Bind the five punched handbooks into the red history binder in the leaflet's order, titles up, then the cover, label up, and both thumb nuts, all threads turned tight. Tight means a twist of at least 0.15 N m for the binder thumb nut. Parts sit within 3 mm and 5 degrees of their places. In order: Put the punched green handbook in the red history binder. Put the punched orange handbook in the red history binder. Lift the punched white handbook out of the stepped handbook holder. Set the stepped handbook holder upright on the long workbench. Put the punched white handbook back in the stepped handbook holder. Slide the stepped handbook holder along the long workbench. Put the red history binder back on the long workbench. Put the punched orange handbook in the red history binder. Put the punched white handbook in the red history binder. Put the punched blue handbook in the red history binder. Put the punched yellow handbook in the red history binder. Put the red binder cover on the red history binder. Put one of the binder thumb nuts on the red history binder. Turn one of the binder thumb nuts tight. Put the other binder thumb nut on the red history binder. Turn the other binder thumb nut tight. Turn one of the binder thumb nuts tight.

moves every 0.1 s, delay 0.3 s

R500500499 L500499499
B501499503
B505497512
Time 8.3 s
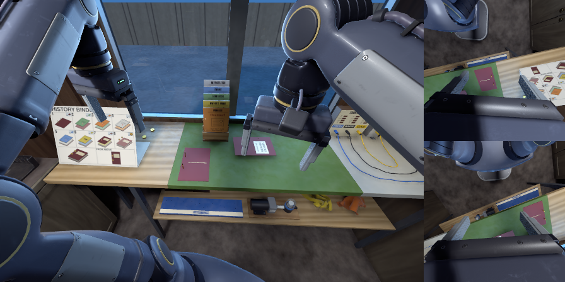C543 R534565308500600500406500534110e568534243 L444560331500600500406500534110e448534260 E520542

R501499499 B510494524
B516492537
L502500500 B521489548
B526487558
B529486566
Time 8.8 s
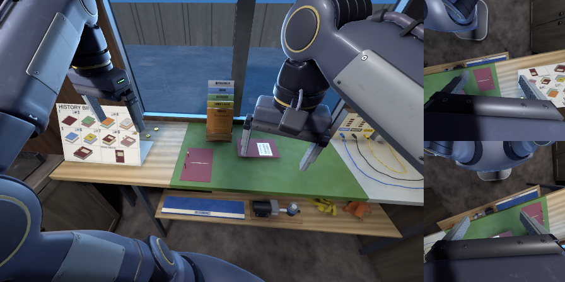C543 R534565308500600500406500534110e568534242 L444560331500600500406500534110e448534261 E520542

B531485573
B534483579
B536483582
B536483583
B535483581
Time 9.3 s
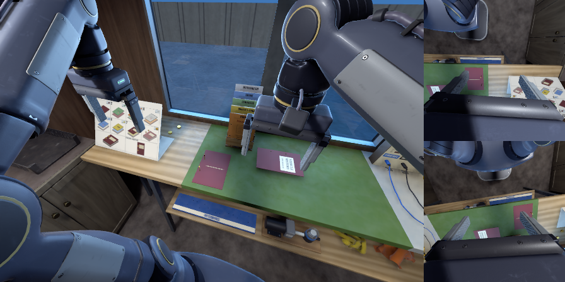C543 R534565308500600500406500534110e567534240 L444560331500600500406500534110e447534261 E520542

B533483576
B531484571
B529486566
B524488555
B520490546
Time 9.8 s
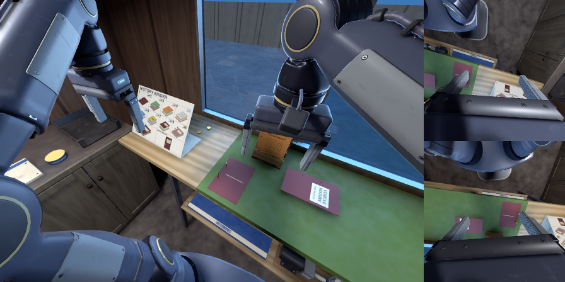C543 R534565308500600500406500534110e567534241 L444560331500600500406500534110e447534261 E520542

B515492535
B509495522
B504498509
hold
hold
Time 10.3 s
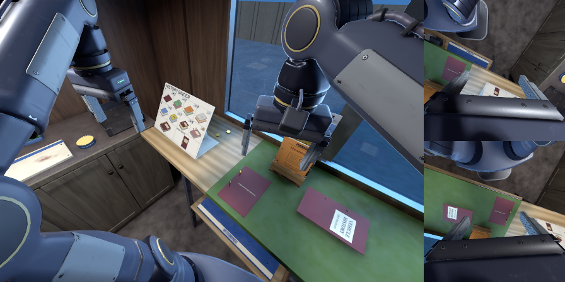C543 R534565308500600500406500534110e568534242 L444560331500600500406500534110e448534260 E520542

hold
hold
E491502
E468509
E437518
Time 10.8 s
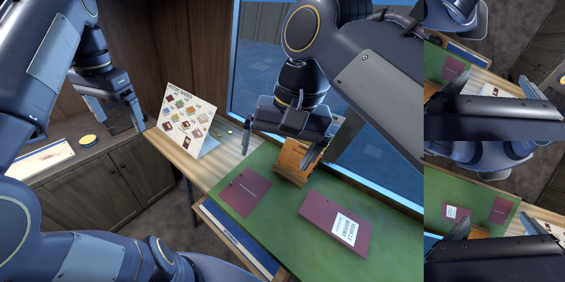C543 R534565308500600500406500534110e568534243 L444560331500600500406500534110e448534260 E520542

E413525
E408526
E427521
hold
hold
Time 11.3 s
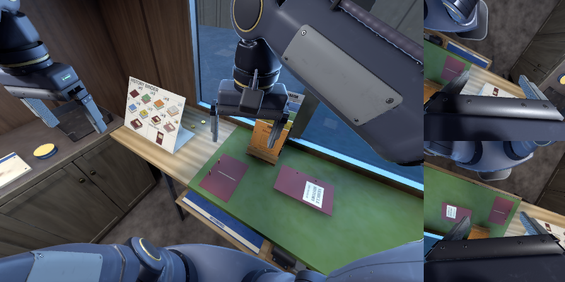C547 R514564314500600500401500511110e563532260 L422558315500600500401500511110e442533247 E506546

hold
hold
hold
hold
hold
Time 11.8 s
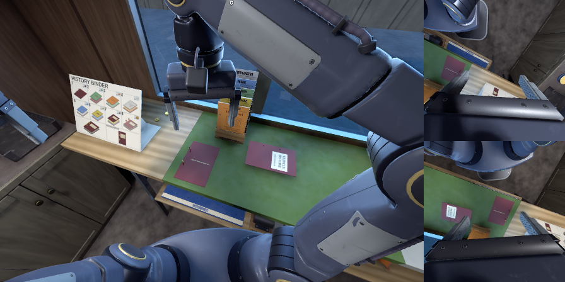C550 R497563316500600500400500491110e556531272 L406557298500600500400500491110e440531236 E495550

R511508507495507507493 L511518510497493497491
R521517517490514513487 L521536522494485493483
R528522524487518516500 L527546529491481491500
R526521524487517516480 L526545528492481492474
R526520524487517517500 L526545527492482492500
R527519525487517517484 L526545528492481491487
R526520527487517516500 L526544529493481491500
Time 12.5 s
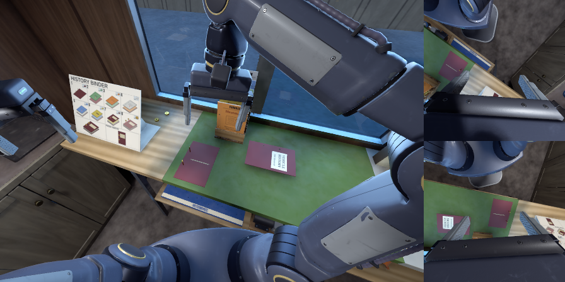C550 R503569322485598490401486507110e563532272 L413569305508599493404506474103e434532239 E495550

R526520528487517516493 L526545530493481491491
R526520529487517516500 L527544529493482491500
R527520530487517516492 L527545529492481491491
R527521531487518516500 L527545530492481491500e467527537
R526522532487518516493 L526545531492481491492
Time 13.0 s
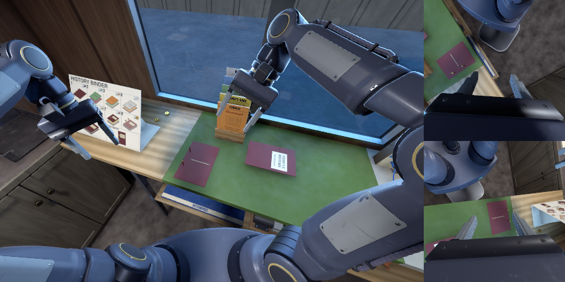C550 R517580336452585477416464542076e568534274 L426593320527595484419513442067e412538251 E495550

R526522534487518516500 L526545531493481491500
R526522535487517516492 L526545531493481492491
R525522535487517516500 L526544531493481492500
R524522535487517516492 L525544531493481491492
R524524538487518516500 L525545532492480491500e489534535
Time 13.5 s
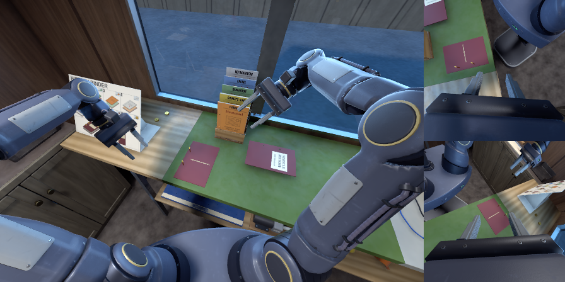C550 R530591352424561479446458573061e568538288 L439616336547587482445513418050e397552270 E495550

R522524538487517516492 L524544531492481492491e491536534
R521525540487517516500 L525544532493481492500
R520525540487517516492 L523541530493482492500
R519526541487518516500 L514527519496488495500
R518528542487518516492
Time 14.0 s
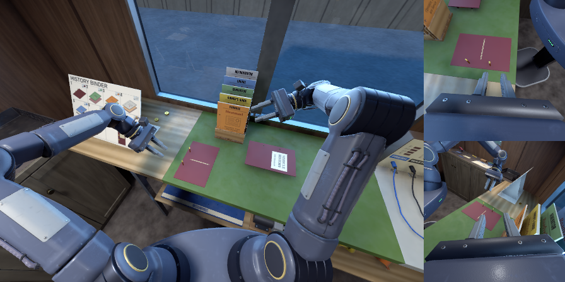C550 R542603372406533494483468593037e573551308 L453639352564576489476505403024e391568288 E495550

R516528542487518516500e511540525
R514528540488517515500 L499499500
R508518526492511510500
hold
hold
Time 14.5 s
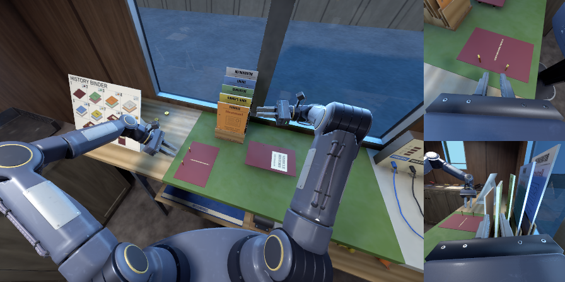C550 R552617393402507520519491598021e580570323 L459651360571571495493500400024e390577296 E495550

hold
hold
hold
R498499499
R498498498 L500499498
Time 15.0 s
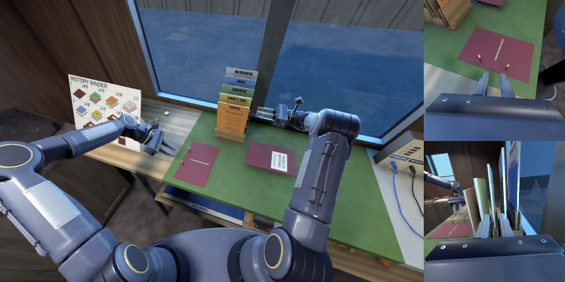C550 R554622400404500529529500596021e582576326 L459651360570571495493500400024e391577296 E495550

hold
hold
hold
R489499501
R479499503
R474499504 L499499499
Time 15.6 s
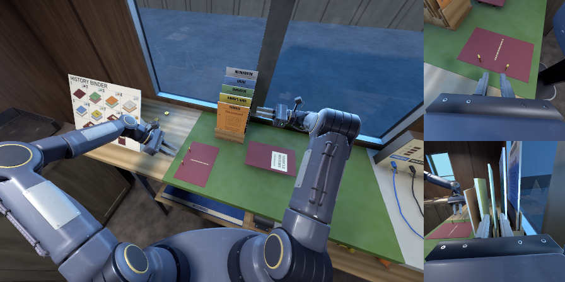C550 R554621400404500529529500596021e582576326 L459651360570571495493500400024e391576296 E495550

R477499505
R478499506
R479499505500501500479
R486499503
R494499501
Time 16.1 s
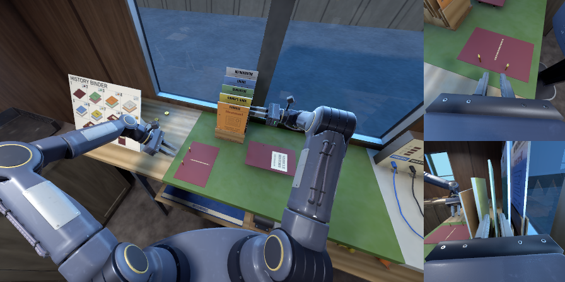C550 R545621402404500529529500596021e578574326 L459651360570571495493500400024e391576296 E495550

hold
R500499499
hold
hold
hold
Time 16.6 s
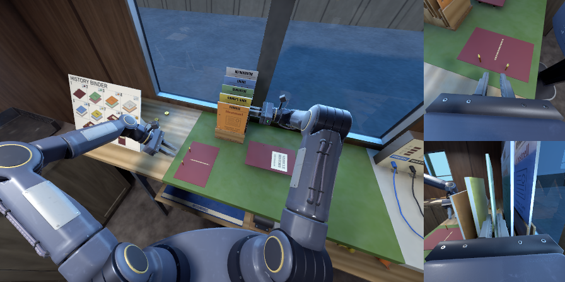C550 R539621404404500530530500596004e576574327 L459651360571571495493500400024e391576296 E495550

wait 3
R501499498
hold
hold
R500499499500499500500
hold
R500497498
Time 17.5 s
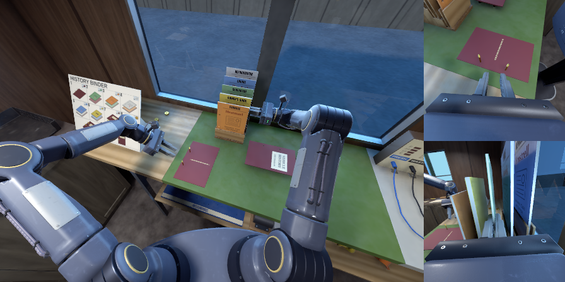C550 R539621404405500530530500595003e576574327 L459651360571571495493500400024e391576296 E495550

R500486498
R499472498e495487494
R499460498
R499454498 L500499499
R500450499
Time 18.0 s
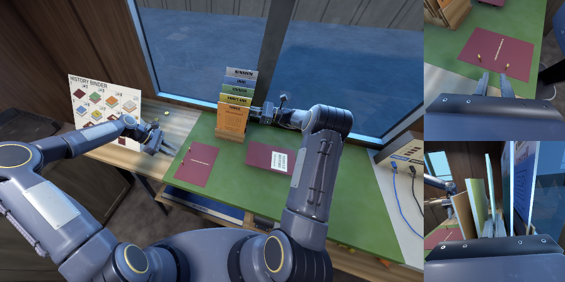C550 R539620404404500530530500596003e576573326 L459651360570571495493500400024e390576296 E495550

R500449499
R499448500500500501500
R496449500500500502500
R491449500500500503500e492486490
R483451499500501505500
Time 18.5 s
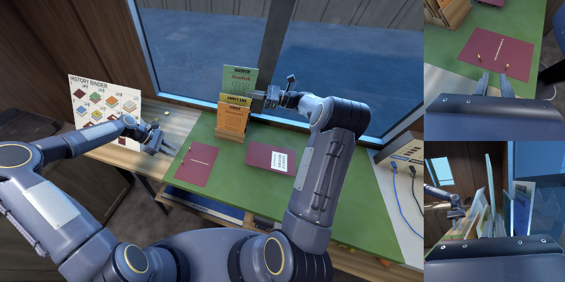C550 R539597404404500529529500596003e574562319 L459651360571571495493500400024e391576296 E495550

R472458493495501507500
R464471484489501508500
R461491475483501507500
R462510468479501507500
R466527466476500506500
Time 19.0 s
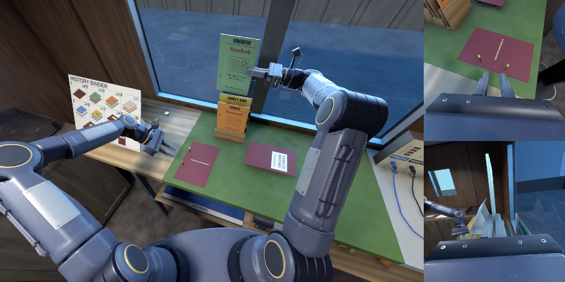C550 R532573404405495530530505595003e571554312 L459651360571571495493500400024e391577296 E495550

R470535466475500506500
R475540467475500505500
R478542467475500504500
R481544468476500504500e494498499
R482545469476500504500
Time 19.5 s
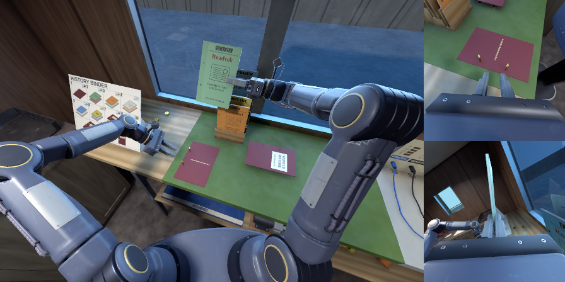C550 R514579389406495534529543586003e568544300 L459651360571571495493500400024e391577296 E495550

R484548470475501504500
R485547471475501504500
R487548471475501504500
R487549471475501504500
R488550471475501504500
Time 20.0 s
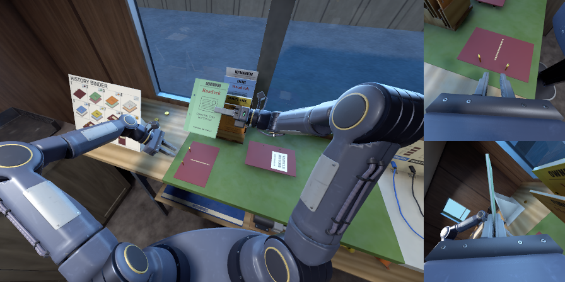C550 R503602373406503535525577558003e566543299 L459651360571571495493500400024e391577296 E495550

R490549472475501504500e490517525
R492548474476501504500e489520527
R492546476478501503500
R495538483485501502500
R498529490492501501500
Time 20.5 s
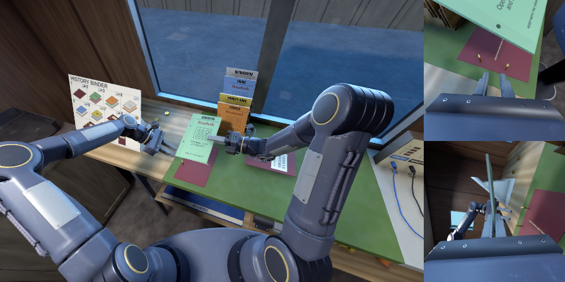C550 R497628359407512534519597518003e563549309 L459651360571571495493500400024e391576296 E495550

R500516496
hold
hold
hold
hold
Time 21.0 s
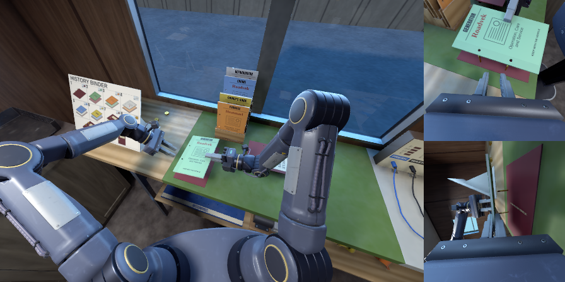C550 R495645352407517532516599494003e560559320 L459650360571571495493500400024e391576296 E495550

hold
R501499500
hold
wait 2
R498502500
R497505500501499501500
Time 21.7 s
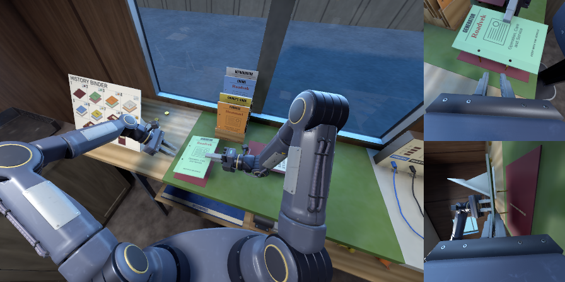C550 R495645352407517532516599494003e560559321 L459650360571571495493500400024e391576296 E495550

R498507500
R500507500
R500507500
R500507499
R501507499
R501506499
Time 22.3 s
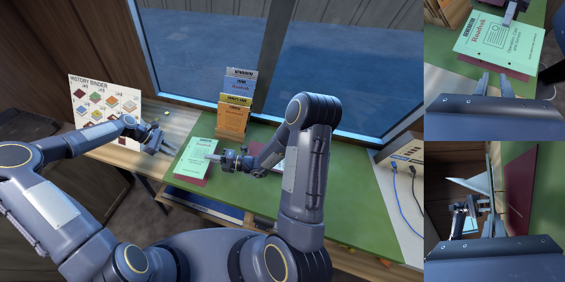C550 R494648353406516531515599495003e560562323 L459650360571571495493500400024e391576296 E495550

hold
R500501499
hold
hold
R501499499500500500540
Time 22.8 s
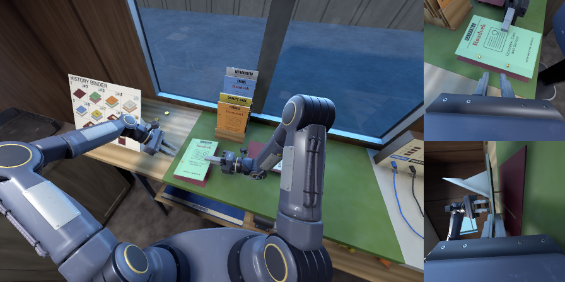C550 R494651353406516531515599495003e559565325 L459650360571571495493500400024e391576296 E495550

R501499498500500500540
R501499498500500500540
R501499499500500500540
R501499500500500500540
R501499499500500500533
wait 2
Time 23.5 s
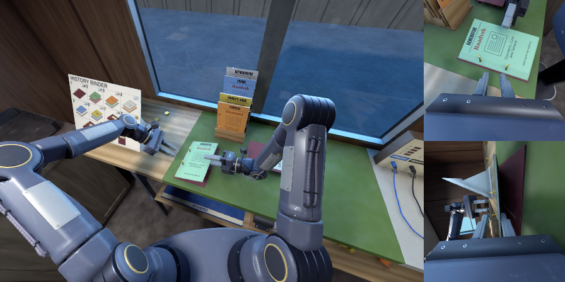C550 R494651352406516531516599495035e559565325 L459650360571571495493500400024e391576296 E495550

hold
R508499497
R516499494
R522498492
R521497492501500500500e508496496
R523489493503500499500
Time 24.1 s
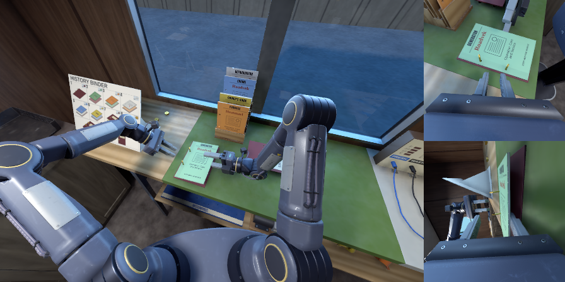C550 R495651352406516531516599495060e560565325 L459650360571571495493500400024e391576296 E495550

R524480493506499499494
R523478497514499497500
R521482502521498495488
R522484507525497494500
R524485511526497494494
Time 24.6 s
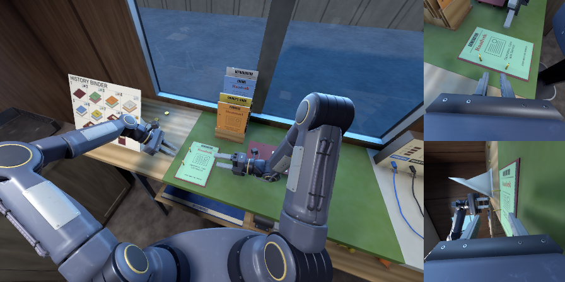C550 R506647349407516532517599499060e566560320 L459650360571571495493500400024e391576296 E495550

R527486515526497494500
R530487519526497494494
R533489523526498494500
R533490526526498494495e508508505
R531493528525498494500
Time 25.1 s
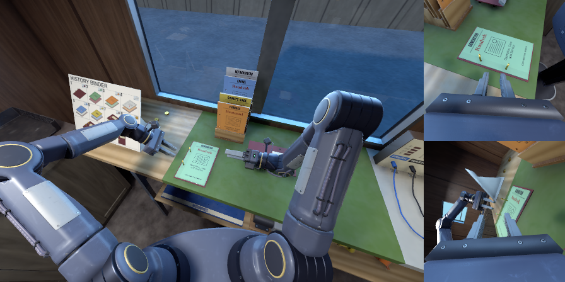C550 R518639353407512534525588540042e572556315 L459650360571571495493500400024e391576296 E495550

R530494529526497494496
R528496528526498495500
R525497526526498495497
R524498526526498494500
R522498524526498494496
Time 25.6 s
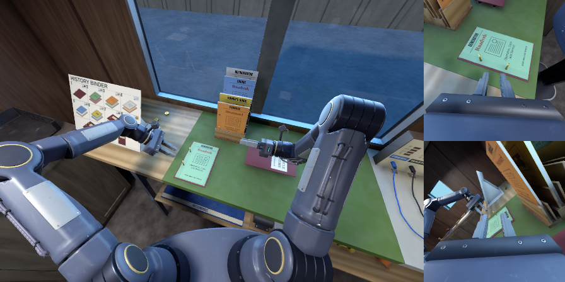C550 R535635367406507533531557576027e577560316 L459651360571571495493500400024e391577296 E495550

R521499523526498494500
R518499521524498495500
R511499513515499497500
hold
R500499499
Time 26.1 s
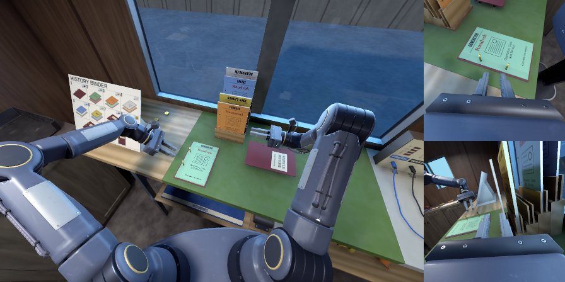C550 R547634380405501531531514594020e582570321 L459651360570571495493500400024e391576296 E495550

hold
hold
hold
hold
hold
hold
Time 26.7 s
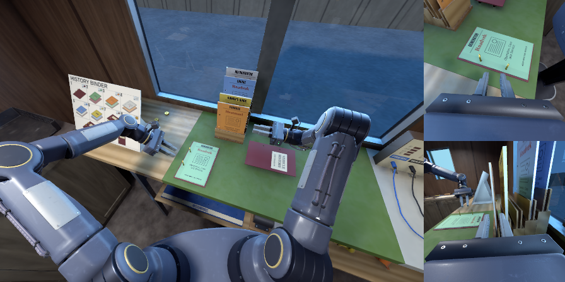C550 R550634384405500530530501595020e584573323 L459651360570571495493500400024e391576296 E495550

R490500502e492500504
R480500506
R475499507
R477499506
R478499506
R479499506500500500479
R486499504
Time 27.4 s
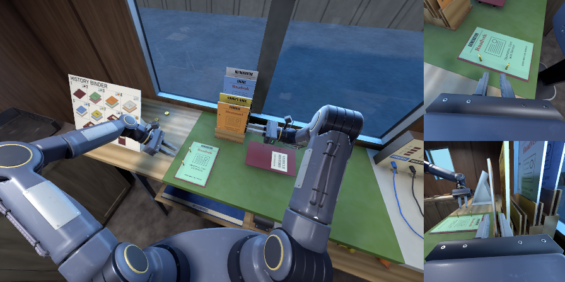C550 R542634386405500530530501595020e580572324 L459651360570571495493500400024e391576296 E495550

R493499501
hold
hold
hold
hold
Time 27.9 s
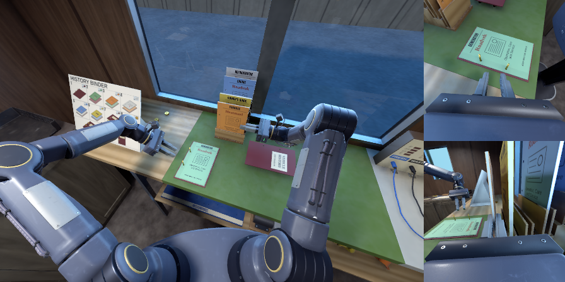C550 R535634389405500530530501595004e577572325 L459651360571571495493500400024e391576296 E495550

hold
R500486499
R500472499
R500459498501500500500
R500457498500500501500e495476483
R498464497494501503500
R495474495487501505500
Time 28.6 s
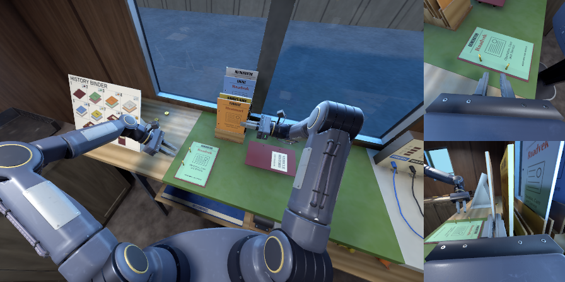C550 R535627389405500530530501595004e577568323 L459651360571571495493500400024e391576296 E495550

R492483493481501507500
R490489490479501507500
R485492486477502508500
R480495482476502507500
R476499479476501507500
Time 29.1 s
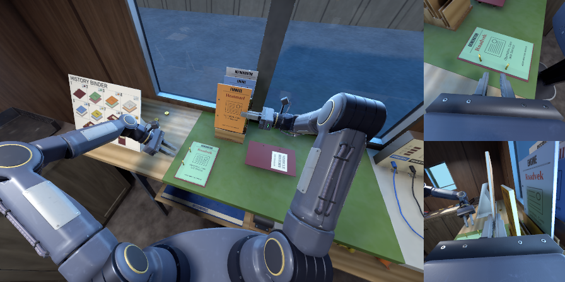C550 R533613387405500532531522593004e575558315 L459650360571571495493500400024e391576296 E495550

R474503477476501507500
R472509475476501506500
R471514474476501505500e489492495
R471519473475501505500
R473522473476501505500
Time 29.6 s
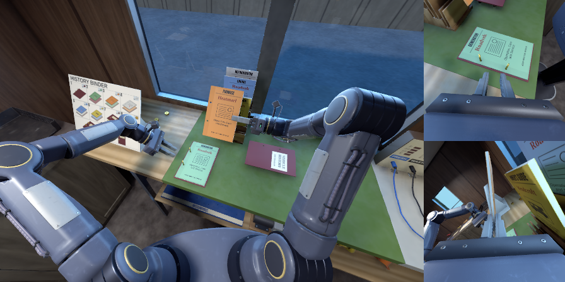C550 R521613377406502534528562573004e572551309 L459650360571571495493500400024e391576296 E495550

R473525473476501505500
R475527475476502505500
R476529475475502505500
R477530476475501504500
R479532477476501504500
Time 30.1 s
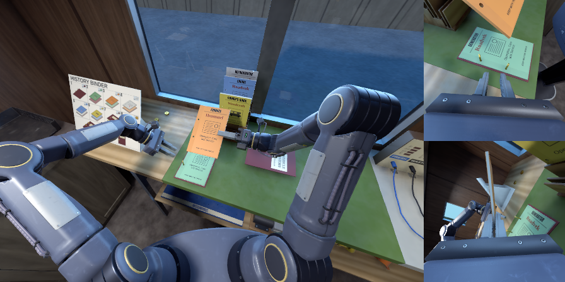C550 R507624364406509534523589539004e568549308 L459651360571571495493500400024e391576296 E495550

R482530480480502504500
R488529485486502503500e489517520
R494523492492500502500
R499513497
R500504499500500500500
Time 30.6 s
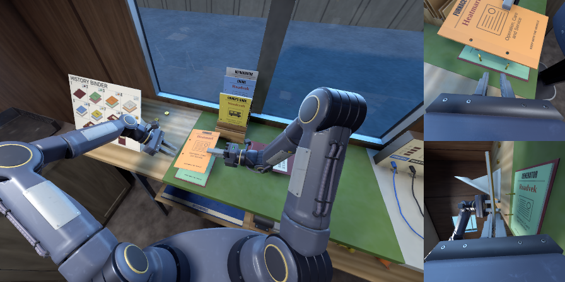C550 R496640353407516532516599499004e563555316 L459651360571571495493500400024e391576296 E495550

hold
hold
hold
R501499499
hold
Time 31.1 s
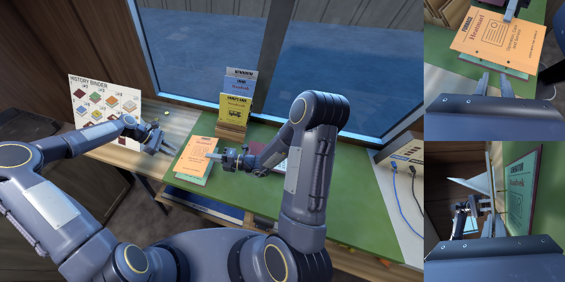C550 R495645352407517531516599495004e561559321 L459650360571571495493500400024e391576296 E495550

R502499499
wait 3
R500502497
R500504496500500501500
R500506497
R501507498
R500507499
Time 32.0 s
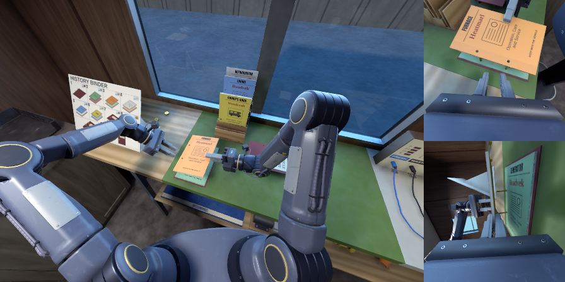C550 R495646352407517531516599495004e561559321 L459650360571571495493500400024e391576296 E495550

R500507499
R500506499
R501506499
hold
R501501499
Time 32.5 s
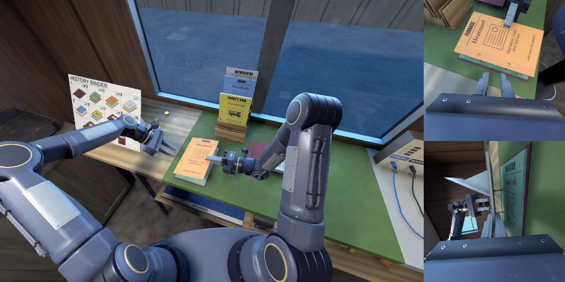C550 R495649351406516531515599495004e561563324 L459650360571571495493500400024e391576296 E495550

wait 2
R501499499500500500540
R501499499500500500540
R501499499500500500540
R501499499500500500540
R501499499500500500540
R500499499500500500531
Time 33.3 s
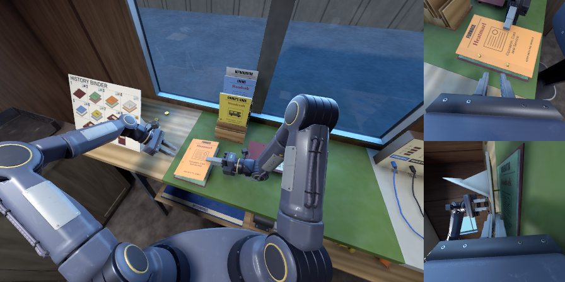C550 R495651351406517531516599495004e561564325 L459650360571571495493500400024e391576296 E495550

hold
hold
hold
R501500499
hold
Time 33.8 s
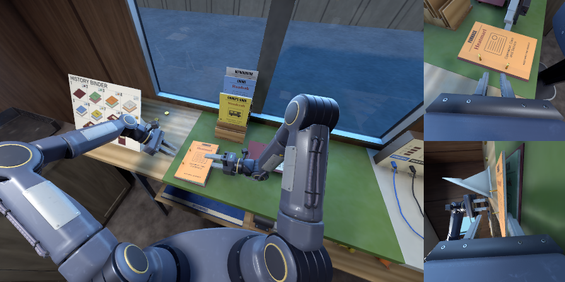C550 R495651351407517531516599494051e561564325 L459650360571571495493500400024e391576296 E495550

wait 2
R508498497
R516498494
R520498492
R521496493501500500500
R526484495504500499500
R530470499509499498495e513475475
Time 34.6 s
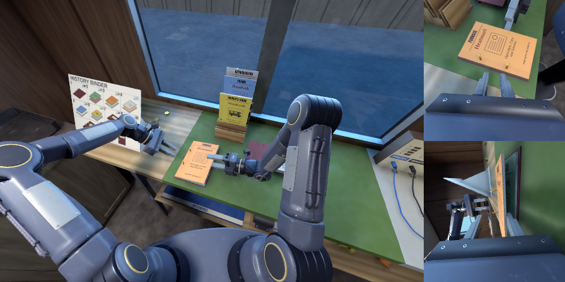C550 R498651350407517531516599494051e563564324 L459650360571571495493500400024e391576296 E495550

R535463507515498496500e512471469
R536462515521498494491e512475470
R537463522524498493500
R536464526525498493489
R534467530525498493500
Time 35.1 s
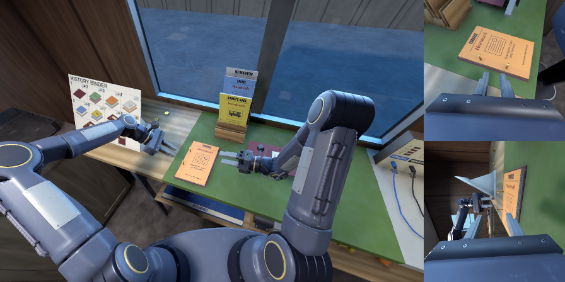C550 R512641350407516532519598506051e569555315 L459650360571571495493500400024e391576296 E495550

R534468534525498493496
R533470537525498493500
R531472539525498494497
R529474542525498494500
R529475544525498494497
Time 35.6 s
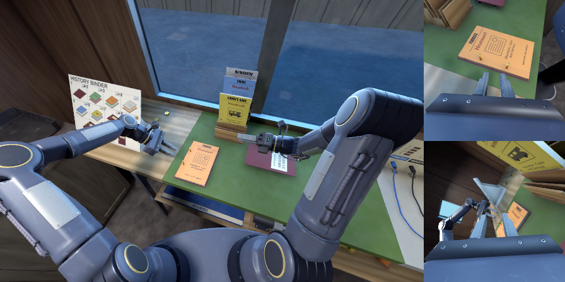C550 R531624364407513535530583548033e575548304 L459651360571571495493500400024e391577296 E495550

R527477544525499494500
R526477545526499495497
R524479544525499495500e504526524
R522481541523499495500
R518484536520499496500
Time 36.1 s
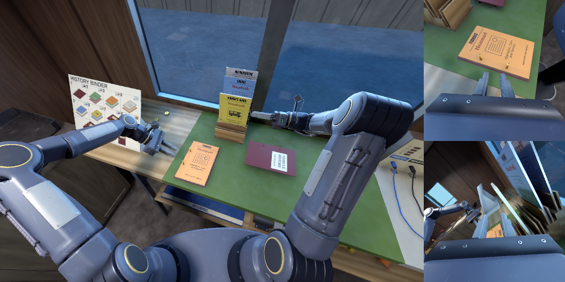C550 R546611386407508536535550579027e578554310 L459651360570571495493500400024e391576296 E495550

R515487530517500497496
R513488527516500497500
R512489524514500497500
R507492515509500499500
hold
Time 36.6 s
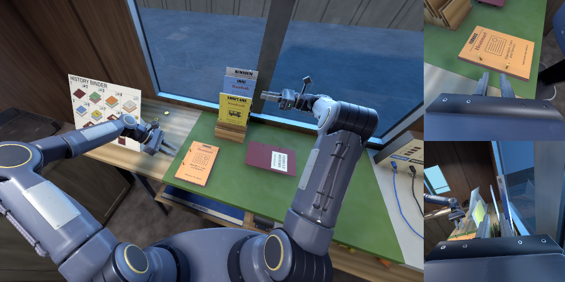C550 R557602406407502535535513593020e581568320 L459650360570571495493500400024e391576296 E495550

hold
hold
hold
hold
hold
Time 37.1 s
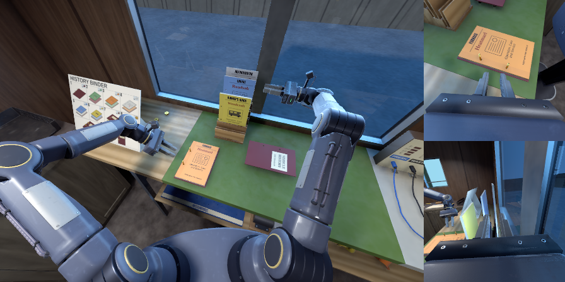C550 R560599413406500535535500594020e583575324 L459650360570571495493500400024e391576296 E495550

R499499500
hold
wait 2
R490499502
R480499506
R475499508
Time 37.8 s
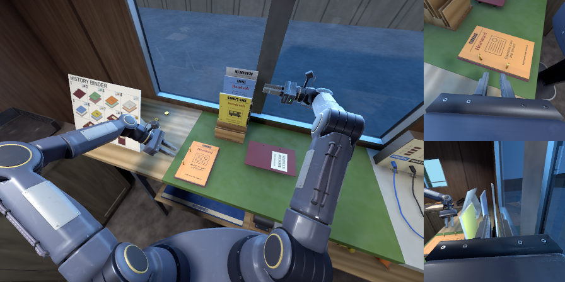C550 R560599413406500535535500594020e583575325 L459650360570571495493500400024e391576296 E495550

R477499508
R478499507
R479499506500500499479
R485499501502499499500
R492499497504498499500
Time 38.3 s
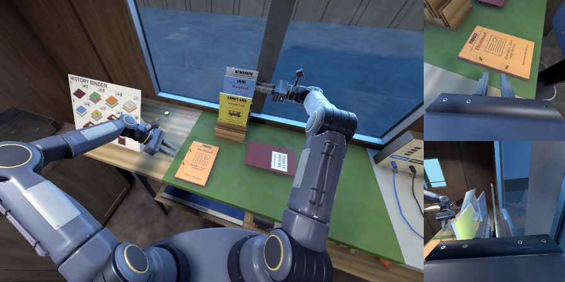C550 R550599417406500535535500594020e579575326 L459650360570571495493500400024e391576296 E495550

R498500495504498499500
hold
hold
hold
hold
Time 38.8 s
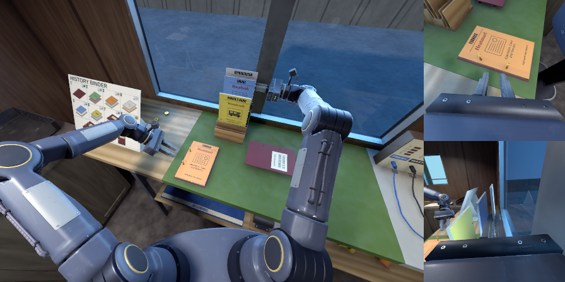C550 R545599417406500533533496594003e577575327 L459650360570571495493500400024e391576296 E495550

R499486498
R499471497e495489496
R499456496
R498455494
R495466485497500502500
R491480474495500504500
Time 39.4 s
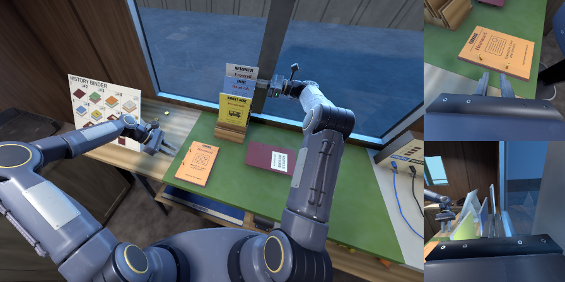C550 R545592417406500533533496594003e576572326 L459650360570571495493500400024e391576296 E495550

R489492466494500505500
R487496462493500505500
R485498460491499505500
R484497459491498506500e496477475
R484497460491497506500
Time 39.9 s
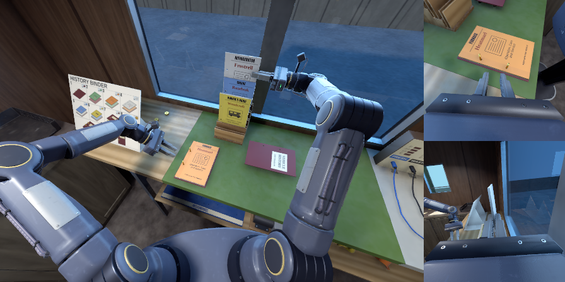C550 R541580407406498535535502594004e575559316 L459651360571571495493500400024e390576296 E495550

R485498461491498506500
R485498460490498506500
R485498459490497506500
R484499457490497506500
R484500455489497507500
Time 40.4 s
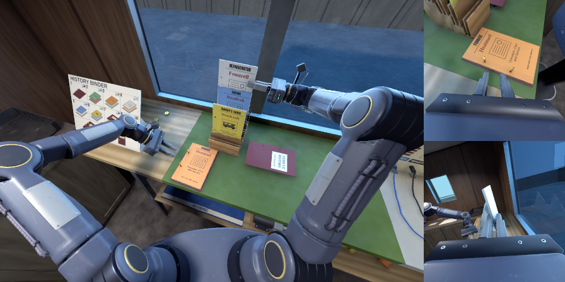C550 R534580388407495536535516592007e574546300 L459651360571571495493500400024e391576296 E495550

R483503449486497509500
R481506443484496510500
R481509442482496510500
R481511442481495510500
R482515444480495511500
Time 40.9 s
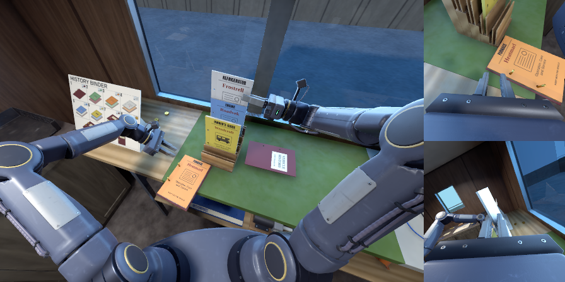C550 R527580366408490538532535588011e575538283 L459651360571571495493500400024e390576296 E495550

R485522448478494512500
R491532461476494512500
R497541476475494511500
R501548496475494509500
R504550512476495506500
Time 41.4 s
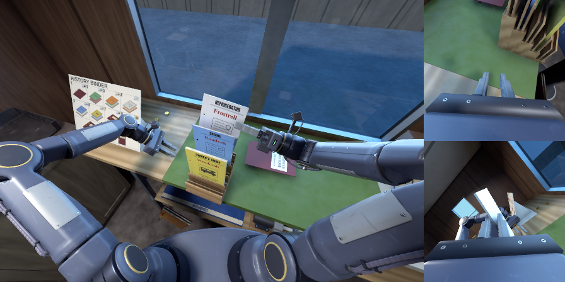C550 R519588339409484538519565574012e577535269 L459651360571571495493500400024e391577296 E495550

R505549528480496503500e494526565
R502547535482496501500e491529559
R496546540482496499500e489528552
R490543538482497497500
R481542536481498495500
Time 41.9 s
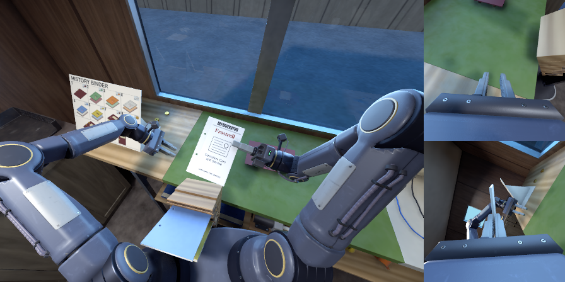C550 R520612343407488536505590543003e577543295 L459650360570571496493500400024e391577297 E495550

R473540531481499494500
R463535522480500494500
R460531512481501494500
R470527505487501495500
R484523502493500497500
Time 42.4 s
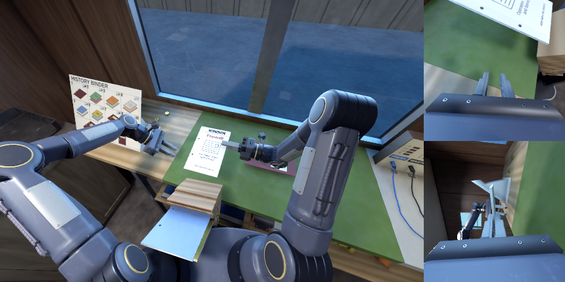C550 R510634361405506532510599511003e569556316 L459651360571571495493500400024e391577297 E495550

R496514501
hold
hold
hold
R508490504e500492493 L495500486500502501500
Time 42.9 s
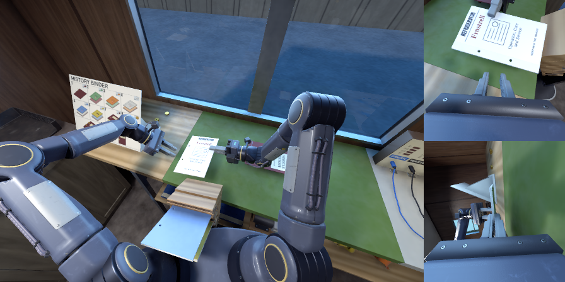C550 R499646363406517530516599494003e561561323 L459651360571571495493500400024e391577297 E495550

R514481507 L489500472500504502500
R518475509 L486501464501505503500
R519476509 L487501465501505503500
R522478506 L486501465500505503500e493488476
R526480502 L486501465500506503500e494489476
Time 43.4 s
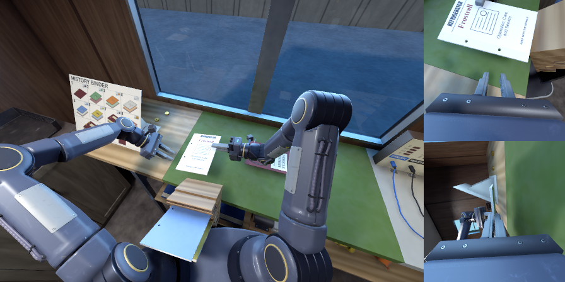C550 R503641365406517530516599494003e562559321 L456650353569572493490500401024e390575294 E495550

R536483495 L486501465500506503500e496487476
R546486488 L486501464500506503503e498485475
R551488483 L486501464500506503500e499485475
R550489482 L486501465500506503500
R551489482 L485501465500506503500
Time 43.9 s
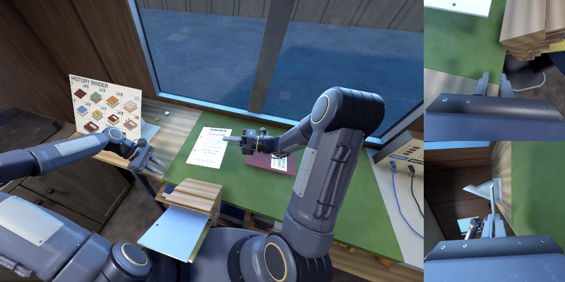C550 R516632365406517531516599494003e567552313 L449651335564576488481501402024e387568282 E495550

R551489482 L485501465500506503500
R550489482 L485501464500505503500
R549490482 L486501466500505503500
R550489481 L491500477
R550489480
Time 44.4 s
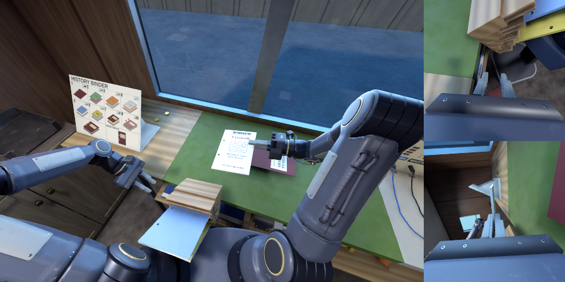C550 R541627355406517531516599494003e577549304 L441652317559579483471501404027e387560269 E495550

R551488480 L499500498500501500500
R546490482 L500500500
R531493488
R512497495
R502498499
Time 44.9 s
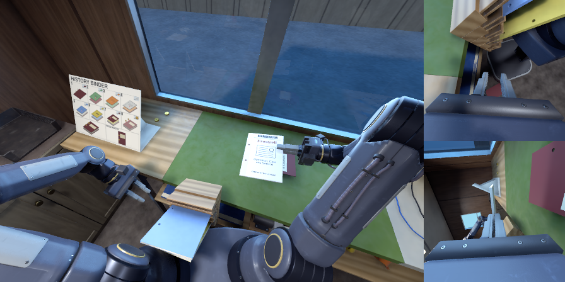C550 R567622345406517531516599494003e584549299 L438652309557580481467500406027e390555262 E495550

Re497500501
hold
hold
hold
L505496498503502493500e492507494
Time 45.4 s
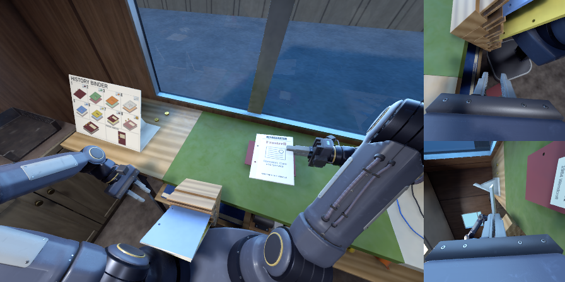C550 R572621343406517531516599494003e586549298 L438652310557580480467500406027e390555262 E495550

L510493497506504486500
L512492496508504482500
L513491496508505482500
L513491496508505481500
L513490497508505482500
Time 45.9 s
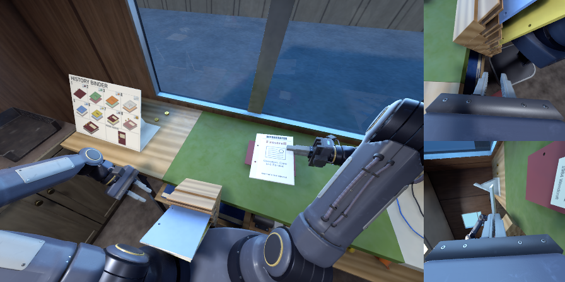C550 R572620343406517531516599494003e586550298 L440650309565574482465509407027e387558261 E495550

L512490496508505482500
L512490496508505482500
L511491496508505482500e480531494
L512490496508505481500
L511490495508505481500
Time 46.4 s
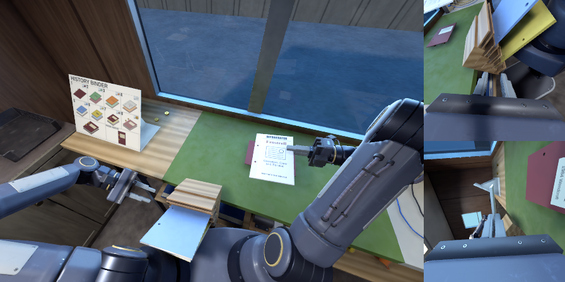C550 R572620343406517531516599494003e586550298 L447645307584552485463534413027e379567257 E495550

L511490495508505482500
L511490495508505482500
L511489495508505482497
L510489495508505482500
L510490495508505482500e490539500
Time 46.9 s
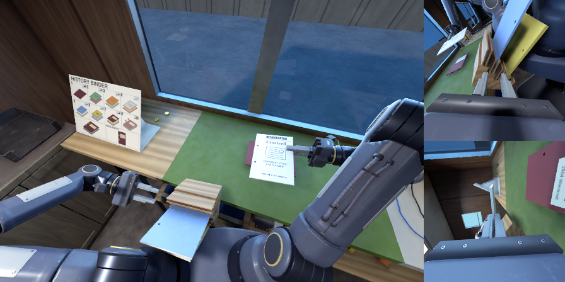C550 R572621343406517531516599494003e586550298 L453641305595526482470556423027e371583254 E495550

L510490495508505481500
L509490495507504482500
L505493496505503489500
L502497498502501496500
hold
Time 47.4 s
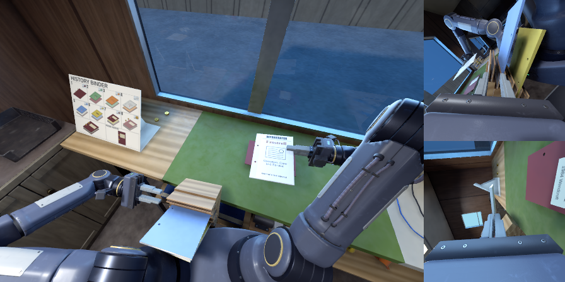C550 R572620343406517531516599494003e586550298 L458636303597498475485573434024e366602255 E495550

hold
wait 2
L505499498
L510498497
L514497496
L514497496
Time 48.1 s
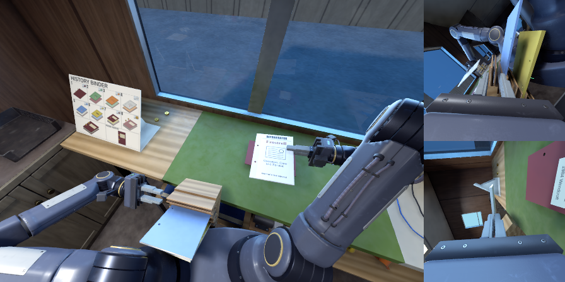C550 R572620343406517531516599494003e586549298 L459634302596492474489576436024e365607256 E495550

L515498496
L515498496
L515498495
L515498496
L516498495
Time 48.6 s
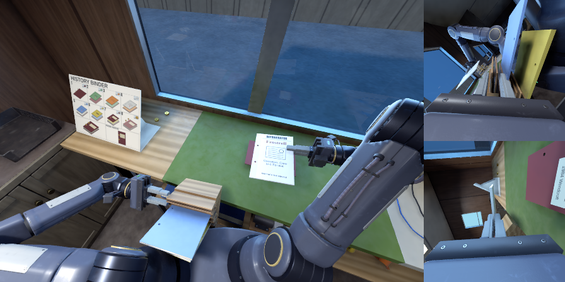C550 R572620343406517531516599494003e586549298 L466633300596492474489576436024e365607258 E495550

L516498495
L515499495e501507506
L515499496
L515498496
L516498495
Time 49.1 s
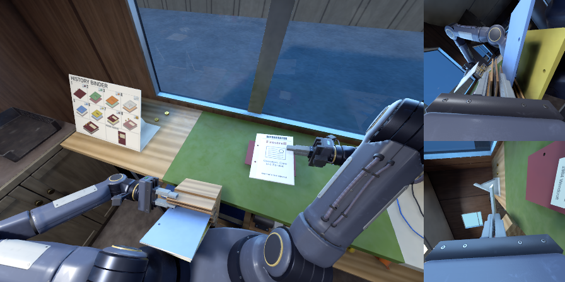C550 R572620343406517531516599494003e586549298 L473633298596492474489576436024e366608261 E495550

L515499495
L514499496
L510499497
hold
hold
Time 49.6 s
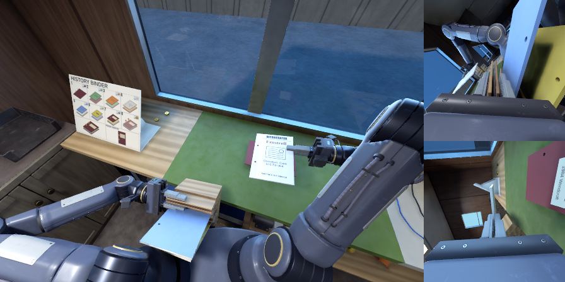C550 R572620343406517531516599494003e586550298 L481632296596492474489576436024e366611265 E495550

L500499500500500500476
hold
hold
hold
hold
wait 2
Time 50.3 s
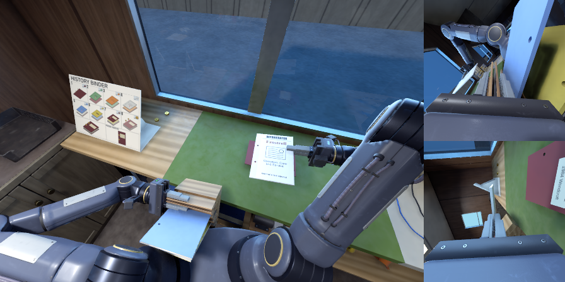C550 R572620343406517531516599494003e586550298 L482632296596492474489576436017e367612267 E495550

hold
L501499501
L501496503498501501500
L502492506497501502500
L503489509496501502500
L503486511495500502500
L504484513495500501500
L505483513496499500500
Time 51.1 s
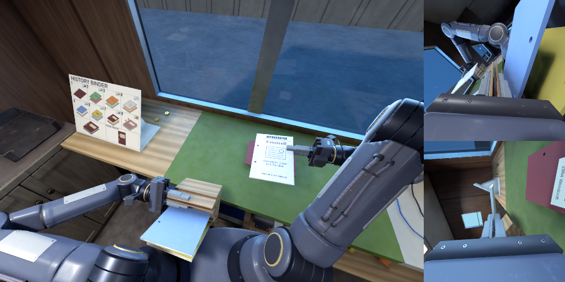C550 R572620343406517531516599494003e586549298 L483631297596493473487574434016e367610268 E495550

L506480514495500500500
L506481514494500500500
L506483515494501500500e507497516
L506487517494501500500
L507488517494501500500
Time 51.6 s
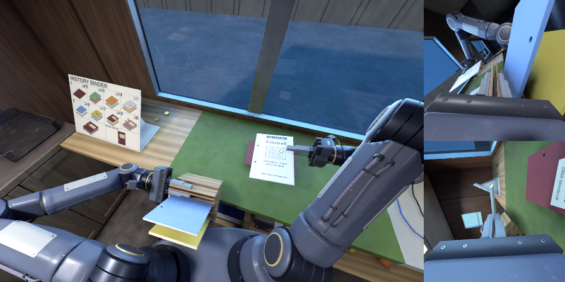C550 R572620343406517531516599494003e586549297 L485624304596496473482565426016e369602274 E495550

L507488518494500501500
L507489517494500501500
L504492510
hold
hold
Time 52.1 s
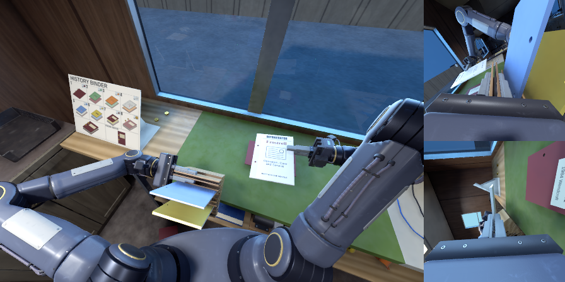C550 R572620343406517531516599494003e586549297 L488619313596497472478555419016e373598282 E495550

L500497499499500498500
L500496501
L503494507496500498500
L506491514494501500500
L508490520493501501500
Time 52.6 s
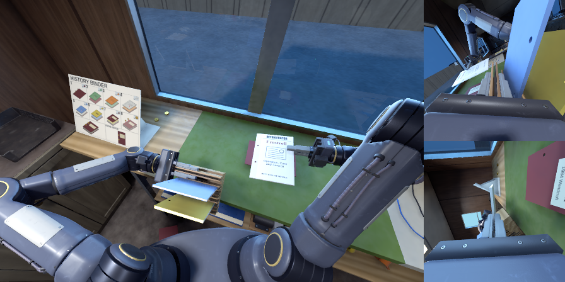C550 R572620343406517531516599494003e586549297 L489618315596497472478553418016e375596284 E495550

L509490522493500501500
L509492521493500500500
L509494520493501501500
L509495521492501501500
L509496520492500501500
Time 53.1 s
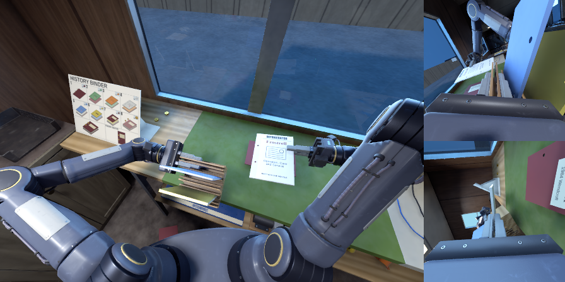C550 R572620343406517531516599494003e586549297 L492615324596497472476544414016e379594291 E495550

L509497520492500501500
L509497521492500502500
L509498522492500502500e515503518
L509499521492501501500e515505518
L509501520492501501500e515507518
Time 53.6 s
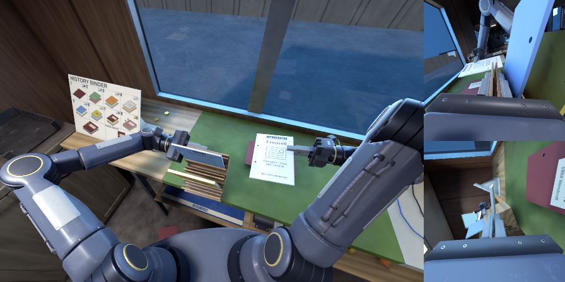C550 R572620343406517531516599494003e586549297 L497615335595498470472531409016e386593300 E495550

L509501520492500501500e515507517
L510502519492500501500e516506516
L510502520492500501500e517506516
L510501519493500501500e517508516
L510501520493500501500e518508516
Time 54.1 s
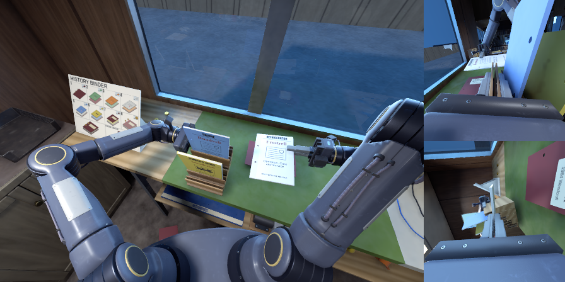C550 R572621343406517531516599494003e586549297 L502617347595499469470519407016e394595309 E495550

L510501520493501501500e520507516
L511500520493501501500e521506515
L511500519494500501500e520508514
L511500519495499501500e520509514
L510500519495499500500e520509513
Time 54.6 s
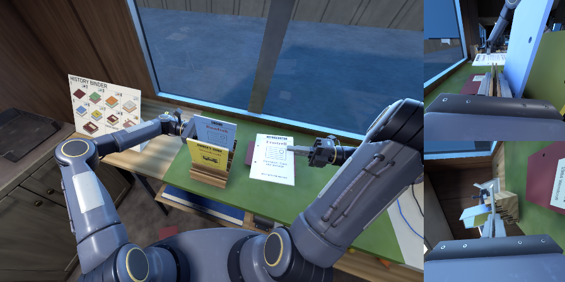C550 R572621343406517531516599494003e586549297 L507620357594500467467509406016e403598317 E495550

L509499521e522511514
L510500520496500499500e524511513
L510500520e524512512
L509500518496499500500e522510510
L507500516e520511509
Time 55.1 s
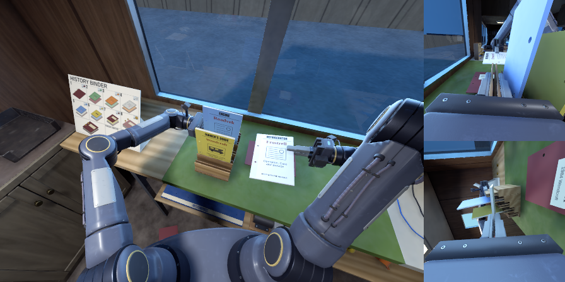C550 R572620343406517531516599494003e586549297 L512621369594500467467504406016e413601324 E495550

L505501510
L502502504
L500504500
L499505498
L500504497500500500500
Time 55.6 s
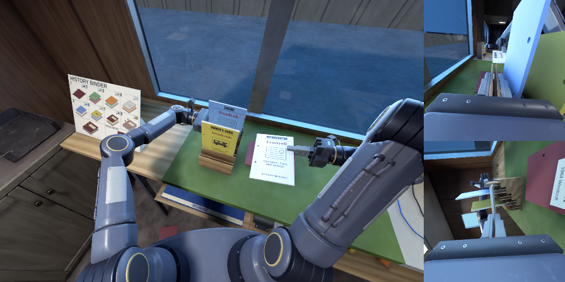C550 R572620342406517531516599494003e586549297 L516623377594500467467501406016e424606328 E495550

hold
hold
L501500498
L501501499501500503510
L500500499501500503509
hold
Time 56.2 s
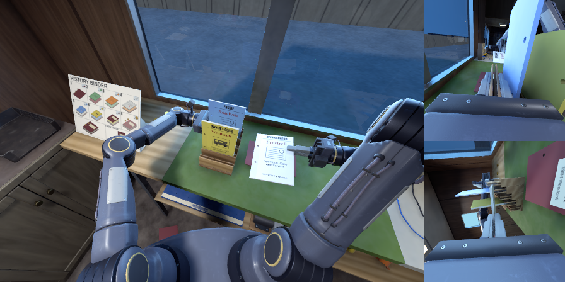C550 R572621343406517531516599494003e586549297 L516624377595497468468500405016e424608329 E495550

hold
hold
hold
hold
hold
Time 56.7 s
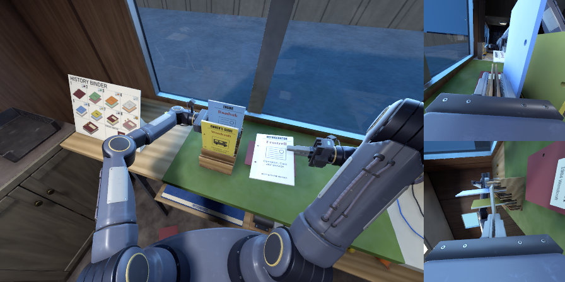C550 R572620343406517531516599494003e586549297 L516624377595499468468500405025e424607329 E495550

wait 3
L499499498
hold
hold
L499499499
R498497498502500500500 L497499500
R493488494510500499500 L488499502
R487477489519500497500 L478499506
R483471485524499496500 L472499508
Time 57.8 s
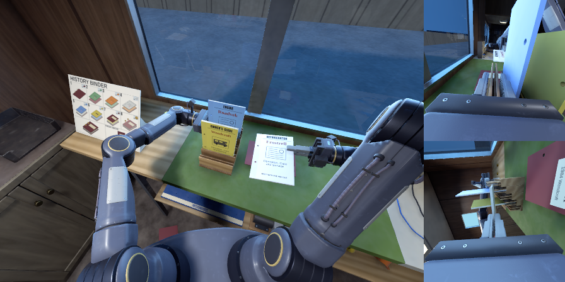C550 R572620343406517531516599495003e586549297 L516625377595500468468500405025e424607329 E495550

R481471484525499497500 L472499508
R480472485524499497500 L472500508
R478472485524499496500 L473500508501500501500
R475474486524499496500 L480501504501501505500
R471476487525499496500 L488502501502501509504
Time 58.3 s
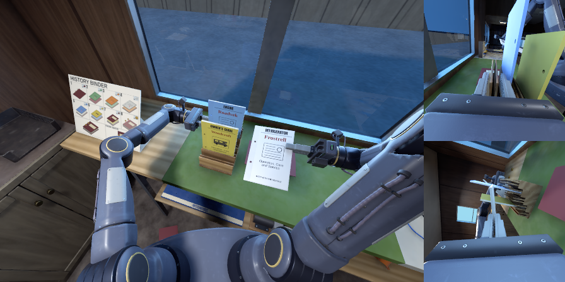C550 R565609337407510535521593529003e583542286 L505625381595500468468500405025e422608328 E495550

R468481491524500495500 L494503499503501512500
R465486496524500494500 L494504498503500514506
R462492501523500493500 L493506496503500515500
R462496506523500493500 L491509494504501516505
R461500510524499492500 L488513489505501519500
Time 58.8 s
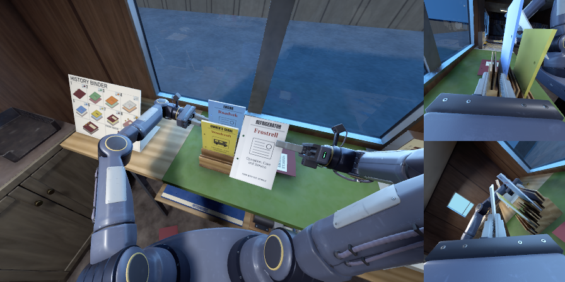C550 R550598332407502537528570566003e579536268 L497626383593514467467498406028e422605328 E495550

R462504513523499492500 L485517483505501521508
R463507515522499492500 L480523472506501519500
R465509516522500492500 L476528460507502516506e470468475
R469511515520500492500 L477525451507502509500e464472470
R473512514518499493500 L482517450507502504500e467477470
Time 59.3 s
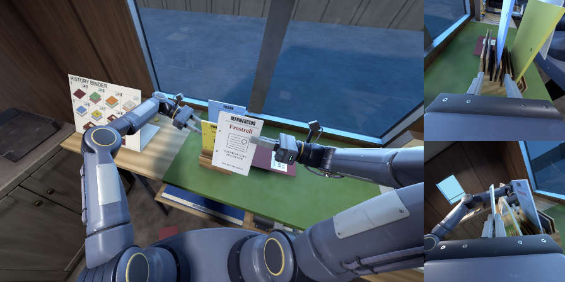C550 R530597337407500536534532588003e578536267 L491633378583545468467494406044e420592324 E495550

R482514510512499495500 L490510465
R492514504506500498500 L497503486
R499510501
hold
hold
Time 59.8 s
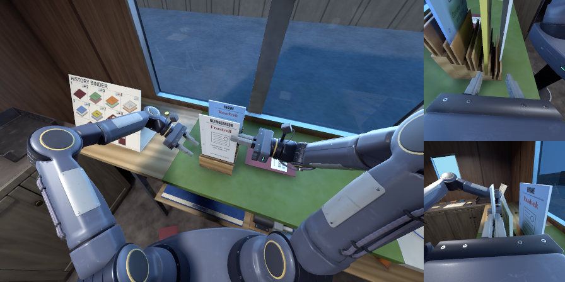C550 R518604344406500535535501594003e577538280 L483643358577558472465500406050e405579311 E495550

R500499499 L500499499
hold
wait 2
L501499500
hold
hold
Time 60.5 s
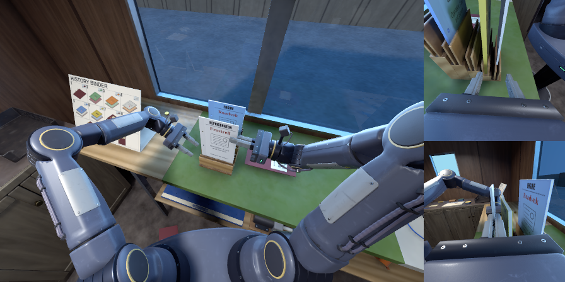C550 R517606344406500535535500594003e577539283 L483643358577558471465500406050e404579311 E495550

hold
R500502499500499500500
R500505498500498500500
R500507499500497500500
R500506499
hold
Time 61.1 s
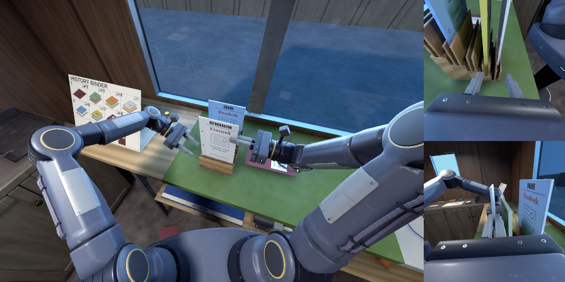C550 R517606344406500535535500594003e577539284 L483643358577558471465500406050e405579311 E495550

hold
hold
R499500498501499500500
hold
R500502499
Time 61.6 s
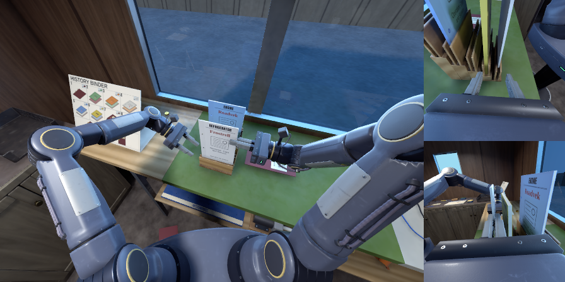C550 R517609344405500532532500595003e577540287 L483643358577558471465500406050e405579311 E495550

R500504499
R500506499
R500506499
R500508499
R500511499
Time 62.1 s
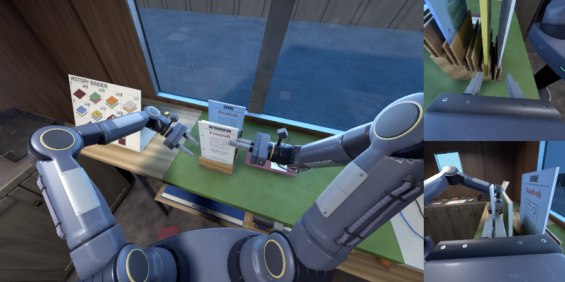C550 R517610344405500531531500595003e577541289 L483643358577558471465500406050e405579311 E495550

R500513499
R500514499
R500514499
R500515499
R500515499
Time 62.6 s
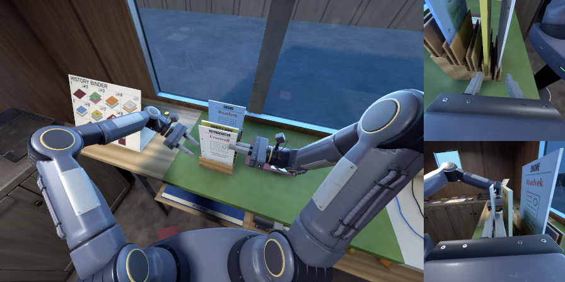C550 R517616344405500531531500595003e577543294 L483643358577558471465500406050e405579311 E495550

R500513499
R500509498
hold
hold
hold
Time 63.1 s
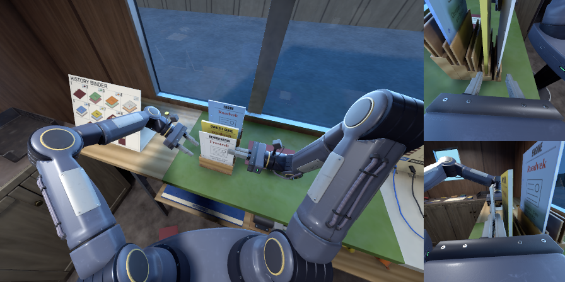C550 R517623344405499531531500595003e577548302 L483643358577558471465500406050e405579311 E495550

R500501499
R500500499499500498518
hold
R500500498
hold
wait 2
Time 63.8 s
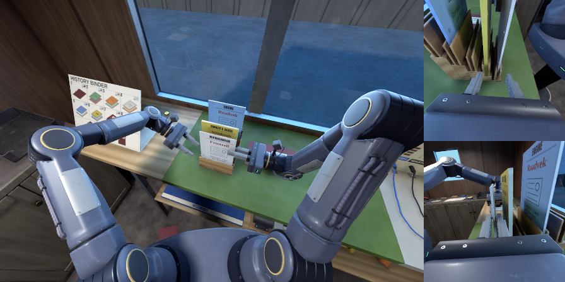C550 R517623344405499531531500595018e577549303 L483643358577557471465500406050e405579311 E495550

hold
R509499496 L484504484502500506506
R519499493 L467509470505500512511
R524499490 L459511463506499514500
R524500491 L459511463505499515517
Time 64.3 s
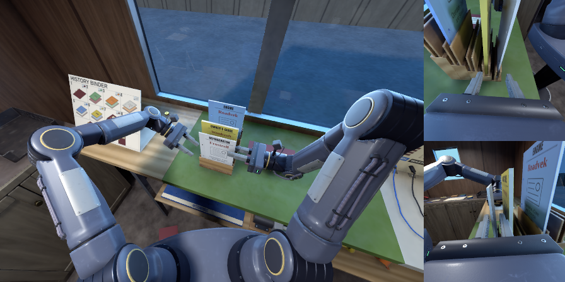C550 R517623343405500531531500595021e577548302 L483643358576558471465500406050e405579311 E495550

R523500494e504501499 L458511464505499515500
R521500499e502502501 L459510464505500515506
R517501512 L458511463505500515500
R515502525500500500503 L459511463505500515505
R512502533500500501503 L459510465505500515500
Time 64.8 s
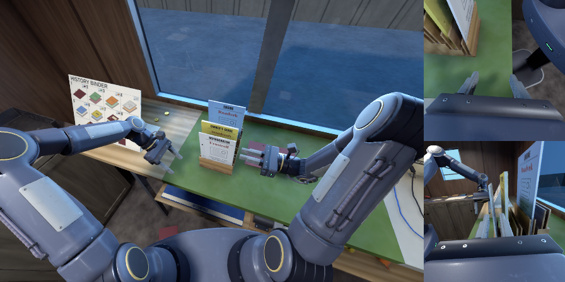C550 R529623340405500531531500595021e581548300 L462649340559578479466500406073e400563294 E495550

R511502535 L458510464505500515506
R511502535500501500500 L458509464505500515500e508480465
R512502535 L458509463505500515506e510482465
R512502535 L458509463505500515500
R511502532500501500500 L461509466505500514500
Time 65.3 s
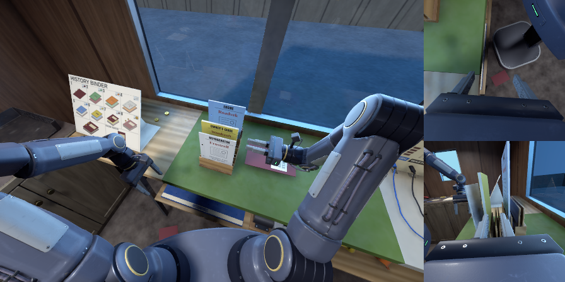C550 R536624354405500531531500595024e581552305 L440655321537592487467500406084e402549275 E495550

R506501520 L476505478503499509500
L490501491
L498500499500500501500
R500499499
hold
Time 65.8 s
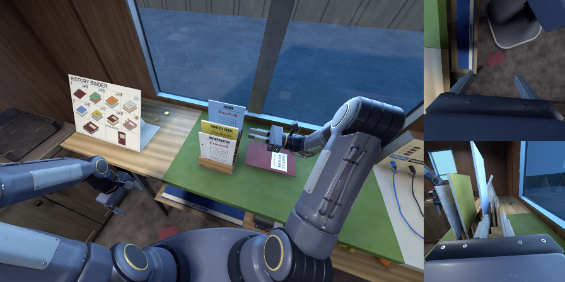C550 R541626369405500532532500595024e581558313 L423659307517598495468501405090e408541259 E495550

R499499499
R494499502 L500499499
R487500505
R482500506
R480500506
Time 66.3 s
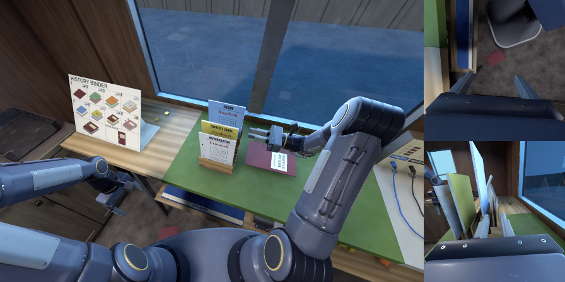C550 R541626369405500532532500595024e582558313 L423659307516599495467500406090e408541259 E495550

R481499505
R481499505
R480499505
R480500506500501500500
R480500506
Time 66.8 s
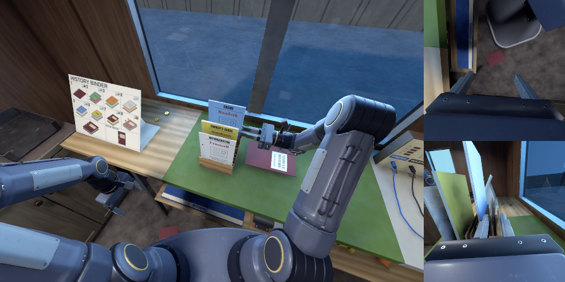C550 R532626373405500532532500595024e579558314 L423659307516599495467500405090e409541259 E495550

R480499506e489500505
R480499506
R482499506
R488499503
hold
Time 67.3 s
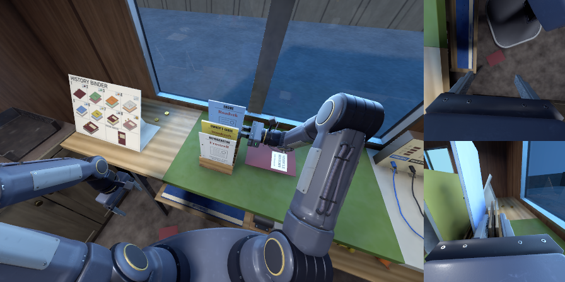C550 R521626376406500533533500594024e574559316 L423659307516599495467500405090e409541259 E495550

hold
hold
R501499499500500500476
hold
hold
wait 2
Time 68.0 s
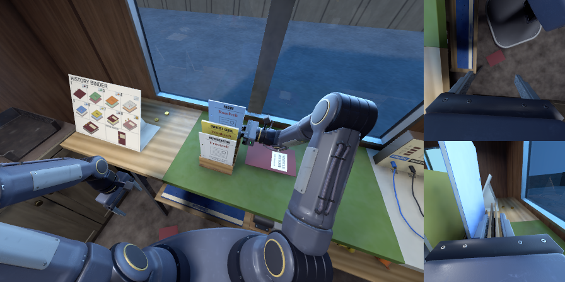C550 R517626378406500533533500594024e572559317 L423659307516598495467500405090e409541259 E495550

hold
hold
hold
R500496500500500501500
R501492501
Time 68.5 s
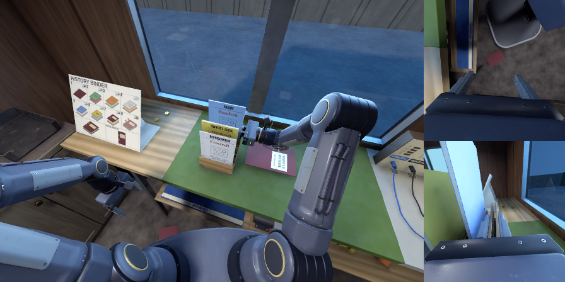C550 R517626378405500532532500595016e572559317 L423659307516598495467500405090e409541259 E495550

R502489504501500502500
R504488509
R506490516
R509491522498500504500
R510493525
R511494525497501504500
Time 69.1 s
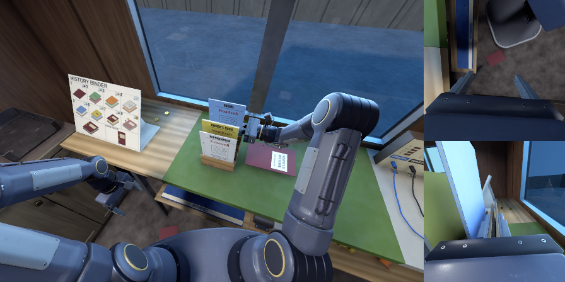C550 R519624380405500532532497595015e572558317 L423658306516599495467500405090e409541259 E495550

R511496524
R511495525
R510496525
R511497525499500502500
R510496524e497518513
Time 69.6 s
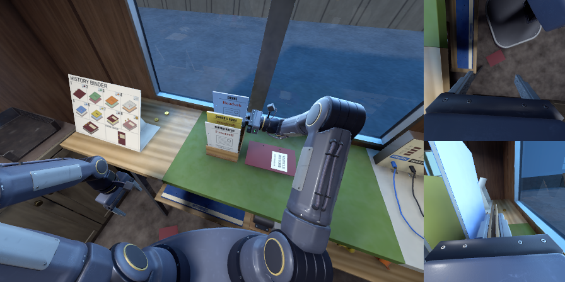C550 R524623393405499532532500595017e573564321 L423658306516599495467500405090e409541259 E495550

R510496525
R510496525
R511496525
R511496525
R510496524
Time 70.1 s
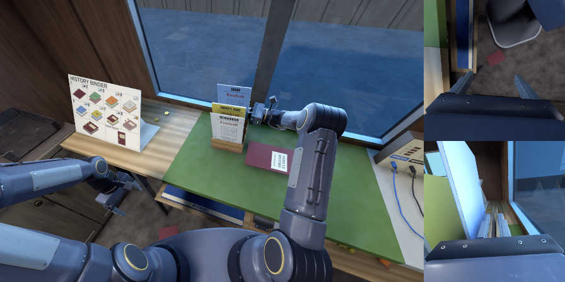C550 R529623407405499532532500595015e573573327 L423658306516599495467500405090e409541258 E495550

R507498517
R504501509499501501500
R501503503
R501505501498501499500
R500505500
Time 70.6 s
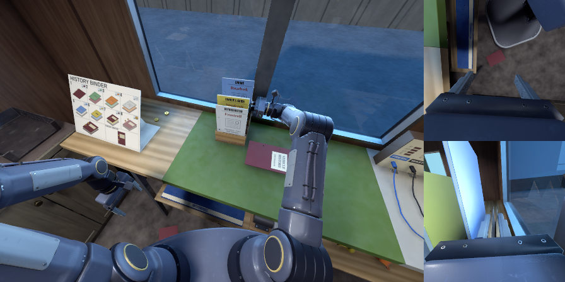C550 R534623418405498531531500595016e574584333 L423658306516599495467500405090e409541258 E495550

hold
R499505500
hold
hold
R500502500
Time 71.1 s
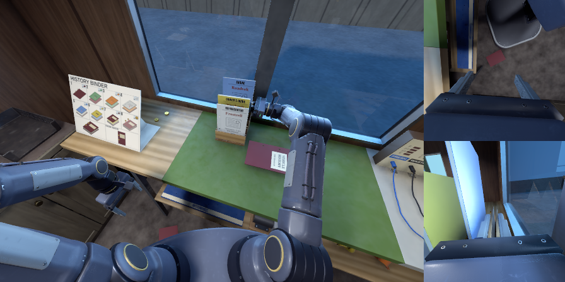C550 R534623419405496531531500595016e574587334 L423659307516599495467500405090e408541259 E495550

R500502500499501496510
R500501499499501496509
hold
hold
hold
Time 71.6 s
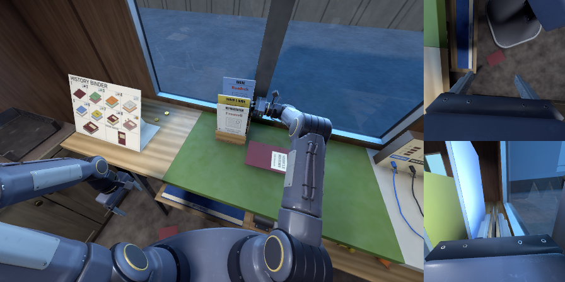C550 R534623419405497531531500595016e574587334 L423659307516598495467500406090e408541259 E495550

hold
hold
hold
R500500499
hold
R506499497 L503497503501505501497
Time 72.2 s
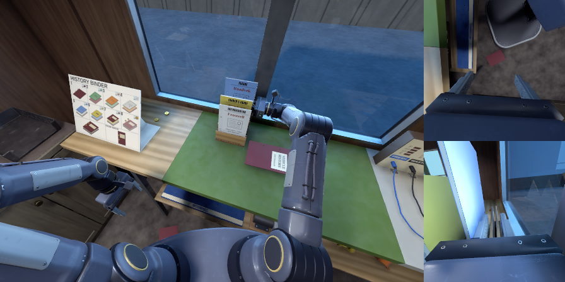C550 R535624419405500532532500595025e574585333 L423659307516599495467500405090e409541259 E495550

R517498493 L507493511502515502500
R526498490 L510490517503523502500
R529499490 L511488520503526502496
R527499490 L511488520503526503493
R528499490 L511488520503525503500
R526498486 L510489519503525502497
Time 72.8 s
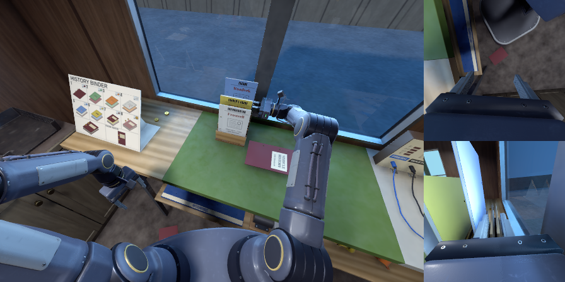C550 R542623416405500532532500595025e577585332 L426656312513599494447502415084e408541261 E495550

R523496479e508490492 L510489519503525502500
R519492470 L511489520504526502497
R514489462 L510489520504525503500
R511489459500499496500 L510489518503525503497
R509491460500497490500 L510489517503526502500e496506511
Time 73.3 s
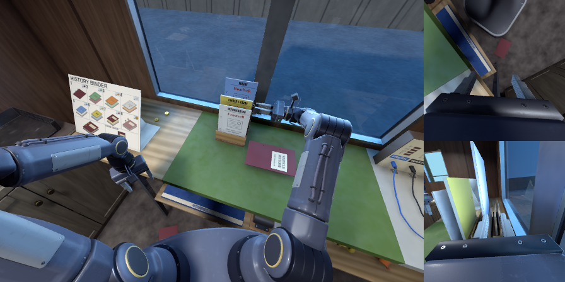C550 R555623408405500532532500595025e583583329 L431650322506600495415502448074e408543266 E495550

R506495464500494484500 L509491514503528501500e495507510
R504499469499492479500 L508493511502529501500
R504502471499492475500 L507495507501530501496
R505502472500492473500 L506496504501531500500
R506501472500491473500 L505497501501531500500
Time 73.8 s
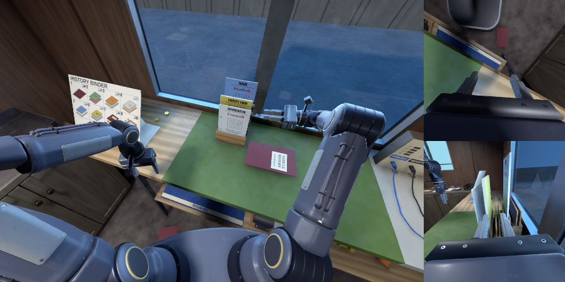C550 R560619390405515528528495596025e584567319 L436645331501600499400501493071e407545271 E495550

R507501473500491473500 L505497500501532500500
R507502474500491474500e480477481 L505498500500532500497
R506502475501490476500 L505498500500532500500
R504503475502487476500 L505498499500533500500e493507504
R502503477503485478500 L505497499500532500500e492506504
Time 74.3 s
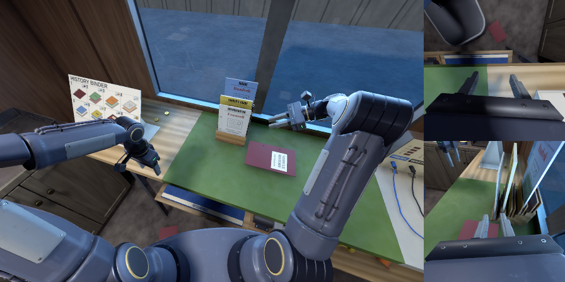C550 R563620376419556515509487599025e576552308 L439643333500600500412500547064e405547274 E495550

R500503479504483480506 L505498499500532500500
R498504481505481481500 L506498500500532500500
R496505482506478482512 L506498500500532500496
R494506483507476484500 L505497500500532500500
R491507485507473486505 L504498499500525500500
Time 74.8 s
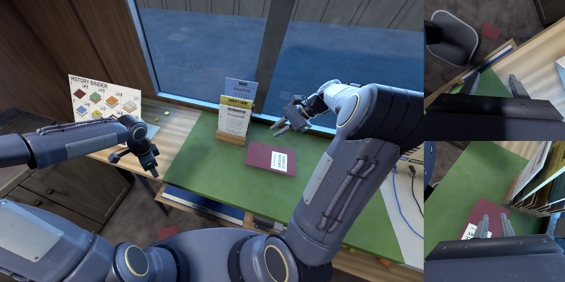C550 R565622365445583502479483596025e569543299 L442643334500600500452500588064e402549276 E495550

R489508487507471487500 L502499499501513500500
R488508489507470488506
R488508489507469488500 L500499499
R488508489507469489506
R488508490508468489500
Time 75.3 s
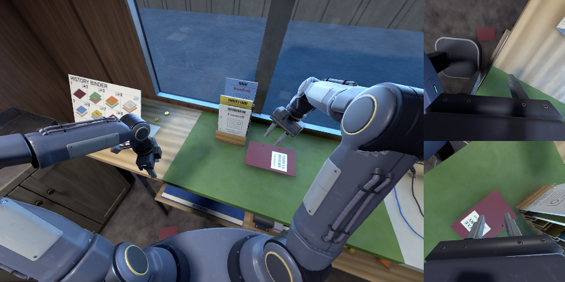C550 R561626357470595494433484573048e565538291 L444642334500600500491500600060e401551277 E495550

R488508490507467490506
R487508490507464492500
R487508491505463494504
R487508491505460495500
R487509491504457497504
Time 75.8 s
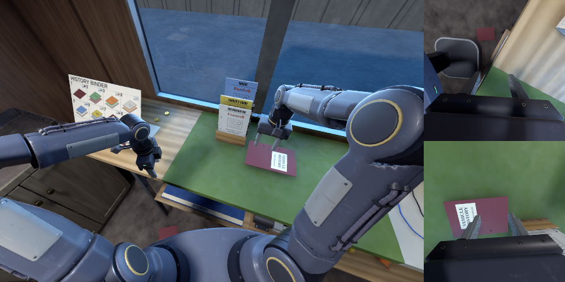C550 R555631353492600496403493522060e563536286 L444642334500600500491500600060e401551277 E495550

R487509490502456499500
R487509490501454499504
R487509491501452499500
R486509490500451500504
R487509491500452500500
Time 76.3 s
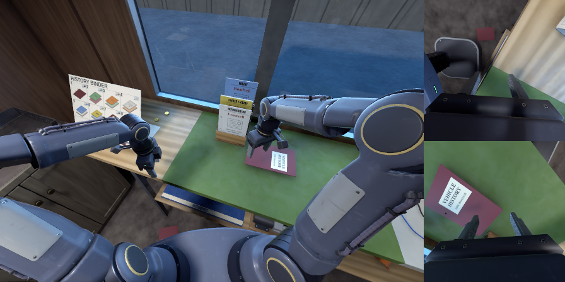C550 R548636348500600500414500449072e564535284 L444642334500600500491500600060e401551277 E495550

R486509490500451500504e499501503
R486509490500451500500e498501504
R489507492500462500500
R496503496500481500500
hold
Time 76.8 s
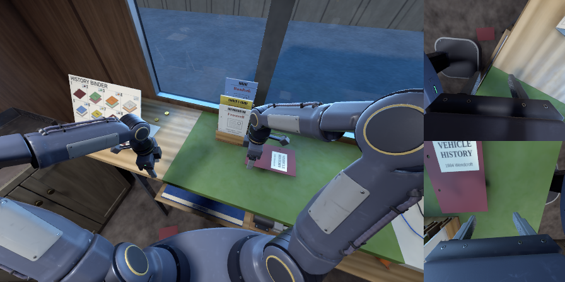C550 R541641344500600500484500401080e565536285 L444642334500600500491500600060e401551277 E495550

hold
hold
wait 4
B496500500
B486502500
R501499498 B471504500
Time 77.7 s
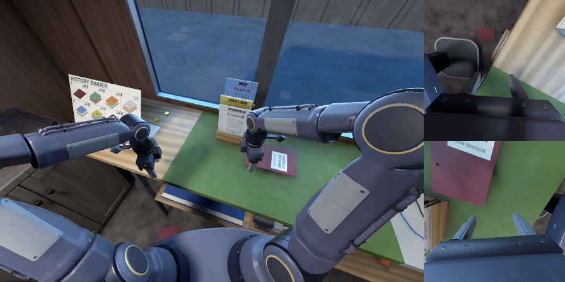C550 R539642343500600500509500400080e565536286 L444642334500600500491500600060e401551277 E495550

B457505500
B446506500
B440507500
B441507500
B447507500
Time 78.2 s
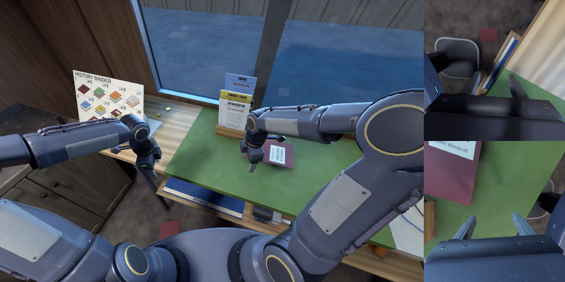C550 R539642342500600500509500400080e565536287 L444642333500600500491500600060e401551279 E495550

B456506500
B470504500
B484502500
B494505502
B496516507
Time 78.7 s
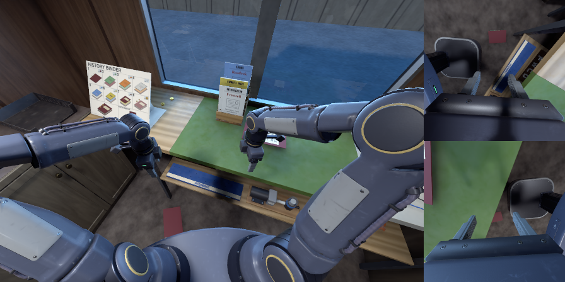C550 R539642343500600500509500400080e565536288 L444642335500600501491499600060e401551280 E495550

B493530512
B489543517
B486553521
B484559524
B484563525
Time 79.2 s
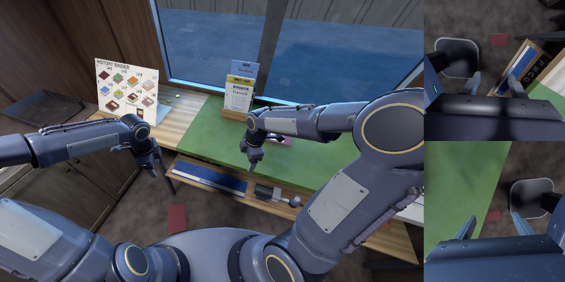C550 R538642343500600500509500400080e566536286 L444642334499600500491500600060e402551278 E495550

B484561524
B485559523
B487551521
B490541517
B492529512
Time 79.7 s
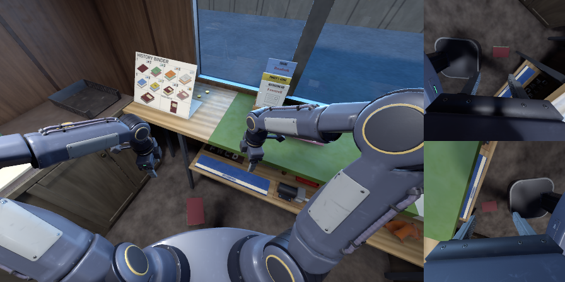C550 R539642343500600500509500400080e569536286 L444642334500600500491500600060e404551279 E495550

B496515506
hold
hold
hold
hold
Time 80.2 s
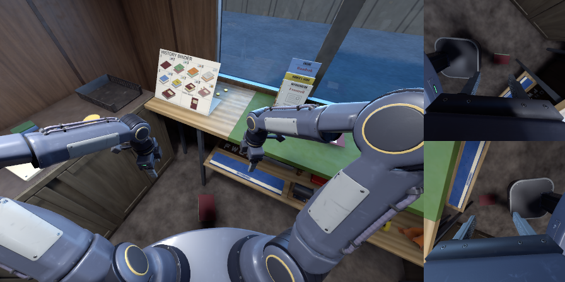C550 R540642343500600500509500400080e566536286 L445642334500600500491500600060e402551278 E495550

hold
hold
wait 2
R500502499 L500502499
R500505499e500506501 L500505499e500506501
R500509499e500510500 L500508499e500510500
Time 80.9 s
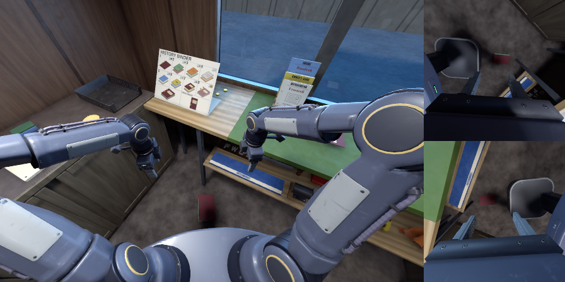C550 R539642343500600500509500400080e565536286 L444642334500600500491500600060e401551277 E495550

R501511499e500514499 L501511499e500514500
R501514499e500516500 L500514499e500516500
R500518499e500520500 L500519499e500520501
R500522499e500522501 L500522499e500522501
R500524499e499523502 L501524499e500524502
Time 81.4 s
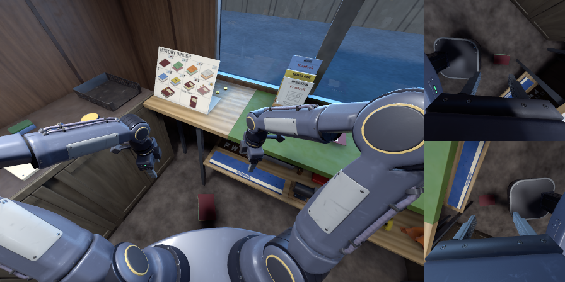C550 R539642343500600500509500400080e565535286 L444642334500600500491500600060e401550277 E495550

R500526499e498523504 L501526499e499524503
R500525499e498522503 L500525499e499523503
R501522499e500521501 L500522499e500522501
R501520499e500522500 L500520499e500521500
R501520499e500522500 L500520499e500522500
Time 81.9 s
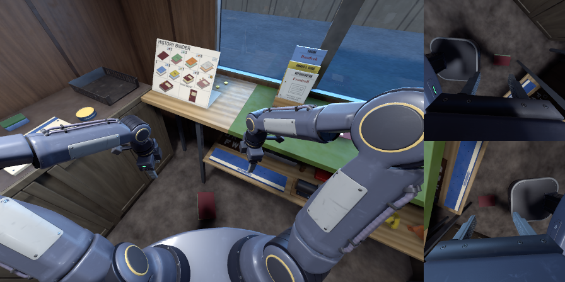C550 R539644343500600500509500400080e565535286 L444644334500600500491500600060e400551278 E495550

R500520500e500522501 L500520499e500522500
R500521500e500522501 L500521499e500522501
R500523499e499523501 L500522499e500523501
R500521499e500522500 L500521500e500523501
R500521499e500522500 L501521499e500522501
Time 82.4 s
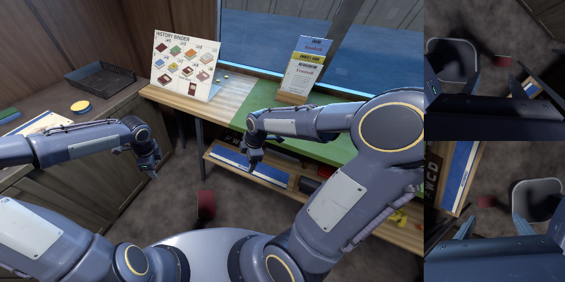C550 R539643343500600500509500400080e565535287 L444644334500600500491500600060e400551278 E495550

R501521499e500522500 L501521499e500522501
R500521499e500522500 L500521499e500522500
R500521499e500522501 L500522500e500522501
R500521499e500521501 L500521499e500522501
R501522499e499522501 L500521499e500522501
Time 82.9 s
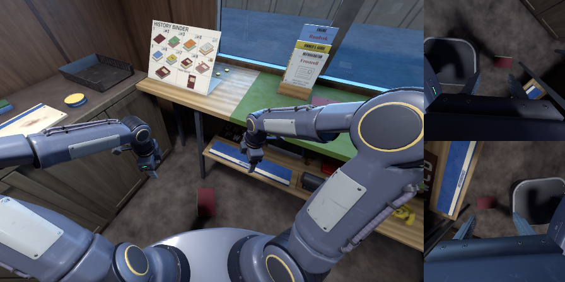C550 R539644343500600500509500400080e564535287 L444644334500600500491500600060e400551278 E495550

R500520500e500522500 L500520499e500522500
R500520500e500522500 L500520499e500522500
R500522499e500522501 L500521499e500522501
R500522499e499522501 L500522499e500522501
R500521499e500522500 L501521500e500522501
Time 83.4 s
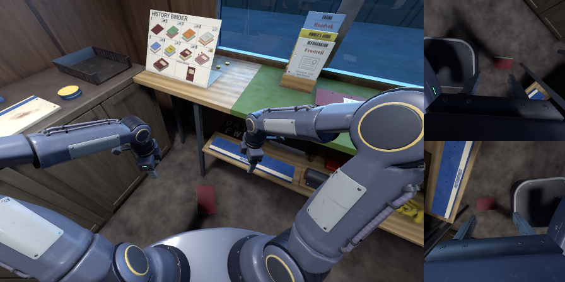C550 R539644343500600500509500400080e564535287 L444644334500600500491500600060e400551278 E495550

R500520499e500522499 L501520500e500522500
R501522499e500523500 L500521499e500523500
R501523500e500523501 L500523499e499523501
R500521500e500522501 L500522499e500522501
R500521499e499522501 L500522499e500522501
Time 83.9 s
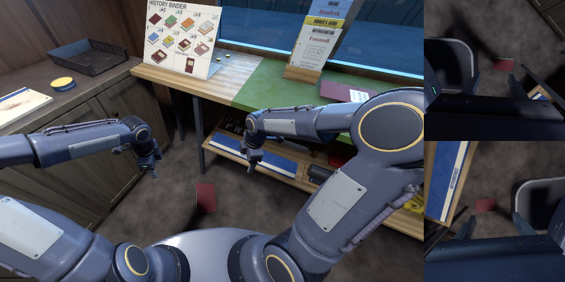C550 R539644343500600500509500400080e564535287 L444644334500600500491500600060e401551278 E495550

R500519499e500521499 L500519499e500521500
R500520499e500522500 L500520500e500522500
R500522500e500522501 L500521500e500523501
R500522500e499522501 L500522499e500523501
R501521499e500522500 L500521499e500522500
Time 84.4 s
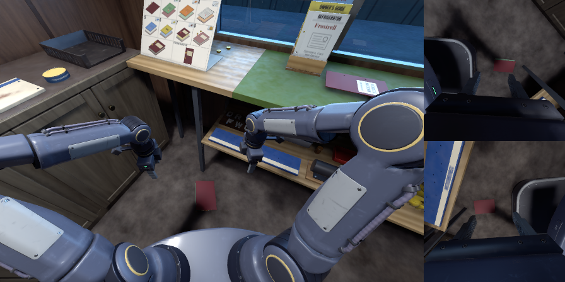C550 R539644343500600500509500400080e564535287 L444644334500600500491500600060e400551278 E495550

R500520499e500521500 L501520499e500521500
R500521499e500522500 L501520500e500522501
R500522500e500523501 L500522500e500523501
R501521500e500522500 L500521499e500522500
R501522499e500522500 L500522499e500522500
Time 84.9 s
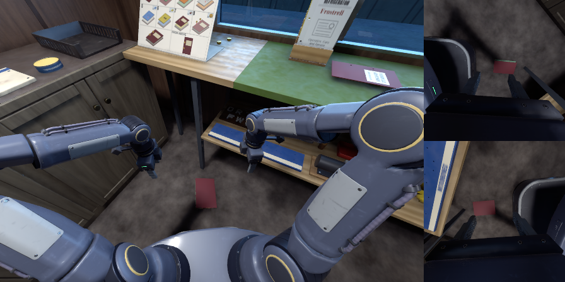C550 R539644343500600500509500400080e564535287 L444644334500600500491500600060e400551278 E495550

R500520499e500521500 L500520499e500521500
R500517499e501521499 L500518500e500521499
R500515500e501521497 L500515500e501520498
R500511500e501516498 L500511500e501515498
R500508500e500510500 L500507499e500510499
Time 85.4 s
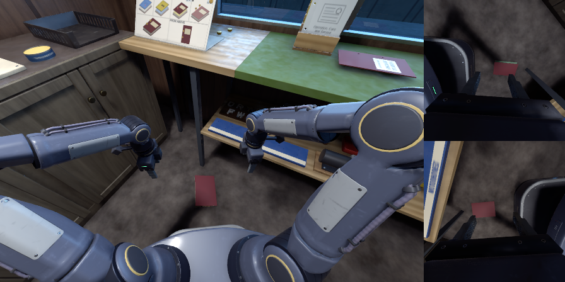C550 R539643343500600500509500400080e565535287 L444643334500600500491500600060e401551278 E495550

R500504499 L500504499
hold
hold
hold
hold
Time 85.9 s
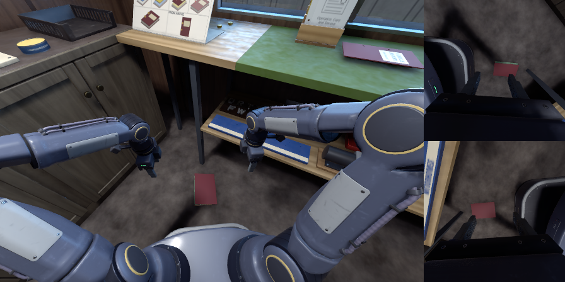C550 R539642343500600500509500400080e565536286 L444642334500600500491500600060e401551277 E495550

R500504500e500505501 L501504500e500505500
R500512500e500513500 L501511500e500513500
R500521500e499521501 L500520500e500521501
R500525499e499523502 L500525499e499524502
R500526499e499523503 L500527499e499524503
R501524499e499522502 L500524499e499523502
R501520500e500522499 L500519500e500521499
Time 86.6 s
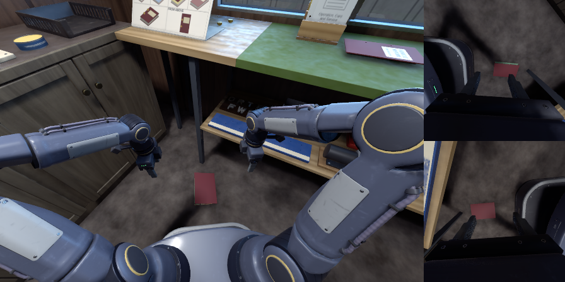C550 R539642343500600500509500400080e565536286 L444642334500600500491500600060e401551277 E495550

R500510500e501517496 L500510500e501515497
hold
hold
hold
hold
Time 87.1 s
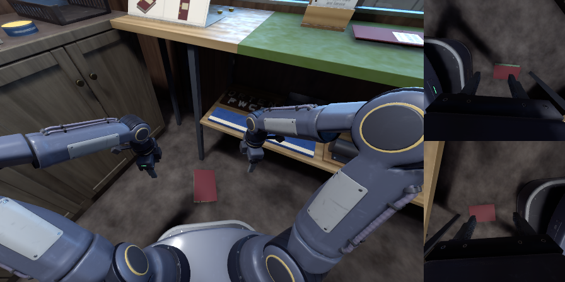C550 R539642343500600500509500400080e565536286 L444642334500600500491500600060e401551277 E495550

R498519505500500501500 L500518505
R496537511500500502500 L500536511500500499500
R496548514499500502500 L500548515500500498500
R495545515500500503500 L500546515
R495545514 L500545515501500499500
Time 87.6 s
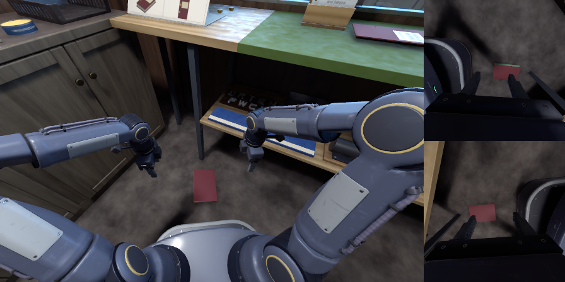C550 R538644344500600500509501400080e564537288 L444644335500600501491499600060e400552279 E495550

R495546515501500503500 L500545515500500498500e494532530
R495545515 L500545515e494534528
R496545515500500503500 L500545515501500499500e497534526
R495544514500500503500 L500544515501500499500
R496545514 L500544515501500498500
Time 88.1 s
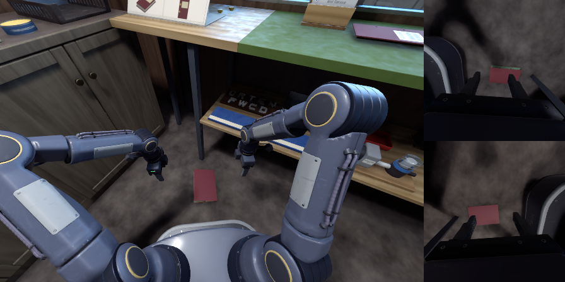C550 R536668351496600499509500400080e558547308 L444668343503600500491500600060e397567295 E495550

R495546514500500502500 L500545515
R495544514500500503500 L500544515501500499500
R495544515501500503500 L500544515500500499500
R496544515501500502500 L500544514500500498500e503539516
R495546515500500502500 L500545515e503542514
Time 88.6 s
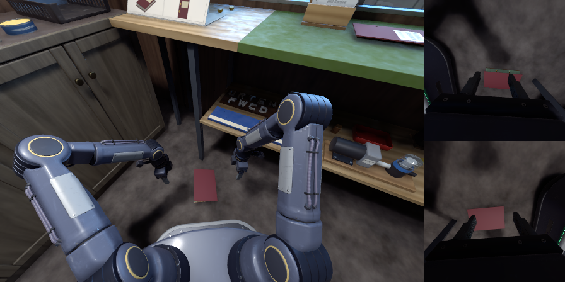C550 R534692359492600499509499400080e555564326 L444692350506600500491500600060e397584308 E495550

R495545514500500503500 L499545515501499499500e503542511
R495545514500500503500 L500545515501500499500
R495544514501500503500 L500544515501500498500
R495545515 L500545515
R496542514500500502500 L499542514
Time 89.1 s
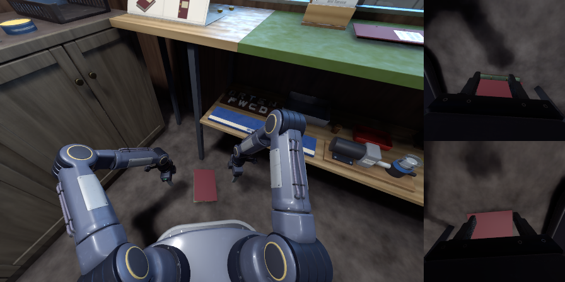C550 R531716366487599498509499400080e556587338 L444715358508600500491501600060e399605316 E495550

R497527509500500502500 L500527509
hold
L500498501501500499500
hold
hold
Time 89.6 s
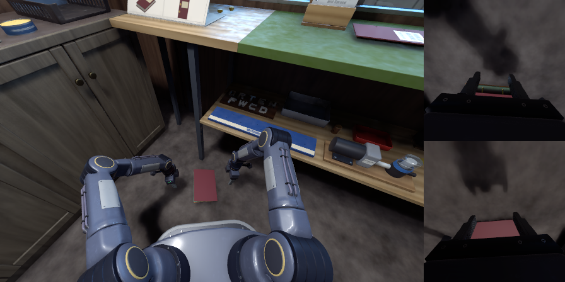C550 R529737373483599497509499400080e557610342 L444737365510600500491501600060e404624319 E495550

hold
hold
L508507500501500495511
L516514501501500489522
L520518500501500486500
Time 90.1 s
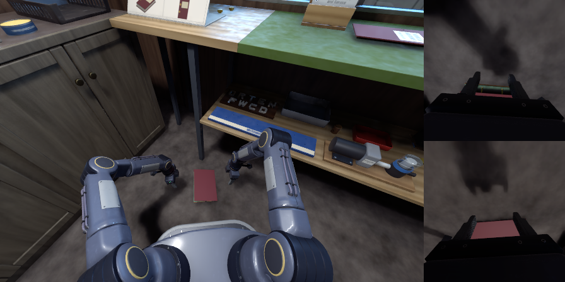C550 R529737373483598498509500400080e557610342 L444737365511599501491500600060e404624319 E495550

L520516501502500485526
L520517500502499485500
L519517501502499485511
L520516500501500486500
L518515500501500486500
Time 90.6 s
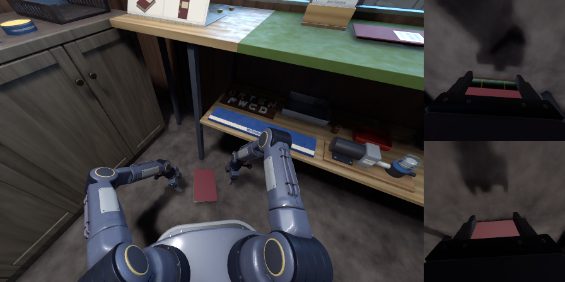C550 R529737373483598498509500400080e557610342 L452744366531595503491500600093e402635315 E495550

L512510500501500491500
L504503500
L501499501501500500500
L500499500
R499501500500500500505 L500500500500500501500
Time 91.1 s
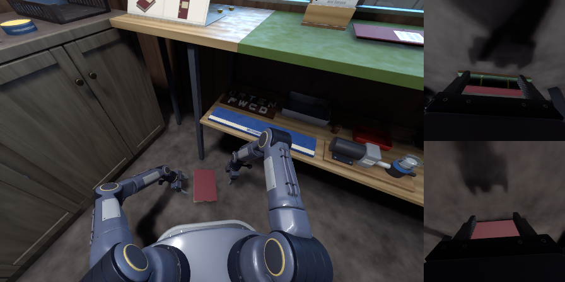C550 R529737373483598498509500400080e557610342 L460751366550587504491500600104e403652308 E495550

R493508499500500499500 L503503501499500507500
R487516498501500497510 L505506502499501513500e517488520
R483521498501500496500 L507507502499501517500e524484525
R483521498500500496515 L507507502499500518500
R483520498500501496500 L507507502498500517500
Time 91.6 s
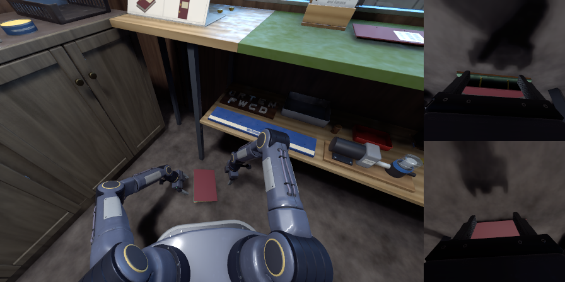C550 R527739373484599498509500400080e556611342 L461752366544590504491500600104e404651310 E495550

R483521498501501496519 L505507502499500515500
R482521498501500497500 L504507501499500511500
R484519498501500497500 L503507501500500506500
R489516498501500497500 L502507500500500503500
R493513499 L502507500500500502500
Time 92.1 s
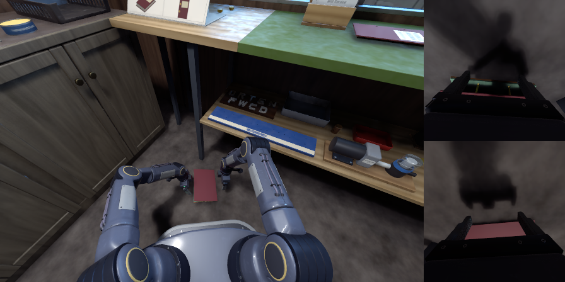C550 R518750372491600499508500400099e542620342 L464756367517599502491500600104e419643322 E495550

R497511500500500499500 L502505500
R497510500500500499500 L501503499500500501500
R498507500 L500502499
R498505500 L500502500
R499503500
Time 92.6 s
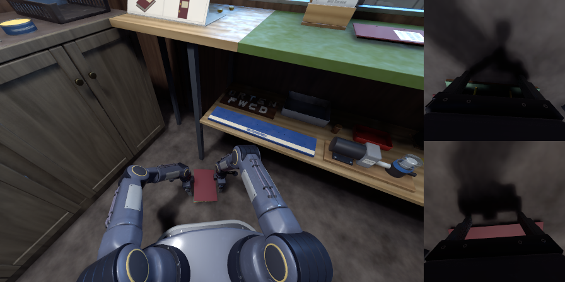C550 R513758371494600499508500400099e534629340 L465760367513599501491500600104e425645323 E495550

R500503500
R500503499
hold
hold
R499502498 L501501500
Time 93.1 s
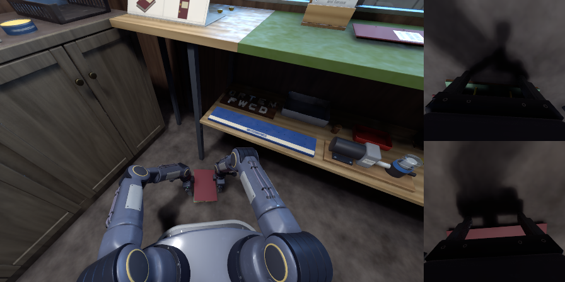C550 R513760372495600500508500400099e533632339 L465760368512599501491500600104e425645324 E495550

R498501498 L502500500
R497501498 L504500500
R496501498 L506500500
R495501498 L507500500
R494501498 L506500500
R494501498 L507500500
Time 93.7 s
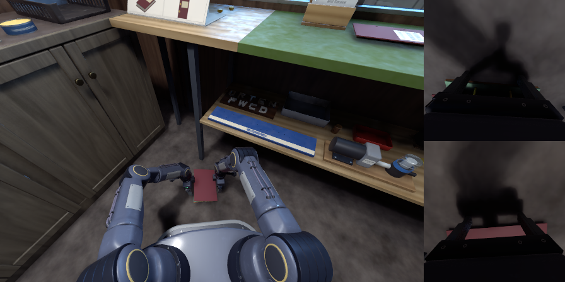C550 R513760372495600500508500400099e533632339 L466760368512599501491500600104e426645324 E495550

R494501498 L506500500
L505500500
L505500500
L506500500
hold
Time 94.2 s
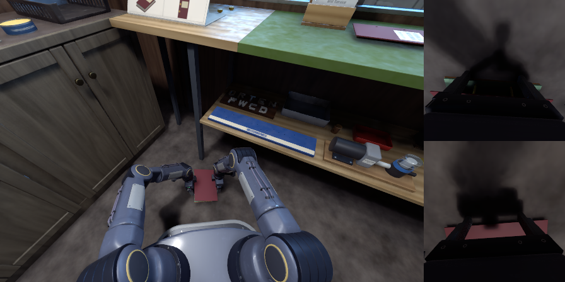C550 R511760371496600500509500400099e531632339 L469760368511599501491500600104e428645324 E495550

L505500500
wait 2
L506500500
hold
L506499500
L506497499
L506496499
L506494500
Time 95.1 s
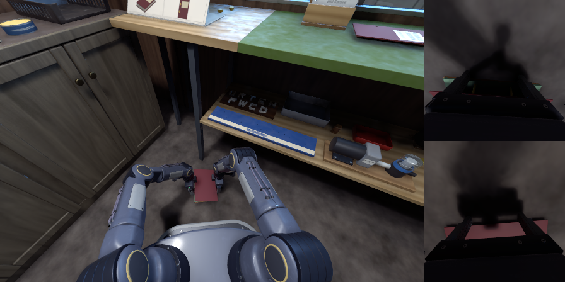C550 R511760371496600500509500400099e531632339 L469760368511599501492500600104e429645325 E495550

L506492500
L506491500
L506491500
L502491500
L502491500
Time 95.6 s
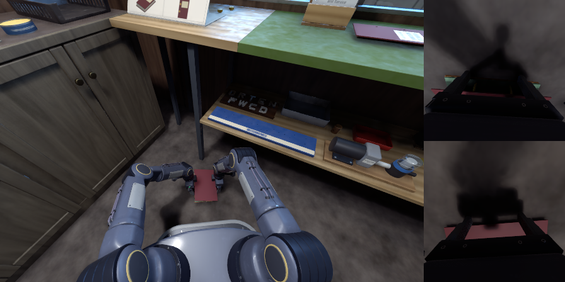C550 R511760371496600500509500400099e531632339 L469758368511599501491500600104e428643325 E495550

L501491500
L501491500
L501491500
L501494500
hold
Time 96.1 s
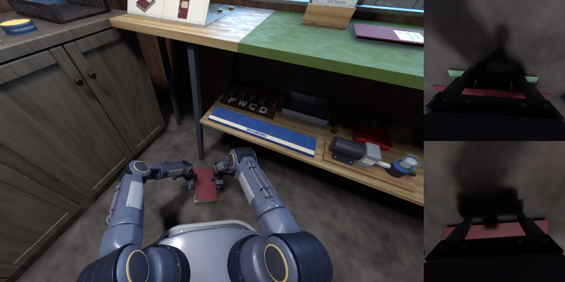C550 R511760371496600500509500400099e531632339 L471754368512599501491500600104e427640326 E495550

hold
R499501500 L501499500
R500501500
R501501500 L502500500
hold
L502501500
L501502500
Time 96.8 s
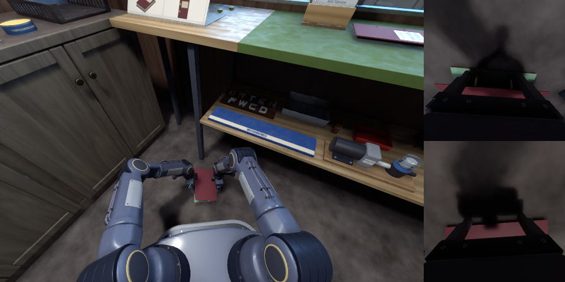C550 R511760371495600500509500400099e531632339 L471752368512599501492500600104e427638326 E495550

L501503500
L501503500
Le499506498
L501500500
hold
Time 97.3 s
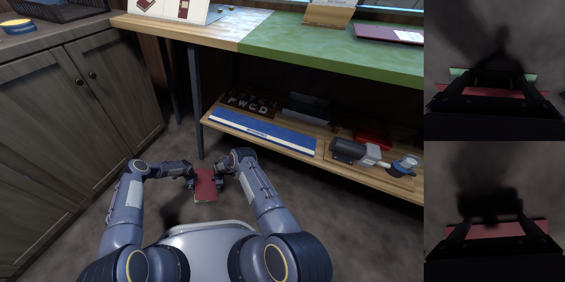C550 R511760371495600500509500400099e532632339 L471753368512599501492500600104e427639326 E495550

hold
R501501499 L501501500
L501502500
L501502500
L501502500
L500503500
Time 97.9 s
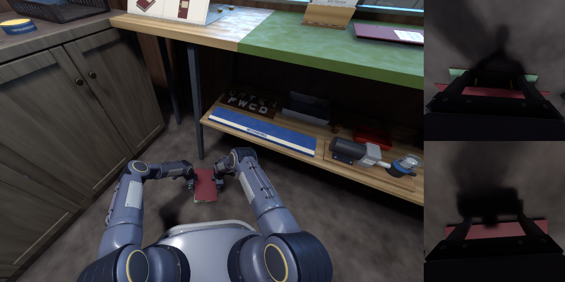C550 R511760371495600499509500400099e532632339 L471753368512599501492500600104e426640326 E495550

L500503500
L500503500
L500503500
L500503500
L499503500
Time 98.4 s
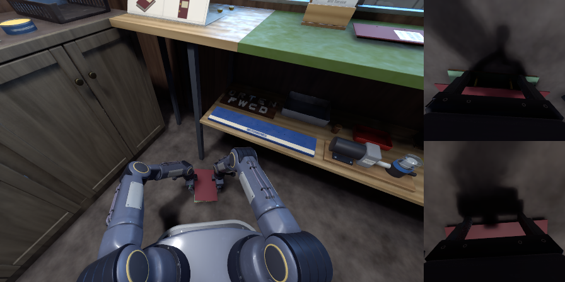C550 R511760371495600499509500400099e532632339 L471755368512599501492500600104e427641325 E495550

L498502500
L497501500
L497500500
hold
hold
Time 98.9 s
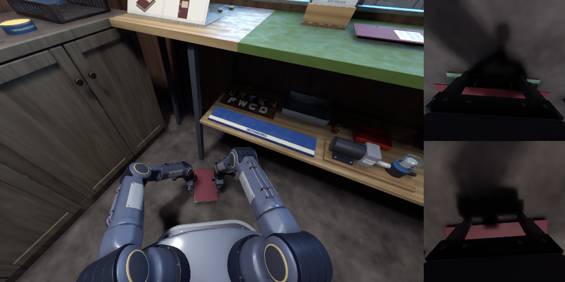C550 R511760371495600499509500400099e532632339 L470757368512599501491500600104e427643325 E495550

hold
L495493499
L490487499
L488480499
L491476499
L493471499
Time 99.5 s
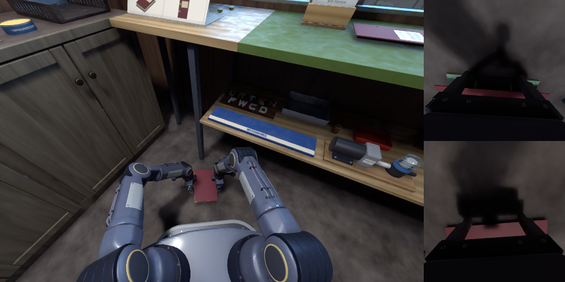C550 R511760371495600500509500400099e532632339 L469756367512599501491500600104e426642325 E495550

L495470499499496500497
L498477499496484498500
L502488500493471496500e493497497
L503495500491462494500e493505496
L504498499490458494495e494506496
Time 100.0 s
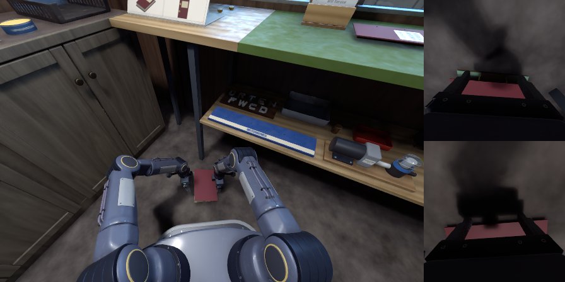C550 R511760371495600499509500400099e532632339 L464743367512599501489500599104e419630326 E495550

L504499500490457494500
L505499500490456494497
L504499500490455494500
L504499501490456494497
L505500501491460494500
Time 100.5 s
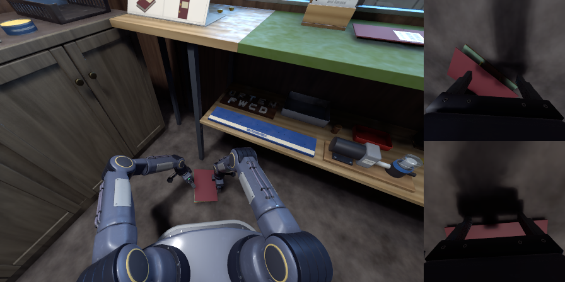C550 R511760371495600500509500400099e532632339 L466741367522598497432517571096e416630324 E495550

L507502501492464495500
L512508501494476496500
L517513502497488498500e511516501
L519517501
L519517501
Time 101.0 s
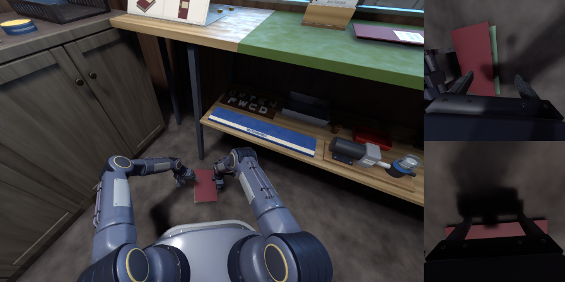C550 R511760371495600500509500400099e532632339 L469741368533595502405533503090e415629324 E495550

L514515501
L508513500
L504512500
L502511500
L502509500
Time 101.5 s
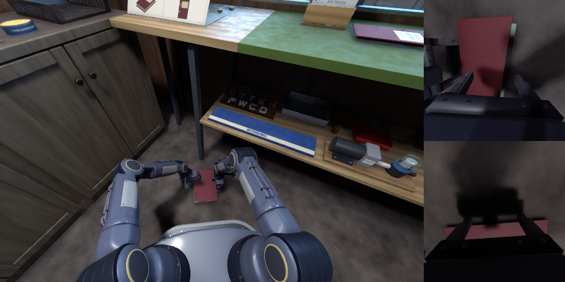C550 R511760371495600500509500400099e532632339 L477749368534594503406534492090e422638325 E495550

L501508501
L501506500
L500503500
L500502500
L500503500
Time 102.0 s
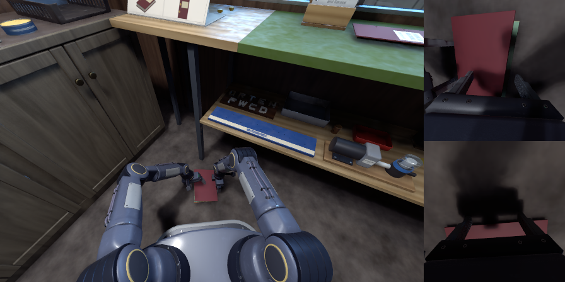C550 R511760371495600500509500400099e532632339 L478755368534594503406534492090e425643324 E495550

hold
hold
L501501500500500501511
L501501500500500504500
L502501500500500505500
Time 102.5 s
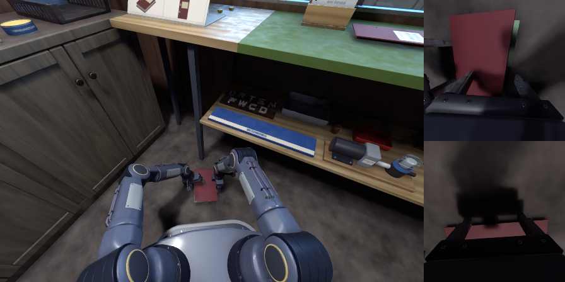C550 R511760371495600500509500400099e532633339 L478756369533594503406533492089e426644324 E495550

L503501500500500505500
L502502500
L503501500
L505500501
L507500501
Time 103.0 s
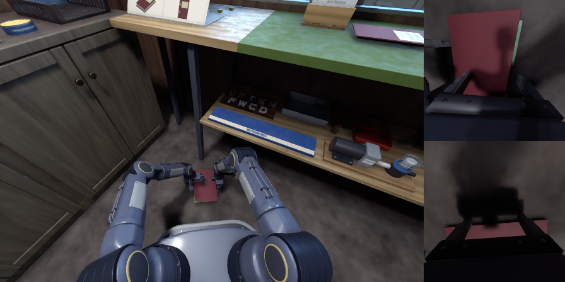C550 R511760371495600500509500400099e532632339 L480756369527596502404527491100e431641326 E495550

L508500500
L508500500
R499501500 L507500500
R498501500 L506500500
L506500500
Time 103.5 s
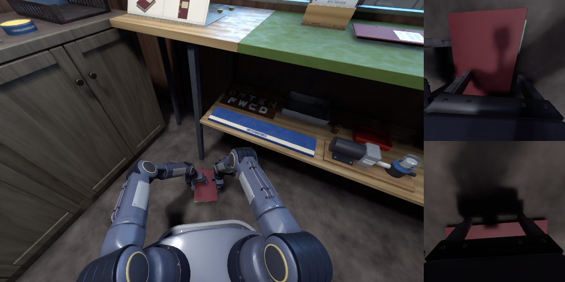C550 R511760371495600500509500400099e532632339 L482756369525597502404525491100e433641327 E495550

R498501499 L507500500
L508500500
R497501499 L508500499
hold
hold
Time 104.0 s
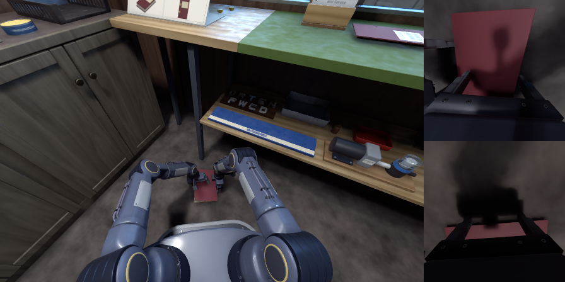C550 R511760371495600500509500400099e532632339 L483756369525597502403525491102e436641327 E495550

L507499499
L507498499
L507497499
L507495499
L506493500501500495500
L506492500501500494500
L506491500501500492500
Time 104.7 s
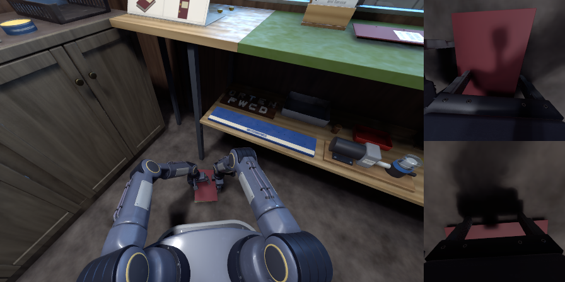C550 R511760371495600500509500400099e531632339 L484756369524597502403524492102e436641328 E495550

L506490499501500491500
L505490499500500491500
L505489499500500491500
L505489499501500490500
L505490499501500490500
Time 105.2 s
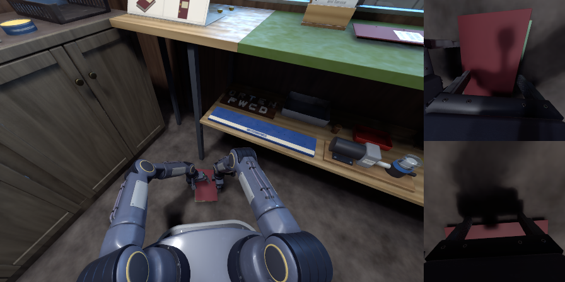C550 R511760371496600500509500400099e531632339 L484753369531595503405531492102e431640327 E495550

L505490499501500490500
L506490500501500491500
L506493500500500493500
hold
L505498499
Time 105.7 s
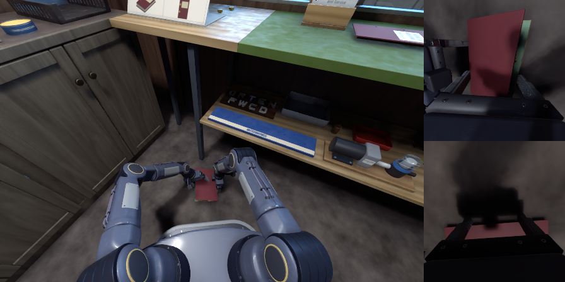C550 R511760371496600500509500400099e531632339 L483749369543590504410543492102e422642324 E495550

hold
hold
L504497499501500494500
L503496499501500491500
L502495499501500489500
L502495499501500488500
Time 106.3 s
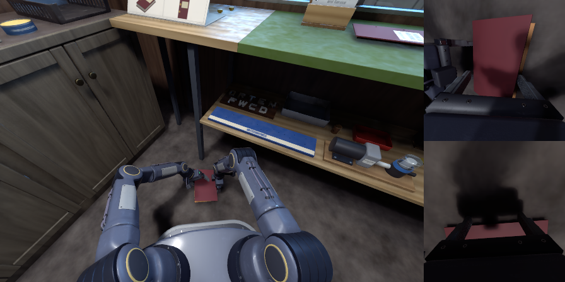C550 R511760371496600500508500400099e531632339 L484748369547588504412547492101e419643322 E495550

L503495499501500488500
L503495499501500488500
L503495499501500488500
L503495499501500488500
L503495499501500488500
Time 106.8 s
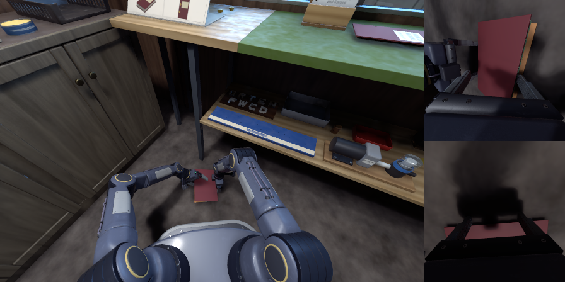C550 R511760371496600500508500400099e531632339 L483746369560580505420560493101e413650316 E495550

L503495499501500488500
L503495499501500489500e500521485
L503495499501500489500e502519487
L504494498501500489500e503515490
L504494498501500489500e504510494
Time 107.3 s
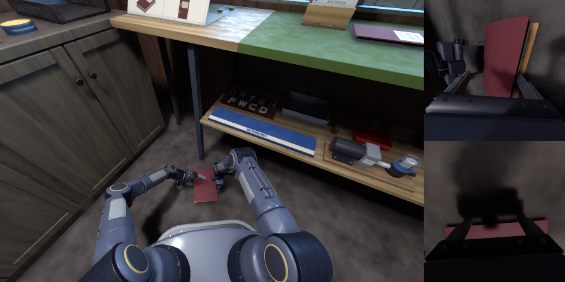C550 R511760371496600500508500400099e531632339 L481744369572569506431572494101e410658309 E495550

L504494498501501490500
L505494498501501491500
L506493499501500492500
L506493499500500493500
L506492499500500494500
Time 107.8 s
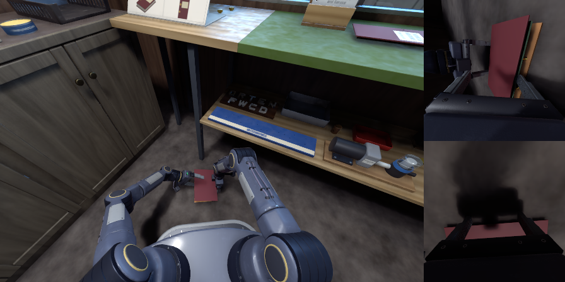C550 R511760371496600500508500400099e531632339 L480742369581558507442581495101e409663305 E495550

L506492499500500494500e502501501
L507491499501500494500e502500502
L507491499501500494500e502500503
L508491499501500494500e502502500
L508492499e502503500
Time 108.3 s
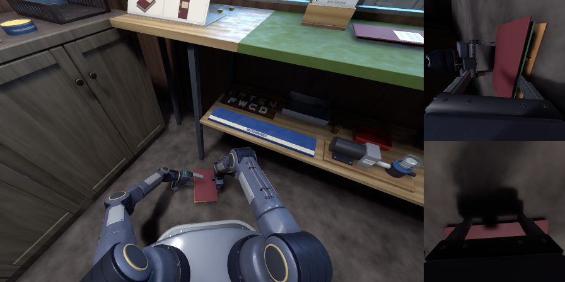C550 R511760371496600500508500400099e531632339 L480740369585552508449586495101e409664304 E495550

L508491499500501496500e502503499
L508491499500501496500e503503499
L508492499500500495500e503504499
L509492499
L509493499501500496500
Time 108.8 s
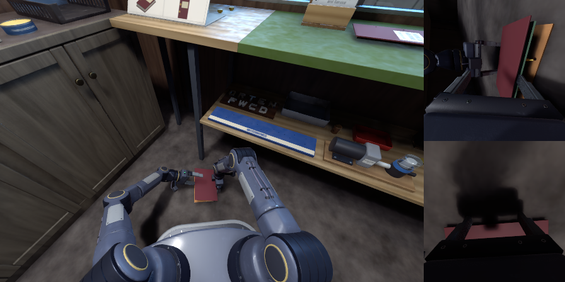C550 R511760371496600500508500400099e531632339 L481737369587548508452588496101e408662305 E495550

L510492499
L510493499500500496500
L510493499
L510493499500501495500
L511493499
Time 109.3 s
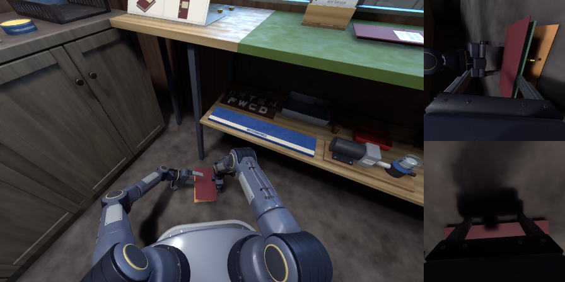C550 R511760371496600500508500400099e531632339 L481734369588546508454589496101e407661305 E495550

hold
L511496498501500496500
hold
L510498498
hold
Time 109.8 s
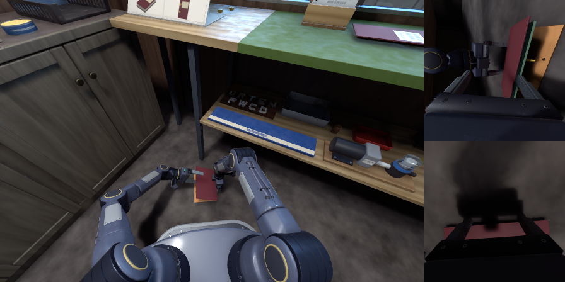C550 R511760371496600500508500400099e531632339 L482732369589546508455589496101e406660305 E495550

L509498498500501495500
L508496498501501493500
L508494498501501491500
L507494498501500490500
L507494498501500489500
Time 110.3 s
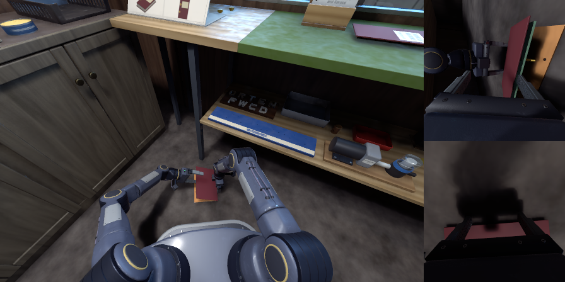C550 R511760371496600500508500400099e531632339 L482731369589545508455589496101e406661305 E495550

L507494498501500489500e511511499
L507494498501501489500e513509502
L506494498501501488500e514509502
L506494498501500488500e515510502
L506494498501500489500e516511501
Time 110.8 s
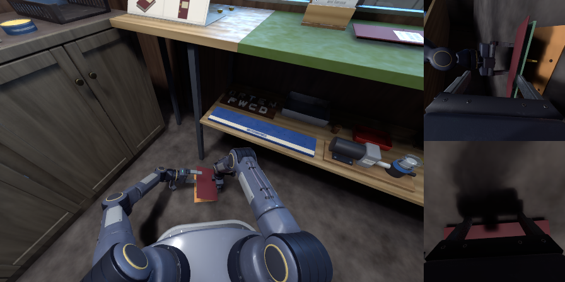C550 R511760371496600500508500400099e531632339 L481729369594534509466594497100e408664303 E495550

L507494498501500489500e517510502
L508495498501501489500e518507506
L508495497500501489500e519502511
L509495497500500489500e521499514
L509495498501500490500e522500512
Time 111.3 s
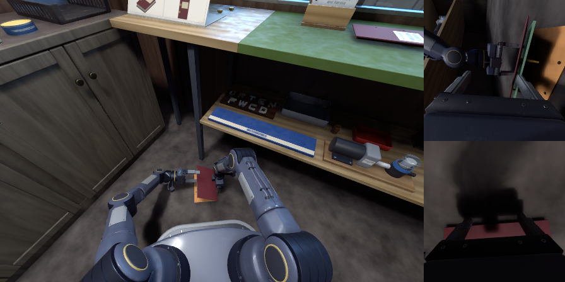C550 R511760371496600500508500400099e531633339 L480727369598520509480598498100e412666304 E495550

L509496499e518503507
hold
hold
hold
L511496498501500496500
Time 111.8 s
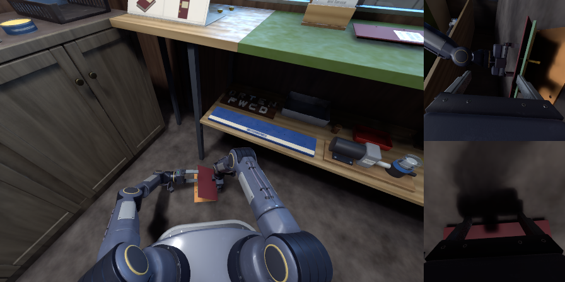C550 R512760371496600500508500400099e531632339 L480725369599510508490600499099e417664309 E495550

L513494498
L514493498501500495500
L514494498
L512494499501500496500
L512494499501500496500
L512495499501500496500
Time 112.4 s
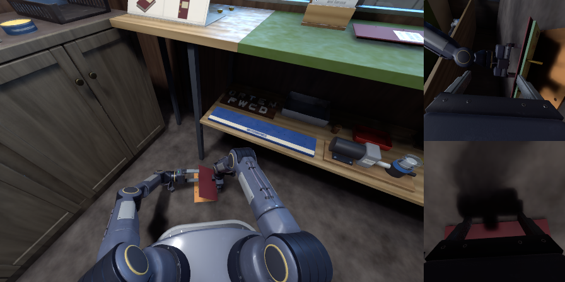C550 R511760371496600500508500400099e531632339 L482723369599508508492600499099e417664309 E495550

L511496499501500495500
L511496499501500495500
L512496499501500495500
L512496499501500496500e510503503
L511497499501500496500e511501503
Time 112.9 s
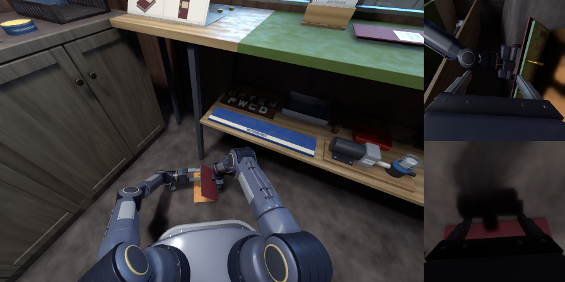C550 R511760371497600500508500400099e531632339 L484720370600503508497600500098e418664310 E495550

Le506500502
hold
L500499500
hold
hold
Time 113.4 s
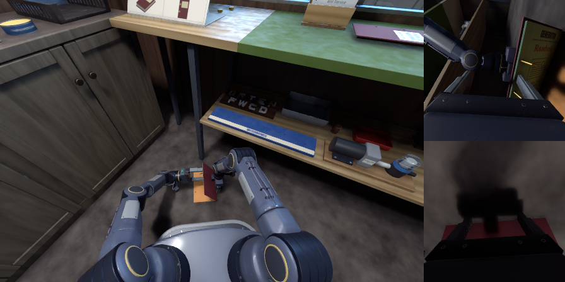C550 R510760371495600500508500400099e531632338 L488719369600497508503600500100e421665311 E495550

L501503499500500501500
L501506499500500503500e503498503
L502508499499500504500e504497504
L503507500499500504497e504498503
L503508500500500504500e503499502
L503509500500500505494
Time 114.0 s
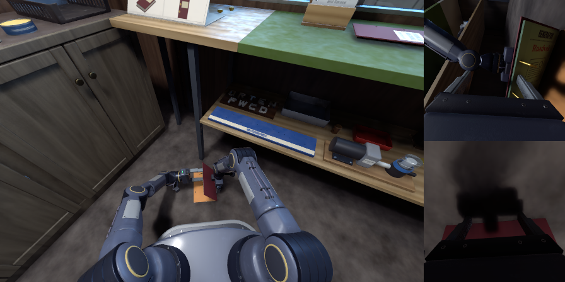C550 R510760371495600500508500400099e531632339 L488721369600499508501600500100e422664311 E495550

L502509500500500506500
L502509500500500506489
L502509500499499507500
L502509500499500508489
L501510500499500508500
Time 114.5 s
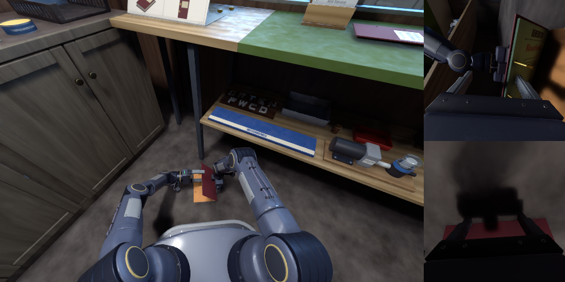C550 R510760371495600500508500400099e531632339 L490725369599508508492600500088e422663312 E495550

L501509500500500508490
L500510500500500508500
L499510500500500508489
L500510499499500508500
L500509500499500508489
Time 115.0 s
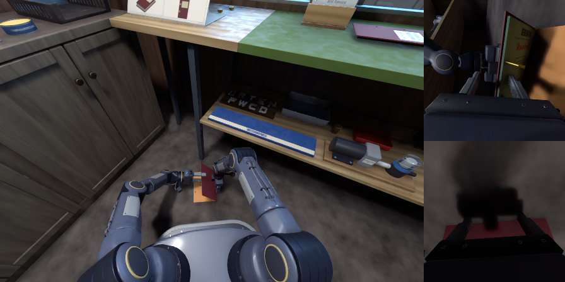C550 R510760371495600500508500400099e531632339 L490730370597522508478598498062e421660314 E495550

L500509500499500508500
L499509500500500508496
L500508500499500509500
L501507499499500510495
L501506499499500511500
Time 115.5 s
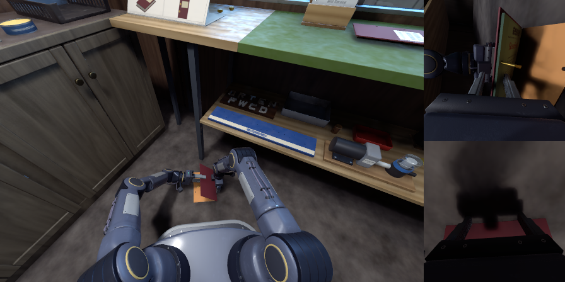C550 R510760371495600500508500400099e531632339 L490736369593535508465594497035e420656316 E495550

L500506500499500511495
L500506500499500511500
L500506500499500511494
L499507500499500511500
L499507500499500510500
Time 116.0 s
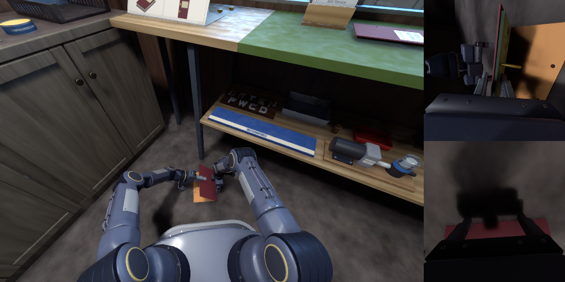C550 R510760371495600500509500400099e531632339 L490740369585552507448585496026e419649319 E495550

L499504500500500507500
hold
hold
hold
L500500499500500500480
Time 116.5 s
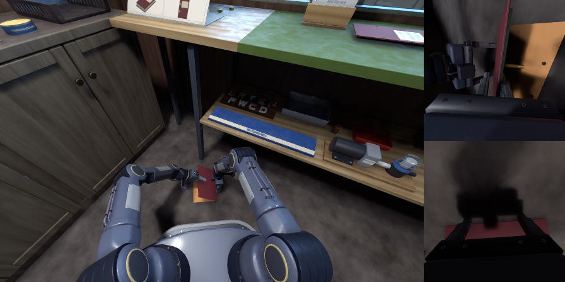C550 R510760371495600500509500400099e531632339 L489743370576565507435576495020e422643323 E495550

L499502499
L498503499
L498502500
L498501500
hold
hold
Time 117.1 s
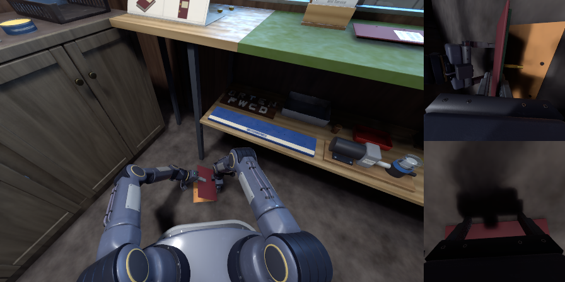C550 R510760371495600500509500400099e531632339 L489744369576565506435576495010e422643323 E495550

hold
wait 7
L497494501
L495489500500500503500
L495486500500500503500
L494486499499500503500
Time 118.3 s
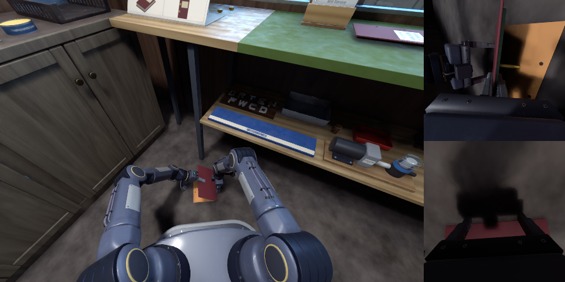C550 R510760371495600500509500400099e531632339 L488744369576564506436577495007e422644323 E495550

L486484498499500508500
L478481497499500512500
L473480498499500515500
L471481498498500516500
L472483497498501517500
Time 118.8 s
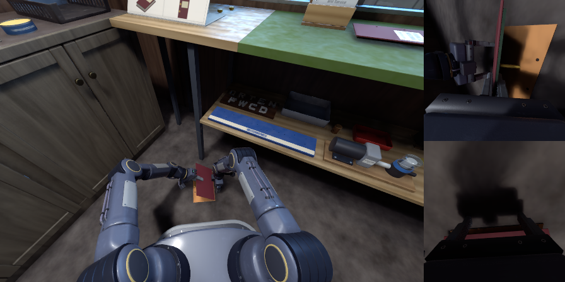C550 R511760371495600500508500400099e531632338 L484738369571570506430571494007e419634325 E495550

L474488497498501517500
L477493498499500517500
L479497498499500517500
L479499498498500518500
L481500499498500517500
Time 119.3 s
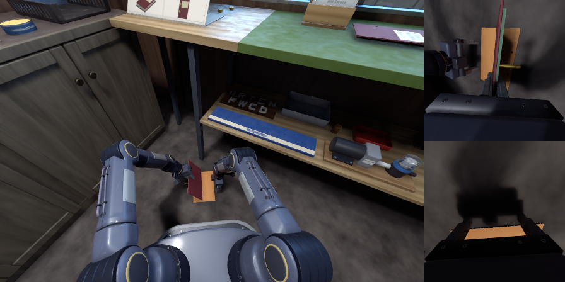C550 R510760371495600500508500400099e531632339 L470730368548588504412548492007e425611329 E495550

L488500499499500511500
hold
L499499499500500501500
hold
hold
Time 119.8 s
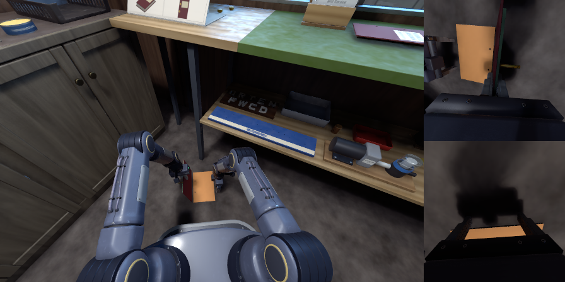C550 R510760371495600500508500400099e531632338 L460730367522598502403522491007e441602332 E495550

hold
hold
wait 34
R501491500 L501502500
R503483499500501500500 L503506500
R502480499500508500500 L504507499
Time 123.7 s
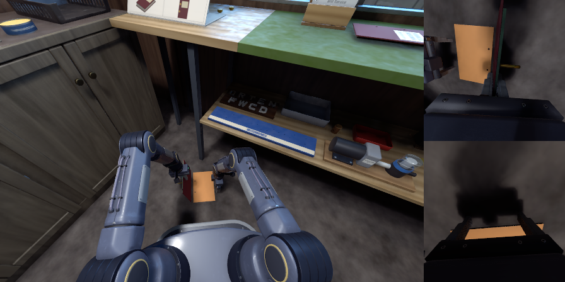C550 R510760371495600500508500400099e531632338 L460730367521598502403521491007e442602332 E495550

R500484496498518501496 L503507499
R496490493497531501500e491488499 L502506500500501500500
R493495490496541501492e486492497 L502505500
R490497488496546501500e482495496 L501502500
R490498488496547502497 L501501499
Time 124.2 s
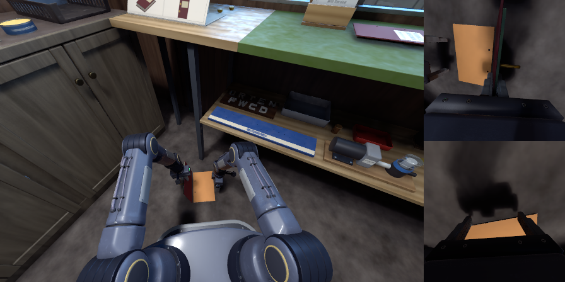C550 R511753370494600499491498400099e531625340 L462734367521598502403521491007e442605332 E495550

R490498488496547502500 L500501500
R490499488496547501497 L500502500
R490499489496545501500 L500502500
R490500489496542501500
R490503492497530500500
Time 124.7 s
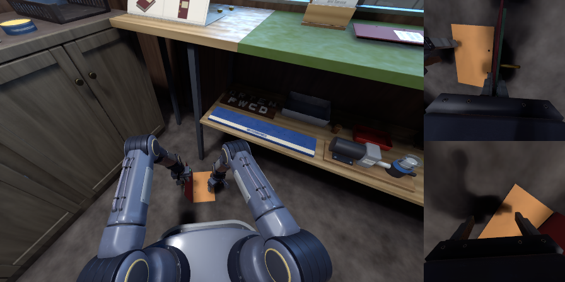C550 R506752364490599498421491440085e524621338 L462736367521598501402521492007e443607332 E495550

R487506495498519499500 L500500500
R487509497500508498500
R488510498
R491510499500500499500
R495508500
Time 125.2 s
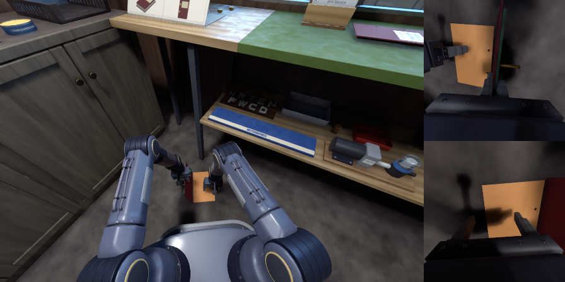C550 R500754360490599499401490491085e516621335 L462736367521598502403521492007e443608332 E495550

R498506500
R500504500
R501504499
R500503500
hold
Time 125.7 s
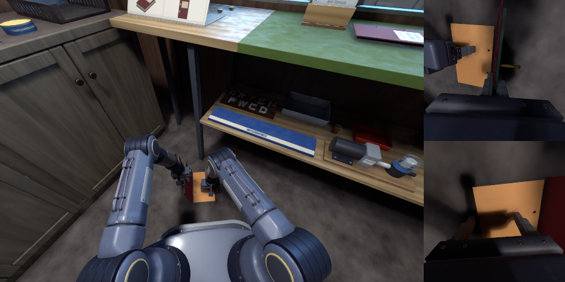C550 R497758360491600499401491492085e511627332 L462736367521598502403521492007e443608333 E495550

hold
hold
hold
hold
hold
hold
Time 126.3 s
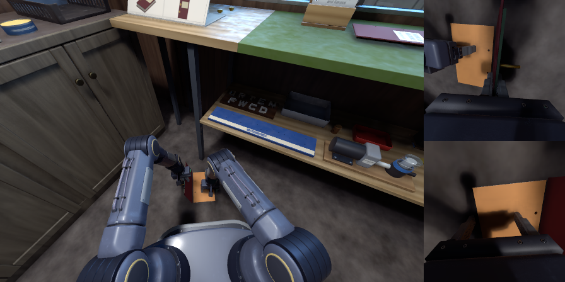C550 R497759359492600499401492492085e510628332 L462736367521598502403521492007e443608333 E495550

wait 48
R498501500 L502501499
R496501500 L503501499
R494501499 L504501500
R492501499 L505501500
R491501499
R492501499 L503502499
hold
R497500499500500503500
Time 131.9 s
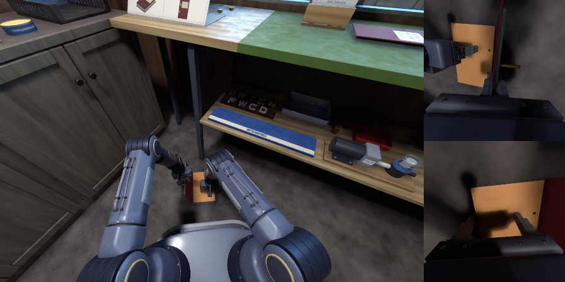C550 R496759359492600499401492492086e509628331 L463736367520598502402520492007e444608333 E495550

R498496499499500509500
R498492499499500517500
R499489499498500521500
R500487499498500522500
R501486499498500522500 L503502499500500499500
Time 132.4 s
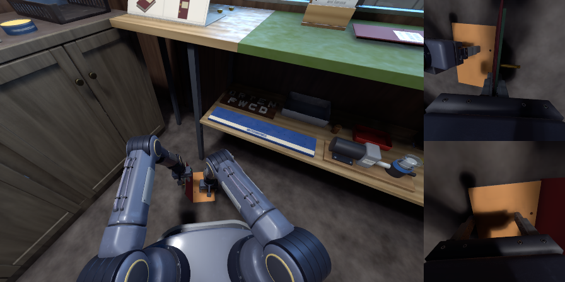C550 R494759359489599499401489492086e512628332 L463736367520598502402520492007e444608333 E495550

R501487499498500522500
R501487500498500522500
R502486500498500521500
R502486500498500521500
R505487500498501521500
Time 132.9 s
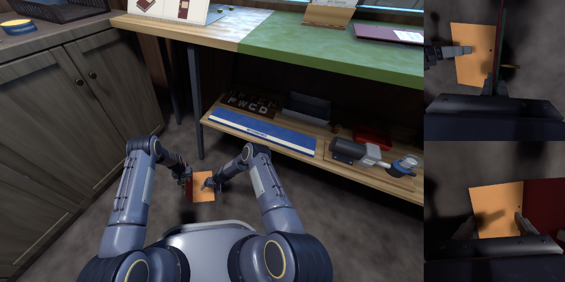C550 R495753359454589496411454492086e548630341 L463736367520598502402520492007e444608333 E495550

R505488500498501521500e533527483
R505488501499500520500
R503489500499500517500
R501489500499500512500
R500489500499500509500
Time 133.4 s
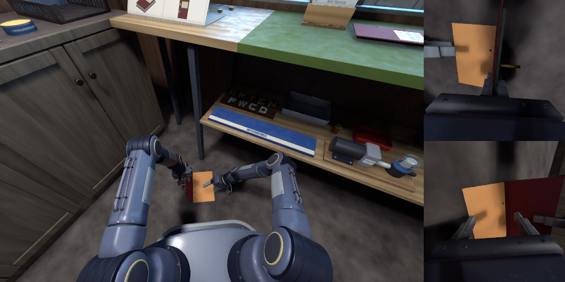C550 R496746359426567494434425495085e572641335 L463736367520598502402520492007e444608333 E495550

R500489500499500509500
R500489499499500509500
R499489500499500509500
R500490500499500509500
R499490500499500509500
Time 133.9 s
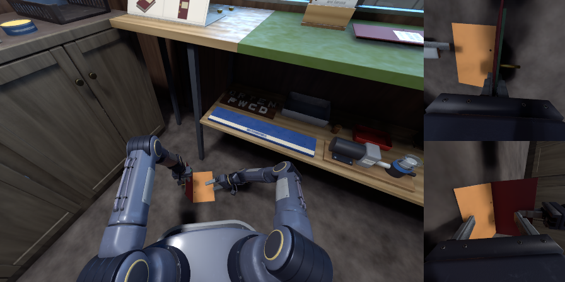C550 R497741360412548493452412496085e578649330 L463736367520598502402520492007e444608333 E495550

R498489500500500509500
R498488500500500508500
R498489499500500508500
R497489499499500507500
R496490499499500507500
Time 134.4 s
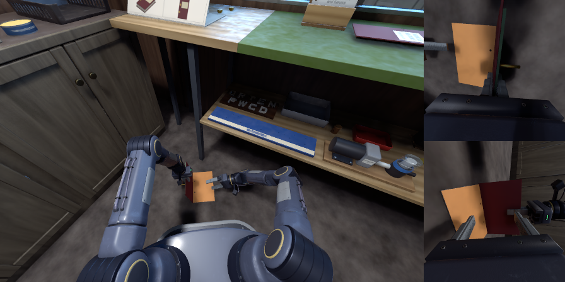C550 R497736360406533492467406497085e579653327 L463736367520598502402520492007e444608333 E495550

R496489500500500507500
R496490500500500508500
R495490500499500508500
R495491499499500507500
R495491499500500507500
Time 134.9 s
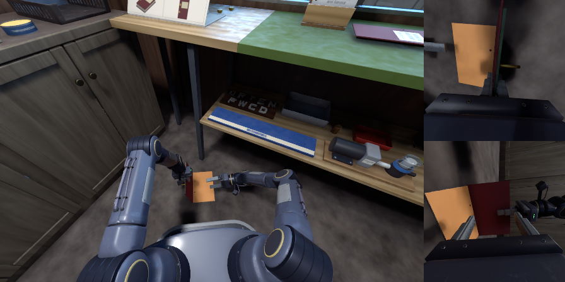C550 R495730359402521492479402498085e579656325 L463736367520598502402520492007e444608333 E495550

R495491499500500507500
R494492499499500507500
R494493500499500506500
R494493500500500506500
R494493499500500507500
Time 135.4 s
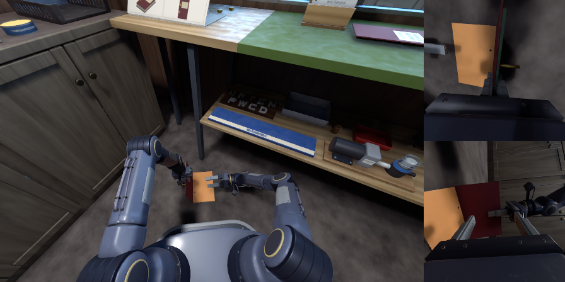C550 R493726359401507492493400499085e577660323 L463736367520598502402520492007e444608333 E495550

R495494499500500506500
R496496499499500504500
hold
hold
hold
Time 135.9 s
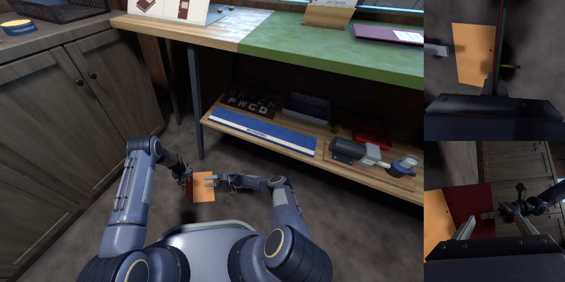C550 R490723359400496492504400500085e574664322 L463736367520598502402520492007e444608333 E495550

hold
hold
R499500500
hold
hold
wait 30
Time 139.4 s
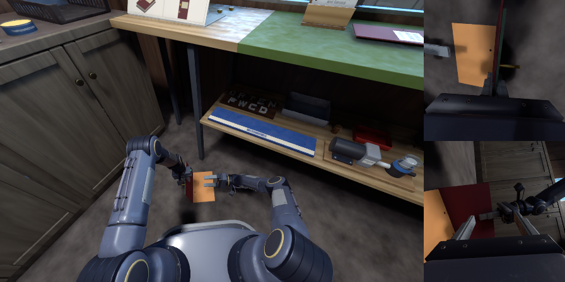C550 R489722359400495492505400501085e573665322 L463736367520598502402520492007e444608333 E495550

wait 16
R502504500501500488500
R505509501502500477500
R509511501503500471500
R509513500503500470500
R508515500503500470500
R508518500502500470500
R506522500502500471500
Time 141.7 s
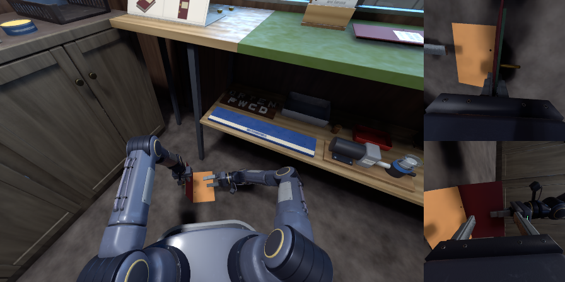C550 R491726359404525492475403498085e580653327 L463736367520598502402520492007e444608333 E495550

R505525500502499471500
R505526500502499471500
R505527500503500470500
R505527501503500470500
R504527500502500472500
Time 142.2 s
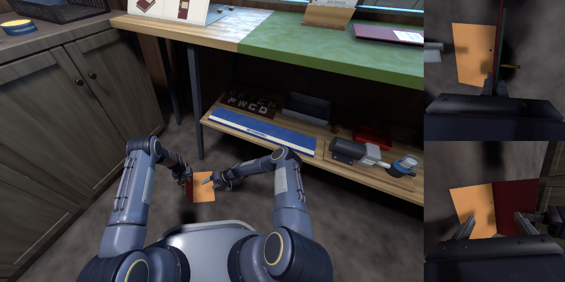C550 R494737359429570493430429495085e573632337 L463736367520598502402520492007e444608333 E495550

R502527500502500473500
R500526500503500475500
R499521500502500481500
R499516500501500488500 L501501499
R499512500501500494500 L500500498
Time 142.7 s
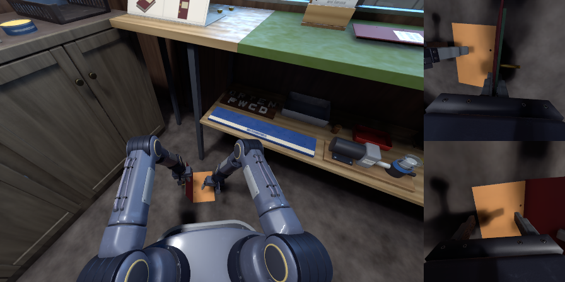C550 R497752359471596497405471492085e536622341 L463736367520598502402520492007e444608333 E495550

R499508499 L500499498
R498504499 L500499499
R496501499
R494501499
R494501499
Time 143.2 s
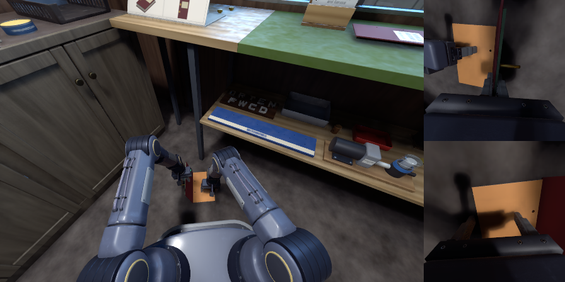C550 R496758360487599499401486492085e515627334 L463736367521598502403521492007e444608333 E495550

R494501499
R494501499 L501499500
R495501499 L502499500
R495501499
hold
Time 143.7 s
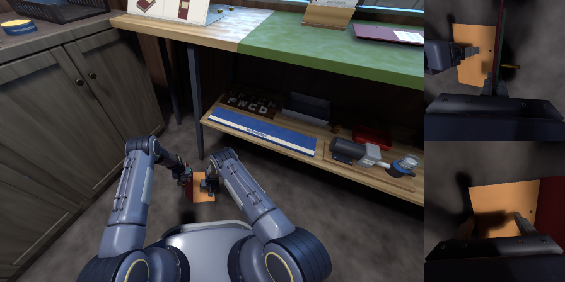C550 R494759360487599499401487492086e513628333 L463736367521598502403521492007e444608333 E495550

L502499500
hold
hold
hold
hold
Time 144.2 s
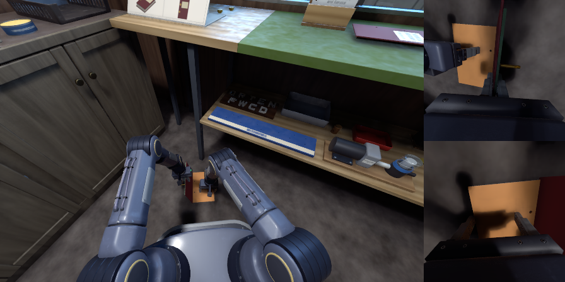C550 R494759360488599499401488492086e512628332 L463736367519598502402519493007e445608333 E495550

hold
hold
hold
hold
hold
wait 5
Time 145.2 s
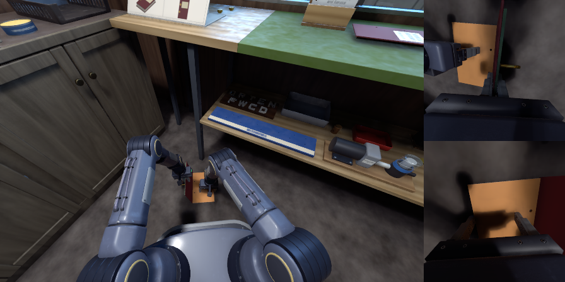C550 R494759360488599499401488492086e512628332 L463736367519598502402520493007e445608333 E495550

hold
hold
hold
hold
hold
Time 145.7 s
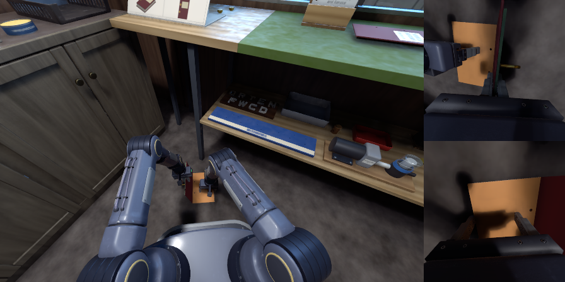C550 R494759360488599499401488492086e512628332 L463736367519598502402519493007e445608333 E495550

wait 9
R497497499499500504500
R497493499499500506500
R497488499499500510500
R497484499499500512500
R497481499499500515500
R497480499498500517500
R497480499498500518500
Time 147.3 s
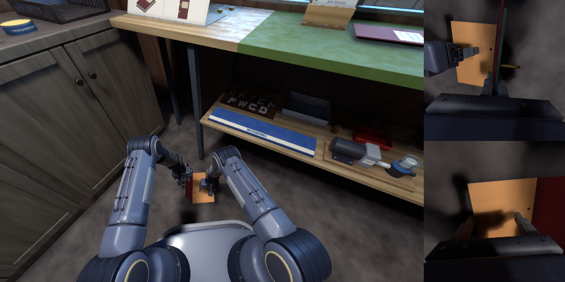C550 R493756359482598498402482492086e517626335 L463736367519598502402519493007e445608333 E495550

R497479499498500518500
R496480499498500518500
R496480499498500518500
R495481498499500518500
R495481498499499518500
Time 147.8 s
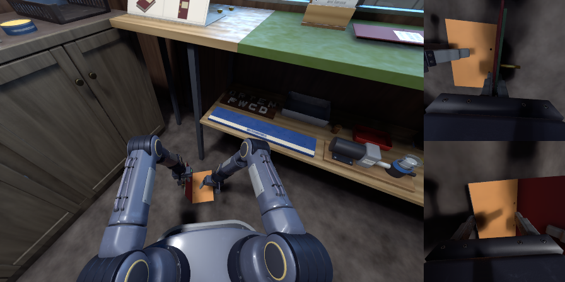C550 R493747359456590497410456493086e545623342 L463736367519598502402519493007e445608333 E495550

R497482499499500518500
R499482501498500518500e531518490
R498483500498500517500
R497484500499500517500
R497485500499500517500
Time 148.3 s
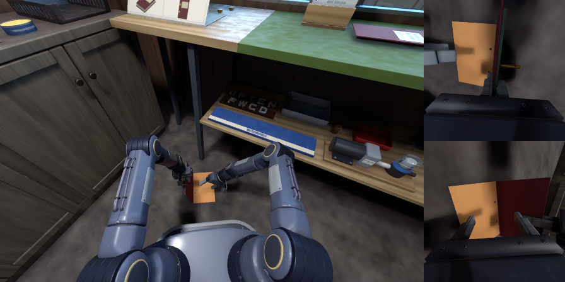C550 R492738359432573494427432494085e568629339 L464736367521598502403521492007e444608333 E495550

R497486499499500517500
R498487500499500517500
R498489500499500517500
R498489500498500517500
R498490500498500517500
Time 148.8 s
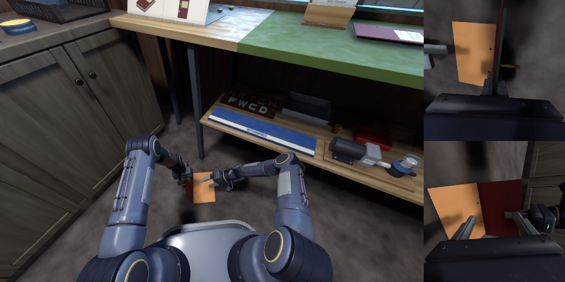C550 R490730359413549493451413496085e579639333 L464736367521598502403521492007e444608332 E495550

R499491500499500517500
R499492500499500517500
R499492499499500517500
R498493499499500516500
R499496499499501510500
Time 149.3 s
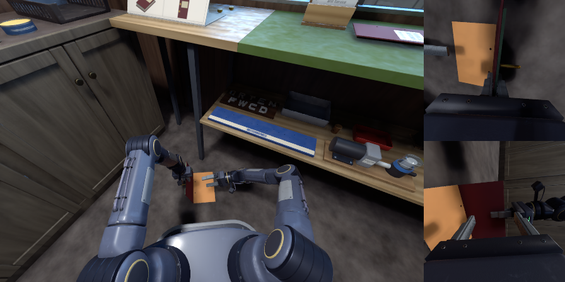C550 R490725359403521492479402498085e580652327 L463736367521598502403521492007e444608333 E495550

R499498500
R500499500500500501500
hold
hold
hold
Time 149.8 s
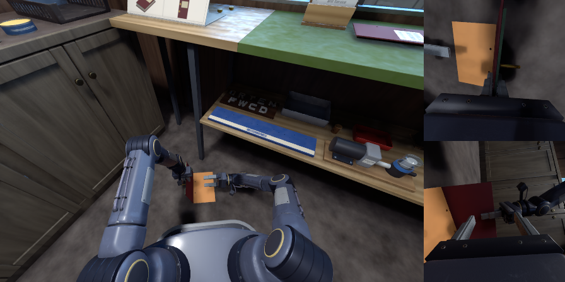C550 R489722359400500492500400500085e576662323 L463736367521598502403521492007e444608333 E495550

hold
R500499500
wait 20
R503503500501500489500
R506508501502500479500
R509511501502500473500
R509512500502500473500
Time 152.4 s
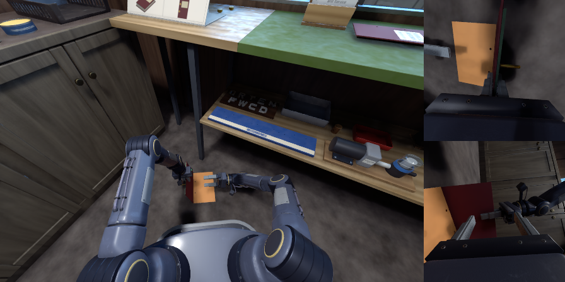C550 R489723359400501492499400500085e575662323 L463736367521598502403521492007e444608333 E495550

R509513500502500473500
R508516500503500473500
R505520500503500473500
R505522500502500473500
R504524500502500473500
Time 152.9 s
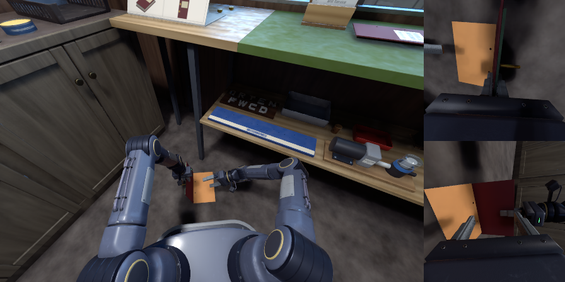C550 R493729359411546493454411497085e582642331 L463736367521598502403521492007e444608333 E495550

R504524500502500473500
R504524500502499473500
R504523501502500474500
R503524501502500475500
R502524500502500476500
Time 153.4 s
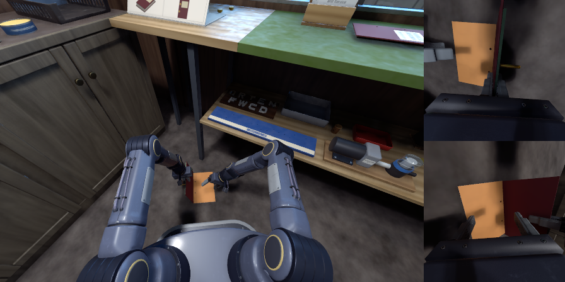C550 R496741359442581495419442494085e564626340 L464736367521598502403521492007e444608333 E495550

R501524500503500476500
R500522500502500479500
R499517500501500486500
R499511499501499493500
R499507499
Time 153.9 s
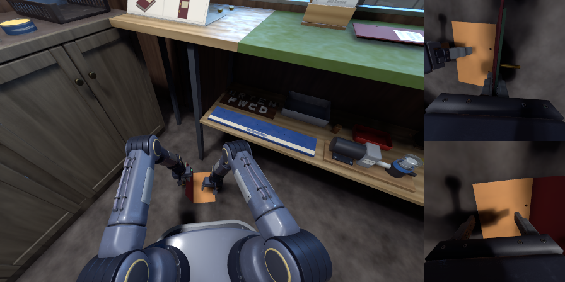C550 R497754360482598498402482492085e524622338 L464736367521598502403521492007e444608333 E495550

R498506499
R497504499
R496501499
R494501499500500500500
R493501499
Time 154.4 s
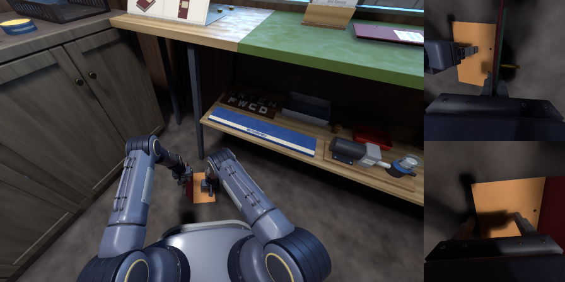C550 R497759360491600499401491492085e511628332 L464736367521598502403521492007e444608333 E495550

R493501499
R493501499
R494501499
R494500499
hold
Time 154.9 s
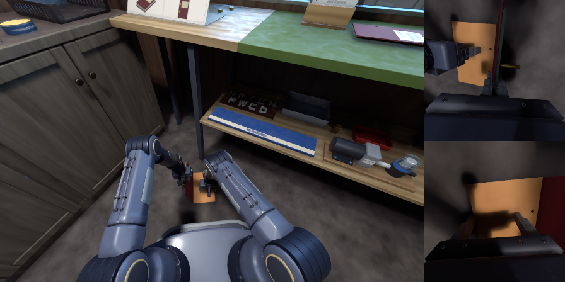C550 R495759360493600499401493492086e508628330 L464736367521598502402521492007e444608333 E495550

R496499499
R496498499
R497497500
R497495500
R497494500
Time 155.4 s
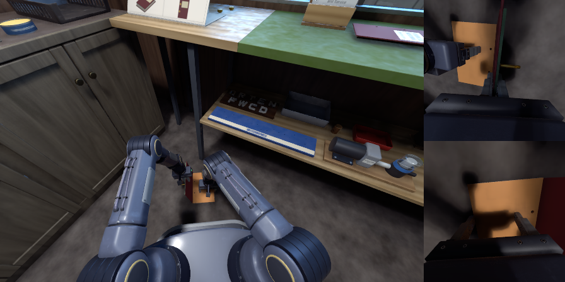C550 R494759359493600499401493492086e507629330 L463736367519598502402519493007e445608333 E495550

R497494500
R498495500
R498496500
hold
hold
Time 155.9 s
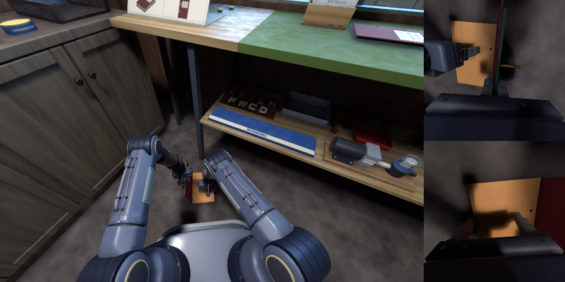C550 R493757359493600499401493492086e507627330 L463736367519598502402519493007e445607333 E495550

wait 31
R498496499500500504500
R498493499499500508500
R498492499499500510500
R498492500499500510500
R498492500499500509500
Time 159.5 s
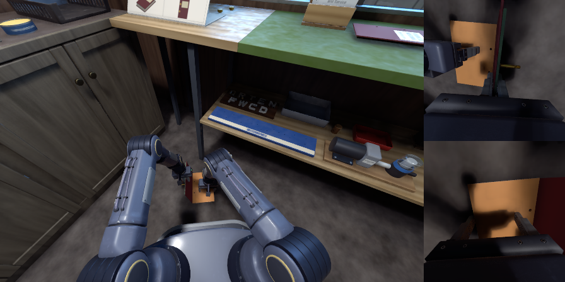C550 R493756359491600499401491492086e509625331 L463736367519598502402519493007e445607333 E495550

R498491500499500509500
R498491500499500510500
R498491500499500510500
R498492499499500510500
R498492499499500510500
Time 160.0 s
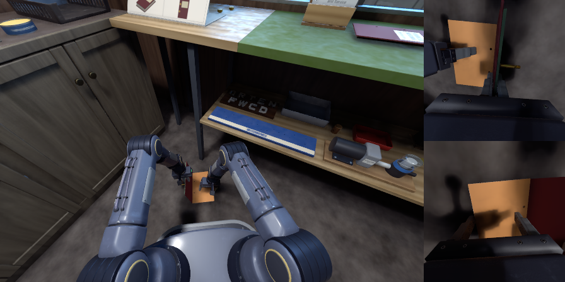C550 R493753359476597498403476492086e523622338 L463736367519598502402519493007e445607333 E495550

R498492499499500510500
R498492500499500509500
R498494500
R498496500500500503500
hold
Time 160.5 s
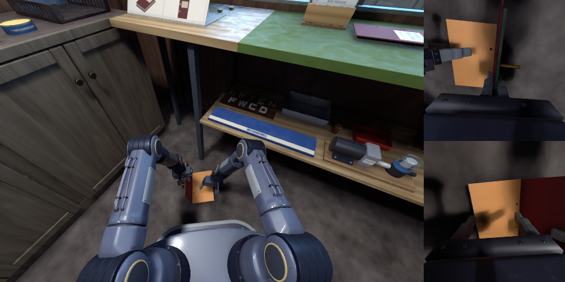C550 R493749359461592497408461493086e540623341 L463736367519598502402519493007e445607333 E495550

hold
hold
hold
R498496499500500505500
R498493499499500508500
R498492499499500510500
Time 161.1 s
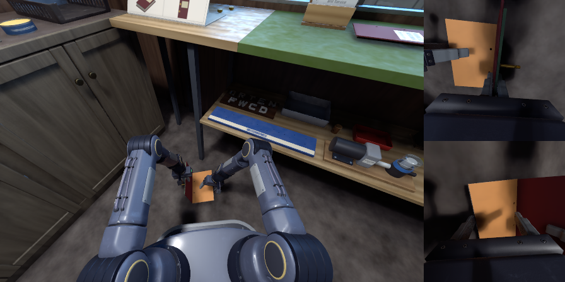C550 R494748359457590497410457493086e544623342 L463736367519598502402519493007e445607333 E495550

R498492499499499510500
R498492499499499510500
R498492499499500510500
R498492499499500510500
R498492499500500510500
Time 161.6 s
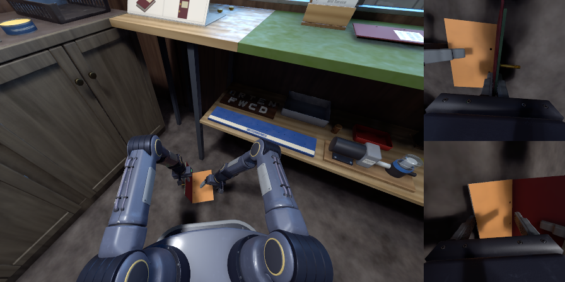C550 R494746359448585496415448493086e554626342 L463736367519598502402519493007e445607333 E495550

R500492500500500509500
R501492500499500509500
R501493500499500509500
R500494500499500509500e513511494
R500495500e506505497
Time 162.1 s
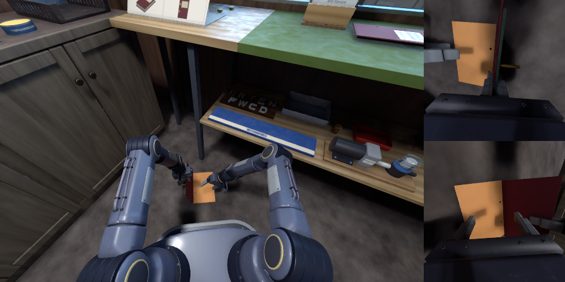C550 R493742359435576495424435494085e565631339 L464736367521598502402521492007e444608333 E495550

Re502502499
R500499500
hold
hold
hold
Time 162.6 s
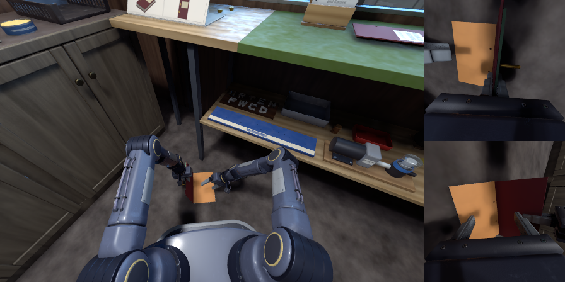C550 R493740359427568494432427495085e571634337 L464736367521598502402521492007e444608333 E495550

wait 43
R503507500501500490500
R506514500502500479500
R507517500503500474500
R508518500503500473500
R506519500502500474500
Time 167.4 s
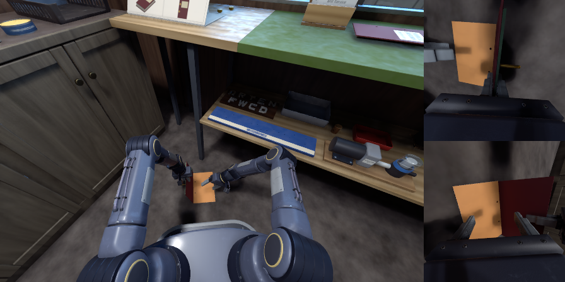C550 R494742359434575494426433494085e569633338 L463736367521598502402521492007e444608333 E495550

R503519501502500475500
R500521501502500477500
R499520501502500479500
R499515500502500485500
R499509500
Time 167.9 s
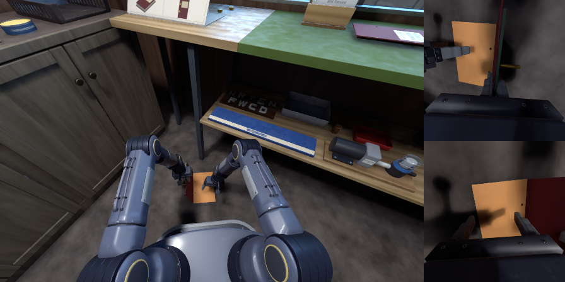C550 R497752359473596497404473492085e534622341 L464736367521598502402521492007e444608333 E495550

R500507500501500497500
R499506500
R496504499
R495501499
R493501499
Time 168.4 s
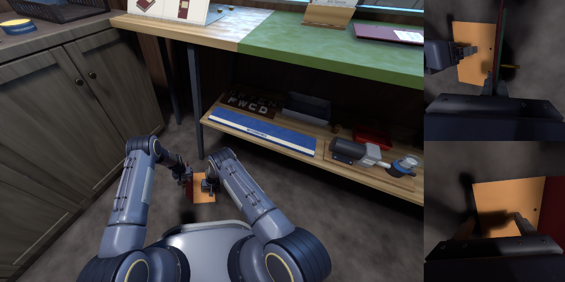C550 R497759360491600499401491492085e512627332 L464736367521598502402521492007e444608333 E495550

R494501499
R494501499
R494501499
R494501499
R495501499
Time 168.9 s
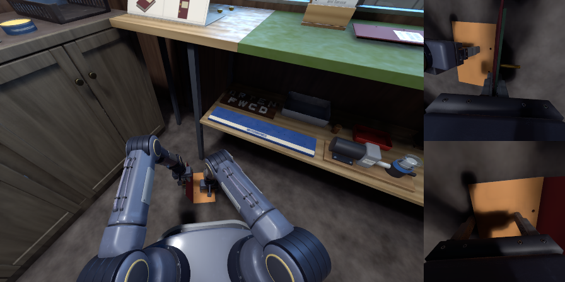C550 R495759359493600500401493492086e509628331 L464736367521598502403521492007e444608333 E495550

R495499499
R495497499
R496495500500501502500
R497493501500503502500
R497492501499503501500
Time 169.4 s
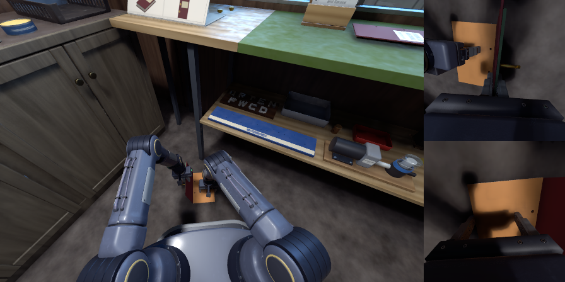C550 R494759359493600499401493492086e508628330 L463736367520598502402520493007e445608333 E495550

R497492501499503501500
R497492502500504501500
R497492502500504501500
R497495501497502501500
R498498500494500501500
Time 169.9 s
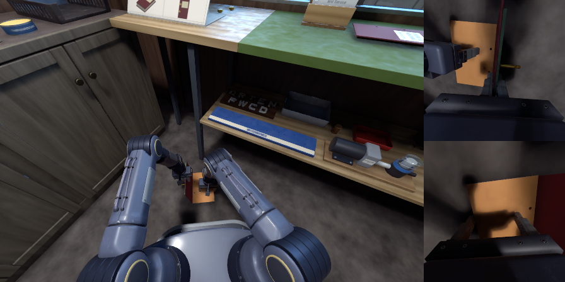C550 R494756360492600499400492496086e508626330 L463736367519598502402519493007e445608333 E495550

R498500500492499501500
R498500500492499501500
R498500500492500501500
R498499500493500501500
R498500500493500501500
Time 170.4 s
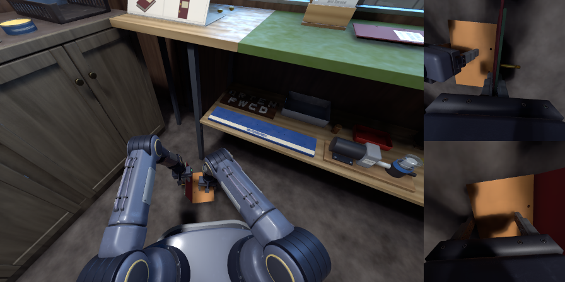C550 R493755360493599490400492498086e508626331 L463736367519598502402519493007e445608333 E495550

R498500500493499501500
R497500500492499501500
R497499500493499502500
R497498499496498503500
R498497498498496504500
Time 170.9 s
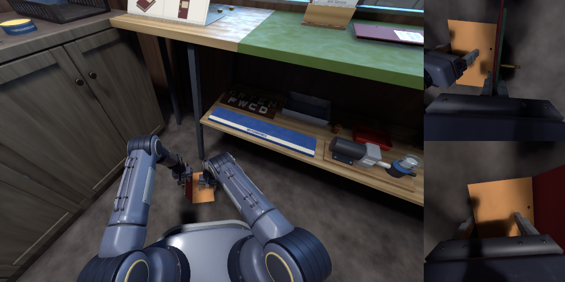C550 R493755360493597477400493498086e511633331 L463736367519598502402519493007e445607333 E495550

R498497498500494505500
R498497498500494505500
R497497498
hold
hold
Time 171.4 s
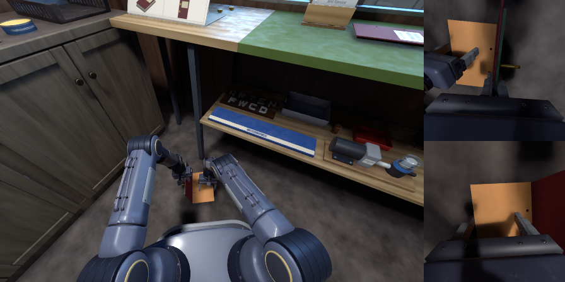C550 R493755359491595471401488492086e514636332 L463736367519598502402519493007e445607333 E495550

R498499500
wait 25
R498499499502497501500
R498499498503496501500
R498499499505497502500e494492500
R498499500506499502500
R498499500507501502500
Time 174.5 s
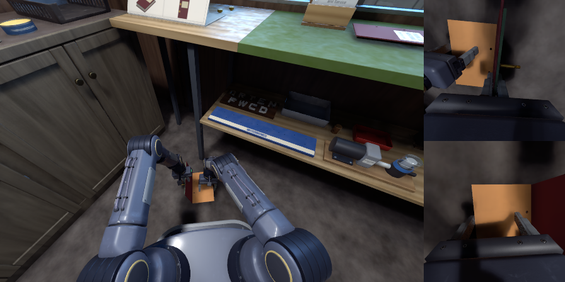C550 R493755359491595472401487489086e514635332 L463736367519598502402519493007e445607333 E495550

R498499500507501502500
R498499500507501502500
R498500500506501502500
R498500500506501502500
R498499500507501502500
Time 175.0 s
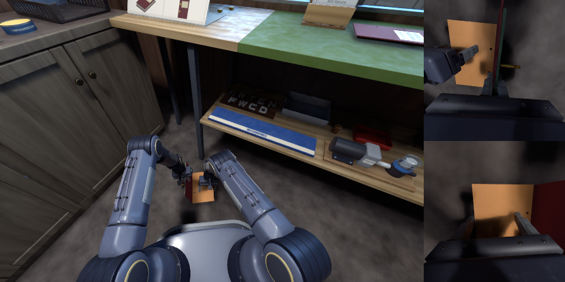C550 R493755358490598482402487486086e512629332 L463736367519598502402519493007e445607333 E495550

R498499500507501502500
R498499500506501502500
R497499500504502501500
R497499501501503501500
R497499501500504501500
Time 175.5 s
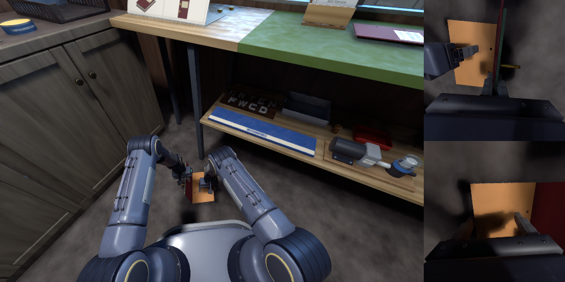C550 R493755359487599494402487486086e512625333 L463736367519598502402519493007e445607333 E495550

R498498501499504501500
R498497502498505502500
R498496502497505504500
R498495501495503506500
R498495500494500506500
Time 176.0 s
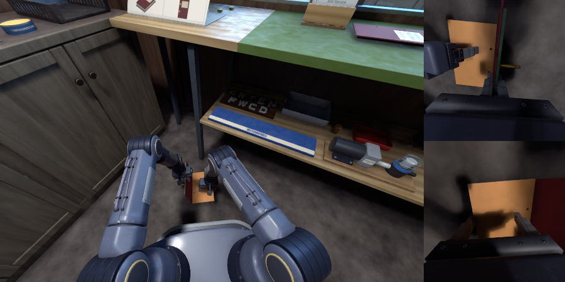C550 R493755359487599497401487491086e511624333 L463736367519598502402519493007e445607333 E495550

R497495500494499506500
R497495500494499505500
R497495500494499506500
R498496500494498506500
R498496499493498506500
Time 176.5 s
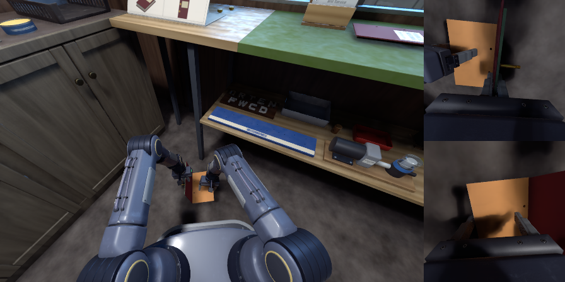C550 R493753360480597489402479496086e517625335 L463736367519598502402519493007e445607333 E495550

R498495499494498506500
R498494499496498507500
R497493499499498509500
R498493499500498510500
R498493499501498509500
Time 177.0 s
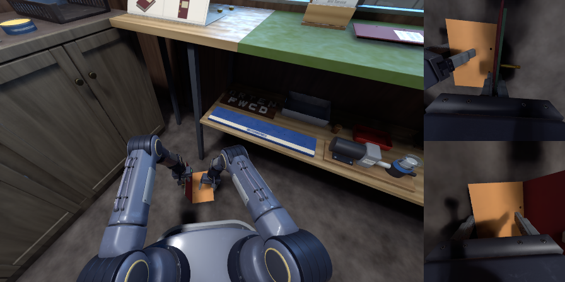C550 R493752359473594478404471496086e523628337 L463736367519598502402519493007e445607333 E495550

R498495499500498506500
hold
R498498500500500502500
hold
hold
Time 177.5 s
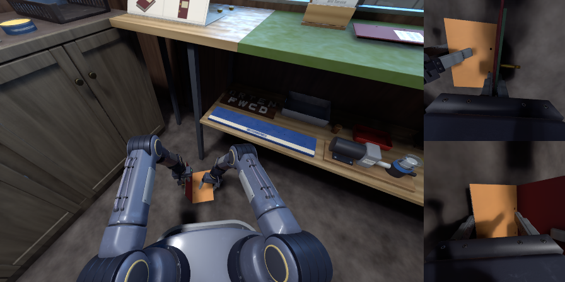C550 R492749359462589476409459493086e531628339 L463736367519598502402519492007e445607333 E495550

hold
R499499500
hold
hold
R499497500500500503500
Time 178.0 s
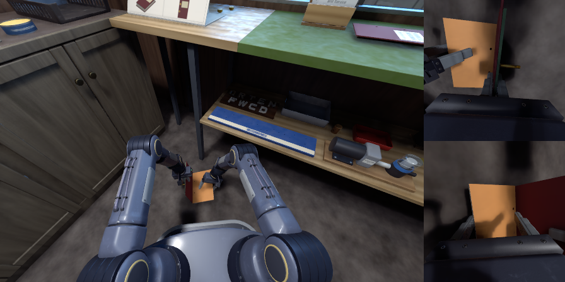C550 R492749359461589476410458493086e532628339 L463736367519598502402519492007e445607333 E495550

R499495500500500506500
R500493500499500508500
R500493500499500508500
R500493499499500508500
R500493499500500508500
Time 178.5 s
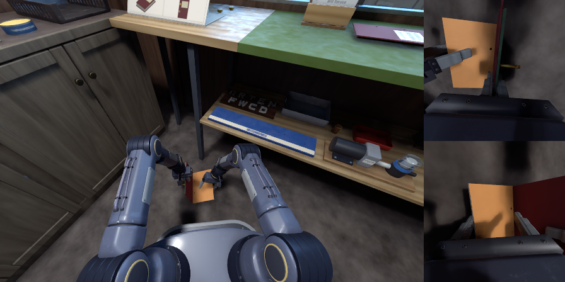C550 R492748359456587476412453493086e534628340 L463736367520598502402520492007e445607333 E495550

R500493499500500508500
R500493500499500508500
R500493500499500508500
R501493500499500508500
R501493500499500508500
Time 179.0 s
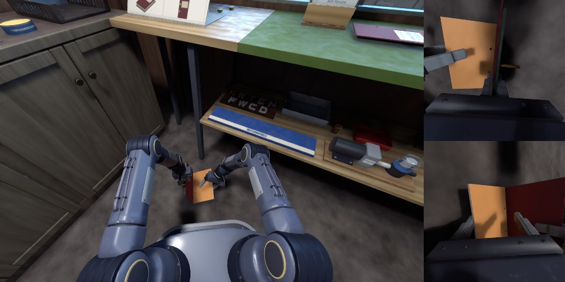C550 R492744359444579475419441493085e543629341 L463736367520598502402520492007e444608332 E495550

R500494500500500508500
R500494500500500508500
R500493500499500508500
R500495500499500506500
hold
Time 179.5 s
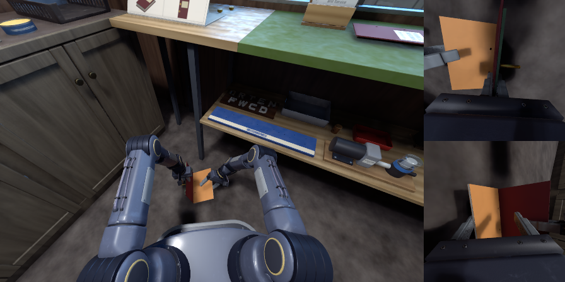C550 R492741359434570474429430494085e551632340 L464736367520598502402521492007e444608332 E495550

hold
hold
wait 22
R499498499502502501495
R498497498503504503490
R497497498503504504500
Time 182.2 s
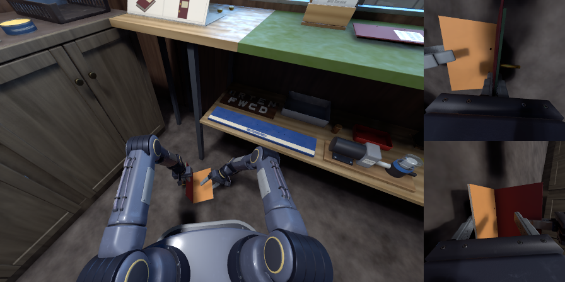C550 R492740359429565473433426495085e554634340 L463736367520598502402521492007e444608332 E495550

R497497499503504504484
R497497500504505503500
R497498500504505503488
R499500500503504503500
R501502500502503502489
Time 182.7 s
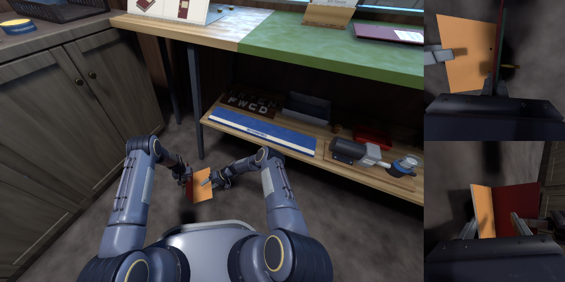C550 R491739358425563481437423495069e559634339 L463736367520598502402520492007e444608333 E495550

R501502499501502501500
R501502499502502501488
R502503500502502501500
R502503500502503500488
R502502500502503500500
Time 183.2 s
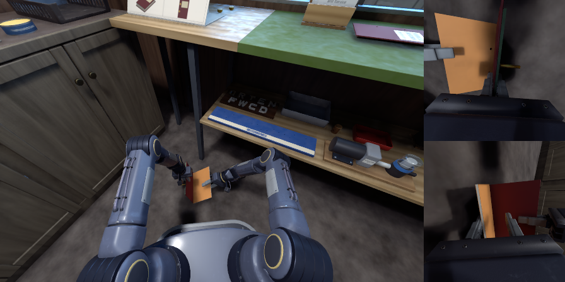C550 R491740358422561488439421495040e564636338 L463736367520598502402520492007e444608332 E495550

R501502500502502501500
R501501500501501501500
R501501500500501500478
R501501501500500500500
R502502500500500501500
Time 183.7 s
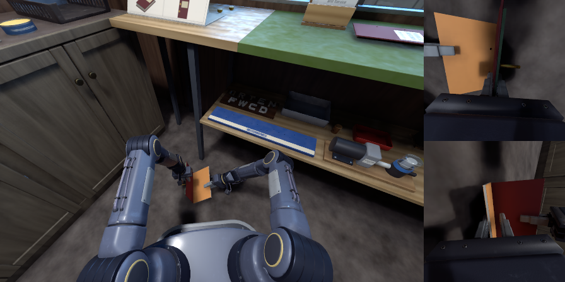C550 R491741358420560493440420495022e567638337 L463736367520598502402521492007e444608333 E495550

R502503500
R503503499500500502500
R502502500
Re495501501
hold
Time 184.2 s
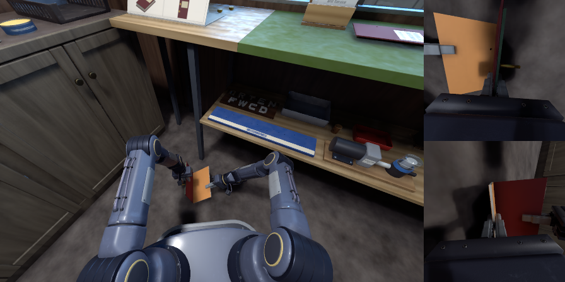C550 R493743359420559493441420495004e568639336 L463736367520598502402520492007e444608333 E495550

hold
hold
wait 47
R506487496 L496488497
R512474492 L491477494
R516467491 L489470494
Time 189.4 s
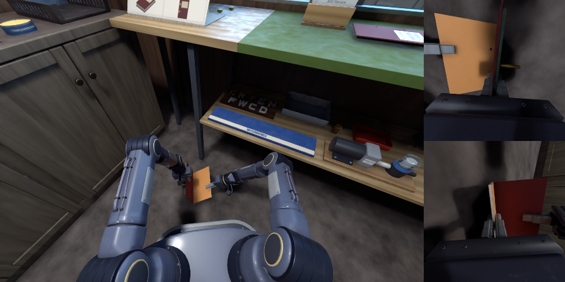C550 R493743359419558493442419495004e567640336 L463736367521598502402521492007e444608333 E495550

R515468490 L489472493
R516467490 L488471493499498499500
R514466491498501501500 L488472493498495499500
R512462493494505501500 L487472494496489497500
R508457496489509502500 L486474495495484495500
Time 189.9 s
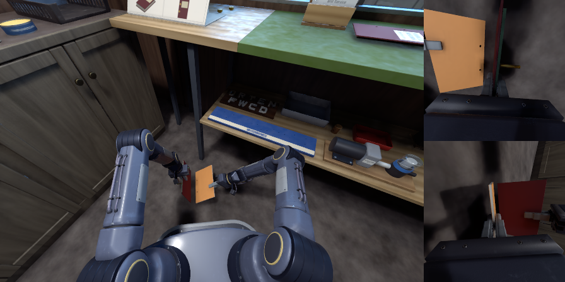C550 R499732355420559494441419495004e576629337 L460726365521598502403521492007e440598331 E495550

R506450498483514502500 L484473495493479494500
R504448500480517503500 L486474495491476493500
R504447501478518504500 L487473496490474493500
R505448501477518504500 L488472496489473493500
R506450501477518504500 L491471496488474493500
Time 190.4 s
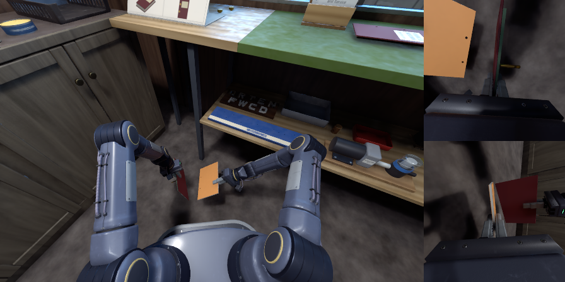C550 R504712352418557495443419515004e585610334 L453713361527596500408525469007e433586326 E495550

R506453501477518505500 L493471495488475493500
R508455500477517505500 L494471495487476494500
R509457500477517505500 L496471495486476494500
R509458500476517506500 L498470495485476494500
R509461499476516506500 L501470495485477494500
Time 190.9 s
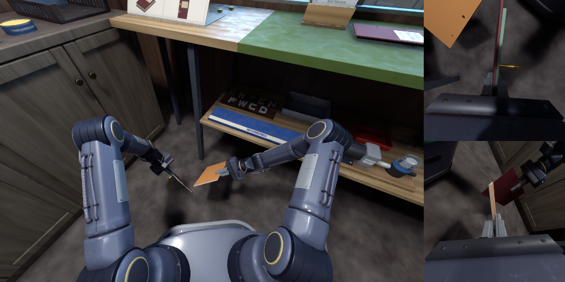C550 R507686353414551501461432562004e587588328 L447699359539592496437524427007e427577321 E495550

R510463499476516506500 L503469495484477495500
R511465499476515506500 L504469495483477495500
R511467498476515507500 L506470494483478496500e508487494
R512468497476515507500 L507469494482478496500e509487494
R512470496475515508500 L510468494481479496500
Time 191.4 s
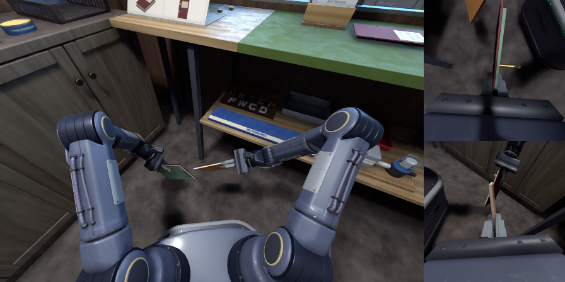C550 R512665353411544507489464593004e588570319 L447684357551586491476505403007e427570317 E495550

R513473496475514508500 L511469494481479496500
R513476496475513508500 L513469493480480496500
R514477495475513508500 L515468493480480497500
R515478494475513509500 L517468493479481497500
R516480494475513509500 L519467493478481498500
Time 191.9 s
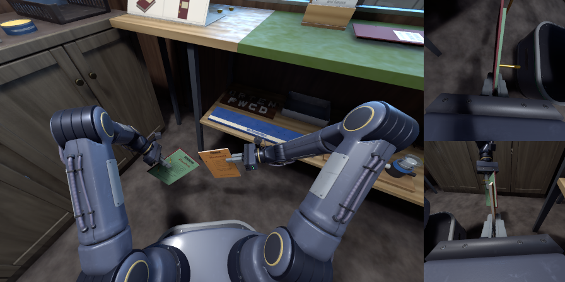C550 R518650351408537513517509598004e588559309 L451668354561578487514473405007e431563313 E495550

R515483493475512509500 L520468493477482498500
R516483492474512510500 L523467493477482498500
R516485491474511510500 L525467493477483498500
R517488490475511510500 L526467492476484499500
R517489489475510510500 L527468492476485499500
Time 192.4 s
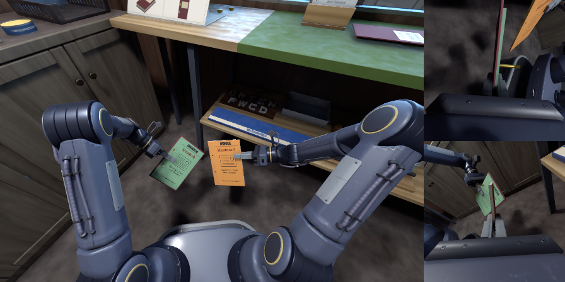C550 R526639349407531519533553578004e588553301 L460652351570569481541440432007e436556309 E495550

R518490488474510511500 L527469493477485499500
R518492487474510512500 L517479495485491499500
R518494486475510512500 L506491498494497500500
R519495485475509512500
R518495485476508511500
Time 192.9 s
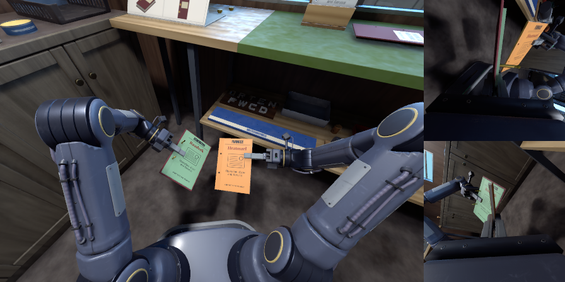C550 R535633344406524525532587538004e589549294 L473636347577559475554419476007e441550303 E495550

R511497491484505507500
hold
R500499499
hold
hold
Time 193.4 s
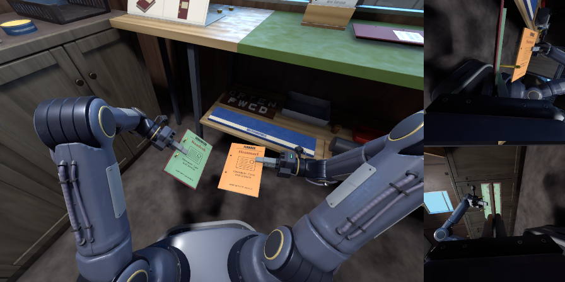C550 R544631337406517531517598495004e591548291 L475634347577558474555418482007e442550303 E495550

R500499500500500501500
hold
hold
hold
R499497499 L500497499
R499494499e498494501 L500493499e502495501
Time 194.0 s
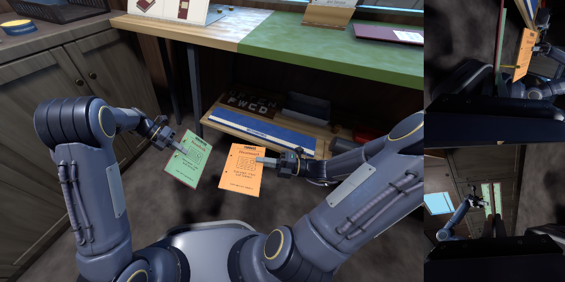C550 R544631337406517530516599494004e591549291 L475634347577558474555418482007e442550303 E495550

R499490499e499490502 L500489499e502491501
R500486500e500486502 L500486500e501487502
R500483500e500484501 L500484500e500485501
R500480500e500481500 L499479500e500481501
R500478499e500479499 L499477499e500479500
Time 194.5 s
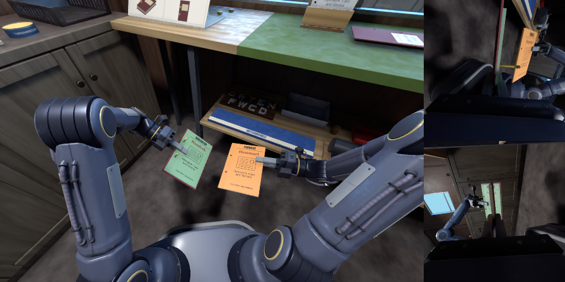C550 R544631337406517530516599495004e590549291 L475634347577558474555418482007e442550303 E495550

R500474499e499476497 L500473499e500477499
R500473499e498476496 L500473499e500477498
R499475499e499477498 L500475500e499478499
R499476499e499478500 L499476500e499479500
R500478500e500479501 L499478499e500480501
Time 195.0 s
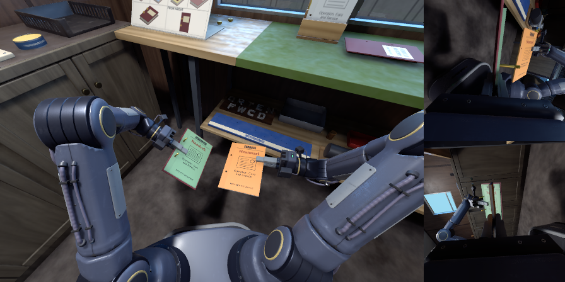C550 R544630337406517530516599494004e590549290 L475633347577558474555418482007e443550302 E495550

R500477500e500479500 L499477499e500479501
R500480499e501480502 L500480499e500480502
R499479499e501479502 L500479500e500480502
R500478499e500478501 L500477499e500479501
R500477499e500478500 L500476499e499478500
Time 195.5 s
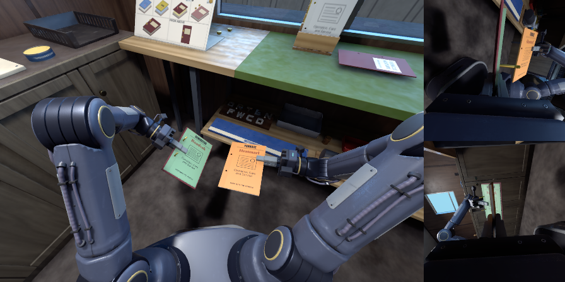C550 R544629337406517530516599495004e590548289 L475632347577558474555418482007e442550302 E495550

R500477499e500479500 L500477499e499479500
R499478500e500479500 L499478500e500480501
R499478500e500479500 L499478499e500480501
R500479499e500479501 L500478499e500480501
R500479499e500480501 L500478499e500480501
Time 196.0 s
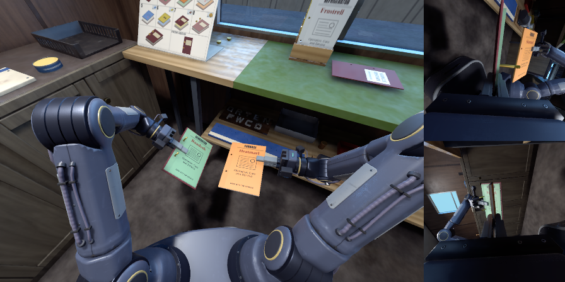C550 R544629337406517530516599495004e590548289 L475632347577558474555418482007e442550302 E495550

R499479499e500480501 L500478500e500480501
R499478499e500479500 L499478499e499480501
R500478499e500479500 L499478499e499479501
R500478499e501480500 L499479499e500480501
R500478500e500479501 L500478500e500480501
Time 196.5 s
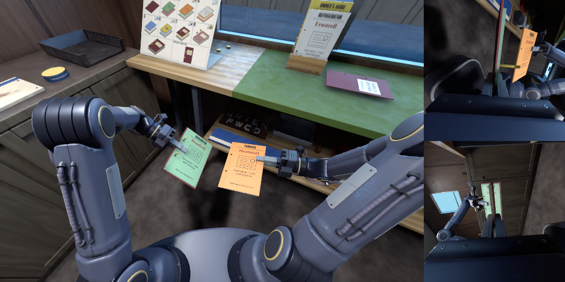C550 R544629337406517530516599495004e590548289 L475632347577558474555418482007e443550302 E495550

R500478500e500479501 L500478499e500480501
R499479499e500480501 L500478499e500480501
R499479499e501480500 L499479499e500480501
R500479499e500480501 L499478499e499480501
R500479499e500479501 L499479499e499480501
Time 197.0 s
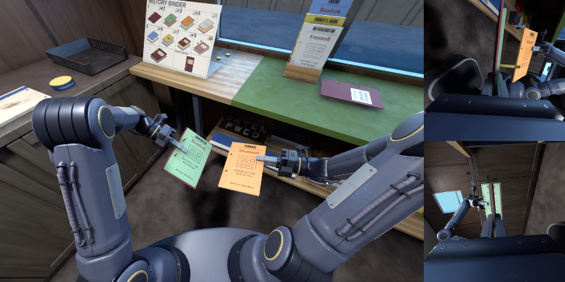C550 R544629337406517530516599495004e590548289 L475632347577558474555418482007e442550302 E495550

R499479499e500480501 L500479499e500480501
R499480499e501480501 L500480499e500481502
R500479499e500479501 L500478499e500480501
R500477499e500478500 L499477499e500479501
R500477499e500478500 L499477499e500479501
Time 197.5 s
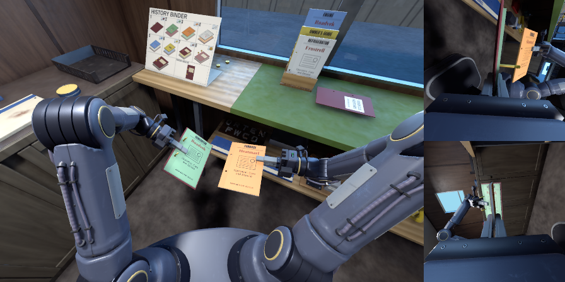C550 R544629337406517530516599495004e590548289 L475632347577558474555418482007e442550302 E495550

R500477499e500478501 L500477500e499479501
R500477499e500478501 L500477500e499479501
R499477500e500478500 L499476499e500478501
R499477499e500479500 L499477499e500479501
R499478499e500479501 L500478499e500479501
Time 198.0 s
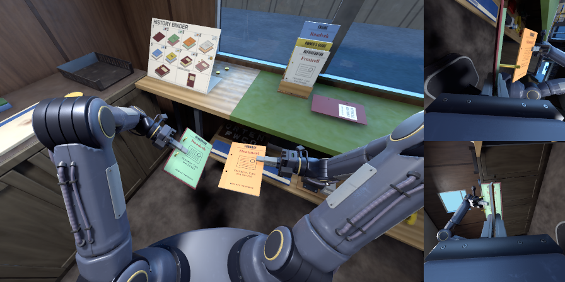C550 R544629337406517530516599495004e590548289 L475632347577558474555418482007e442550302 E495550

R500478499e500479501 L500478499e500480501
R500478499e500479501 L500477499e500479501
R500478499e501479501 L499477499e500479501
R499480499e502480503 L499480499e500480502
R499484499e502483505 L499484499e500482504
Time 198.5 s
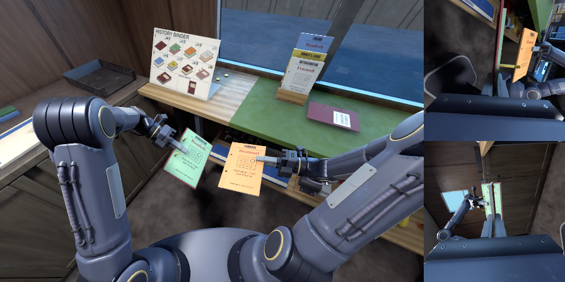C550 R544629337406517530516599495004e590548289 L475632347577558474555418482007e442550302 E495550

R500487499e502486504 L500486499e500485503
R500490499e501490502 L500489499e500490502
R500494499e500495501 Le499495501
R499496499 L499496499
hold
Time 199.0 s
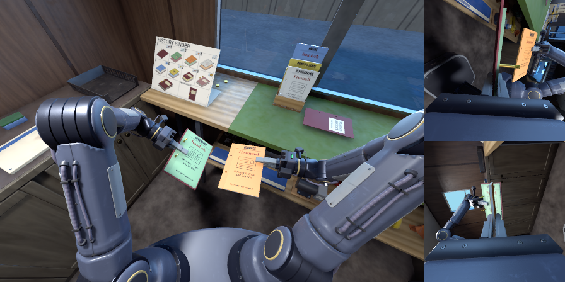C550 R544631337406517530516599495004e590549291 L475634347577558474555418482007e443550303 E495550

hold
hold
R500498499
R500493499e500495500 L500493499e501495501
R500486499e500487500 L500485499e501487501
R499478499e499479499 L500477499e500480500
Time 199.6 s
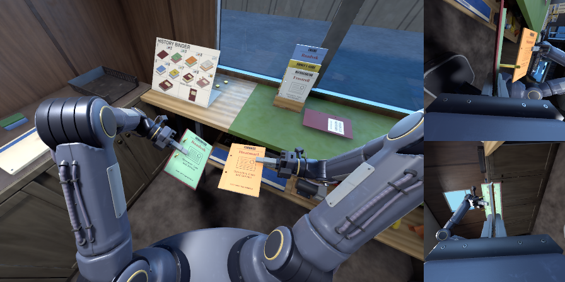C550 R544631337406517530516599495004e590548291 L475634347577558474555418482007e442550303 E495550

R499473499e498476497 L499473499e499477499
R499473499e498476497 L499473499e499478499
R500475499e499477498 L499475499e499478500
R500481499e501481503 L500481499e500481502
R500488499e503487506 L500488499e500485505
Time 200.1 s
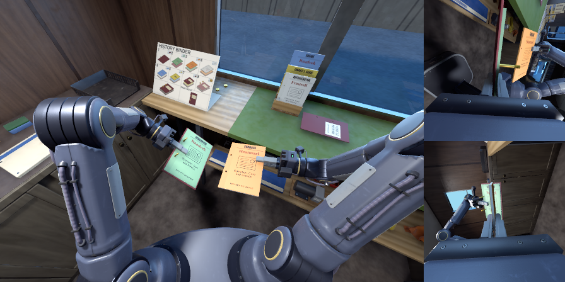C550 R544630337406517530516599494004e590549290 L475632347577558474555418482007e442551302 E495550

Le500494504
hold
R499499499
hold
hold
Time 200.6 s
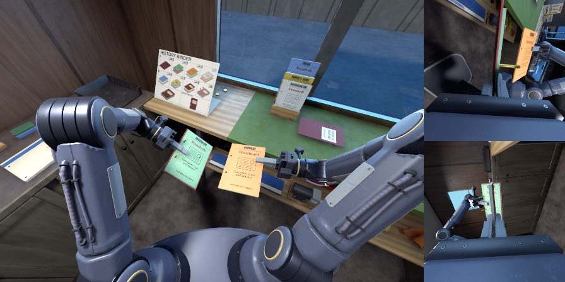C550 R544631337406517530516599495004e590549291 L475634347577558474555418482007e442550303 E495550

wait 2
B501499500
B502498499
B503496499
B504495498
B505495498
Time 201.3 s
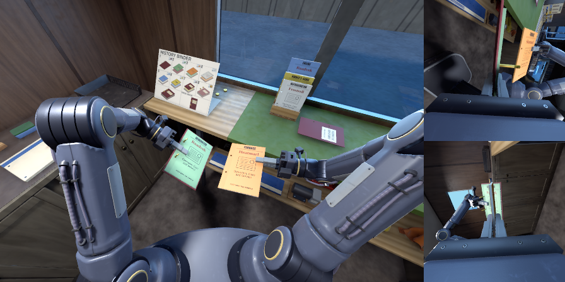C550 R544631337406517530516599495004e590548291 L475634347577558474555418482007e442550303 E495550

B505494498
B506493498
B507492497
B507493497
B507492497
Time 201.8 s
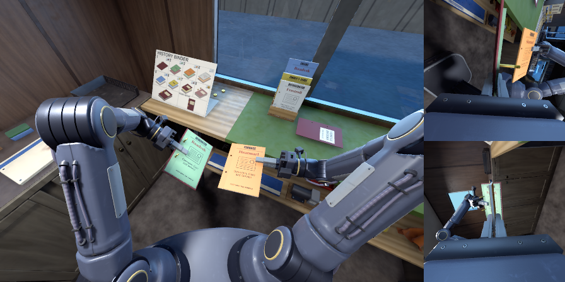C550 R544631337406517530516599495004e590548291 L475634347577558474555418482007e442550302 E495550

B507492497
B507492497
B507492497
B507492497
B507492497
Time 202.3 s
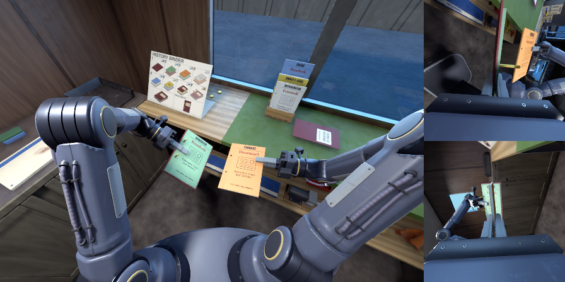C550 R544631337406517530516599495004e590548291 L475634347577558474555418482007e442550302 E495550

B506493498
B506493498
B505494498
B504495498
B503496499
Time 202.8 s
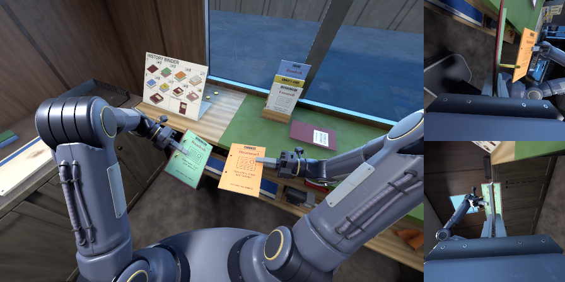C550 R544631337406517530516599495004e590548290 L475634347577558474555418482007e442550302 E495550

B503497499
hold
hold
B501499500
hold
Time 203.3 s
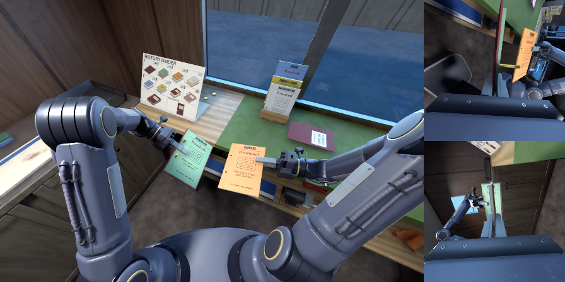C550 R544631337406517530516599495004e590548291 L475634347577558474555418482007e442550302 E495550

B502497499
B503496498
B504495498
B504495498
B505494498
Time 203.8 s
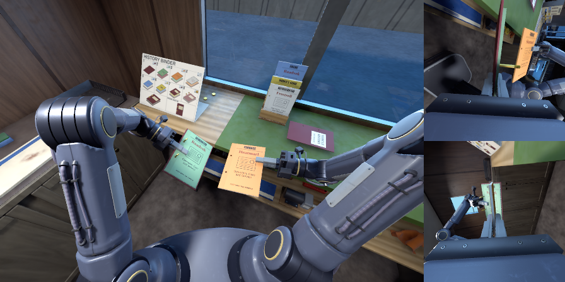C550 R544631337406517530516599495004e590548291 L475634347577558474555418482007e442550302 E495550

B506494498
B507493498
B507492497
B507492497
B507492497
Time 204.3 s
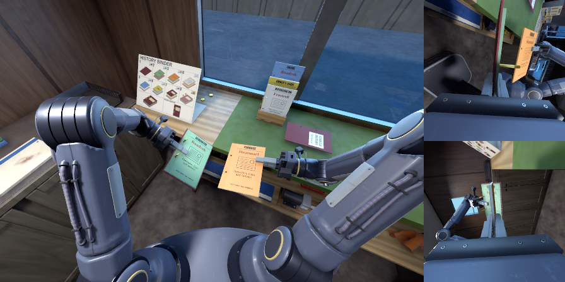C550 R544631337406517530516599495004e590548291 L475634347577558474555418482007e442550302 E495550

B507492497
B507491497
B507492497
B507492497
B506493497
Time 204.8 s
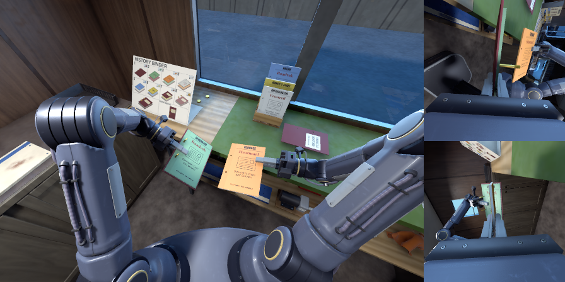C550 R544631337406517530516599495004e590548291 L475634347577558474555418482007e442550302 E495550

B506493498
B505494498
B504495498
B503496499
B503497499
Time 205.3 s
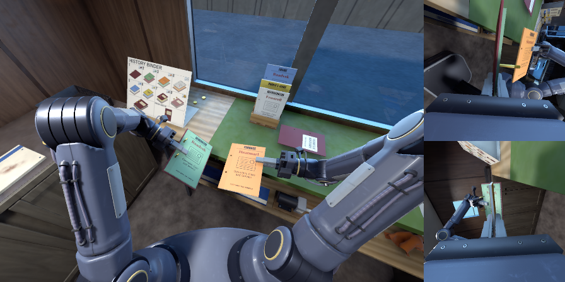C550 R544631337406517530516599495004e590548291 L475634347577558474555418482007e442550302 E495550

B502498499
hold
B501499500
hold
B502498499
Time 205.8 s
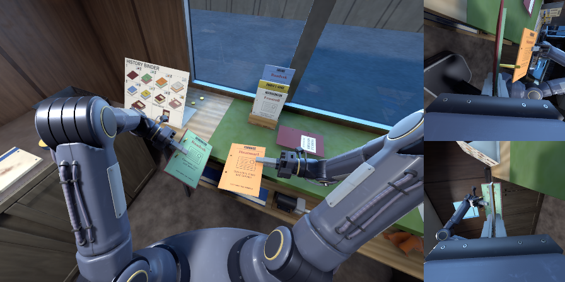C550 R544631337406517530516599495004e590548291 L475634347577558474555418482007e442550302 E495550

B503497499
B504496499
B504495498
B505494498
B506493498
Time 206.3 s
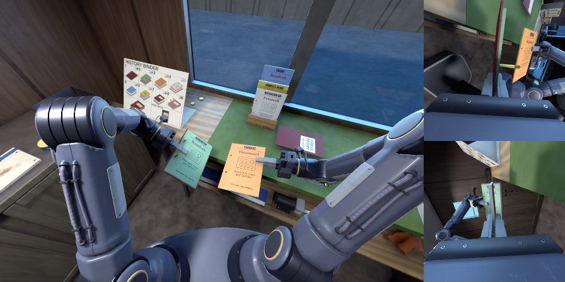C550 R544631337406517530516599495004e590548291 L475634347577558474555418482007e442550302 E495550

B506493497
B507492497
B507492497
B507492497
B507492497
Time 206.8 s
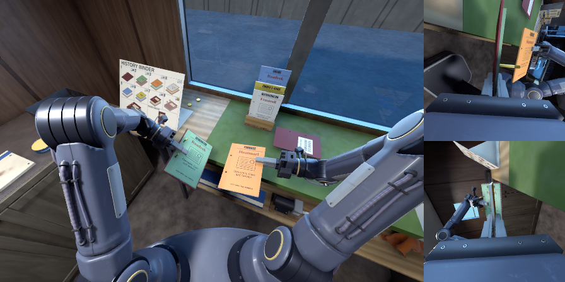C550 R544631337406517530516599495004e590548291 L475634347577558474555418482007e442550302 E495550

B507491497
B507491497
B507492497
B507493498
B506494498
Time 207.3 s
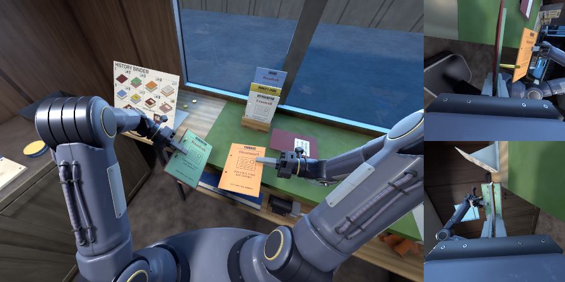C550 R544631337406517530516599495004e590548290 L475634347577558474555418482007e442550302 E495550

B505494498
B504495498
B504496498
B503497499
B502497499
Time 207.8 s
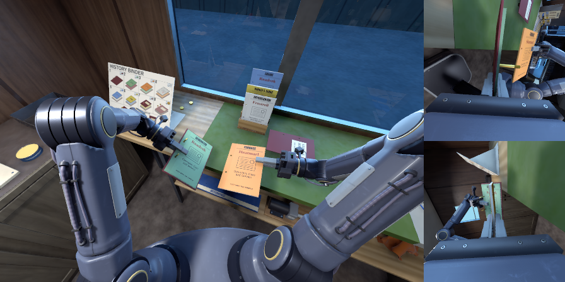C550 R544631337406517530516599495004e590548291 L475634347577558474555418482007e442550302 E495550

hold
hold
B501499500
B502498500
B503497499
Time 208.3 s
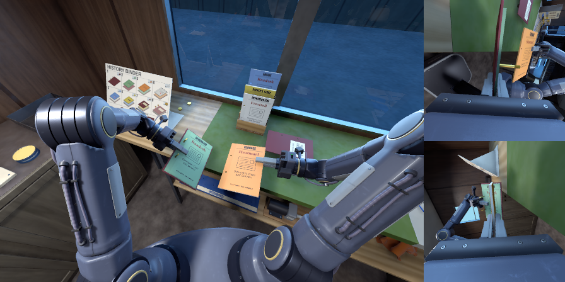C550 R544631337406517530516599495004e590548291 L475634347577558474555418482007e442550303 E495550

B503496498
B504495498
B505495498
B506494498
B506493497
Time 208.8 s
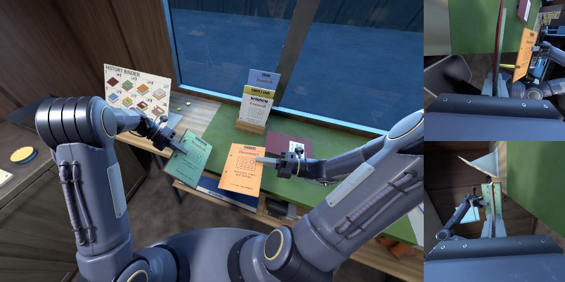C550 R544631337406517530516599495004e590548291 L475634347577558474555418482007e442550302 E495550

B507492497
B507492497
B507492498
B507492497
B507492497
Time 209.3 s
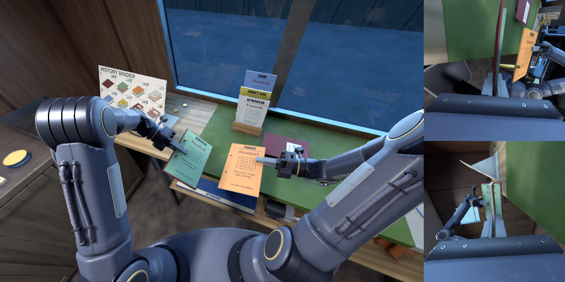C550 R544631337406517530516599495004e590548291 L475634347577558474555418482007e442550302 E495550

B507492497
B507492497
B507492497
B506493498
B505494498
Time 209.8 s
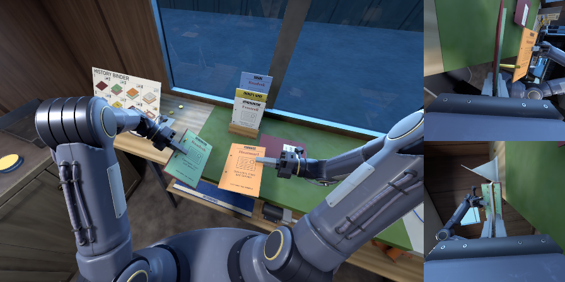C550 R544631337406517530516599495004e590548291 L475634347577558474555418482007e442550302 E495550

B505495498
B504495498
B503496499
B502497499
hold
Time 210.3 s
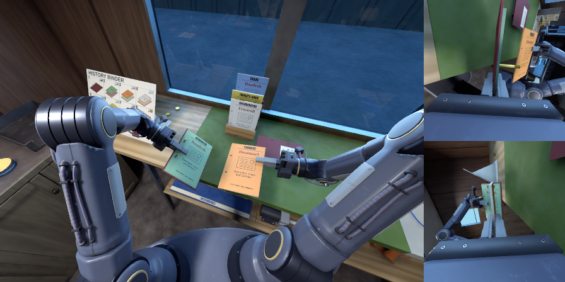C550 R544631337406517530516599495004e590548291 L475634347577558474555418482007e442550302 E495550

B501499500
hold
B502498499
B503497498
B504495498
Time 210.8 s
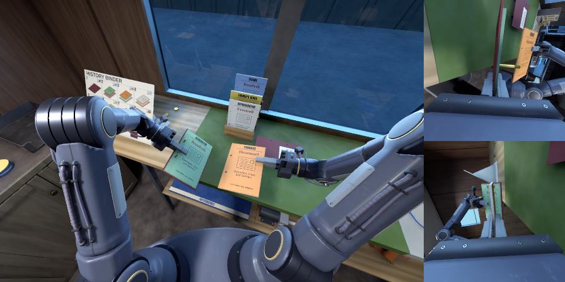C550 R544631337406517530516599495004e590548291 L475634347577558474555418482007e442550303 E495550

B505494498
B506494498
B506493498
B507492497
B507492497
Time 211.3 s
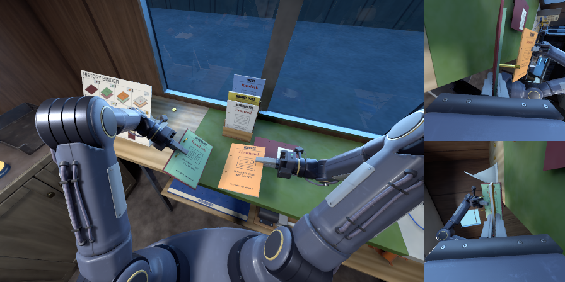C550 R544631337406517530516599495004e590548291 L475634347577558474555418482007e442550302 E495550

B507492497
B507492497
B507492497
B506493498
B505494498
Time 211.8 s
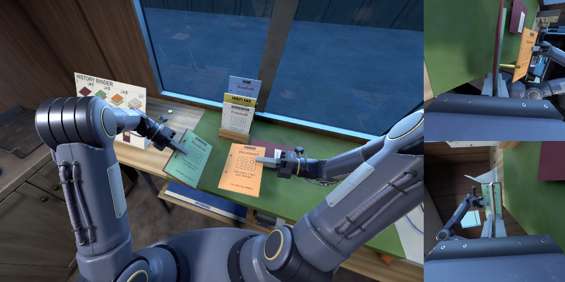C550 R544631337406517530516599495004e590548291 L475634347577558474555418482007e442550302 E495550

B505495498
B504496498
B502497499
B501498500
hold
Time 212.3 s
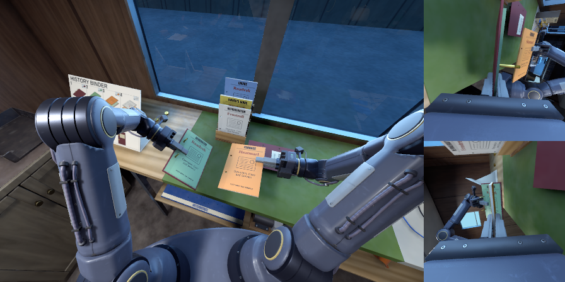C550 R544631337406517530516599495004e590548291 L475634347577558474555418482007e442550302 E495550

hold
hold
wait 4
L505507504
L510514510
L513518513
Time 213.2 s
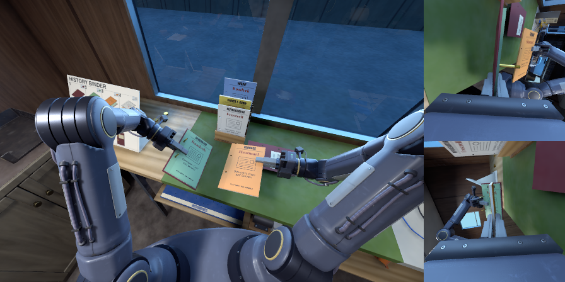C550 R544631337406517530516599495004e590548291 L475634347577558474555418482007e442550303 E495550

L513517512
L512516512
L510515510
L506513506
L502510502
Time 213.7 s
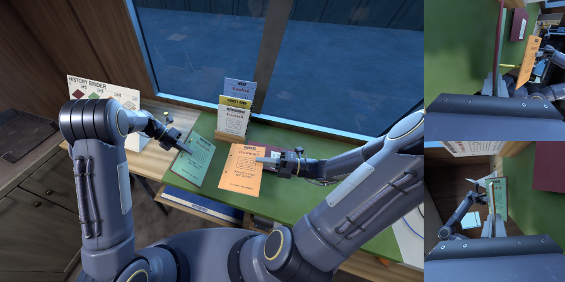C550 R544631337406517530516599495004e590548291 L480641351577558474555418482007e445555309 E495550

L500507500
L500507499500500499513
L499504499
hold
hold
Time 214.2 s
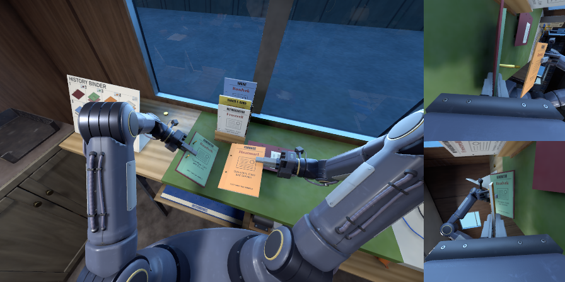C550 R544631337406517530516599495004e590548291 L483648355577558474555418482007e447560313 E495550

L499499499501500501507
L496500500502500503500
L492500501502500505506
L490500502502500507500
L490500502503500507507
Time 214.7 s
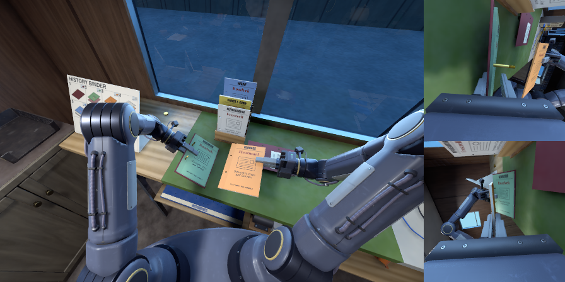C550 R544631337406517530516599495004e590548291 L483649355578557474554418482027e446561314 E495550

L491500502503500507500
L491501502502500507500
L491505502503500508500
L491508502503500509500
L491510501503500510500
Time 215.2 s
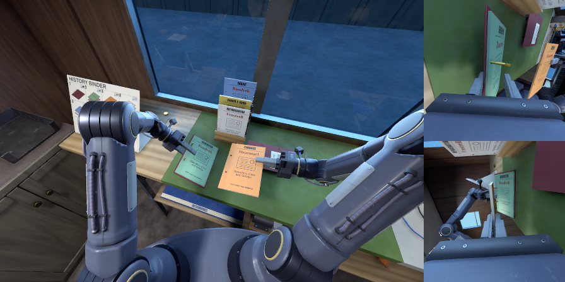C550 R544631337406517530516599495004e590548291 L479649356571566477563425479040e448559312 E495550

L491510502504500511500
L492510501504500511500
L493510501503500510500
L495509500503500509500
L496507500503500508500
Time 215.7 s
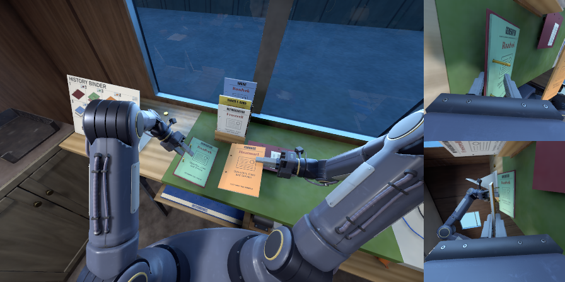C550 R544631337406517530516599495004e590548291 L474654358559578480574438475040e452557310 E495550

L497506500503500508500
L497506500503500508500
L497505500503500509500
L497504500503500509500
L497503500503500507500
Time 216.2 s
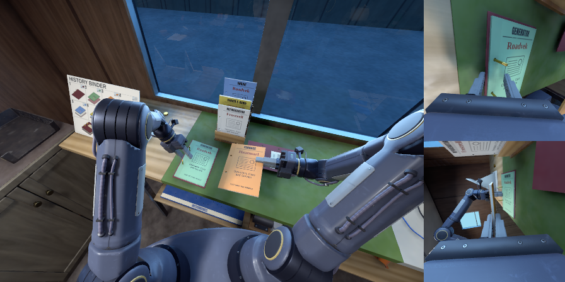C550 R544631337406517530516599495004e590548291 L472659358546588485583452472040e458556309 E495550

L497502500502500505500
L495501501501500503500
L492501501
L491501502
L490499502
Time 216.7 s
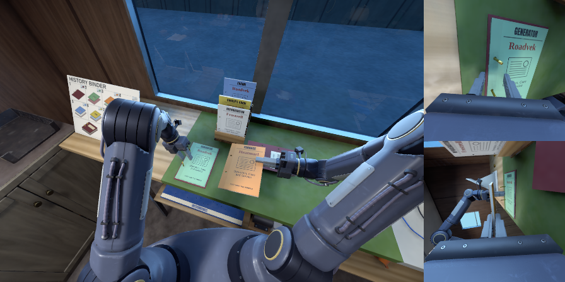C550 R544631337406517530516599495004e590548291 L471660359534593489589464471039e463555307 E495550

L489491502
L490483502502502499500
L494484501504505497500
L497490500506509496497
L499495499507511495500e491496497
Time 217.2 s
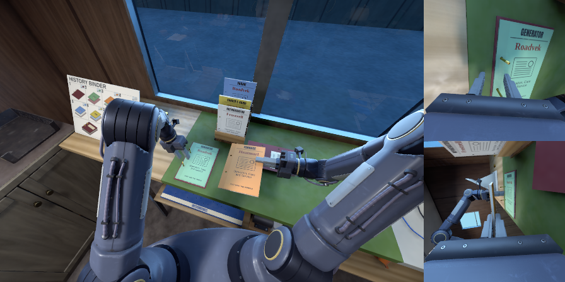C550 R544631337406517530516599495004e590548291 L467659360533594489589466471040e462555307 E495550

L499496499508511495500
L499496499508511495500
L498496499508511494500
L498497500508511494500
L498497499508510495496
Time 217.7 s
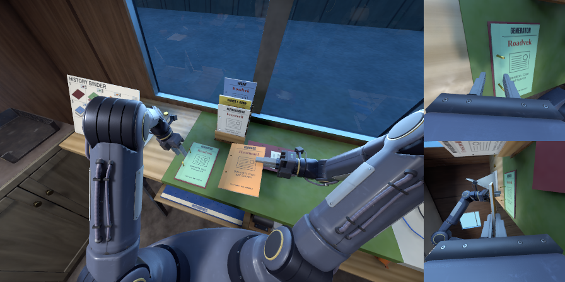C550 R544631337406517530516599495004e590548291 L466655360538592494581464454037e457551304 E495550

L498497498508511495500
L497496498509512494500
L496497499509513494500
L496497498510514494496
L495497498511515493500
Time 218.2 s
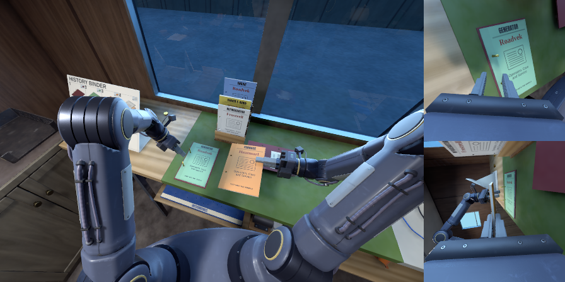C550 R544631337406517530516599495004e590548291 L465653360546589498567465434033e450550303 E495550

L493497497512517492500
L492498497513519492500
L492498497514520492496
L492499496514520491500
L491499496514520491500
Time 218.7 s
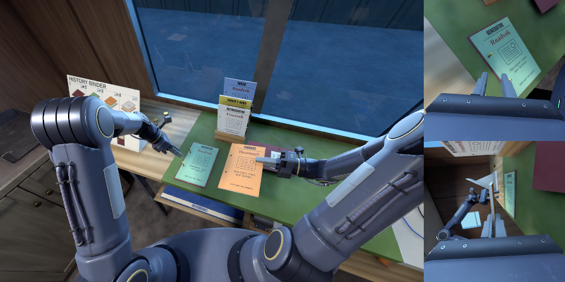C550 R544631337406517530516599495004e590548291 L463652360556583501543472414029e440550302 E495550

L491499496514520491500
L492499496514519492500
L495500497509513495500
hold
L500499499
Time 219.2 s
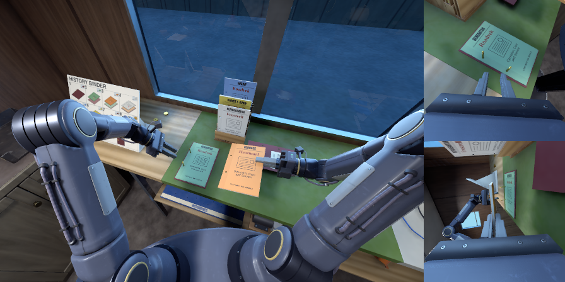C550 R544631337406517530516599495004e590548291 L459651359568573498506492400025e429554304 E495550

hold
hold
hold
L500500498
hold
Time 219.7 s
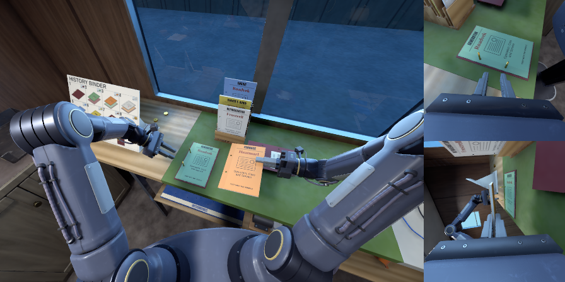C550 R544631337406517530516599495004e590548291 L458651358571571496494500400025e426555305 E495550

hold
L500499499
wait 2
R482503508
R464507517
R453509522
R454509522
R455509521
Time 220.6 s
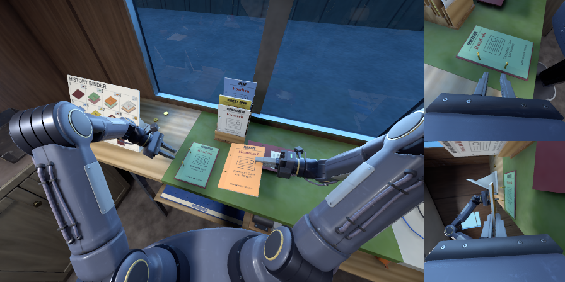C550 R542631338406517531516599495004e590549292 L458652358571571496494500400025e426555305 E495550

R455509521
R455509521
R455509522
R457509521
R461510519
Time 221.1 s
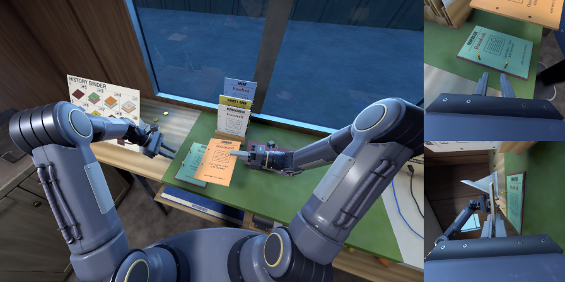C550 R518637350406517530516599495004e585554305 L458652358571571496494500400025e426555304 E495550

R474513512
R489516505
R499511500
hold
hold
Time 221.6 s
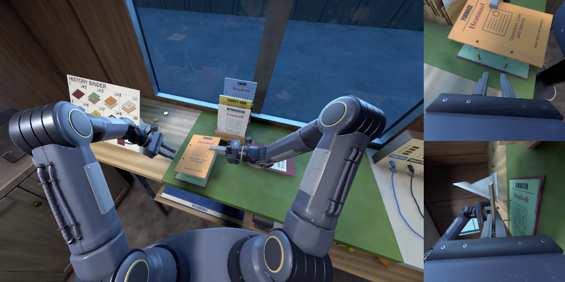C550 R498643360406517530516599495004e578562318 L458652357571571496494500400025e426555304 E495550

hold
hold
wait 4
R499502499
R497505499
R498507499
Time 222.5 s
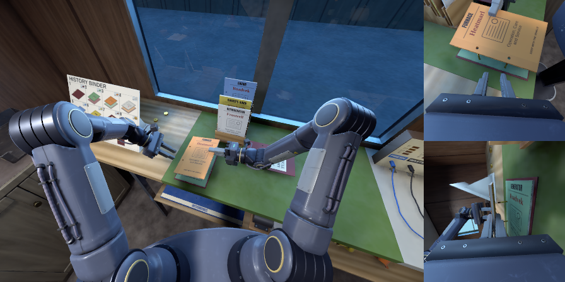C550 R498646360406517530516599495004e578565320 L458652357571571496494500400025e426555304 E495550

R499507499
R500506499
R500506499
R500506499
R500506499
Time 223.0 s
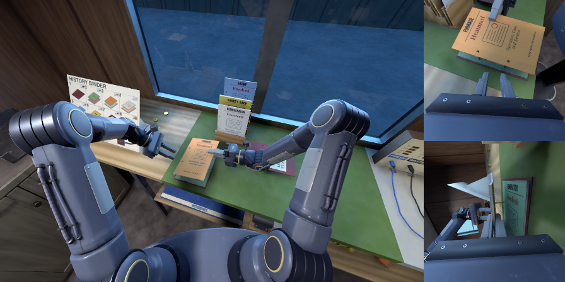C550 R497649360406517530516599495004e578567322 L458652357571571496494500400025e426555304 E495550

R500504499
hold
hold
hold
R501499499501500500540
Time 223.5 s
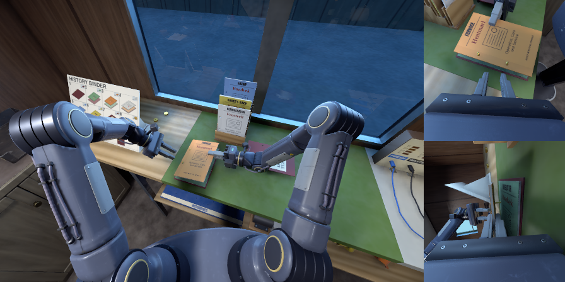C550 R497652360406517530516599495004e578570324 L458652357571571496494500400025e426555304 E495550

R501499499501500500540
R501499499500500500540
R501499499500500500540
R500499499500500500528
R500499499
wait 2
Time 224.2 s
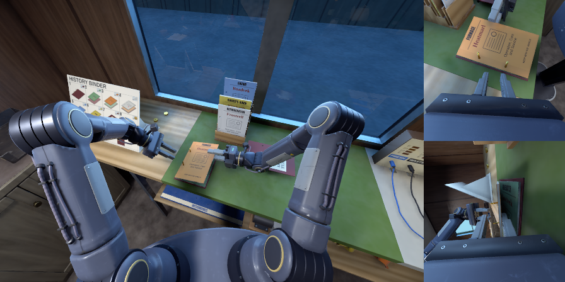C550 R498652360406517530516599495037e578570324 L458652357571571496494500400025e426555304 E495550

R508499496
R516499494
R521498493
R521496492
R523488492503500500500
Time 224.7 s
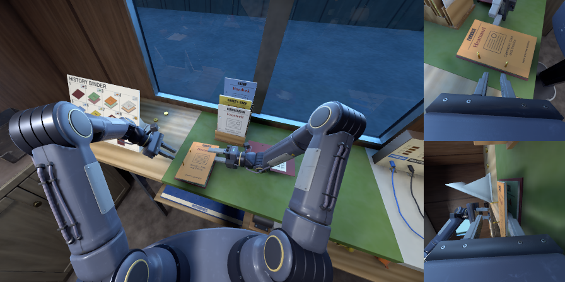C550 R500652359406517531516599495051e578570323 L458652357571571496494500400025e426555304 E495550

R525479494508499499494
R523478497516498497500
R520481500522498496490
R519486503525498496500
R520487505526498495492
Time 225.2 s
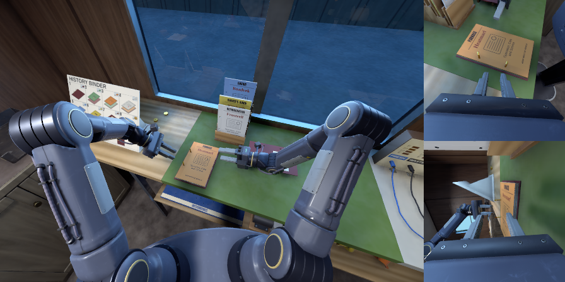C550 R511646356406516531517598503051e584565317 L458652357571571496494500400025e426555304 E495550

R521489506526498495500
R521491508525498495497
R522492510526498494500
R522492511526498494496
R522493512525499495500
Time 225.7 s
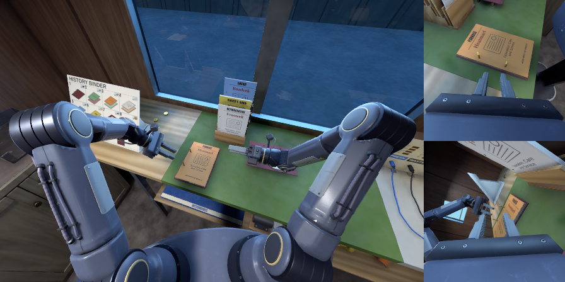C550 R522639359406509533524586546034e588562311 L458652358571571496494500400025e426555304 E495550

R523494513525499494497
R524494516526498494500
R525495518526498493497
R525496520526498493500
R525496521525498493496e504513508
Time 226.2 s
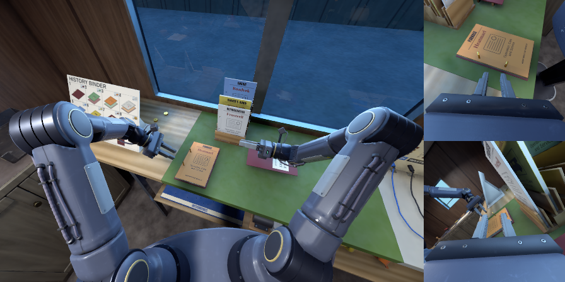C550 R534636365406504534530554579027e593564310 L458652358571571496494500400025e426555304 E495550

R526496524525498494500
R525497525523498494500
R516498516515499496500
hold
R500499499
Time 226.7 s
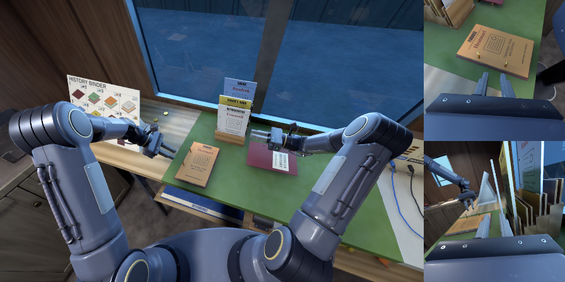C550 R547634377405500531531510595020e596570312 L458652358571571496494500400025e426555304 E495550

hold
R498500499
R489500502500502500500
R479499505500503500500
R475499507
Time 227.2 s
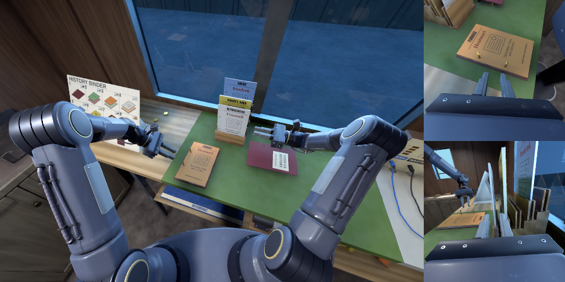C550 R550634380405500530530500595020e597573314 L458652357571571496494500400025e426555304 E495550

R476499507
R478499507
R479499506500500500479
R486499503
R493499501
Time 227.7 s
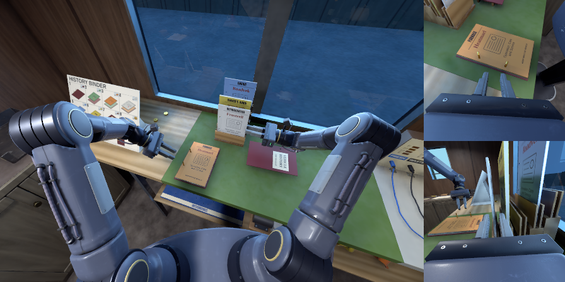C550 R540634383405500532532500595020e594572315 L458652357571571496494500400025e426555304 E495550

hold
R499499499
hold
hold
hold
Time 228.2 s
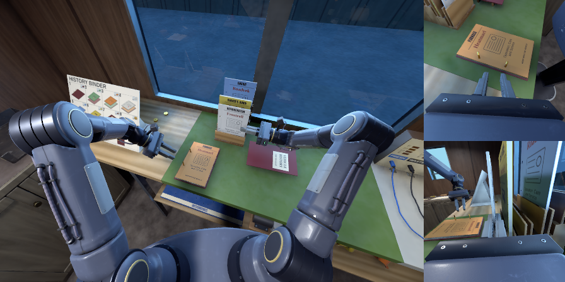C550 R535634385405500532532501595004e592572317 L458652357571571496494500400025e426555304 E495550

hold
R500486499
R500472499
R500460499501501500500
R498457498500501501500
R491461494494502503500
R483471488487503505500
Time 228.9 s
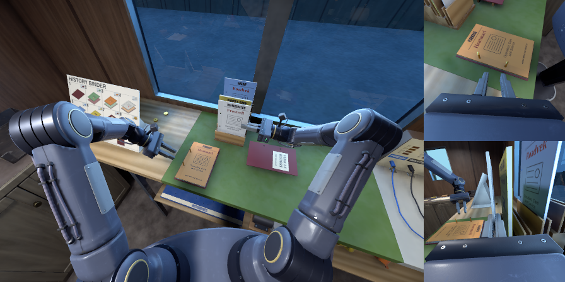C550 R535627385405500532532501595003e592569315 L458652357571571496494500400025e426555304 E495550

R476484482482504507500
R472496478478503508500
R472506478477502508500
R473510478476501507500
R475513479476501507500
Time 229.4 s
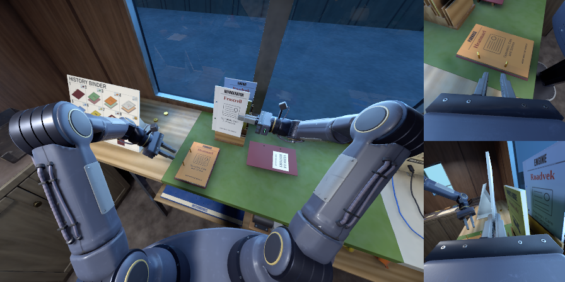C550 R528613380407500537536521591003e588556305 L458652358571571496494500400025e426555304 E495550

R476515480476501507500
R478516481476501506500
R478517481476501506500
R479518482476502506500
R480519482476502506500
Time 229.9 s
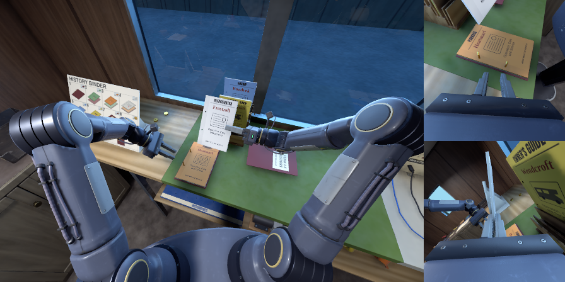C550 R515620369408505538533562571003e585553304 L458652358571571496494500400025e426555304 E495550

R480519482476501506500
R481520483476501506500
R481521483476501506500
R483521484477502506500
R483522484477502506500e492512517
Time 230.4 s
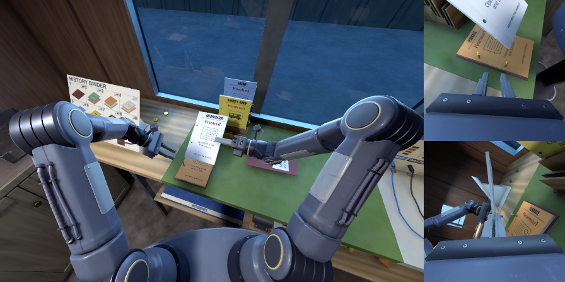C550 R504629361408511537526589537003e583555307 L458652358571571496494500400025e426555304 E495550

R485522485479501506500
R490521490486500504500
R495520494492500502500
R499512498
R500504499
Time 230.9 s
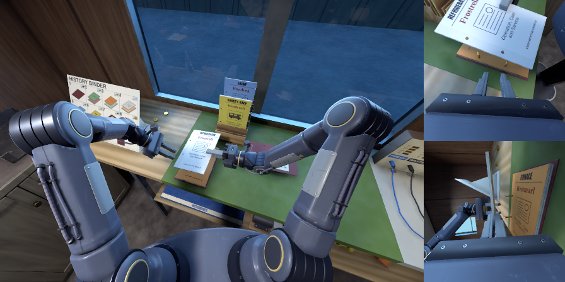C550 R495641353407516534516599498003e580560315 L458652358571571496494500400025e426555304 E495550

hold
hold
R500501497
R501502494501499500500
R502503493
R502503494501498500500
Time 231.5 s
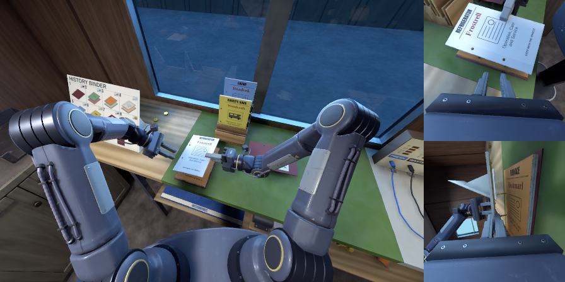C550 R495645352407517533516599494003e580565319 L458652358571571496494500400025e426555304 E495550

R500504496
R500505498
R500506499
R500507499
R500507499
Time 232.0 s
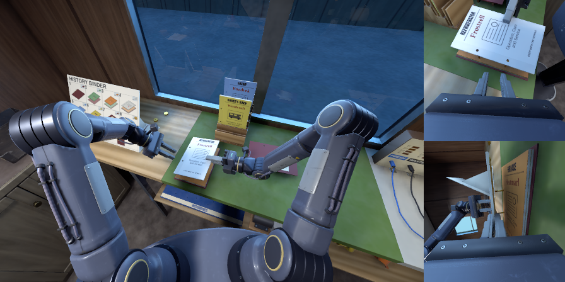C550 R495647350407517531516599495003e580566320 L458652358571571496494500400025e426555304 E495550

R501506499
hold
R500501499
hold
hold
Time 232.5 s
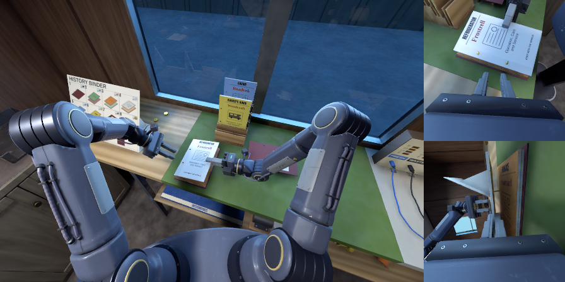C550 R495651350407517532516599496003e580570322 L458652358571571496494500400025e426555304 E495550

R500499499500500500538
R501499499
hold
hold
hold
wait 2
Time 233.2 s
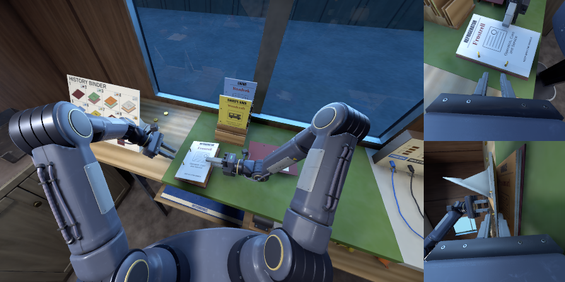C550 R495652350407517532516599495022e580570323 L458652358571571496494500400025e426555304 E495550

hold
R508499496
R516498493
R521498492
R520496493501500500500
R522486494504500499500
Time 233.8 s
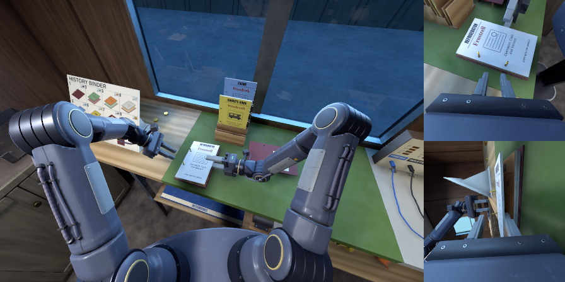C550 R498652349407517532516599495041e581570322 L458652357571571496494500400025e426555304 E495550

R525476495509499498497
R526472501516498496500
R525475508522498494494
R527476515525498494500
R530476519525497494497
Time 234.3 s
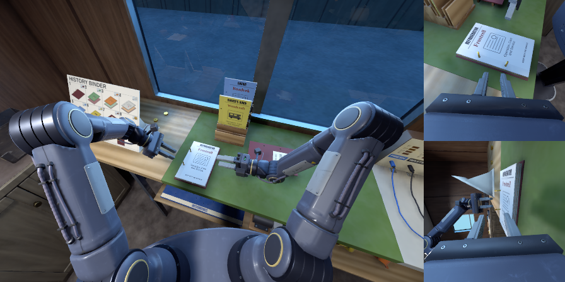C550 R509645347407516532518598504041e586563314 L458652358571571496494500400025e426555304 E495550

R532476525525497494500
R533477530525497494497
R534478534525498494500
R535479538526498494500
R534480540526498494500
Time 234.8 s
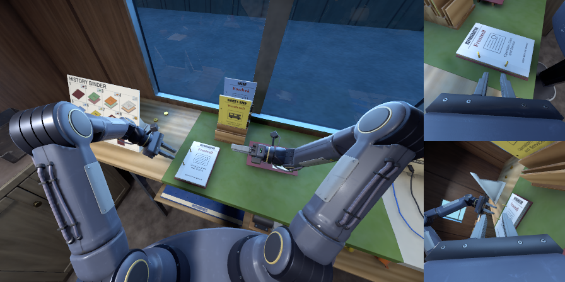C550 R524633357407512534528585546029e589556304 L458652358571571496494500400025e426555304 E495550

R532482541525498494495
R530483541525498494500
R528485541526498495500
R526487540526498495500
R525488539525498494497
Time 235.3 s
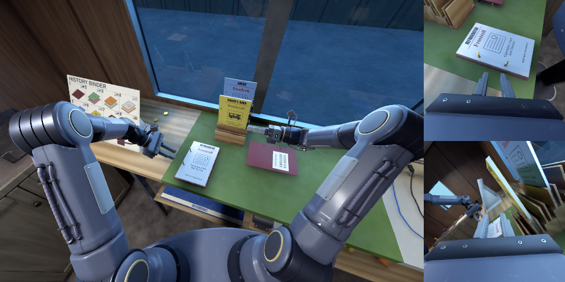C550 R542623377406507534533552579024e592559305 L458652358571571496494500400025e426555304 E495550

R523488538525499494500
R520490534523499495500
R512494521515499497500
R504497508506500499500
hold
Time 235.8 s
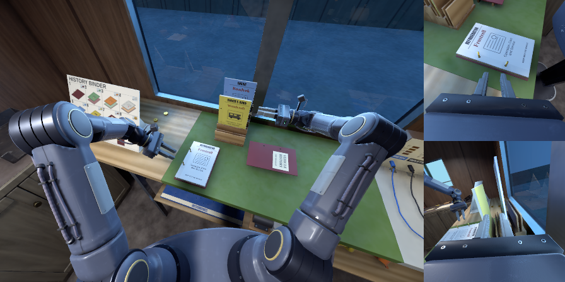C550 R555617398405502532532509594021e595571314 L458652357571571496494500400025e426555304 E495550

hold
hold
hold
R490499503
R480499506
R475499507
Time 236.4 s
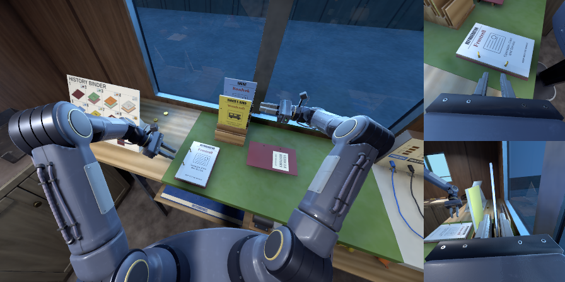C550 R557616402405500532532500595021e595576317 L458652357571571496494500400025e426555304 E495550

R476499507
R477499507
R479499506500500500479
R486499503
R494499500
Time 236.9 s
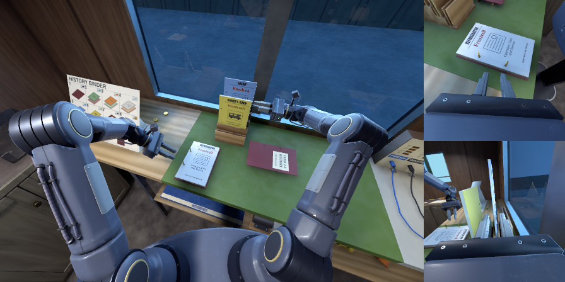C550 R548616405405500532532500595021e592576319 L458652357571571496494500400025e426555304 E495550

hold
hold
hold
hold
hold
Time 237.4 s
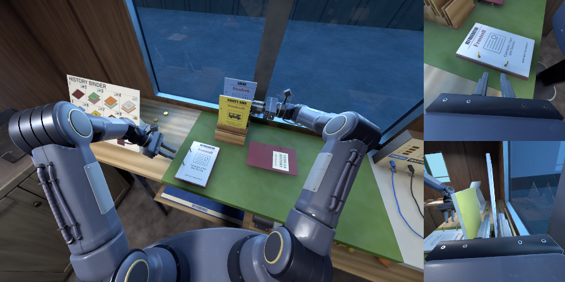C550 R543616407405500532532500595010e590576321 L458652357571571496494500400025e426555304 E495550

hold
R499485499
R499470499
R499456499
R499452498e492479490
R496446498499500500500
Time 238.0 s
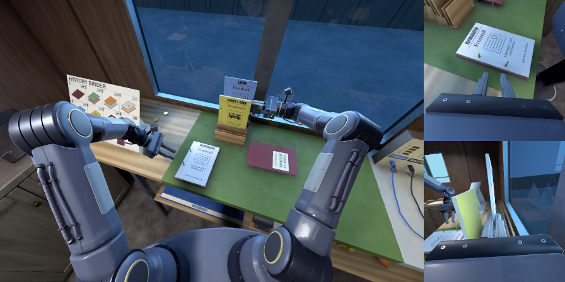C550 R542612407405500532532500595004e590575320 L458652357571571496494500400025e426555304 E495550

R492441496497501500500
R488437494496501500500
R484437491495501500500
R476443486493501501500
R469454480490502502500
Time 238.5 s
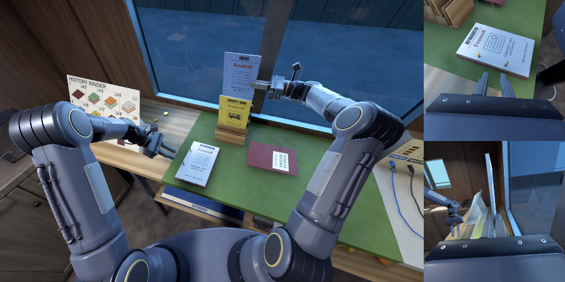C550 R541586406405502533533503594004e586563314 L458652357571571496494500400025e426555304 E495550

R463476472486502503500
R461501467482503504500
R463524465479503506500
R467538465478502506500
R472547466478502506500
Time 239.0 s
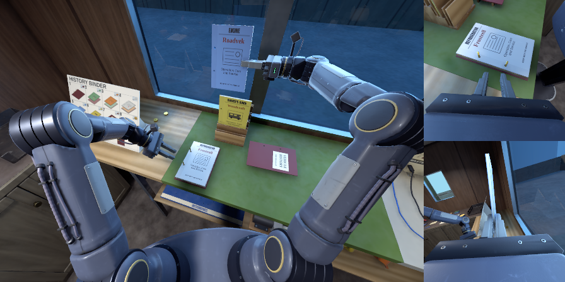C550 R526565397406506535535521591004e580549301 L458652357571571496494500400025e426555304 E495550

R476548468478502506500
R479550469477502507500
R481551469476502507500
R483552470476502507500
R484550470476502507500
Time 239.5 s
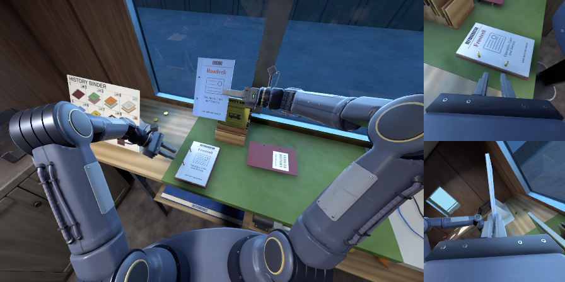C550 R511587380407510536535558574004e579543291 L458652358571571496494500400025e426555304 E495550

R484551470476502507500
R485551470476502507500
R487551472476502507500
R488552472475502507500
R489551473475502507500e496525534
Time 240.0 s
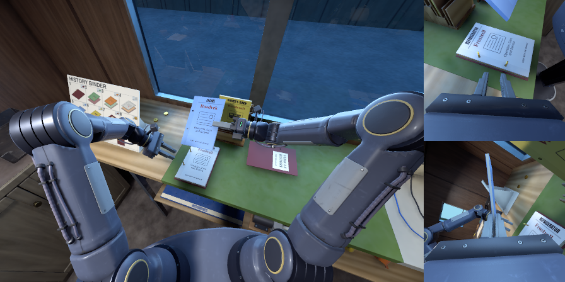C550 R502613365407513535528587540004e579546297 L458652358571571496494500400025e426555304 E495550

R490548475478501506500e496527533
R492541482484501504500e498528530
R497531490492501502500
R499516496497500501500
R500505498
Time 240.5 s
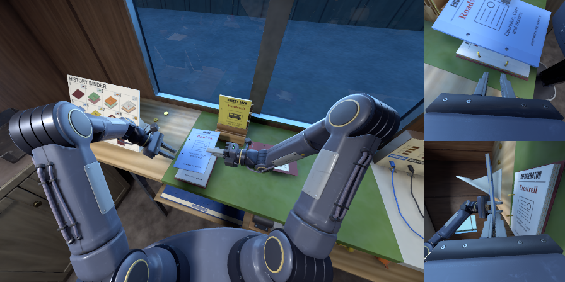C550 R496639352407516532517599499004e579557313 L458652358571571496494500400025e426555304 E495550

hold
hold
R501501499501500500500
R501504498501499500500
R501506498
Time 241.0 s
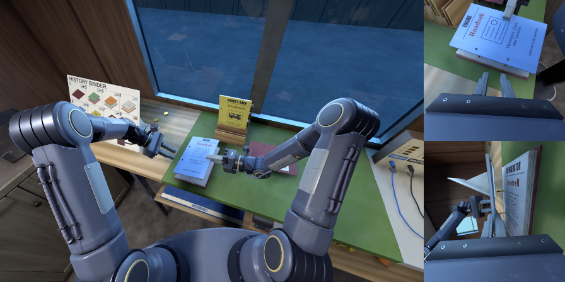C550 R496646351407517532516599494004e579564319 L458652357571571496494500400025e426555304 E495550

R501506499
R501506499
R500507499
R500507499
R500506499
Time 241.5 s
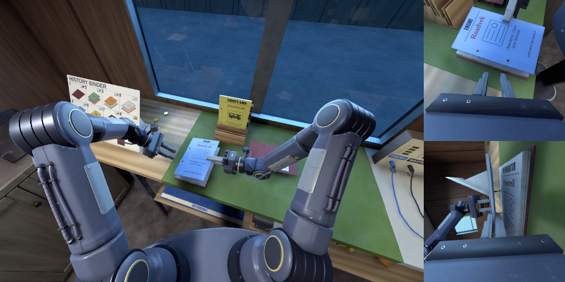C550 R496648350406517531516599495004e579566320 L458652358571571496494500400025e426555304 E495550

R500503499
hold
hold
hold
R500499499500500500529
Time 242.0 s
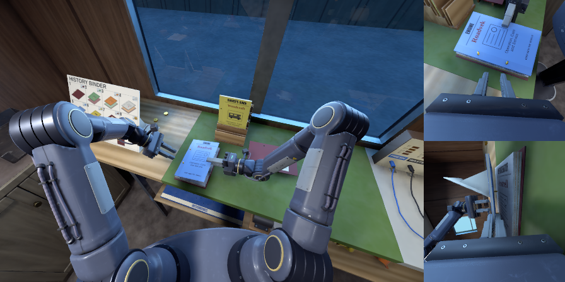C550 R496651350406517531516599495004e579569322 L458652357571571496494500400025e426555304 E495550

R501499499
hold
hold
hold
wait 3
R508499496
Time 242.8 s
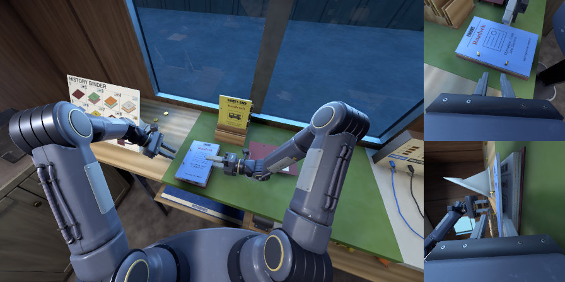C550 R496651350406517531516599495033e579569322 L458652358571571496494500400025e426555304 E495550

R516499493
R520498492
R520495493501500500500
R522486495505499499500
R524477497511499497497
R524475502517498495500
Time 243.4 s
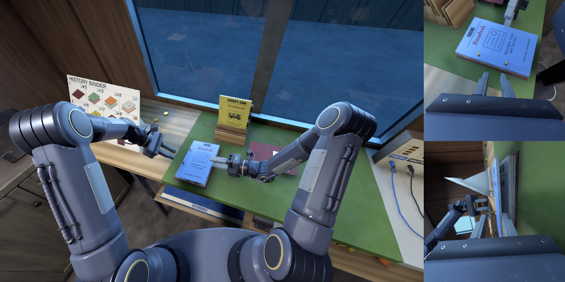C550 R501651348406517531516599495033e582568320 L458652358571571496494500400025e426555304 E495550

R523480507522498494495
R524484514524497494500
R525486517525497494500
R526487521525497494500
R526488523525498494497
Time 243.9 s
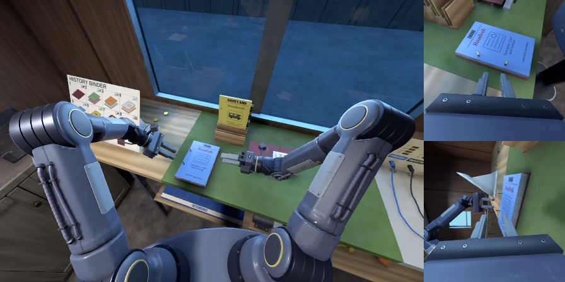C550 R513642349407516533522596517028e586559310 L458652358571571496494500400025e426555304 E495550

R526489524525498494500
R526489525526497494500
R525490526525497495500
R526491528525497495500
R525491527525498495500
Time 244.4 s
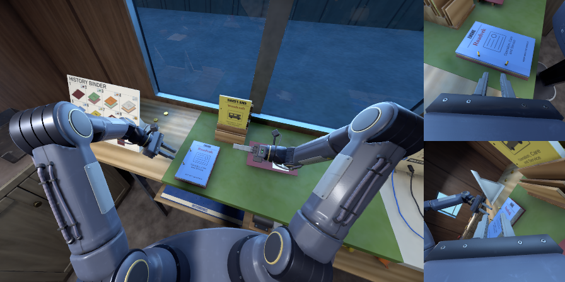C550 R527636360407511534530575558025e590558307 L458652358571571496494500400025e426555304 E495550

R525491528525498495497
R525491528525498495500
R524492528525498495496
R524492528525498495500
R522493525524498495500
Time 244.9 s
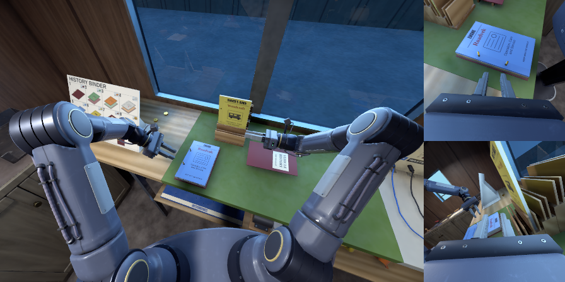C550 R540631374406505533532539586025e593564310 L458652358571571496494500400025e426555304 E495550

R514495515515499497500
hold
R500499500
hold
R499499499500500500500
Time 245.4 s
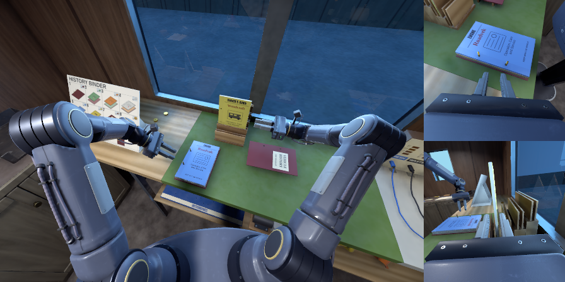C550 R551628387405500530530500595021e596573314 L458652357571571496494500400025e426555304 E495550

R499499499
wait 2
R489499502
R480499505
R475499506
R477499506
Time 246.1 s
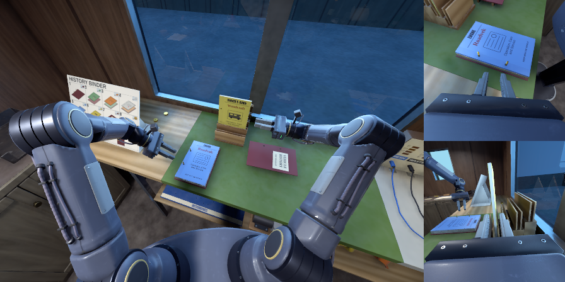C550 R551628388405500530530500595021e596573314 L458652357571571496494500400025e426555304 E495550

R477499506
R479499506500500500479
R486499503
R493499501
hold
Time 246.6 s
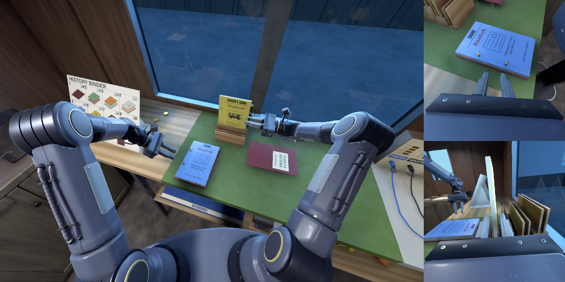C550 R539628391405500530530500595021e593573317 L458652357571571496494500400025e426555304 E495550

hold
hold
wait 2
R500486499
R500472499e494484492
R499459498e492477488
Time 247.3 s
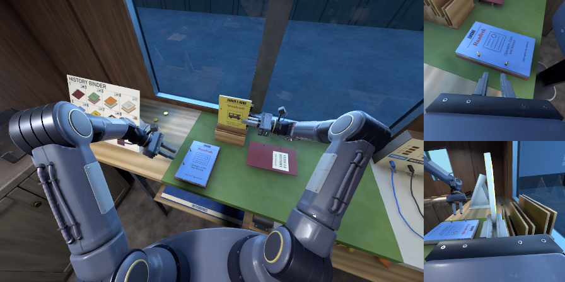C550 R537628392405500530530500595008e592573318 L458652357571571496494500400025e426555304 E495550

R499458498500500501500
R498464497493501502500
R497474495486501503500
R494484492481501504500
R492490490478502505500
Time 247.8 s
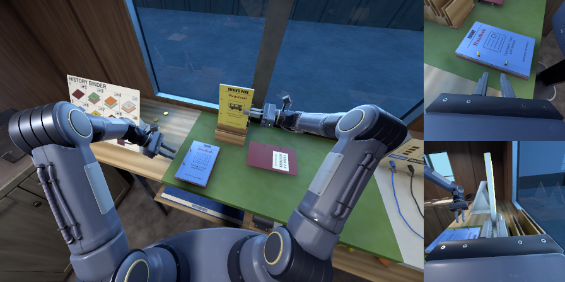C550 R537613392405501530530501595008e589565313 L458652357571571496494500400025e426555304 E495550

R489495487476502506500
R486498484476502505500
R482503479476502505500
R478509475476503505500
R475515473476503506500
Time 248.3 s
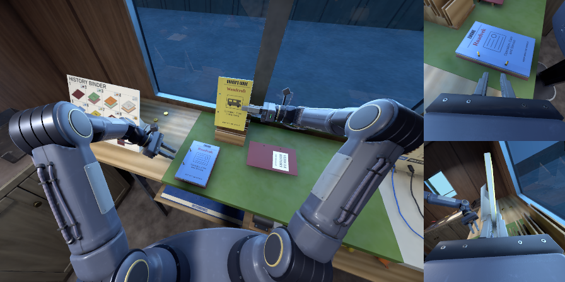C550 R533607388405505532532539587008e586556307 L458652357571571496494500400025e426555304 E495550

R472519471476502506500
R470524469476502507500
R470526469477503506500
R470530468476503506500
R470531469476502506500
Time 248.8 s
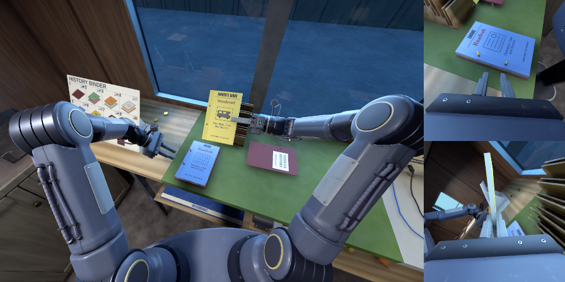C550 R520614375406511533530574560008e583551302 L458652358571571496494500400025e426555304 E495550

R470533469476502507500
R470532470477502507500
R472532472477502506500
R475532474479502506500
R483528483486502504500
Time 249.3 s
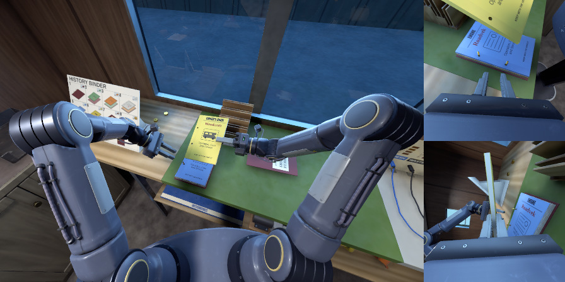C550 R505630359407514533522595521008e581553306 L458652358571571496494500400025e426555304 E495550

R491524490493501502500
R498513496
hold
hold
hold
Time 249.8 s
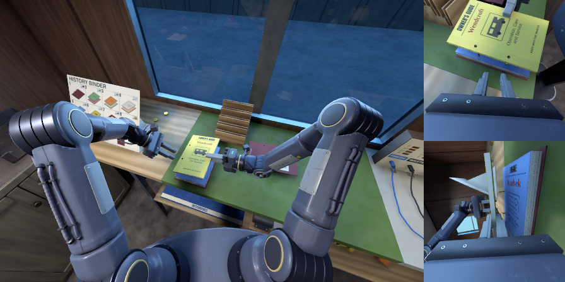C550 R495645351407516531516599495008e579563318 L458652358571571496494500400025e426555304 E495550

R500501499500500501500
R500504499
R500506499
R500506499
R500506499
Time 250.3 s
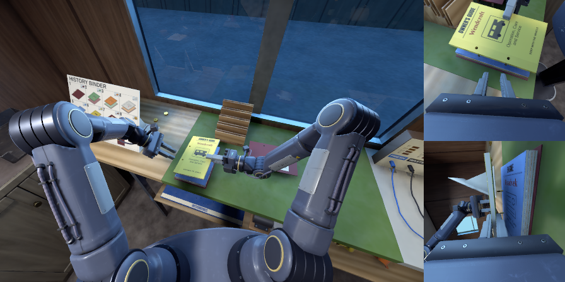C550 R496646350406516531515599495008e579564319 L458652358571571496494500400025e426555304 E495550

R500507499
R500507499
R500506499
hold
hold
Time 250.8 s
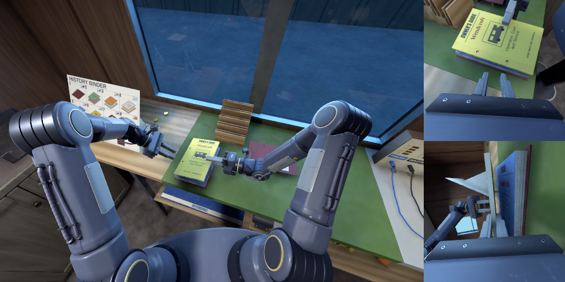C550 R496650350406516531515599495008e579568322 L458652358571571496494500400025e426555304 E495550

hold
R500499499500500500517
R501499499
hold
hold
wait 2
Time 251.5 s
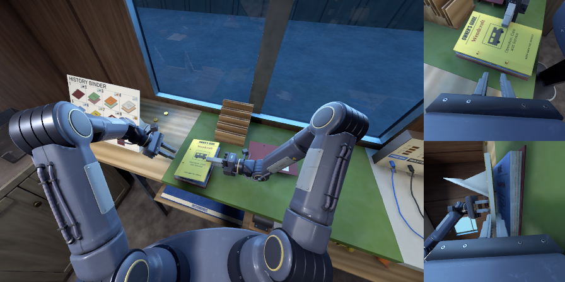C550 R496651350406517531516599495008e579569323 L458652357571571496494500400025e426555304 E495550

hold
hold
R507499496 L486495483500494500500
R514499494 L472492466500487500500
R519498492 L463489456500484500500
R519496493 L465490457500485500500
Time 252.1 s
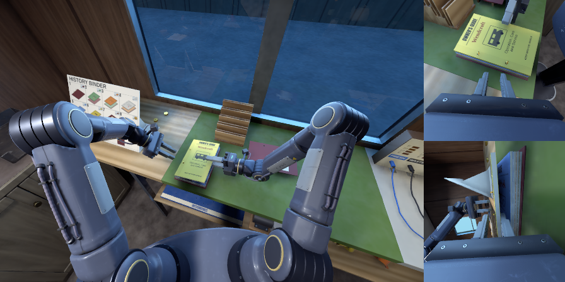C550 R496651350406516531515599495025e580569323 L458652358571571496494500400025e426555304 E495550

R520487494501500500500 L464490458500484500500
R516477495502501499500e502475478 L464490458500484500500
R497472504501504498500 L464489458500485500500
R474473515500507499500 L464490458499485500500
R458479520499508500500 L463490458499484500500
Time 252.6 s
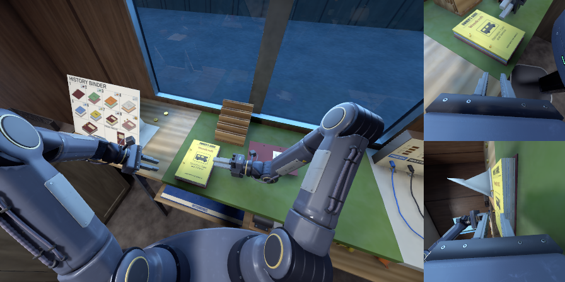C550 R504649348406516532515599495025e584566318 L442647338569571515520501402025e418544284 E495550

R457486520498508500500 L466491460499485500500
R473492512 L479494475500491500500
R490497504
R500500500500501500500
hold
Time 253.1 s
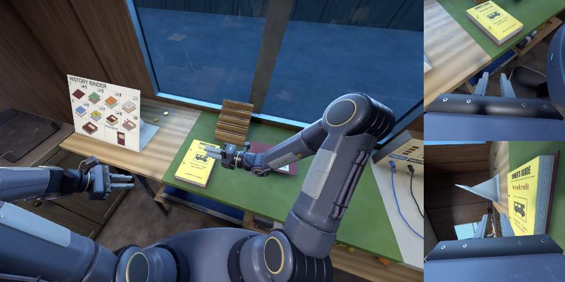C550 R493638355411518541516598493025e576557314 L423642318563570533547500412025e416538262 E495550

hold
R500499499 L500499498
B500501495
B500502486
B500504475
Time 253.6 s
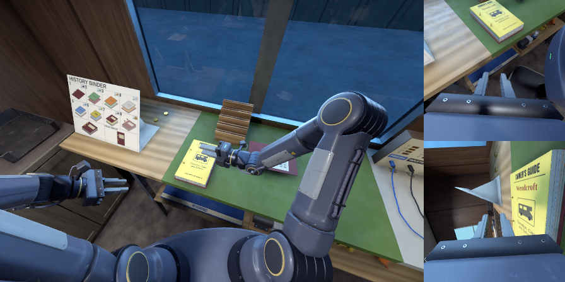C550 R490637356411518543516598492025e575557315 L421642315562570535549500413025e416537260 E495550

B500505465
B500506455
B500508446
B500509439
B500510432
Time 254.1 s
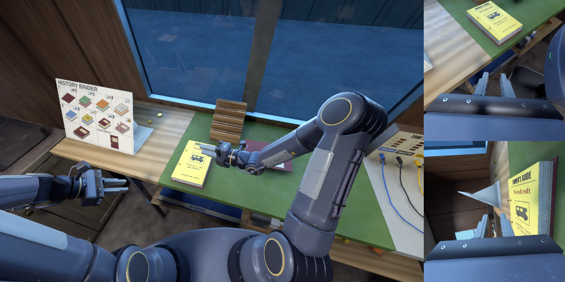C550 R490637356411518543516598492025e575557315 L421642315562570535549500413025e416537260 E495550

B500511426
B500512420
B500512416
B501512416
B501512416
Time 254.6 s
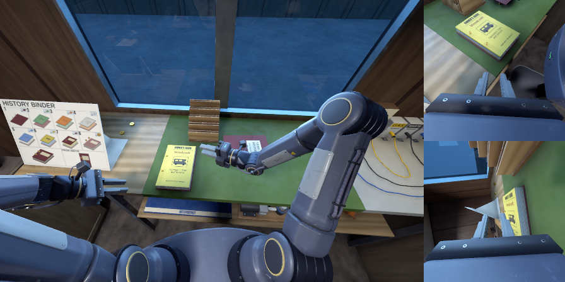C550 R490637356411518543516598492025e574557315 L421642315562570535549500413025e416537260 E495550

B500513415
B500512417
B500511422
B500511427
B500510434
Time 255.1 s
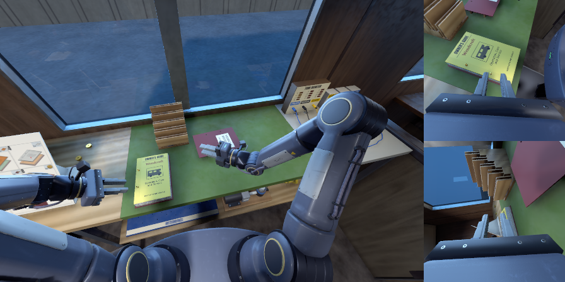C550 R490637356411518543516598492025e575557315 L421642315562570535549500413025e416537260 E495550

B500509440
B500507448
B500506457
B500505467
B500504476
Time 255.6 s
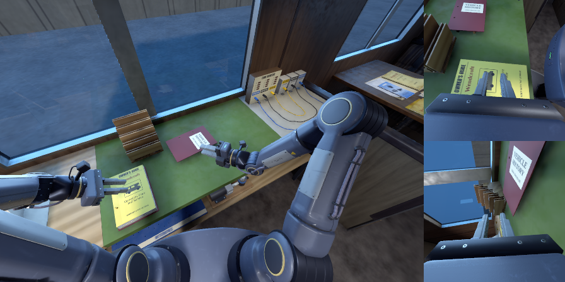C550 R490637356411518543516598492025e575557315 L421642315562570535549500413025e417537260 E495550

B500502488
hold
hold
hold
E509500
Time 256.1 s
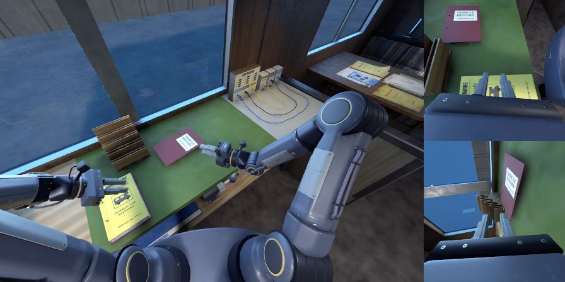C550 R490637356411518543516598492025e575557315 L421642315562570535549500413025e417537260 E495550

E533501
E567502
E600503
E624503
E634503
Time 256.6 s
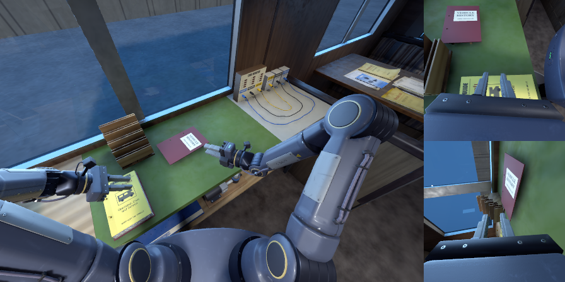C550 R498637356414518548516598491025e580557310 L427642320564570531543500410025e418537266 E498550

E626503
E603503
E568502
hold
hold
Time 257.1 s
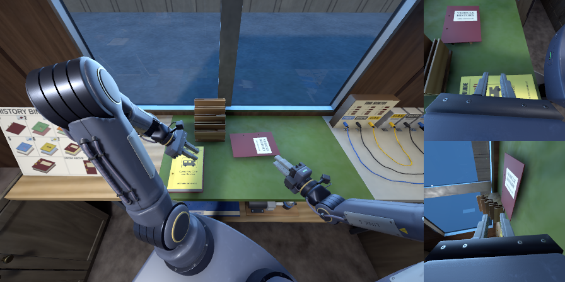C551 R571637335459518589508598484025e611557250 L492641347570570488483500402025e454537308 E534551

hold
hold
hold
hold
R496510512500502500521 L481503499500494500500
R492520524500504500540 L461506500499489500500
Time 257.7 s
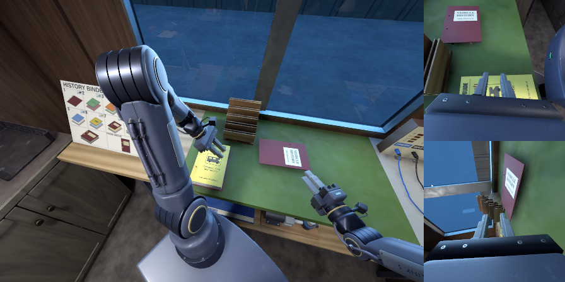C551 R589637321475518595505598483025e612557230 L513641347567570476465500406025e468537315 E544551

R488525531499506500540 L450509500499485500500
R490523529499506499540 L451509500499485500500
R494515518499504499540 L451510499499485500500
R498506506500502500530 L451512500500486501500
L452514499501488501500
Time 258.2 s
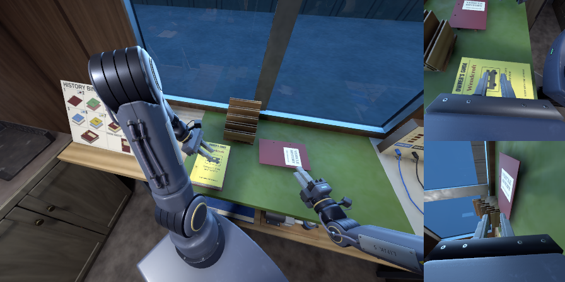C551 R585644331481519596503598482028e614563240 L498644347570570486481499402025e466537314 E544551

R500499498500500500500 L457514499501490501500
R500499499 L472510499501494501500
L489503499
hold
hold
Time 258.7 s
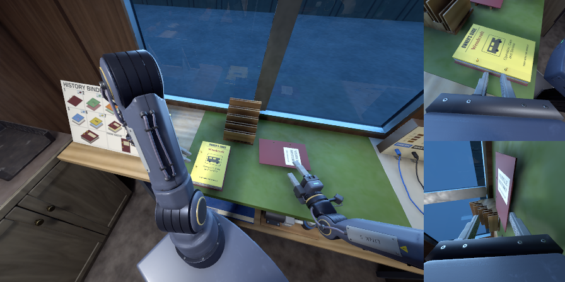C551 R585647334483519597503598481066e614567246 L475651347571571501503499400025e464541321 E544551

hold
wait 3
R501499498 L501500499
hold
hold
hold
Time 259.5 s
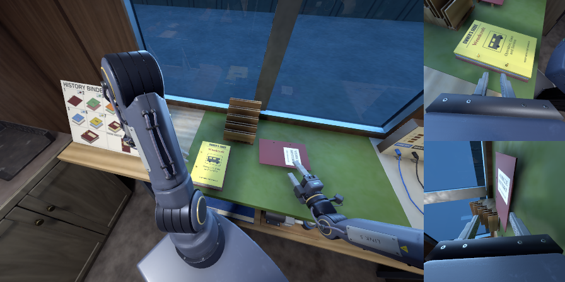C551 R585647334483519597503598481066e614567246 L474651347570571502503500400025e464541322 E544551

R498506505
R497512511
R497514515 L500499499
R497511515
R497506514
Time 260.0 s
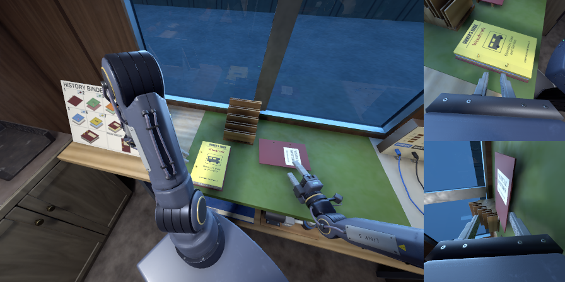C551 R585649335483519597504598481066e614567247 L474651347570571502503500400025e464541322 E544551

R497502515
R496502520
R496502518
R497502511500500500460
R498502506500500500460
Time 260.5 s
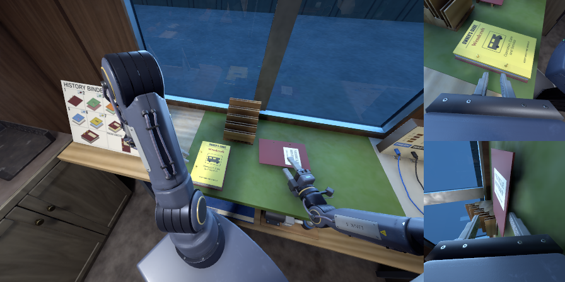C551 R583652344483519597504598481064e614573254 L474651348570571502503500400025e464541323 E544551

R499502503501500501460
R499501503501500501460
R499499499501500500460
R499499498500500500467
hold
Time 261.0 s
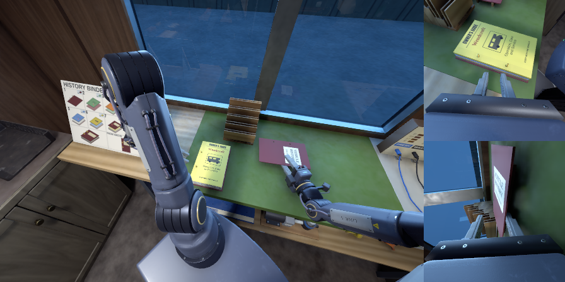C551 R583653347483519597503598481040e613574256 L474651347570571502503500400025e464541322 E544551

hold
hold
hold
hold
R501485499
R501471498501498499500
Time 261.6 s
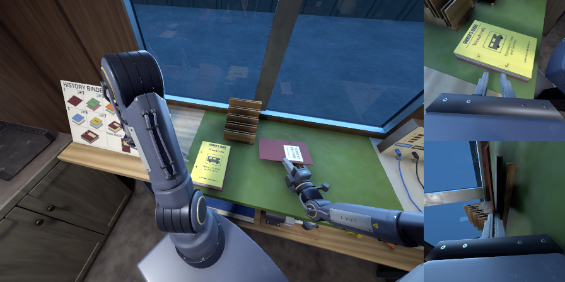C551 R582653347483519597503598481002e613574256 L474651347570571502503500400025e464541322 E544551

R504457493503492499500e499472471
R506454487504485498500e504476462
R498456485504479498500e504481463
R484465485503475498500e501487476
R469476488502473499500e497492493
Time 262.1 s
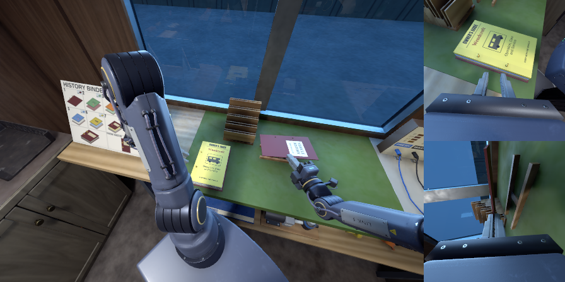C551 R583641346476518595505598483002e612567250 L474651347570571502503500400025e464541322 E544551

R459484490501472499500
R451493492500472500500
R449499494499473500500
R446503495498473500500
R446506497498474501500
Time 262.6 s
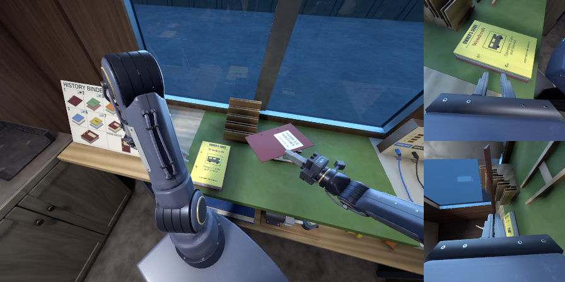C551 R570627340437517576514599490002e611560241 L474651347570571502503500400025e464541322 E544551

R445510499498474502500
R444513501498473502500
R445515502498473502500
R445516502498474502500
R446519503498475503500
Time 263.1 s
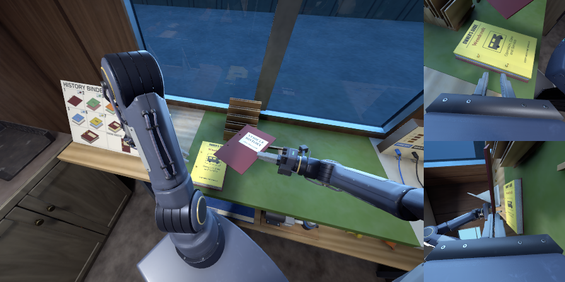C551 R543631339409518537517598494002e605565258 L474651347570571502503500400025e464541322 E544551

R451520504498477503500
R466522502498484503500
R482521500499492502500
R495513499500498501500
hold
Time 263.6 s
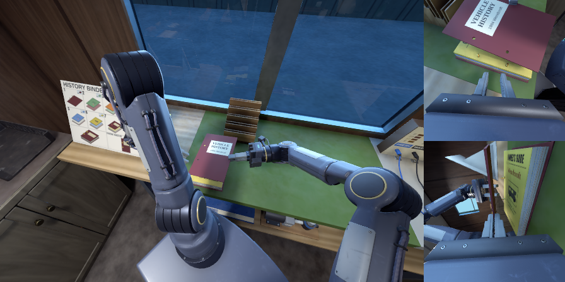C551 R516641341401515493515599497002e590583281 L474651347570571502503500400025e464541322 E544551

hold
hold
R504501499501499501500
R507503499501498501500
R506506499
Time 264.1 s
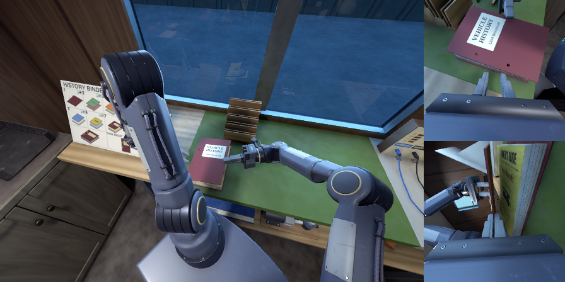C551 R514645341402514489514599496002e586590286 L474651347570571502503500400025e464541322 E544551

R502506499
R500507499
R500506499
R500504499
hold
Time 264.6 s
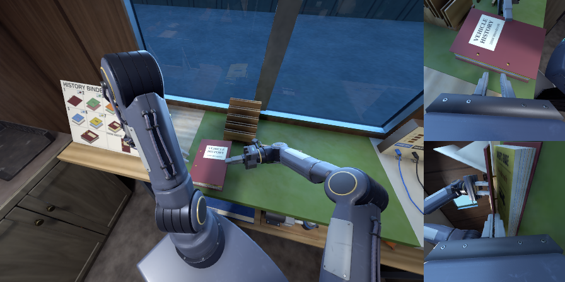C551 R516648341402513487514599497002e586593287 L474651347570571502503500400025e464541322 E544551

hold
hold
R501499498500500500513
hold
hold
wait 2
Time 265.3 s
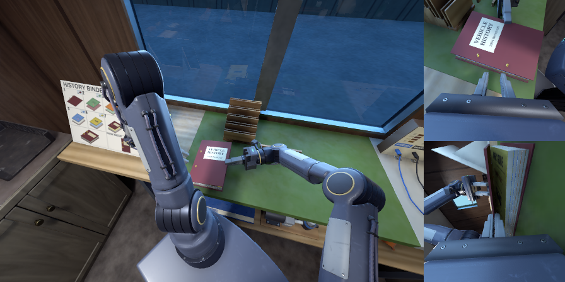C551 R516650341402514487514599497002e586594287 L474651347570571502503500400025e464541322 E544551

hold
hold
hold
R509498500 L505501521499499507500
R517496501500500500496 L510502544497498515504
R522490502501500499500 L512501557497497519500
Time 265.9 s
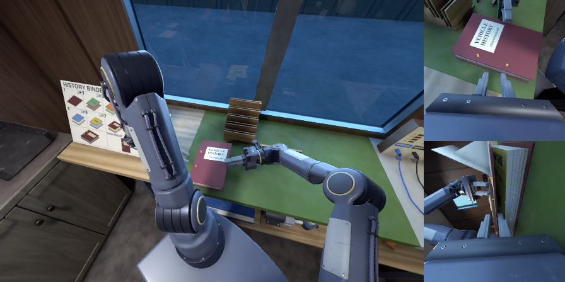C551 R516650341402513487514599497015e586594287 L474651347570571502503500400025e464541322 E544551

R516485502501501496492 L508501558498496520507
R496491502502503488500 L502500558498495519500
R475500501504505480495 L498500560498495519509
R465507500505505477500 L490500560498495519500
R472509500504505480500 L484500557499496518503
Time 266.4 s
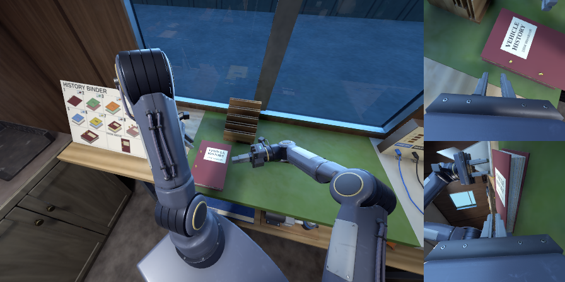C551 R523646342402517489518598498004e588592286 L478652371549587501508497400032e469541323 E544551

R483510500503503487500 L477500555499495516500
R494510499 L471500552499495515503
R500511499 L464499548500495513500
R501511498 L459499545500495512503e503538533
R500506498 L453499541500495509500e492541532
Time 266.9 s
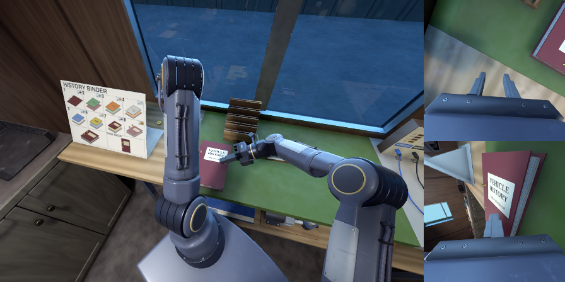C551 R510650343412547497547588502000e577575283 L471652401520598500517496402041e484551338 E544551

L452499536500496507500
L449499533500496505500
L453499529501496504500
L469499517
L487498506501499501503
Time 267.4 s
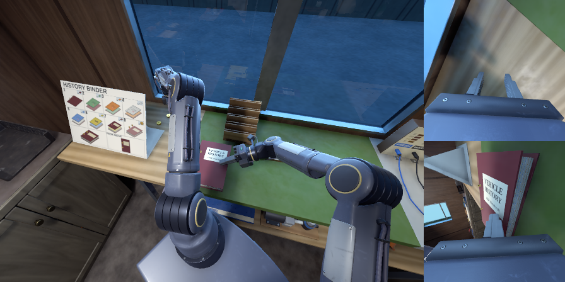C551 R510653343411546498546589502000e577577284 L448652423503600499526499403044e482570354 E544551

hold
hold
L500499498
hold
hold
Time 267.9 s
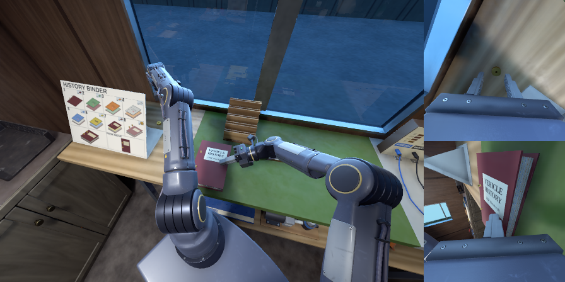C551 R511653343411546498546589502000e577577284 L437652429500600500529500404046e472582360 E544551

hold
L500509496
L500519495500501500500
L500524495
L500520497500500500460
L500511498500500500460
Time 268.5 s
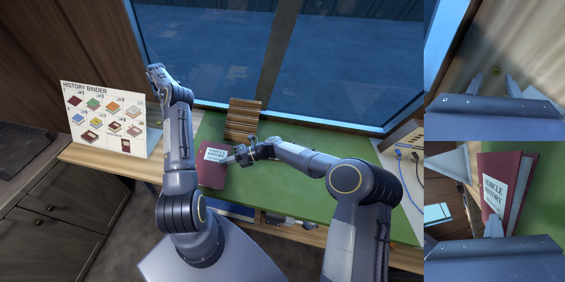C551 R511653343411546498546589502000e577577284 L437653429500600500529500404047e472582360 E544551

L500504499500500500460
L500500499501500500460
hold
hold
hold
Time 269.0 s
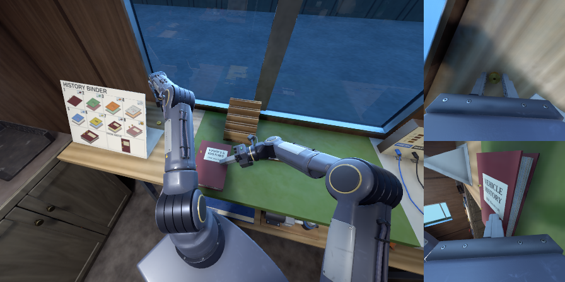C551 R511653343411546498546589502000e577577284 L437662428500600500528500404026e473584361 E544551

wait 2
L506488490500496500500
L514478480500492500500
L524476468500486500500
L530483458500482500500e533457476
L533487453499480500500
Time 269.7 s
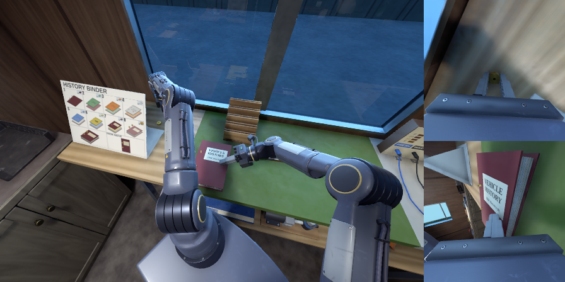C551 R511653343411546497546589502000e577577284 L438661427500600500530500405023e474582360 E544551

L533487454499479500500
L533487453499479500500
L534487453500479500500
L533488454500480500500
L534488454499479500500
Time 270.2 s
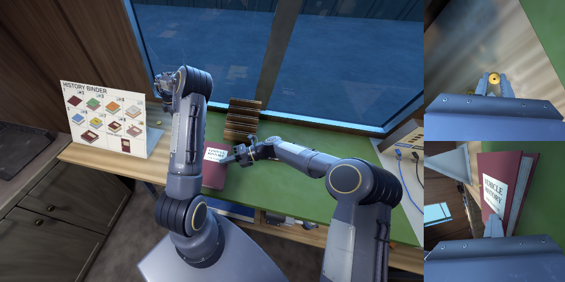C551 R510653343411546497546589502000e577577284 L452653408500600500557500418023e489560347 E544551

L532488454499479500500e521478461
L534487453499479500500
L533487454500480500500
L534487454500479500500
L533488455499480500500
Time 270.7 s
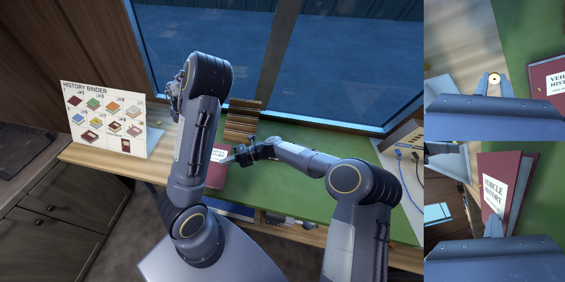C551 R510653343411546497546589502000e577577284 L470647384500600500583500445023e499544326 E544551

L532488457499481500500
L520492472500487500500
L508496488
hold
hold
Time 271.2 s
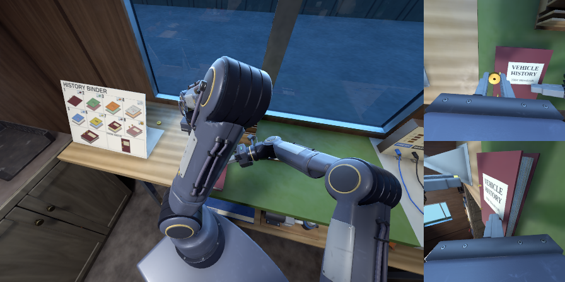C551 R510653343411546497546589502000e576577285 L486641361500600500597500477023e511538302 E544551

L499510500
L499520500499500501500
L499524500
L499519500
L499514499
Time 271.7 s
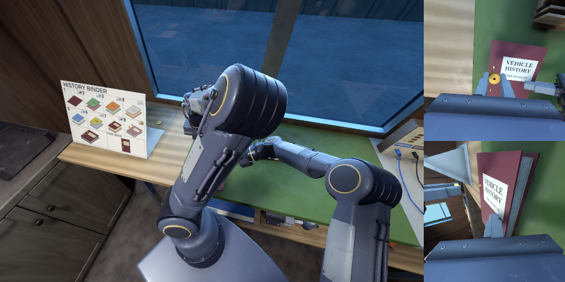C551 R510653343411546498546589502000e576577285 L488642359500600500598500481023e513538300 E544551

L500510498
L500508498
L500507499
hold
L500500499
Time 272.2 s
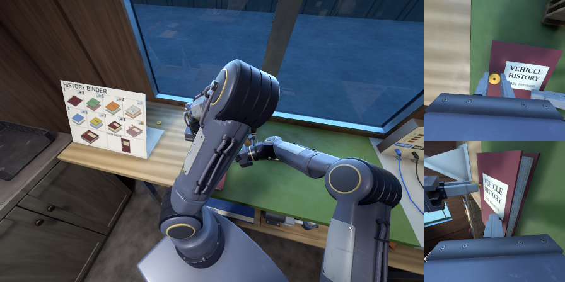C551 R510653343411546498546589502000e577577284 L488652359499600499598500482023e514540307 E544551

hold
hold
L500500499500525500500
L500500499500549500500
L500500499500562499500
L500500499500562499500
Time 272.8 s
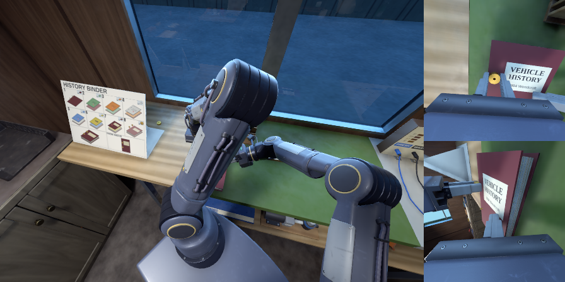C551 R510653343411546498546589502000e576577285 L488654359500600499598500482023e514541309 E544551

L500500499500563499500
L500500499500563499500
L500500499500563499500
L500500498500563499500
L500500498500563500500
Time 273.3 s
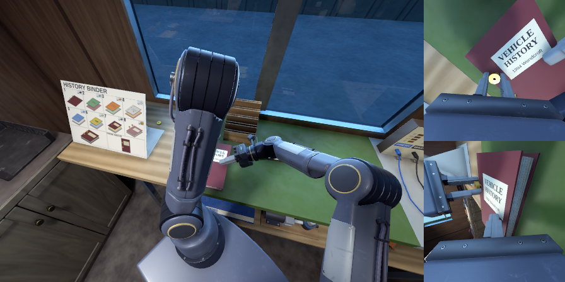C551 R510653343411546498546589502000e577577285 L488654359499600500539500408023e497535309 E544551

L500500498500562500500
L500500498499563500500
L500500498499561500500
L500499498500562500500
L500499498500564500500
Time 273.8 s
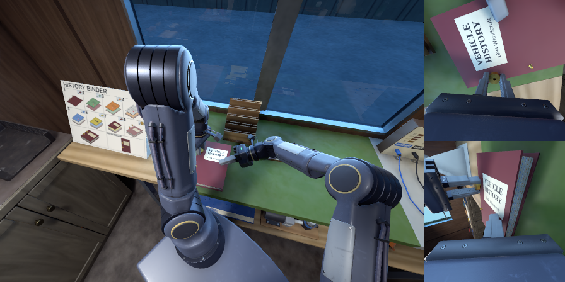C551 R510653343411546497546589502000e577577285 L488654359500600500434500425023e481534310 E544551

L500499498500561500500
L500499498500561500500
L500499498500561500500
L500499498499563500500
L500499498499562500500
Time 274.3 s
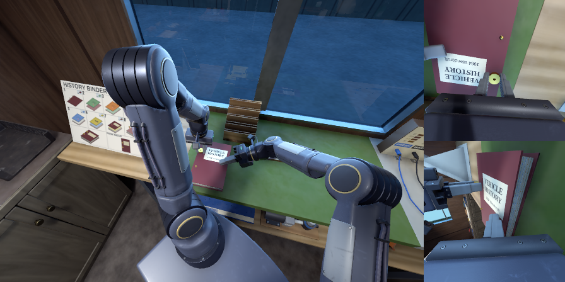C551 R510653343411546497546589502000e577577284 L488654359500600500403500526022e473535311 E544551

L500499498500563500500
L500499498500562500500
L500499498500563500500
L500499498500562499500
L500499498499563500500
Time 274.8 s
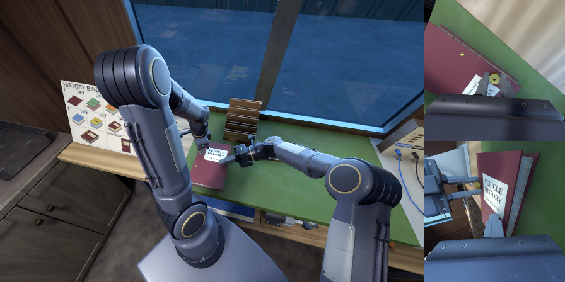C551 R510653343411546497546589502000e577577284 L488654359500600500478500598022e470535311 E544551

L500499498500563500500
L500499498500561500500
L500499498500563500500
L500499498500558500510
L500499498500539500500
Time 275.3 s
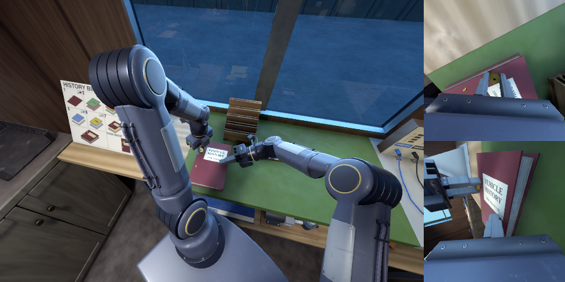C551 R510653343411546497546589502000e577577284 L488654359500600500578500563022e468536312 E544551

L500499498499519500500
hold
hold
hold
hold
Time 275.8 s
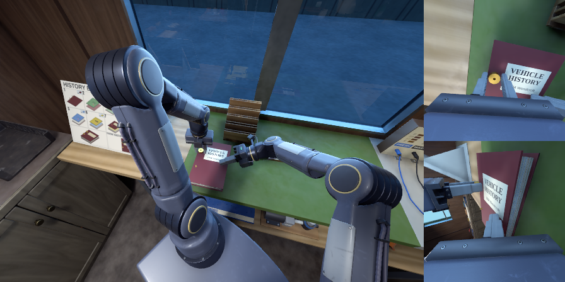C551 R510653343411546497546589502000e577577284 L488654359500600499599500487032e466536312 E544551

hold
L500500499501475500500
L500501499501451500500
L500501499500440500500
L500500499500438500500
L500499499500438500500e507499499
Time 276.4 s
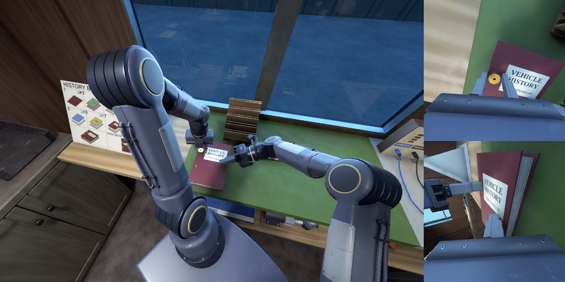C551 R510653343411546497546589502000e577577284 L488654359500600500600500509032e467536312 E544551

L500499499500438500500
L500499499500438501500
L500499499500439501500
L500499499500439500500
L500499499500438500500
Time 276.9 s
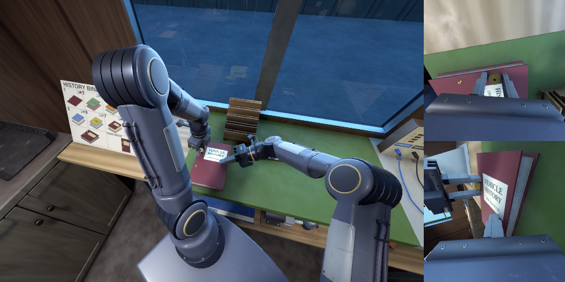C551 R510653343411546498546589502000e577577284 L488654359500600499538500593032e469536312 E544551

L500499499500438500500
L500499499500439501500
L500499498500438501500
L500499498500439500500e511498499
L500500499500439500500
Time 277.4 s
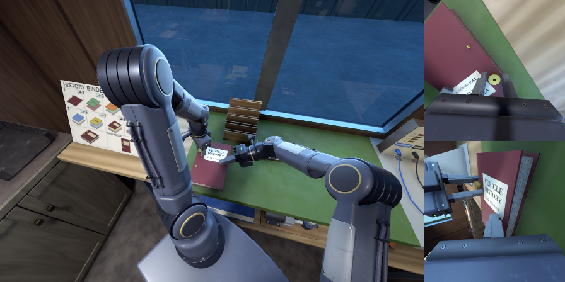C551 R510653343411546498546589502000e577577284 L488654359500600499435500576032e471535312 E544551

L500499499500439500500
L500499499500439501500
L500499498500438500500
L500499499501440500500
L500499498500439500500
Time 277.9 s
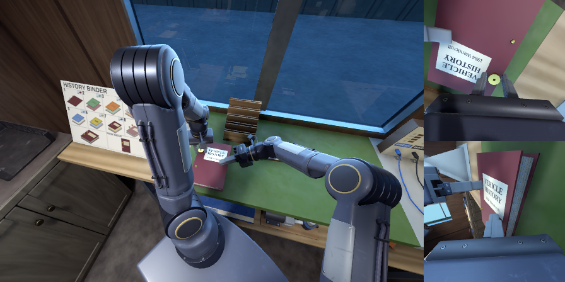C551 R510653343411546497546589502000e577577284 L488654359500600499403500477032e476535311 E544551

L500499499500438501500
L500500499500439501500
L500499499500439500500
L500499499501439500500
L500499499501438500500
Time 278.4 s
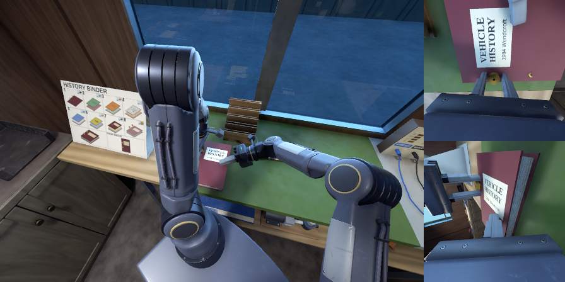C551 R510653343411546498546589502000e577577285 L488654359500600499476499403032e485534310 E544551

L500500498500439501500
L500499499500439500500
L500499499500440500500
L500499499500440500500
L500500499500444501468
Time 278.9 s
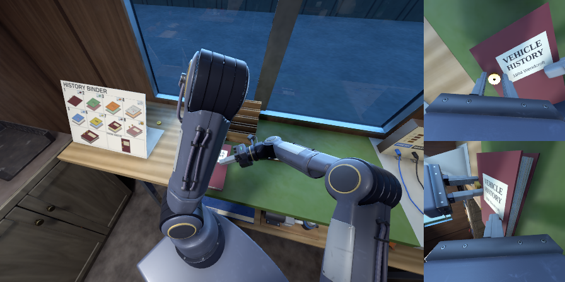C551 R510653343411546498546589502000e577577285 L488654359500600499576500435032e502537309 E544551

L500500499500462501500
L500499499500487500500
L499499499500520499500
L499499498500546499500
L499499498500559500500
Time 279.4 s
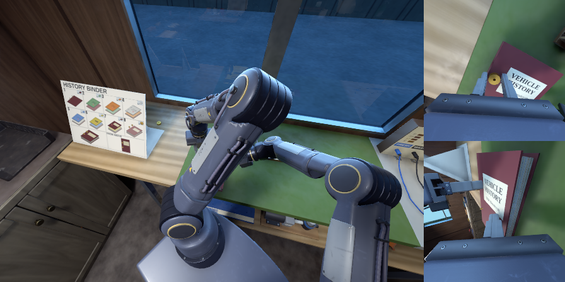C551 R510653343411546498546589502000e576577285 L488654359499600499599501517024e521545309 E544551

L500499498500561500500
L500499498500562499500
L500499498500561499500
L500499499500561499500
L500499499500562499500
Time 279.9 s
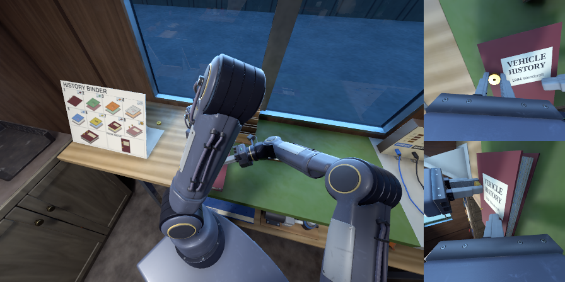C551 R510653343411546498546589502000e576577284 L488654359499600499578500438023e509539309 E544551

L501499499500561499500
L501499498500561499500
L501499498499560499500
L501499498499561499500
L501498498499561500500
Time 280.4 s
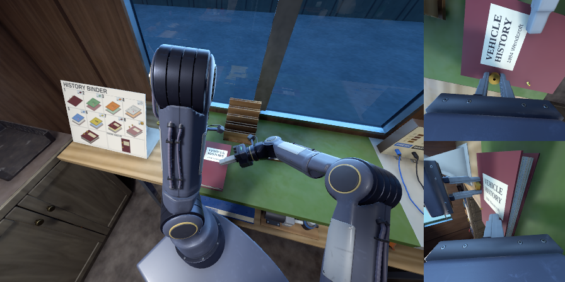C551 R510653343411546498546589502000e577577285 L488654359499600500482500402022e490535310 E544551

L500498498500560500500
L500498497500559499500
L500498497499561500500
L500498497499560500500
L500498497499561500500
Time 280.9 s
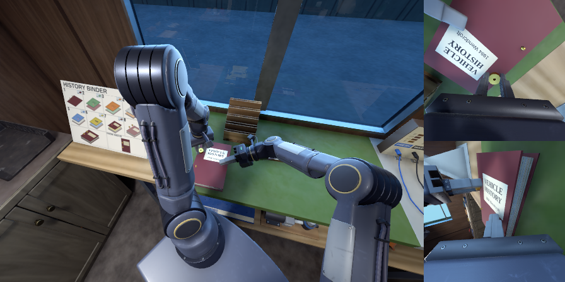C551 R510653343411546497546589502000e577577284 L488654359500600500404500470022e478534311 E544551

L500498498499561500500
L500498498499561500500
L499498498500560500500
L499498498500562500500
L499498498500561500500
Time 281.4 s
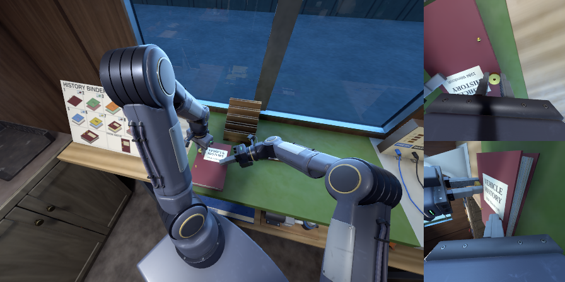C551 R510653343411546497546589502000e577577284 L488654359500600500429500570022e472535312 E544551

L499498498500560500500
L499498499500561500500
L499498499500561500500
L499498499500560500500
L499498499500556500510
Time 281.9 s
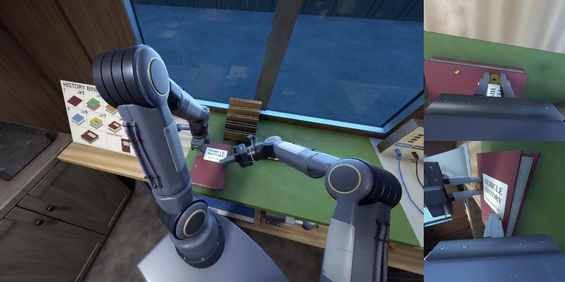C551 R510653343411546497546589502000e577577284 L488654359500600500529500596022e469536312 E544551

L499498499499538500500
L500498500500516500500
L500498499500504500500
hold
hold
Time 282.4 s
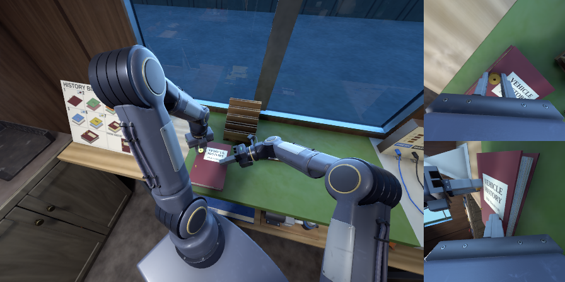C551 R510653343411546497546589502000e577577284 L488654359500600499592501539032e467536312 E544551

hold
L500499499500500500500
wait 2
L500500499500476500500
L500500499500452500500
L500499499500440500500
L500499499500439500500
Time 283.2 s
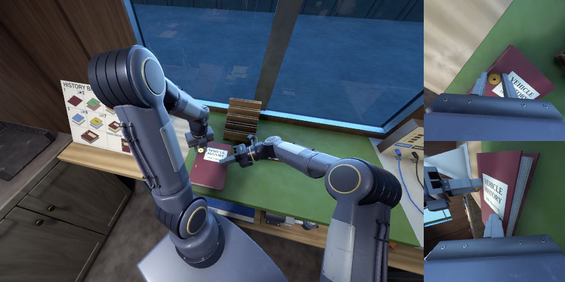C551 R510653343411546497546589502000e577577285 L488654359500600500592500540032e467536312 E544551

L500499499500439501500e508499499
L500499499500440501500
L501499499500440500500
L500499499500439500500
L500499498500440500500
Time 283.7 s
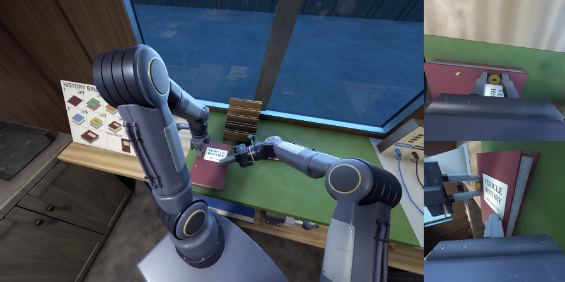C551 R510653343411546497546589502000e577577285 L488654359500600499510501599032e469536312 E544551

L500499498500440501500
L500500499500439501500
L500499499500439500500
L500499499501440500500e511498499
L500499498500439500500
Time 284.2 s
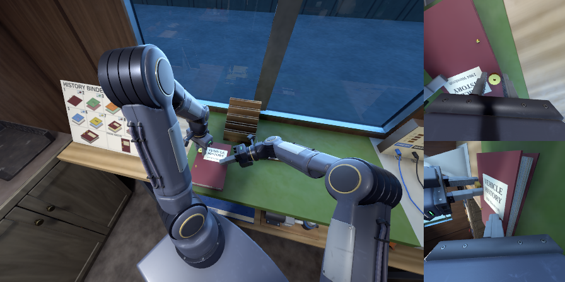C551 R510653343411546497546589502000e577577284 L488654359500600499417500556032e472535311 E544551

L501499499500440500500
L500499499500439500500
L500499499500439501500
L500499498500440501500
L500499499500439500500e526500497
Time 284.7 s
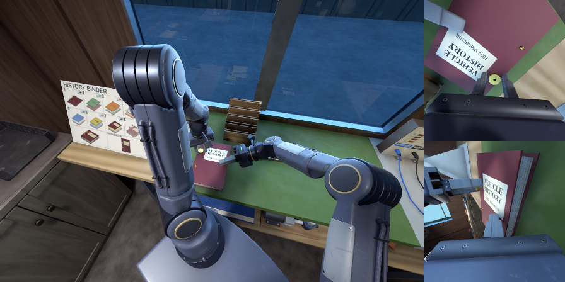C551 R510653343411546497546589502000e577577285 L488654359500600499412500453032e477535311 E544551

L500500499501439500500
L500499499500440501500
L500499498500440500500
L500499499500440500500
L499500499500440500500
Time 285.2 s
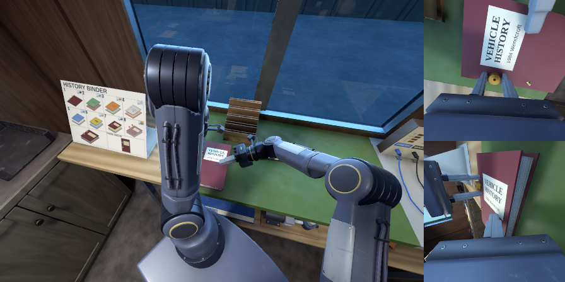C551 R510653343411546497546589502000e577577285 L488654359500600500500500400032e488534310 E544551

L500499499500440501500
L500499499501439501500e537513499
L500499499501439501500
L500500498500443500468
L500500499500462500500
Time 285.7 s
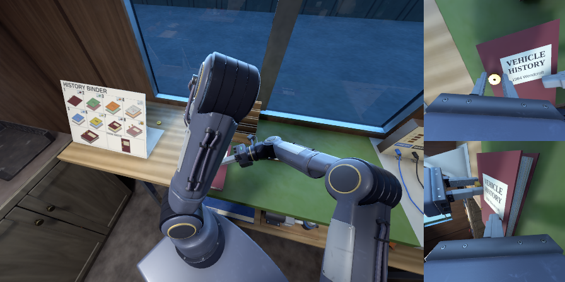C551 R510653343411546498546589502000e577577284 L488654359500600499588500452032e507538309 E544551

L500499499500487500500
L499499499500519500500
L500499499500546500500
L500499499500559499500
L500499498500561499500
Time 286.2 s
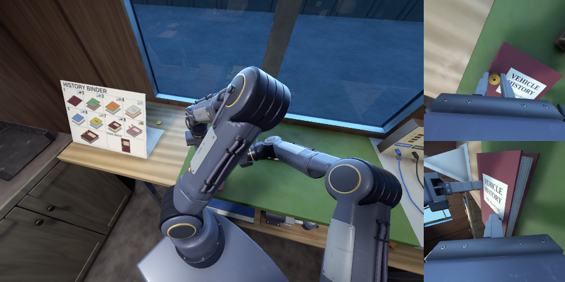C551 R510653343411546498546589502000e576577284 L488654359500600499599500514024e520544309 E544551

L500499498500561499500
L500499498500561499500
L500499498500559499500
L500499499500559499500
L500499499500560500500
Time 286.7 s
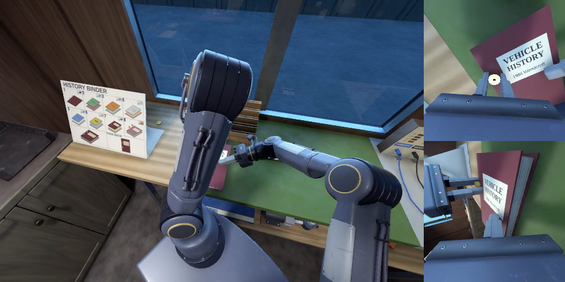C551 R510653343411546498546589502000e576577284 L488654359499600500562500421024e504537309 E544551

L500499499500560500500
L500499499499561500500
L500499499499560499500
L500498499499560499500
L500498499500560500500
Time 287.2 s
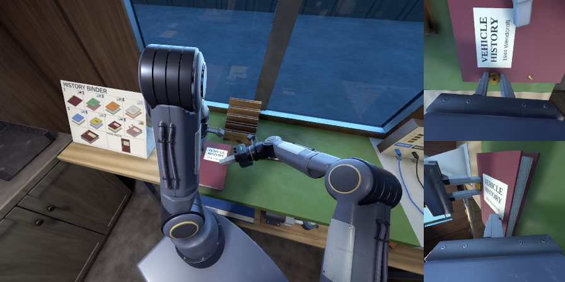C551 R510653343411546498546589502000e577577285 L488654359499600500460500408024e486534310 E544551

L500498499501561500500
L500498499500561499500
L500498499500561499500
L500498499500561500500
L500498499500561500500
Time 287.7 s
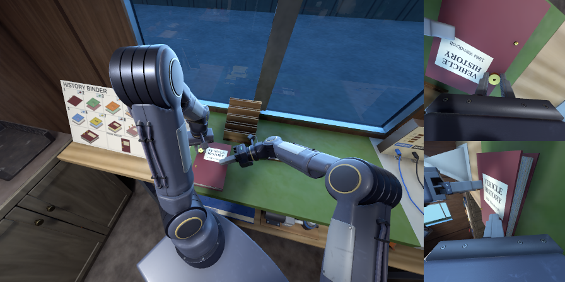C551 R510653343411546497546589502000e577577284 L488654359500600500400499491023e476535311 E544551

L500498499500560499500
L500498499500562499500
L500498499500561500500
L500498499500560500500
L500498499500561500500
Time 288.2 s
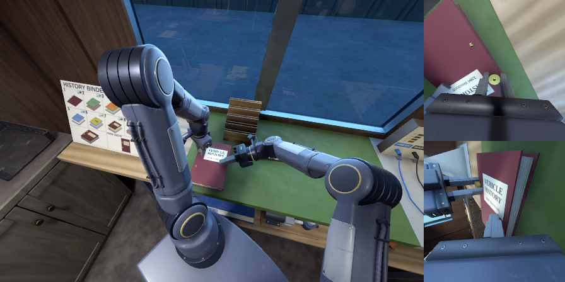C551 R510653343411546498546589502000e577577284 L488654359500600499446500584023e471535312 E544551

L500498499500560500500
L500498499500561499500
L500498499500561499500
L500498499500556500510
L500498499500539500508
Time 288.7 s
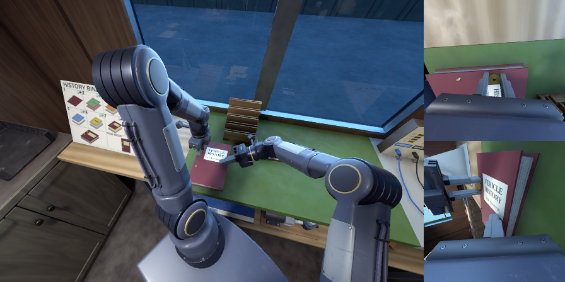C551 R510653343411546498546589502000e577577284 L488654359499600500549501587023e469536312 E544551

L500498499500517500500
L500498499500505500500
hold
L500499498
hold
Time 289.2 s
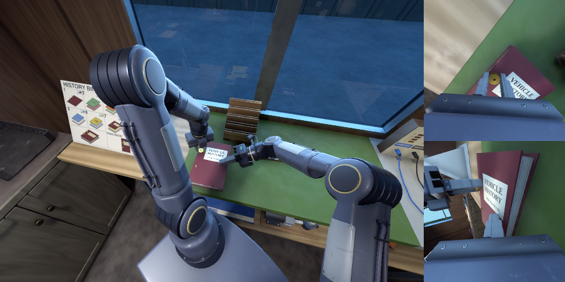C551 R510653343411546498546589502000e577577284 L488654359500600499592501538029e467536313 E544551

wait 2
L500499499501476500500
L500499499501452500500
L500499498500441500500
L500500498500439500500
L500500499500440500500e508499500
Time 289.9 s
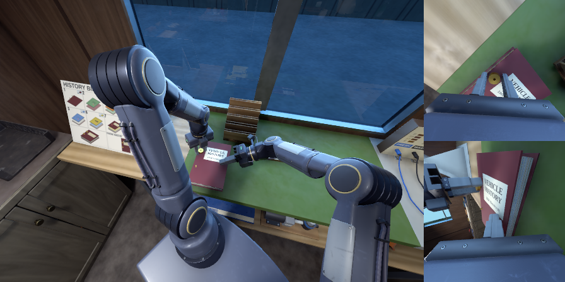C551 R510653343411546498546589502000e577577284 L488654359500600500583500556031e467536312 E544551

L500499499500439500500
L501498499500439500500
L500499499500439501500
L500499499500438501500
L500499499500438500500
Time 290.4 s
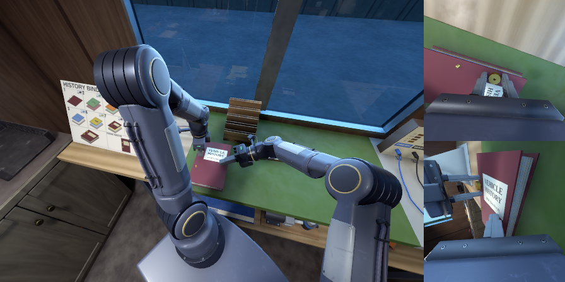C551 R510653343411546498546589502000e577577284 L488654359500600500490500599031e470536312 E544551

L500499499500439500500
L500500499500440500500
L500499499500440500500
L500499498500440500500e513498499
L500499498500439501500
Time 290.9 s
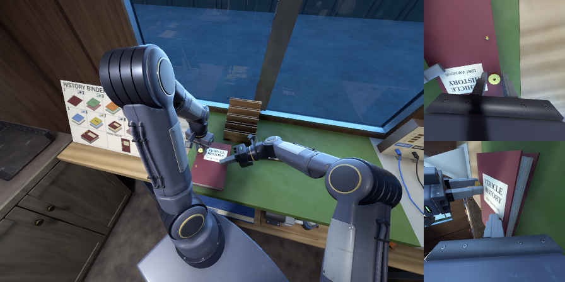C551 R510653343411546498546589502000e577577284 L488654359500600499407500537031e472535311 E544551

L500499499500440501500
L500499499500439500500
L500499499501438500500
L500499499501439500500
L500499499500440500500
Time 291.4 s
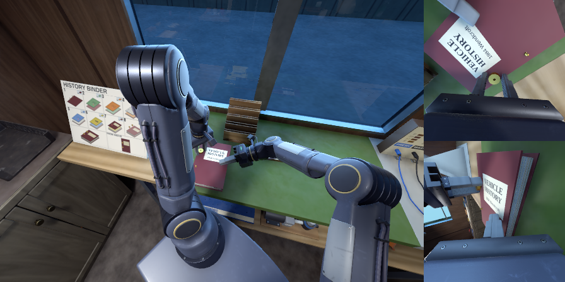C551 R510653343411546498546589502000e577577285 L488654359500600499423499436031e478534311 E544551

L500500499500439500500
L500500499500439501500
L500499498500439501500
L500499498500440500500
L500499499501440500500
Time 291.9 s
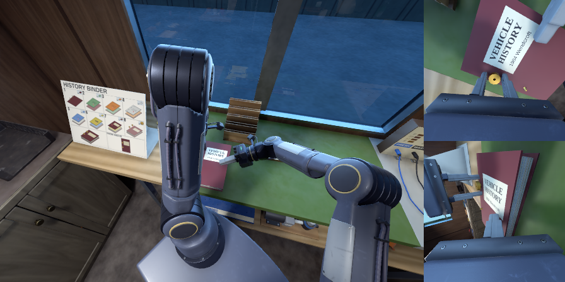C551 R510653343411546498546589502000e577577285 L488654359500600499521499402031e490535310 E544551

R500503498 L500499499500441500500
L500499499500441500500
L500500499500443500468
L500500499500463501500
L500499499500488501500
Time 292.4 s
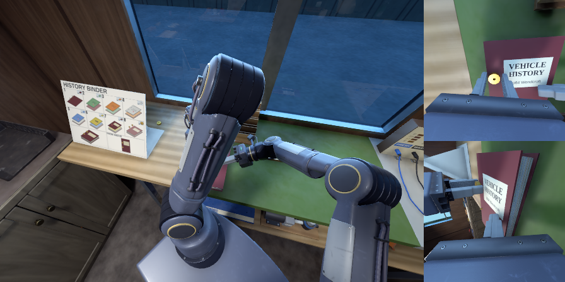C551 R510653343411546498546589502000e577577285 L488654359500600499596500473031e508539309 E544551

L500499499500519500500
L499499498500545499500
L500499498500559499500
L500499498500561499500
L500499498500561499500e459488501
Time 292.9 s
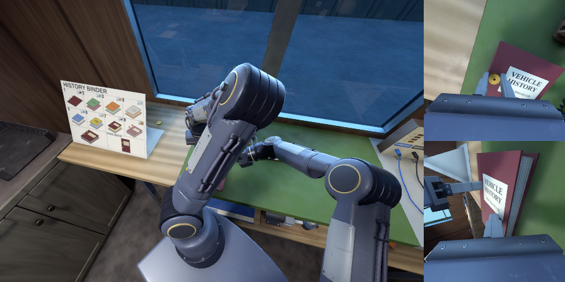C551 R510653343411546498546589502000e576577285 L488654359500600499600500497024e517543309 E544551

L500499498500560499500
L500499498500561499500
L500499498500561499500
L500499498499560499500
L500499498499560500500
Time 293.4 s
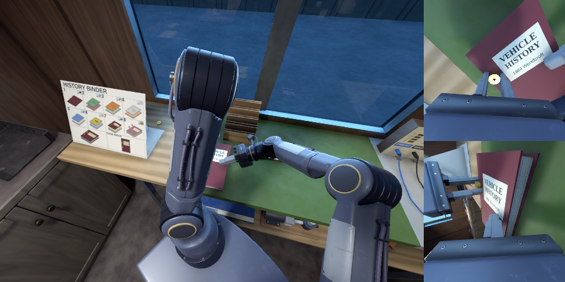C551 R510653343411546498546589502000e577577284 L488654359499600500544500410024e498536309 E544551

L500499499500560500500
L500499499500560499500
L500499499500561499500
L500499499500561500500
L500499499500560500500
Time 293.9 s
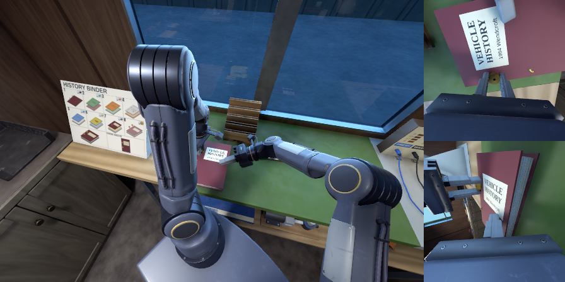C551 R510653343411546498546589502000e577577285 L488654359499600500442500418024e483534310 E544551

L500499499500561500500
L500499499500562500500
L500499499500561500500
L500499499500560500500
L500499499500560500500
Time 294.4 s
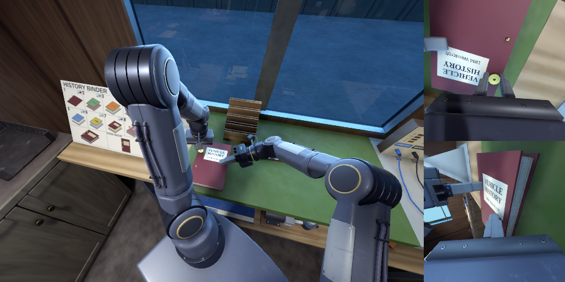C551 R510653343411546498546589502000e577577285 L488654359500600500401500513024e474535311 E544551

L500499499500561499500
L500499499500561499500
L500499498500562500500
L500498498500561500500
L500498498500561500500
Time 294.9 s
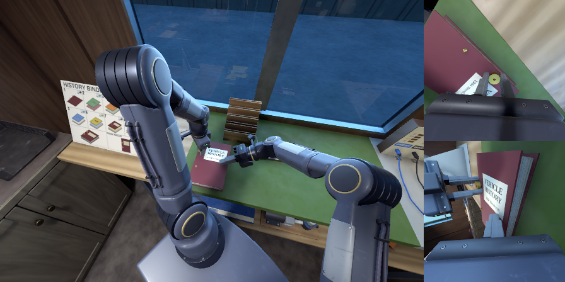C551 R510653343411546498546589502000e577577285 L488654359500600500465500593024e470535312 E544551

L500498498500560500500
L500498498500560500500
L500498499500558500510
L500498499500539500508
L500498499500518500500
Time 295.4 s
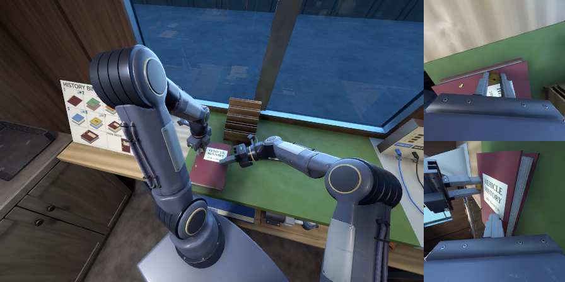C551 R510653343411546497546589502000e577577284 L488654359500600500565500576024e468536312 E544551

L500498498500505500500
hold
hold
L500500499
hold
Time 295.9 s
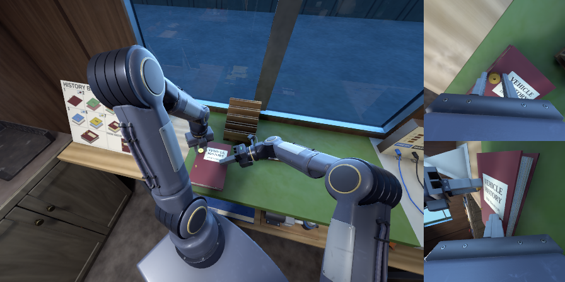C551 R510653343411546498546589502000e577577285 L488654359500600500593500537032e467536312 E544551

hold
hold
L500499499500476500500
L500499499500452500500
L500499499500441500500
L500499499500439500500
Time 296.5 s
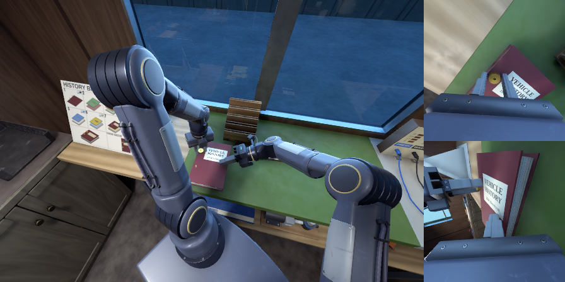C551 R510653343411546498546589502000e577577285 L488654359500600500592500540032e467536312 E544551

L500500499500439500500e508499500
L500500499500440501500
L501499499500439501500
L500499499500438500500
L500499499500440500500
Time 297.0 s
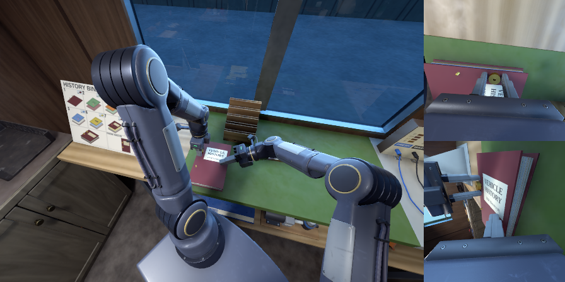C551 R510653343411546498546589502000e577577285 L488654359500600499511501599032e469536312 E544551

L500499498500439500500
L500499499500440501500
L500499499500439501500
L500499499500438500500
L500499498501440500500e511498498
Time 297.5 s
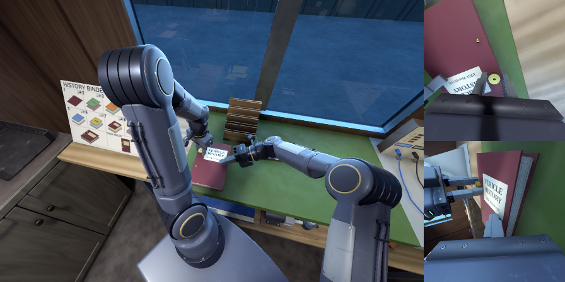C551 R510653343411546498546589502000e577577285 L488654359500600499418500557032e471535312 E544551

L500499498500440500500
L501499499500439500500
L500500499500438500500
L500499499500439501500
L500499499500441501500
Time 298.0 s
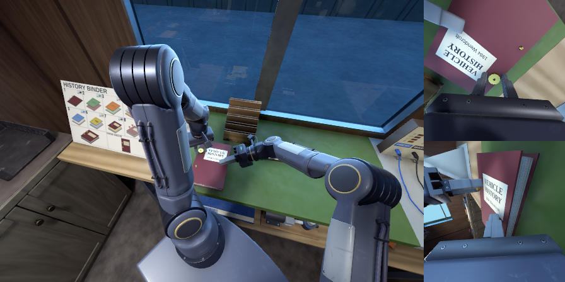C551 R510653343411546498546589502000e577578285 L488654359500600499411500454032e476535311 E544551

L500499499501440500500
L500499498501440500500
L500499498500439500500
L500499499500439500500
L500500499500440500500
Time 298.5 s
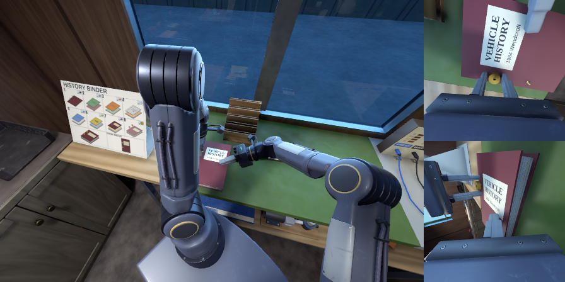C551 R510653343411546498546589502000e577578285 L488654359500600500500500400032e486534310 E544551

L500500499500440501500
L500499499500444501468
L500499499500462500500
L500499499500486500500
L499499499500520500500
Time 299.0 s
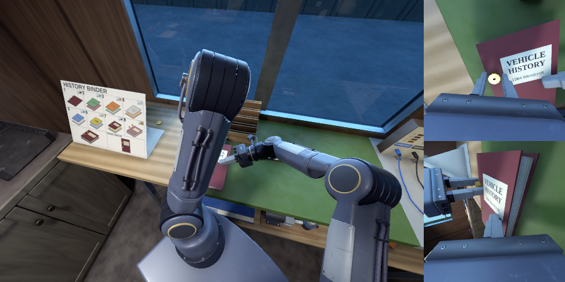C551 R510653343411546498546589502000e577578285 L488654359500600499588500452032e503537309 E544551

L500499499500546500500
L500499499500558499500
L500499499500561499500
L500499499500560499500
L500499499500562499500
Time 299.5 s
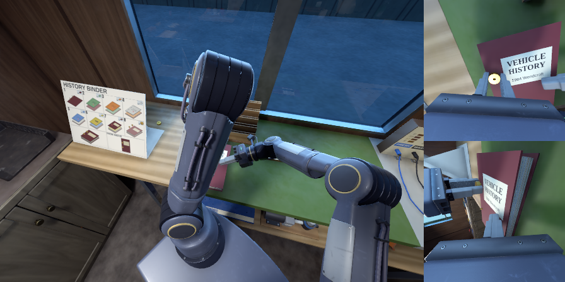C551 R510653343411546498546589502000e577577285 L488654359499600499578500437024e504537309 E544551

L500499498500561499500
L500499498500560499500
L500499498500560499500
L500499499500561500500
L500499499500560500500
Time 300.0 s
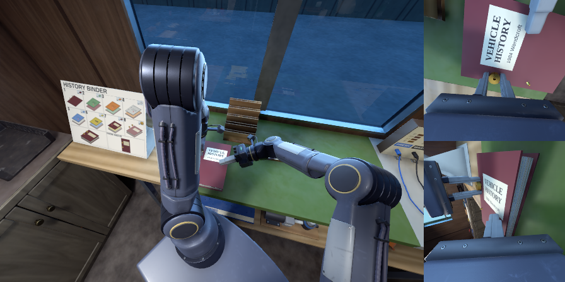C551 R510653343411546498546589502000e577577285 L488654359500600500481500402024e487534310 E544551

L500499499500561500500
L500499499500562500500
L500499498500560500500
L500499498500561500500
L500499498499561500500
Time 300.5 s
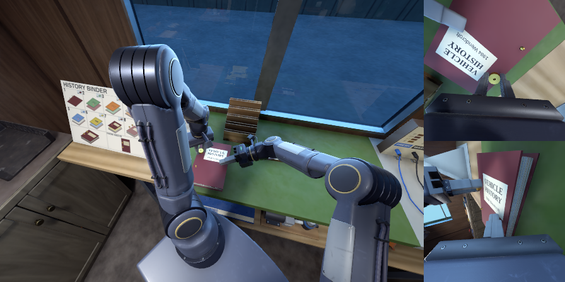C551 R510653343411546498546589502000e577577285 L488654359500600500404500471024e476535311 E544551

L500499498499561500500
L500499499500562500500
L501499499500561499500
L501499499500561499500
L501499499500561499500
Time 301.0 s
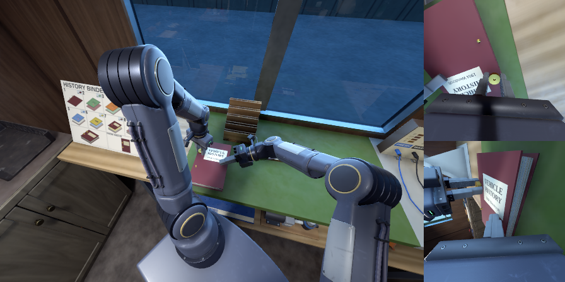C551 R510653343411546498546589502000e577577284 L488654359499600499430500571023e471535312 E544551

L501499499500560499500
L501499499500562499500
L501499498500561499500
L501499498500562499500
L501499498500558500500
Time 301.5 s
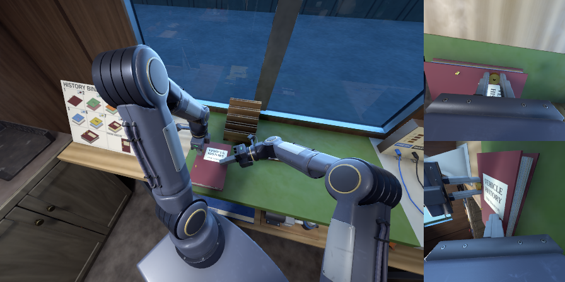C551 R510653343411546498546589502000e577577284 L488654359499600499529501596022e469536312 E544551

L501499498500538500500
L500499498500515500500
hold
hold
L500499499500511500500
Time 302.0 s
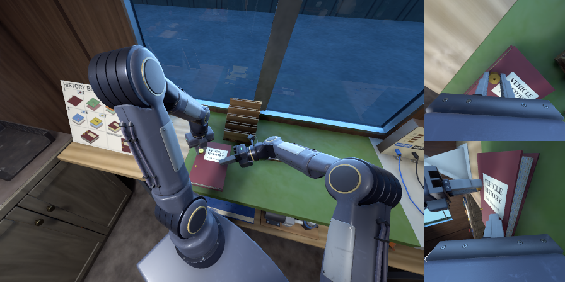C551 R510653343411546498546589502000e577577285 L488654359499600500592501540023e467536312 E544551

L500499499500519500500
L500499499500516500500
hold
hold
L500499499500511500500
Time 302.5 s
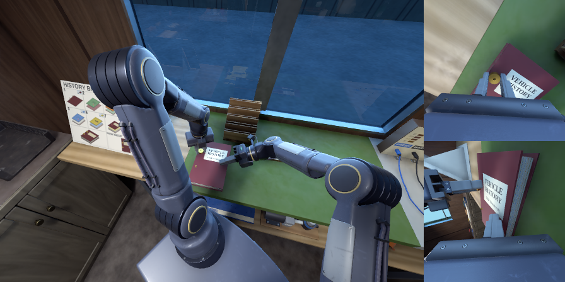C551 R510653343411546498546589502000e577577285 L488654359499600499597501524024e467536313 E544551

L500499499500519500500
L500499499500515500500
L500499498500506500500
hold
hold
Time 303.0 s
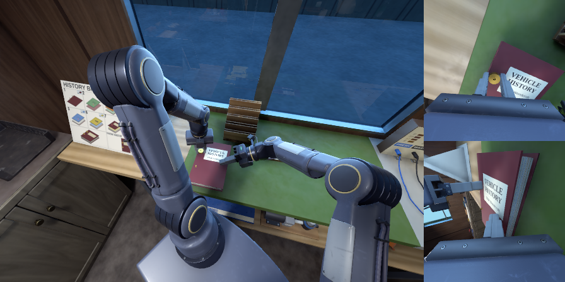C551 R510653343411546498546589502000e577577285 L488654359499600499600501507024e467536313 E544551

L500499498500510500500
L500499498500518500500
L500499499500514500500
hold
L500499500500501500500
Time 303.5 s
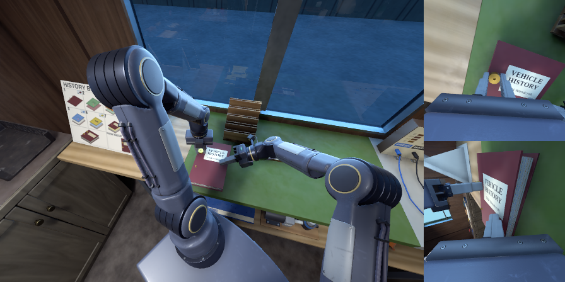C551 R510653343411546498546589502000e577577285 L488654359499600499600501496023e466536313 E544551

hold
hold
L500499499501499500513
hold
hold
hold
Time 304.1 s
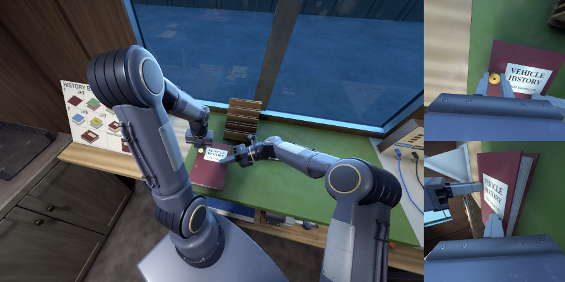C551 R510653343411546498546589502000e577578285 L488654359499600499599500486022e466536313 E544551

L500497499500499500500
L498488501500494500500
L495480504500486500500
L488481509499470501500
L482488514499455502503
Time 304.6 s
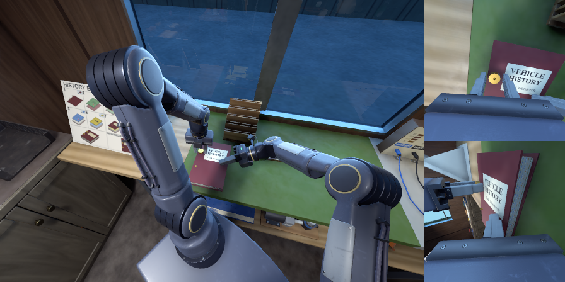C551 R510653343411546498546589502000e577578285 L488654359499600500599501487035e466536312 E544551

L479492517499447503500
L478492517499445503500
L479493517500445503500
L479494517501444504500e510502510
L479495517501445504500
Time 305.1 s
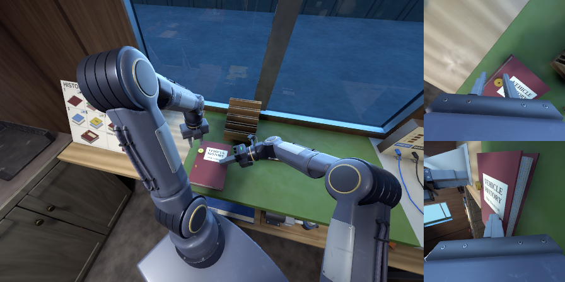C551 R510653343411546498546589502000e577578285 L481647365498600498589503545039e465536310 E544551

L479495518501445504500
L478496518501444505500
L479497517501445506500
L479498516502446506500
L478498517502444506503
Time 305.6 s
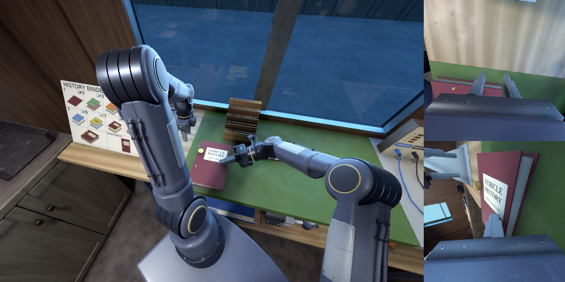C551 R510653343411546498546589502000e577577285 L470644374496600495511506599038e469537316 E544551

L478499517503445506500
L479499518503445506500
L479500517504445507500e519514523
L479501517504445507504
L479502517504445508500
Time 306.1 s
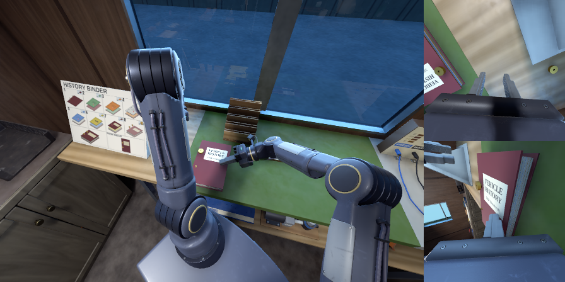C551 R510653343411546498546589502000e577577284 L459643384492599491423499564038e475541325 E544551

L478502517504446508500
L479503517505446508500
L479504517505447508500
L479504517505447508500
L479505517506446509503
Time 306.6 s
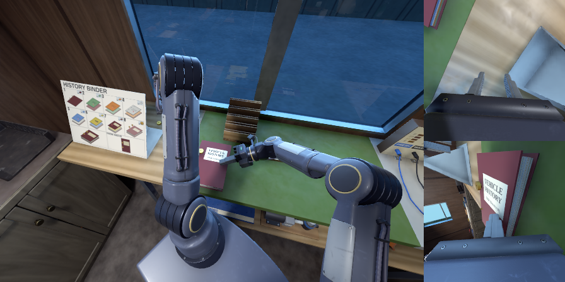C551 R510653343411546498546589502000e577577284 L448644393489599488406486470042e484550337 E544551

L478506517506445510500e505533526
L479506516506446510500e502535525
L478507517507446510500
L479508517507447510500
L479509517507447511500
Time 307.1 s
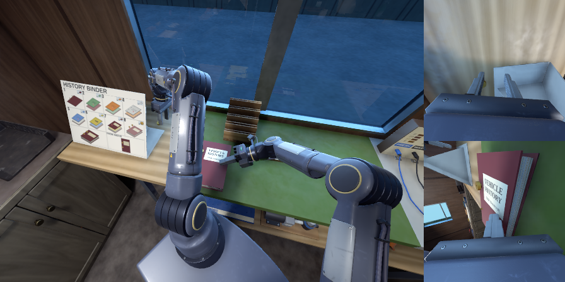C551 R510653343411546498546589502000e577577284 L437647403486598485473482405042e487564350 E544551

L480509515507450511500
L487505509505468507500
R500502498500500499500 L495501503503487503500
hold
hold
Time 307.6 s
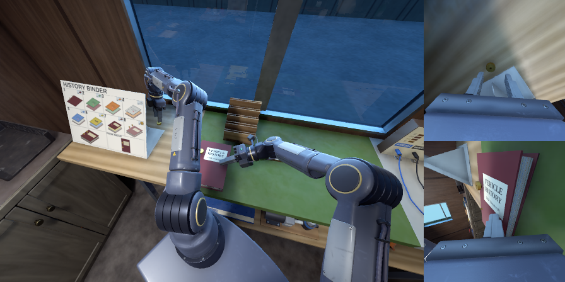C551 R510653343411546498546589502000e577577284 L427652412483597482564496423045e482581360 E544551

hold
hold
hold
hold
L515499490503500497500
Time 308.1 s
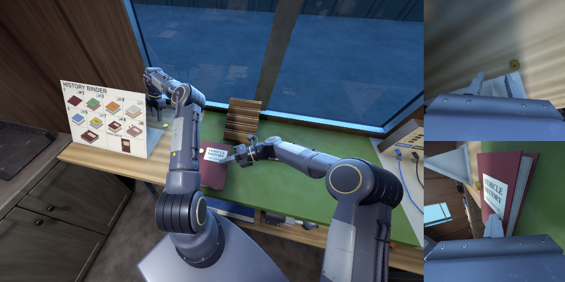C551 R510653343411546498546589502000e577577284 L425652413483597482572500431045e481583361 E544551

L531499482505500495500
L541498477506500494500e534468482
L538499478505500495500
L523500485503500497500
hold
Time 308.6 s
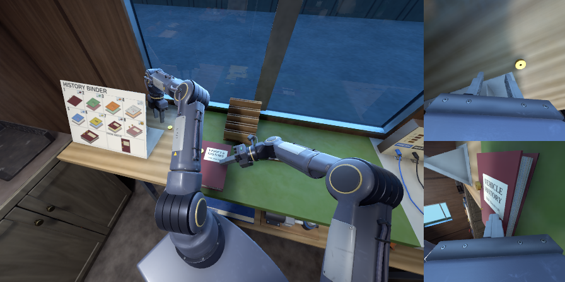C551 R511653343411546498546589502000e577577284 L431652410486598486572500431045e487577358 E544551

L500499498
hold
L501500499
L503509498501499499500
L505519497
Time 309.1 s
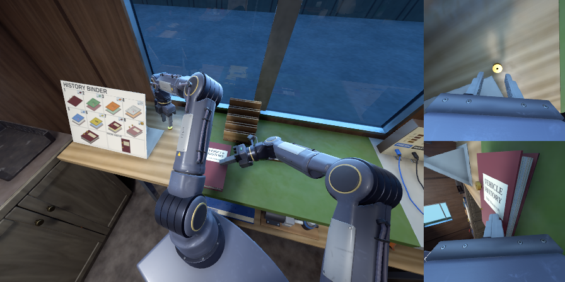C551 R510653343411546498546589502000e577577284 L441653404491599490572500431045e495569353 E544551

L505523497
L503519499501500500460
L501512499501500500460
L500504498500500500460
L500500499
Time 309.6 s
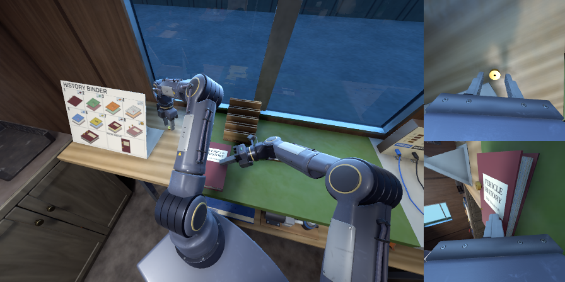C551 R510653343411546498546589502000e577577284 L443660403492599491573500431045e495571354 E544551

L500499499500500500460
L500499499500500500473
hold
hold
hold
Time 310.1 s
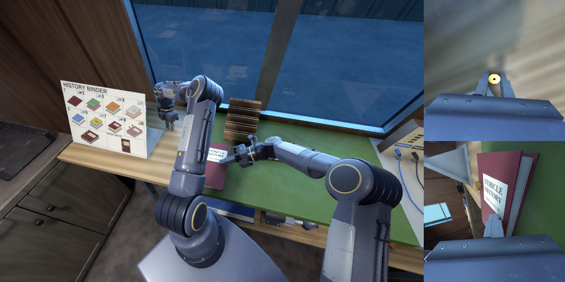C551 R510653343411546498546589502000e577577284 L443662403492599491573500431023e495573354 E544551

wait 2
L506488490501497500500
L512478479501493500500
L521476466501487500500
L527482457500484499500e526474472
L531486453500482499500
L531486452499482500500
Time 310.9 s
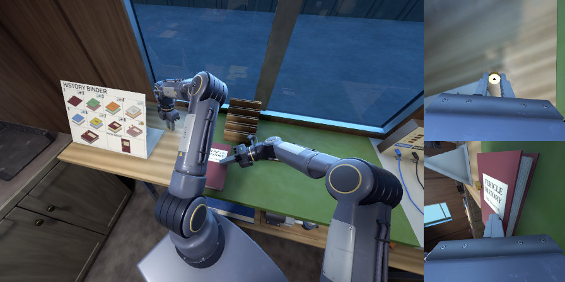C551 R510653343411546498546589502000e577577284 L446657398492599492577501436023e498568351 E544551

L531486452499482500500
L531486451499482500500
L531486451499481499500
L531487452499482499500
L532486451499481500500e533495456
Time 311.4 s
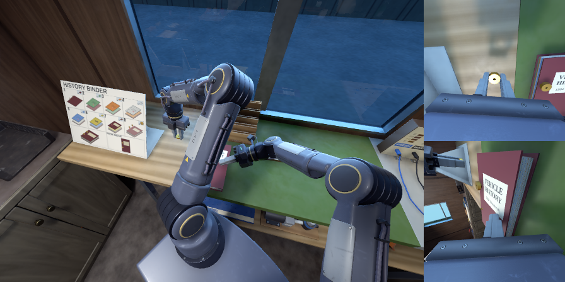C551 R510653343411546498546589502000e577577284 L462650375496599491593500464023e511554334 E544551

L531486452499482500500
L531486452499482500500
L528488455498483500500
L518492471499489500500
hold
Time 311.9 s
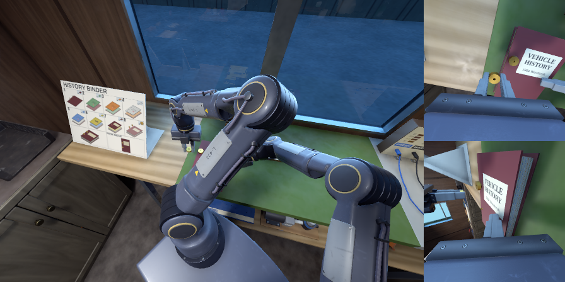C551 R510653343411546498546589502000e576577284 L478643351500599490600499496023e526549311 E544551

hold
hold
L500499499
hold
L500505496
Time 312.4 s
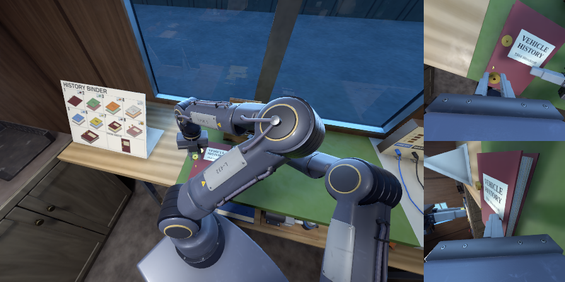C551 R510653343411546498546589502000e576577284 L484641341502599488600499508023e534550298 E544551

L499515493499500501500
L499521492
L499521494
L499516496
L499512498
L500510498
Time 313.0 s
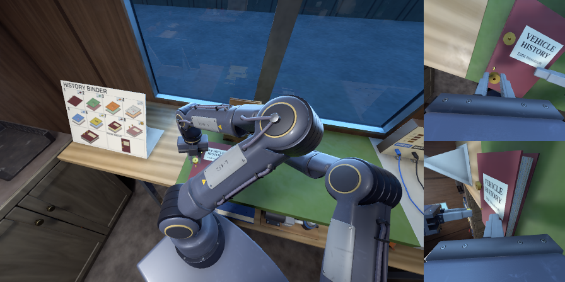C551 R510653343411546498546589502000e576577285 L484646339501599487600500508023e535551300 E544551

L500508499
L500506499
hold
hold
L500502499
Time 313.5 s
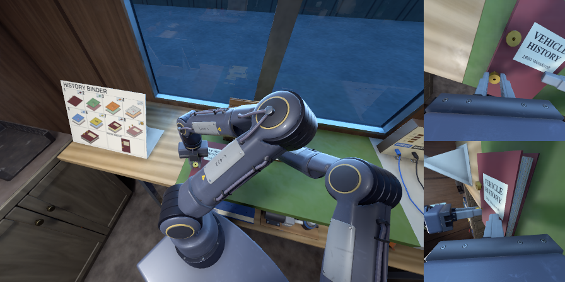C551 R510653343411546498546589502000e576577285 L484652339501599487600500508023e534552304 E544551

L500500500
hold
L499500499
hold
L500499497
L501499497
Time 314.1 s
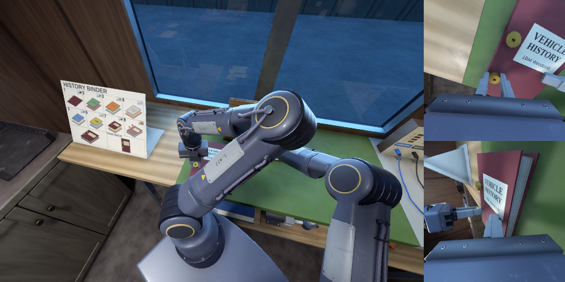C551 R510653343411546498546589502000e576577285 L484653339501599487600500508022e534552304 E544551

hold
L502499497
L502499498
L502499499
L501499499
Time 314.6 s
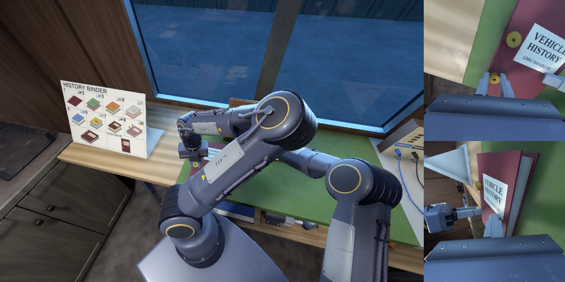C551 R510653343411546498546589502000e576577284 L484653339501599488600500508022e534552304 E544551

L500499499
L499499499
L498499498
hold
L499499497
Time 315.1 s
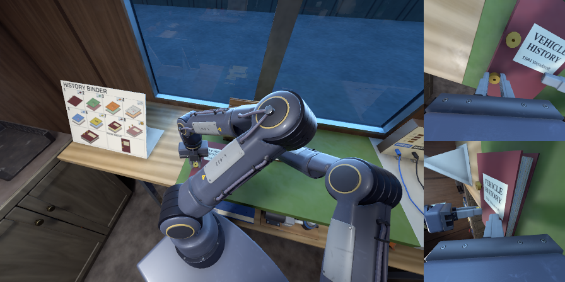C551 R510653343411546498546589502000e576577284 L484653339501599488600500508022e534552304 E544551

L500499496
L501499496
L502499496
L502499498
L503500499
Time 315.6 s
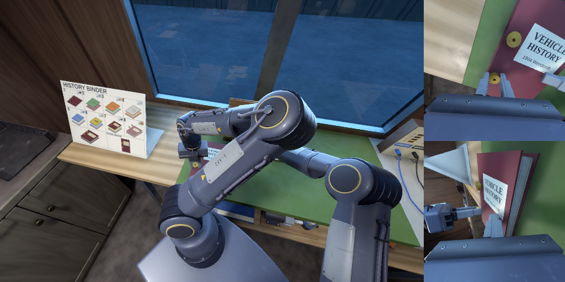C551 R510653343411546498546589502000e576577284 L483653338501599488600500508022e534552304 E544551

L501500501
L500500502
L499501501
L498502499
L498503498
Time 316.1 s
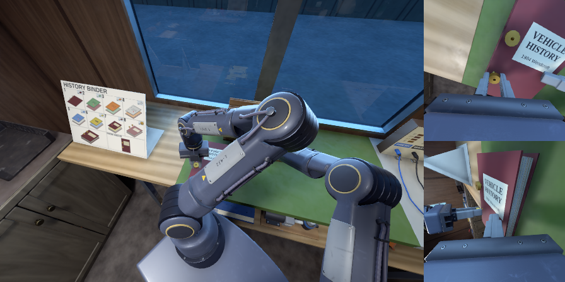C551 R510653343411546498546589502000e576577285 L484652339501599487600500508022e535552304 E544551

L499505498
L499505498
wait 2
L499496498
L499488498
L499480500
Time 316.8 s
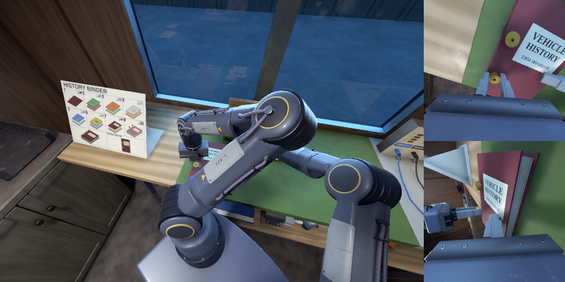C551 R510653343411546498546589502000e576577285 L484652339501599488600500508022e534552304 E544551

L499478502
L499478503
L499480503
L499487502
L500495500
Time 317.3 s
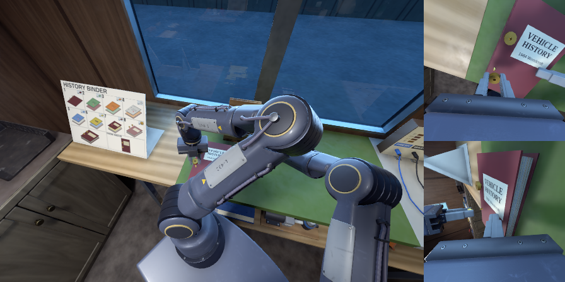C551 R510653343411546498546589502000e576577285 L483645339501599488600500508022e534551300 E544551

hold
hold
L500510497
L501521495
L501524496
L500519498
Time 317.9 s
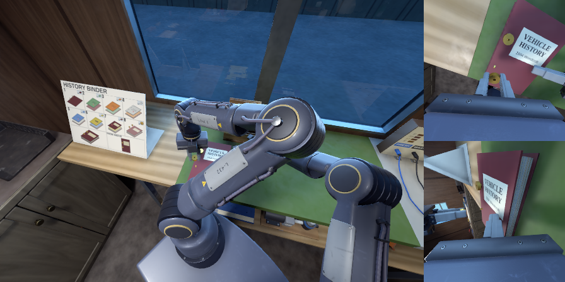C551 R510653343411546498546589502000e576577285 L483641340501599487600500508022e535551298 E544551

L500514498
L500511498
L500509499
L500507499
L500504499
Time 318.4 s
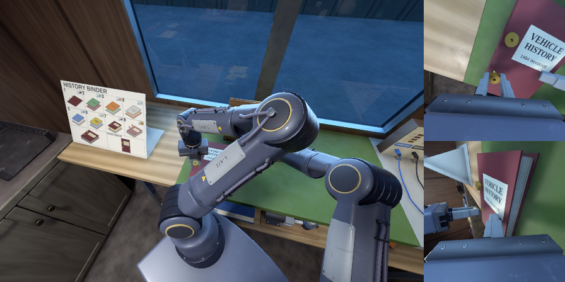C551 R510653343411546498546589502000e576577284 L484651339501599487600500508022e534552303 E544551

hold
hold
L500501499501500500512
hold
hold
hold
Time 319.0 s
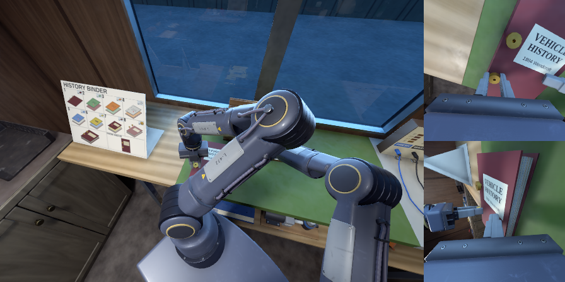C551 R510653343411546498546589502000e576577285 L484654339501599487600500508022e534553305 E544551

L500499499
hold
L500499499502500500500
L499499499505500500500
L499499499507500500500
L499500499508500501500
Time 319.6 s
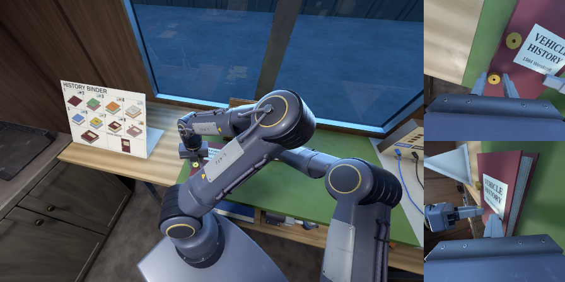C551 R510653343411546498546589502000e576577284 L484654339501599488600500508034e534553305 E544551

L500500499507492501500
L500499499504478501500
L500499499501468501500
L500500499500463500500
L500500499500471500466
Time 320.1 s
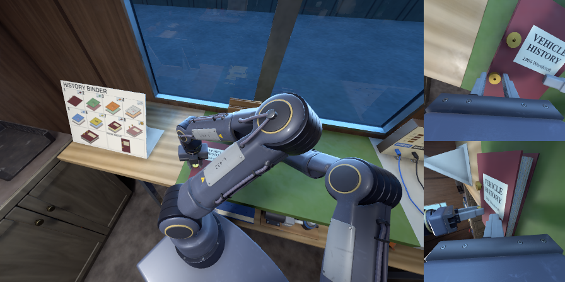C551 R510653343411546498546589502000e576577285 L483654339500600499599500512034e534551300 E544551

L499499499500485500500
hold
hold
L499500499500500500500
hold
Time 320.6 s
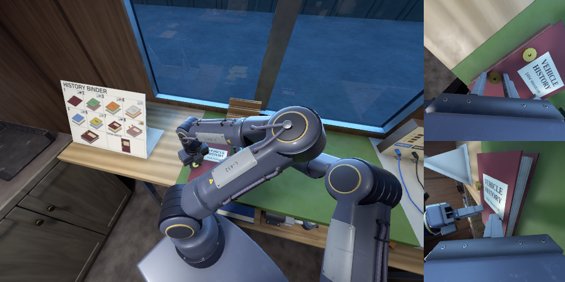C551 R510653343411546498546589502000e576577285 L483654339500600500582500557029e541559301 E544551

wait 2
L499500499500525500500e487485495
L499500499500550500500
L499500499500561500500
L500500499500562500500
L500500499500563500500
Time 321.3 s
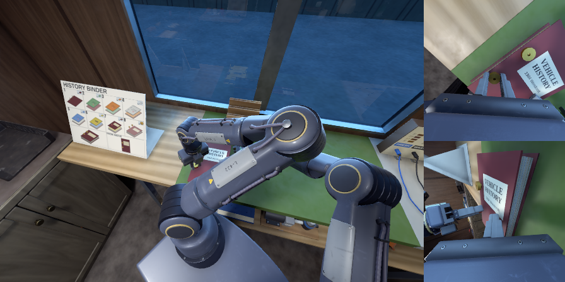C551 R510653343411546498546589502000e576577284 L483654339500600500588500547023e539556301 E544551

L500500499500562499500
L500500499500563499500e454473495
L501500499500563499500
L501499498500563499500
L501499498500562499500
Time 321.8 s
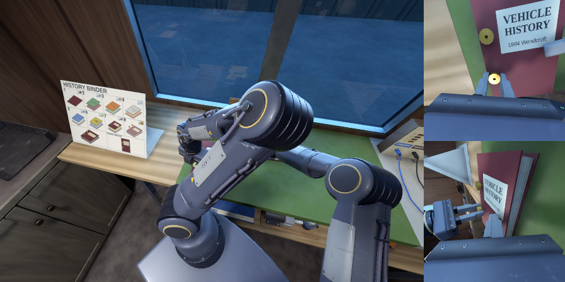C551 R510653343411546498546589502000e576577285 L483654339499600500583500444023e522542297 E544551

L501499498500562500500e454487499
L501499498500562500500
L501499497499562499500
L501499497499563499500
L501499497499562500500
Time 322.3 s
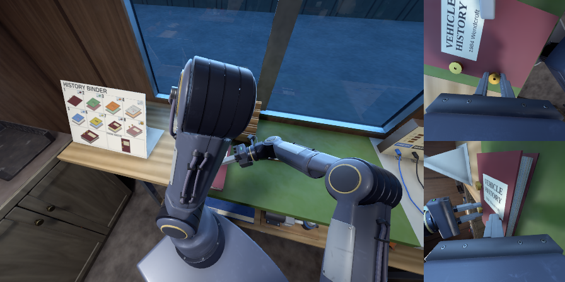C551 R510653343411546498546589502000e577577284 L483654339499600500485500401023e499532295 E544551

L501499497499561500500
L501499497499562500500
L500499497499562500500
L500499497499562500500
L500499497499562500500
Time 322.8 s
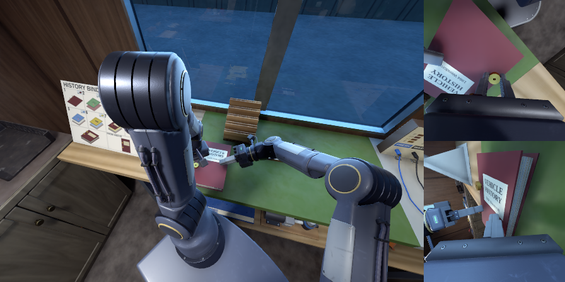C551 R510653343412546497546589502000e577577284 L484654340500600500405500469023e480530295 E544551

L500499497500563500500
L500499497500562500500
L499499497500561500500
L499499497500563500500
L499499498500562501500
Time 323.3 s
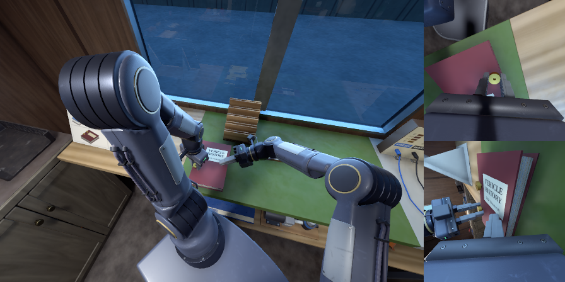C551 R510653343411546497546589502000e577577285 L484654339500600500431500572023e469531296 E544551

L499499498500563501500
L499499498500562500500
L499499498500557500510e502500499
L499499498500539500509
L499499499500518500500
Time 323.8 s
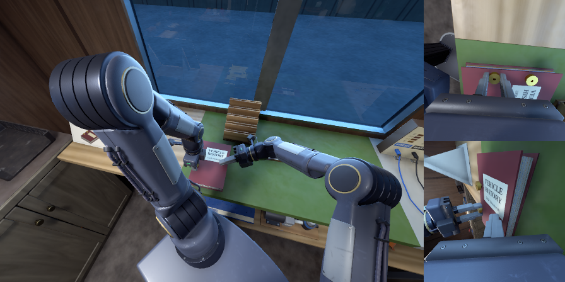C551 R510653343411546498546589502000e577577285 L484654339500600500534500594023e466532297 E544551

hold
L500499499
hold
hold
hold
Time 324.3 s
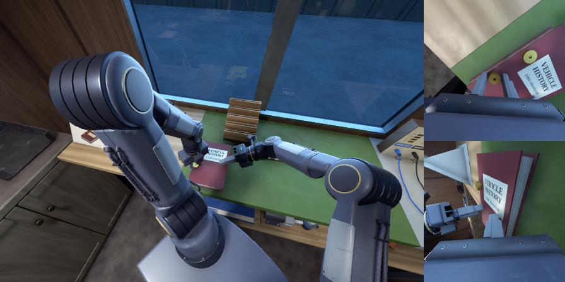C551 R510653343411546498546589502000e577577285 L484654339500600500580500560032e467532297 E544551

hold
L500500499500477500500
L500500499500453500500
L500500499500441501500
L500500499500442501500e507499500
L500500499500441500500
L500499499500441500500e513498498
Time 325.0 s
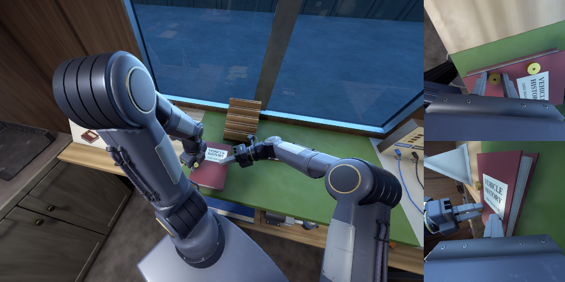C551 R510653343411546498546589502000e577577285 L484654339500600500548500588032e468532297 E544551

L500499499500440500500
L500499499500441500500
L500499498500441500500
L500499498500442500500e530499498
L500499499500442500500
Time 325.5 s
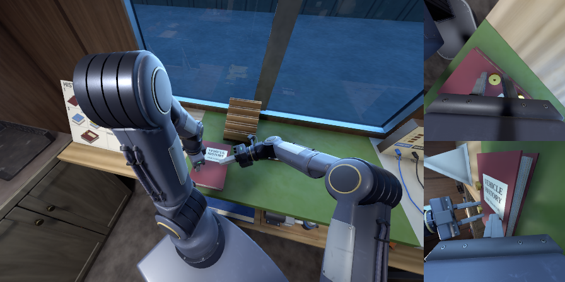C551 R510653343411546498546589502000e577577285 L484654339500600500447500585032e474531296 E544551

L500499499500440500500
L500499499500442500500
L500500499501441500500
L500500499501442500500
L500499499500442500500
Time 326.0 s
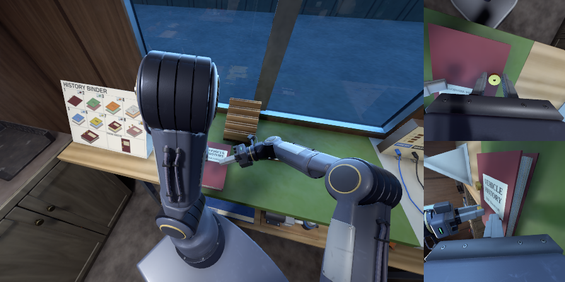C551 R510653343411546498546589502000e577577285 L484654339500600499400500496032e491531295 E544551

L499499499500441500500
L500499499500442500500
L500499499500441500500
L500499499500440500500
L499500499501441500500
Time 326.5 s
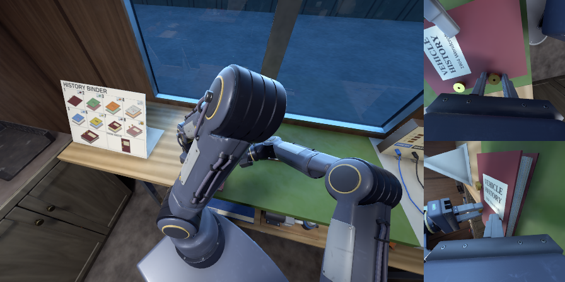C551 R510653343411546498546589502000e576577285 L483654339499600500453500412032e512537296 E544551

L500500499501442500500
L500499499500442499500
L500499499500441499500
L499500499500442500500
L499500499500441501500
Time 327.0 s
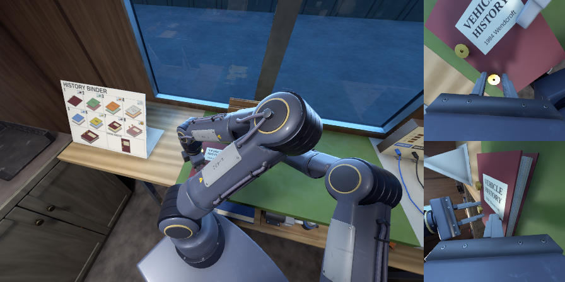C551 R510653343411546498546589502000e576577285 L484654339500600500555500416032e532549299 E544551

L500499499500441500500
L500499499501441500500
L500500499501440500500
L500500499500445500468e512521506
L500499498500462500500
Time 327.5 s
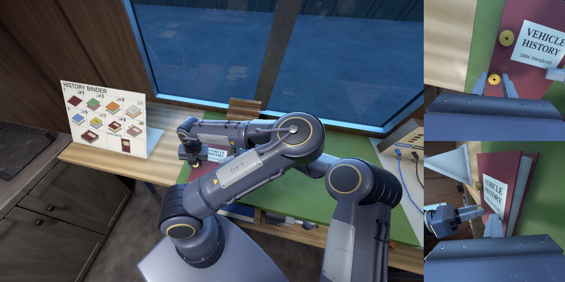C551 R510653343411546498546589502000e576577284 L483654339500600500600500505032e545564303 E544551

L500499499500486500500
L499500499500519500500
L499500499500544500500
L499500499500556500500
L500500499500559500500
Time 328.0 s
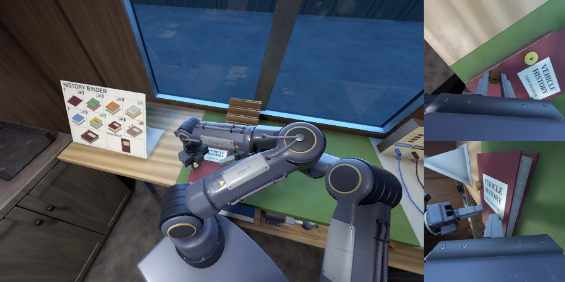C551 R510653343411546498546589502000e576577285 L484654339500600500578500562023e551573306 E544551

L500500499500559500500
L500500499500560500500
L500500499500560499500
L500500499500559499500
L501499499500558500500
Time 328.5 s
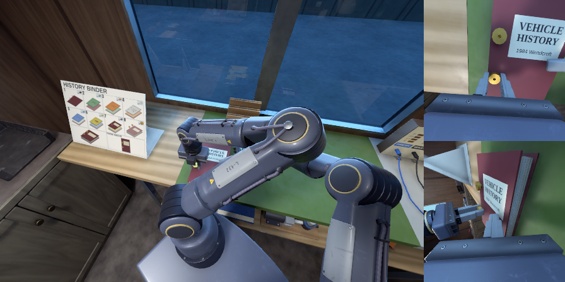C551 R510653343411546498546589502000e576577285 L483654339499600500595501468023e542559302 E544551

L501499499499558500500
L501499499499559500500
L501499498500559499500
L501499498500559499500
L501499498499559499500
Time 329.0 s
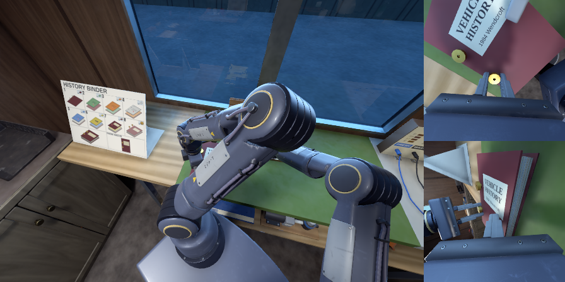C551 R510653343411546498546589502000e577577285 L483654339499600500520500402023e526544298 E544551

L501499498499560499500
L501499498500559499500
L501499497500559500500
L501499497500558500500
L501499497499558500500
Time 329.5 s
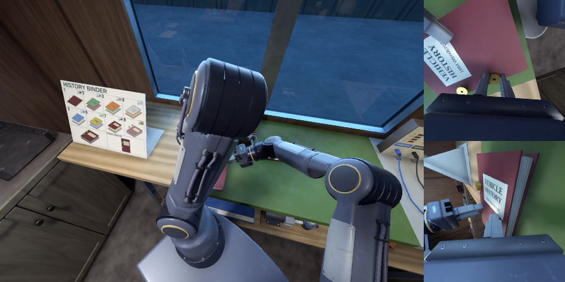C551 R510653343411546497546589502000e577577284 L483654339500600500425500434023e505534296 E544551

L500499497499558500500
L500499497499559499500
L500499497499558499500
L500499498499558500500
L500499498500558500500
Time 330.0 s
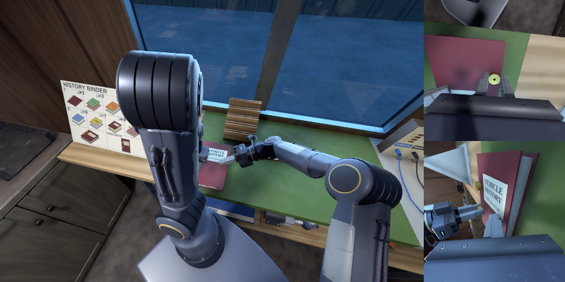C551 R510653343411546497546589502000e577577284 L484654339499600500406499533023e486531295 E544551

L500499498500558500500
L500499498500556500510
L499499498500536500509
L499499498500517500500
hold
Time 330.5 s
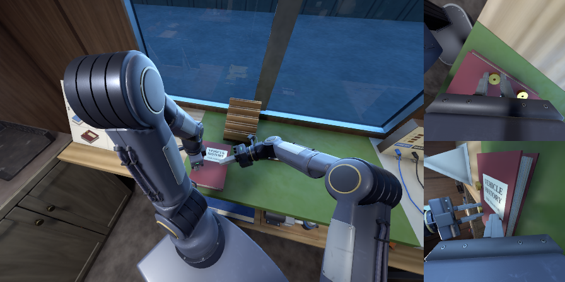C551 R510653343411546497546589502000e577577285 L484654339500600500480500598023e471531296 E544551

hold
L500499499
hold
hold
hold
L500499499500477500500
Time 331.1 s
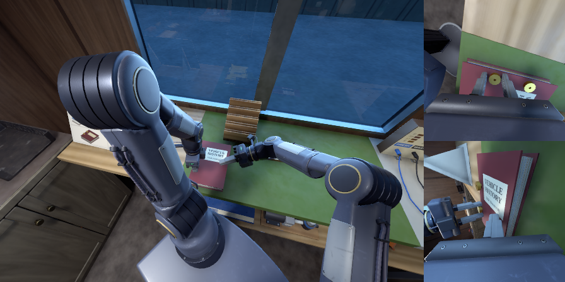C551 R510653343411546498546589502000e577577285 L484654339500600500504500600032e469531296 E544551

L500499499500454500500e508499500
L500499499500441500500
L500499499500441500500
L500499498500440500500
L500499499500442500500e528499498
L500500499500442500500
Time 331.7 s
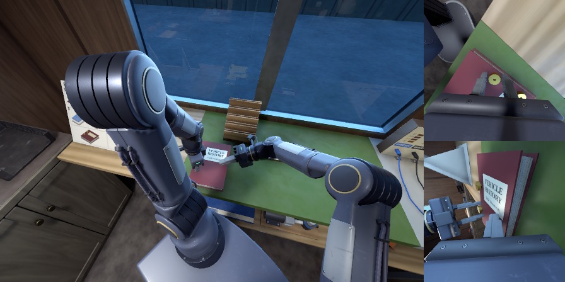C551 R510653343411546498546589502000e577577285 L484654339500600500455500589032e473531296 E544551

L500500499500443500500
L500499498500442500500
L500499499500442500500
L500499499500441500500
L500499499500442500500
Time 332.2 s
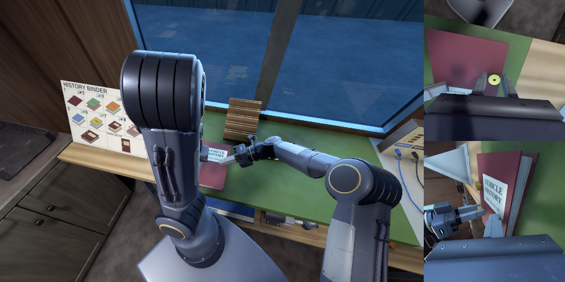C551 R510653343411546498546589502000e577577285 L484654339500600500400500503032e489531295 E544551

L499499499501442500500
L499500499501442500500
L500500499500442500500
L500499499500441499500
L500499499501443500500
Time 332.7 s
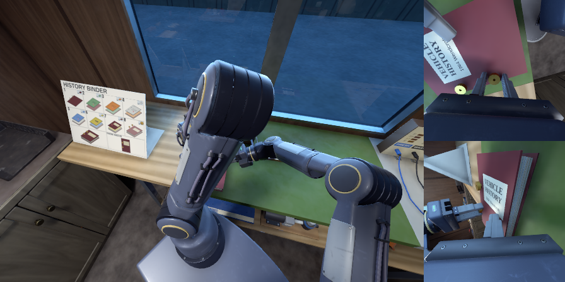C551 R510653343411546498546589502000e576577285 L483654339499600500447499415032e510536296 E544551

L500499499500442500500
L500500499500441500500
L499499499500441500500
L500500498500442500500
L500499499501443500500
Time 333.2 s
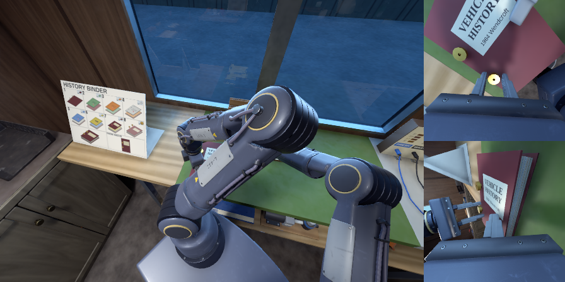C551 R510653343411546498546589502000e576577285 L484654339500600500546500411032e530547299 E544551

L500500499501442500500
L499499499500442500500
L499500499500442500500
L500500499500446500468
L500500499500463500500
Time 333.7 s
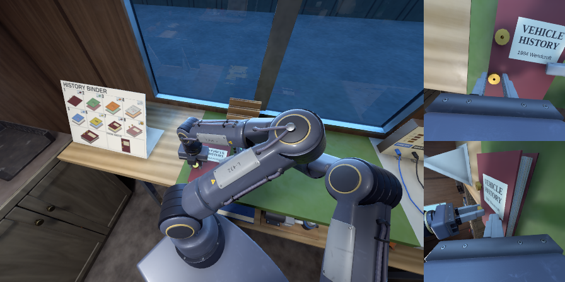C551 R510653343411546498546589502000e576577285 L484654339500600500600500496032e544562303 E544551

L500499499500487500500
L499499499500518499500
L499499499500544500500
L499499499500557500500e485474491
L500499499500558500500
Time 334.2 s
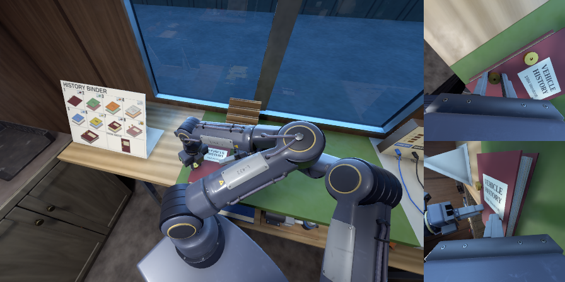C551 R510653343411546498546589502000e576577284 L484654339500600500577501564024e550572306 E544551

L500499499500559500500
L500499499500559499500
L500499499500558499500
L500499499500558499500
L500499499500559499500
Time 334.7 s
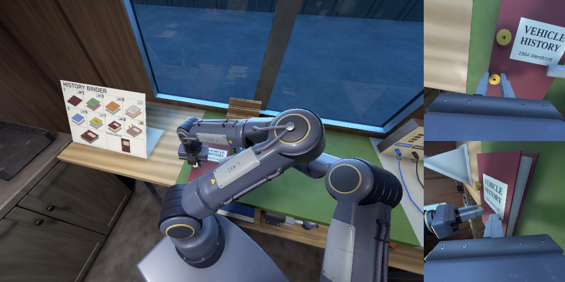C551 R510653343411546498546589502000e576577284 L483654339499600500597501478023e542559302 E544551

L500499499500558500500
L500499499500559500500
L501499498500559500500
L501499498500558499500
L501499498499558499500
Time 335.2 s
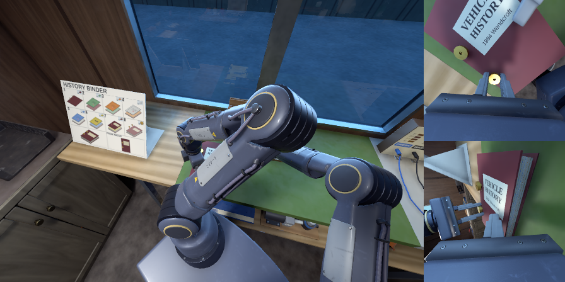C551 R510653343411546498546589502000e576577284 L483654339500600500530500405023e526544298 E544551

L500499498499559499500
L500499498500558500500
L500499498500559500500
L500499498500559500500
L500499498500558500500
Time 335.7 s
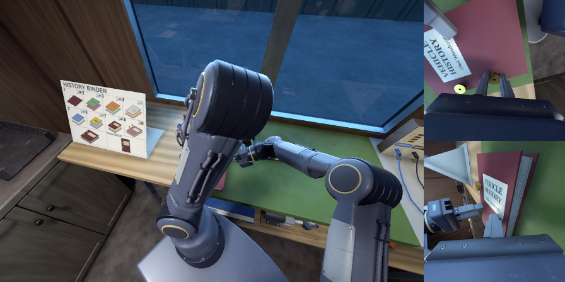C551 R510653343411546498546589502000e576577284 L483654339500600500432500426023e505534296 E544551

L500498498500557499500
L500498498499559500500
L500499498499558500500
L500499498500557500500
L500498498500558500500
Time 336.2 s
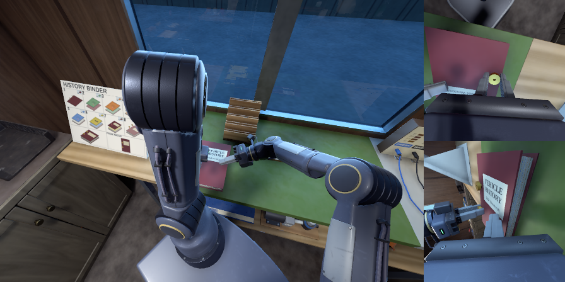C551 R510653343411546497546589502000e576577284 L483654339500600500403500523023e485531295 E544551

L500498498500558500500
L500498498500556500510
L500498498500537500500
L500498498500516500500
L500498498500504500500
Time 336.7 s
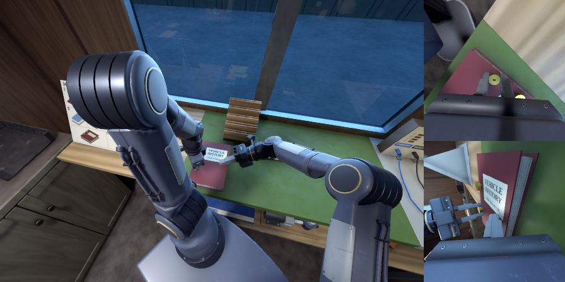C551 R510653343411546497546589502000e577577284 L484654339500600500470500596022e472531296 E544551

L501498499500500500500
hold
hold
hold
hold
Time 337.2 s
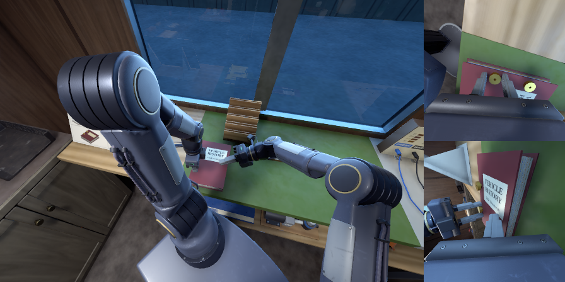C551 R510653343411546498546589502000e577577285 L484654339500600500505500600032e470531296 E544551

L500500499500477500500
L500500499500454500500e508499501
L499499499500442500500
L500499499500442500500
L500499499500440500500
L500499499500441500500e528499499
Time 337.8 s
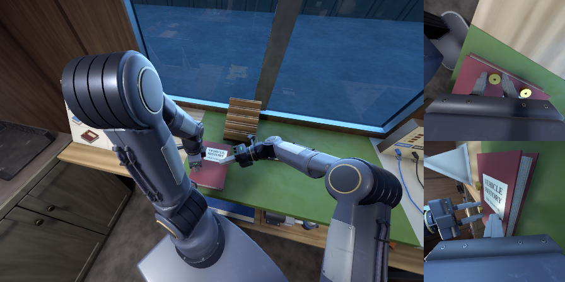C551 R510653343411546498546589502000e577577285 L484654339500600500473500596032e471531296 E544551

L500499498500441500500
L500499498500442500500
L500500499500442500500
L500500499500441500500
L499499499501442500500
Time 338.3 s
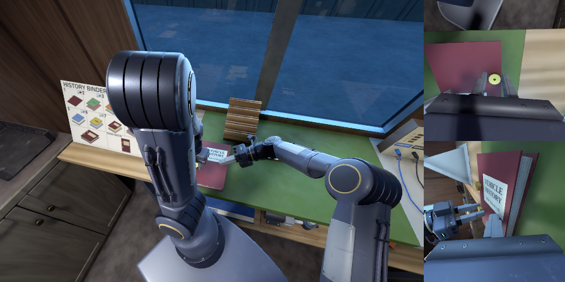C551 R510653343411546498546589502000e577577285 L484654339500600500403500524032e485531295 E544551

L500499499501443500500
L500499499500441500500
L500499499500442499500
L500499499501443500500
L500500499500441500500
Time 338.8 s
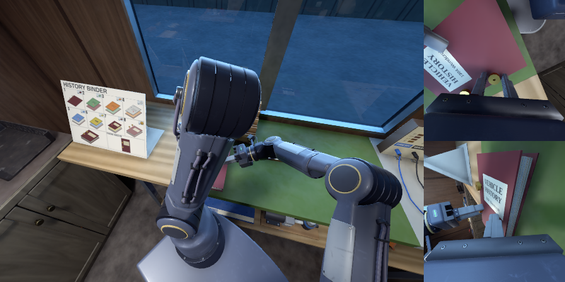C551 R510653343411546498546589502000e577577285 L484654339499600500430500428032e505534295 E544551

L500500499500442500500
L499499499500441500500
L499499498501443500500
L499499499501442500500
L500500499500442499500
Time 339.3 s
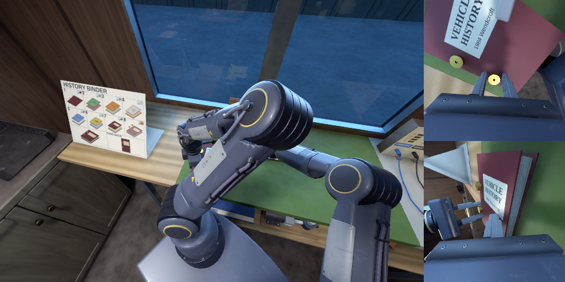C551 R510653343411546498546589502000e576577285 L484654339500600500528500404032e527545298 E544551

L500500499500440500500
L500499499500441500500
L500499499500442500500
L500499499500442500500
L499500499500446500468
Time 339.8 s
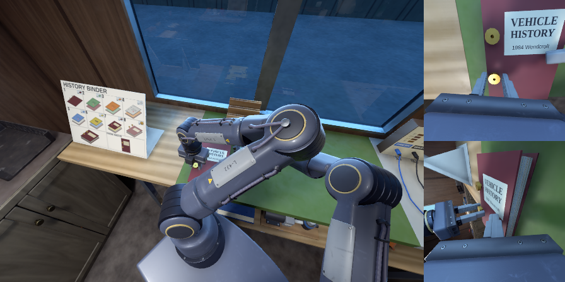C551 R510653343411546498546589502000e576577284 L484654339500600500597500475032e542559302 E544551

L499500499500464500500
L500500499500487500500
L500499499501519500500
L500499499500544500500
L500499499500557500500e485474492
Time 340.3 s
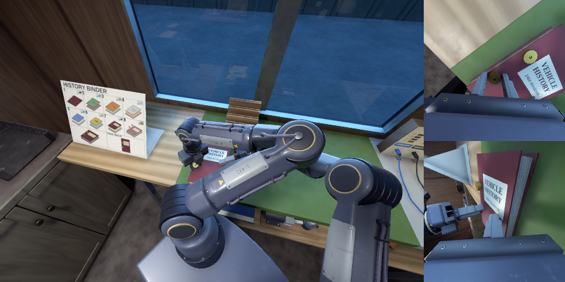C551 R510653343411546498546589502000e576577284 L483654339500600499578500563030e550572306 E544551

L500499499500558500500
L500499499500558500500
L500499499500559499500
L500499499500559499500
L500499499500558500500
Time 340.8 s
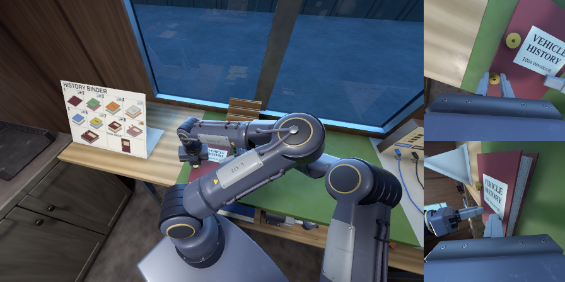C551 R510653343411546498546589502000e576577285 L483655339499600500600501499022e545563303 E544551

L500499499500557499500
L500499499500558499500
L501499499500558500500
L501499498500559500500
L501499498500559500500
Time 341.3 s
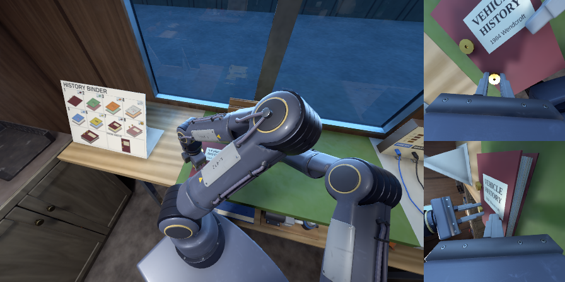C551 R510653343411546498546589502000e576577285 L483655339500600500549500413022e530547299 E544551

L501499498499558499500
L501499498499558499500
L500499498499560499500
L500499498500559500500
L500498498500558500500
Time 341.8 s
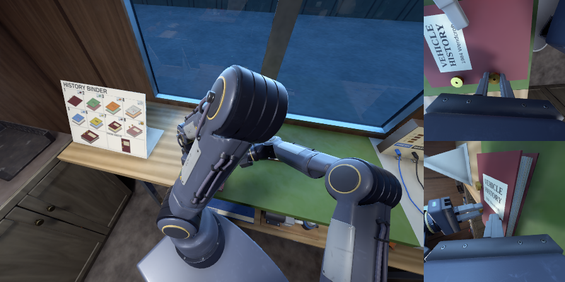C551 R510653343411546498546589502000e576577285 L483655339499600500450500413022e510536296 E544551

L500498498500559500500
L500498498499559500500
L500498498499557500500
L500498498500559500500
L500498498500558500500
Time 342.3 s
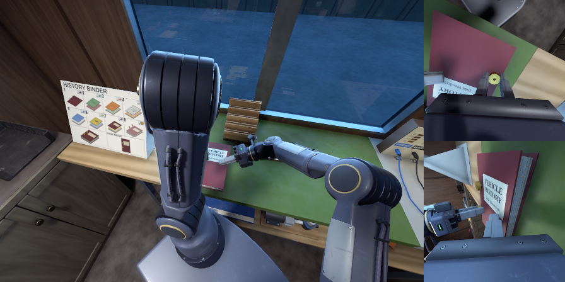C551 R510653343411546497546589502000e577577284 L484655339500600500400500502022e490531295 E544551

L500498498500558500500
L500498498500557500500
L500498498499555500510
L500498498500537500500
L500498499500516500500
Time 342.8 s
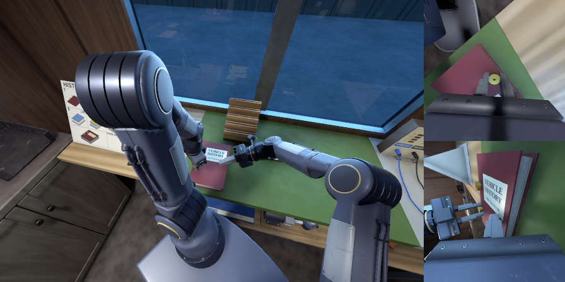C551 R510653343411546497546589502000e577577284 L484655339500600500451500587022e474531296 E544551

hold
L500498499500500500500
hold
hold
hold
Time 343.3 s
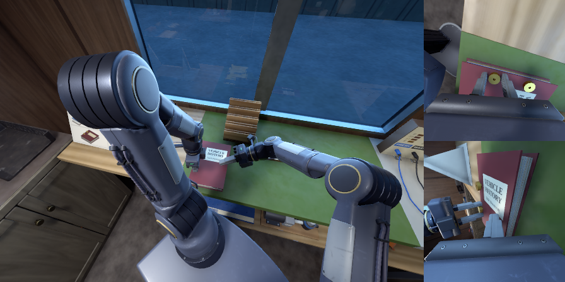C551 R510653343411546498546589502000e577577285 L484654339500600500504500600032e469531297 E544551

hold
L500499499500477500500
L500499499500453500500e509499499
L500499499500441500500
L500500498500442500500
L500500498500442500500
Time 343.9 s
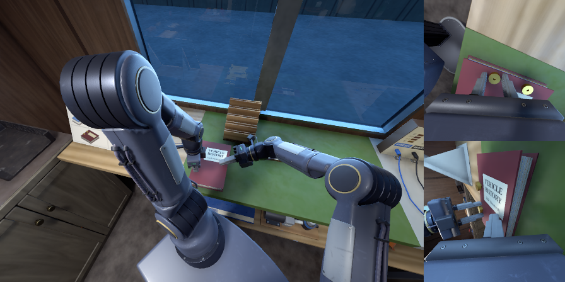C551 R510653343411546498546589502000e577577285 L484654339500600500483500599032e470531297 E544551

L500499499500442500500
L500499499500442500500
L500499499500441500500
L500499499500443500500
L500499499500441500500e535506500
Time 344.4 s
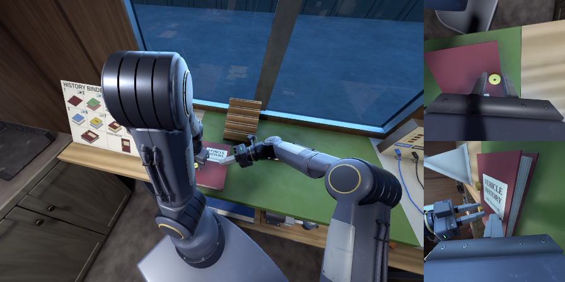C551 R510653343411546498546589502000e577577285 L484654339500600500406500534032e482530296 E544551

L500499499500442500500
L499500499500441500500
L499499499501441500500
L500499499501442500500
L500499499500443500500
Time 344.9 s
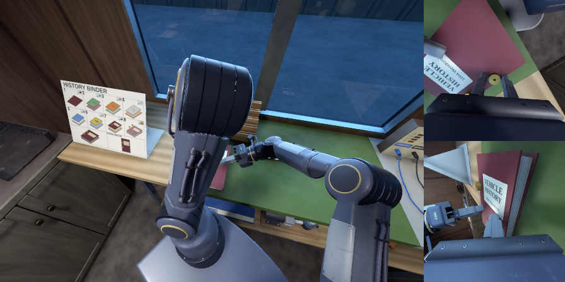C551 R510653343411546498546589502000e577577285 L484654339500600499423499436032e501533295 E544551

L500500499500442500500
L500500499501442500500
L500499498501442500500
L500499499500441499500
L499499499500441499500
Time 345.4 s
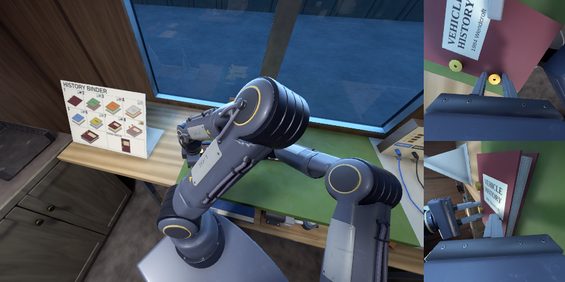C551 R510653343411546498546589502000e576577285 L484654339499600500517500401032e522542297 E544551

L500500499500441500500
L500500499500441500500
L500500499500442500500
L499499499500442500500
L500499499500442500500
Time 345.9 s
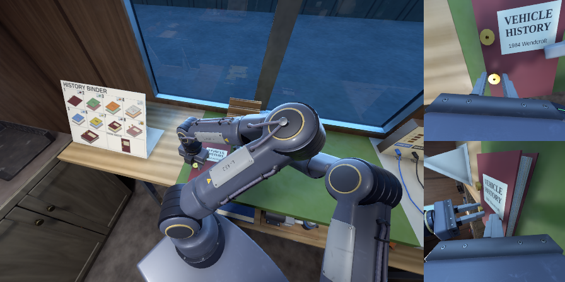C551 R510653343411546498546589502000e576577285 L484654339500600500594500466032e539556301 E544551

L500499499500445500468
L499500499500463500500
L499500499500487500500
L500499499500519500500e497494497
L500499499500544500500
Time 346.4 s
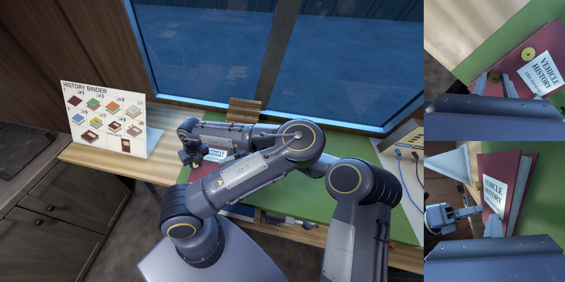C551 R510653343411546498546589502000e576577284 L483654339500600500580500560032e549571305 E544551

L500499499500556500500
L500499499500558500500
L500499499500560500500
L500499499500559500500e478472492
L500499499500559500500
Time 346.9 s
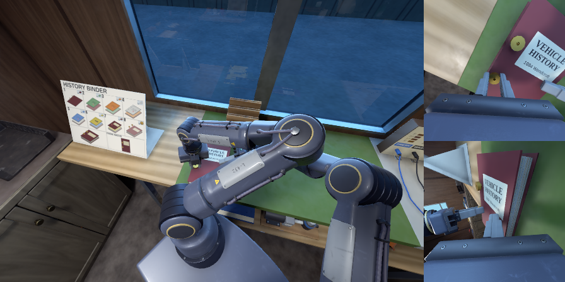C551 R510653343411546498546589502000e576577285 L483654339500600500600500510022e547566304 E544551

L500499499500559500500
L500499499500560499500
L500499499500560499500
L500499499500558500500
L500499499500559500500
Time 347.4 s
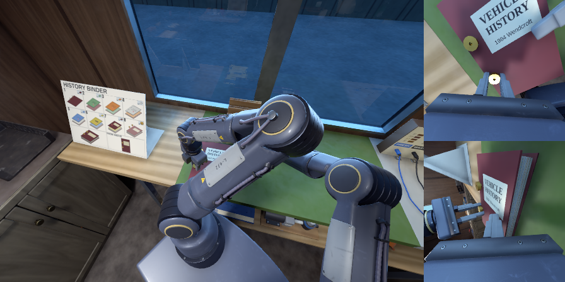C551 R510653343411546498546589502000e576577285 L483654339499600500557500418022e534551300 E544551

L500499499500558500500
L500499499500558499500
L500499499499558499500
L500499499499559500500
L500499499500558500500
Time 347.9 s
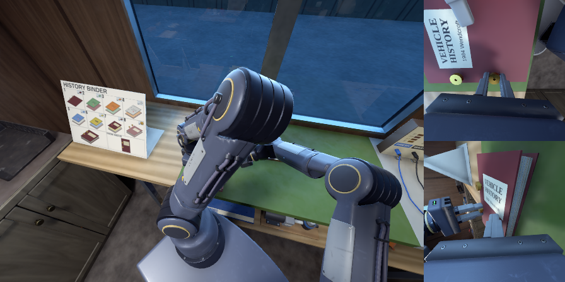C551 R510653343411546498546589502000e576577285 L483655339499600500458500409022e515538296 E544551

L500499499500557500500
L500499499500558500500
L500498499500559500500
L500498498500559500500
L500498498500558500500
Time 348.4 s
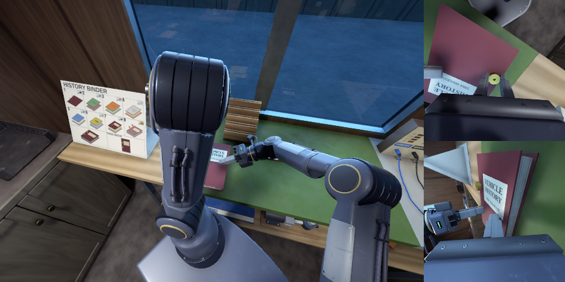C551 R510653343411546498546589502000e576577285 L483655339500600500400500491022e494532296 E544551

L500498498500557500500
L500498498500558500500
L500498499500559500500
L500498499499555500510
L500498499499537500500
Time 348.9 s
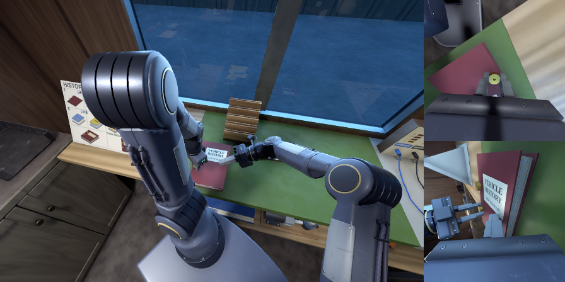C551 R510653343411546497546589502000e577577284 L484655339500600500442500581022e476531296 E544551

L500498499500516500500
hold
hold
L501499498500500500500
hold
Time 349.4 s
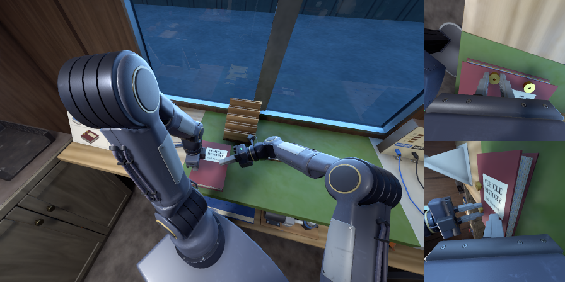C551 R510653343411546498546589502000e577577285 L484655339500600500504500600029e469532297 E544551

hold
hold
L500499499500477500500
L500499499500453500500e509499499
L499499499500442500500
L500500499500441500500
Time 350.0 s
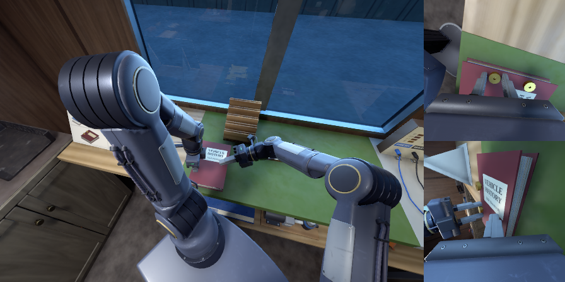C551 R510653343411546498546589502000e577577285 L484654339500600500504500600032e469531297 E544551

L500500499500440500500
L500499499500442500500
L500499499500441500500
L500499499500441500500
L500499498500442500500
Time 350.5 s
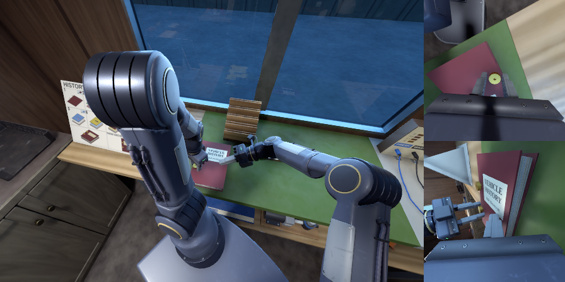C551 R510653343411546498546589502000e577577285 L484654339500600500421500562032e479531296 E544551

L500499499501443500500
L499499499501442500500
L499499499500441500500
L500499499500441500500e537513503
L500500499500442500500
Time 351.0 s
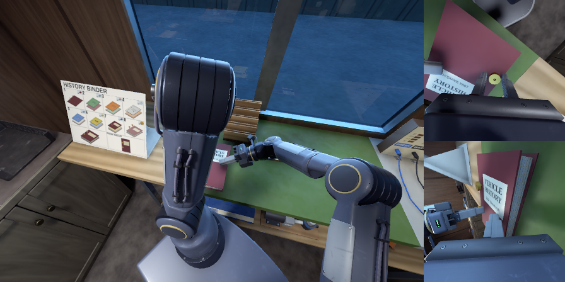C551 R510653343411546498546589502000e577577285 L484654339500600500407500463032e498532295 E544551

L500500499500441500500
L500499499500442500500
L500499499501442500500
L500499499501442500500
L500500498501441500500
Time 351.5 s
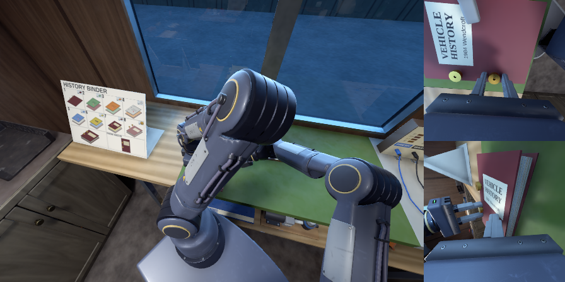C551 R510653343411546498546589502000e577577285 L484654339499600499487499401032e518540297 E544551

L500499499500444500468
L500500499500464499500
L499499499500487499500
L499499498500519500500
L500499499500544500500
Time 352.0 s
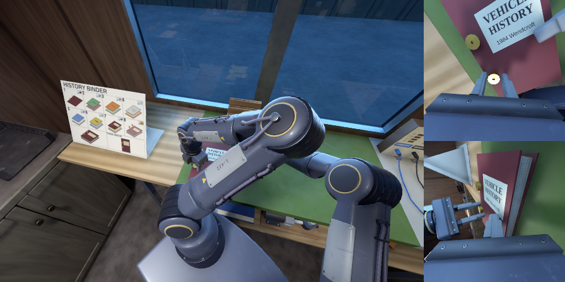C551 R510653343411546498546589502000e576577285 L484654339499600500578500437032e536553300 E544551

L500500499500557500500
L500499499500559500500
L501499499500560500500
L501499499500560499500
L501499499500559499500
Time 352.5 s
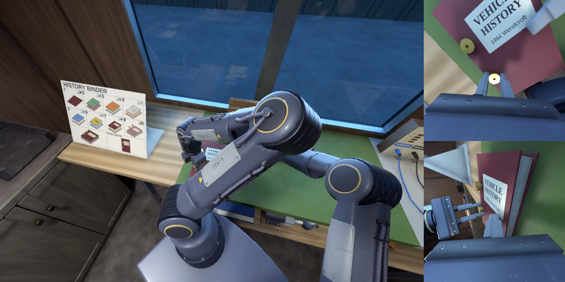C551 R510653343411546498546589502000e576577285 L483654339500600500550500414022e530548299 E544551

L501499499500559499500
L501499498500560500500
L501499498500559500500
L501499498499558499500
L501499498499560500500
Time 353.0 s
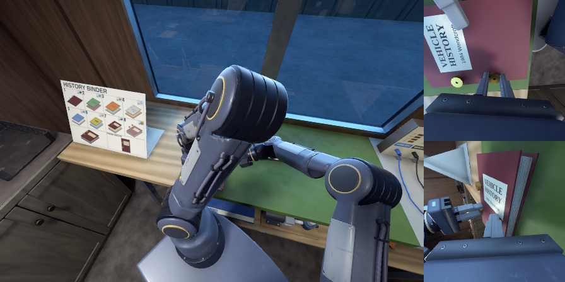C551 R510653343411546498546589502000e577577285 L483654339500600500450500414022e510536296 E544551

L500499498500560500500
L500499498500559499500
L500499498500559500500
L500499498500559500500
L500499498499560500500
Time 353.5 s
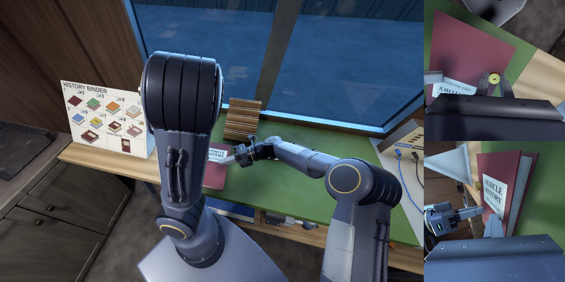C551 R510653343411546497546589502000e577577284 L484654339499600500400499500022e490531295 E544551

L500499498499559500500
L500499498500559500500
L500499498500560500500
L500499498500560500500
L500499499500559500500
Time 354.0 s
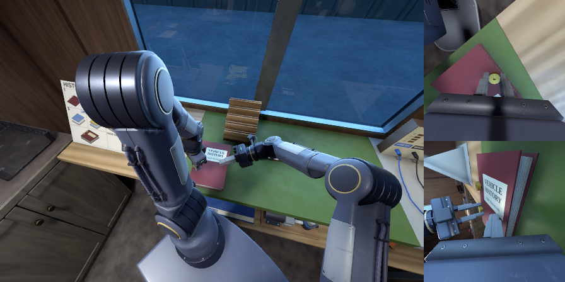C551 R510653343411546497546589502000e577577285 L484654339500600500450500587022e474531296 E544551

L500499499500560500500
L500499499500557500500
L500499499500537500500
L500499499500515500500
hold
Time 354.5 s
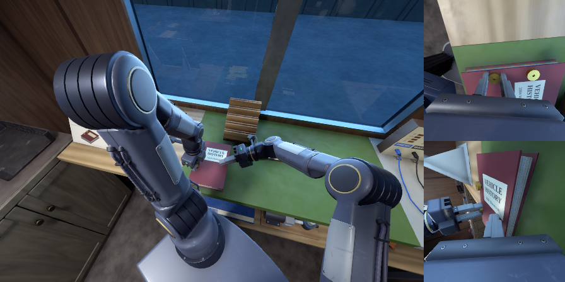C551 R510653343411546498546589502000e577577285 L484654339500600500550500587024e468532297 E544551

hold
L500499498500510500500
L500499498500519500500
L500499499500516500500
L500499499
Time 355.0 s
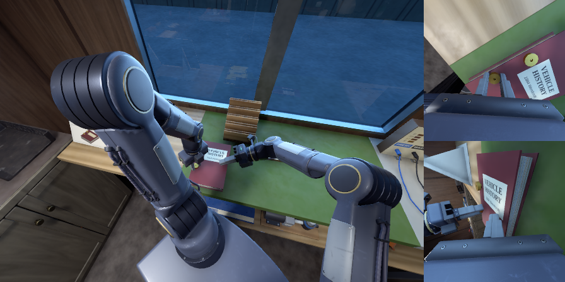C551 R510653343411546498546589502000e577577285 L484654339500600500575500566023e467532297 E544551

hold
hold
L500499499500520500500
L500499499500537500500
L500499499500530500500
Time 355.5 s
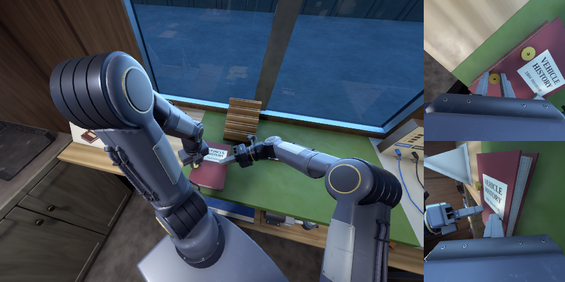C551 R510653343411546498546589502000e577577285 L484654339500600500585500552024e467532297 E544551

hold
L500500499501502500500
hold
hold
L500499498500499500513
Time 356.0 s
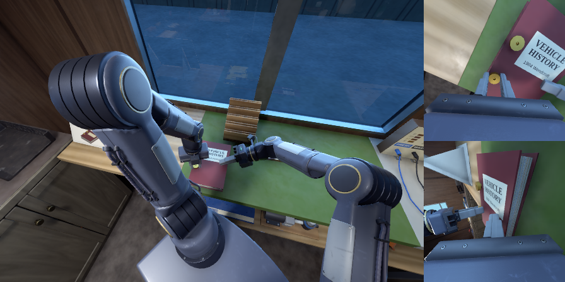C551 R510653343411546498546589502000e577577285 L484654339500600499598500519023e466532297 E544551

hold
hold
hold
hold
hold
L500498500
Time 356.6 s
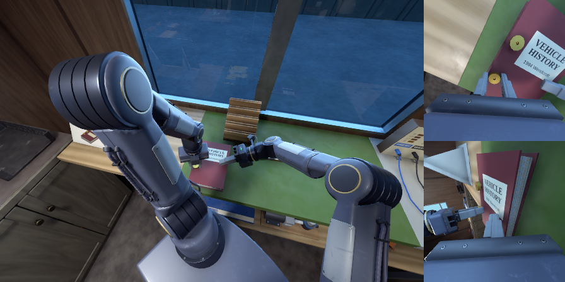C551 R510653343411546498546589502000e577577285 L484654339500600500598500519034e466532297 E544551

L500490500500497500500
L501481502500492500500
L503483508500478500500
L504492514500463500500
L504499517500455500500
L504500517500454500500e485505518
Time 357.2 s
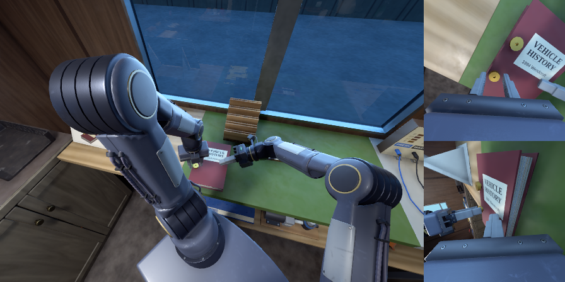C551 R510653343411546498546589502000e577577285 L484651340500600500597500524036e470531292 E544551

L504499517500453500500e477507519
L504499517501452500500e469511521
L504499517501451500500e462515523
L505499517500452500500e464517524
L504499518500452500500
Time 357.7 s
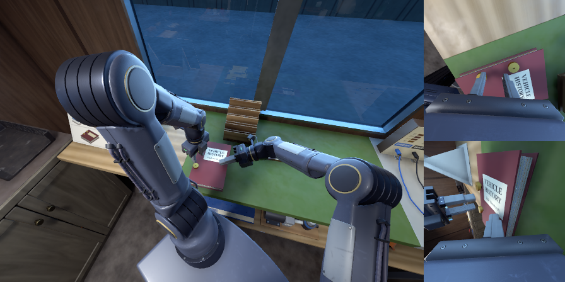C551 R510653343411546498546589502000e577577285 L486649348500600499555501584036e466532299 E544551

L505500516500455500500
L503500509500470500500
L501499503
hold
hold
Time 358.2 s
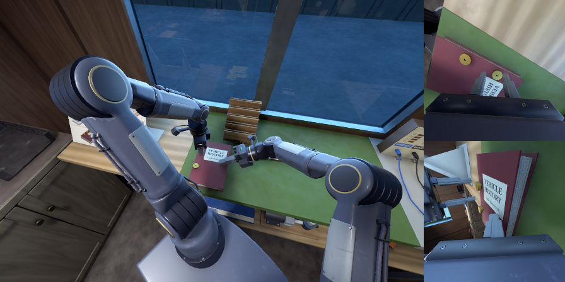C551 R510653343411546498546589502000e577577284 L488649358500600500474500597036e451540310 E544551

L500505499501500500500
L500510499
L500512499
L500511499
L500507498
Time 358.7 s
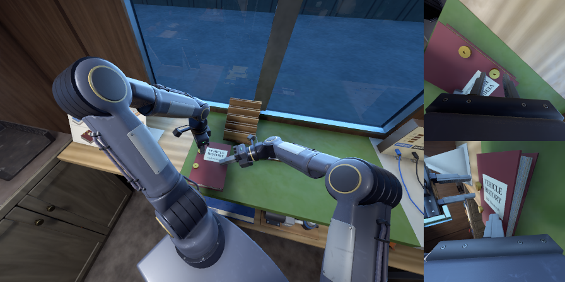C551 R510653343411546498546589502000e577577285 L488649359500600500464500593036e450541312 E544551

hold
L500499499
L500499499501500500464
hold
hold
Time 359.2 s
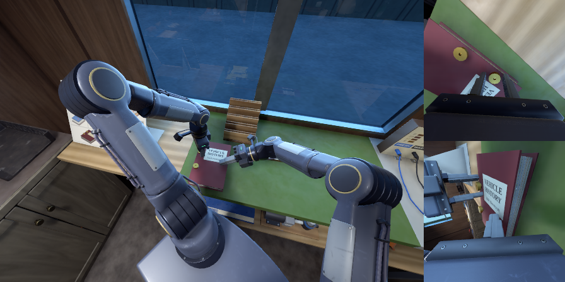C551 R510653343411546498546589502000e577577284 L488654359500600500464500593036e447544316 E544551

hold
hold
hold
hold
hold
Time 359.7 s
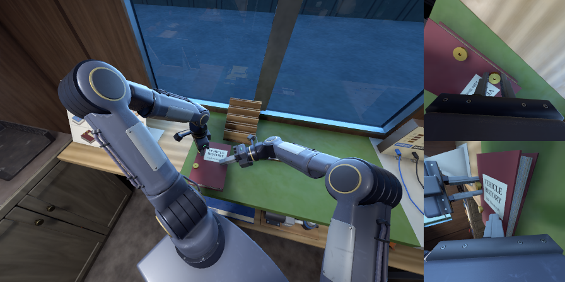C551 R510653343411546498546589502000e577577284 L488654359500600501464499593024e447544316 E544551

L500499499500510500500
L500499499500518500500e498502502
L500499499500515500500
hold
hold
L500499499500511500500
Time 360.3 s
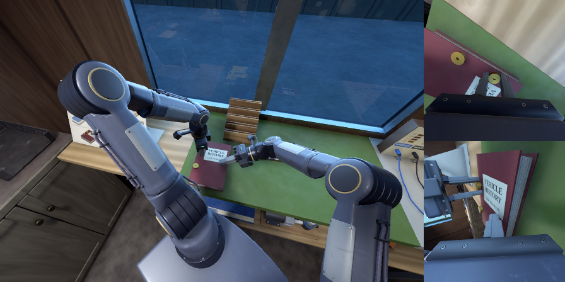C551 R510653343411546498546589502000e577577284 L488654359500600500478500597024e446545316 E544551

L500499499500519500500
L500499499500515500500
hold
hold
L500499499501510500500
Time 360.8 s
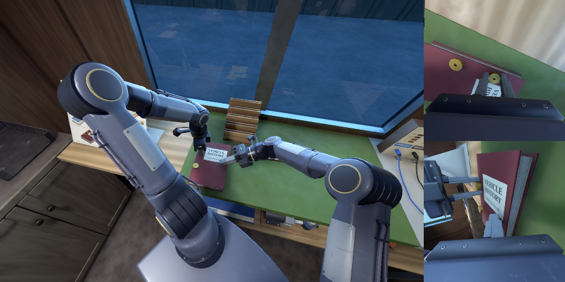C551 R510653343411546498546589502000e577577284 L488654359500600500496500600024e445545316 E544551

L500499499501519501500
L500499499500515501500
L500499499500506500500
hold
hold
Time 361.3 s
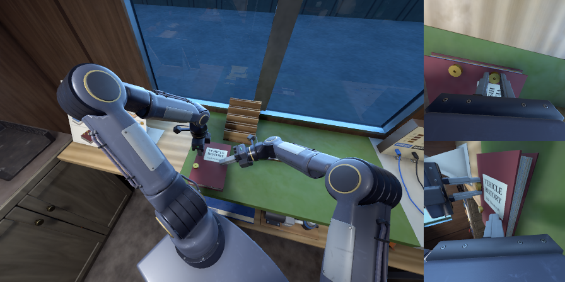C551 R510653343411546498546589502000e577577285 L488654359500600501514499599022e444546317 E544551

L500499499500509500500e500501500
L500499499500517500500
L500499499500515500500
hold
hold
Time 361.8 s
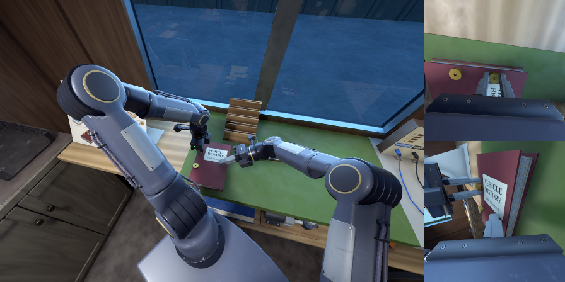C551 R510653343411546498546589502000e577577285 L488654359500600500523500597022e443547317 E544551

hold
L500499499500501500517
hold
hold
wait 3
R500497499 L500492499
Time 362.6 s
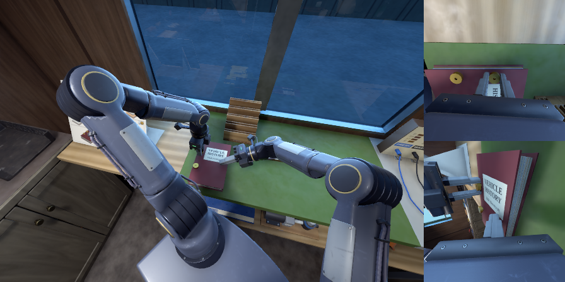C551 R510653343411546498546589502000e577577284 L488654359500600500531500595028e442547317 E544551

R501489499 L500480499
R504481497500500500511 L498470500501500500514
R509478493500500500500 L495468503
R515480491500500500536 L493468505500500500526
R523481489 L490467509e499495486
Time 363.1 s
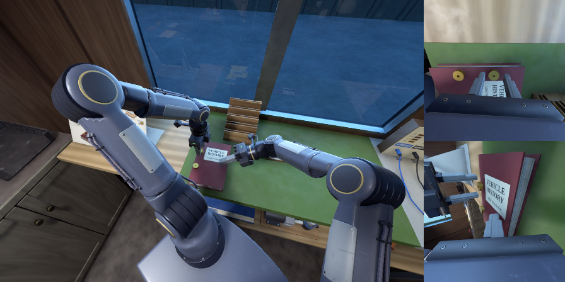C551 R511650343412547498547588501000e577576284 L488649359500600500532500595046e444545314 E544551

R531480485 L486463513e480506492
R538477482500500500528 L485466512
R542476479 L492481506
R536480482
R521489489
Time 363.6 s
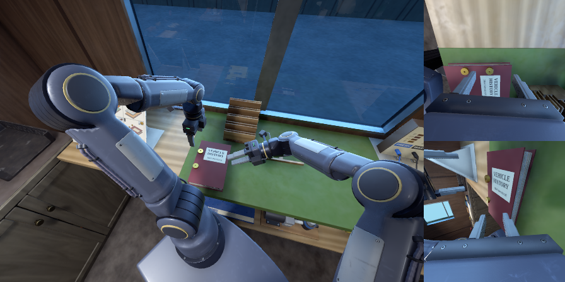C551 R522640338412547498547588501043e582568277 L483632364500600501532499595079e447540304 E544551

hold
hold
L499499498
hold
hold
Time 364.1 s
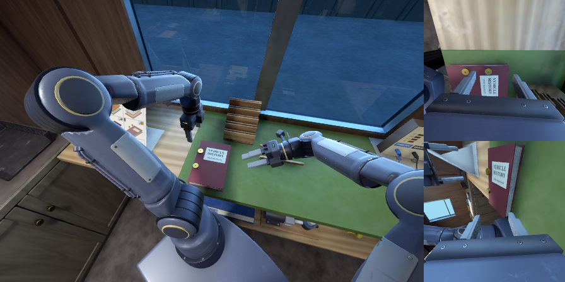C551 R534634332412547498547588501060e588562269 L482629365500600500532500595079e444541303 E544551

hold
hold
hold
hold
hold
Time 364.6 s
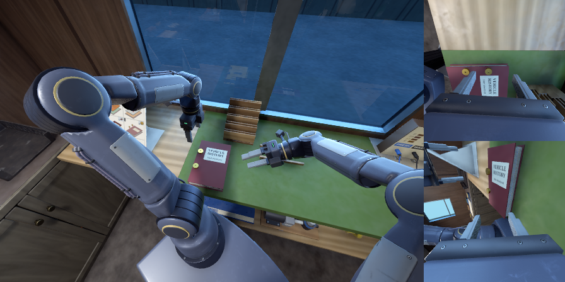C551 R533634332412547497547588501060e588562269 L482629365500600500532500595079e444541303 E544551

hold
hold
hold
hold
hold
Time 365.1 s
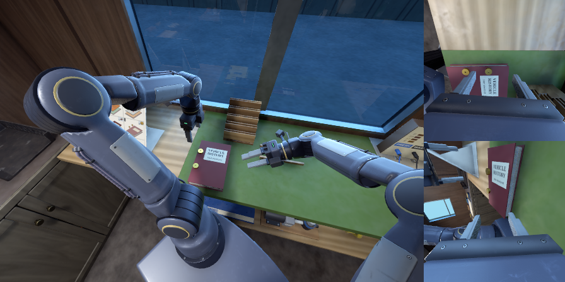C551 R533634332412547497547588501060e588562269 L482629365500600500532500595079e444541303 E544551

done
